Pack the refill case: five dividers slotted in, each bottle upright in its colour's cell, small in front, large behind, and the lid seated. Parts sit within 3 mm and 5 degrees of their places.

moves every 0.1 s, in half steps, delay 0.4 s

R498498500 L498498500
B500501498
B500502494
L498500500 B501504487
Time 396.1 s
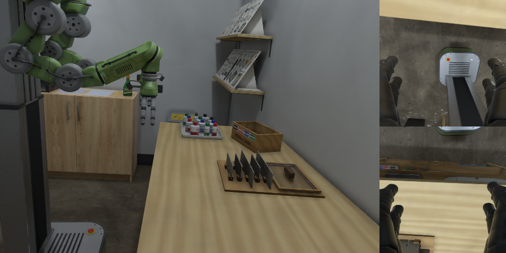C515 R464573532500600500488500599126t518426647i518574647m482574647r482426647e393536514 L449573616500600500512500401126t518574647i518426647m482426647r482574647e377536609

R498500500 B501506480
B501508474
B502511468
B503513462
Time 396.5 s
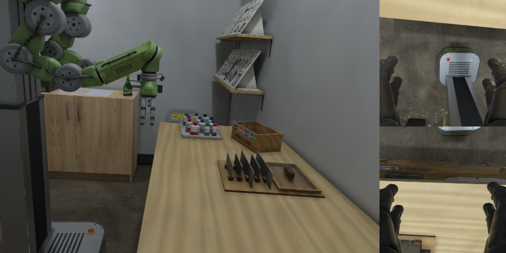C515 R463573531500600500489500599126t518426647i518574647m482574647r482426647e393536514 L450573616500600500511500401126t518574647i518426647m482426647r482574647e377536609

B503514456
B503515450
B503517445
B503519440
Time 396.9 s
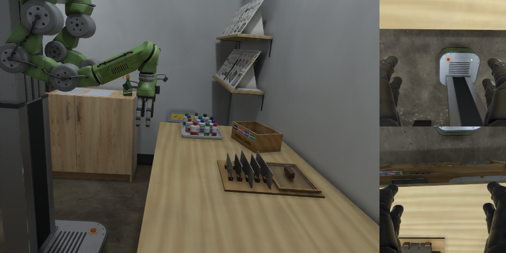C515 R461573526500600500498500600126t518426647i518574647m482574647r482426647e390536514 L455573611500600500502500400126t518574647i518426647m482426647r482574647e381536610

B504521436
B505522431
B505523428
B505524425
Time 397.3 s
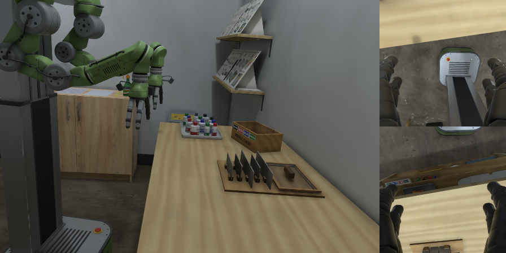C515 R455573515500600500516500599126t518426647i518574647m482574647r482426647e382536517 L464573600500600500484500401126t518574647i518426647m482426647r482574647e392536612

B505525423
B505525420
B506526418
B506526417
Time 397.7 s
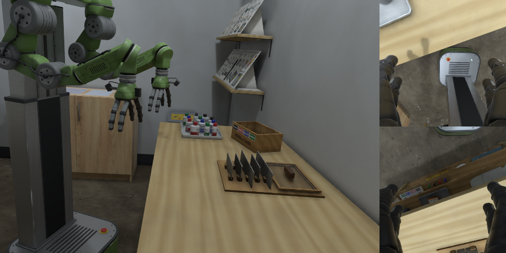C515 R446573505500600500534500594126t518426647i518574647m482574647r482426647e376536520 L471573587500600500466500406126t518574647i518426647m482426647r482574647e402536612

B506526416
B506526416
B506527416
B506527417
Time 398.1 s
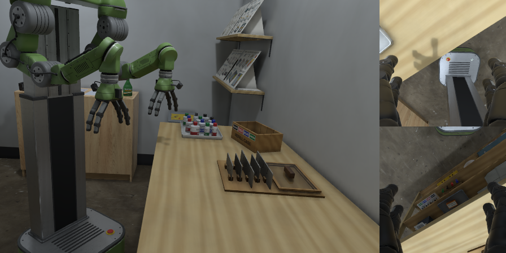C515 R430573494500600500559500581126t518426647i518574647m482574647r482426647e367536528 L477573565500600500441500419126t518574647i518426647m482426647r482574647e419536609

B506526419
B505525420
B505524422
B505524425
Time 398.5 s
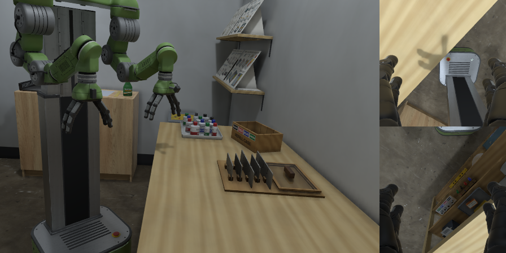C515 R414573487500600500578500563126t518426647i518574647m482574647r482426647e361536537 L477573545500600500423500437126t518574647i518426647m482426647r482574647e432536601

B505523429
B504521433
B504520436
B504519441
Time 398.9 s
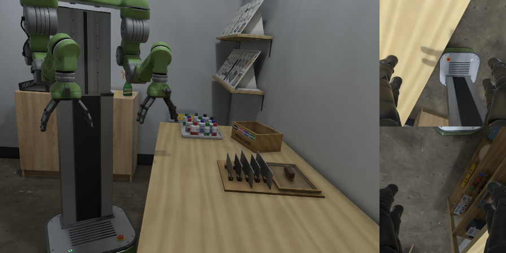C515 R399573486500600500589500545126t518426647i518574647m482574647r482426647e358536544 L473573528500600500411500454126t518574647i518426647m482426647r482574647e440536594

B504517446
B503515451
B502514456
B502513462
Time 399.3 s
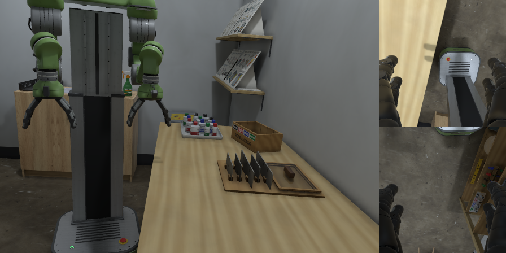C515 R385573487500600500596500526126t518426647i518574647m482574647r482426647e356536552 L466573514500600500404500473126t518574647i518426647m482426647r482574647e447536585

B502510468
B501508475
B501506481
B501504487
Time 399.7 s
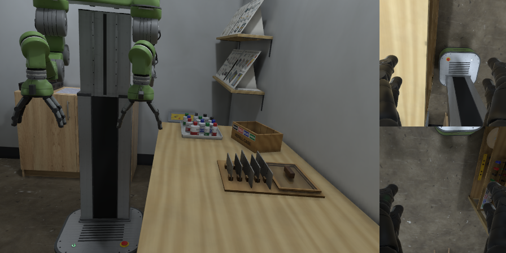C515 R374573490500600500599500511126t518426647i518574647m482574647r482426647e356536560 L459573503500600500401500489126t518574647i518426647m482426647r482574647e452536576

hold
hold
hold
L500500502500462500500t500499500i500501500m500501500r500499500
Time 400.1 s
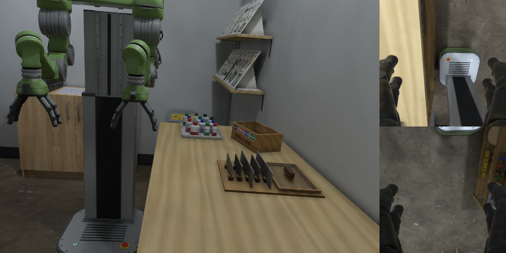C515 R371573491500600500600500505126t518426647i518574647m482574647r482426647e357536562 L456573500500600500400500495126t518574647i518426647m482426647r482574647e453536573

L500500500500424500500t500493500i500507500m500507500r500493500
L500500500500410500500t500488500i500512500m500512500r500488500
L500500502500408500500t500489500i500512500m500512500r500488500
L502498502500410498500t500491500i500511500m500511500r500489500
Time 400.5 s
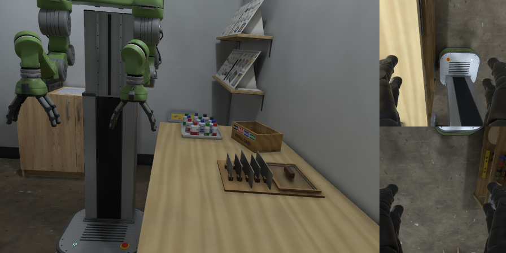C515 R370573491500600500600500505126t518426647i518574647m482574647r482426647e357536562 L455573500500600500400500492126t518574647i518426647m482426647r482574647e453536572

L500498502500410498500t500494500i500511500m500511500r500489500
L498498502500408500500t500495500i500511500m500511500r500489500
L500498502500410500500t500495500i500511500m500511500r500489500
L500500502500410500500t500493500i500511500m500511500r500489500
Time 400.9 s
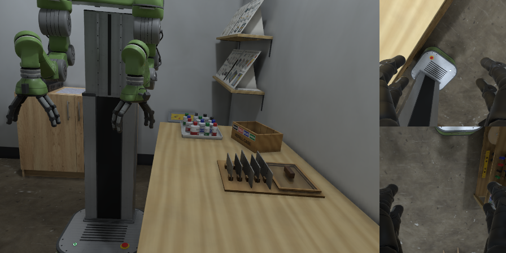C515 R370573491500600500600500505126t518426647i518574647m482574647r482426647e357536562 L455573499500600500428500431107t518562647i518438647m482438647r482562647e453538571

L500498498500414500500t500492500i500511500m500511500r500489500
L496492480500440500500t500492500i500512500m500512500r500488500
L496486458500468500500t500491500i500512500m500512500r500488500
L501480440500476500500t500491500i500512500m500512500r500488500
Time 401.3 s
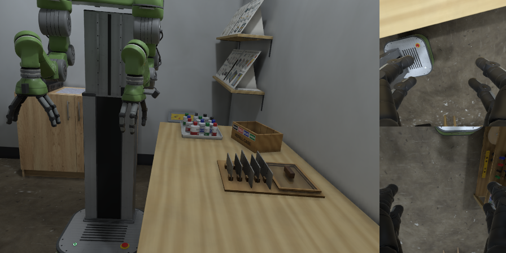C515 R370573491500600500600500505126t518426647i518574647m482574647r482426647e357536562 L455573499500600501489501401088t518555647i518451647m482451647r482549647e453538571

L511476430500470500500t500491500i500512500m500512500r500488500
L529476438498466500500t500490500i500512500m500512500r500488500
L548480456498466500500t500488500i500513500m500513500r500487500
L564484475498466500500t500488500i500513500m500513500r500487500
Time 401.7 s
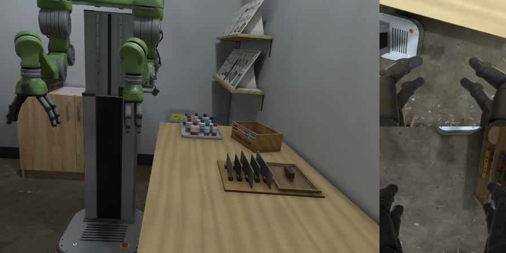C515 R370573491500600500600500505126t518426647i518574647m482574647r482426647e357536562 L455571493500600501529501404064t518544647i518465647m482465647r482535647e453537566

L578488489498464498500t500487500i500511500m500511500r500489500
L590492503498466498500t500487500i500506500m500506500r500494500
L598496515498468498500t500487499i500504499m500504499r500496499e532496500
L600498521498470498500t500496498i500508497m500508497r500492497e532494502
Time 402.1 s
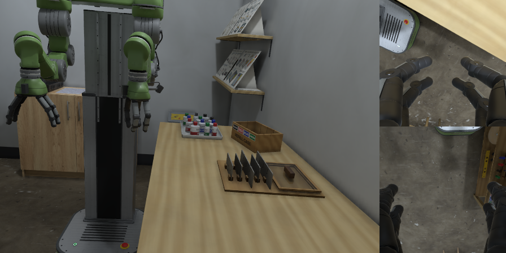C515 R370573491500600500600500505126t518426647i518574647m482574647r482426647e357536563 L465567480499600502555502416033t518530647i518481647m482481647r482519647e456531551

L600498523500472498500t500489495i500520491m500520491r500480491e534496500
L600500523500472500500t500497500i500500501m500500501r500500501e536498496
L600498523500472498500t500492498i500508497m500508497r500492497e538492496
L598498523500472498500t500491497i500508496m500512494r500488494
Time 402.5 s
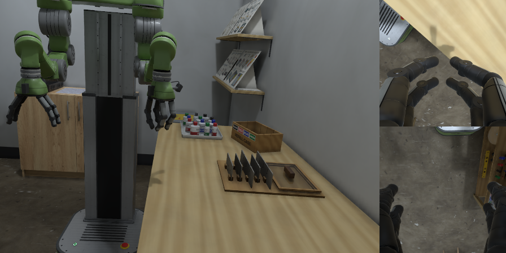C515 R370573491500600500600500505126t518426647i518574647m482574647r482426647e357536563 L483566481499600501572501430012t518516647i518487647m482487647r482513647e461530550

L598498523498472498500t500503502i500494502m500497501r500503501
L598498523500470498500t500503502i500491503m500494502r500506502
L598498523500470498500t500503502
L598498523500472498500
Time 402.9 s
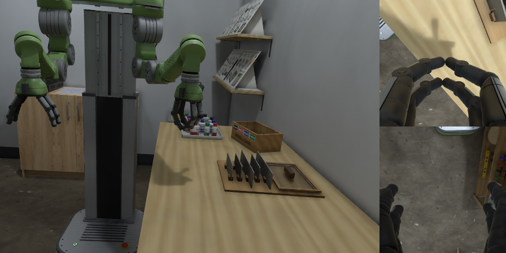C515 R370573491500600500600500505126t518426647i518574647m482574647r482426647e357536563 L505566486499600501585501447000t518510644i518496644m482494645r482506645e470529550

L598498523500472498500
L598496523498472498500
L598496523498472496500
L590500521500472496500
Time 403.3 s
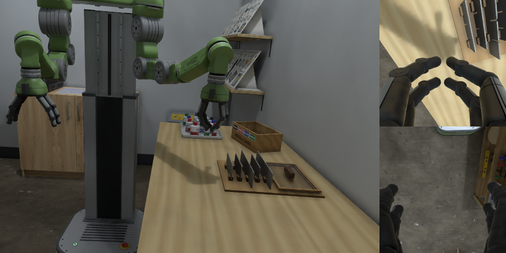C515 R370573491500600500600500505126t518426647i518574647m482574647r482426647e357536563 L530566491499600501595501470007t518512646i518489646m482489646r482511646e483527547

L580504519500474498500
L556510513498482498500
L530516508498492498500
L510512504
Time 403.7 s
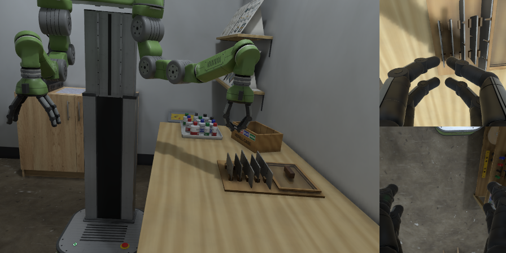C515 R370573491500600500600500505126t518426647i518574647m482574647r482426647e357536563 L549566496499600501599501489008t518512646i518488646m482488646r482512646e493526545

L500502502
L496498502500500498500
hold
hold
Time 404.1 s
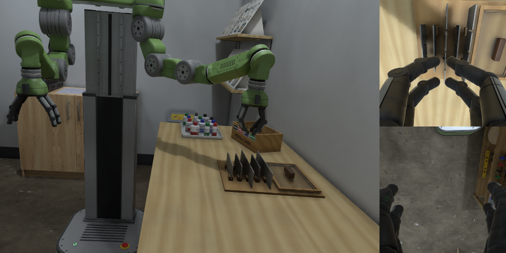C515 R371573491500600500600500505126t518426647i518574647m482574647r482426647e357536563 L560569498498600500600502500008t518512646i518488646m482488646r482512646e502525544

R498508502e500510498 L498506502e500510498
R498524502e500524498 L498522502e500526498
R498540502e500540498 L498538502e500540498
R498548502e500548498 L498546500e500546500
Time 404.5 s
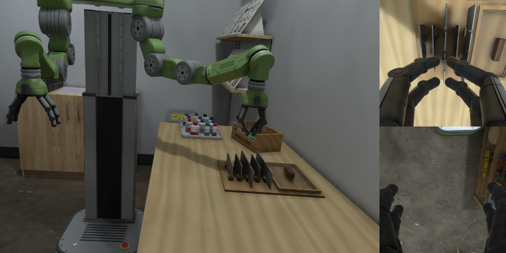C515 R370573491500600500600500505126t518426647i518574647m482574647r482426647e357536563 L560570498499600500600501500008t518512646i518488646m482488646r482512646e502526544

R498554502e500552498 L498552500e498550500
R498548500e500550498 L498548502e498548500
R498544502e500546498 L498544504e500546500
R498538502e500540498 L498536502e500542500
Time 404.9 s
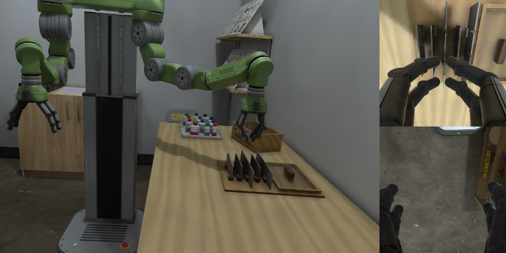C515 R370581491500600500600500505126t518426647i518574647m482574647r482426647e357544563 L560578498499600500600501500008t518512646i518488646m482488646r482512646e502534544

R498526502e500530498 L498524502e502534498
Le502518498
hold
R498500502
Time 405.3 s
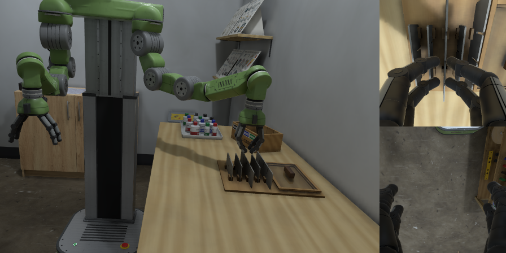C515 R370592491500600500600500505126t518426647i518574647m482574647r482426647e357554563 L560588498499600500600501500008t518512646i518488646m482488646r482512646e502544544

hold
hold
L502512500
L506524498500498498500
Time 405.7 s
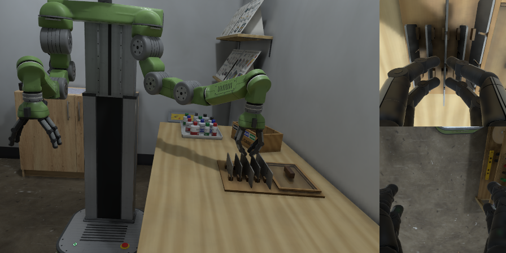C515 R370593491500600500600500505126t518426647i518574647m482574647r482426647e357556563 L561589498499600500600501500008t518512646i518488646m482488646r482512646e502546544

L506528500
L502526500
L500522502
L498516502t500498500i500502500m500502500r500498500
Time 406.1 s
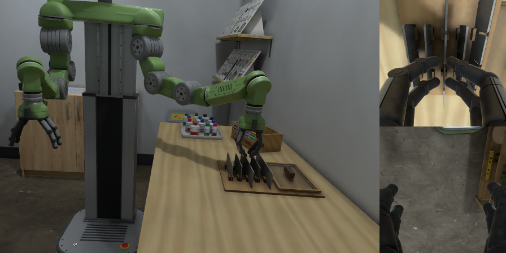C515 R370593491500600500600500505126t518426647i518574647m482574647r482426647e357556563 L561592498500600501600500501008t518512646i518488646m482488646r482512646e503547544

L498510502t500496500i500504500m500505500r500495500
L498504502t500495500i500505500
L498500502498500500500t500496500i500505500m500505500r500495500
Lt500495500i500505500m500500499r500499500
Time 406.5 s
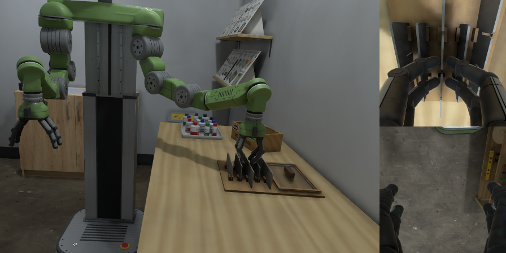C515 R370593491500600500600500505126t518426647i518574647m482574647r482426647e357556563 L562597497500600501600500501008t518512646i518488646m482488646r482512646e503550544

Lt500497499i500505498m500506498r500495498
L496496502t500491495i500513493m500514493r500486493
L496480502t500486492i500521488m500523488r500478488
L498456502t500485492i500522488m500523488r500477488
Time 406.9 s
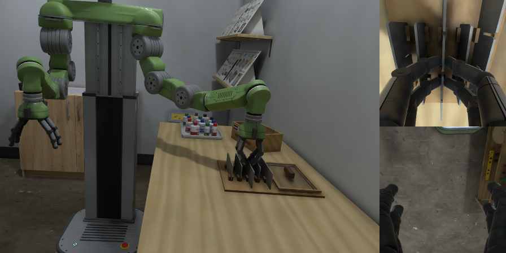C515 R370593491500600500600500505126t518426647i518574647m482574647r482426647e357556563 L562598497500600500600500501000t518508647i518492647m482492647r482508647e503551544

L498432502m500522488r500478488
L498418504
L500412512
L504412526500498500500
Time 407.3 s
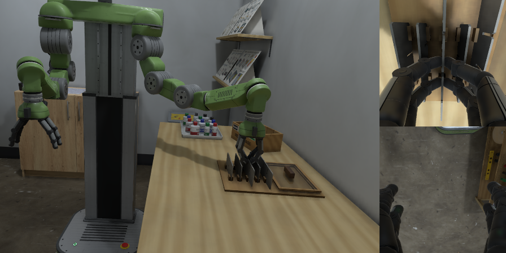C515 R370593491500600500600500505126t518426647i518574647m482574647r482426647e357556562 L562595497500600500600500501000t518507646i518493646m482493646r482507646e502550544

L513440558500494500500
L521472590502490500500
L523492608502490502500
L525496610500490502500
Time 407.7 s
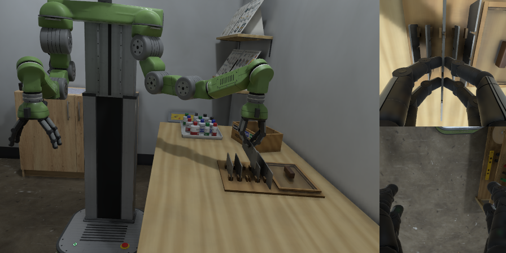C515 R370593491500600500600500505126t518426647i518574647m482574647r482426647e357556563 L563576500501600499600499501000t518507646i518493646m482493646r482507646e504538545

L525500608500488502500
L523500608502488500500
L523500608502490500500
L523498608502490500500
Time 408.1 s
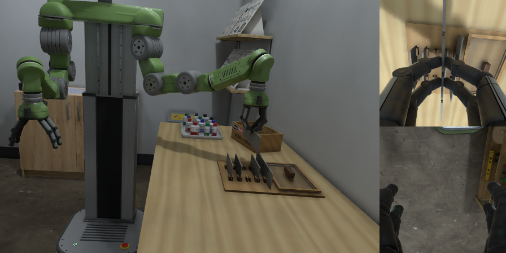C515 R370593491500600500600500505126t518426647i518574647m482574647r482426647e357556563 L568572521501600499600500509000t518507646i518493646m482493646r482507646e504537556

L523498608502490500500
L523498606502490500500
L523498606500488500500
L523498608500488500500
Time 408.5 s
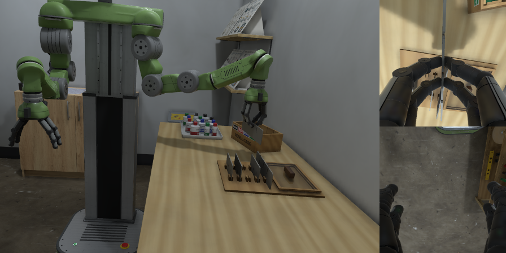C515 R370593491500600500600500505126t518426647i518574647m482574647r482426647e357556562 L573572544501600499599500517000t518507646i518493646m482493646r482507646e504537567

L523498606502490500500
L523498604502490500500
L523498602500490500500
L521502594500490500500
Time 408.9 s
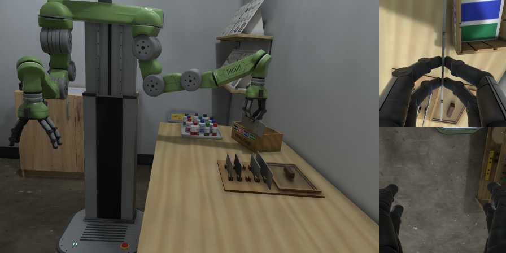C515 R370593491500600500600500505126t518426647i518574647m482574647r482426647e357556562 L579573567500600499597500525000t518507646i518493646m482493646r482507646e506536577

L515508572502492498500
L506514546502496498500
L502508522
hold
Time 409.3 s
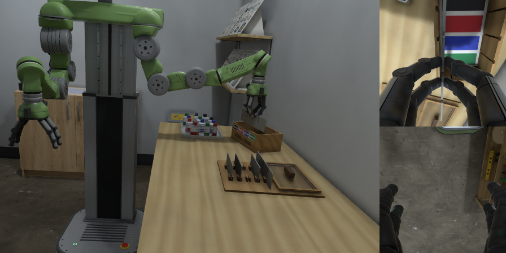C515 R370593491500600500600500505126t518426647i518574647m482574647r482426647e357556562 L584573589499600499595501533000t518507646i518493646m482493646r482507646e511535586

hold
hold
hold
hold
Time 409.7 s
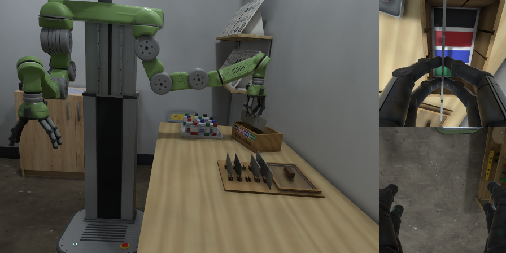C515 R370593491500600500600500505126t518426647i518574647m482574647r482426647e357556562 L585575595500600500594500534000t518507646i518493646m482493646r482507646e512536589

L496498500
hold
L496496502
hold
L498498502
hold
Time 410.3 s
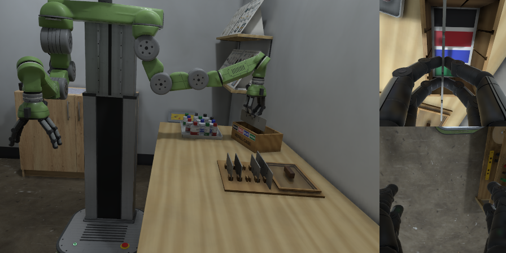C515 R370593491500600500600500505126t518426647i518574647m482574647r482426647e357556562 L585575595500600500594500534000t518507646i518493646m482493646r482507646e512536589

L498502500
L498512500500500498500
L498520500
L498520502e498510500
L498528502e496510500
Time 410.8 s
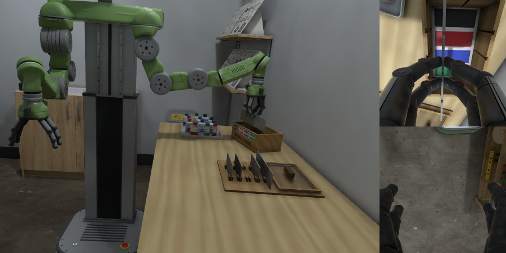C515 R370593491500600500600500505126t518426647i518574647m482574647r482426647e357556562 L585575595500600500594500534000t518507646i518493646m482493646r482507646e512536589

L498540502
L498550502
L498552502500500500500
L498548502498500508500
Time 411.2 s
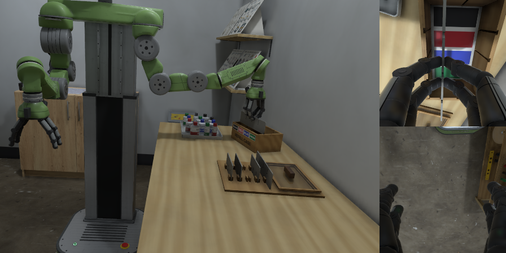C515 R370593491500600500600500505126t518426647i518574647m482574647r482426647e357556562 L585579595501600500594499534000t518507646i518493646m482493646r482507646e511539589

L500536502494500520500
L504524502490500526500i500521488m500521489
L504516504488500528500
L502514504488500526500
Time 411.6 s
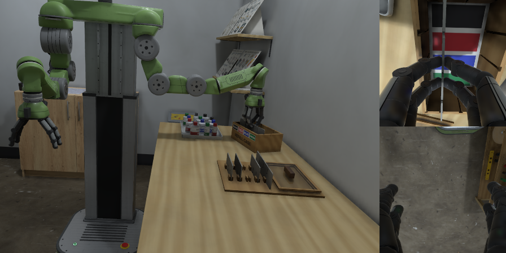C515 R370593491500600500600500505126t518426647i518574647m482574647r482426647e357556562 L585591595499600500594501534000t518507646i518493646m482493646r482507646e511545589

L500512504490500524500
L498512502494500518500
L498508500496498508500
L496506500498500502500t500493497i500512495m500512495r500489496
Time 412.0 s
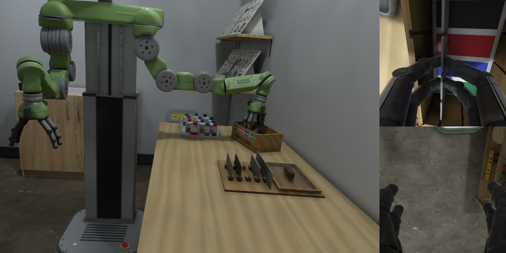C515 R370593491500600500600500505126t518426647i518574647m482574647r482426647e357556562 L586596595479598493592522533000t518506646i518493646m482493646r482506646e523535592

L496502500t500501500i500501500m500501500r500500501
L496502500i500499500m500499500r500501500
Lt500502500i500499499m500499499r500502500
Lt500502500i500499499m500499499r500502500
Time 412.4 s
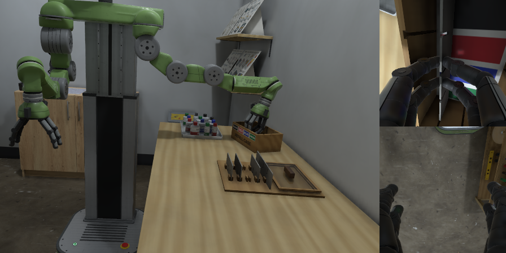C515 R371593491500600500600500505126t518426647i518574647m482574647r482426647e357556562 L586599595468594489588534533000t518506645i518492646m482492647r482506645e529530593

Lt500502500i500499499r500502500
hold
hold
hold
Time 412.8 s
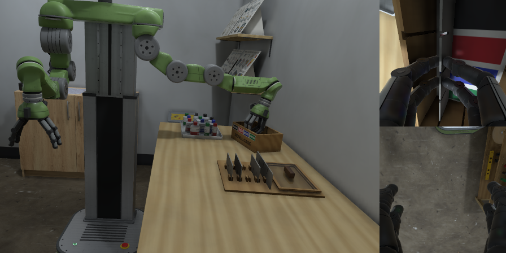C515 R370593491500600500600500505126t518426647i518574647m482574647r482426647e357556562 L586599595468594489589534532001t518507646i518490647m482490647r482507646e529531593

Lm500499500r500501500
Lt500501500r500502500
Lt500502501
hold
L498490502r500501501
L498480502i500499500
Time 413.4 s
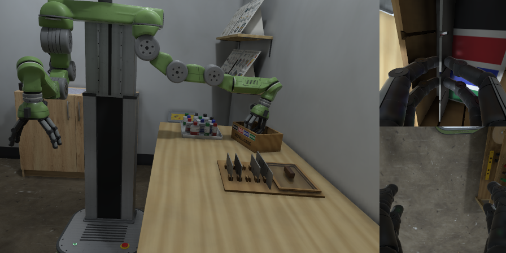C515 R370593491500600500600500505126t518426647i518574647m482574647r482426647e357556562 L586599595468594489589534532004t518510646i518489646m482489647r482510646e529531593

L496464500
L496446500e502482500
Re500502500 L496436488e498478492
L494438466500502498500
L489454438502506496500
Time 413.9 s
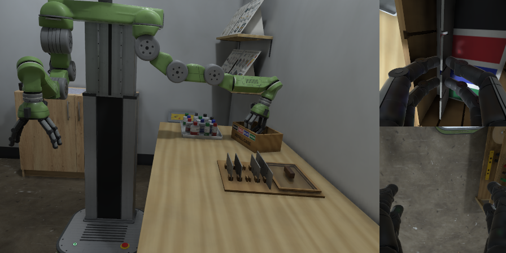C515 R370593491500600500600500505126t518426647i518574647m482574647r482426647e357556562 L586597595468594489589534532006t518511647i518489646m482489647r482512647e529529593

L487480412504510492500
L487496396504512490500
L487500392502510492500
L489500394502510492500
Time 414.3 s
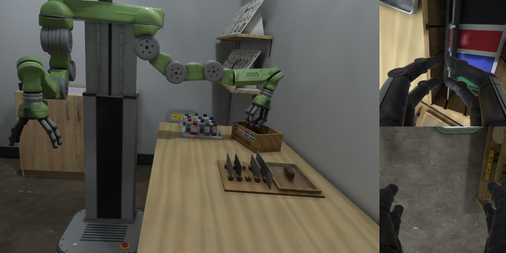C515 R370593491500600500600500505126t518426647i518574647m482574647r482426647e357556562 L586584590470595489590532531007t518511647i518488646m482489647r482512647e526525589

L489502396502512490500
L487500396500512488500e483518448
L487500396500510490500
L487498396500510490500
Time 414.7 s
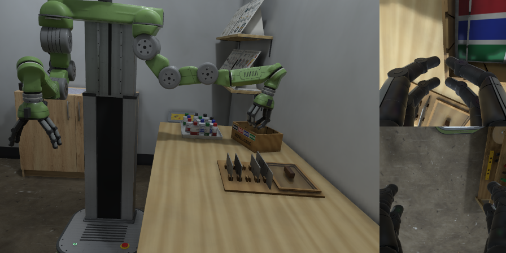C515 R370593491500600500600500505126t518426647i518574647m482574647r482426647e357556562 L583583567476597494594524525007t518511647i518488646m482489647r482512647e521530576

L487500396500510488500
L487500396500510488500
L489500396500510488500
L489498396500510488500
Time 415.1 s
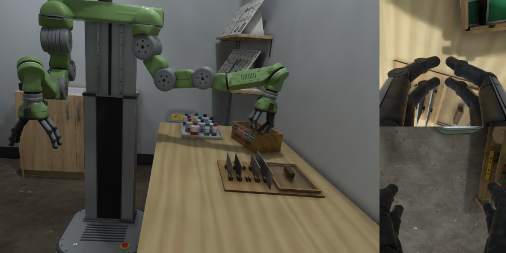C515 R370593491500600500600500505126t518426647i518574647m482574647r482426647e357556562 L582583547483598497597517518007t518511647i518488646m482489647r482512647e519533567

L487500396500512488500
L487506402498512488500
L489518416498510490500
L493530440498506492500
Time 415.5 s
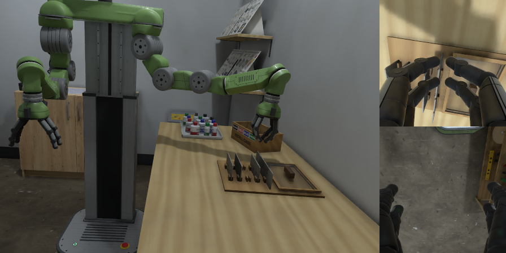C515 R370593491500600500600500505126t518426647i518574647m482574647r482426647e357556562 L580584523491600499599509510007t518511647i518488646m482489647r482512647e516535555

L496536470
L498530494
hold
hold
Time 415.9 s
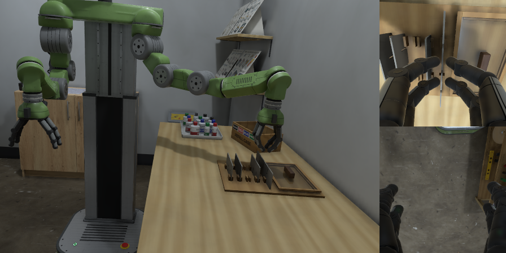C515 R370593491500600500600500505126t518426647i518574647m482574647r482426647e357556562 L578587500499600500600501501007t518511647i518488646m482489647r482512647e515535542

hold
L498498502
hold
hold
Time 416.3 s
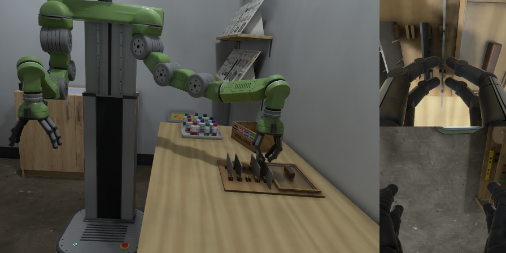C515 R370593491500600500600500505126t518426647i518574647m482574647r482426647e357556563 L578593497500600500600500501007t518511647i518488646m482489647r482512647e514537541

L498510504
L498520504
L498522502
L498516502t500497500i500502501m500503500r500496500
L496510502t500495500i500504501m500505500r500494500
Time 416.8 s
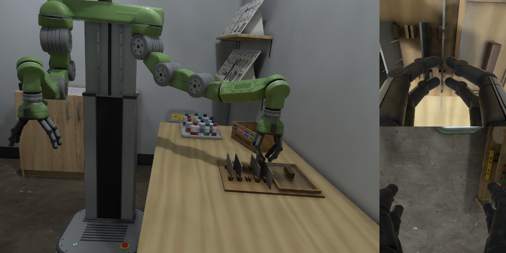C515 R370593491500600500600500505126t518426647i518574647m482574647r482426647e357556562 L578593497500600500600500501007t518511647i518488646m482489647r482512647e514538541

L496504502t500495500m500505500
Lt500495500i500506500m500505500r500495500
Lt500497498i500506497m500506497r500495497
Lt500491495i500514493m500514493r500486493
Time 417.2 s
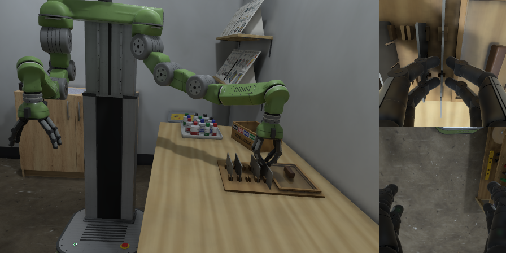C515 R370593491500600500600500505126t518426647i518574647m482574647r482426647e357556562 L578597497500600500600500501006t518511647i518488646m482489647r482511647e514539541

L498496502t500486492i500521488m500522488r500478488
L498478502t500485492i500522488m500523488r500477487
L498458502
L498440502m500522488
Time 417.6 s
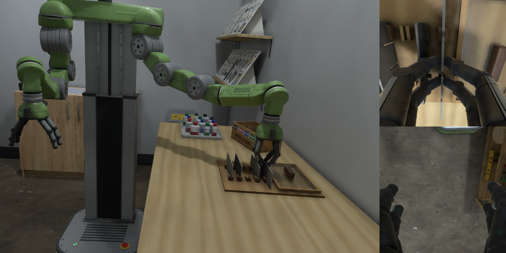C515 R370593491500600500600500505126t518426647i518574647m482574647r482426647e357556562 L578598497500600500600500501000t518507647i518491648m482491648r482507648e514539542

L498426504
L498414506
L500414516
L504436548502496500500
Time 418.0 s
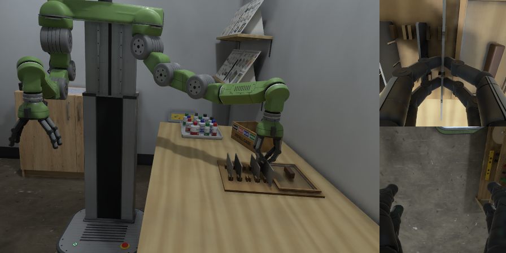C515 R370593491500600500600500505126t518426647i518574647m482574647r482426647e357556562 L578593497500600499600500501000t518506646i518493646m482493646r482506646e514537541

L511464580502492502500
L515484598500490502500
L517494604500490500500
L515500604502490502500
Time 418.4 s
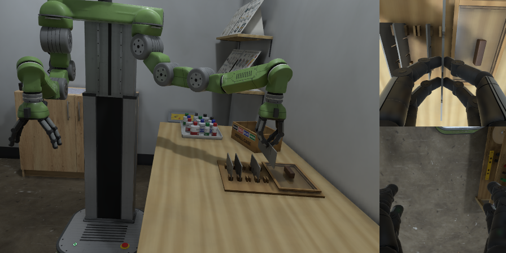C515 R370593491500600500600500505126t518426647i518574647m482574647r482426647e357556562 L578577499501600499600499501000t518506646i518493646m482493646r482506646e515530542

L515500604502490502500
L515500602502490500500
L515498604502490500500
L515498602500490502500
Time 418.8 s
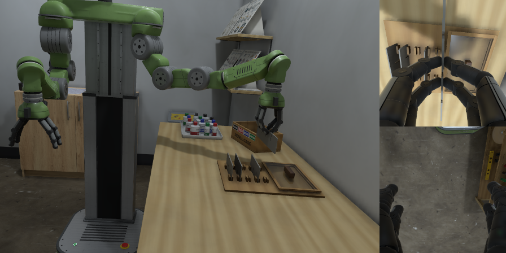C515 R370593491500600500600500505126t518426647i518574647m482574647r482426647e357556562 L582572520501600499600499508000t518506646i518493646m482493646r482506646e515532555

L517500604500490502500
L517498602502490500500
L515498602502490500500
L515498602502490500500
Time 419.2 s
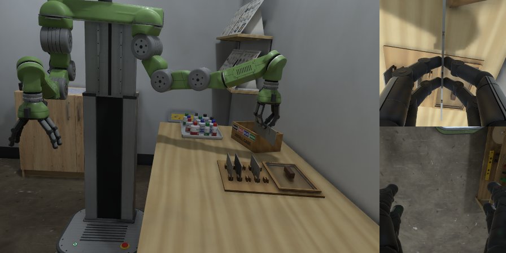C515 R370593491500600500600500505126t518426647i518574647m482574647r482426647e357556562 L585572539501600500599499515000t518506646i518493646m482493646r482506646e515533563

L515498602500490500500
L515498600500490500500
L515498600502490500500
L515498596502492500500
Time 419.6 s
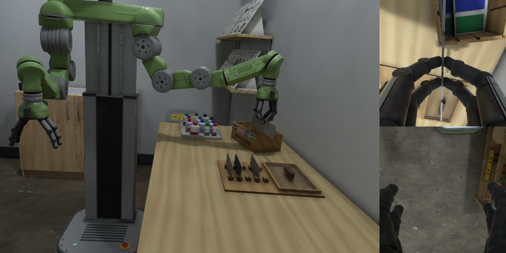C515 R370593491500600500600500505126t518426647i518574647m482574647r482426647e357556562 L589572562500600500597500522000t518506646i518493646m482493646r482506646e516533574

L513500588500492498500
L509508566500494498500
L504512540500496498500
L502508518
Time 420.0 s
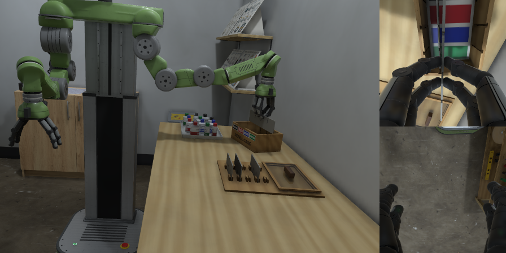C515 R370593491500600500600500505126t518426647i518574647m482574647r482426647e357556562 L593573583500600500595501530000t518506646i518493646m482493646r482506646e519532584

hold
L496498500502500500500
L496498500
hold
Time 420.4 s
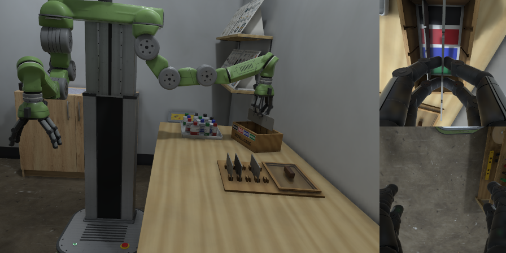C515 R370593491500600500600500505126t518426647i518574647m482574647r482426647e357556562 L596574598500600499594500534000t518506646i518493646m482493646r482506646e521532591

L498498502
L498506502
L496514502
L496520502
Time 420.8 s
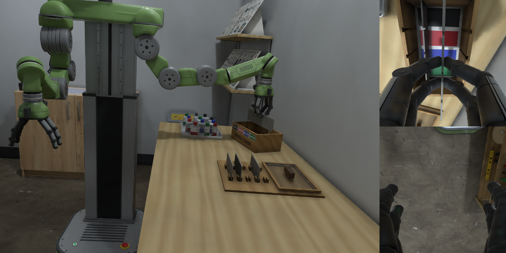C515 R370593491500600500600500505126t518426647i518574647m482574647r482426647e357556562 L596575599500600500594500534000t518506646i518493646m482493646r482506646e521532591

L498522502
L498532500
L498546500
L496558502
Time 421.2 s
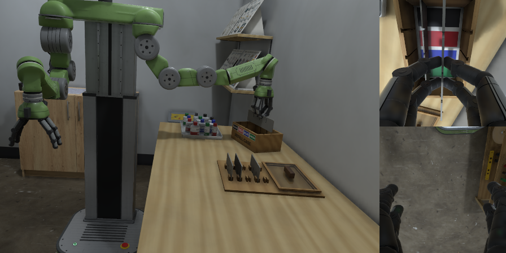C515 R370593491500600500600500505126t518426647i518574647m482574647r482426647e357556562 L595577599500600500594500534000t518506646i518493646m482493646r482506646e521534591

L498558504
L498554502i500520489m500523487
L498544502
L496528502
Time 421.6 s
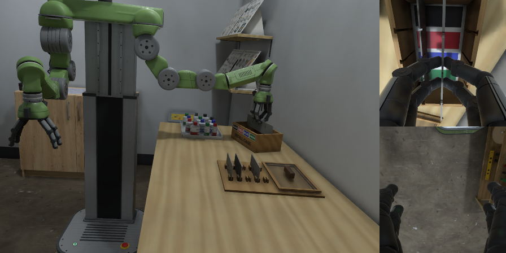C515 R370593491500600500600500505126t518426647i518574647m482574647r482426647e357556562 L596586598500600500594500534000t518506646i518493646m482493646r482506646e520540591

L496516502t500490495i500516492m500518491r500483491
L498508502t500496499i500506498m500506498r500494498
Lt500501500i500499500m500499500r500501500
Lt500501500i500499500r500501500
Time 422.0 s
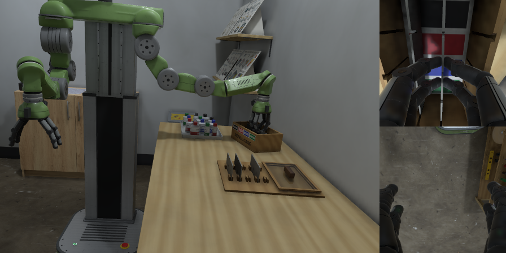C515 R370593491500600500600500505126t518426647i518574647m482574647r482426647e357556562 L596596599500600500594500534000t518506646i518493646m482493646r482506646e520544591

Lt500502500i500498500m500498500r500502500
Li500498500m500498500r500502500
Lt500502499i500498499
hold
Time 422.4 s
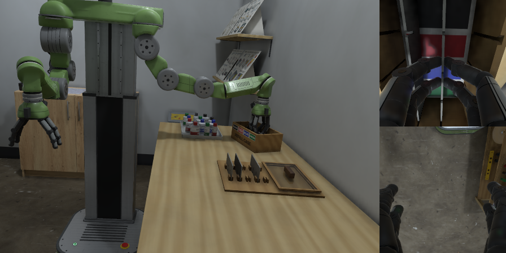C515 R370593491500600500600500505126t518426647i518574647m482574647r482426647e357556562 L596599599500600500594500534000t518508646i518491647m482492647r482508647e519546591

Lt500502500i500499500m500499500r500502500
Lm500499500
Li500499501m500499500r500502500
hold
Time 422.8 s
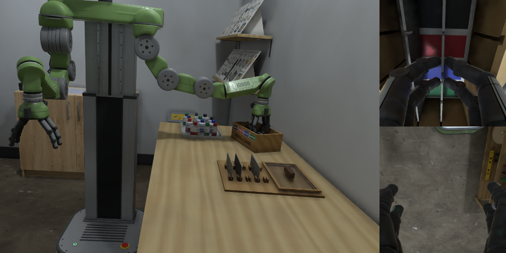C515 R370593491500600500600500505126t518426647i518574647m482574647r482426647e357556562 L596599599500600500594500534004t518510646i518489646m482490647r482510647e519546591

Lt500501500
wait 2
L496486500
L496472500
L498454502
L496440498
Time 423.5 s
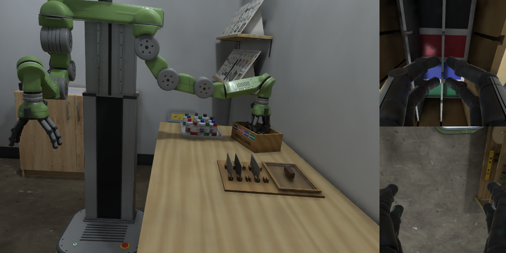C515 R370593491500600500600500505126t518426647i518574647m482574647r482426647e357556562 L596599599500600500594500534008t518512646i518488647m482488647r482512647e519546591

L486438478500502500500
L474446454500504500500
L461468428500508502500
L453490410500510502500
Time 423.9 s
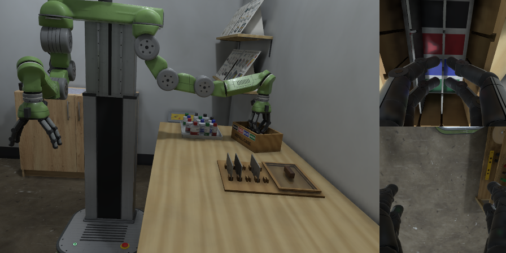C515 R370593491500600500600500505126t518426647i518574647m482574647r482426647e357556562 L595592599500600500594500534008t518512646i518488647m482488647r482512647e520542591

L451500402498510502500
L449502402498510502500
L449502404500510502500
L449502404500510502500
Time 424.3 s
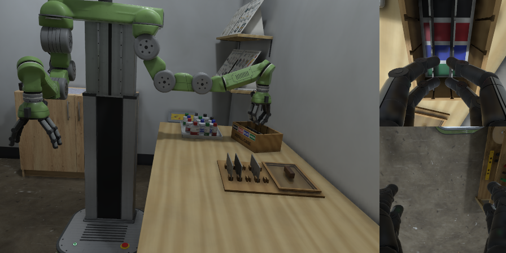C515 R370593491500600500600500505126t518426647i518574647m482574647r482426647e357556562 L591583589501600500595499531008t518512646i518488647m482488647r482512647e516541586

L449502404500510502500
L449502404498510502500
L449500404498510500500
L449500404500510500500
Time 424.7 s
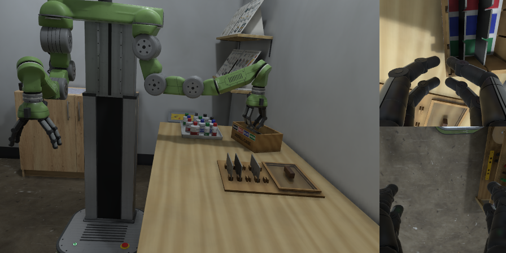C515 R370593491500600500600500505126t518426647i518574647m482574647r482426647e357556562 L580583568501600500597499524008t518512646i518488647m482488647r482512647e507545577

L449500406500508502500
L449500404498510502500
L451500404498510500500
L449500406498510500500
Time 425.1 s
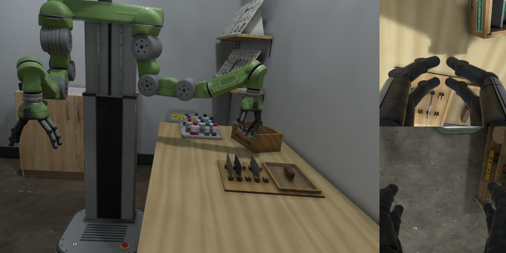C515 R370593491500600500600500505126t518426647i518574647m482574647r482426647e357556562 L570584547501600500599499517008t518512646i518488647m482488647r482512647e500547569

L449500406498510500500
L451502408498508500500
L455514418500508502500
L463526432500508502500
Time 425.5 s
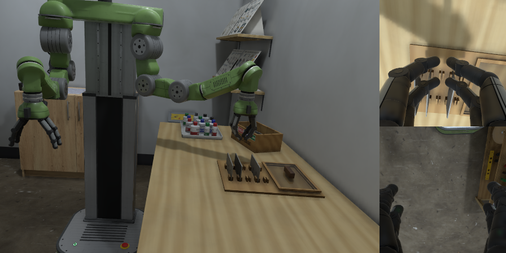C515 R370593491500600500600500505126t518426647i518574647m482574647r482426647e357556562 L558584522501600501600499509008t518512646i518488647m482488647r482512647e494548558

L478534460498504500500
L490534486
L496522500
hold
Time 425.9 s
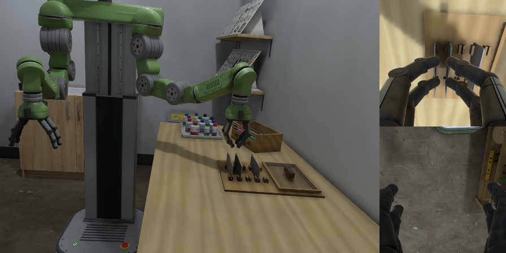C515 R370593491500600500600500505126t518426647i518574647m482574647r482426647e357556562 L549586505500600501600500503008t518512646i518488647m482488647r482512647e493549551

hold
hold
L498510502
L498520502
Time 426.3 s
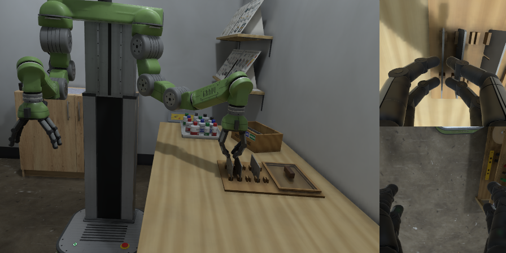C515 R370593491500600500600500505126t518426647i518574647m482574647r482426647e357556563 L546593499500600500600500501008t518512646i518488647m482488647r482512647e492554548

L498522504
L498516502t500498501i500503500m500503500r500497500e498506504
L498510502t500496501i500505500m500505500r500494500e498500502
L498504502t500496500i500506500m500505500e500500502
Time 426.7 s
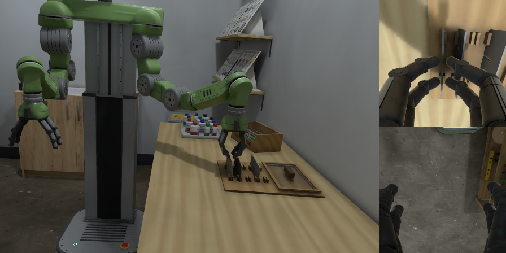C515 R370593491500600500600500505126t518426647i518574647m482574647r482426647e357556562 L546594499500600500600500501008t518512646i518488647m482488647r482512647e491555548

Lt500494500i500506500m500506500r500494500e500502500
Lt500496498i500505497m500505497r500494497
Lt500491496i500513493m500514493r500486493
L498496502t500486491i500521487m500522487r500478487
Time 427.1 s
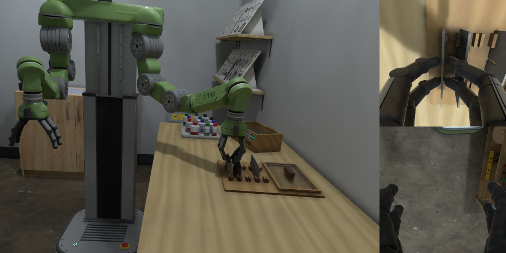C515 R370593491500600500600500505126t518426647i518574647m482574647r482426647e357556562 L546598499500600500600500501004t518511647i518490647m482490647r482510647e491557549

L498478502t500485492i500522488m500523487r500478487
L498458502
L498438502m500522488
L498422502r500479488
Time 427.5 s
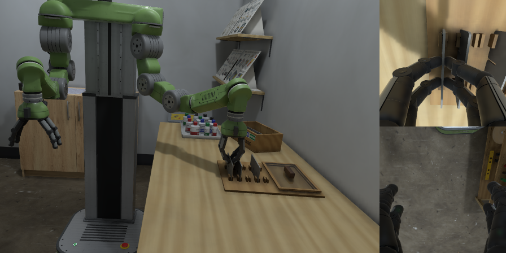C515 R370593491500600500600500505126t518426647i518574647m482574647r482426647e357556562 L546598499500600500600500501000t518507647i518493646m482493646r482507647e491557549

L502412506
L508414516500504500500
L520440540500516500500
L537468564500528500500
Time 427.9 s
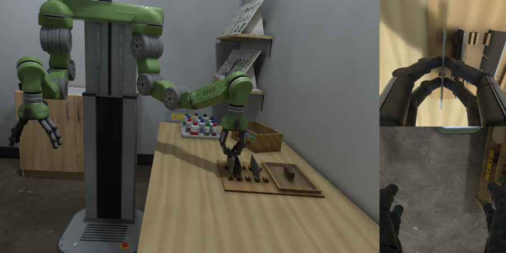C515 R370593491500600500600500505126t518426647i518574647m482574647r482426647e357556562 L546590499500600500600500501000t518507646i518493646m482493646r482506646e491552549

L547488580500534500500
L551494586502534500500
L551498588502536500500
L551498588500536500500
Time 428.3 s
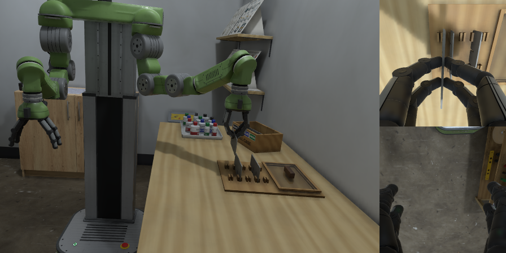C515 R370593491500600500600500505126t518426647i518574647m482574647r482426647e357556562 L548574503501600500600499496000t518507646i518493646m482493646r482506646e493539550

L551498588500536500500
L553498587500534498500
L553498587500534498500
L551498588502536500500
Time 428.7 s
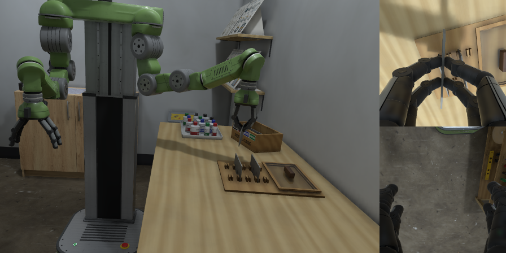C515 R370593491500600500600500505126t518426647i518574647m482574647r482426647e357556562 L561573524500600500594500466000t518507646i518493646m482493646r482506646e498535560

L551496588502536498500
L551498588500534498500
L551496588500534498500
L551496588500536498500e540488534
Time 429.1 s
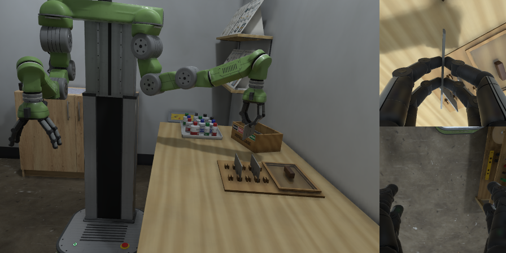C515 R370593491500600500600500505126t518426647i518574647m482574647r482426647e357556562 L573573543500600499582500442000t518507646i518493646m482493646r482506646e504531568

L551498588500536498500e544492536
L551498588500534498500e544490536
L549498580500534498500e542484534
Re500498500 L541500570500530498500e536490530
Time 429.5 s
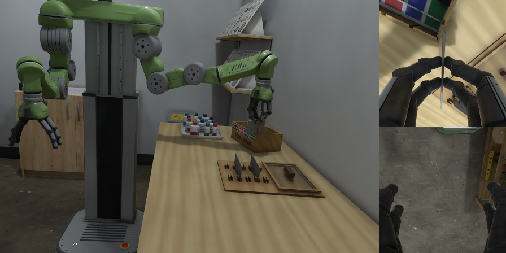C515 R370593491500600500600500505126t518426647i518574647m482574647r482426647e357556562 L583573559499600500566500425000t518507646i518493646m482493646r482506646e510528573

L528506550500520498500
L516512532500510498500
L506508514
hold
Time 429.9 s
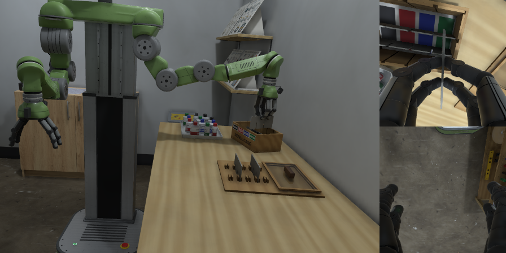C515 R370593491500600500600500505126t518426647i518574647m482574647r482426647e357556562 L595573578499600499544500410000t518507646i518493646m482493646r482506646e519525581

L496500500502500498500
hold
L498498502
L498498502
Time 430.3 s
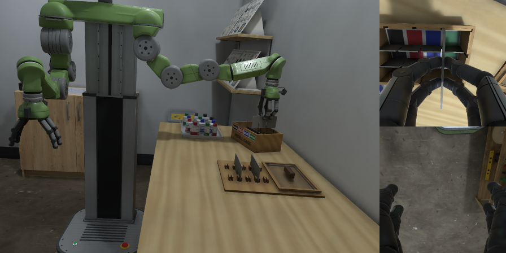C515 R370593491500600500600500505126t518426647i518574647m482574647r482426647e357556562 L599575585499600499534500406000t518507646i518493646m482493646r482506646e523524585

L496506502
L494516502498498498500
L494520502
L496524502
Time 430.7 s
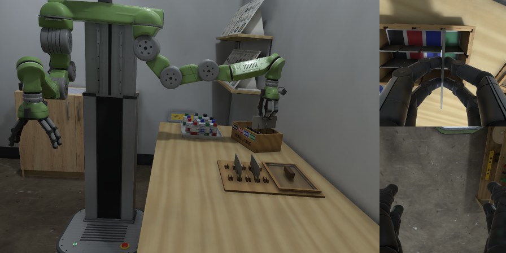C515 R370593491500600500600500505126t518426647i518574647m482574647r482426647e357556562 L599575585500600500534500406000t518507646i518493646m482493646r482506646e523525585

L498534502
L498546502
L498554502500500500500
L498558502
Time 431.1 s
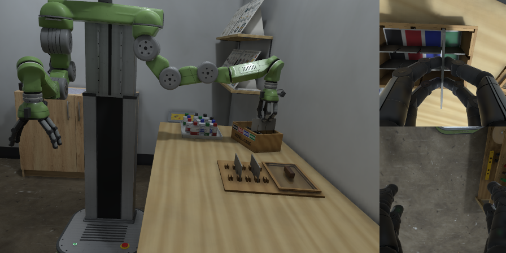C515 R370593491500600500600500505126t518426647i518574647m482574647r482426647e357556562 L599579585501600499535499406000t518507646i518493646m482493646r482506646e522529585

L498554502
L496544502
L496530502
L498516500t500490495i500516492m500517491r500484492
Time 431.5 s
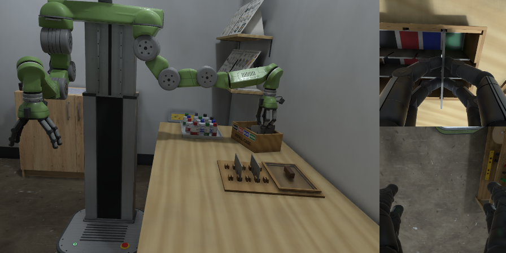C515 R370593491500600500600500505126t518426647i518574647m482574647r482426647e357556562 L599588586500600500535500406000t518507646i518493646m482493646r482506646e522533585

L498506500t500496499i500506498m500506498r500494498
L498500502t500501500i500499500m500499500r500501500
Lt500501500i500499500m500499500r500501500
Lt500502500i500498500m500498500r500502500
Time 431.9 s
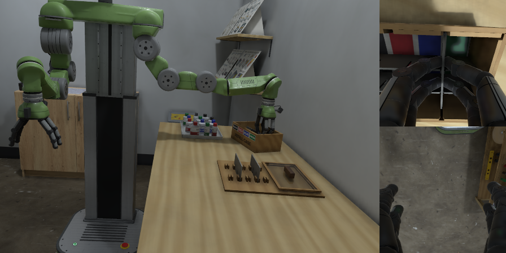C515 R370593491500600500600500505126t518426647i518574647m482574647r482426647e357556562 L599598586500600500535500406000t518507646i518493646m482493646r482506646e521539585

Lt500502500i500498500m500498500
Lr500502500
hold
Li500499500m500499500r500502500
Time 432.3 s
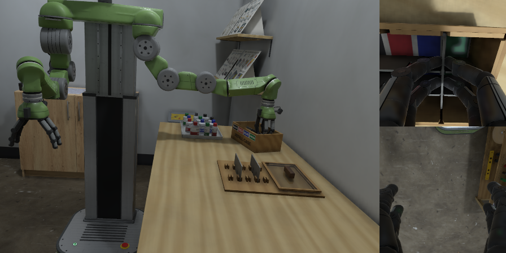C515 R370593491500600500600500505126t518426647i518574647m482574647r482426647e357556562 L599599585500600500535499406001t518509646i518492646m482491646r482508647e521539585

Lt500501500i500499500m500499500
Li500498500m500499500
Lt500501500m500499500r500501500
Lt500501500
L498496502
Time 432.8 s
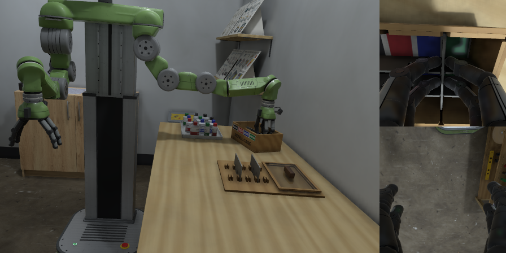C515 R370593491500600500600500505126t518426647i518574647m482574647r482426647e357556562 L599599585500600500535500406006t518511646i518489646m482489646r482511647e521539585

L498486502
L498474502
L498458502
L496444498
L490436486500496500500
L482440470500488502500
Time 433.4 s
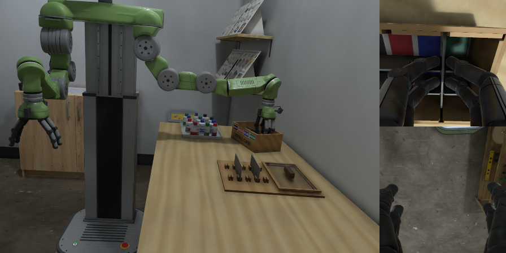C515 R370593491500600500600500505126t518426647i518574647m482574647r482426647e357556562 L599597586500600500535500406008t518512646i518488646m482488646r482512647e521539585

L469462444500478502500
L457488422500468502500
L451500412500464502500
L451502408500464500500
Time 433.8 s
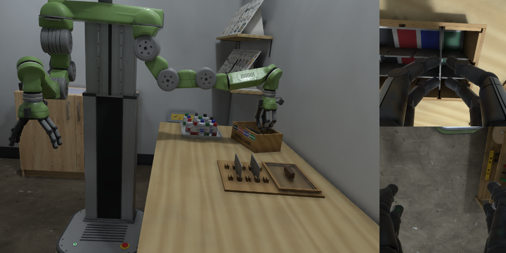C515 R370593491500600500600500505126t518426647i518574647m482574647r482426647e357556562 L598586583501600500537499407008t518512646i518488646m482488646r482512647e521534584

L451502408500464500500
L451502410500464502500
L451502410498464502500
L453502410498464502500
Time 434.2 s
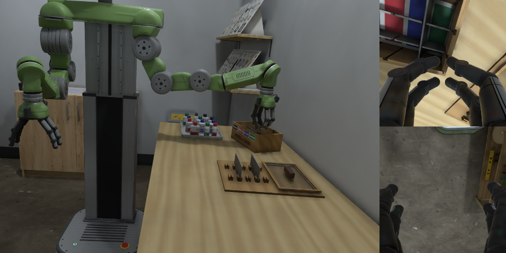C515 R370593491500600500600500505126t518426647i518574647m482574647r482426647e357556562 L588583564501600500561499421008t518512646i518488646m482488647r482512647e513538575

L453502410500466502500
L453500410500466502500e476500462
L451500412498464500500e476496462
L451498412498464500500e480504462
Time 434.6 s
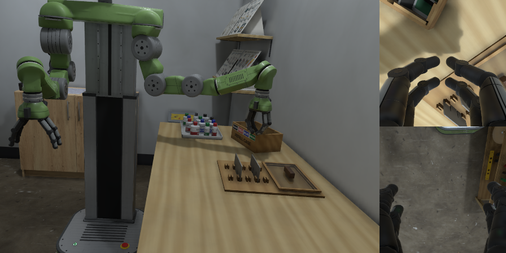C515 R370593491500600500600500505126t518426647i518574647m482574647r482426647e357556562 L579583546501600500578499437008t518512646i518488646m482488647r482512647e508542569

L451502412500464500500e482504458
L453500410500464500500e484498458
L453500410498464500500
L455502414498466500500
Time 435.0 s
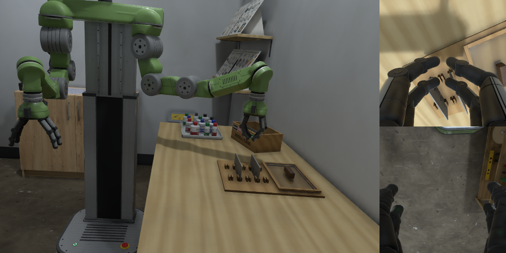C515 R370593491500600500600500505126t518426647i518574647m482574647r482426647e357556562 L568584524501600500593500464008t518512646i518488646m482488646r482512647e502543558

L461512430498472500500
L469524448498478500500
L482534472498486500500
L492534490
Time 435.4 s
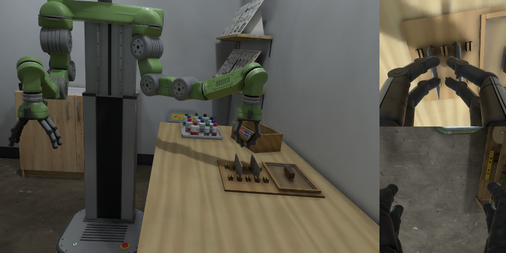C515 R370593491500600500600500505126t518426647i518574647m482574647r482426647e357556562 L559585506501600501599499487008t518512646i518488646m482488646r482512647e499543551

L496522500
hold
L498498502
hold
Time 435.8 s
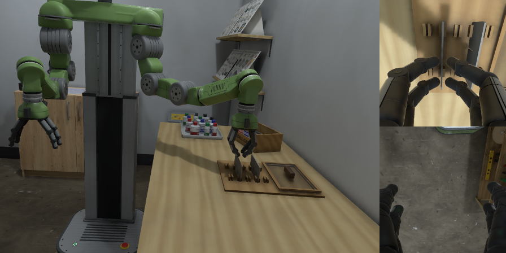C515 R370593491500600500600500505126t518426647i518574647m482574647r482426647e357556563 L554592496500600500600500501008t518512646i518488646m482488646r482512647e497549545

L498500502
L498510502
L498520502
L498520500
L500516500500500500500t500498500i500502500m500503500r500497500
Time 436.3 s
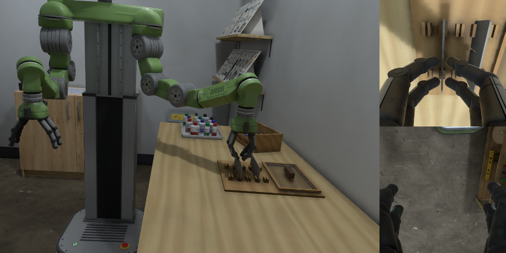C515 R370593491500600500600500505126t518426647i518574647m482574647r482426647e357556563 L554593496501600500600499501008t518512646i518488646m482488646r482512647e497549545

L498510502t500495500i500504500m500505500r500495500
L498504502i500504500r500495500
Lt500495500i500505500m500505500r500495500
Lt500501500i500505500m500500499r500499500
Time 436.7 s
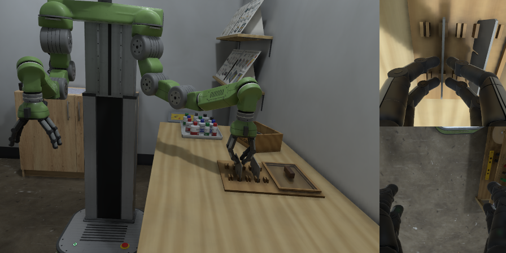C515 R370593491500600500600500505126t518426647i518574647m482574647r482426647e357556563 L554597495500600500600500501007t518512646i518488646m482489647r482511647e497552545

Lt500497498i500505497m500506497r500494497
L498496502t500490495i500513493m500515492r500485492
L498480502t500484492i500520489m500522489r500478488
L498458502i500520489m500523488r500478488
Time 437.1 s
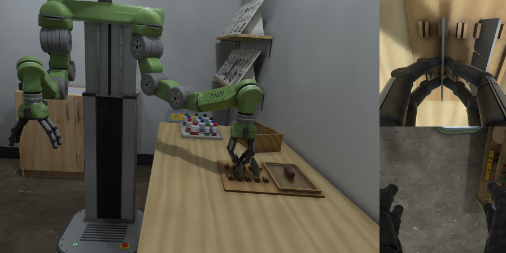C515 R370593491500600500600500505126t518426647i518574647m482574647r482426647e357556563 L554598495500600500600500501000t518508647i518491647m482492647r482508647e497552545

L498436502i500521489r500478488
L498422504m500521489
L500412508
L504414516500498500500i500520489
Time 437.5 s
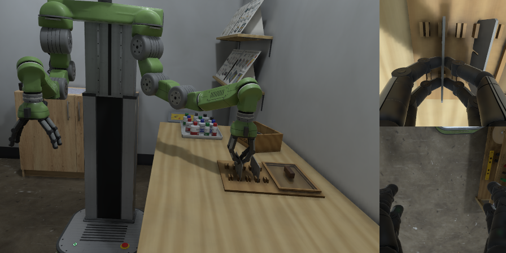C515 R370593491500600500600500505126t518426647i518574647m482574647r482426647e357556563 L554594495500600500600500501000t518506646i518493646m482493646r482507646e497550545

L510438532500486500500
L514468546500472502500
L521488558500466502500
L525494566502464500500
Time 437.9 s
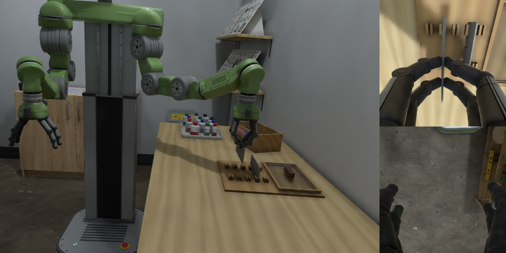C515 R370593491500600500600500505126t518426647i518574647m482574647r482426647e357556563 L554579496501600500600499501000t518506646i518493646m482493646r482507646e498542544

L525498568502464500500
L525498568500466500500
L523498568500466500500
L523496568500464500500
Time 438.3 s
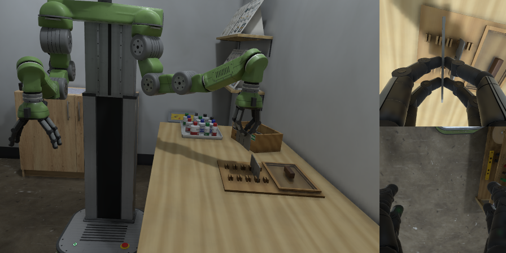C515 R370593491500600500600500505126t518426647i518574647m482574647r482426647e357556563 L559572509500600500597500525000t518506646i518493646m482493646r482507646e500537551

L525498568500464500500
L527498570502464500500
L525498568502464500500
L523498568500464500500
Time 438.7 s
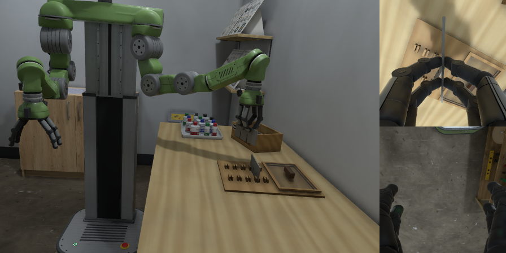C515 R370593491500600500600500505126t518426647i518574647m482574647r482426647e357556562 L565572523500600500587500550000t518506646i518493646m482493646r482507646e501538558

L523498568500466500500
L525498568500466500500
L525498568500464500500
L525498568500464500500
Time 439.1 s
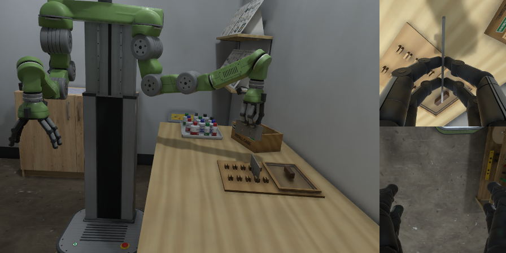C515 R370593491500600500600500505126t518426647i518574647m482574647r482426647e357556562 L571572538500600500570500572000t518506646i518493646m482493646r482507646e504538564

L525498568502464500500
L525498568502464500500
L523498568500466498500
L523496568500466498500
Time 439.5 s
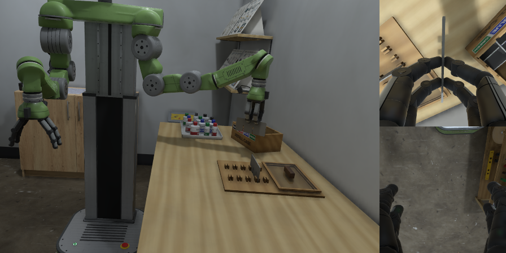C515 R370593491500600500600500505126t518426647i518574647m482574647r482426647e357556562 L577573553500600500548501588000t518506646i518493646m482493646r482507646e507538570

L525498568500464500500
L525498568500464500500
L525498568500466498500
L525496568502466498500
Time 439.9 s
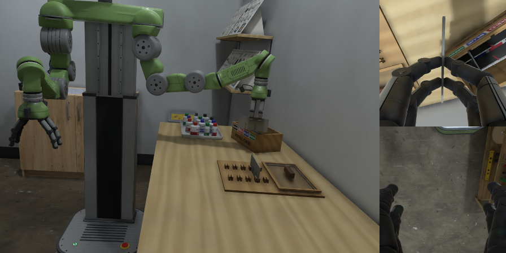C515 R370593491500600500600500505126t518426647i518574647m482574647r482426647e357556562 L582573566500600500526500597000t518506646i518493646m482493646r482507646e510538575

L523496570502464500500
L523498568500464498500
L521500560500466498500
L517502552500470498500
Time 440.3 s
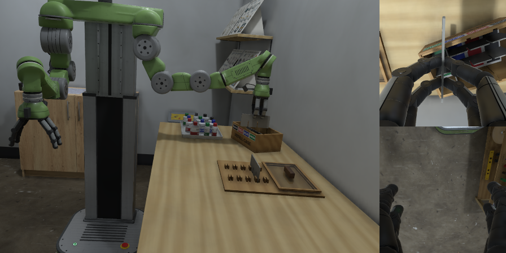C515 R370593491500600500600500505126t518426647i518574647m482574647r482426647e357556562 L588573580500600500499500600000t518506646i518493646m482493646r482507646e515538582

L512506538500480498500
L506512526500490500500
L502508512
hold
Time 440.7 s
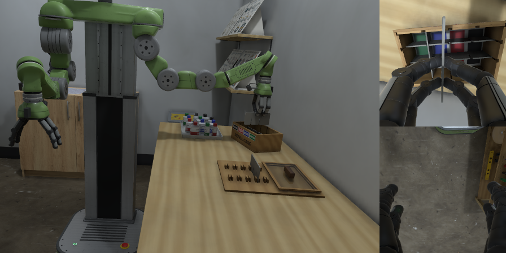C515 R370593491500600500600500505126t518426647i518574647m482574647r482426647e357556562 L593573595500600500470500596000t518506646i518493646m482493646r482507646e522538590

L498498502502500498500
hold
hold
L496506502
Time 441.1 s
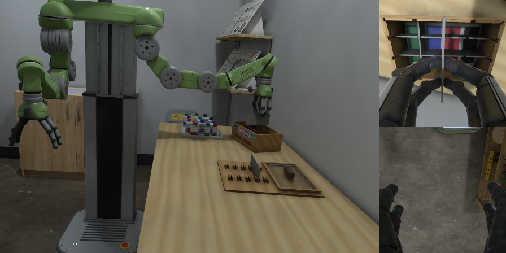C515 R370593491500600500600500505126t518426647i518574647m482574647r482426647e357556562 L595575598499600500466500594000t518506646i518493646m482493646r482507646e523539591

L498516504502500500500
L498520502
L498522500e500508498
L496534502e496512500
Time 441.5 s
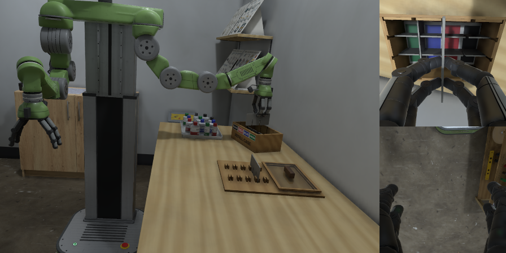C515 R370593491500600500600500505126t518426647i518574647m482574647r482426647e357556562 L595575599500600501466499594000t518506646i518493646m482493646r482507646e523539591

L496544502e494522500
L498554502498502498500e490528502
L498558502e492530502
L498554502498500500500
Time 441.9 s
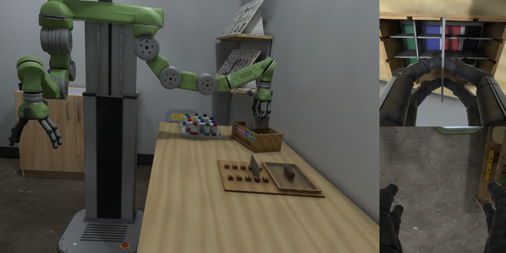C515 R370593491500600500600500505126t518426647i518574647m482574647r482426647e357556562 L595580599500600502466498594000t518506646i518493646m482493646r482507646e522542591

L498544502
L498528502
L496518502t500489495i500516493m500516493r500483492
Lt500496499i500506498m500505498r500494498
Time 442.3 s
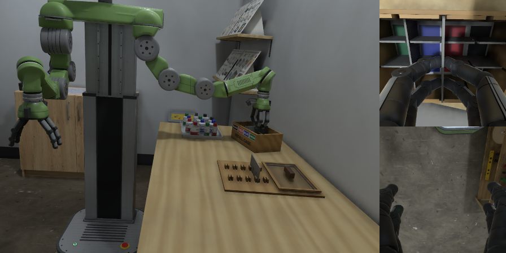C515 R370593491500600500600500505126t518426647i518574647m482574647r482426647e357556562 L595594599499600500467500594000t518506646i518493646m482493646r482507646e520549591

Lt500501500i500499500m500499500r500501500
Lt500501500r500501500
Lt500502499i500499499m500499499r500502499
Lt500502499i500499499m500499499r500502499
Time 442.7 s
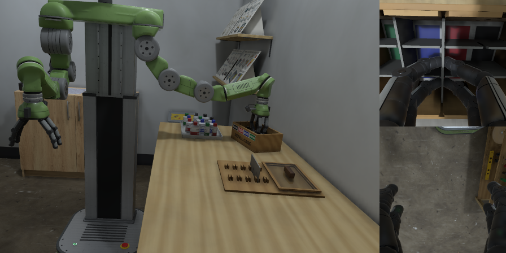C515 R370593491500600500600500505126t518426647i518574647m482574647r482426647e357556562 L595599599500600500467500594000t518507646i518492646m482493646r482507646e519551591

Li500499500m500499500r500502500
Lt500501500i500499500m500499500
hold
hold
L498488500
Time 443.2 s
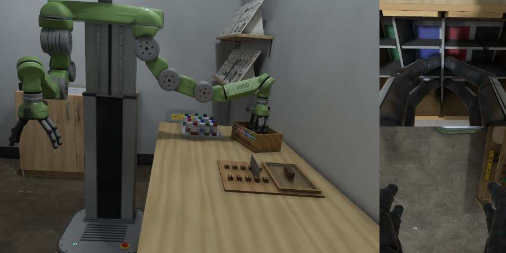C515 R370593491500600500600500505126t518426647i518574647m482574647r482426647e357556562 L595599599500600500467500594003t518509645i518490646m482490646r482510646e519551591

L498474500
L498456502t500501500m500499500r500501500
L498442498500498500500t500502501i500499501m500499501
L494436484500494500500
L488442466500488500500m500499501r500501500
L481466436500478500500e492484470
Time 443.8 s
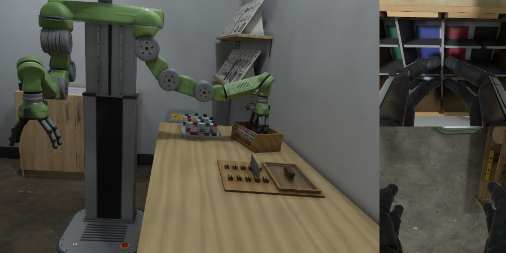C515 R370593491500600500600500505126t518426647i518574647m482574647r482426647e357556562 L595597599500600500467500594004t518510646i518490646m482490646r482510646e520550591

L477488412500468500500
L473500402500464502500
L471502400498464502500
L473500400498464500500
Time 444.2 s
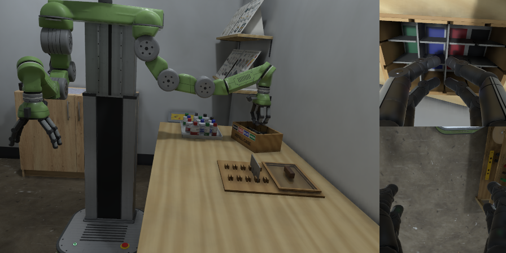C515 R370593491500600500600500505126t518426647i518574647m482574647r482426647e357556562 L594584595500600500462500593007t518512646i518488647m482489647r482511646e520545589

L473500402500466500500
L473500402500466500500
L471500404498464500500
L471502402498464500500
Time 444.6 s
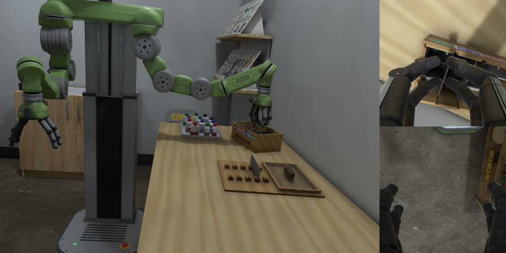C515 R370593491500600500600500505126t518426647i518574647m482574647r482426647e357556562 L589583574500600500440500580007t518512646i518488647m482488647r482512646e516546579

L473500402498464500500
L473498404498464500500
L473498404498464500500
L473500402498464500500
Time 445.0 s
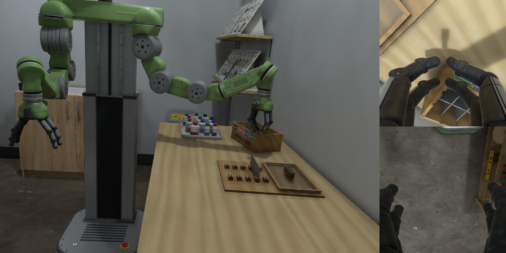C515 R370593491500600500600500505126t518426647i518574647m482574647r482426647e357556562 L583583552500600501420500561007t518512646i518488647m482488647r482512646e513549569

L473500402498466500500
L473498402498466500500
L473500406498464500500
L475512422498470498500
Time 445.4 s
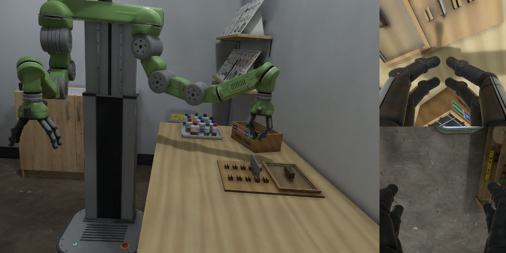C515 R370593491500600500600500505126t518426647i518574647m482574647r482426647e357556562 L578584531500600501407500537007t518512646i518488647m482488647r482512646e511549559

L481524442498476498500
L488534468
L494534488498496500500
L498520500
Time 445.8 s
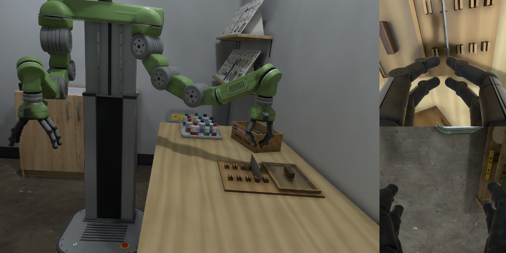C515 R370593491500600500600500505126t518426647i518574647m482574647r482426647e357556563 L572585509499600500401499510007t518512646i518488647m482488647r482512646e511549547

hold
L498498504
hold
L498498502
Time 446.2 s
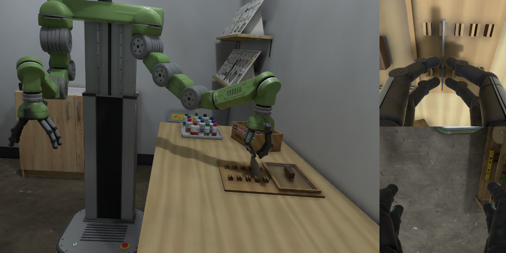C515 R370593491500600500600500505126t518426647i518574647m482574647r482426647e357556563 L570592500499600500400499499007t518512646i518488647m482488647r482512646e510551543

hold
L498504502
L498514502
L496520504
L496520504
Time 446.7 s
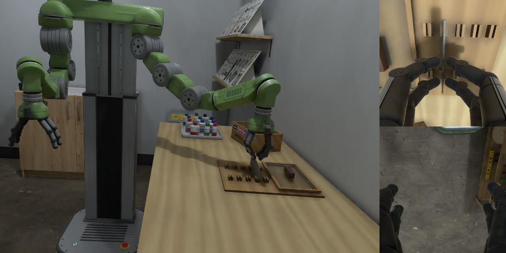C515 R370593491500600500600500505126t518426647i518574647m482574647r482426647e357556563 L570593500500600500400500499007t518512646i518488647m482488647r482512646e510551543

L498514502t500495500i500505500m500506500r500496500
L498506502500500498500
Lt500495500i500506500r500495500
Lt500501500i500505500m500501500r500495500
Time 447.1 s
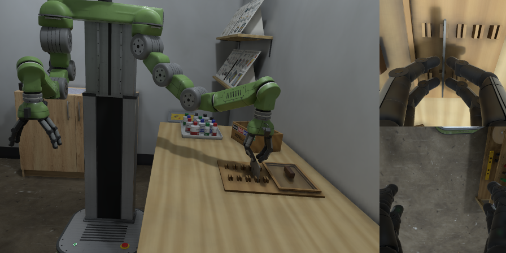C515 R370593491500600500600500505126t518426647i518574647m482574647r482426647e357556563 L570596500500600500400500499007t518512646i518488647m482488647r482512646e509552543

L498500502t500496498i500506497m500507497r500495498
Lt500490495i500514492m500515492r500487493
L498488502t500484492i500521487m500523487r500480488
L498470502t500484492i500522488m500523487r500478488
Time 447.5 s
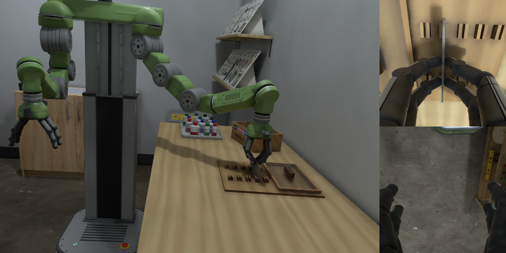C515 R370593491500600500600500505126t518426647i518574647m482574647r482426647e357556563 L570598500500600500400500499000t518508647i518492647m482492647r482509647e509553544

L498448502m500522488
L498430502r500479489
L498422504
L498422508
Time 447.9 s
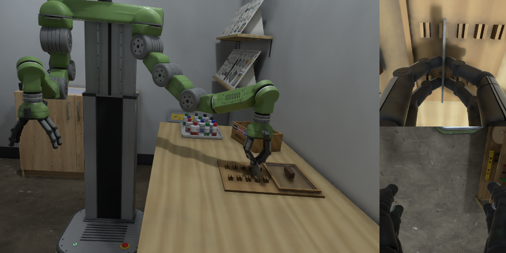C515 R370593491500600500600500505126t518426647i518574647m482574647r482426647e357556563 L570597500500600500400500499000t518507646i518494646m482494646r482507646e509553543

L500428516500502502500
L504448546500514502500
L511468576500526500500
L515482594500530500500
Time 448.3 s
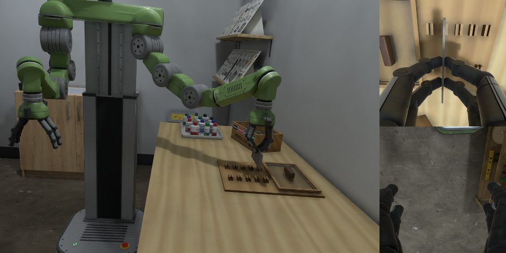C515 R370593491500600500600500505126t518426647i518574647m482574647r482426647e357556563 L570584500501600500400501499000t518507646i518494646m482494646r482507646e511548542

L517492602502532500500
L517498604502532500500
L517498602502532500500
L517498602502532500500
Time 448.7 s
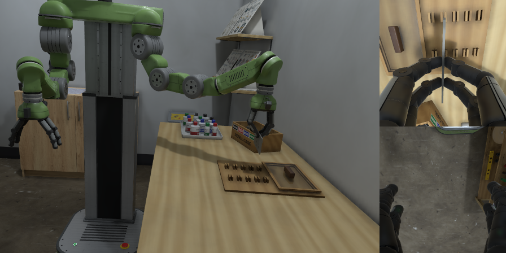C515 R370593491500600500600500505126t518426647i518574647m482574647r482426647e357556563 L572573511500600499401501512000t518507646i518494646m482494646r482507646e510538551

L517498602500532500500
L517498604500532502500
L517496604502532500500
L517498602502532500500
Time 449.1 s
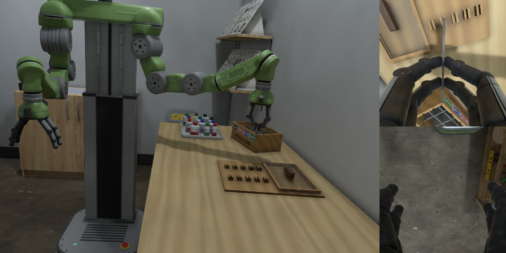C515 R370593491500600500600500505126t518426647i518574647m482574647r482426647e357556563 L575572531501600500406501533000t518507646i518494646m482494646r482507646e509538560

L517498602502532500500
L517498602500532500500
L515498602500532500500
L515498602502530500500
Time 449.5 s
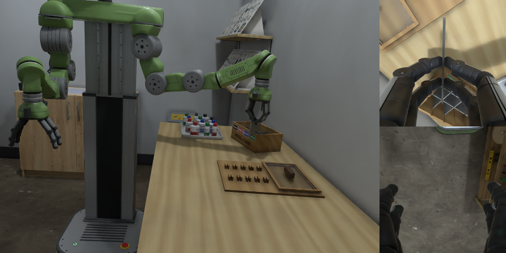C515 R370593491500600500600500505126t518426647i518574647m482574647r482426647e357556562 L580572556500600500418501557000t518507646i518494646m482494646r482507646e509536573

L517496602502530500500
L517498602500532500500
L515498600500532498500
L515500594500530498500
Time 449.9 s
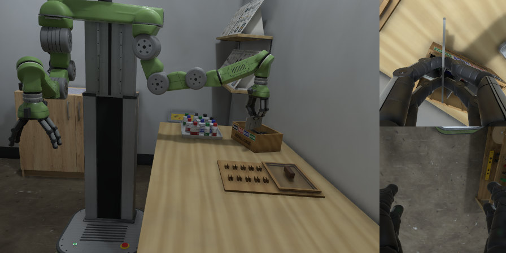C515 R370593491500600500600500505126t518426647i518574647m482574647r482426647e357556562 L583573575500600499432500574000t518507646i518494646m482494646r482507646e510534580

L513502584500528500500
Re500502500 L509506562502520500500e508478526
L504512538502510498500
L500508516
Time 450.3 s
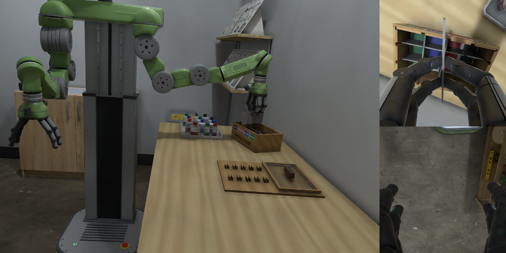C515 R370593491500600500600500505126t518426647i518574647m482574647r482426647e357556562 L587572597499600499452500588000t518507646i518494646m482494646r482507646e514531590

hold
hold
hold
L496506500498500500500
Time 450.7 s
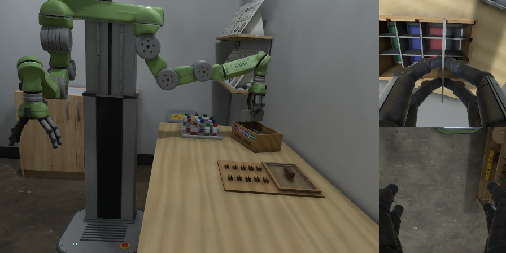C515 R370593491500600500600500505126t518426647i518574647m482574647r482426647e357556562 L590574611499600499466500594000t518507646i518494646m482494646r482507646e516527597

L496516500
L496520500498500498500
L498522500
L498534500
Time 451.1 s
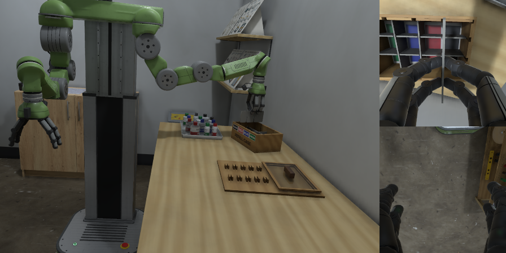C515 R370593491500600500600500505126t518426647i518574647m482574647r482426647e357556562 L590575612500600500466500594000t518507646i518494646m482494646r482507646e516528597

L498546500
L498554502502500500500
L498558502
L496554500502500500500
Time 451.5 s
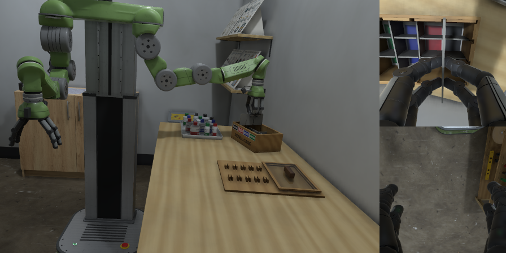C515 R370593491500600500600500505126t518426647i518574647m482574647r482426647e357556562 L590579611500600498466502594000t518507646i518494646m482494646r482507646e515531597

L496544500
L498530502
L498518502500500500500t500488494i500516492m500516492r500484492
L498506502t500496499i500506498m500506498r500494498
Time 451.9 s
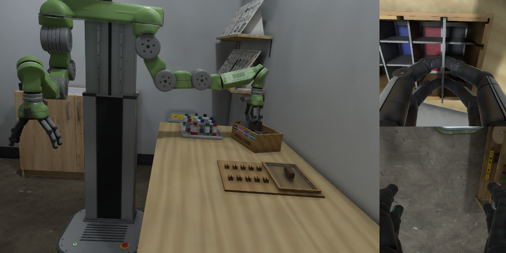C515 R370593491500600500600500505126t518426647i518574647m482574647r482426647e357556562 L590593611500600499466501594000t518507646i518494646m482494646r482507646e515540597

Lt500501500i500499500m500499500r500501500
Lt500501500i500499500m500499500r500501500
Lt500502499i500498499m500498499r500502499
Lt500502500i500498500r500502500
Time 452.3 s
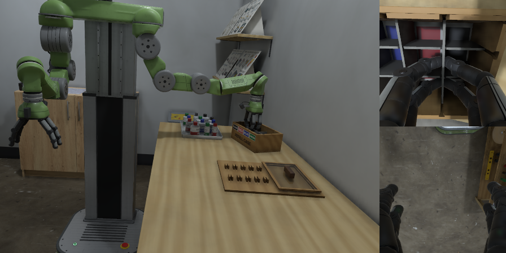C515 R370593491500600500600500505126t518426647i518574647m482574647r482426647e357556562 L590599611499600500466500594000t518507646i518494646m482494646r482507646e515542596

Lt500502500i500498500m500498500r500502500
Li500499500
Li500498500m500498500
Lm500498500
Lt500501500
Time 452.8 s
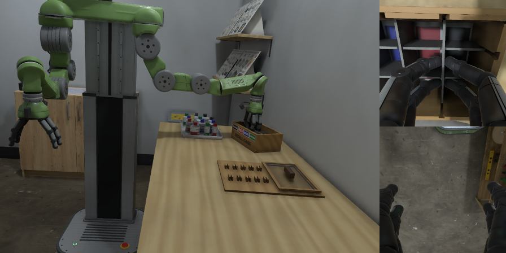C515 R370593491500600500600500505126t518426647i518574647m482574647r482426647e357556562 L590599611499600500466500594002t518510646i518491646m482491646r482510646e514542596

Lr500501500
hold
R498500502500494500500t500503500i500498500m500498500r500502500
R498500500500462500500t500508500i500492500m500492500r500508500 L498488500
R500500500500428500500t500512500i500488500m500488500r500512500 L498472500t500503500i500496500m500496500r500503500
R498498500500412500500t500511500i500489500m500489500r500511500e500494500 L498454502t500509500i500491500m500491500r500509500
R498498500500410500500t500508500i500489500m500489500r500511500 L496442498t500510500i500490500m500490500r500510500
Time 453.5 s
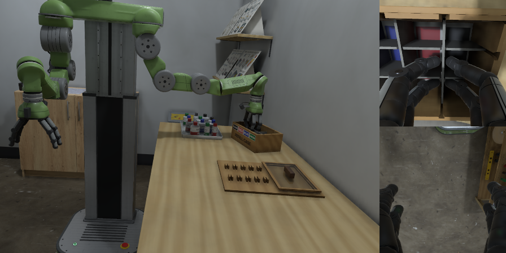C515 R370593491500600500600500505126t518426647i518574647m482574647r482426647e357556562 L590599611499600500466500594007t518512646i518489646m482488646r482512646e514542596

R498500500500410498500t500506500i500489500m500489500r500511500e500502498 L486438482
R498500502500410498500t500504500i500489500m500489500r500511500 L474442460498500498500
R498500500500410500500t500505500i500489500m500489500r500511500e500502500 L461464436496500498500
R498500500500410500500t500507500i500489500m500489500r500511500 L449486416494500498500
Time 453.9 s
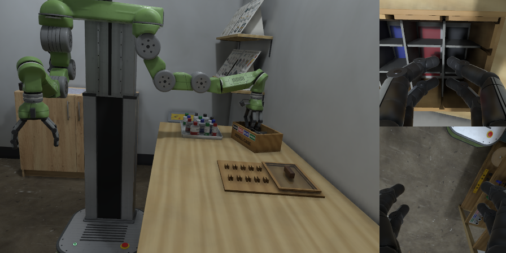C515 R371593491500600500588500548109t518438647i518562647m482562647r482438647e357555563 L590594611500600500466500594013t518515646i518486646m482485646r482514646e515540596

R498500500500412500500t500508500i500489500m500489500r500511500e500500500 L445498409494500498500
R498498500500410500500t500509500i500489500m500489500r500511500e500502500 L445498409494500496500
R498500502500410500500t500509500i500488500m500488500r500512500e500504498 L445500409
R498500502500410498500t500509500i500488500m500488500r500512500e500504498 L445498411494500498500e476506480
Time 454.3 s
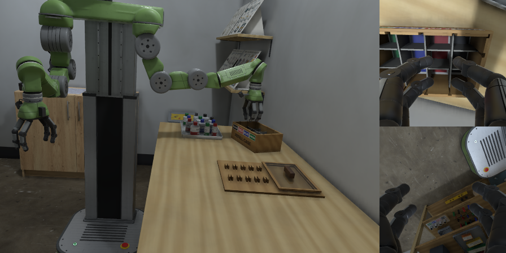C515 R371593491500600500529500596087t518445647i518548647m482548647r482452647e357554563 L583582601502600498466502594028t518522646i518478646m482478646r482522646e506539591

R498500502500410498500t500508500i500488500m500488500r500512500 L443500409494500498500e448518473
R500498500500416500500t500510500i500489500m500489500r500511500e502498498 L443500409494500496500e470510484
R512496490500440500500t500512499i500494499m500494499r500506499 L443500409494500496500
R528492476498466500500t500512500i500495500m500495500r500505500 L443498409494500496500
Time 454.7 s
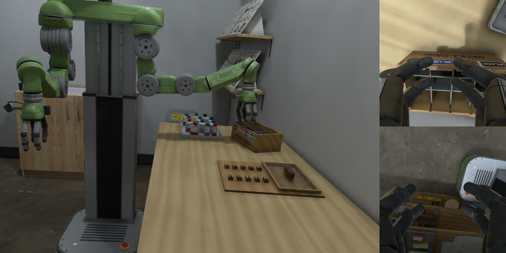C515 R370593491499600500470499595066t518455647i518537647m482537647r482463647e357554562 L573582583505600496466506594028t518522646i518478646m482478646r482522646e497544585

R544488464498474500500t500506499i500498499m500498499r500502499 L445498409494500496500
R554488453496472500500t500507498i500486496m500486496r500514496 L445500409494500498500
R560486449496468500500t500502500i500499500m500499500r500501500 L445500409494502498500
R562486449496466500500t500503500i500496499m500496499r500504499 L445498411494500496500
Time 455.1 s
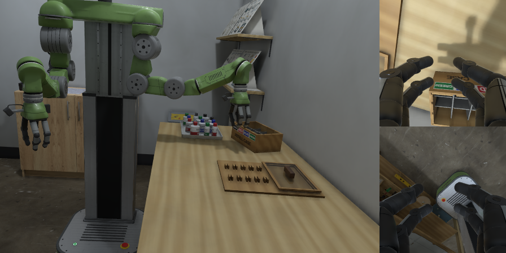C515 R372593490499600501422499563042t518467647i518524647m482524647r482476647e357554561 L562582563508599492466510594028t518522646i518478646m482478646r482522646e486548579

R561486447494466500500t500513497i500486495m500486495r500514495 L443498411494500496500
R562484449494466500500t500502500i500504501m500504501r500496501 L443498411494500498500
R562484449496466500500t500499501 L445498413494502498500
R562484449496466498500 L445498413494502496500
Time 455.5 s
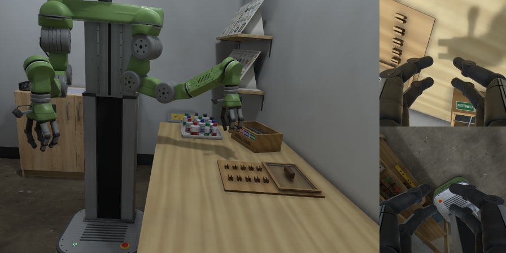C515 R383591480499600499410499544024t518476645i518516645m482516645r482484645e362551551 L550581543511599488467515593028t518522646i518478646m482478646r482522646e478553574

R562486449494466498500 L447500415494500496500
R562486449494466498500 L451498420494500496500e488506476
R562484449494466498500 L461496440494500498500
R560484451494466496500 L472496460
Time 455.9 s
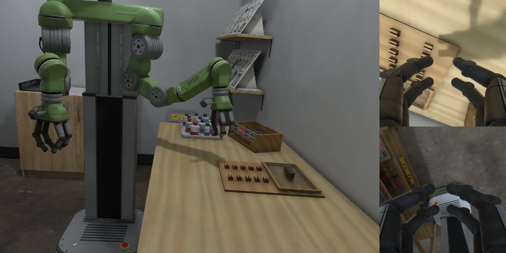C515 R397588468498600497402498519020t518480646i518516645m482516645r482484645e370546539 L539581522514598485468519593028t518522646i518478646m482478646r482522646e474557570

R562484451494466496500 L486498480496502500500
R560484451494468496500 L496498496
R558486455494468496500
R554488459494470498500 L498498504500500500500
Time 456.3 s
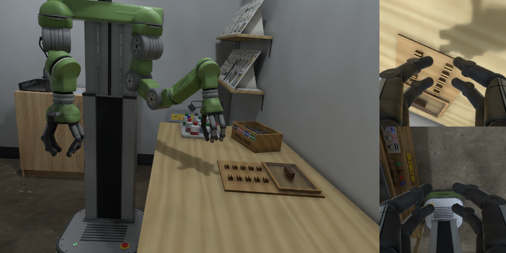C515 R411585457499600495400499493028t518478647i518522646m482522646r482478646e379540528 L529581505517597482468523592028t518522646i518478646m482478646r482522646e471559565

R540488468496476498500
R526490478496484496500
R512496490
hold
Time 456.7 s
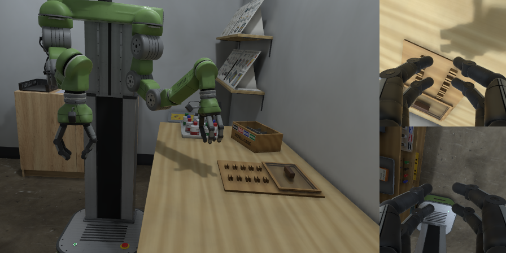C515 R425582446502600492405499468028t518478647i518522646m482522646r482478646e387532518 L527581502517597481468524592028t518522646i518478646m482478646r482522646e471559564

hold
hold
hold
R496498502 L498498500
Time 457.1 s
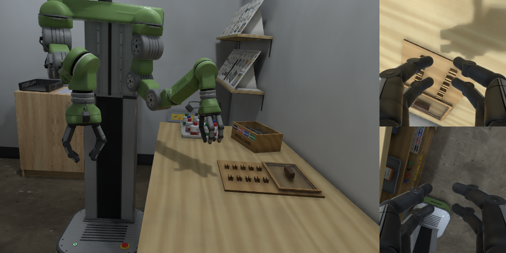C515 R431581440504600491410500456028t518478647i518522646m482522646r482478646e391526513 L527581503517597481468524592028t518522646i518478646m482478646r482522646e471559564

hold
hold
R496498504
hold
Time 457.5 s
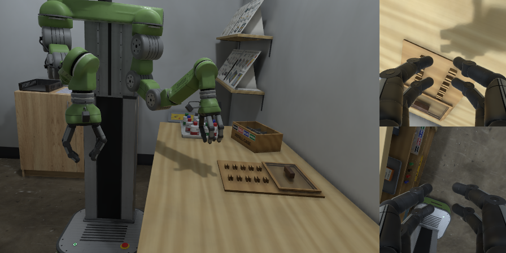C515 R431581440504599491410500456028t518478647i518522646m482522646r482478646e391526514 L527581503517597481468524592028t518522646i518478646m482478646r482522646e471559564

hold
B500500501
B500499504
B501499510
B501498516
B501497520
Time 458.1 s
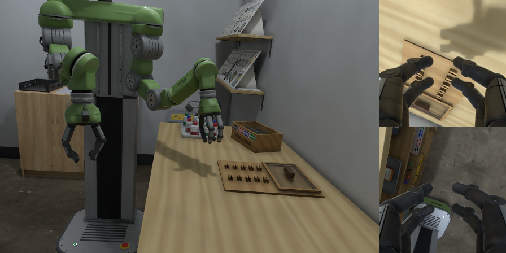C515 R431581441504599491410500456028t518478647i518522646m482522646r482478646e391526514 L527581503517597481468524592028t518522646i518478646m482478646r482522646e471559564

B501496525
B501496531
B501495536
B502494541
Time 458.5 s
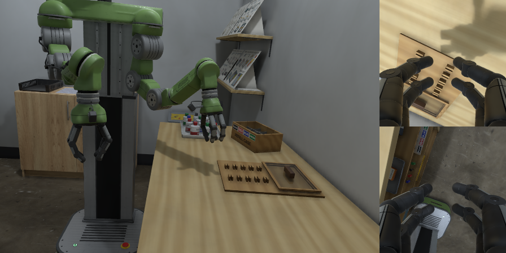C515 R437581441505599491412500453028t518478647i518522646m482522646r482478646e394526513 L531581508518597482464524590028t518522646i518478646m482478646r482522646e472559566

B503493545
B503493549
B502492554
B503492558
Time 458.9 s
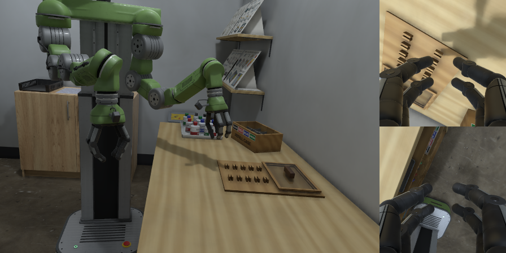C515 R452581446506599491418500443028t518478647i518522646m482522646r482478646e401526512 L538581521520597484455524586028t518522646i518478646m482478646r482522646e473559573

B503491562
B503491565
B503490569
B504490572
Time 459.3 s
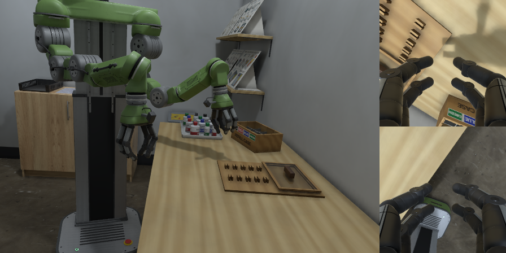C515 R473581454507599492428500431028t518478647i518522646m482522646r482478646e412526511 L546581543522597487442524578028t518522646i518478646m482478646r482522646e473559584

B504489574
B504489576
B504489579
B505489581
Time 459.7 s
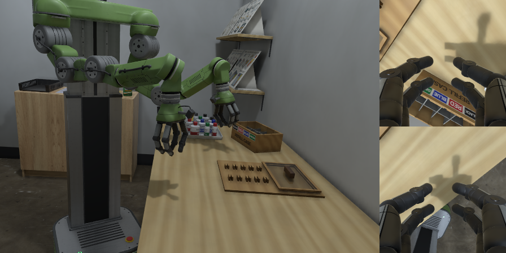C515 R495581468508599494441500419028t518478647i518522646m482522646r482478646e423526513 L550581568524597491429524566028t518522646i518478646m482478646r482522646e472559593

B505488582
B504488584
B504488585
B505488585
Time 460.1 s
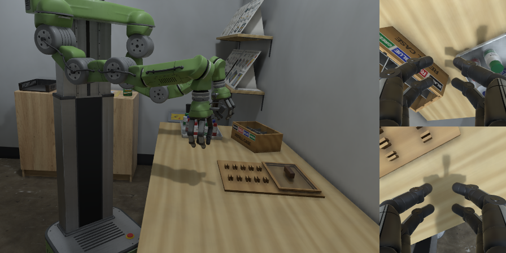C515 R522581495510599496465500406028t518478647i518522646m482522646r482478646e442526519 L549581606526597498414524544028t518522646i518478646m482478646r482522646e466559611

B505488586
B504488585
B504488586
B505488584
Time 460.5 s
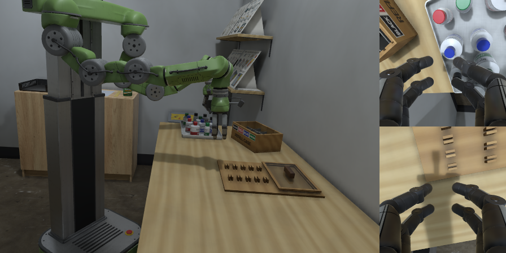C515 R539581522510599498487500401028t518478647i518522646m482522646r482478646e453526527 L539581637525597504406524524028t518522646i518478646m482478646r482522646e459559622

B505488584
B504488581
B504489580
B504489579
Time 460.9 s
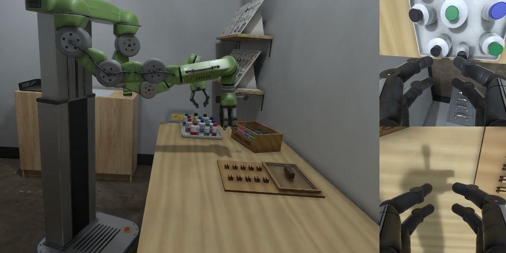C515 R550581563510599501517500401028t518478647i518522646m482522646r482478646e469526544 L518581672523597511403524495028t518522646i518478646m482478646r482522646e443559635

B504489576
B504489573
B504490570
B504491568
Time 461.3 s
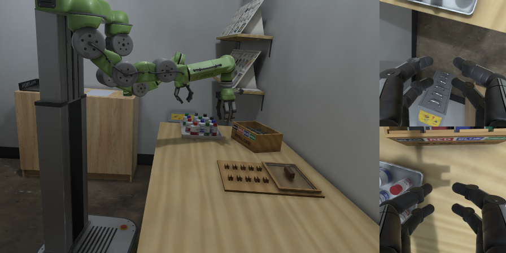C515 R551581594510599504538500407028t518478647i518522646m482522646r482478646e474526556 L495581694520597516406524475028t518522646i518478646m482478646r482522646e432559641

B503491564
B503491560
B503492556
B503493552
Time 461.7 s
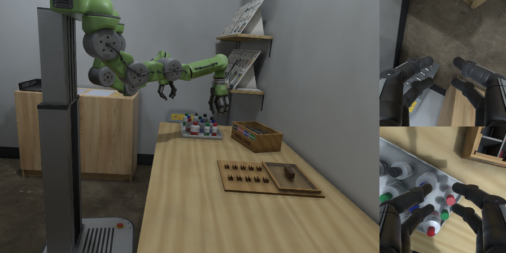C515 R544581624509599506557500418028t518478647i518522646m482522646r482478646e478526571 L468581710516597520414524455028t518522646i518478646m482478646r482522646e418559644

B502493548
B502494544
B502494539
B501495534
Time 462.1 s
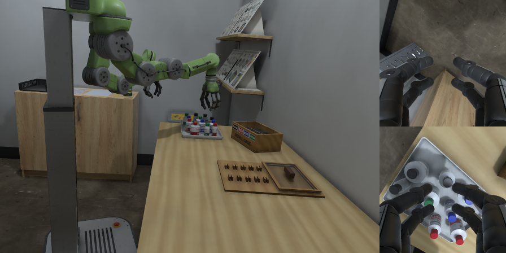C515 R534581648507599507571500430028t518478647i518522646m482522646r482478646e479526584 L444581718513597522424524440028t518522646i518478646m482478646r482522646e406559645

B501496529
B501497524
B501497519
B501498514
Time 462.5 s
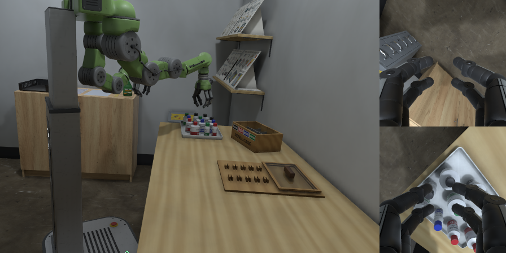C515 R525581664507599508579500439028t518478647i518522646m482522646r482478646e478526594 L426581722510597524432524430028t518522646i518478646m482478646r482522646e397559644

B501499509
hold
hold
hold
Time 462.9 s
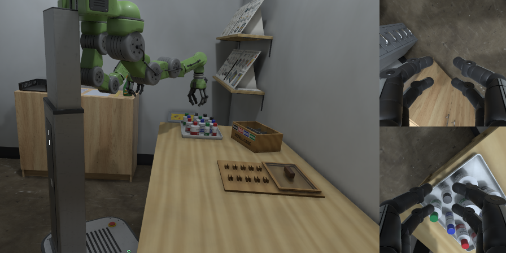C515 R518581672506599508583500445028t518478647i518522646m482522646r482478646e476526599 L416581723508597525437524426028t518522646i518478646m482478646r482522646e393559643

R504514486500502500500
R510532476
R512536474500502500500
R510528478502502500500
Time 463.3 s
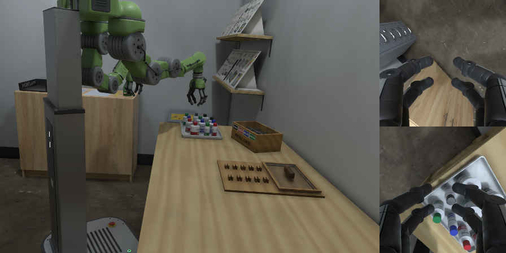C515 R518581673506599509584500446028t518478647i518522646m482522646r482478646e476526600 L415581723507597525438524425028t518522646i518478646m482478646r482522646e392559643

R504516486
R500504494500502500500
hold
hold
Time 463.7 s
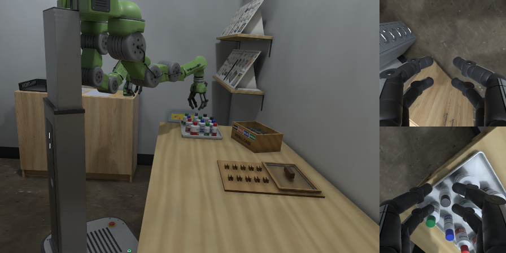C515 R520587669506599508583500445028t518478647i518522646m482522646r482478646e477531598 L415581723507597525438524425028t518522646i518478646m482478646r482522646e392559643

hold
hold
R498510496
R498522496
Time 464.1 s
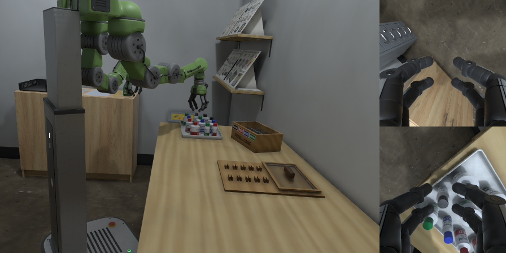C515 R520589668506599509583500444028t518478647i518522646m482522646r482478646e477533596 L415581723507597525438524425028t518522646i518478646m482478646r482522646e392559643

R498524496
R500518496t500503500i500497500m500497500r500503500
R500510496t500508500i500492500m500492500r500508500
R500504496t500502500i500498500m500498500r500502500
Rt500505499i500493498m500493498r500507498
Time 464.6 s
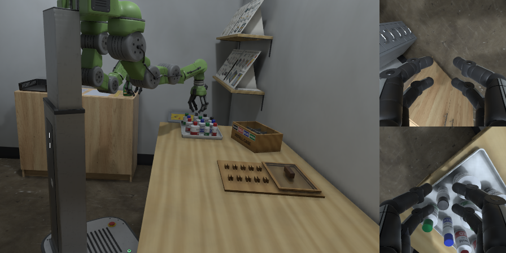C515 R520592668506599508583500444028t518478647i518522646m482522646r482478646e477535596 L415581723507597525438524425028t518522646i518478646m482478646r482522646e392559643

R498500498t500503500i500497500m500499500r500501500
Rt500505500i500496500m500500501r500500501
Rt500504500i500497501m500501500r500499500
Rt500501500i500499500m500498499r500502499
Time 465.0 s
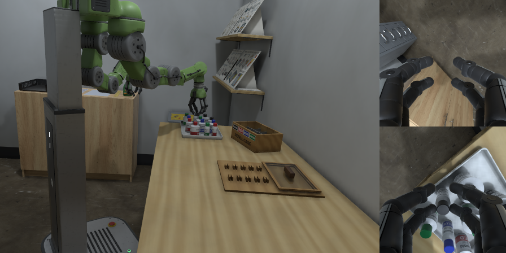C515 R520594668506599509583500444018t518483647i518517647m482518647r482482647e477535596 L415581723507597525438524425028t518522646i518478646m482478646r482522646e392559643

R500496496t500503498i500495498m500492497r500508497
R500478496t500505498i500491496m500487496r500513496
R498458496t500507497i500490495m500486495r500514495
R498436496t500505498
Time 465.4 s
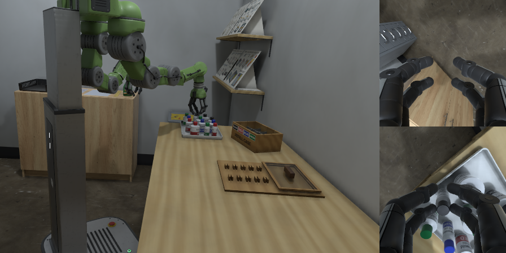C515 R520594668506599509583500444011t518487646i518514646m482518647r482482647e477535596 L415581723507597525438524425028t518522646i518478646m482478646r482522646e392559643

R498422496i500496498
R502410496t500499500i500501501m500492497r500508497
R510412488t500496502i500505503m500496499r500504499
R534434466500508502500t500496501i500505502
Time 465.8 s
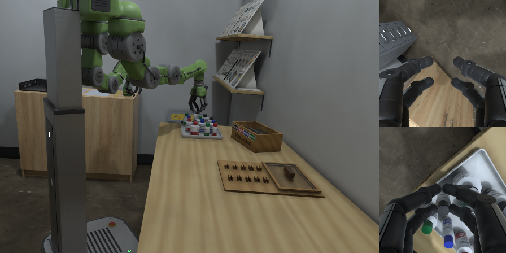C515 R520588668506599509583500444000t518492644i518506643m482516646r482484646e476532596 L415581723507597525438524425028t518522646i518478646m482478646r482522646e392559643

R557462443502518504500t500501500i500499500m500491497r500509497
R571482429504522506500t500505498i500493497m500487495r500513495
R575494425504520506500
R575498425504520504500
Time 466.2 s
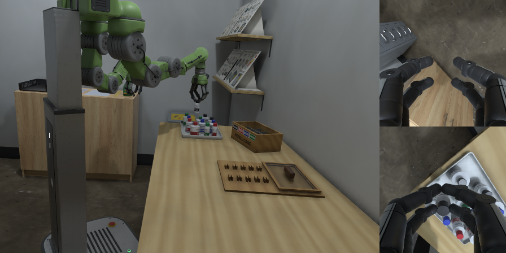C515 R522570667506599509582500443002t518490645i518508644m482517646r482484646e479523596 L415581723507597525438524425028t518522646i518478646m482478646r482522646e392559643

R575500425504522504500t500499500i500501500m500491497r500509497
R573498425504522504500t500496501i500505502m500496499r500504499
R573498425504520504500
R575498423504522502500t500501500i500500499m500491497r500509497
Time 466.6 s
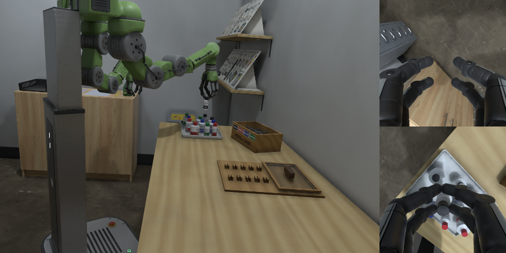C515 R538567652504599511572505431000t518492644i518505643m482516646r482484646e487524587 L415581723507597525438524425028t518522646i518478646m482478646r482522646e392559643

R573498425504522502500t500505498i500494497m500487495r500513495
R573498425506522502500i500493497
R573498425506520502500
R569500427506520502500t500499500i500501500m500492497r500509497
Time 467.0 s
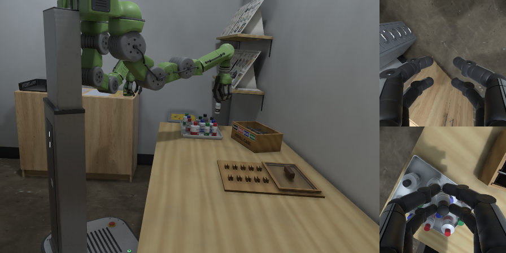C515 R554567636503599514560510421004t518489645i518509645m482517647r482483647e495524579 L415581723508597525438524425028t518522646i518478646m482478646r482522646e392559643

R565502433504520502500t500496502i500505502m500496499r500504499
R546510450504514500500
R526516470502508498500t500501500i500499500m500491497r500509497
R510512486t500505498i500494497m500487495r500513495
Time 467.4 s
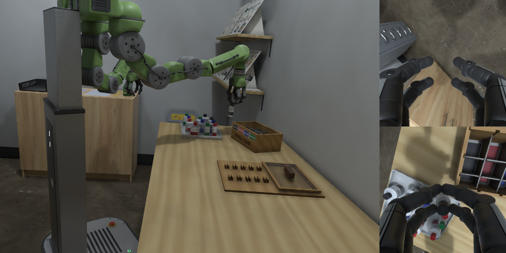C515 R571567621503598518546514413000t518492644i518505643m482516646r482484646e505522571 L415581723507597525438524425028t518522646i518478646m482478646r482522646e392559643

Ri500493497
Rm500487495
R496500500500500500500t500499500i500501501m500491497r500508497
Rt500496501i500505502m500496498r500504498
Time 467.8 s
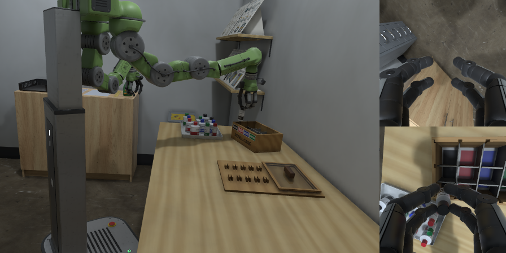C515 R580570611504598519538517409002t518490645i518508644m482516646r482484647e509522567 L415581722507597525438524425028t518522646i518478646m482478646r482522646e392559643

R498498498i500505502m500496499
Rt500501500i500499500m500491497r500509497
Rt500505498i500494497m500487495r500513495
R496498498i500493497
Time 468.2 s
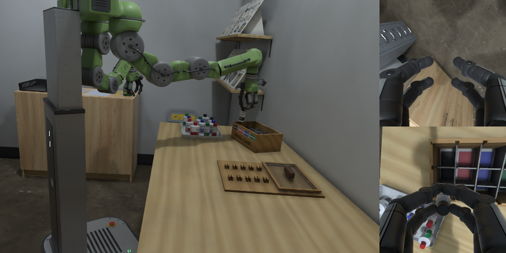C515 R580570612504598519538516409000t518491644i518506643m482516646r482484646e509522567 L415581723507597525438524425028t518522646i518478646m482478646r482522646e392559643

R494498500
Rt500499500i500501500m500492497r500509497
Rt500496502i500505502m500496499r500504499
hold
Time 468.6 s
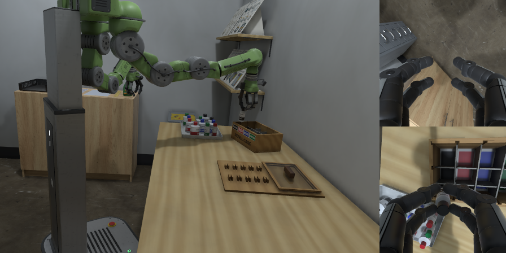C515 R580570612504598519538516409000t518492644i518506643m482516646r482484646e508522567 L415581723507597525438524425028t518522646i518478646m482478646r482522646e392559643

Rt500501500i500499500m500491497r500509497
Rt500505498i500493497m500487495r500513495
Ri500493497
hold
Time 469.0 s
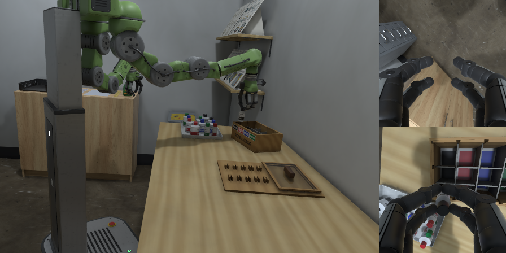C515 R580570612504598519538516409000t518491644i518507643m482516646r482484646e508523567 L415581723507597525438524425028t518522646i518478646m482478646r482522646e392559643

Rt500498501i500503501m500494498r500506498
Rt500496501i500505502m500496499r500504499
hold
Rt500501500i500499500m500491497r500509497
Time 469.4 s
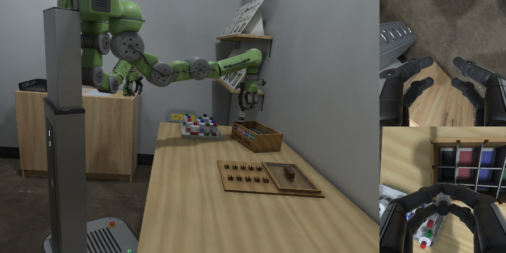C515 R580570612504598519538516409000t518492644i518506643m482516646r482484646e508523567 L415581723507597525438524425028t518522646i518478646m482478646r482522646e392559643

Rt500505498i500493497m500487495r500513495
hold
hold
Rt500499500i500501500m500492497r500508497
Rt500496501i500505502m500496499r500504499
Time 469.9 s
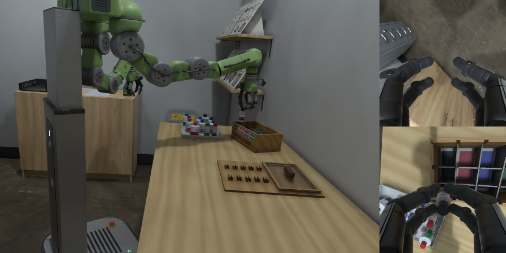C515 R580570612504598519538516409000t518491645i518507644m482516646r482484646e508523567 L415581723507597525438524425028t518522646i518478646m482478646r482522646e392559643

hold
Rt500501500i500499500m500491497r500509497
Rt500505498i500494497m500487495r500513495
Ri500493497
hold
Rt500499501i500501501m500492497r500509497
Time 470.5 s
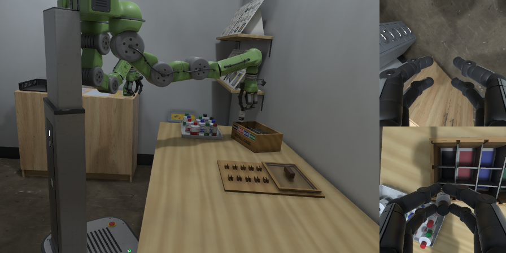C515 R580570612504598519538516409003t518489645i518509644m482517646r482483646e508523567 L415581723507597525438524425028t518522646i518478646m482478646r482522646e392559643

Rt500496502i500505502m500496499r500504499
Ri500505502
Rt500501500i500499500m500491497r500509497
Rt500505498i500494497m500487495r500513495
Ri500493497
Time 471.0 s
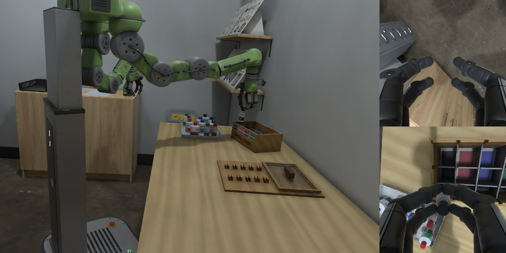C515 R580570612504598519538516409000t518491644i518506643m482516646r482484646e508523567 L415581723507597525438524425028t518522646i518478646m482478646r482522646e392559643

hold
R498502498t500500499i500499500m500490497r500509497
R500512498500500504500t500496501i500505502m500496499r500504499
R500524498
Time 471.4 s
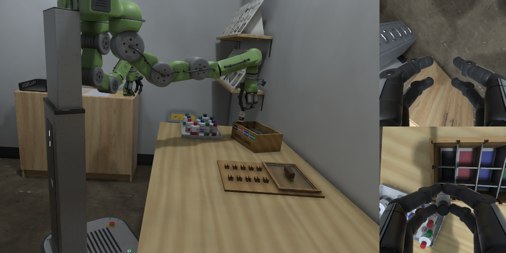C515 R580570612504598519538516409000t518492644i518506643m482516646r482484646e508523567 L415581723507597525438524425028t518522646i518478646m482478646r482522646e392559643

R496536498500500502500t500498501i500503501m500494498r500506498
R494544496t500503499i500496498m500489496r500511496
R496544498t500505498i500493497m500487495r500513495
R496546498t500505498
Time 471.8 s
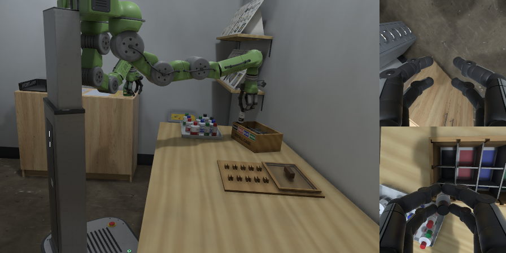C515 R580572612502598519537517409001t518490644i518507644m482517646r482484647e509522567 L415581723507597525438524425028t518522646i518478646m482478646r482522646e392559643

R498546498
R498546498t500500501i500500501m500490496r500510496
R498540498t500496502i500505503m500496499r500504499
R498530498i500505502
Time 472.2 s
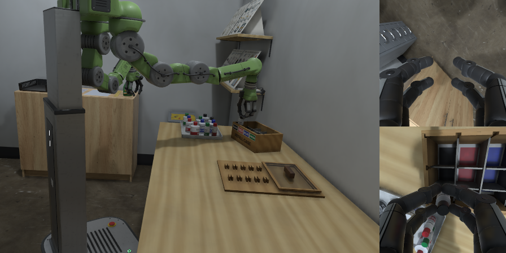C515 R580582612502598519537517409000t518492644i518506643m482516646r482484646e509527567 L415581723507597525438524425028t518522646i518478646m482478646r482522646e392559643

R498518498t500500499i500500499m500492497r500508497
R498508498t500501499i500499499
Rt500497500i500503500m500496498r500504498
R496502498t500491502i500510503m500502500r500498500
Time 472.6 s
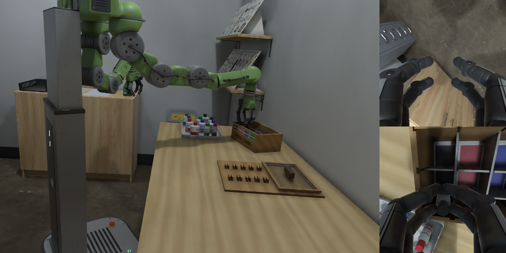C515 R580592612502598519537517409003t518489645i518508645m482517646r482484647e508532567 L415581723507597525438524425028t518522646i518478646m482478646r482522646e392559643

R498500498t500490502i500512503m500504500r500496500
Rr500496500
R498498498m500504501
Rm500502501
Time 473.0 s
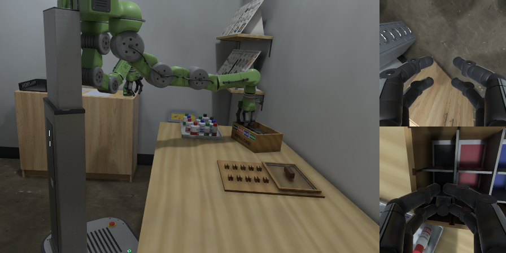C515 R580594612502598519537517409008t518487645i518511645m482517646r482483646e508533567 L415581723507597525438524425028t518522646i518478646m482478646r482522646e392559643

Rm500502501
Ri500501500
R498492498
R498480498t500499500i500502500m500503501
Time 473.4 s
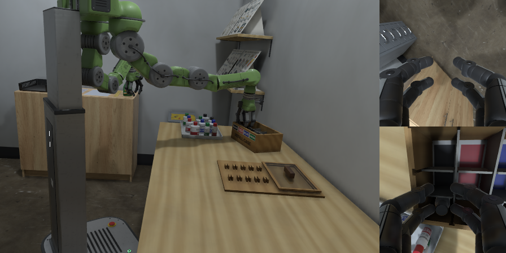C515 R580594612502598519537517409024t518480646i518519647m482520646r482479646e508533567 L415581723507597525438524425028t518522646i518478646m482478646r482522646e392559643

R496462498t500498500m500502500r500499500
R492448498
R464454502498500496500
R428472505494502490500
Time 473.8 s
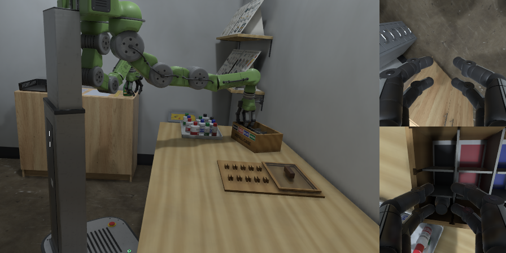C515 R580592612502598519537517409025t518480647i518520647m482521647r482479646e508533567 L415581723507597525438524425028t518522646i518478646m482478646r482522646e392559643

R404488507490504488500
R396496509488504486500
R396506509488504486500
R402514507488506488500
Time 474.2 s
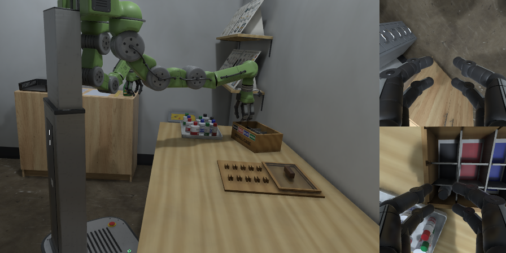C515 R572583612506598518537514408028t518478647i518522647m482522647r482478646e501536566 L415581723507597525438524425028t518522646i518478646m482478646r482522646e392559643

R428522505490504492500
R460530502
R484526500
hold
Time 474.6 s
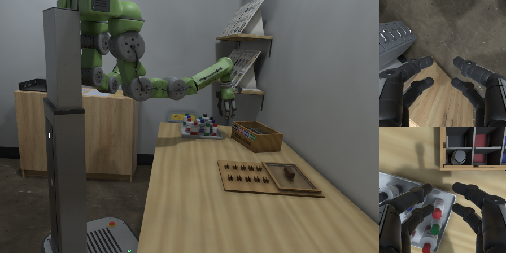C515 R551583614518598509535503406028t518478647i518522647m482522647r482478646e481548565 L415581723507597525438524425028t518522646i518478646m482478646r482522646e392559643

hold
R498498498
hold
R498506498
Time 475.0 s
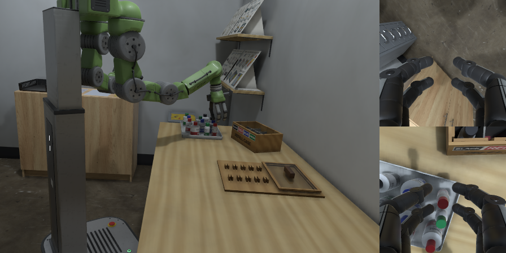C515 R546588615519598507534500406028t518478647i518522647m482522647r482478646e476552564 L415581723507597525438524425028t518522646i518478646m482478646r482522646e392559643

R498518498
R500524498
R500522498t500501500i500498500m500498500r500501500
R500514498t500507500i500493500m500493500r500506500
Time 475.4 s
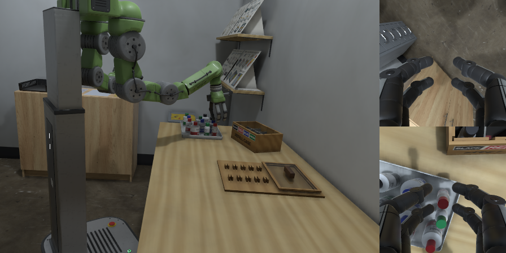C515 R545588615519598507534500406028t518478647i518522647m482522647r482478646e477552564 L415581723507597525438524425028t518522646i518478646m482478646r482522646e392559643

R498506498t500509500i500492500m500491500r500508500
Rt500504499i500494498m500494498r500506499
Rt500502500i500497500m500499500r500501500
Rt500502500m500498499r500501500
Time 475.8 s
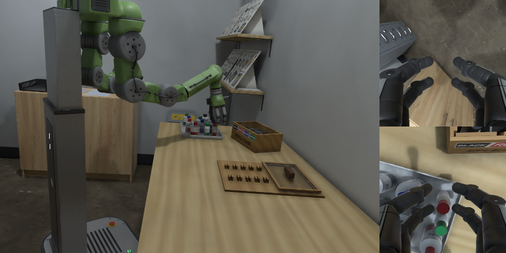C515 R546593615519598507534500406025t518480647i518520647m482521647r482479646e476554564 L415581723507597525438524425028t518522646i518478646m482478646r482522646e392559643

Rt500504499i500495499m500493498r500506498
Rt500507497i500490496m500487496r500512496
Rt500508496i500488494m500485494r500515494
R498484498t500506498i500491496
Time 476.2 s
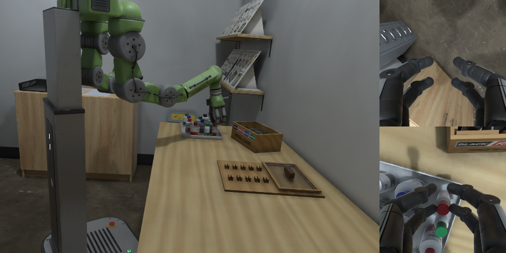C515 R545594615519598507534500406013t518485646i518514646m482517647r482482647e476555564 L415581723507597525438524425028t518522646i518478646m482478646r482522646e392559643

R498464498t500503499m500486495r500514495
R500440498t500498502i500502502m500492498r500508498
R500422498t500496501i500505502m500495498r500505498
R504412496m500495498
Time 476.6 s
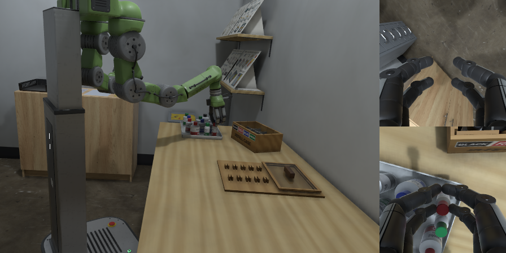C515 R545593615519598507534500406000t518492644i518505643m482515646r482484646e476555564 L415581723507597525438524425028t518522646i518478646m482478646r482522646e392559643

R512410492500500500500t500500499i500500499m500491497r500509497
R540428484t500505498i500494497m500486495r500514495
R576460471i500492497
R596486463i500494498r500514495
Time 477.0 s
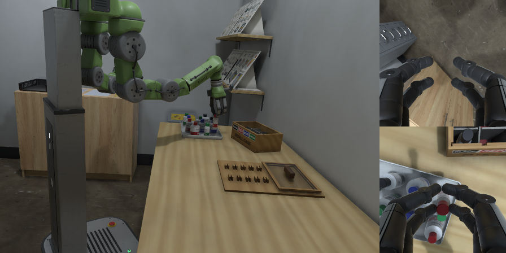C515 R546577615520598507534500406004t518489645i518509644m482516647r482483646e478546566 L415581723507597525438524425028t518522646i518478646m482478646r482522646e392559643

R602496461i500497499m500487495r500513495
R600500461t500496501i500505502m500495498r500505498
R596500463
R574506471t500497501m500494498r500506498
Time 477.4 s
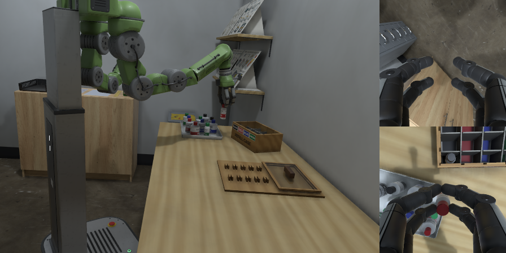C515 R557567611519598507534500406000t518492644i518505643m482515646r482484646e485538567 L415581723508597525438524425028t518522646i518478646m482478646r482522646e392559643

R546516480t500503499i500497499m500489496r500511496
R522516490t500506499i500492497m500486495r500514495
R506506496
Rt500503499i500495498m500486495
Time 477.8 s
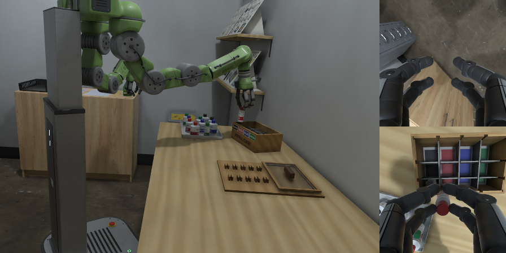C515 R580568603518598507534500406005t518489645i518509644m482516646r482483646e502529566 L415581723507597525438524425028t518522646i518478646m482478646r482522646e392559643

Rt500498501i500502501m500492498r500508498
Rt500496501i500505502m500495499r500505499
Rm500495498
Rt500500499i500500499m500491497r500509497
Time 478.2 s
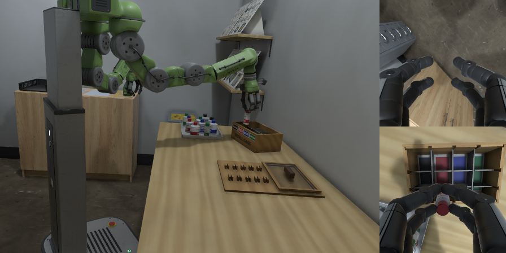C515 R583570602519598507534500406000t518492644i518505643m482515646r482484646e504529565 L415581723507597525438524425028t518522646i518478646m482478646r482522646e392559643

Rt500505498i500493497m500486495r500514495
Rm500486495
hold
Rt500499500i500501500m500490496r500510496
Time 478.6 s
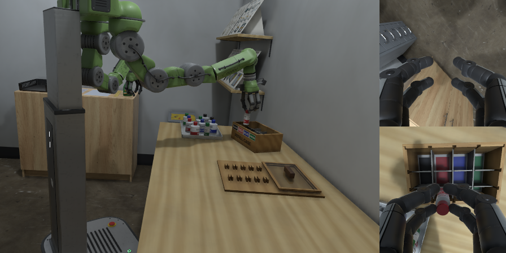C515 R583570602519598507534500406004t518489645i518509645m482516647r482483647e504530565 L415581723507597525438524425028t518522646i518478646m482478646r482522646e392559643

Rt500496501i500505502m500495498r500505498
hold
Rt500500501i500501500m500492497r500508497
Rt500505499i500494498m500487495r500513495
Rt500506498i500493497m500486495r500514495
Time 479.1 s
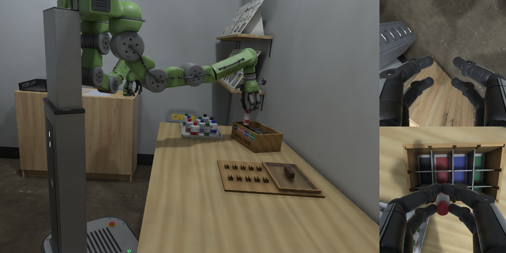C515 R583570602520598507534500406000t518491644i518506643m482516647r482483647e504530565 L415581723507597525438524425028t518522646i518478646m482478646r482522646e392559643

Rt500504498r500514495
Rm500486495
R498504498t500496502i500505502m500495499r500505499
R498512498
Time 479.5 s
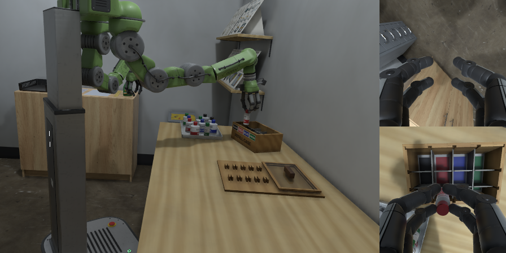C515 R583570602520598507534500406000t518492645i518506643m482516646r482483646e504530565 L415581723507597525438524425028t518522646i518478646m482478646r482522646e392559643

R498522496500500502500t500497501m500495498
R496534496t500502499i500498499m500490496r500510496
R494542496t500506497i500492496m500485494r500515494
R496546498
R498546498i500495498r500514495
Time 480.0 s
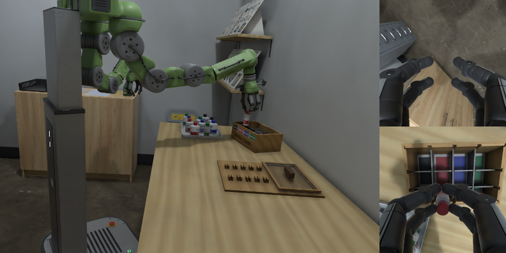C515 R583571602519598507534500406002t518490645i518508644m482516647r482483647e503530565 L415581723507597525438524425028t518522646i518478646m482478646r482522646e392559643

R498548498t500499501i500500501m500490497r500510497
R498546498t500496501i500505502m500495498r500505498
R498540498t500496501
R498528498t500501499i500499499m500490496r500510496
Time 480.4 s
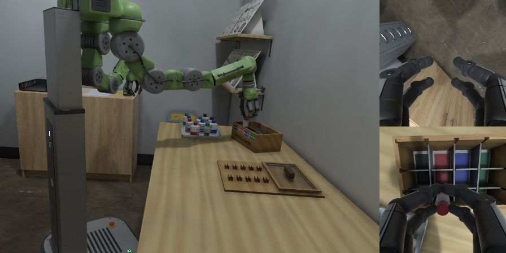C515 R583580601518598507534500406000t518492644i518505643m482515647r482484646e503535564 L415581723507597525438524425028t518522646i518478646m482478646r482522646e392559643

R500516498t500505498i500493497m500486494r500514495
R498508498t500504499i500494498m500487495r500513496
R498502498t500497501i500504501m500494498r500506498
R498500500t500490502i500512503m500502500r500499500
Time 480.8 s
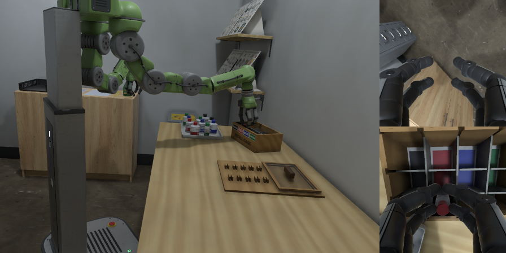C515 R583591601518598507534500406003t518489645i518508644m482516647r482483646e502540564 L415581723507597525438524425028t518522646i518478646m482478646r482522646e392559643

Rt500488502i500515503m500505500r500496500
Rm500505500r500496500
Rm500504500r500496500
Rm500502500r500499500
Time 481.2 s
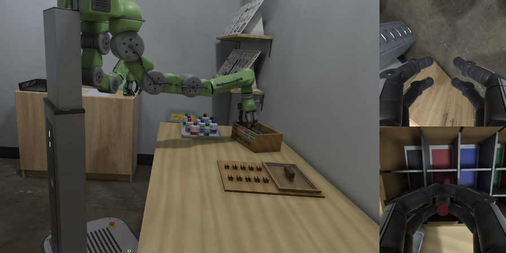C515 R583593601519598507534500406000t518491644i518506643m482515646r482483646e502541564 L415581723507597525438524425028t518522646i518478646m482478646r482522646e392559643

R498492498
R498480498m500499500
R496464498t500499500i500502500m500501500r500499500
R492448498
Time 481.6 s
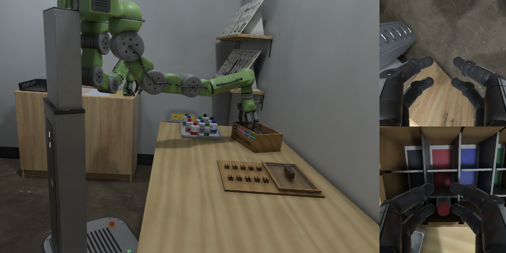C515 R583594602519598507534500406025t518480646i518520646m482521646r482479646e502541564 L415581723507597525438524425028t518522646i518478646m482478646r482522646e392559643

R470448504
R434468513498500504500
R408488521496500506500
R396498525496500506500
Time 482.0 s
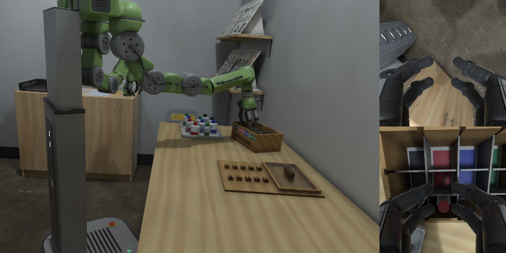C515 R582588601519598507534500406026t518479646i518521646m482521646r482479646e502539564 L415581723507597525438524425028t518522646i518478646m482478646r482522646e392559643

R394504525498500508500
R394506523498502508500
R396508523496500508500
R400512521496500510500
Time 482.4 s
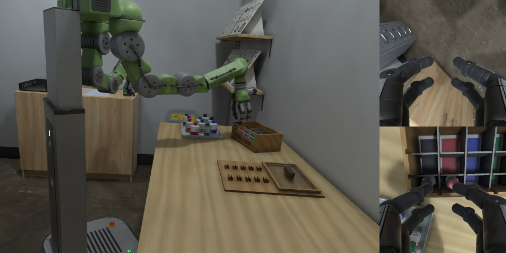C515 R568582605517598506534500406028t518478646i518522646m482522646r482478646e491543564 L415581723507597525438524425028t518522646i518478646m482478646r482522646e392559643

R418518517
R448528511
R476526504
R492514500
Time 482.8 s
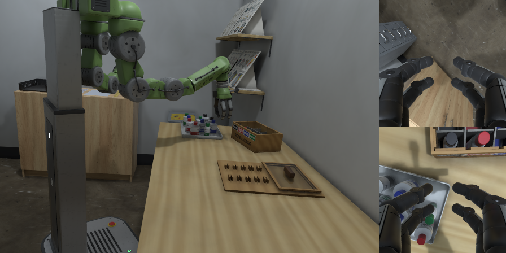C515 R545583610513599505534500406028t518478646i518522646m482522646r482478646e477548564 L415581723507597525438524425028t518522646i518478646m482478646r482522646e392559643

hold
R498500496500500502500
hold
hold
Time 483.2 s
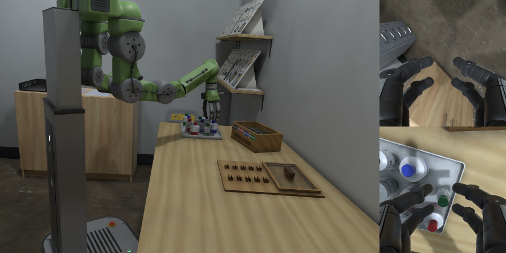C515 R535588612511599504534500406028t518478646i518522646m482522646r482478646e473551563 L415581723507597525438524425028t518522646i518478646m482478646r482522646e392559643

R500510498
R500522498
R500524498
R500518498t500502500i500498500m500497500r500503500
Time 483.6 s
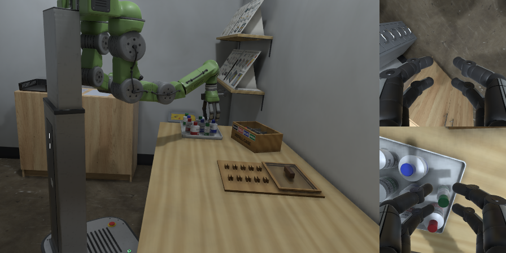C515 R535588612510599504534500406028t518478646i518522646m482522646r482478646e473551563 L415581723507597525438524425028t518522646i518478646m482478646r482522646e392559643

R498512498t500508500i500493500m500492500r500508500
Rt500510500i500489500m500489500r500510500
Rt500503499i500495499m500495498r500505498
R500500496t500504498i500492497m500491496r500509496
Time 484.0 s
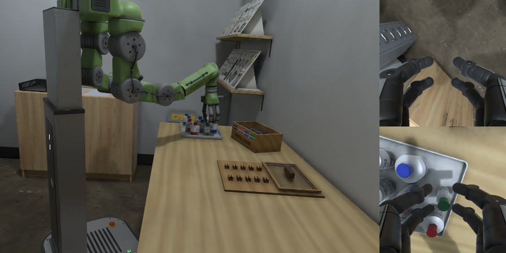C515 R535593612510599504534500406028t518478646i518522646m482522646r482478646e473554563 L415581723507597525438524425028t518522646i518478646m482478646r482522646e392559643

Rt500504497i500492496m500488494r500512494
R500498498
hold
R498494498
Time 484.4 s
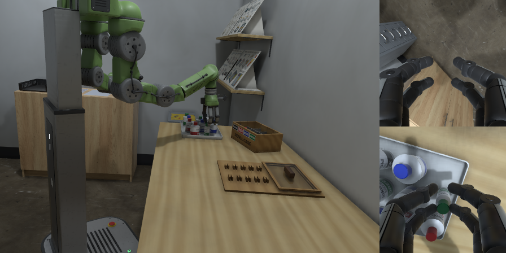C515 R535594612510599504534500406012t518487646i518514646m482517647r482483647e473554562 L415581723507597525438524425028t518522646i518478646m482478646r482522646e392559643

R498480498
R498462498
R500442498
R500430498
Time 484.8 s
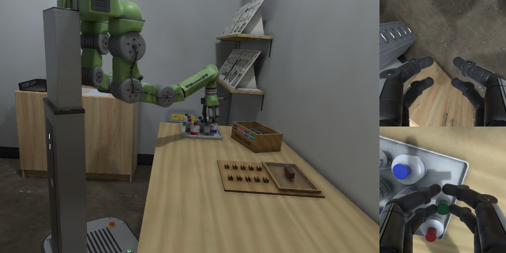C515 R535594612510599504534500406000t518490643i518507642m482516646r482484646e473554562 L415581723507597525438524425028t518522646i518478646m482478646r482522646e392559643

R500418498
R506414494
R530430480496500500500
R556454463494500498500e534444502 Le500502502
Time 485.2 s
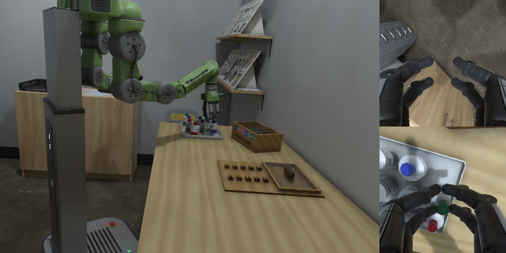C515 R535584612510599504534500406000t518491643i518507642m482516646r482484646e474548563 L415581723507597525438524425028t518522646i518478646m482478646r482522646e392559643

R574476453494502498500
R582492449494502498500
R583500447494502496500
R583498447494502496500
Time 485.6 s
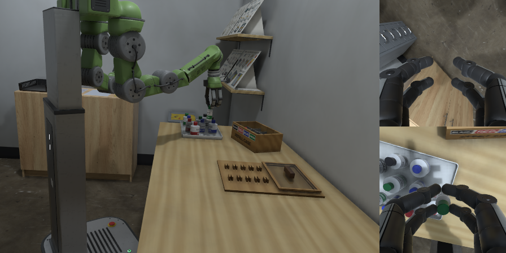C515 R538570611510599503534499406000t518491643i518506642m482516646r482484646e477538564 L415581723508597525438524425028t518522646i518478646m482478646r482522646e392559643

R583498447494502496500e552476493 Le500502502
R583498447494502494500
R583500447494502494500
R584500449494502494500
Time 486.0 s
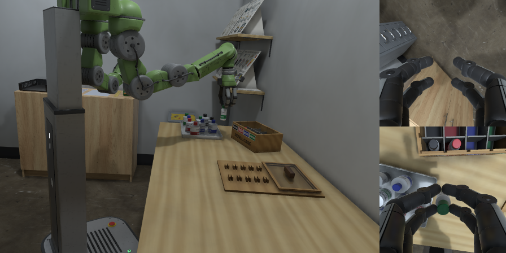C515 R556567600511599498533494406000t518491643i518506642m482516646r482484646e487531564 L415581723507597525438524425028t518522646i518478646m482478646r482522646e392559643

R580500451494502494500
R572504455494502494500
R552512467496500496500
R530516480498500496500
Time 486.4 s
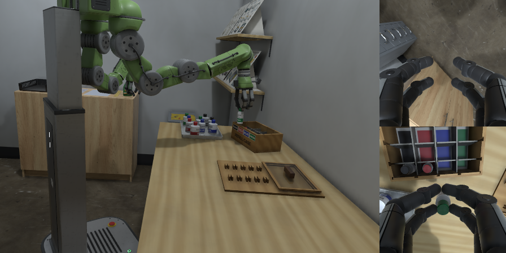C515 R577567588513599492531488406000t518491643i518506642m482516646r482484646e502524562 L415581723507597525438524425028t518522646i518478646m482478646r482522646e392560643

R512512490
hold
hold
hold
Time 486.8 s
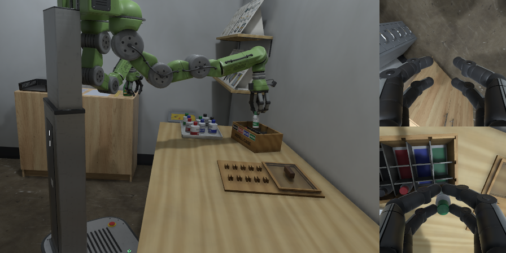C515 R591569579514598488530484406000t518491643i518506642m482516646r482484646e510520560 L415581723507597525438524425028t518522646i518478646m482478646r482522646e392560643

hold
hold
hold
R498498500
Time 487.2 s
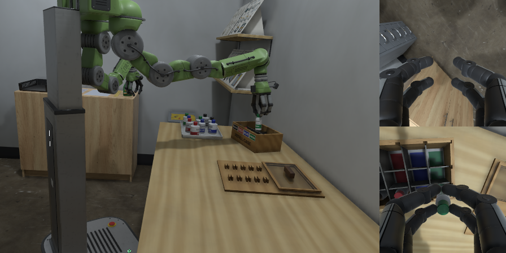C515 R592570579516598488529483406000t518491643i518506642m482516646r482484646e510521560 L415581723507597525438524425028t518522646i518478646m482478646r482522646e392560643

hold
hold
hold
hold
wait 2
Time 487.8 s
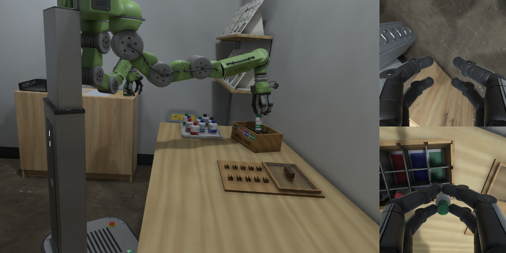C515 R592570579516598488529483406000t518491643i518506642m482516646r482484646e510521560 L415581723507597525438524425028t518522646i518478646m482478646r482522646e392560643

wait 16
R498508498
R496520498
R494532496
R492540496
R494546496
R498546498
R500546498
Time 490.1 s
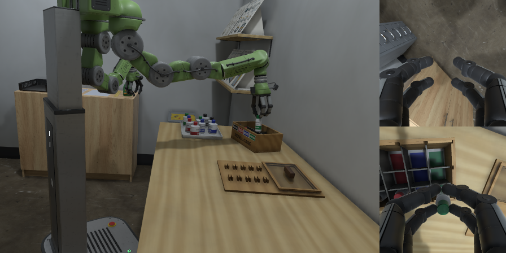C515 R592573579516598488529483406000t518491643i518506642m482516646r482484646e510524560 L415581723507597525438524425028t518522646i518478646m482478646r482522646e392560643

R500544500
R498542498e500532500
R496536498e500530500
R498522498e500516500
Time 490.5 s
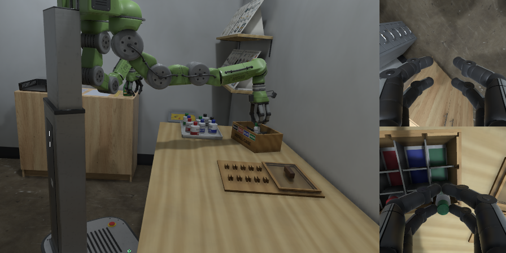C515 R591583579516598487529483406000t518491643i518506642m482516646r482484646e509529560 L415581723507597525438524425028t518522646i518478646m482478646r482522646e392560643

R498510500r500511496e502504502
Rt500497501i500503501m500492497r500508497e500500502
R496502498t500493502i500509503m500499499r500501499
Rt500490503i500513504m500504501r500496501
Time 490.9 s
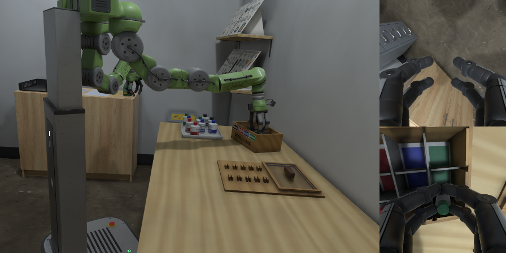C515 R591592579516598487529483406000t518491643i518506642m482516646r482484646e509534560 L415581722507597525438524425028t518522646i518478646m482478646r482522646e392560643

R498500498t500492503i500512504m500504501r500496501
Ri500507502m500504501r500496501
hold
Rt500499500m500501500
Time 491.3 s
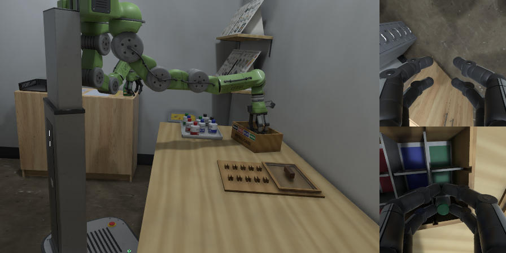C515 R591593579516598488529483406005t518488644i518509643m482517646r482484646e509535560 L415581723507597525438524425028t518522646i518478646m482478646r482522646e392560643

Rr500497501
Rm500499500
hold
R498494498r500497501
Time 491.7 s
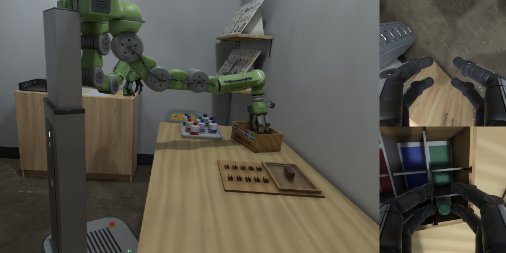C515 R591593579516598488529483406024t518480647i518520647m482521647r482481646e509535560 L415581723507597525438524425028t518522646i518478646m482478646r482522646e392560643

R498484498
R496468500t500499500i500502500m500502500r500497500
R492450502r500499500
R478448514t500499500
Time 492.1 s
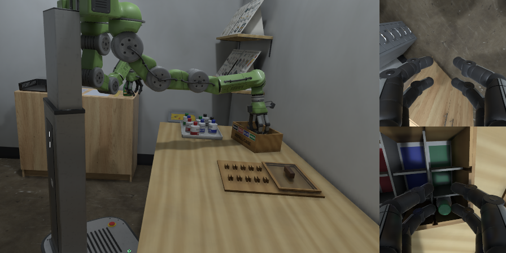C515 R591593579516598488529483406025t518479647i518520647m482521647r482481646e509535560 L415581723507597525438524425028t518522646i518478646m482478646r482522646e392560643

R452464536502498498500r500501500
R429482557506498498500
R419494565506498500500
R417498567504498502500
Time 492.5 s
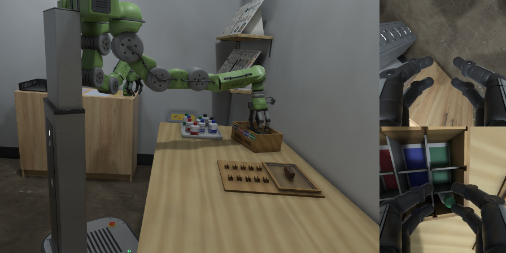C515 R591587579516598488529483406027t518479647i518521647m482521647r482477647e508533560 L415581723507597525438524425028t518522646i518478646m482478646r482522646e392560643

R417502567504500502500
R419502567506500500500
R419502567506498500500
R417502567506498502500
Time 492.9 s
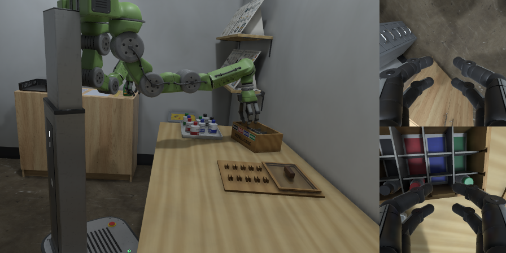C515 R578582590518598491530486406028t518478647i518522647m482522647r482478647e499537563 L415581723507597525438524425028t518522646i518478646m482478646r482522646e392560643

R417502567506500502500
R419502567506498500500
R419502565506498500500
R419502565
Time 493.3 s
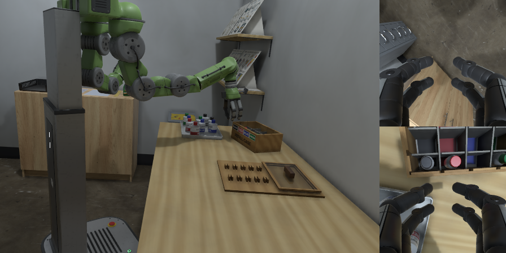C515 R558582607519598496531490406028t518478647i518522647m482522647r482478647e484544567 L415581723507597525438524425028t518522646i518478646m482478646r482522646e392560643

R419500565506498500500
R419500565506498500500
R419500565506498500500
R421504563506498500500
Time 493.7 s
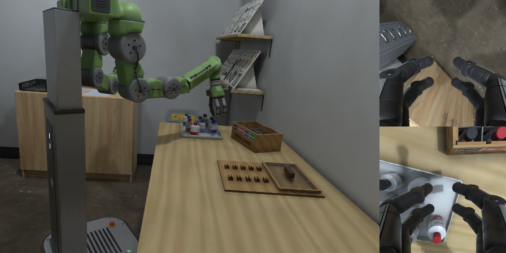C515 R542583620519598500532493406028t518478647i518522647m482522647r482478647e477547570 L415581723507597525438524425028t518522646i518478646m482478646r482522646e392560643

R425508559506498502500
R438514547506498502500
R462522528
R482526512
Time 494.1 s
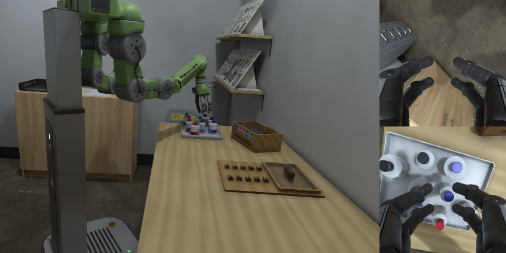C515 R524583635520598503533496406028t518478647i518522647m482522647r482478647e469549574 L415581723507597525438524425028t518522646i518478646m482478646r482522646e392560643

hold
hold
hold
hold
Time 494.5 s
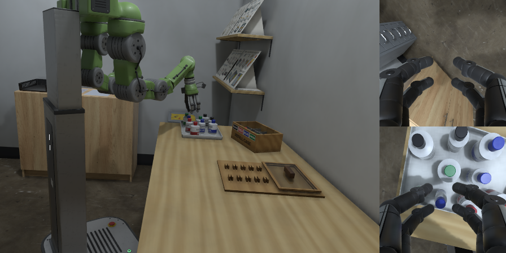C515 R511587646520598507534500406028t518478647i518522647m482522647r482478647e463552578 L415581723507597525438524425028t518522646i518478646m482478646r482522646e392560643

hold
hold
R500500496
hold
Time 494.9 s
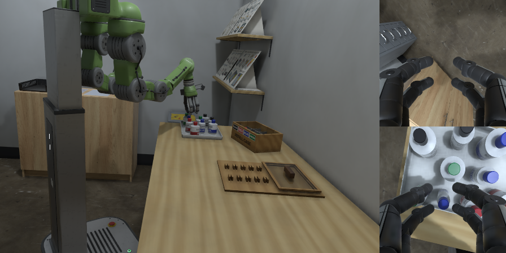C515 R511588646519598507534500406028t518478647i518522647m482522647r482478647e463553578 L415581723507597525438524425028t518522646i518478646m482478646r482522646e392560643

hold
R500498496
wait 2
R498510498
R498520496
R500522496
R502518498t500503500i500497500m500497500r500503500
R500512498t500506500i500492500m500492500r500509500
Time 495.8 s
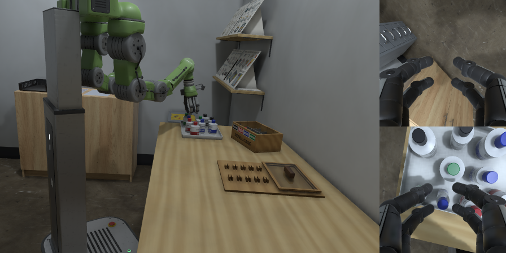C515 R511589646519598507534500406028t518478647i518522647m482522647r482478647e463553578 L415581723507597525438524425028t518522646i518478646m482478646r482522646e392560643

Ri500489500m500489500r500506500
R498500498t500506500i500494500m500495500r500506500
Rt500506500i500495500m500500499r500501500
Rt500503498i500497498m500494497r500507497
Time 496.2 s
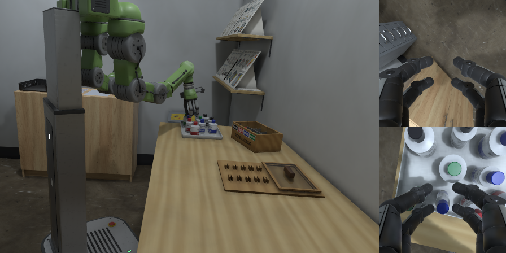C515 R511593646519598507534500406027t518479647i518522647m482522647r482479647e463555577 L415581723507597525438524425028t518522646i518478646m482478646r482522646e392560643

R500500496t500504497i500492496m500489495r500512495
Rt500506496i500489494m500484494r500516493
R500496498t500505498i500491496
R500480498r500515495
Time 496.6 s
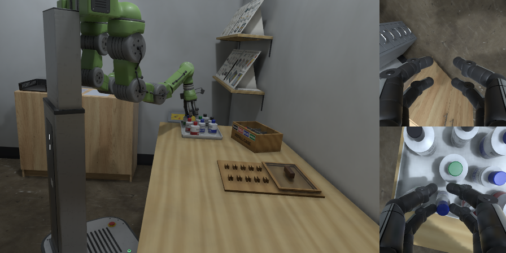C515 R511594646519598507534500406011t518486647i518513647m482517647r482483648e463555577 L415581723507597525438524425028t518522646i518478646m482478646r482522646e392560643

R498460498t500500501i500499500m500488496r500511496
R498438496t500496501i500505502m500494498r500506498
R500422496r500506498
R504414494t500498500i500503501m500492498r500508497
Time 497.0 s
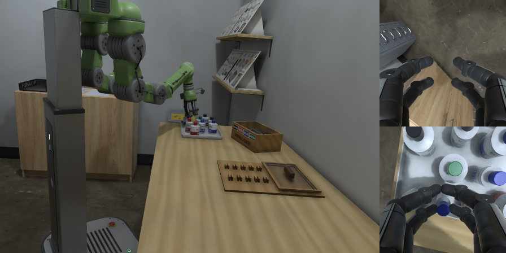C515 R511593646519598507534500406000t518492644i518505643m482516646r482485646e463555577 L415581723507597525438524425028t518522646i518478646m482478646r482522646e392560643

R512412490t500504499i500496498m500487496r500513495
R536432472t500506498i500493497m500485495r500515494
R564462449
R579486437
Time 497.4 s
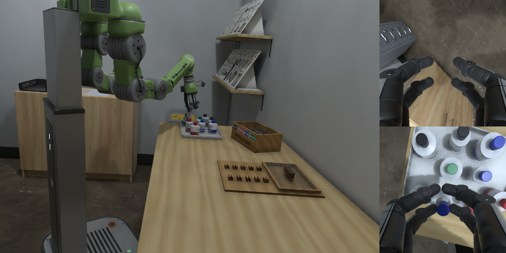C515 R511579646520598507534500406004t518488645i518508644m482517646r482484647e464546579 L415581723507597525438524425028t518522646i518478646m482478646r482522646e392560643

R585496433t500496501i500504502m500494498r500507498
R585498433i500505502r500506498
R581498435
R581498435t500501500i500499499m500490496r500511496
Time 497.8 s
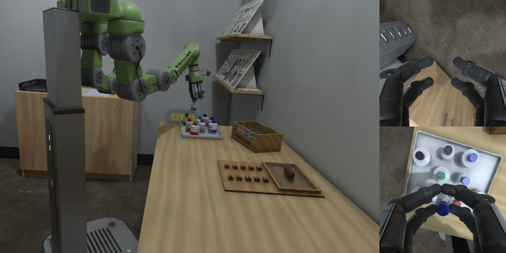C515 R519568640519598507534500406000t518492644i518505643m482516647r482484647e468540577 L415581723508597525438524425028t518522646i518478646m482478646r482522646e392560643

R583498435t500505498i500492497m500485494r500515494
R583500433i500492497
R583498433
R583498433t500501500i500500501m500489496r500512496
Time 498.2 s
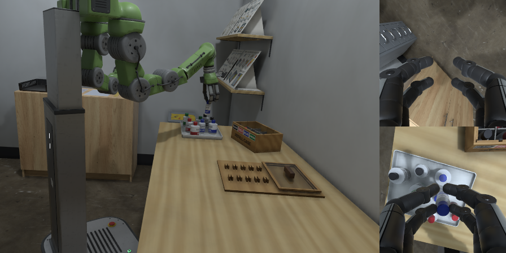C515 R540567624519598507534500406005t518488645i518509644m482516647r482484647e479538571 L415581723507597525438524425028t518522646i518478646m482478646r482522646e392560643

R583498435t500497501i500505502m500494498r500506498
R583498435t500497502i500505502
R581498435t500498501i500503501m500492498r500508498
R579498437t500503499i500496498m500487495r500513495
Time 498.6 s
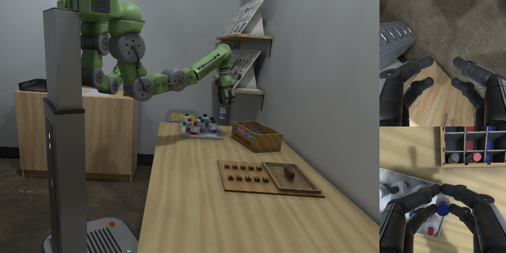C515 R556567612519598507534500406000t518491644i518504643m482516646r482484647e486537567 L415581723508597525438524425028t518522646i518478646m482478646r482522646e392560643

R573500441t500505497i500493496m500485494r500515494
R554508455t500505498i500493497r500515494
R534516472
R514512488t500496502i500505502m500494498r500507498
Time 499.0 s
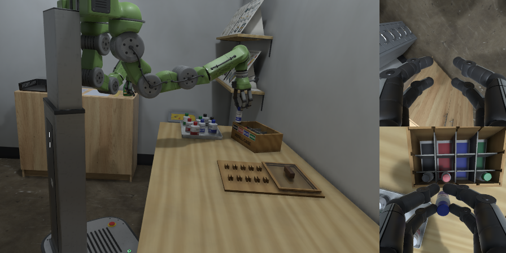C515 R577567597518598507534500406004t518488645i518508645m482516647r482484647e501531561 L415581723508597525438524425028t518522646i518478646m482478646r482522646e392560643

Ri500505502r500506498
hold
Rt500501499i500498499m500490496r500511496
Rt500506498i500493497m500485495r500515494
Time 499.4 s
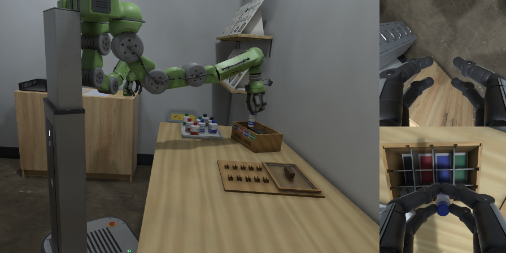C515 R588570589518598507534500406000t518492644i518505643m482516646r482484647e506529559 L415581722507597525438524425028t518522646i518478646m482478646r482522646e392560643

hold
Rm500485495
R498498500t500499500i500499500m500489496r500512496
Rt500496501i500505502m500494498r500506498
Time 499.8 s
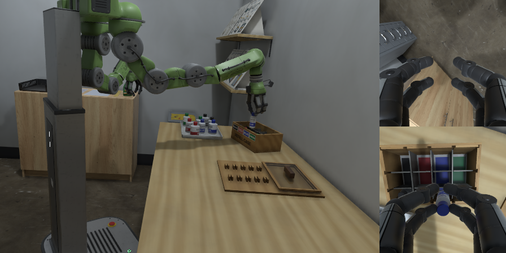C515 R588570588519598507534500406004t518488645i518509644m482516646r482484647e506529559 L415581723507597525438524425028t518522646i518478646m482478646r482522646e392560643

hold
Rt500501500i500501500m500490496r500511496
Rt500505498i500493497m500485494r500516494
hold
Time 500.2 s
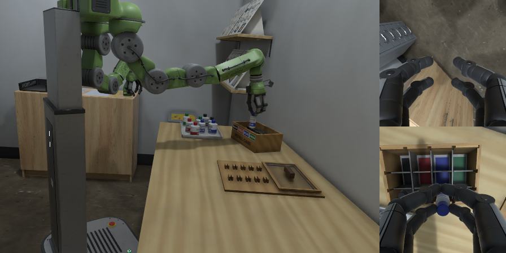C515 R588570589519598507534500406000t518492644i518505643m482516647r482484647e506529559 L415581723507597525438524425028t518522646i518478646m482478646r482522646e392560643

Rr500515494
Rt500498501i500502501m500492497r500509497
Rt500496501i500505502m500494498r500506498
hold
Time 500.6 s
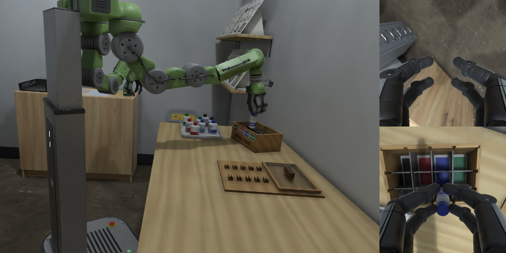C515 R588570589519598507534500406000t518491644i518505643m482516646r482484647e506529559 L415581723507597525438524425028t518522646i518478646m482478646r482522646e392560643

Rt500501500i500499500m500490497r500510497
Rt500505498i500493497m500485494r500515494
hold
Rr500515494
Rt500501500i500499500m500487496r500513496
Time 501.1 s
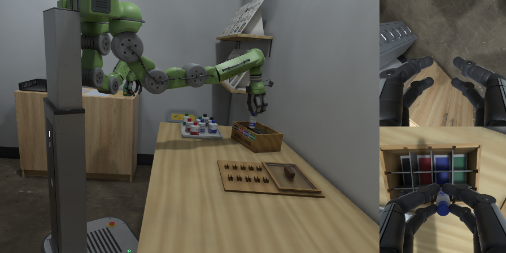C515 R588570589519598507534500406004t518488645i518508644m482516647r482484647e506529559 L415581723507597525438524425028t518522646i518478646m482478646r482522646e392560643

Rt500496501i500505502m500494498r500506498
hold
Rt500498501i500503501m500493498r500507497
Rt500503499i500496498m500488495r500513495
Rt500506498i500493497m500485494r500515494
hold
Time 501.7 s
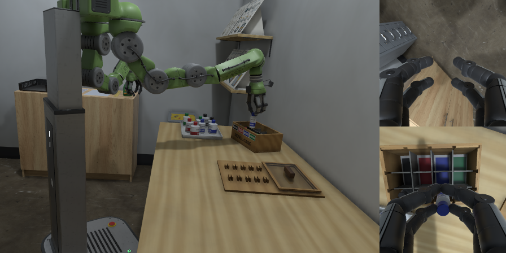C515 R588570589519598507534500406000t518491644i518505643m482516647r482484647e506529559 L415581723507597525438524425028t518522646i518478646m482478646r482522646e392560643

Rt500503499
Rt500498501i500503501m500492497r500509497
R498508500t500496501i500505502m500494498r500506498
R498518500498500502500t500496501
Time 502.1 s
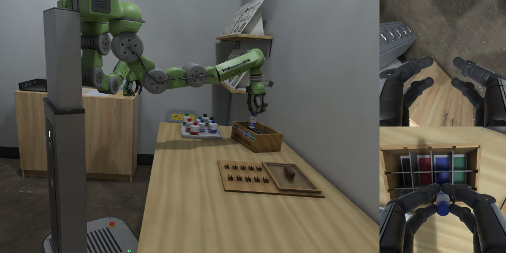C515 R588570589519598507534500406000t518491644i518505643m482516646r482484647e506529559 L415581723507597525438524425028t518522646i518478646m482478646r482522646e392560643

R496530498t500501500i500499500m500490497r500510497
R494538496t500505498i500493497m500485495r500515494
R494544496
R496546498
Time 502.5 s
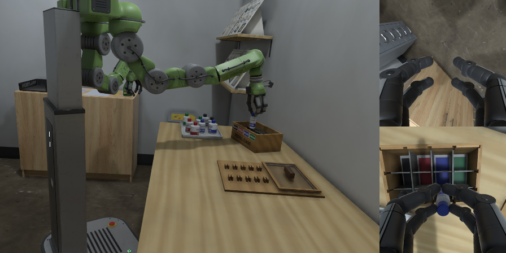C515 R588572589519598506534500406004t518488645i518508644m482516646r482484647e506530559 L415581722507597525438524425028t518522646i518478646m482478646r482522646e392560643

R498546498t500500501i500499500m500489496r500512496
R500548500t500496502i500505502m500494498r500506498
R500544498
R498536498t500500499i500501500m500490497r500511497
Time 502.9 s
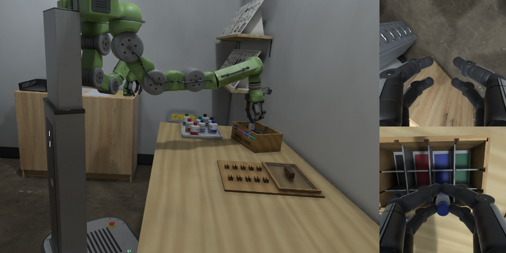C515 R588582589518598506534499406000t518491644i518505643m482516647r482484647e505536559 L415581723507597525438524425028t518522646i518478646m482478646r482522646e392560643

R498522498t500505497i500494497m500485494r500515494
R498512498t500505498i500493497
R498504500t500501500i500498499m500489496r500511496
R498502500t500493502i500508502m500497498r500503498
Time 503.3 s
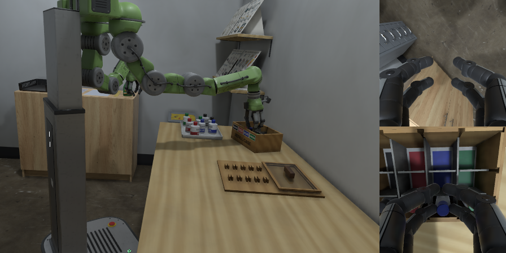C515 R588592589518598506534499406004t518488645i518508644m482516647r482484647e504540558 L415581723507597525438524425028t518522646i518478646m482478646r482522646e392560643

Rt500489503i500515504m500504500r500496500
Rt500489502i500514503m500504500r500495500
R498500498m500504500r500495500
Rr500497500
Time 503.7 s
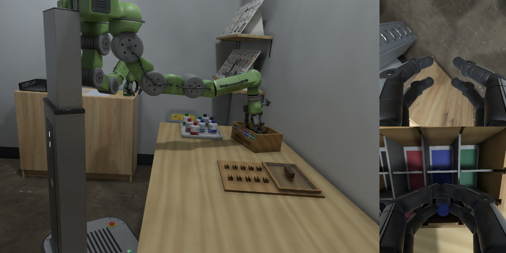C515 R588593589519598506534499406000t518490644i518506643m482516647r482484647e504541558 L415581722507597525438524425028t518522646i518478646m482478646r482522646e392560643

Rm500501500r500499500
R496488498
R496476498t500499500i500502500m500501500r500499500
R498460500
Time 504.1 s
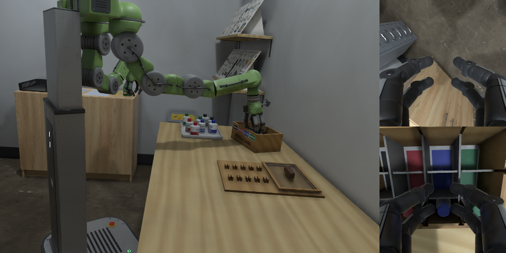C515 R588594589518598506534500406024t518479646i518520646m482520646r482479647e504541558 L415581723507597525438524425028t518522646i518478646m482478646r482522646e392560643

R494450502
R476454518502506494500
R454466538506514486500
R435480553506518480500
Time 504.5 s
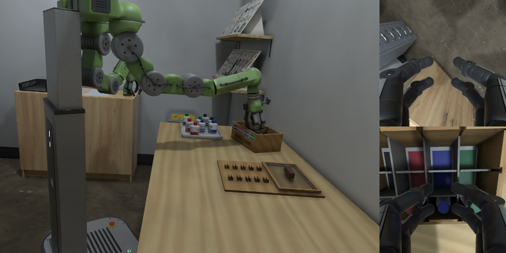C515 R588590589519598506534500406026t518479646i518521646m482521646r482479647e504541558 L415581723507597525438524425028t518522646i518478646m482478646r482522646e392560643

R425492561506520476500
R421500567504522476500
R421500567504522476500
R423502567504522476500
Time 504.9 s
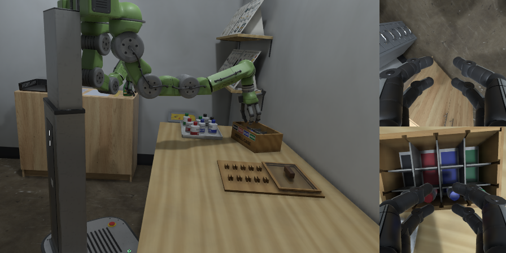C515 R579581596528596508526500403027t518478646i518522646m482522646r482478647e495545560 L415581722507597525438524425028t518522646i518478646m482478646r482522646e392560643

R423502567502522476500
R423500567502522476500
R421502567500520476500
R423502567498520476500
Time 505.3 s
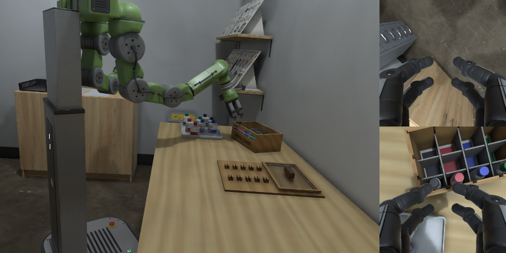C515 R563581611547588504510500400028t518478646i518522646m482522646r482478647e478557564 L415581723507597525438524425028t518522646i518478646m482478646r482522646e392560643

R423502567498522476500
R423502567498522476500
R425502567498520476500
R431506561496520478500
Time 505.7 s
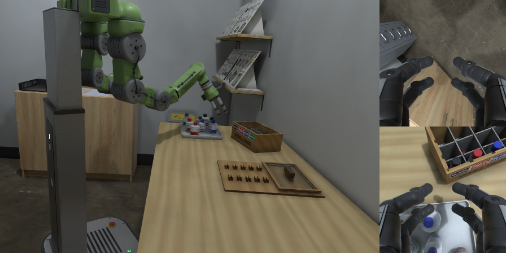C515 R546581626563578496494500400028t518478646i518522646m482522646r482478647e465561570 L415581723507597525438524425028t518522646i518478646m482478646r482522646e392560643

R440512551494518478500
R458520534496512486500
R478526516
R492518504
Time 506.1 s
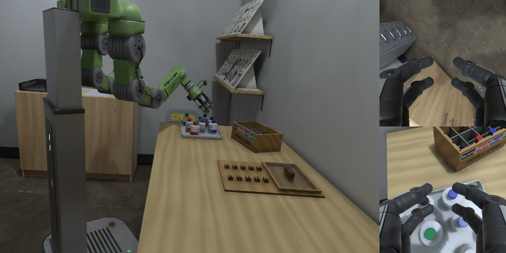C515 R530582640574565483477500403028t518478646i518522646m482522646r482478647e457560581 L415581723507597525438524425028t518522646i518478646m482478646r482522646e392560643

hold
hold
hold
R500510498
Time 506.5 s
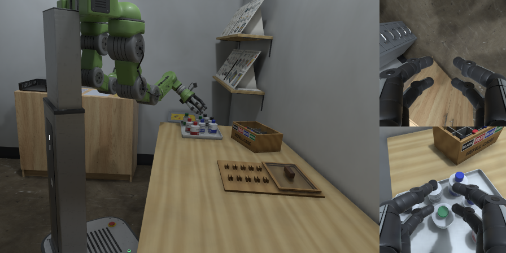C515 R524586645577560477472499404028t518478646i518522646m482522646r482478647e455559586 L415581723507597525438524425028t518522646i518478646m482478646r482522646e392560643

R500522496
R500524496
R500520496t500502500i500498500m500498500r500503500
R500510498t500508500i500492500m500492500r500508500
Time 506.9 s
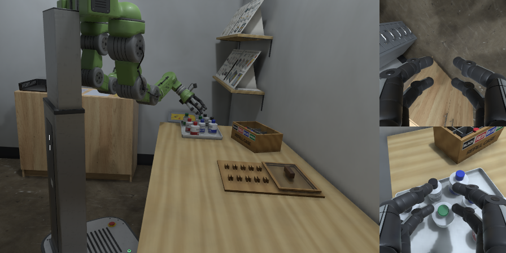C515 R524586645577560478472500404028t518478646i518522646m482522646r482478647e455559586 L415581723507597525438524425028t518522646i518478646m482478646r482522646e392560643

R500504498t500504500i500497500m500497500r500503500
Rt500504499i500494498m500493498r500507498
Rt500505498i500491497m500490496r500510496
Rt500507497i500489496m500487495r500513495
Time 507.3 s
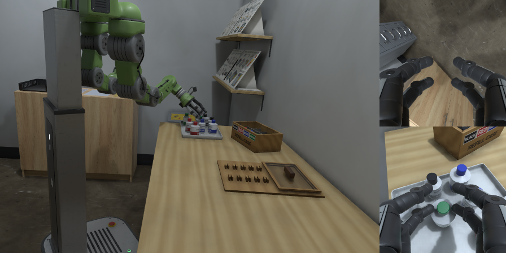C515 R525591645577560477472499404026t518479646i518521646m482521646r482479647e455561585 L415581723507597525438524425028t518522646i518478646m482478646r482522646e392560643

Rt500507498i500490497m500487496r500513496
R498498496
R498494496r500512496
R500478496
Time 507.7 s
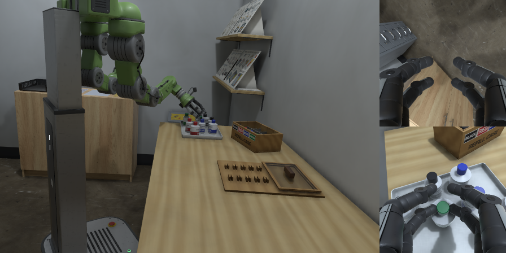C515 R525592645577560478472499404010t518486645i518513644m482516646r482484646e455561585 L415581723507597525438524425028t518522646i518478646m482478646r482522646e392560643

R500458498
R498438498502500500500
R500422498
R502412496
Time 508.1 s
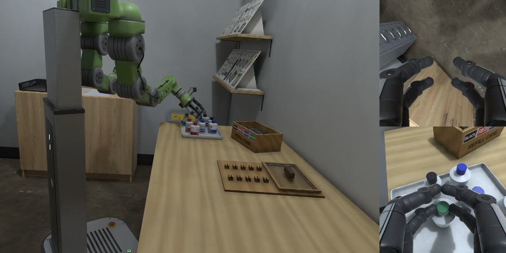C515 R525591645577560478472499404000t518491644i518506642m482516646r482484646e454561585 L415581723507597525438524425028t518522646i518478646m482478646r482522646e392560643

R510412490
R538434470500502500500
R564462449498504500500
R577484437498504500500
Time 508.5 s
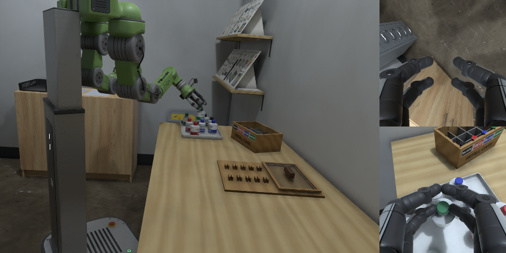C515 R525575645577560478473500404000t518491644i518506642m482516646r482484646e455555587 L415581723507597525438524425028t518522646i518478646m482478646r482522646e392560643

R583494435500504498500
R583498435500504498500
R581498435500504498500
R579498435500504498500
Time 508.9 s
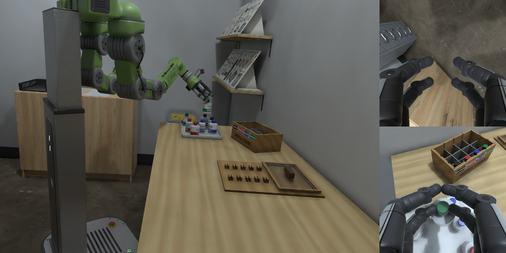C515 R534565638576560477471499404000t518491644i518506642m482516646r482484646e459552585 L415581723508597525438524425028t518522646i518478646m482478646r482522646e392560643

R581498435500504500500
R581498435500504500500
R581498435500504498500
R581498435500504498500
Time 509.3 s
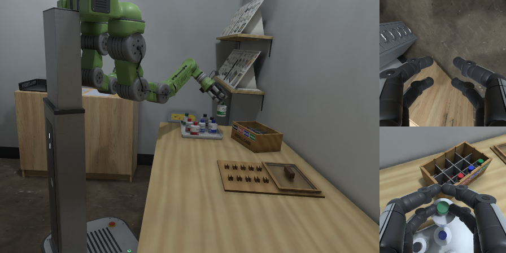C515 R553565624576560474468500405000t518491644i518506642m482516646r482484646e466555579 L415581723507597525438524425028t518522646i518478646m482478646r482522646e392560643

R581498435500504500500
R581498435
R581498435500502498500
R581498435500504498500
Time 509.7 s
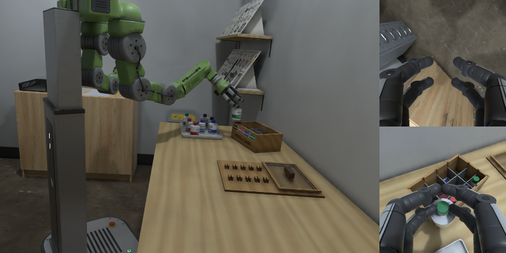C515 R572565610575560471465499406000t518491644i518506642m482516646r482484646e475555575 L415581723507597525438524425028t518522646i518478646m482478646r482522646e392560643

R581498437500504498500
R577498439m500488495
R571502443500502500500
R552508459
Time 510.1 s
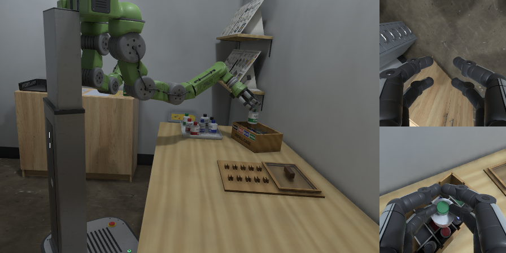C515 R592565595574560468462499408000t518491644i518506642m482516646r482484646e487551570 L415581723507597525438524425028t518522646i518478646m482478646r482522646e392560643

R530514476500500498500
R510512490
R500502496
hold
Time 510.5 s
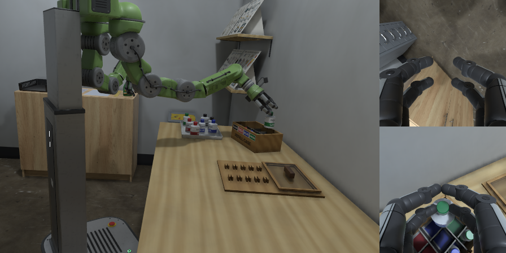C515 R608566583573560466459498409000t518491644i518506642m482516646r482484646e497547567 L415581723507597525438524425028t518522646i518478646m482478646r482522646e392560643

hold
hold
hold
hold
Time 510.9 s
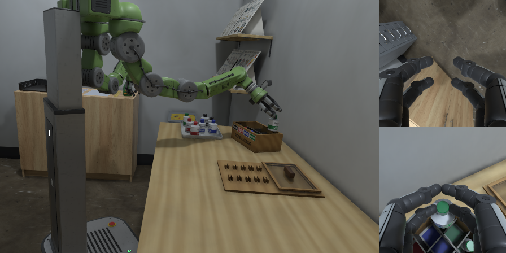C515 R609568582574559466460498409000t518491644i518506642m482516646r482484646e497547566 L415581723507597525438524425028t518522646i518478646m482478646r482522646e392560643

hold
hold
R498498498
hold
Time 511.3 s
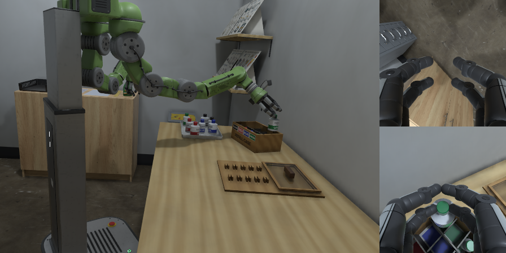C515 R609568582574559467460498408000t518491644i518506642m482516646r482484646e497548566 L415581723507597525438524425028t518522646i518478646m482478646r482522646e392560643

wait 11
R498508498500502500500
R498518498
R500530498500502500500
R504540496500502500500
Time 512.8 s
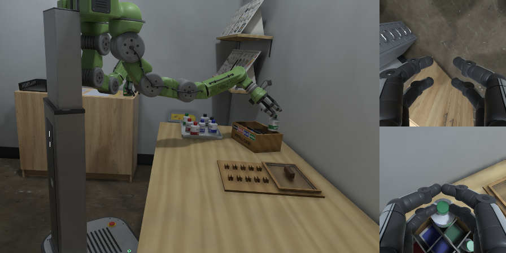C515 R609568582574559467460498408000t518491644i518506642m482516646r482484646e497548566 L415581723507597525438524425028t518522646i518478646m482478646r482522646e392560643

R502544496500504500500
R498544496
R496546498
R496546498
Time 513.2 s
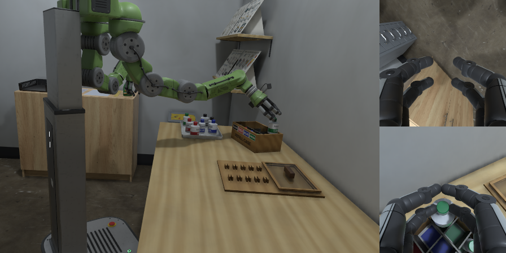C515 R610573582573559465458498409000t518491644i518506642m482516646r482484646e497548566 L415581723507597525438524425028t518522646i518478646m482478646r482522646e392560643

R498540498
R498534498
R498522498
R498512498
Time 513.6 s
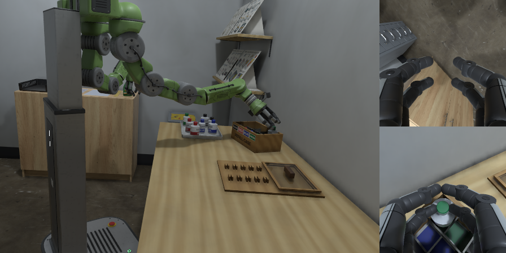C515 R610584581572559464457498410000t518491644i518506642m482516646r482484646e497551566 L415581723507597525438524425028t518522646i518478646m482478646r482522646e392560643

R498504498t500497501i500503501m500492497r500508497
R498502498t500492502i500510503m500499499r500501499
Rt500489502i500514504m500504500r500496500
Rt500491502i500512503m500504500r500496500
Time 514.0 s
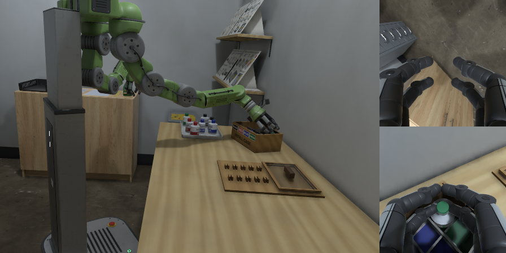C515 R610591581572559464457498410000t518491644i518506642m482516646r482484646e497553566 L415581723507597525438524425028t518522646i518478646m482478646r482522646e392560643

Rm500504501r500496501
hold
R498498498m500501500r500499500
R498488498
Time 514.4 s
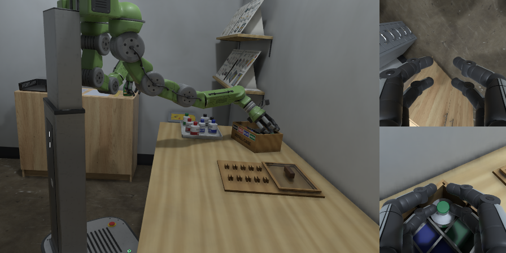C515 R610591581572559464457498410020t518481646i518517646m482519646r482481646e497553566 L415581723507597525438524425028t518522646i518478646m482478646r482522646e392560643

R496474498t500498500i500502501m500501500r500499500
R494454500
R488444506i500502500
R462454524502498502500r500499500
R432478545502496504500
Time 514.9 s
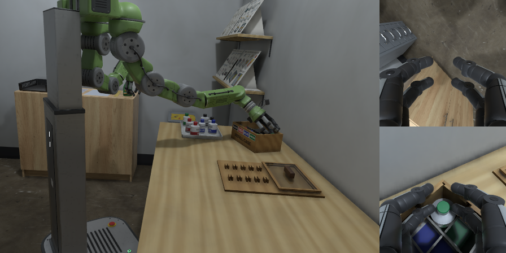C515 R610590581572559464457498410024t518480647i518520646m482521646r482479646e497553566 L415581723507597525438524425028t518522646i518478646m482478646r482522646e392560643

R417490557502494504500
R415498559502494506500
R415502559502496506500
R413504561502496506500
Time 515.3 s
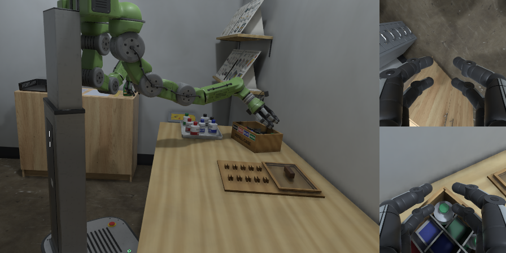C515 R606581584572560466458499409028t518478646i518522647m482522647r482479647e494552567 L415581723507597525438524425028t518522646i518478646m482478646r482522646e392560643

R413504561502494506500
R415502559502494506500
R413502559502496506500
R413502559502496506500
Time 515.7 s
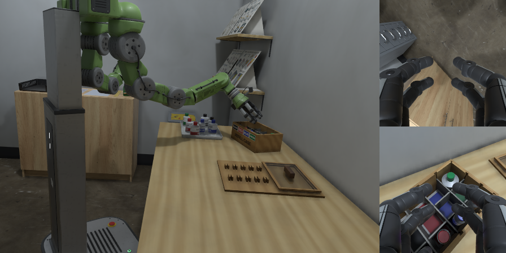C515 R588580597572563470462499407028t518478646i518522646m482522647r482478647e484557569 L415581723507597525438524425028t518522646i518478646m482478646r482522646e392560643

R413502561504494506500
R415504561502494506500
R417508557502494506500
R424512551502496506500
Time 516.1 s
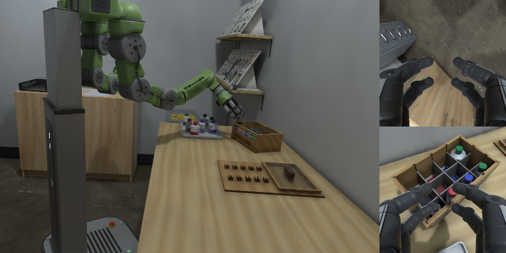C515 R566581612570566475467499406028t518478646i518522646m482522647r482478647e472560573 L415581723507597525438524425028t518522646i518478646m482478646r482522646e392560643

R448522535502498504500
R474528516
R490520504
R496506500
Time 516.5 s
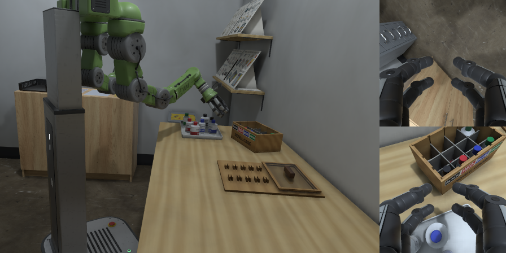C515 R550582624569569479471500404028t518478646i518522646m482522647r482478647e466560575 L415581723507597525438524425028t518522646i518478646m482478646r482522646e392560643

hold
hold
hold
hold
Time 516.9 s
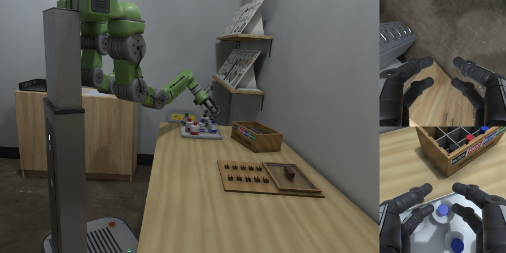C515 R543586629568570480472500404028t518478646i518522646m482522647r482478647e463561576 L415581723507597525438524425028t518522646i518478646m482478646r482522646e392560643

R502498496
hold
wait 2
R500512496
R500522496
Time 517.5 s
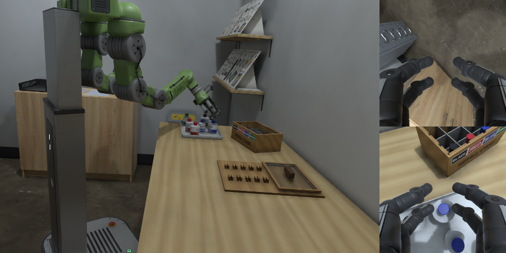C515 R543587629568570480472500404028t518478646i518522646m482522647r482478647e463561576 L415581723507597525438524425028t518522646i518478646m482478646r482522646e392560643

R500524496
R500518498t500503500i500498500m500497500r500503500
R500512498t500508500i500492500m500491500r500509500
Rt500504500i500497500m500497500r500503500
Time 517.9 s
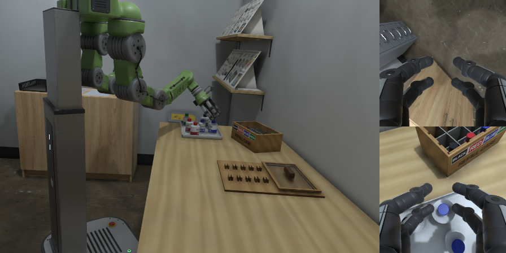C515 R543589629568570480472500404028t518478646i518522646m482522647r482478647e463562576 L415581723507597525438524425028t518522646i518478646m482478646r482522646e392560643

Rt500504499i500493499m500493498r500507498
Rt500505497i500490496m500489495r500511495
Rt500507497i500488496m500487495r500513495
hold
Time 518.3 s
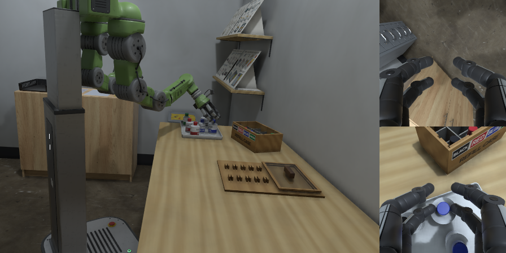C515 R543592629568570480472500404018t518483647i518517646m482517647r482482647e463563576 L415581723507597525438524425028t518522646i518478646m482478646r482522646e392560643

Ri500496498
R498496496
R498478496
R500458498i500501500
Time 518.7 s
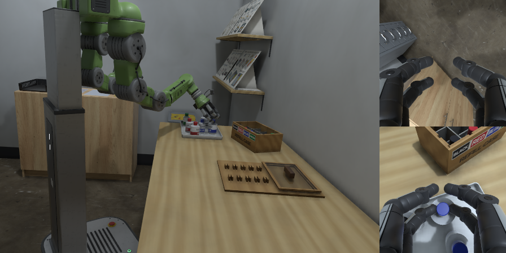C515 R543592629568570480472500404004t518489644i518508643m482516646r482484646e463563576 L415581723507597525438524425028t518522646i518478646m482478646r482522646e392560643

R500438498
R500422498500500502500
R502412496
R512410490500500500500
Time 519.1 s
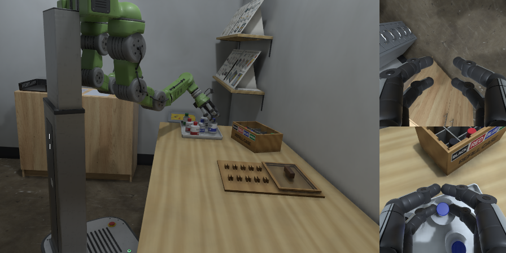C515 R543589629568570480472500404000t518490643i518506642m482516646r482484646e463563576 L415581723507597525438524425028t518522646i518478646m482478646r482522646e392560643

R542436474
R572466457
R587486447
R591494445
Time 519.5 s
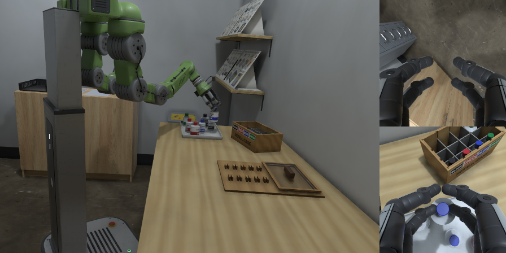C515 R543572629568571481473500404000t518490643i518507642m482516646r482484646e464556578 L415581723507597525438524425028t518522646i518478646m482478646r482522646e392560643

R589498445
R589496445
R589498445
R589500445
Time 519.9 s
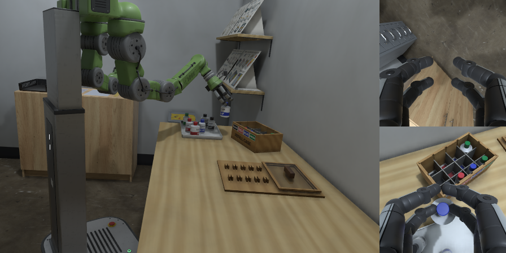C515 R559566620568571480472500404000t518490643i518507642m482516646r482484646e472552577 L415581723507597525438524425028t518522646i518478646m482478646r482522646e392560643

R589498445
R589498447
R586500449
R580502451
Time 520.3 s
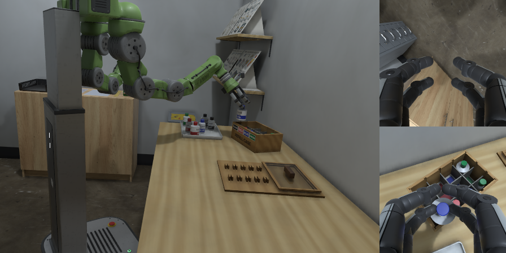C515 R582565607567571480472500404000t518490643i518507642m482516646r482484646e485549573 L415581723508597525438524425028t518522646i518478646m482478646r482522646e392560643

R558510463
R534516478
R512514490
hold
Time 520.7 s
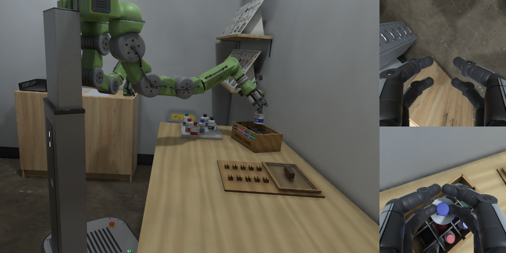C515 R599566598567571480472500404000t518490643i518507642m482516646r482484646e494545571 L415581723507597525438524425028t518522646i518478646m482478646r482522646e392560643

hold
hold
R498498500
hold
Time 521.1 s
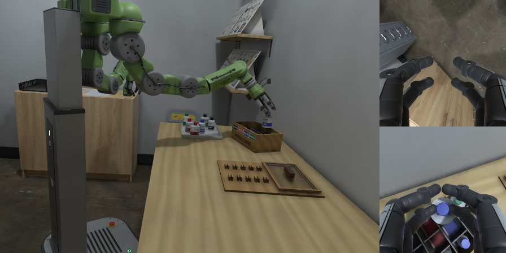C515 R606569594568571480472500404000t518490643i518507642m482516646r482484646e498543568 L415581723507597525438524425028t518522646i518478646m482478646r482522646e392560643

R498498500
hold
hold
hold
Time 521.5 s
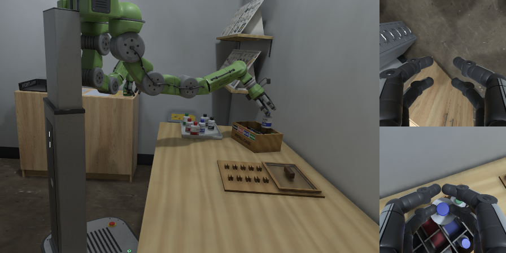C515 R606568594568571481472500404000t518490643i518507642m482516646r482484646e498544568 L415581723507597525438524425028t518522646i518478646m482478646r482522646e392560643

hold
hold
hold
hold
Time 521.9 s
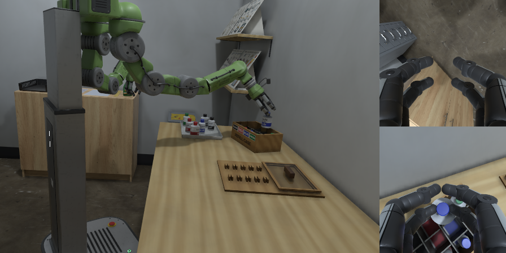C515 R606569594568571481472500404000t518490643i518507642m482516646r482484646e498543569 L415581723507597525438524425028t518522646i518478646m482478646r482522646e392560643

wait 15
R500508498
R500518498
R502530498
R502540500
R500544498
R498544498
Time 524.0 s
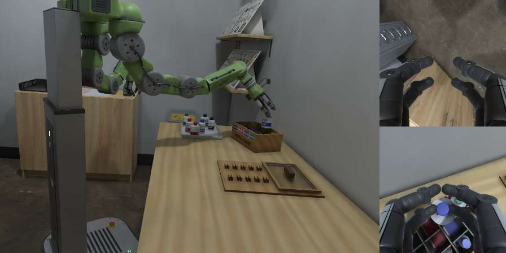C515 R606569594568571481472500404000t518490643i518507642m482516646r482484646e498544569 L415581723507597525438524425028t518522646i518478646m482478646r482522646e392560643

R498546498500500500500
R496548498
R496542498
R498534498
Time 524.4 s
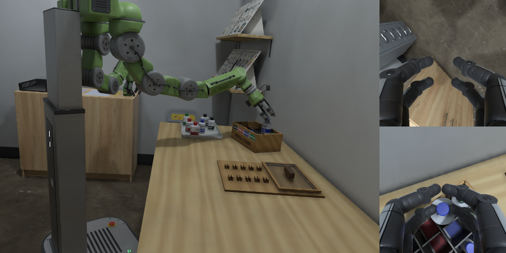C515 R607578594568571480472500404000t518490643i518507642m482516646r482484646e498547568 L415581723507597525438524425028t518522646i518478646m482478646r482522646e392560643

R498522498
R498512498
R498502498t500497501i500503501m500492497r500508497
R498500498t500493502i500509503m500499499r500501499
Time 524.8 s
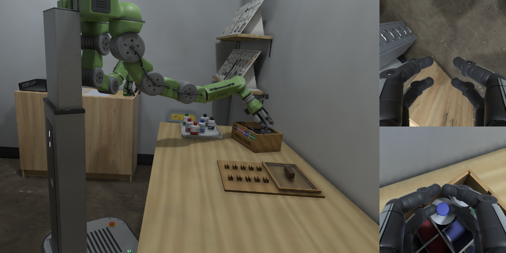C515 R606589594568571480472500404000t518490643i518507642m482516646r482484646e497550568 L415581723507597525438524425028t518522646i518478646m482478646r482522646e392560643

Rt500490503i500513504m500504500r500496500
Ri500511504m500505501r500496501
Rr500496501
Rr500498501
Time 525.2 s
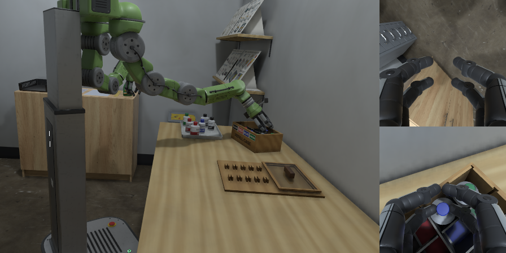C515 R607592594568571480472500404003t518489644i518508642m482516646r482484646e497551568 L415581723507597525438524425028t518522646i518478646m482478646r482522646e392560643

R498496498
R498486498
R498474498t500498500i500502500m500501500r500499500
R496454500
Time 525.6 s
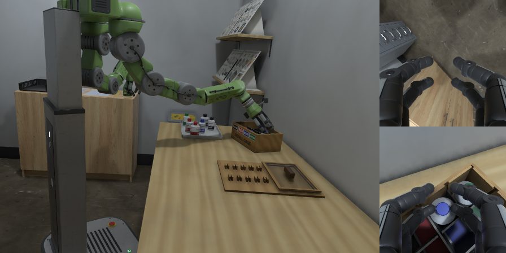C515 R607592594568571480472500404024t518480646i518520647m482521647r482479647e497551568 L415581723507597525438524425028t518522646i518478646m482478646r482522646e392560643

R488444504
R460454522500500502500
R430474543500500504500
R415488553500500504500
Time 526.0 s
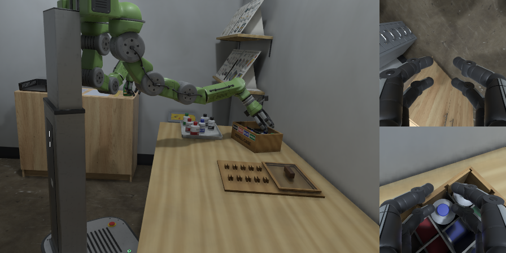C515 R606588594568571480472500404026t518479646i518521647m482521647r482479647e497550568 L415581723507597525438524425028t518522646i518478646m482478646r482522646e392560643

R409498557500500504500
R409502557500502504500
R409502555500502506500
R409502555502500506500
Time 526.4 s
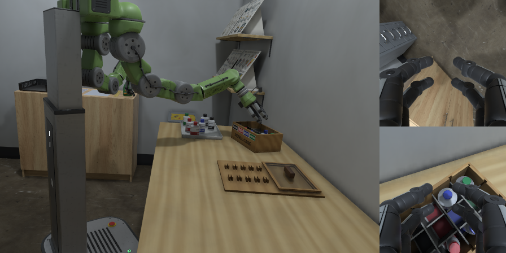C515 R596580601567572481473500404028t518478646i518522647m482522647r482478647e493550570 L415581723507597525438524425028t518522646i518478646m482478646r482522646e392560643

R409502557
R409502557500502504500
R409502557500502506500
R409502557
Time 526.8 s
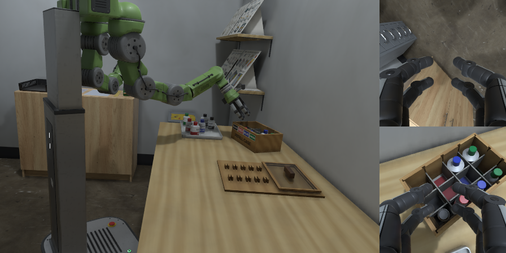C515 R576580613565574482473500404028t518478646i518522647m482522647r482478647e482554573 L415581723507597525438524425028t518522646i518478646m482478646r482522646e392560643

R409504557502500504500
R409502557502500506500
R409502555
R409502555500500504500
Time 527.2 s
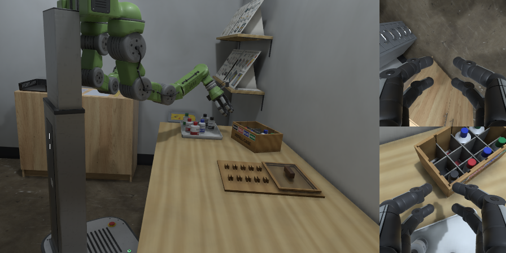C515 R554581628563576482473500404028t518478646i518522647m482522647r482478647e471555579 L415581723507597525438524425028t518522646i518478646m482478646r482522646e392560643

R411500555502500506500
R411500555
R411502555500500504500
R415504553500500504500
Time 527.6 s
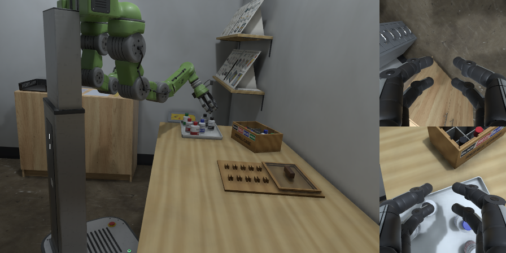C515 R534581640561577483473500404028t518478646i518522647m482522647r482478647e463554584 L415581723507597525438524425028t518522646i518478646m482478646r482522646e392560643

R420508547502500506500
R444520531
R472528516
R490518504
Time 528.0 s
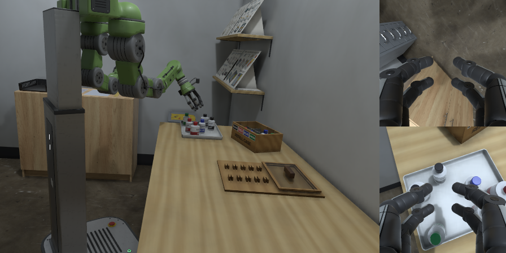C515 R516582652559579483473500404028t518478646i518522647m482522647r482478647e458551589 L415581723507597525438524425028t518522646i518478646m482478646r482522646e392560643

hold
hold
hold
hold
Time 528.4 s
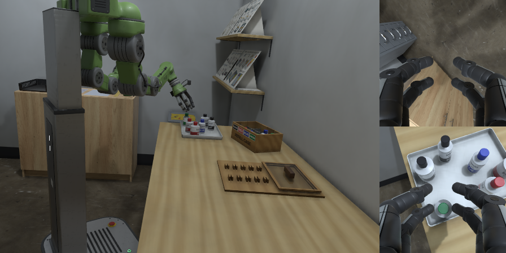C515 R506587658557580483472500404028t518478646i518522647m482522647r482478647e453550594 L415581723507597525438524425028t518522646i518478646m482478646r482522646e392560643

R500500498
R500506498
R500516496
R500522496
R500522496
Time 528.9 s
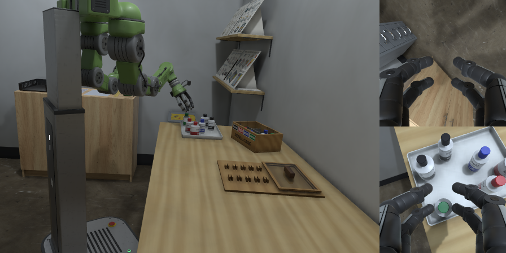C515 R506587658557580484473500404028t518478646i518522647m482522647r482478647e453550594 L415581723507597525438524425028t518522646i518478646m482478646r482522646e392560643

R500514498t500505500i500494500m500494500r500506500
R500508498t500511500i500489500m500489500r500511500
Rt500503499i500495498m500495498r500506498
Rt500506498i500490496m500489496r500511496
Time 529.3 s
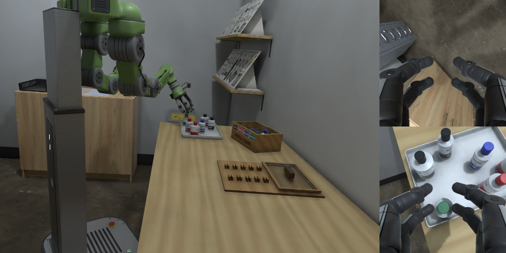C515 R506591658557580484473500404028t518478646i518522647m482522647r482478647e453552594 L415581723507597525438524425028t518522646i518478646m482478646r482522646e392560643

Rt500506497i500489495m500486494r500514494
hold
hold
Ri500498499r500513495
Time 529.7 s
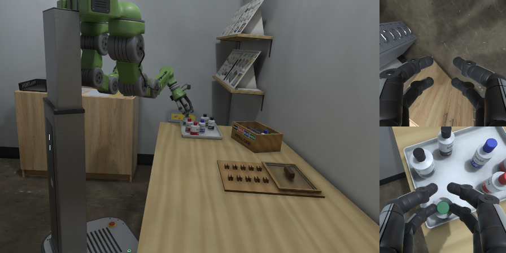C515 R506592658557580484473500404013t518485646i518513645m482517646r482484646e453552594 L415581723507597525438524425028t518522646i518478646m482478646r482522646e392560643

R498486496
R498466496
R500446498
R500426498
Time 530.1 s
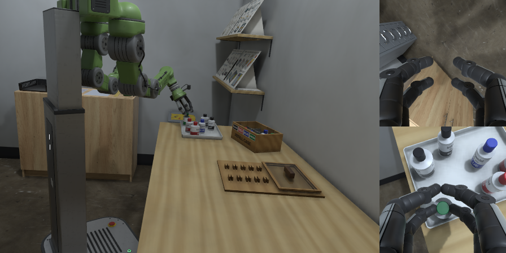C515 R506592658557580484473500404000t518491644i518505642m482516646r482484646e453552594 L415581723507597525438524425028t518522646i518478646m482478646r482522646e392560643

R502412494
R508406490
R526422474500502500500
R554452449500504500500
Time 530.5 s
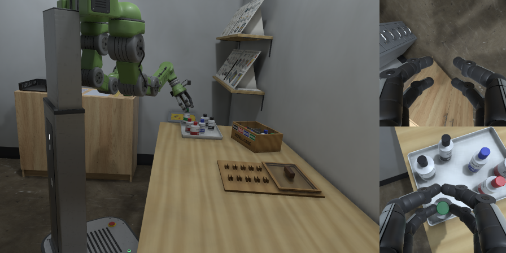C515 R506582658557581484473500404000t518491644i518505642m482516646r482484646e453548595 L415581723507597525438524425028t518522646i518478646m482478646r482522646e392560643

R575482433498506500500
R581494427498506498500
R581498425498504498500
R581498425498504500500
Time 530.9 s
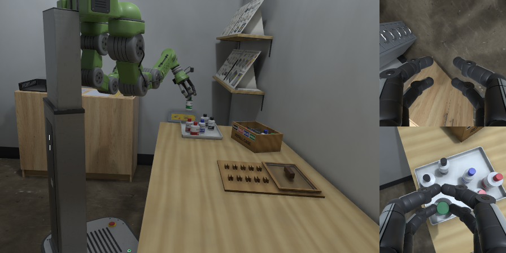C515 R510567654557581484472501404000t518491644i518505642m482516646r482484646e455541594 L415581723508597525438524425028t518522646i518478646m482478646r482522646e392560643

R579498427498506500500
R579498427500506498500
R579498427500504498500
R581498425498504498500
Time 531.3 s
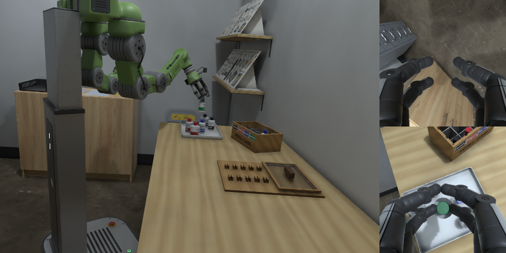C515 R531565637556580481469499405000t518491644i518505642m482516646r482484646e464544585 L415581723507597525438524425028t518522646i518478646m482478646r482522646e392560643

R581498427498504498500
R579498427500506498500
R579498427
R579498427500504500500
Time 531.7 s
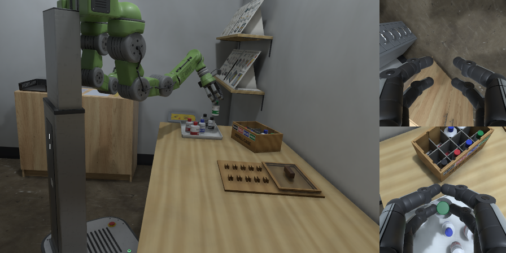C515 R549565621556580478465499406000t518491644i518505642m482516646r482484646e472546578 L415581723508597525438524425028t518522646i518478646m482478646r482522646e392560643

R579496425498504498500
R579498425498504498500
R579498427500504498500
R579498427500504498500
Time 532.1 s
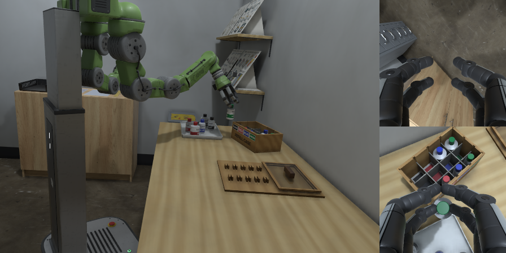C515 R564566608555580476462499407000t518491644i518505642m482516646r482484646e478547574 L415581723508597525438524425028t518522646i518478646m482478646r482522646e392560643

R577498429500504498500
R577500431500504498500
R561504443500504498500
R540514462
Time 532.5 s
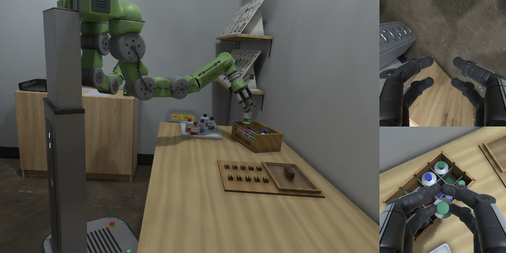C515 R582565592555579473459498409000t518491644i518505642m482516646r482484646e488545569 L415581723507597525438524425028t518522646i518478646m482478646r482522646e392560643

R520514480
R506506492
hold
hold
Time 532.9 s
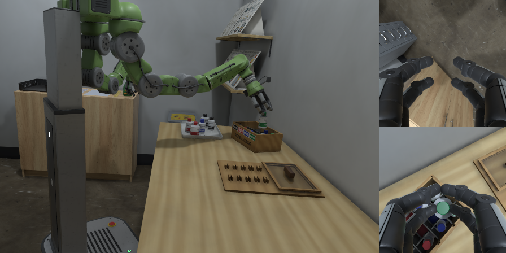C515 R598567579554579471456497410000t518491644i518505642m482516646r482484646e498542564 L415581723507597525438524425028t518522646i518478646m482478646r482522646e392560643

hold
hold
hold
hold
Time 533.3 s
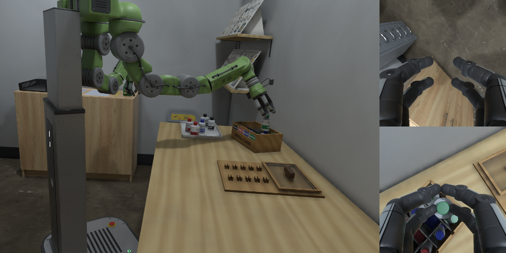C515 R600568577555579471456498410000t518491644i518505642m482516646r482484646e499542563 L415581723507597525438524425028t518522646i518478646m482478646r482522646e392560643

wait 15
R496512498
R496526498498500500500
R498534498
R498536500
R498542498
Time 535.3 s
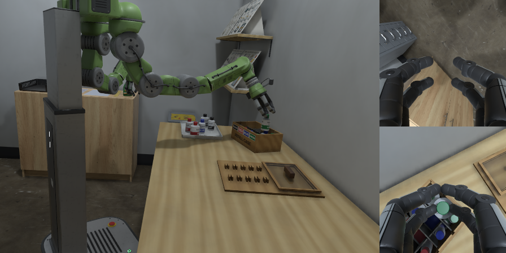C515 R600568577555579471456498410000t518491644i518505642m482516646r482484646e499542563 L415581723507597525438524425028t518522646i518478646m482478646r482522646e392560643

R498544498
R498546498
R498546496
R498542496
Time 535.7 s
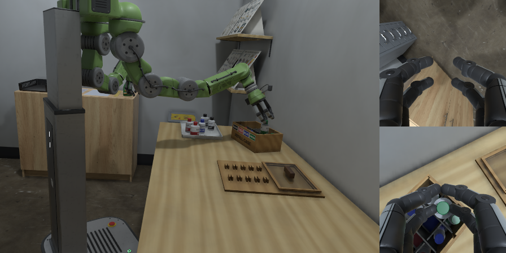C515 R599578577554579471456497410000t518491644i518505642m482516646r482484646e498547563 L415581723507597525438524425028t518522646i518478646m482478646r482522646e392560643

R498534498
R498524498
R498512498i500499500
R498504498t500498501i500503501m500491497r500509497
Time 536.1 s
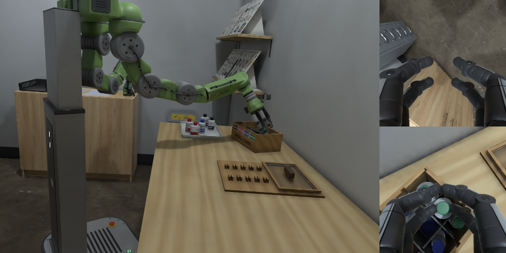C515 R599587577554579470456497410000t518491644i518505642m482516646r482484646e497550562 L415581723507597525438524425028t518522646i518478646m482478646r482522646e392560643

R498502498t500493502i500510503m500499499r500501499
Rt500489503i500514504m500504500r500496500
Ri500513503m500504500r500495500
Ri500508502m500504501r500495501
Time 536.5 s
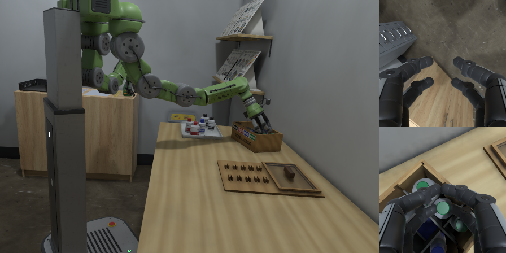C515 R600592577555578471456497410000t518491644i518505642m482516646r482484646e496552562 L415581723507597525438524425028t518522646i518478646m482478646r482522646e392560643

Ri500506501m500502500r500498500
Ri500505502
R498498498i500505502
R498490498i500506502
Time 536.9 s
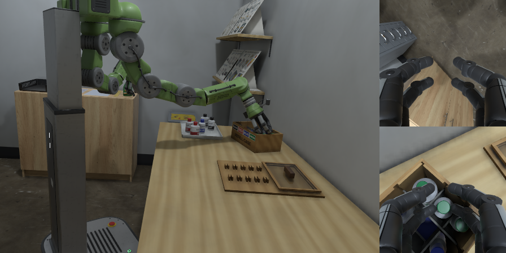C515 R600592577555578471456497410020t518481647i518517645m482520646r482481646e496552562 L415581723507597525438524425028t518522646i518478646m482478646r482522646e392560643

R498476498t500498499i500507501m500501500r500498500
R498458498t500498500i500503500
R492448502i500500499
R468454520502496500500i500498499
R442468541502490502500
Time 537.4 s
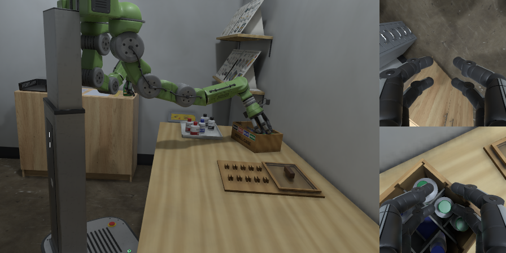C515 R599591577554579471456497410026t518480647i518522647m482521646r482480646e496551562 L415581723507597525438524425028t518522646i518478646m482478646r482522646e392560643

R426484551502488504500
R419496557502488506500i500499500
R417502559502488506500
R419502559502488506500
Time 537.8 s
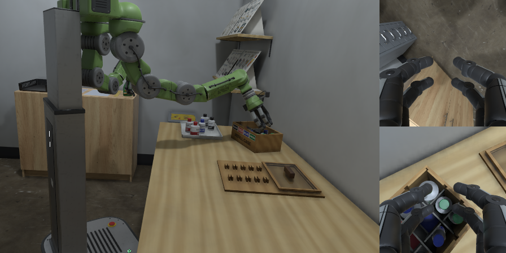C515 R595581580555579473458498409029t518478647i518523646m482522646r482478646e492551563 L415581723507597525438524425028t518522646i518478646m482478646r482522646e392560643

R419502557502488506500
R417504557502488506500
R417504557502488504500
R417502559502488506500
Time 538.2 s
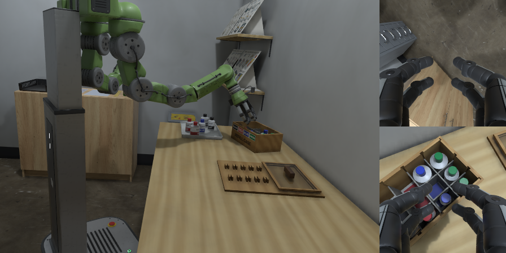C515 R577580593555581480467498405029t518478647i518522646m482522646r482478646e482556565 L415581723507597525438524425028t518522646i518478646m482478646r482522646e392560643

R417502559502488506500
R419502559502488506500
R419502557502488506500
R419504557502488506500
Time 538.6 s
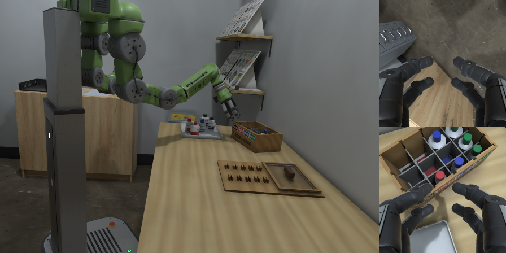C515 R562581604554583485476499403028t518478647i518522646m482522646r482478646e474558566 L415581723507597525438524425028t518522646i518478646m482478646r482522646e392560643

R423508555502486506500
R430512549502488506500
R452524530502492504500
R476528514
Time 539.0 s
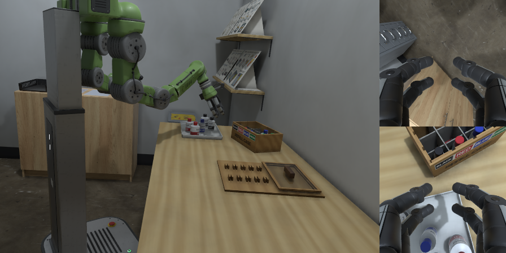C515 R541582619552585492486499401028t518478647i518522646m482522646r482478646e464559568 L415581723507597525438524425028t518522646i518478646m482478646r482522646e392560643

R492518504
hold
hold
hold
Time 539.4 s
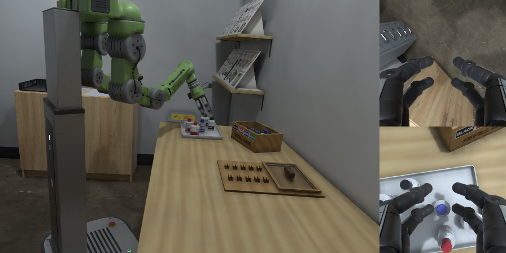C515 R529586628550586496493500400028t518478647i518522646m482522646r482478646e460561569 L415581723507597525438524425028t518522646i518478646m482478646r482522646e392560643

hold
hold
R500500496
R500500494
hold
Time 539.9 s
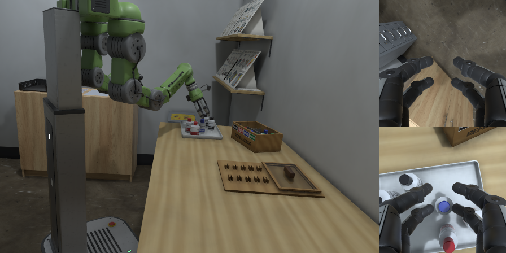C515 R528587629550587497493500400028t518478647i518522646m482522646r482478646e460561569 L415581723507597525438524425028t518522646i518478646m482478646r482522646e392560643

hold
hold
R500510496
R500522496
R500524498
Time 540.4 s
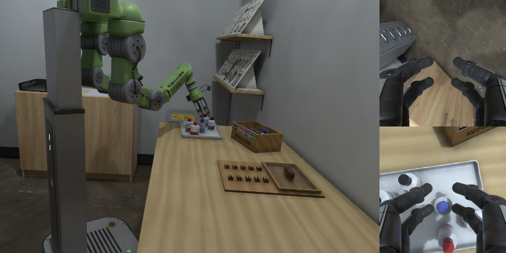C515 R528587628550587497493500400028t518478647i518522646m482522646r482478646e460561569 L415581723507597525438524425028t518522646i518478646m482478646r482522646e392560643

R500518498t500503500i500498500m500498500r500502500
R500510498t500509500i500492500m500492500r500508500
R500504496t500506500i500494500m500494500r500506500
R498502496t500504498i500494498m500494498r500506498
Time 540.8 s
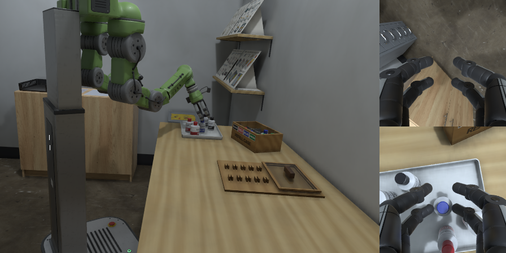C515 R528591628550587497493500400028t518478647i518522646m482522646r482478646e460562568 L415581723507597525438524425028t518522646i518478646m482478646r482522646e392560643

Rt500507497i500489496m500489496r500511496
Rt500508496i500488495m500487495r500513495
Rt500507498i500490497
Ri500495499
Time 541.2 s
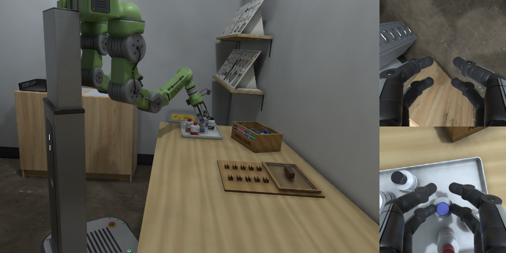C515 R529593628550587497493500400015t518485646i518516646m482517646r482483646e459564568 L415581723507597525438524425028t518522646i518478646m482478646r482522646e392560643

R500496498t500501500
R500480498
R500460498i500499499
R500440498
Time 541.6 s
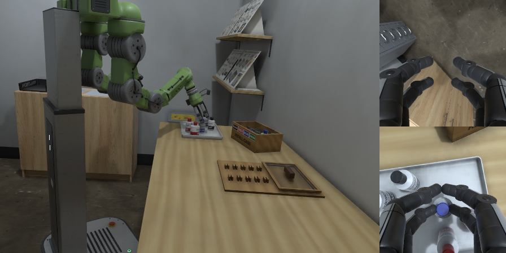C515 R528593628550587497493500400000t518492643i518506642m482516646r482484646e459564568 L415581723507597525438524425028t518522646i518478646m482478646r482522646e392560643

R500428498
R502416496
R508414492
R532432480500496500500
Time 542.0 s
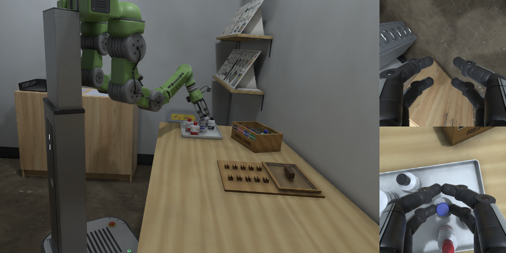C515 R529586628550587497493500400000t518492644i518506642m482516646r482484646e460560569 L415581723507597525438524425028t518522646i518478646m482478646r482522646e392560643

R560456463500490500500
R578478453500486500500
R584492449500484500500
R585498447500484500500
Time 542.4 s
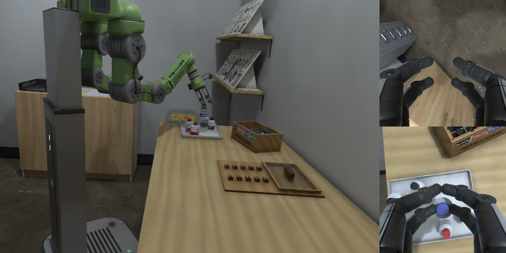C515 R530570627550586497494501400000t518492644i518506642m482516646r482484646e462553571 L415581723507597525438524425028t518522646i518478646m482478646r482522646e392560643

R586498449500484500500
R586498449500484498500
R584498449500486498500
R586500449502484498500
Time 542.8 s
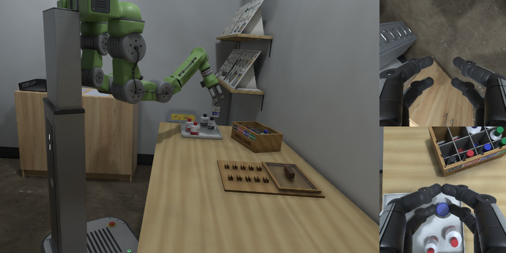C515 R550566617549587503506500400000t518492644i518506642m482516646r482484646e472551567 L415581723507597525438524425028t518522646i518478646m482478646r482522646e392560643

R586498449502484498500
R584498449500484500500
R584498449500484500500
R582500451502484498500
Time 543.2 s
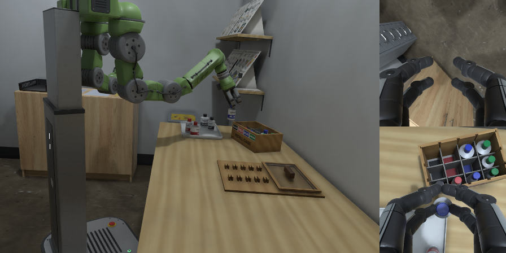C515 R566566608549587508516500401000t518492644i518506642m482516646r482484646e480550564 L415581723508597525438524425028t518522646i518478646m482478646r482522646e392560643

R574502455502486498500
R552510467502490498500
R530516482
R510512492500498498500
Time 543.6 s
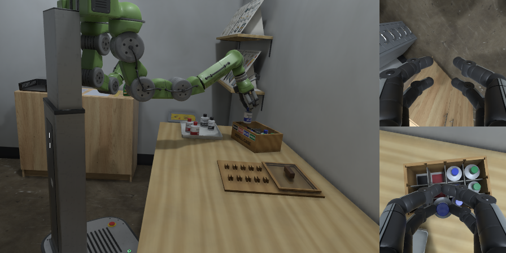C515 R585566597547587513528500404000t518492644i518506642m482516646r482484646e491546560 L415581723507597525438524425028t518522646i518478646m482478646r482522646e392560643

hold
R496500500
hold
hold
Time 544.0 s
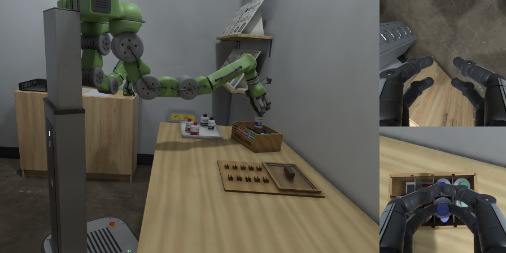C515 R596569591546587517534500406000t518492644i518506642m482516646r482484646e499543556 L415581722507597525438524425028t518522646i518478646m482478646r482522646e392560643

hold
R498498500
hold
hold
hold
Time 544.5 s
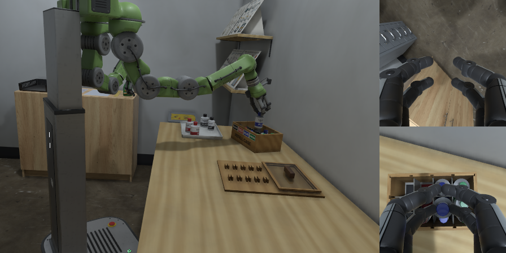C515 R596569591547587517534500406000t518492644i518506642m482516646r482484646e499543556 L415581723507597525438524425028t518522646i518478646m482478646r482522646e392560643

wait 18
R498512500
R498526500500500502500
R498534498
R500534498
R498540498
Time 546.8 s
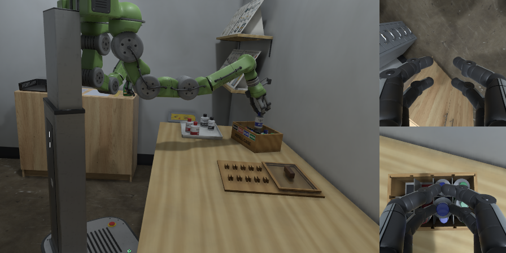C515 R596569592547587517534500406000t518492644i518506642m482516646r482484646e499543556 L415581723507597525438524425028t518522646i518478646m482478646r482522646e392560643

R498544498
R498546498
R498548498
R498542498
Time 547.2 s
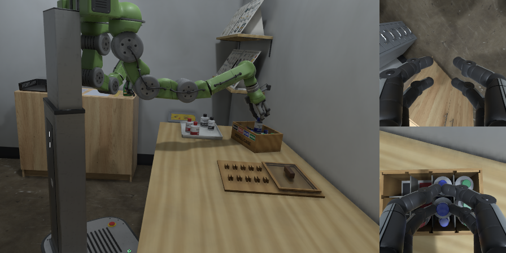C515 R596578592546587517534500406000t518492644i518506642m482516646r482484646e498546556 L415581723507597525438524425028t518522646i518478646m482478646r482522646e392560643

R498534498
R498522498
R498512498
R498504498t500498500i500502501m500492497r500508497
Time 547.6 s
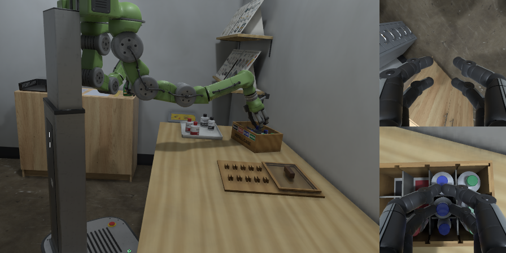C515 R596589592546587517534500406000t518492644i518506642m482516646r482484646e496552555 L415581723507597525438524425028t518522646i518478646m482478646r482522646e392560643

Rt500492502i500509503m500499500r500501500
R498502500t500489503i500514504m500504501r500496501
Rt500490502m500505501r500496501
Ri500508502m500505501r500496501
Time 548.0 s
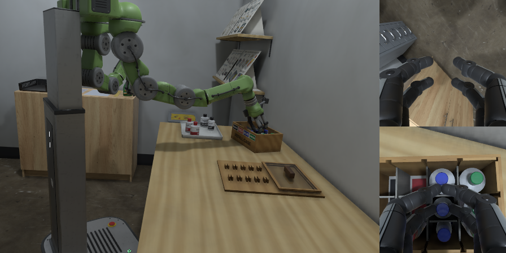C515 R596593592546587517534500406000t518491644i518506642m482516646r482484646e496553555 L415581723507597525438524425028t518522646i518478646m482478646r482522646e392560643

Rm500503500r500498500
R498496498m500501500r500499500
R498486498t500500501
R498472498t500499500i500502500m500501500r500498500
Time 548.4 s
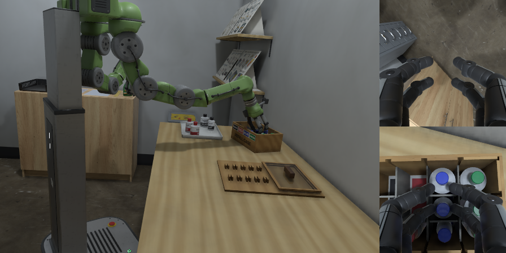C515 R596593592546587517534500406021t518481646i518518646m482519646r482481646e496553555 L415581723507597525438524425028t518522646i518478646m482478646r482522646e392560643

R496454500t500499500
R488444502
R460452514
R430472531
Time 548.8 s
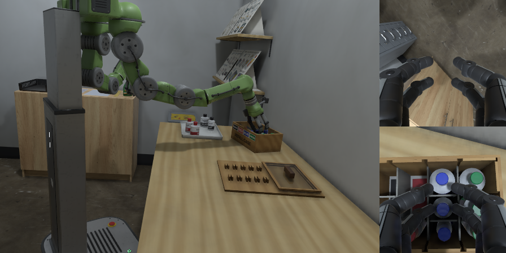C515 R596590592546587517534500406025t518479647i518520647m482521647r482479646e496552555 L415581723507597525438524425028t518522646i518478646m482478646r482522646e392560643

R410488539
R402496541
R400502543
R402504543
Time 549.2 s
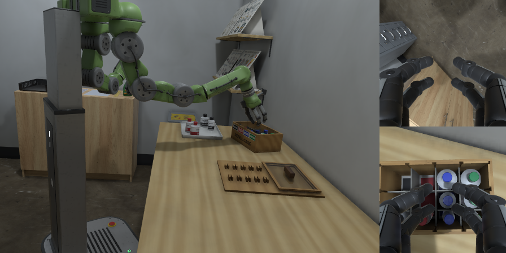C515 R590582594546587517534500406027t518478646i518522647m482522647r482478646e494551556 L415581722507597525438524425028t518522646i518478646m482478646r482522646e392560643

R402504543
R402504543
R402504543500500500500
R400502543
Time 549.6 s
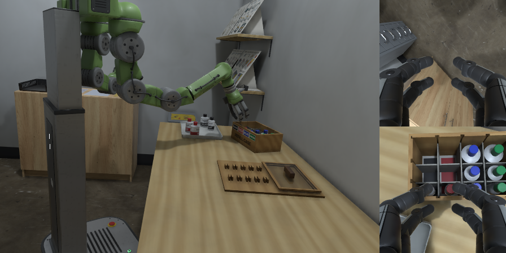C515 R566581604547587517534500406028t518478646i518522647m482522647r482478646e477559557 L415581723507597525438524425028t518522646i518478646m482478646r482522646e392560643

R400502541
R402504541
R402504543
R402504543
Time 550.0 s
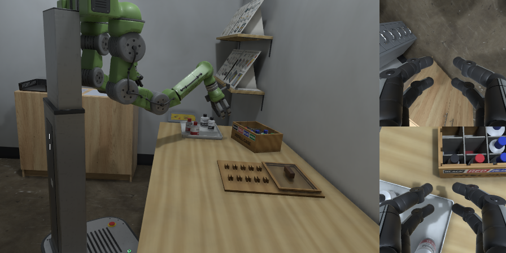C515 R548581613547586517534500406028t518478646i518522647m482522647r482478646e468562557 L415581723507597525438524425028t518522646i518478646m482478646r482522646e392560643

R406506539
R414514535
R442524523500500500500
R470530510
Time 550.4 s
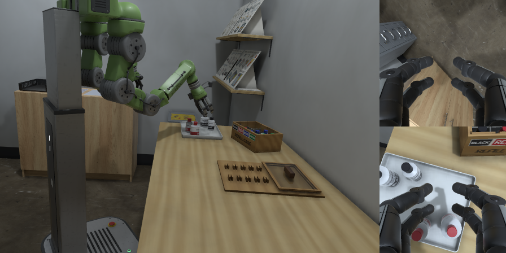C515 R524582623547586517534500406028t518478646i518522647m482522647r482478646e455565557 L415581723507597525438524425028t518522646i518478646m482478646r482522646e392560644

R490520502
hold
R500500498
hold
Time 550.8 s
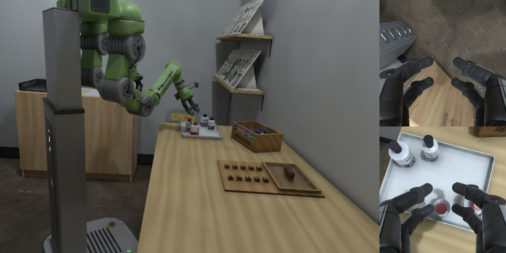C515 R511586629548586517534500406028t518478646i518522647m482522647r482478646e451566557 L415581723507597525438524425028t518522646i518478646m482478646r482522646e392560644

R498502498
R500510498
R500520496
R500522496
R500518498t500502500i500497500m500497500r500502500
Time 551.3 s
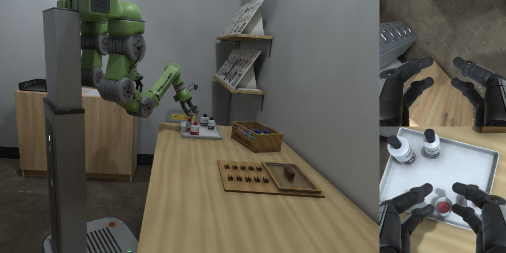C515 R511588629547586517534500406028t518478646i518522647m482522647r482478646e450567556 L415581723507597525438524425028t518522646i518478646m482478646r482522646e392560644

R500510498t500507500i500491500m500492500r500508500
Rt500504500i500497500m500497500r500503500
Rt500504499i500493498m500493498r500507498
R500500498t500506498i500489496m500488496r500511496
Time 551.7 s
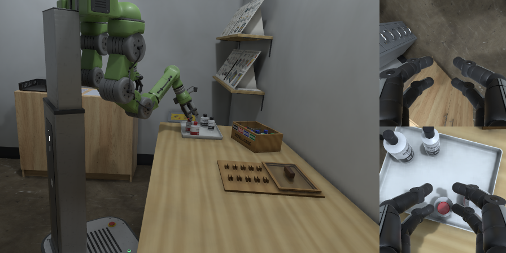C515 R511591629547587517534500406028t518478646i518522647m482522647r482478646e450569555 L415581723507597525438524425028t518522646i518478646m482478646r482522646e392560644

Rt500508497i500487495m500486495r500513495
hold
Ri500496498
R498494498t500501500
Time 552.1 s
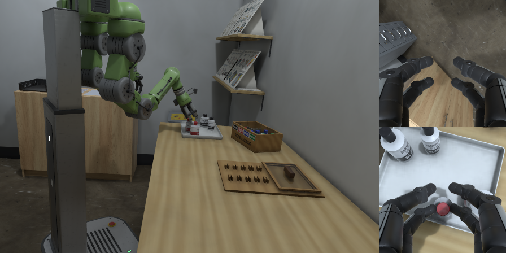C515 R511593629547587517534500406015t518484646i518515646m482517646r482483646e450569555 L415581723507597525438524425028t518522646i518478646m482478646r482522646e392560644

R498478498
R500458496
R500438496
R500424498i500499500
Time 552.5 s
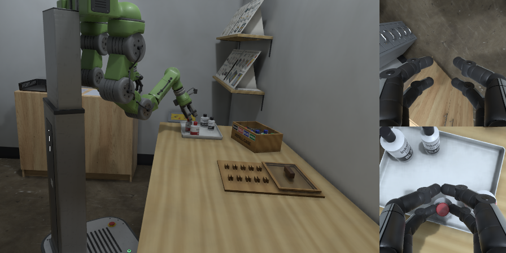C515 R511593629547587517534500406000t518491643i518505642m482516646r482484646e450569555 L415581723507597525438524425028t518522646i518478646m482478646r482522646e392560644

R504412498
R514410494
R546436484
R580466473
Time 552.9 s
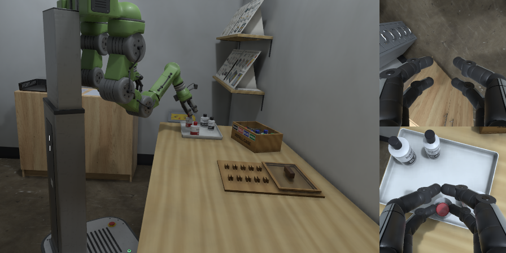C515 R511585629547586517534500406000t518491644i518505642m482515646r482484646e451566557 L415581723507597525438524425028t518522646i518478646m482478646r482522646e392560644

R596486467
R600494465
R600498465
R600498465
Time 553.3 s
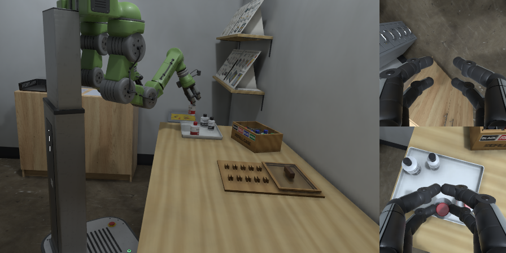C515 R515568628547586517534500406000t518491644i518505642m482515646r482484646e455557562 L415581723508597525438524425028t518522646i518478646m482478646r482522646e392560644

R600498465
R600498465
R600498465
R600498467
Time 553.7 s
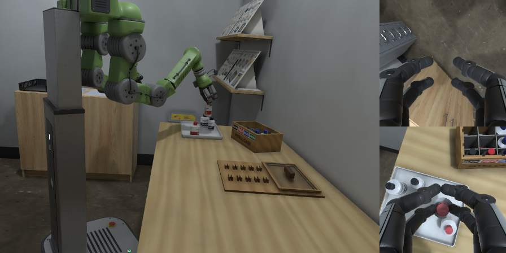C515 R537566621547587517534500406000t518491644i518505642m482515646r482484646e465555563 L415581723507597525438524425028t518522646i518478646m482478646r482522646e392560643

R598500467
R598500467
R596500467
R588500471
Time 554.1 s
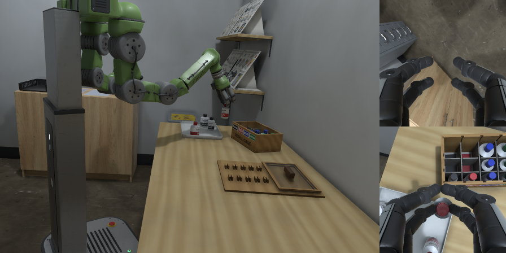C515 R562566613546587517534500406000t518491644i518505642m482515646r482484646e481550564 L415581723508597525438524425028t518522646i518478646m482478646r482522646e392560643

R562510479
R536516486
R514512494
R502504498
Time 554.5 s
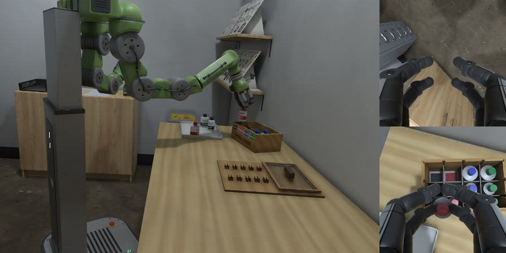C515 R584567607546587517534500406000t518491644i518505642m482515646r482484646e494543563 L415581723507597525438524425028t518522646i518478646m482478646r482522646e392560643

hold
hold
hold
hold
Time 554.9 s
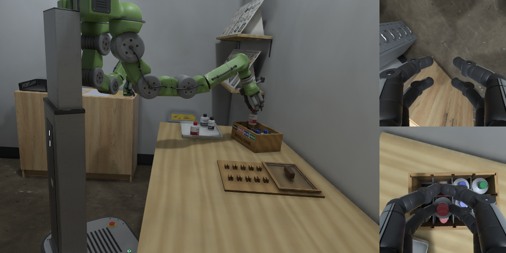C515 R591569604547587517534500406000t518491644i518505642m482515646r482484646e497543562 L415581723507597525438524425028t518522646i518478646m482478646r482522646e392560643

hold
hold
hold
hold
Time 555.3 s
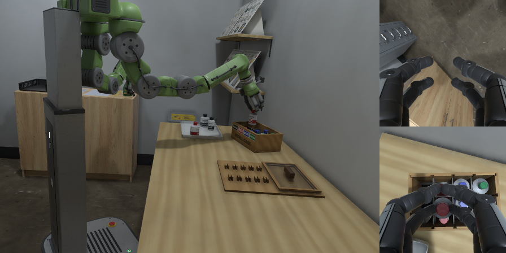C515 R591570605547586517534500406000t518491644i518505642m482515646r482484646e497543562 L415581723507597525438524425028t518522646i518478646m482478646r482522646e392560643

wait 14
R500510498
R500524498
R500532498500500498500
R498536498
R498542498
R498544498
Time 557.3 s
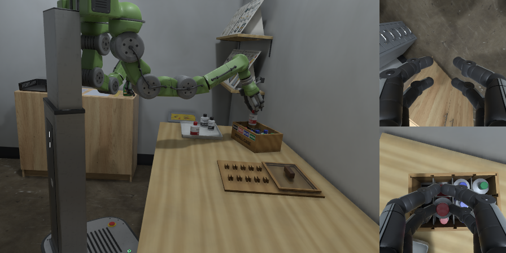C515 R591570605547586517534500406000t518491644i518505642m482515646r482484646e497544562 L415581723507597525438524425028t518522646i518478646m482478646r482522646e392560643

R498548498
R498546498
R498542498
R498534498
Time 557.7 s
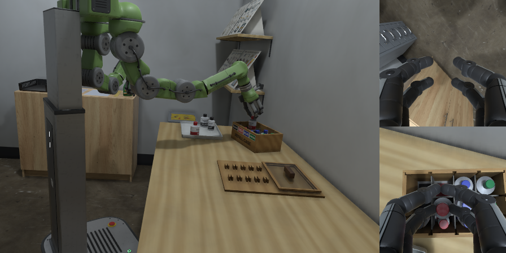C515 R591579605548586517534500406000t518491644i518505642m482515646r482484646e495548562 L415581723507597525438524425028t518522646i518478646m482478646r482522646e392560643

R498522498
R498510498r500512496
R498506498t500498500i500503501m500492497r500508497
Rt500493502i500510503m500499499r500501499
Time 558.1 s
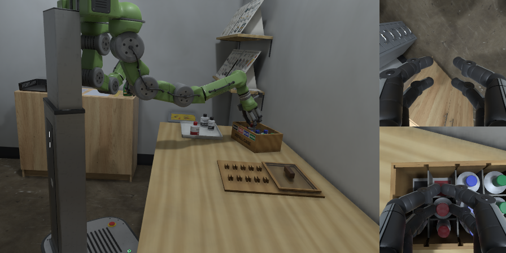C515 R591590604548586517534500406000t518491644i518505642m482515646r482484646e493553561 L415581723507597525438524425028t518522646i518478646m482478646r482522646e392560643

Rt500490503i500514504m500504501r500497501
Rt500491502i500513503m500505500r500496501
Rt500495501m500505501r500496501
R498500498m500503500
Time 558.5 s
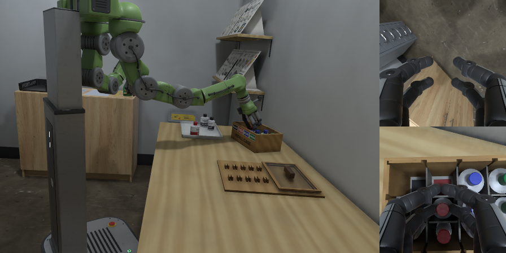C515 R591593604548586517534500406000t518490644i518506643m482516646r482484646e493554561 L415581723507597525438524425028t518522646i518478646m482478646r482522646e392560643

R498496498m500501500r500499500 L498498498500506502500
R498488498 L500498498502534508500
R498474498 L502500500506562516500
R494458496 L500498500506576518500
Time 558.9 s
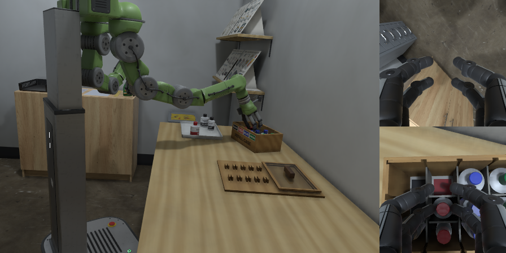C515 R591593605548586517534500406024t518480646i518520646m482521647r482480647e493554561 L415581723507597525438524425028t518522646i518478646m482478646r482522646e392560643

R482448490 L498498498506578520500
R454456476502500502500 L498498498506578520500
R426468463 L498498498506578520500
R410480455 L498498498506578520500
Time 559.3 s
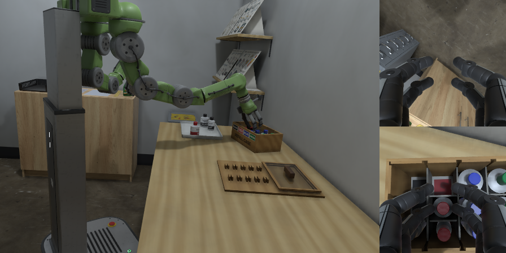C515 R591589604548586517534500406025t518480646i518521646m482521646r482479647e493552561 L415581723507597525416519449028t518522646i518478646m482478646r482522646e392558643

R406484453502498502500 L494498498506574518500
R406488453 L478498498500554512500
R408488453500500504500 L456498498492530506500e490492514
R412488455500500504500e466510484 L434496499486524506500e486486522
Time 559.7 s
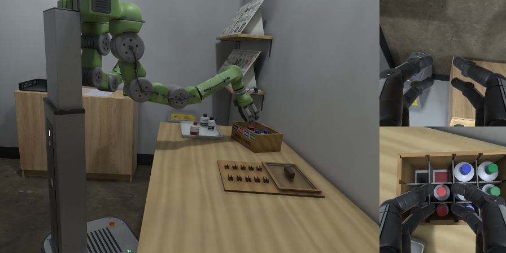C515 R579581599548586518534501406025t518480646i518521646m482521646r482479647e483557555 L415581723507597524400506507028t518522646i518478646m482478646r482522646e391556641

R418488459500500504500e480512488 L420496501484526508500e482476524
R434494467 L412496501482528510500e482470526
R452496476502500500500e474508488 L410496501482530512500e480466526
R476498486 L412496501484532514500
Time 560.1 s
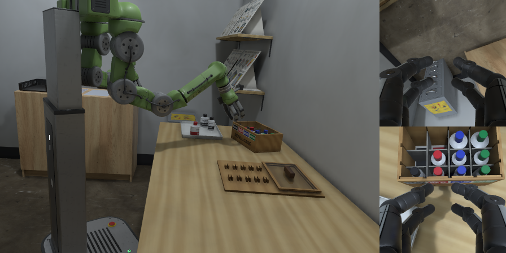C515 R559578588547586520535502406025t518480646i518521646m482521646r482479647e468564548 L408581722508598519409499542028t518522646i518478646m482478646r482522646e389553643

L412496499484532514500
L414494499484532516500e482470524
L414496501486530516500
L412496501488530518500
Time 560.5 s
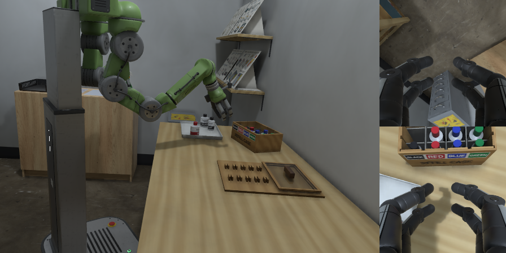C515 R546576583547586521535504406025t518480646i518521646m482521646r482479647e461568544 L389581723503600505421500561028t518522646i518478646m482478646r482522646e385546649

L412496499488532518500e484490518
L414496499488532518500e486498518
L416496499490530520500e486500512
L416494499492532520500e486510508
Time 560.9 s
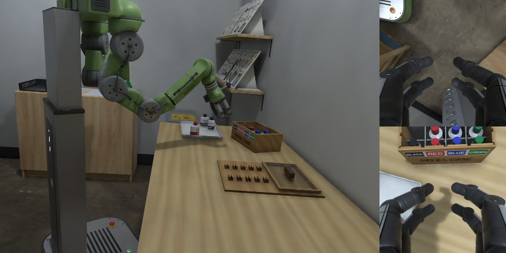C515 R547576582546586520535504406025t518480646i518521646m482521646r482479647e461568544 L370580723492600494437500578028t518522646i518478646m482478646r482522646e381539653

Re482464492 L416496499492532520500
L416496499494530522500
Re480460492 L418496499496530522500
L418498497496532522500
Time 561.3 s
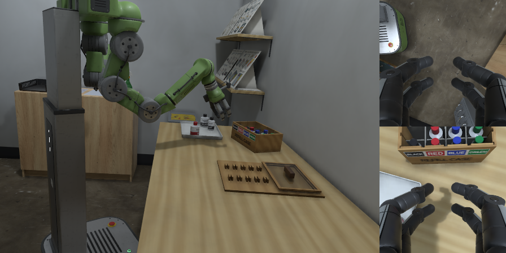C515 R546576582546586520535504406025t518480646i518521646m482521646r482479647e461568544 L351579723477597489457500590028t518522646i518478646m482478646r482522646e377539656

Re478460492 L416498497498532522500
Re478460492 L418498497500532522500
L418498497500532524500
Re478460492 L420498497502532524500
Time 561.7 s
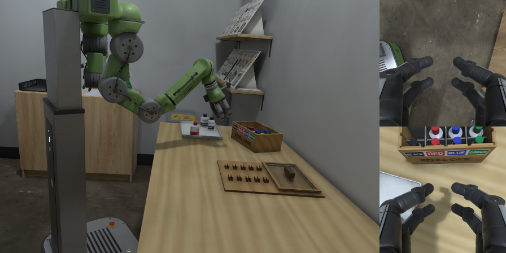C515 R546576583546586520535504406025t518480646i518521646m482521646r482479647e461568544 L332579723461591491479501598028t518522646i518478646m482478646r482522646e374543656

Re478460492 L420500497504532522500
Re478460492 L420498495506532522500
L418498495506532522500
L418498493508530522500
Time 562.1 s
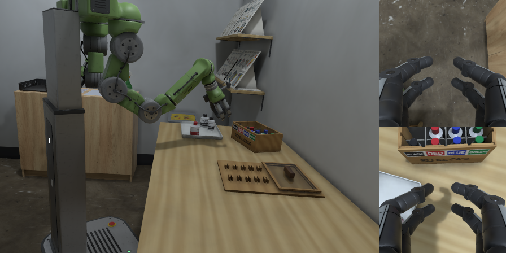C515 R546576582546586520535504406025t518480646i518521646m482521646r482479647e462568544 L313579723445584501503501600028t518522646i518478646m482478646r482522646e371549652

L418500493508530522500
L422498493510532522500
L428498493510530518500
L442498495510522514500
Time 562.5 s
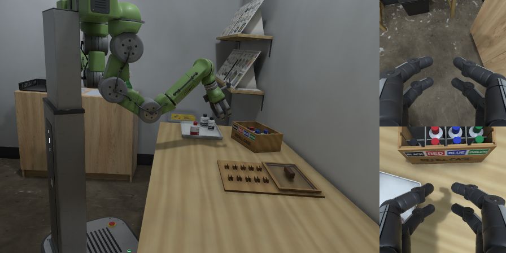C515 R546576582546586520535504406025t518480646i518521646m482521646r482479647e462568544 L297578722436576515524501597028t518522646i518478646m482478646r482522646e369554647

L460498496508516510500
L480500496506508506500
hold
hold
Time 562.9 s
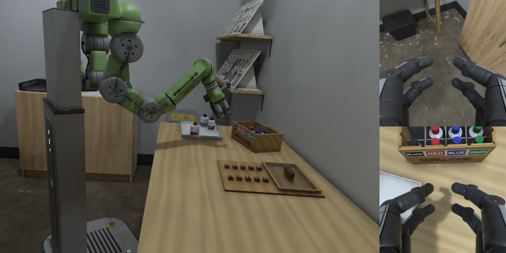C515 R546576582546586520535504406025t518480646i518521646m482521646r482479647e462568544 L278578722432564535546501589028t518522646i518478646m482478646r482522646e365560640

L502498500
hold
L500498498
L498498496500502500500
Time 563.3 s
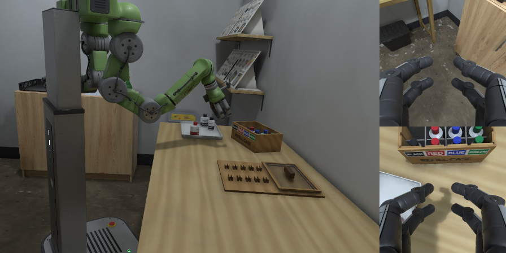C515 R546576582546586520535504406025t518480646i518521646m482521646r482479647e462568544 L274578721431560540551500586028t518522646i518478646m482478646r482522646e365561639

R500500496
Re478460490
Re478460490
hold
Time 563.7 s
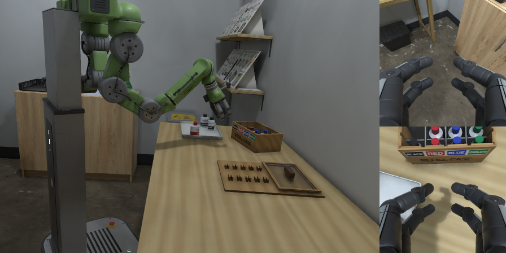C515 R546576582546586520535504406025t518480646i518521646m482521646r482479647e462568544 L274578722431560540551500586028t518522646i518478646m482478646r482522646e365561639

hold
B500499498
B499497489
B499495477
B498492465
B498490455
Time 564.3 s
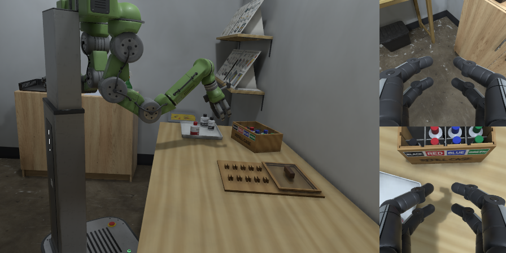C515 R546576582546586520535503406025t518480646i518521646m482521646r482479647e462568544 L274578722432560541551500586028t518522646i518478646m482478646r482522646e365561639

B497488445
B496486437
B495484431
B495483426
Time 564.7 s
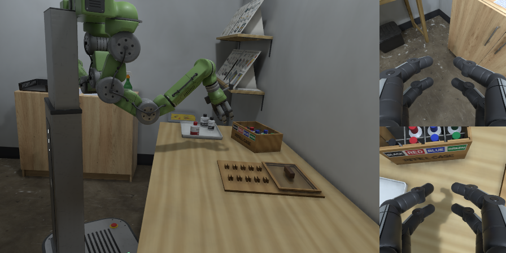C515 R549576564548586515525503403025t518480646i518521646m482521646r482479647e460568535 L291578730436560547560500580028t518522646i518478646m482478646r482522646e374561638

B495483423
B495483424
B496484426
B496485429
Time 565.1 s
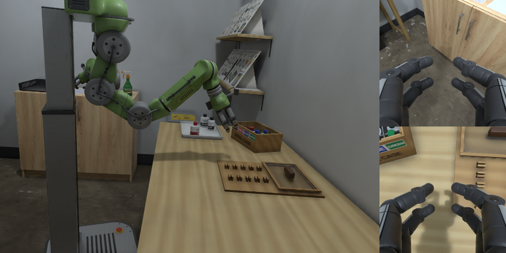C515 R548576531550586507508503400025t518480646i518521646m482521646r482479647e457568520 L324578740445560558573500568028t518522646i518478646m482478646r482522646e386561636

L498500500 B496486435
B496487442
B497489451
B498491462
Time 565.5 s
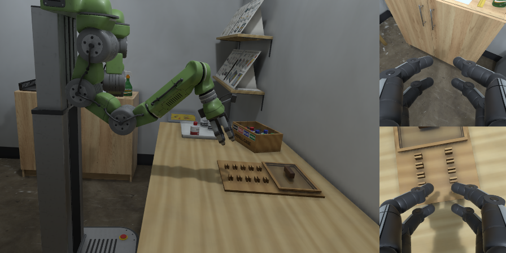C515 R538576489550586495485504401025t518480646i518521646m482521646r482479647e447568500 L369578744460560569587500550028t518522646i518478646m482478646r482522646e406561629

B499494473
B499497485
B500498493
B501498490
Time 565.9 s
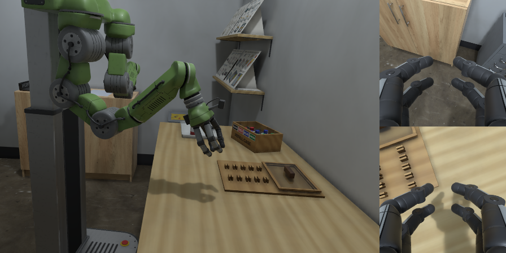C515 R524576459549586487467504406025t518480646i518521646m482521646r482479647e435568484 L403578740473560575594500534028t518522646i518478646m482478646r482522646e420561619

B502496479
B503493466
B504490455
B504488446
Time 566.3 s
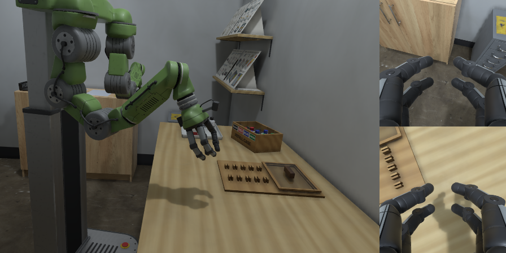C515 R521576454548586485464504407025t518480646i518521646m482521646r482479647e433568482 L409578739475560576595500531028t518522646i518478646m482478646r482522646e422561617

B505487438
B506486431
B506484426
B505484424
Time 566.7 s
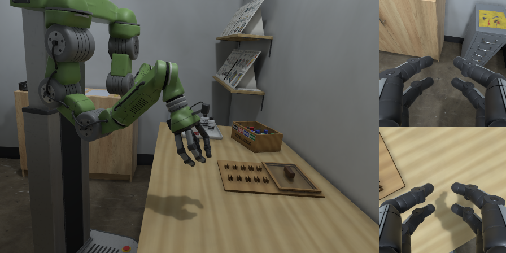C515 R509576434545586478452503412025t518480646i518521646m482521646r482479647e425568473 L437578731486560579599500517028t518522646i518478646m482478646r482522646e434561608

B505484424
B506484425
B506485429
B505486434
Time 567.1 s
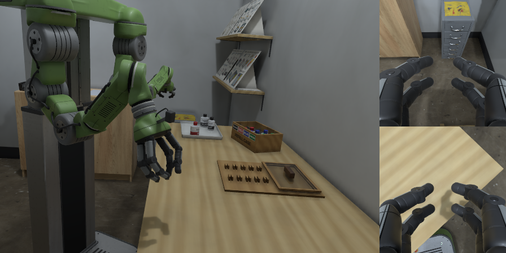C515 R485576405540586469434503425025t518480646i518521646m482521646r482479647e411568462 L479578711503560580600500495028t518522646i518478646m482478646r482522646e449561592

B504488442
B504490451
B503492462
B502494473
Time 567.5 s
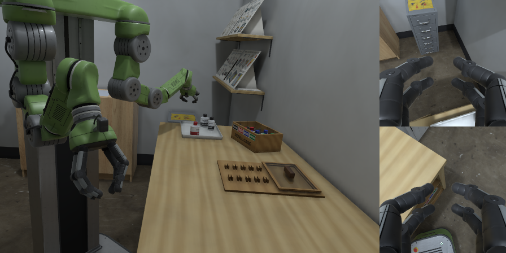C515 R458577384533586462421504439025t518480646i518521646m482521646r482479647e399568455 L511578685519560578597500476028t518522646i518478646m482478646r482522646e458561577

B501497485
hold
hold
hold
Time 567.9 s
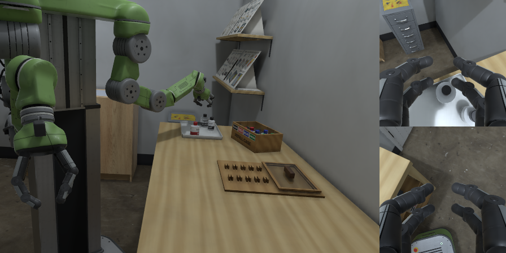C515 R435576372527586458413504451025t518480646i518521646m482521646r482479647e385568450 L532578662530560574593500462028t518522646i518478646m482478646r482522646e464561560

hold
hold
hold
L494516504
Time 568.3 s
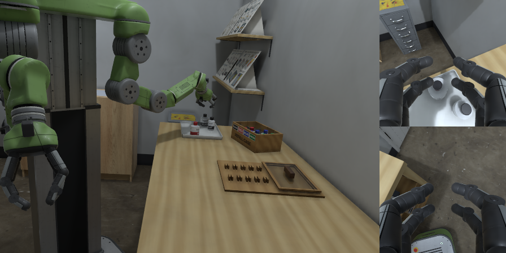C515 R434576372527586457412504452025t518480646i518521646m482521646r482479647e384568450 L533578661531560574592500461028t518522646i518478646m482478646r482522646e465561560

L490534510500498500500
L490538512
L490530508
L492516504
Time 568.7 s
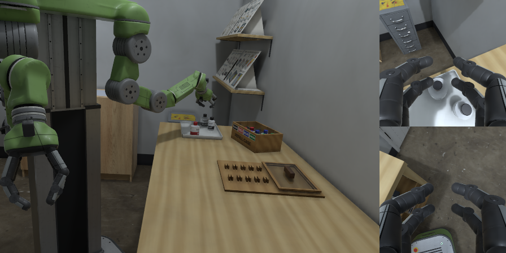C515 R434576372527586457412504452025t518480646i518521646m482521646r482479647e384568450 L533579662531560574592500461028t518522646i518478646m482478646r482522646e464561560

hold
hold
hold
hold
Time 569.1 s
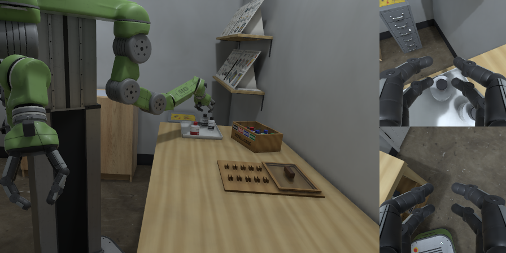C515 R434576372527586457412503452025t518480646i518521646m482521646r482479647e384568450 L531586664530560574593500462028t518522646i518478646m482478646r482522646e464563560

L500498500
hold
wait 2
L498510500
L500520502
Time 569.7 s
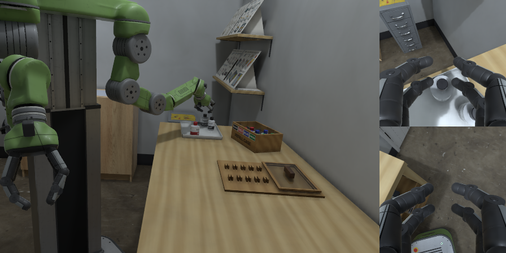C515 R434576372527586457412504452025t518480646i518521646m482521646r482479647e384568450 L531586664530560574593500462028t518522646i518478646m482478646r482522646e464563560

L500522502
L498518500500500498500t500498500i500502500m500502500r500498500
L498510500t500492500i500508500m500508500r500493500
L496504500t500493500i500506500m500506500r500494500
Lt500497499i500506498m500506498r500494498
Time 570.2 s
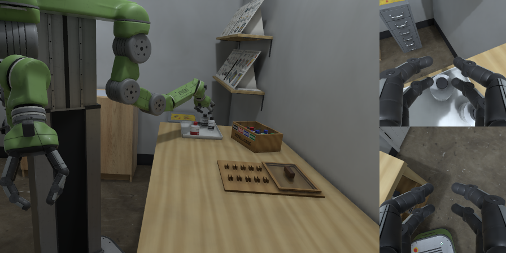C515 R434576372527586457412504452025t518480646i518521646m482521646r482479647e384568450 L532589664530560574593500462028t518522646i518478646m482478646r482522646e464564560

L498500500t500494497i500511496m500511496r500489496
Lt500493497i500512495m500513495r500487495
hold
Li500505498
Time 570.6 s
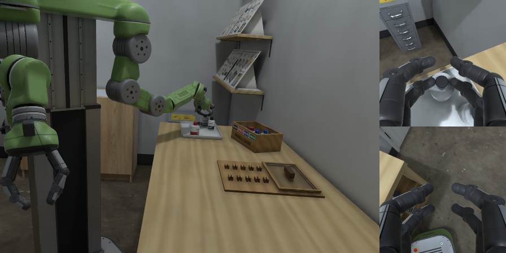C515 R434576372527586457412504452025t518480646i518521646m482521646r482479647e384568450 L532591664530560574593500462016t518516646i518484646m482483646r482518646e463565559

L498496500
L498480500i500501500
L498460500
L498440500
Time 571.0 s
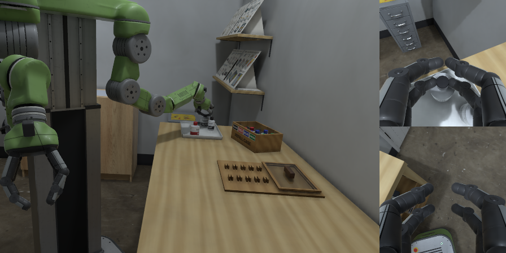C515 R434576372527586457412504452025t518480646i518521646m482521646r482479647e384568450 L532592664530560574593500462000t518510643i518494642m482484646r482516645e463565559

L498426498
L498414498
L504414496
L528432480
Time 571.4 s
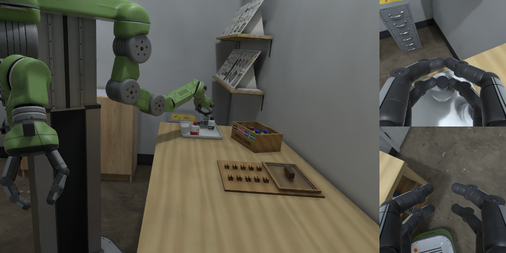C515 R434576372527586457412503452025t518480646i518521646m482521646r482479647e384568450 L532588664530560574593500462000t518509643i518495642m482484646r482516645e464564560

L556456461
L572478449500502500500
L577490445
L579498445502502500500
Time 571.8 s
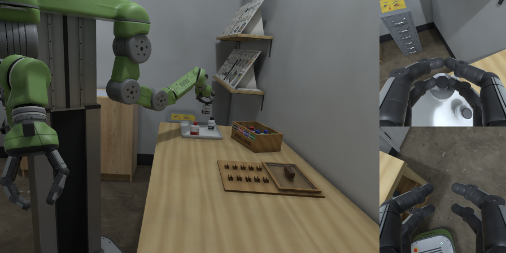C515 R434576372527586457412504452025t518480646i518521646m482521646r482479647e384568450 L533569663531560574593500462000t518509643i518495642m482484646r482516645e467557562

L579498443502504500500
L577498443500504500500
L577496443500504500500
L579496443
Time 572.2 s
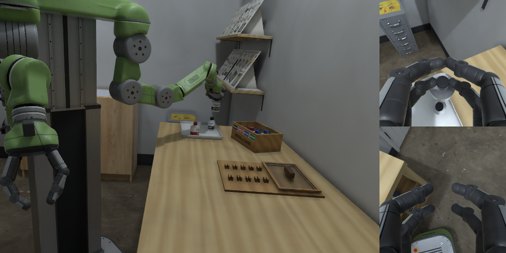C515 R434576372527586457412503452025t518480646i518521646m482521646r482479647e384568450 L547565653531560574592500461000t518509643i518495642m482484646r482516645e473555561

L577498443500502500500
L577498443500504500500
L577496445
L573498447500504498500
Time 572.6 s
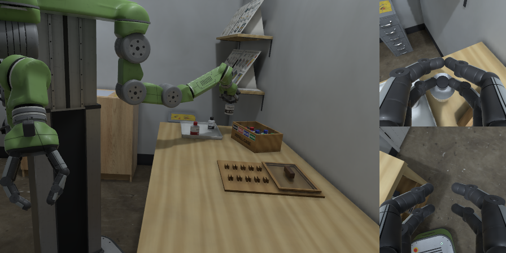C515 R434576372527586457412503452025t518480646i518521646m482521646r482479647e384568450 L565565641532560574591501459000t518509643i518495642m482484646r482516645e482553559

L568500449
L548510464
L526514480500502500500
L510510492
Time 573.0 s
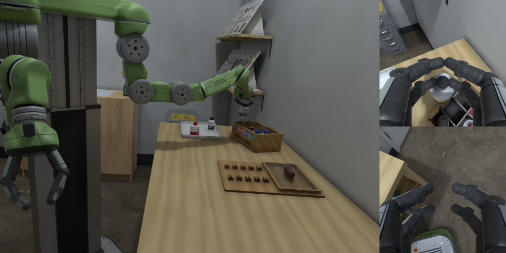C515 R434576372527586457412503452025t518480646i518521646m482521646r482479647e384568450 L583565629533560573591502458000t518509643i518495642m482484646r482516645e493548556

hold
hold
hold
hold
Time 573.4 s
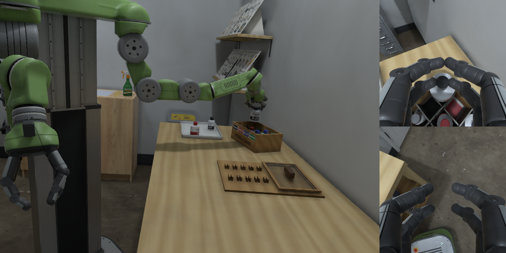C515 R434576372527586457412503452025t518480646i518521646m482521646r482479647e384568450 L595567621534559573590502457000t518509643i518495642m482484646r482516645e501545554

hold
hold
L494496500
hold
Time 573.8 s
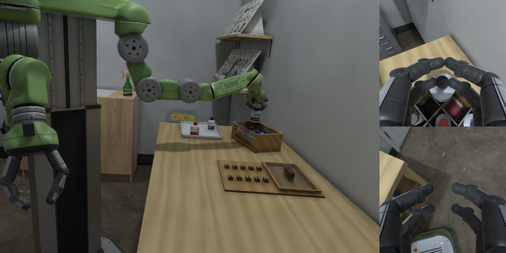C515 R434576372527586457412504452025t518480646i518521646m482521646r482479647e384568450 L596568620534559573590501457000t518509643i518495642m482484646r482516645e501546554

hold
hold
L498498500
hold
hold
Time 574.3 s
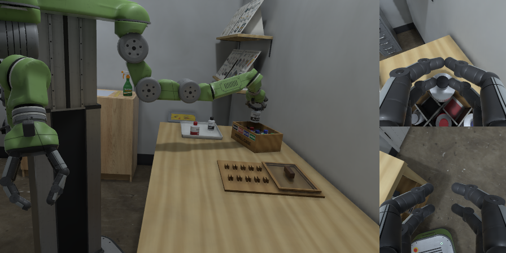C515 R434576372527586457412504452025t518480646i518521646m482521646r482479647e384568450 L595568620534559573590501456000t518509643i518495642m482484646r482516645e501546554

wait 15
L496506502500498498500
L496516504
L496530506500496498500
L498540506500496498500
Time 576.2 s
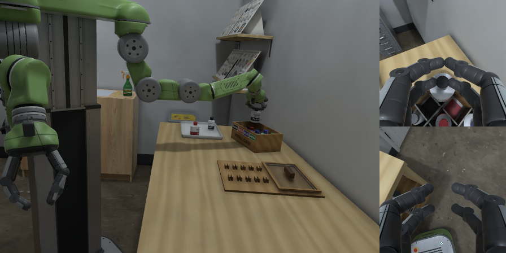C515 R434576372527586457412503452025t518480646i518521646m482521646r482479647e384568450 L595568621534559573590501457000t518509643i518495642m482484646r482516645e501546554

L498544504500496500500
L498544502500496500500
L496544498
L494544498
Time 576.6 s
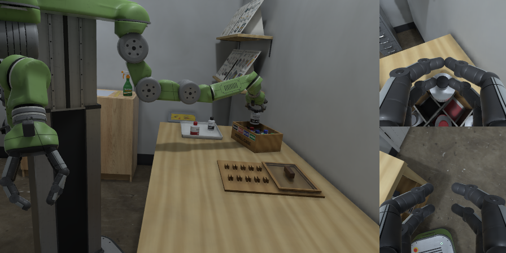C515 R434576372527586457412504452025t518480646i518521646m482521646r482479647e384568450 L595572621534559573591500458000t518509643i518495642m482484646r482516645e501547554

L494542500
L496534500
L498520500
L498510500
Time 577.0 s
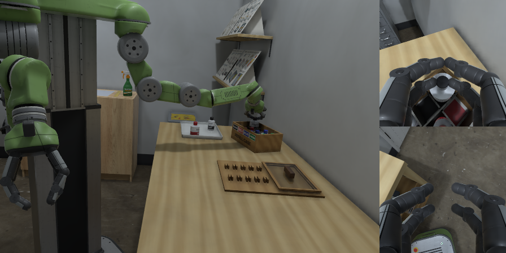C515 R434576372527586457412503452025t518480646i518521646m482521646r482479647e384568450 L595584622531559574592500461000t518509643i518495642m482484646r482516645e501551554

L496504500t500502501i500497502m500508498r500492498
L496502500t500507502i500490503m500501500r500499500
Lt500511503i500486504m500496501r500504501
Li500487503m500495501r500504501
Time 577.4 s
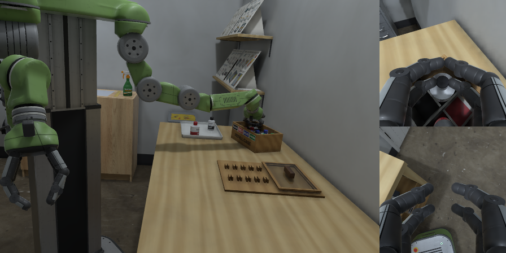C515 R434576372527586457412503452025t518480646i518521646m482521646r482479647e384568450 L595590622532559574592500461000t518509643i518495642m482484646r482516645e501553554

Li500492502r500504501
hold
L496496500m500499500r500501500
L496486500
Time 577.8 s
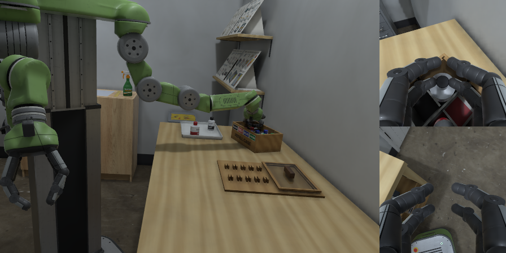C515 R434576372527586457412504452025t518480646i518521646m482521646r482479647e384568450 L595591622532559574592500461011t518515645i518487645m482483646r482517646e501553554

L496474500t500502500i500498500m500499500r500501500
L496456500
L488446498r500501500
L456454496498502500500
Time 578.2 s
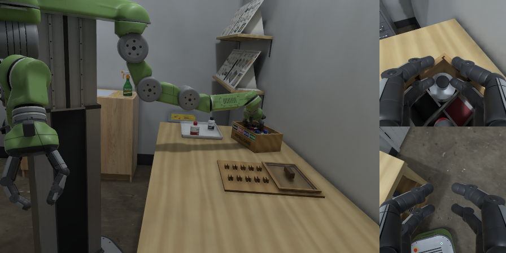C515 R434576372527586457412503452025t518480646i518521646m482521646r482479647e384568450 L595591622532559574592500461024t518520647i518480647m482479647r482521647e501553554

L422474493496504502500
Re500502500 L402486491496506502500e414526485
L396496491494506502500
L394502493494506504500
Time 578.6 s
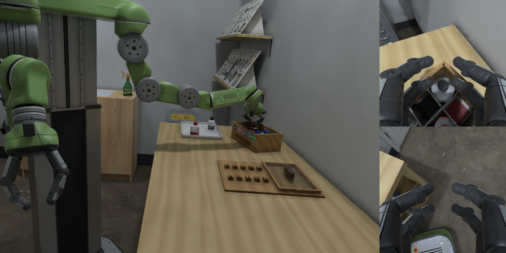C515 R434576372527586457412503452025t518480646i518521646m482521646r482479647e384568450 L594583622532559574592500460028t518522647i518478647m482479647r482521647e500552553

L394504491496506504500
L396502491496506504500
L396502491494506504500
L396502491494506504500
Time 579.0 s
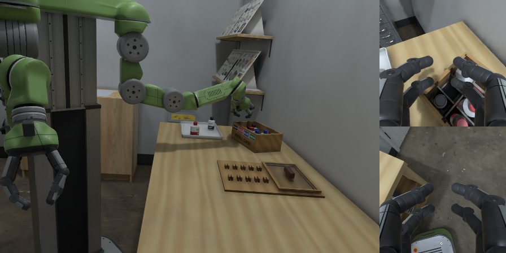C515 R434576372527586457412504452025t518480646i518521646m482521646r482479647e384569450 L572580619535562570590499455028t518522647i518478647m482478647r482522647e477559549

L394502491496504504500
L396504493496504504500
L396506493494506504500e430510463
Re502502498 L400508493494506504500e440518461
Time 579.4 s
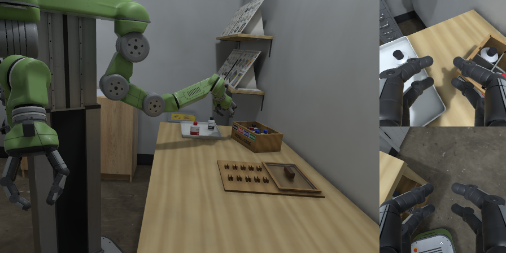C515 R434576372527586457412503452025t518480646i518521646m482521646r482479647e384568450 L550580617538566565587499450028t518522647i518478647m482478647r482522647e457562543

L410514493494506504500
L438522497
L468532498
L488522500
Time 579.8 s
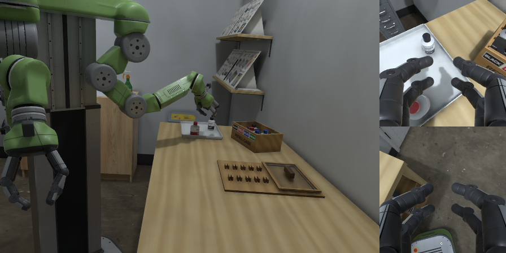C515 R434577372527586457412503452025t518480646i518521646m482521646r482479647e385569450 L528581614540569561584499446028t518522647i518478647m482478647r482522647e441565535

L496508502500500502500
hold
hold
L498500500
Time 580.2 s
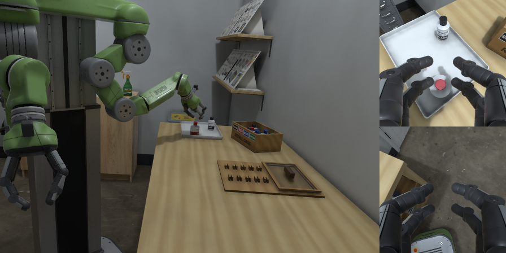C515 R434576372527586457412504452025t518480646i518521646m482521646r482479647e385569450 L517586613540570559583499444028t518522647i518478647m482478647r482522647e435566529

hold
L498506502
L498516502
Re500498500 L500524502e498516500
Re500496500 L500522500e500520500
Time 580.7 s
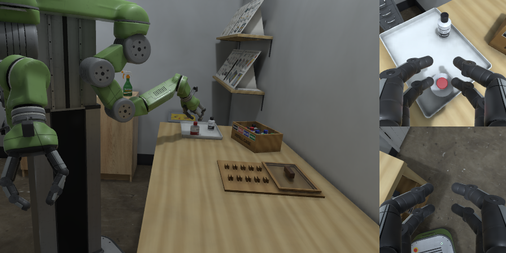C515 R434576372527586457412504452025t518480646i518521646m482521646r482479647e385569450 L517586613540570559583500444028t518522647i518478647m482478647r482522647e435566529

L500514500t500495500i500506500m500506500r500494500
L498508502t500489500i500511500r500489500
Lr500495500
Lt500495500i500506500m500506500r500494500
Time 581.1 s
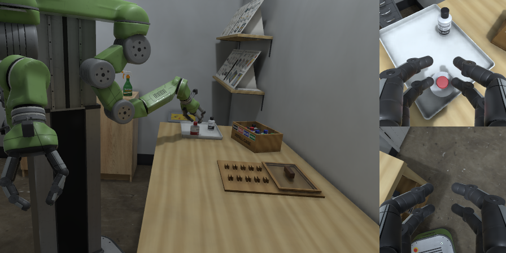C515 R434576372527586457412504452025t518480646i518521646m482521646r482479647e384569450 L517591613540571559583500444028t518522647i518478647m482478647r482522647e435568529

Lt500500499i500502498m500505498r500495498
Lt500498498i500505497m500510496r500490496
Lt500494497i500510495m500514494r500485494
Lt500493497i500510496m500515494r500485494
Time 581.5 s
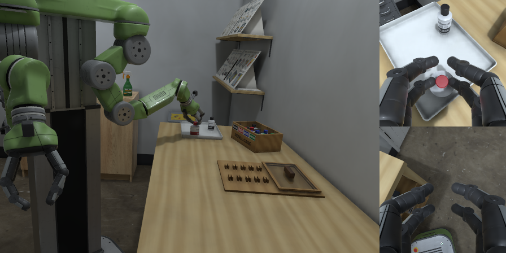C515 R434576372527586457412504452025t518480646i518521646m482521646r482479647e384568450 L517592613540571559583500444009t518512647i518487647m482482647r482516647e435569529

L498490500i500507497
L498470500
L500448500t500504501i500495502m500506498r500494498
L500430502
L500416502
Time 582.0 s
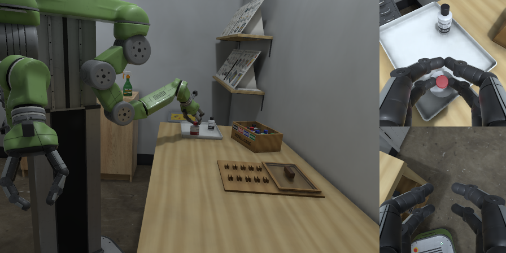C515 R434576372527586457412504452025t518480646i518521646m482521646r482479647e384569450 L517591613540571559583500444000t518508644i518495643m482484647r482515647e435569529

L506408502t500498500i500502499m500511496r500489496
L530422500t500494498i500507497m500515494r500485494
L564452497
L592478495
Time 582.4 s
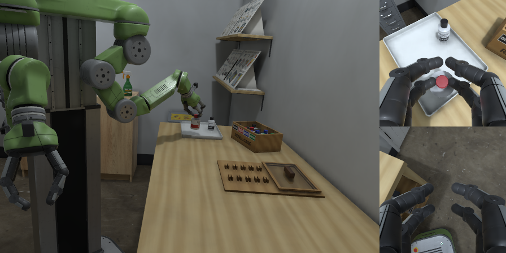C515 R434576372527586457412504452025t518480646i518521646m482521646r482479647e384569450 L517577613540570559583500444004t518512645i518491644m482483647r482516647e438565532

L602492495t500501500i500500501m500510496r500490496
L604498495t500504501i500495502m500506498r500494498
L604498495
L604498495t500499500i500501499m500511496r500489496
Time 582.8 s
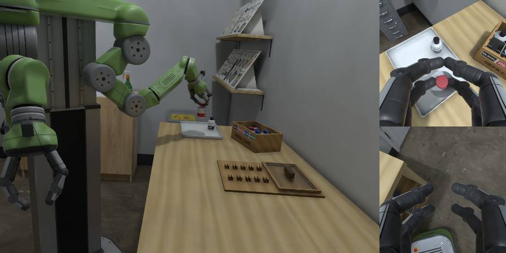C515 R434576372527586457412504452025t518480646i518521646m482521646r482479647e384569450 L527566613539571559583500444000t518508644i518495643m482484647r482515647e446561538

L602498495t500495498i500507497m500515494r500485494
L602498495
L604498495t500497499
L604498495t500500501i500499500m500510496r500490496
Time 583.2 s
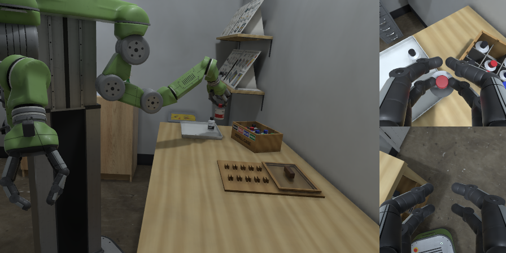C515 R434576372527586457412504452025t518480646i518521646m482521646r482479647e384569450 L550565612539571559583501445004t518511645i518491645m482483647r482516647e462558546

L602498495t500503502i500495502m500506499r500494498
L600500493t500503501
L596500493t500501500i500498501m500508498r500492497
L578504495t500497498i500505498m500514495r500487495
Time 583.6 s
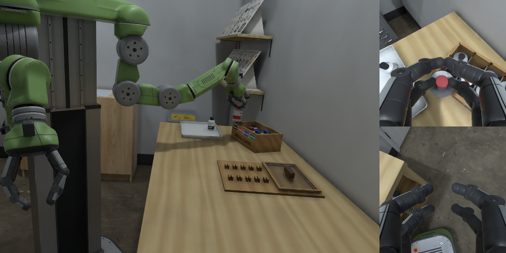C515 R434576372527586457412504452025t518480646i518521646m482521646r482479647e384569450 L573565611538571559583501445000t518508644i518495643m482483646r482515647e480553550

L550514498t500495498i500507497m500515494r500485494
L524516498m500515494
L506508500
Lt500504502i500495502m500506498r500494498
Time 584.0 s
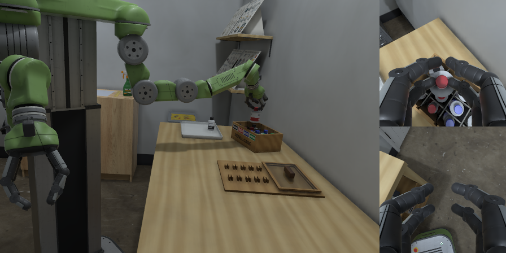C515 R434576372527586457412504452025t518480646i518521646m482521646r482479647e384569450 L597566609538571559583501445002t518510645i518492644m482483647r482515647e501543553

hold
Lt500503501
Lt500498499i500503499m500511496r500489496
Lt500494497i500508496m500515494r500485494
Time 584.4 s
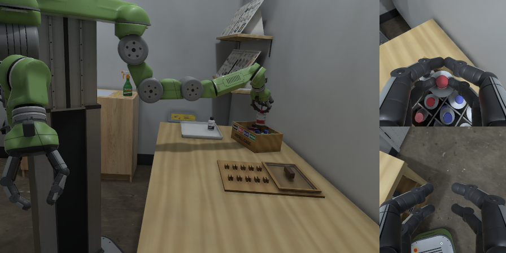C515 R434576372527586457412504452025t518480646i518521646m482521646r482479647e384569450 L600568609539571559583500444000t518508644i518495643m482484647r482515647e503543553

L498496500
Li500505498
Lt500500501i500501500m500511496r500489496
Lt500504501i500495502m500506498r500494498
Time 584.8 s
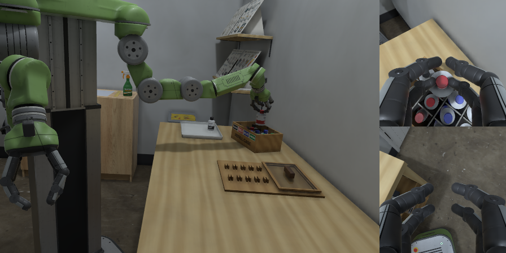C515 R434576372527586457412503452025t518480646i518521646m482521646r482479647e384569450 L600569609540571559583500444002t518510645i518492644m482483647r482515647e503543553

Lt500504501
Lt500501500i500499500m500509497r500491497
Lt500495499i500506498m500514495r500486495
Lt500494498i500507497m500515494r500485494
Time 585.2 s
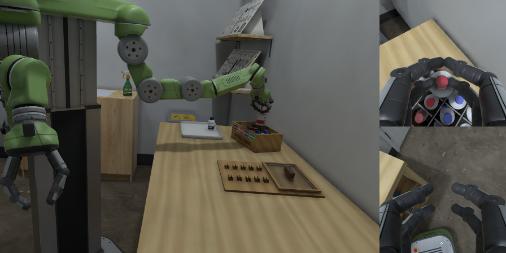C515 R434576372527586457412504452025t518480646i518521646m482521646r482479647e384569450 L600568609540571559583500444000t518509645i518494643m482483647r482515647e503543553

hold
Lt500498499i500503499m500514495r500487495
L496502500t500504501i500495502m500506498r500494498
L496512500498500502500
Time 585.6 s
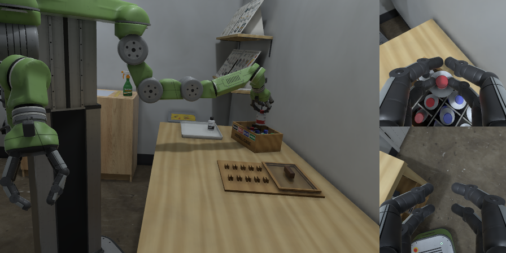C515 R434576372527586457412503452025t518480646i518521646m482521646r482479647e384569450 L600568609540571559583500444000t518508644i518495643m482483647r482515647e503543553

L498524502t500503501
L500534502t500498499i500503499m500512496r500489496
L500542500t500494498i500508496m500515494r500485494
L498544500t500495498
L496544500i500505498
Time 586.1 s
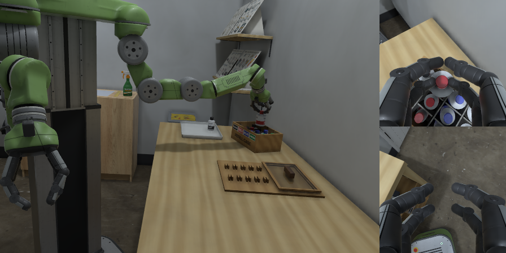C515 R434576372527586457412504452025t518480646i518521646m482521646r482479647e384569450 L600570609539571558583500444002t518510645i518492644m482483647r482515647e503544553

L496546500t500501501i500499501m500509497r500491497
L496542500t500504501i500495502m500506498r500494498
L496538500
L496526498t500501500i500499500m500509497r500491497
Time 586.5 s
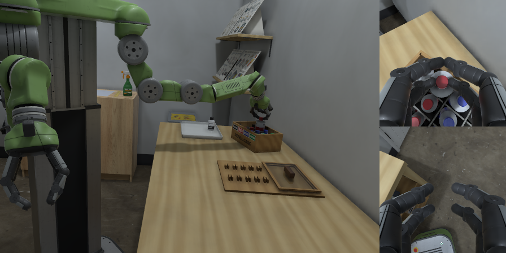C515 R434576372527586457412503452025t518480646i518521646m482521646r482479647e384569450 L601579609539571558583501444000t518508644i518495643m482483646r482515647e503547553

L496514498t500496499i500505498m500513495r500487495
L498506500t500497499i500504499m500511496r500489496
Lt500503501i500496501m500505498r500496498
L496502500t500510502i500487503m500498500r500503500
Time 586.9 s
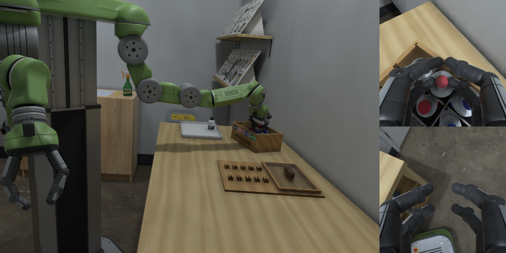C515 R434576372527586457412504452025t518480646i518521646m482521646r482479647e384569450 L601590609539572558583501444004t518511645i518491644m482483647r482515647e502552553

Lt500511502i500486503m500497500r500505500
Lm500496500r500505500
Lr500504500
L498496500m500499500r500502500
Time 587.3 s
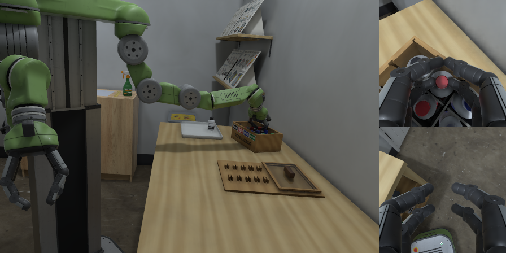C515 R434576372527586457412504452025t518480646i518521646m482521646r482479647e384569450 L601591609539571558583500444002t518511645i518492644m482483646r482516647e502552553

L498488500
L496478500t500501500i500498500m500499500
L496462502t500502500r500501500
L492446504
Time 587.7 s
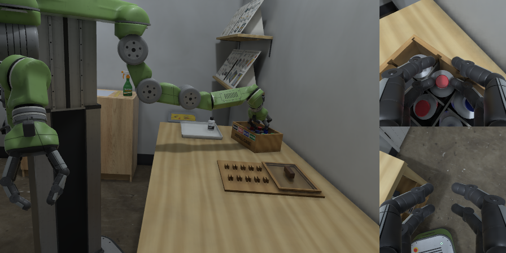C515 R434576372527586457412503452025t518480646i518521646m482521646r482479647e384569450 L601592609539572558583500444023t518520646i518481646m482479646r482520647e502552553

L472446518498500500500
L440466539496500502500
L421484553496500504500
L411494559494500504500
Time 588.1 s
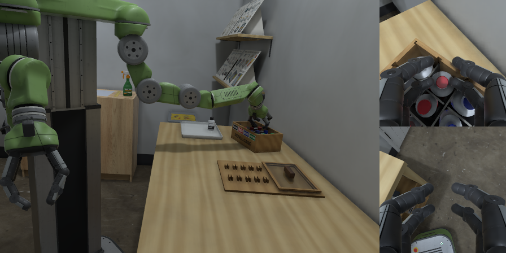C515 R434576372527586457412503452025t518480646i518521646m482521646r482479647e384569450 L600586610539571558583500444026t518522646i518479646m482479646r482521647e502550553

L409500561494498504500
L411502561496498504500
L411504561496500504500
L409504561494500504500
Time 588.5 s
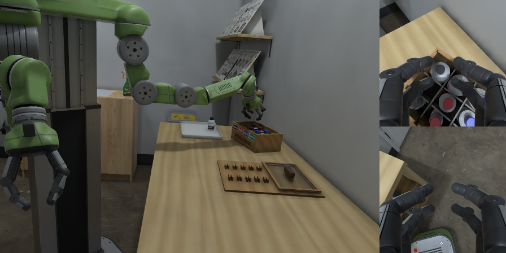C515 R434576372527586457412503452025t518480646i518521646m482521646r482479647e384569450 L590580616538573557583500444028t518522646i518478646m482478646r482522647e495551555

L409502559494498504500
L409502559496498504500
L413504559496500504500
L417508557494500504500
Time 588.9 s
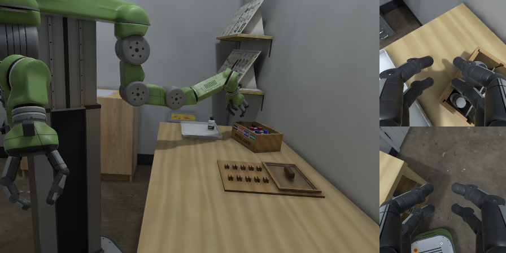C515 R434576372527586457412503452025t518480646i518521646m482521646r482479647e384569450 L568581631536576553583500444028t518522646i518478646m482478646r482522647e481556560

L434516543
L460528524
L482524510
L494510502
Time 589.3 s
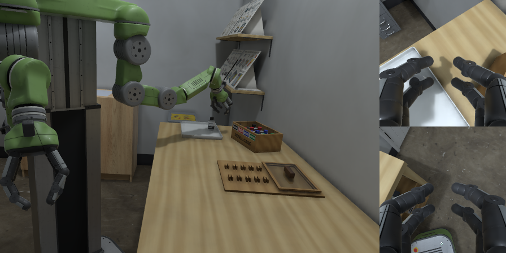C515 R434576372527586457412504452025t518480646i518521646m482521646r482479647e384569450 L549582644534579550583500444028t518522646i518478646m482478646r482522647e472557564

hold
L498498500
hold
L496504500
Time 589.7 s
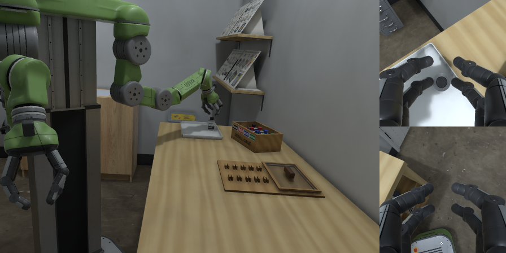C515 R434576372527586457412504452025t518480646i518521646m482521646r482479647e384569450 L542587649534580549583500444028t518522646i518478646m482478646r482522647e470559564

L496516500
L498522500
L498520500r500499500
L498514500t500494500i500506500m500506500r500494500
Lt500489500i500511500m500511500r500489500
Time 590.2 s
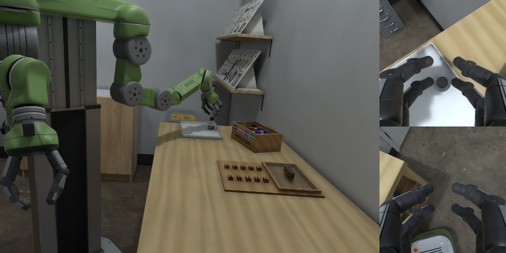C515 R434576372527586457412504452025t518480646i518521646m482521646r482479647e384569450 L541587649533580550583500444028t518522646i518478646m482478646r482522647e470559564

L498500500t500497500i500505499m500505499r500495499
Lt500495498i500509497m500509497r500490497
Lt500495497i500510495m500513494r500487494
hold
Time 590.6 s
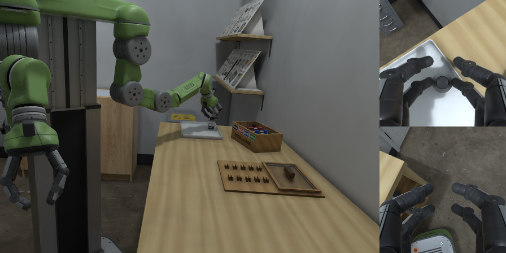C515 R434576372527586457412504452025t518480646i518521646m482521646r482479647e384569450 L541592649533580550583500444026t518521646i518479646m482479646r482521647e469561563

hold
hold
L498486500
L498468498
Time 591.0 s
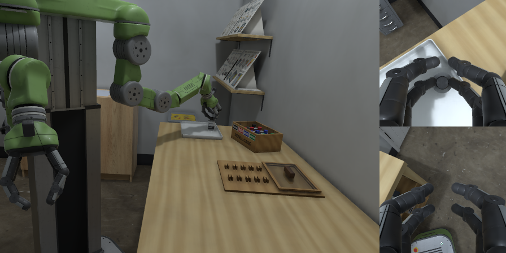C515 R434576372527586457412504452025t518480646i518521646m482521646r482479647e384569450 L541592649533580550583500444007t518513645i518490644m482484646r482516646e469561563

L498448498
L496436500
L498422500
L500414500
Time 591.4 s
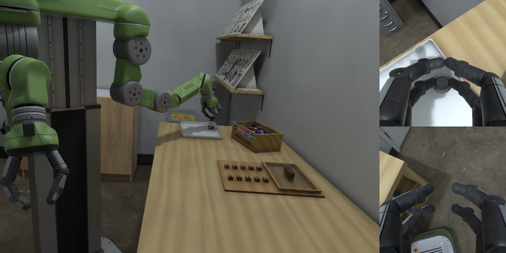C515 R434576372527586457412503452025t518480646i518521646m482521646r482479647e384569450 L542591649533580550583500444000t518510644i518495642m482484646r482516646e470560564

L516422488498498500500
L540442470500494500500
L560464455502492500500
L571484445502492502500
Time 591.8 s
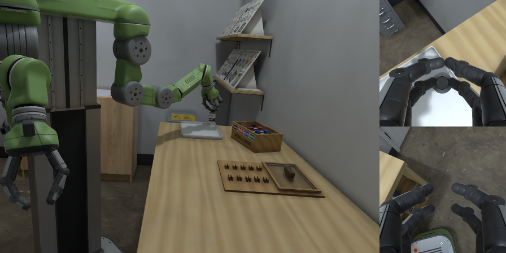C515 R434576372527586457412503452025t518480646i518521646m482521646r482479647e384569450 L542576649534580550583500444000t518510644i518495642m482484646r482516646e472554566

L577496443500492502500
L577498443500490500500
L575498443502490498500
L575496443502492498500
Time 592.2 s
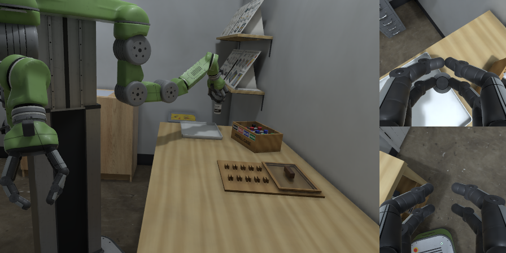C515 R434576372527586457412504452025t518480646i518521646m482521646r482479647e384569450 L552565642531580552585500448000t518510644i518495642m482484646r482516646e480549565

L573498445502492500500
L569500447502492500500
L554506457502494500500
L534514474
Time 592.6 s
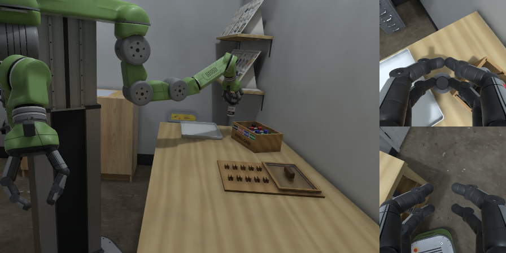C515 R434576372527586457412503452025t518480646i518521646m482521646r482479647e384569450 L567565631527580554588501453000t518510644i518495642m482484646r482516646e488546562

L514512488500500498500
L502504496500500498500
hold
hold
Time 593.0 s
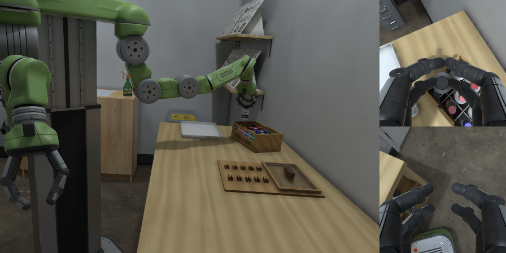C515 R434576372527586457412503452025t518480646i518521646m482521646r482479647e384569450 L583567619523579557591503459000t518510644i518495642m482484646r482516646e501541558

hold
hold
hold
hold
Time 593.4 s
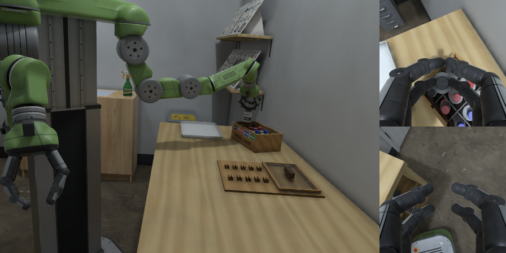C515 R434576372527586457412504452025t518480646i518521646m482521646r482479647e384569450 L585568618523579557591502459000t518510644i518495642m482484646r482516646e501542557

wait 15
L496510502500498500500
L496524502500496500500
L498534502500496500500
L498536500500496500500
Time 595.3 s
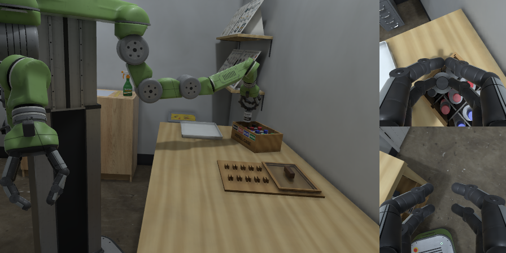C515 R434576372527586457412503452025t518480646i518521646m482521646r482479647e384569450 L585568618523579557591502459000t518510644i518495642m482484646r482516646e501542557

L496540500500494500500
L496542500
L496546500
L496546502
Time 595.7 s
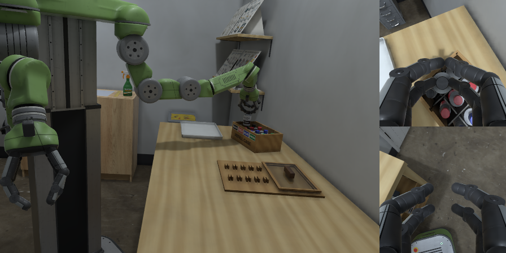C515 R434576372527586457412504452025t518480646i518521646m482521646r482479647e384569450 L585576619521579558593503462000t518510644i518495642m482484646r482516646e501545557

L496540502
L498534500
L498522500
L496510500
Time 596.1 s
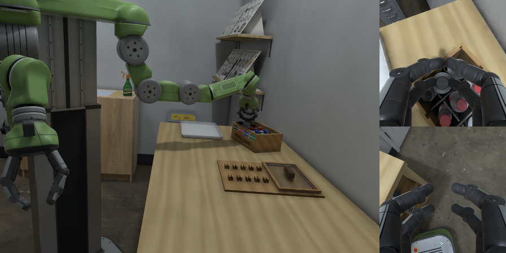C515 R434576372527586457412504452025t518480646i518521646m482521646r482479647e384569450 L584586619520579558593503464000t518510644i518495642m482484646r482516646e500549557

L496502500t500502501i500497502m500508497r500492497
L498500500t500507502i500490503m500501499r500499499
Lt500510503i500485505m500496501r500504501
Li500487503r500505500
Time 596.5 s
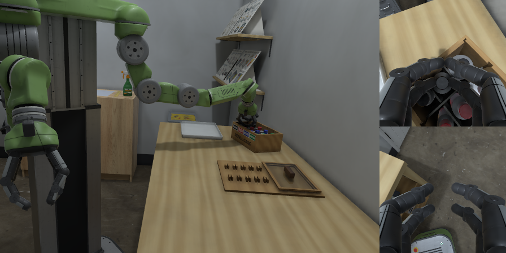C515 R434576372527586457412503452025t518480646i518521646m482521646r482479647e384569450 L585591619520579558593503464000t518510644i518495642m482484646r482516646e500551557

Lt500505501m500496501r500505501
Li500495501m500498500r500503500
L496500500r500501500
Li500497501
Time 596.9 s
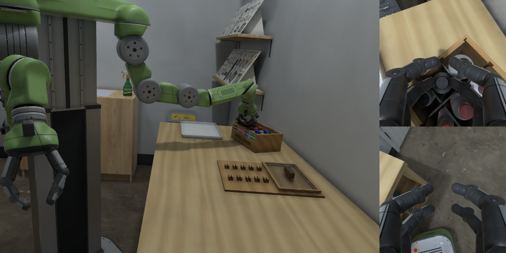C515 R434576372527586457412504452025t518480646i518521646m482521646r482479647e384569450 L585592619520579558593503464016t518517646i518485646m482481646r482517646e500552557

L496494500i500496501m500501500
L496482500
L498466494498498500500t500502500i500496501m500498500r500502500
L502452482i500499500m500498500
L506456456494498500500
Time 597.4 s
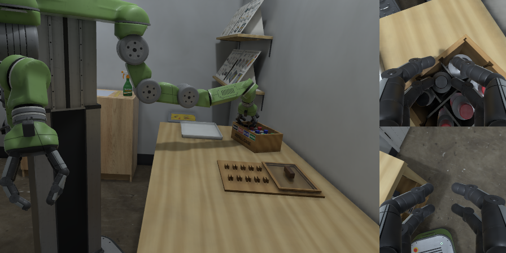C515 R434576372527586457412504452025t518480646i518521646m482521646r482479647e384569450 L585592619520579558593503464023t518520646i518481646m482479647r482521646e500552557

L509474422488496498500
L511490402486494498500
L513498396484492500500
L515500396482492500500
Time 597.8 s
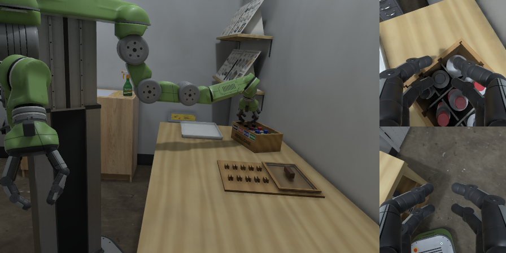C515 R434576372527586457412503452025t518480646i518521646m482521646r482479647e384569450 L585584614520580556594502465029t518522646i518477647m482478647r482523647e501548555

L513500396482494498500
L513498396484494498500
L513498396484492498500
L513498396484492498500
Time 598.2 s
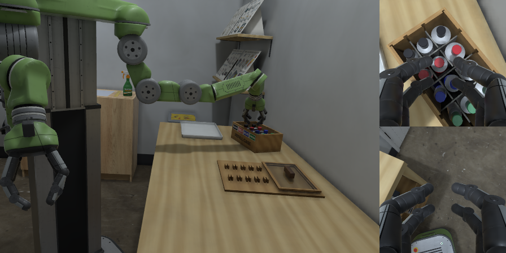C515 R434576372527586457412503452025t518480646i518521646m482521646r482479647e384569450 L588583594518585549595498469029t518522646i518477647m482478647r482523647e502546550

L513500396484494496500
L513500396482494496500
L511498396482492496500
L513496396484492496500
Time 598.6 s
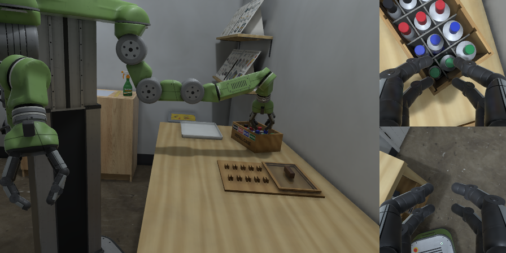C515 R434576372527586457412503452025t518480646i518521646m482521646r482479647e384569450 L592583568517591539597492476029t518522646i518477647m482478647r482523647e506543540

L513498396484492494500
L511500396484492494500
L511500396484492494500
L513498398484492494500
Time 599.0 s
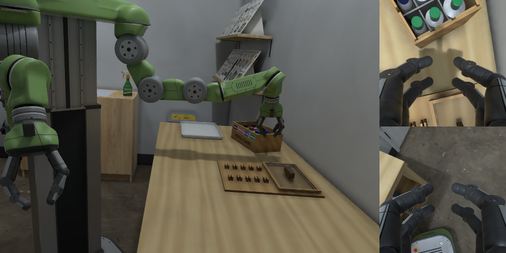C515 R434576372527586457412503452025t518480646i518521646m482521646r482479647e384569450 L596584545518594529598487482029t518522646i518477647m482478647r482523647e509541532

L513498396484492492500e510482462
Re500494500 L511502400484492492500e508488462
L509508406484492492500
L507524424486492492500
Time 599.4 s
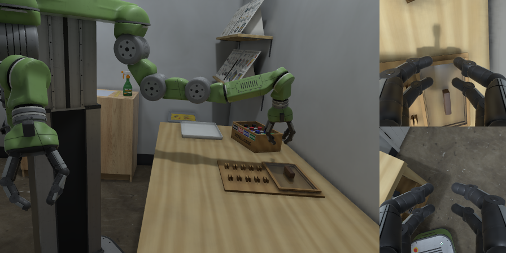C515 R434576372527586457412503452025t518480646i518521646m482521646r482479647e384569450 L599584524520596520598482490029t518522646i518477647m482478647r482523647e511540526

Re504508494 L506544454e500508488
L502554480
L498550494
L498534502
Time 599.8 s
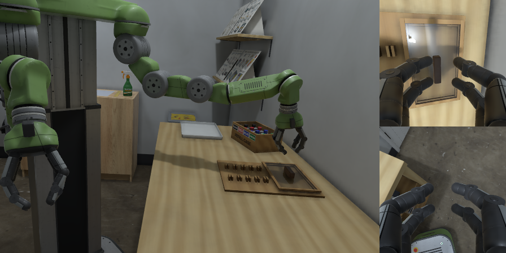C515 R434576372527586457412504452025t518480646i518521646m482521646r482479647e384568451 L602587501524597510597476499029t518522646i518477647m482478647r482523647e514538516

L496514504
hold
hold
L498498500
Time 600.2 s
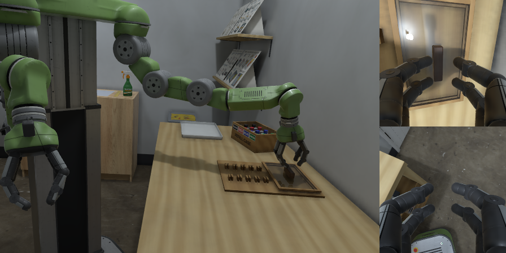C515 R434576372527586457412503452025t518480646i518521646m482521646r482479647e384569450 L603598498524597509597476500029t518522646i518477647m482478647r482523647e514541515

hold
hold
L498512502
L498526502e500498500
Re500494500 L498528500e502500500
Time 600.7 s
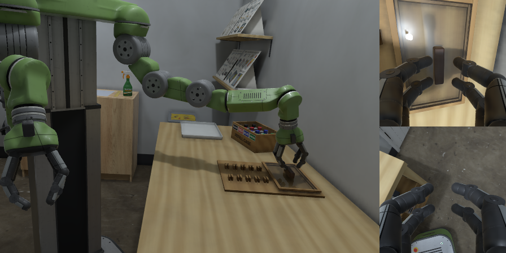C515 R434576372527586457412504452025t518480646i518521646m482521646r482479647e384569450 L603598498524597509597475500029t518522646i518477647m482478647r482523647e513541516

L498524500t500498500i500503500m500503500r500497500
L496516500t500492500i500509500m500509500r500492500
Lt500493500i500506500m500506500r500494500
L496502502t500492497i500512496m500512496r500488496
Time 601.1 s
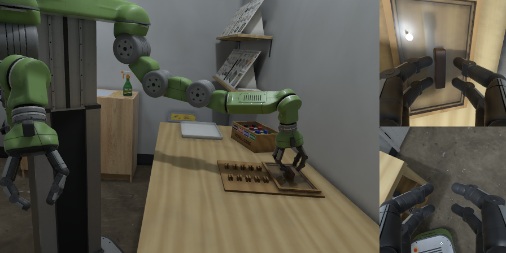C515 R434576372527586457412504452025t518480646i518521646m482521646r482479647e384569450 L603602498524597509597476500029t518522646i518477647m482478647r482523647e514542516

Lt500485492i500524488m500524488r500476488
Lt500475486i500536477m500537477r500464478
Lt500474485i500537477m500538476r500463477
Li500536478m500537477
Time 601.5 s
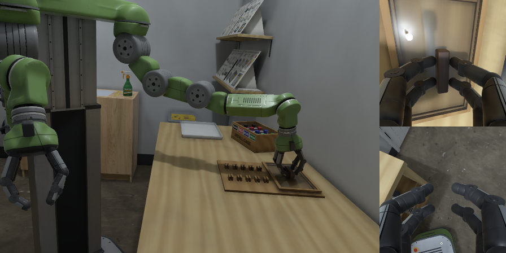C515 R434576372527586457412504452025t518480646i518521646m482521646r482479647e384568451 L603605498524597509597475500017t518516647i518483647m482483647r482517647e514542516

L498494500i500535479m500536478
L498478500t500475486
L498460504
L496452518500498500500
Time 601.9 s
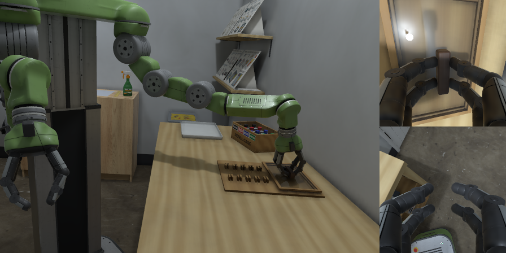C515 R434576372527586457412504452025t518480646i518521646m482521646r482479647e384568451 L603605498524597509597476500012t518515645i518487644m482486644r482514645e514543516

L492450536498496500500
L491452558500494500500
L489456576500492500500
L489456584500492500500
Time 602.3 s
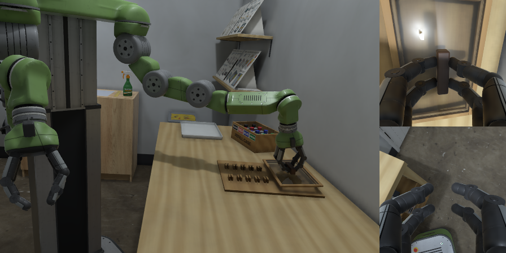C515 R434576372527586457412503452025t518480646i518521646m482521646r482479647e384568451 L603599500524597509597476501012t518514644i518486645m482486645r482514644e513541516

L489458586500492500500
L491458586502490500500t500476487i500536477m500537476r500465478
L491458586502490502500
L489462588500492502500
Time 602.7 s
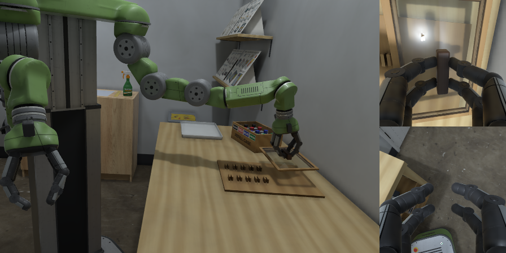C515 R434576372527586457412504452025t518480646i518521646m482521646r482479647e384568451 L601590515524597510597475506011t518514644i518486645m482486645r482513644e511542524

L489468590500492500500
L487478594502490500500
L487484598502490502500
L487490600500490502500
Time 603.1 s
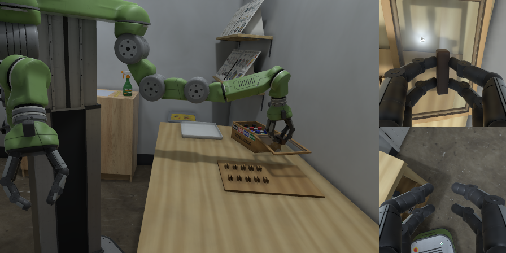C515 R434576372527586457412504452025t518480646i518521646m482521646r482479647e384568451 L599582533523597511596476512011t518514644i518486645m482486645r482513644e510540532

L489494600500490500500
L487496600502490500500
L487496600502490500500
L487496600500490500500
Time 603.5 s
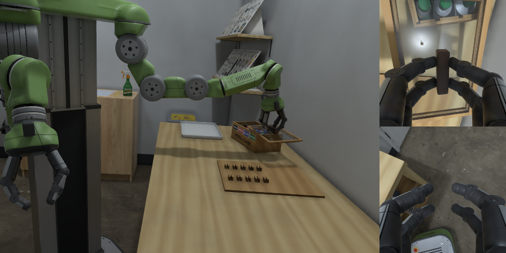C515 R434576372527586457412504452025t518480646i518521646m482521646r482479647e384568451 L597579555521597513595477519011t518514644i518486645m482486645r482513644e509539542

L487496600500490500500
L487494596500490500500
L489498588502492500500
L491504564502494498500
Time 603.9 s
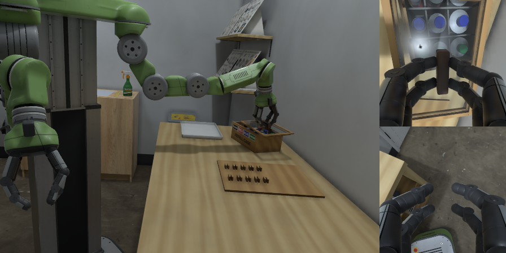C515 R434576372527586457412504452025t518480646i518521646m482521646r482479647e384568451 L595579575520597515594477525011t518514644i518486645m482486645r482513644e509539549

L492508540
L494504518500498500500
hold
hold
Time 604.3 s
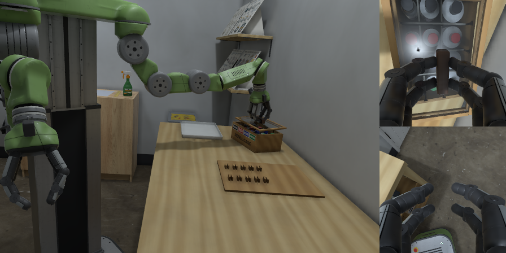C515 R434576372527586457412504452025t518480646i518521646m482521646r482479647e384568450 L593580596519597516592477532011t518514644i518486645m482486645r482513644e510536560

hold
L496504500502500502500
L496512500502500506500
L498514500
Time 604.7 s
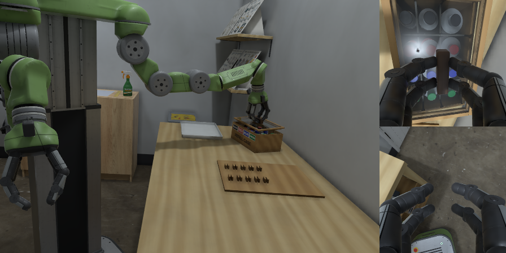C515 R434576372527586457412504452025t518480646i518521646m482521646r482479647e384568450 L593581598518597516592477533011t518514644i518486645m482486645r482513644e510536562

L498510500
L494506496
L494498494
L492498492
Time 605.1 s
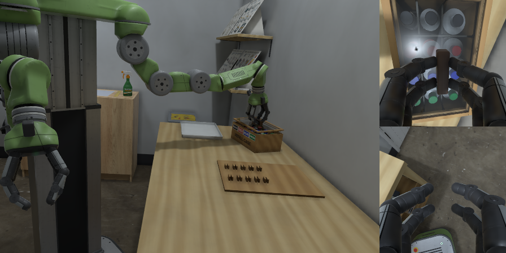C515 R434576372527586457412504452025t518480646i518521646m482521646r482479647e384568450 L593583598516597517592479532011t518514644i518486645m482486645r482513644e511536562

L494496494
L496500496498500502500
L496502496496500504500
L496504498496500504500
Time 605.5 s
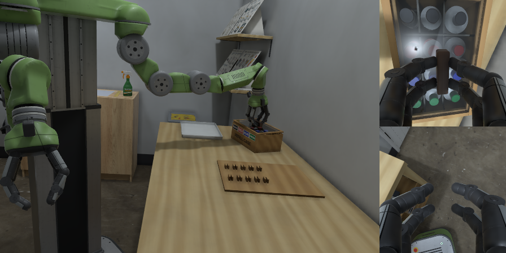C515 R434576372527586457412503452025t518480646i518521646m482521646r482479647e384568450 L592585598516597517592479532011t518514644i518486645m482486645r482513644e511537561

L496504498496500504500
L496502498496500504500
L498502500t500482492i500528485m500530484r500473486
Lt500494498i500510496m500511496r500490496
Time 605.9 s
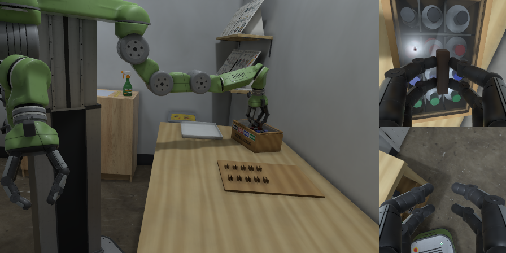C515 R434576372527586457412503452025t518480646i518521646m482521646r482479647e384568450 L592586597514598515593482533011t518514644i518486645m482486645r482514644e511536562

Lt500501500i500500501m500500501r500500501
Lt500501500i500499500m500499500r500501500
Lt500501500i500499500r500501500
Li500500499m500500499
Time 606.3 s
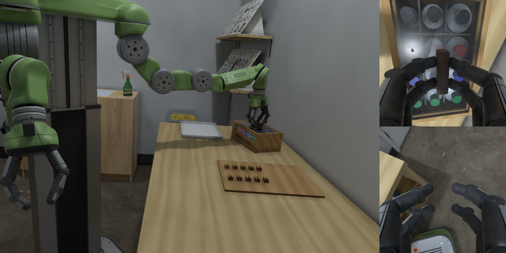C515 R434576372527586457412504452025t518480646i518521646m482521646r482479647e384568450 L592586598512598514593484533012t518514644i518486645m482486645r482514644e513534562

hold
Lt500500499r500499499
hold
Lt500499499r500498499
hold
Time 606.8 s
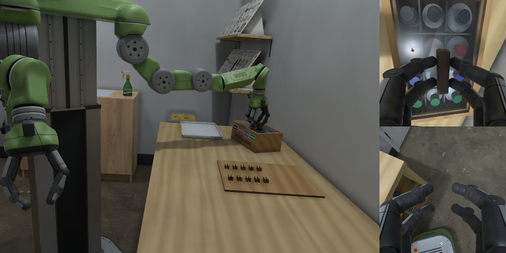C515 R434576372527586457412504452025t518480646i518521646m482521646r482479647e384568450 L592586597512598514593484533017t518517645i518484645m482484645r482517645e513534562

L498496500
L498480500
L496464502
L490456516r500498500
L484460532t500499500r500499500
L477466556t500501501i500498500m500498500r500503501
L471470576t500503502i500497501m500497501r500505502
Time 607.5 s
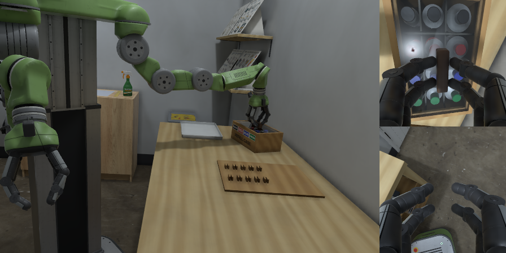C515 R434576372527586457412503452025t518480646i518521646m482521646r482479647e384568450 L592583597512598514593484533016t518516644i518483645m482483645r482516644e513533562

L467474586t500504502i500496501m500496501r500505502
L467472588m500497501r500504501
L467474584t500502501i500498501
L469474576t500502501
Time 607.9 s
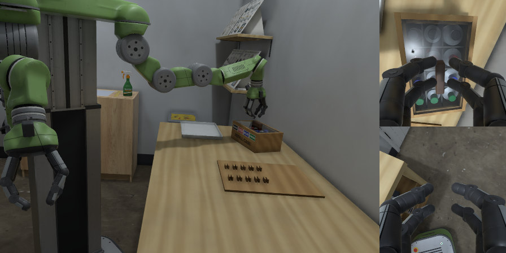C515 R434576372527586457412504452025t518480646i518521646m482521646r482479647e384568450 L588576609512598514593484533018t518517645i518483645m482482645r482517645e512528568

L475480558e492472530
L482486538e494478520
L490492520
hold
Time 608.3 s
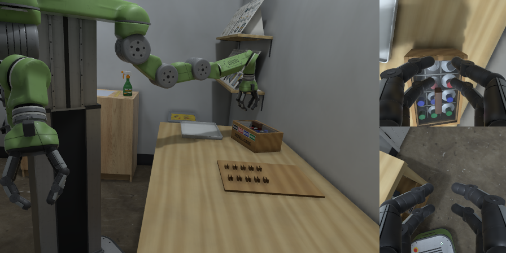C515 R434576372527586457412504452025t518480646i518521646m482521646r482479647e384568450 L582571627512598513593484533024t518520646i518480646m482480646r482520646e510522578

hold
hold
hold
hold
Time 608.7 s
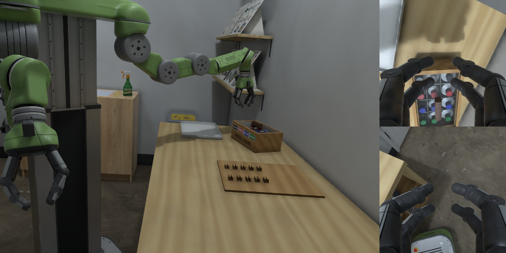C515 R434576372527586457412504452025t518480646i518521646m482521646r482479647e384568451 L580569633512598513593484533025t518521647i518479647m482480646r482521646e509519581

hold
hold
hold
hold
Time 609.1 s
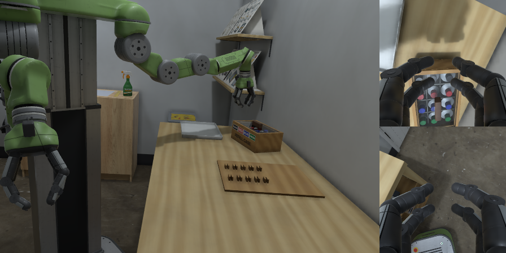C515 R434576372527586457412504452025t518480646i518521646m482521646r482479647e384568451 L580569633512598514593484533025t518521647i518479647m482480646r482521646e509519581

hold
hold
hold
hold
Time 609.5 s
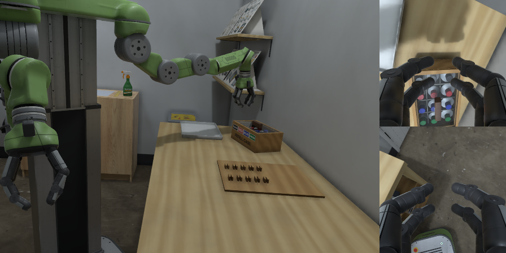C515 R434576372527586457412503452025t518480646i518521646m482521646r482479647e384568451 L580569633512598514593484533025t518521647i518479647m482480646r482521646e509519581

done
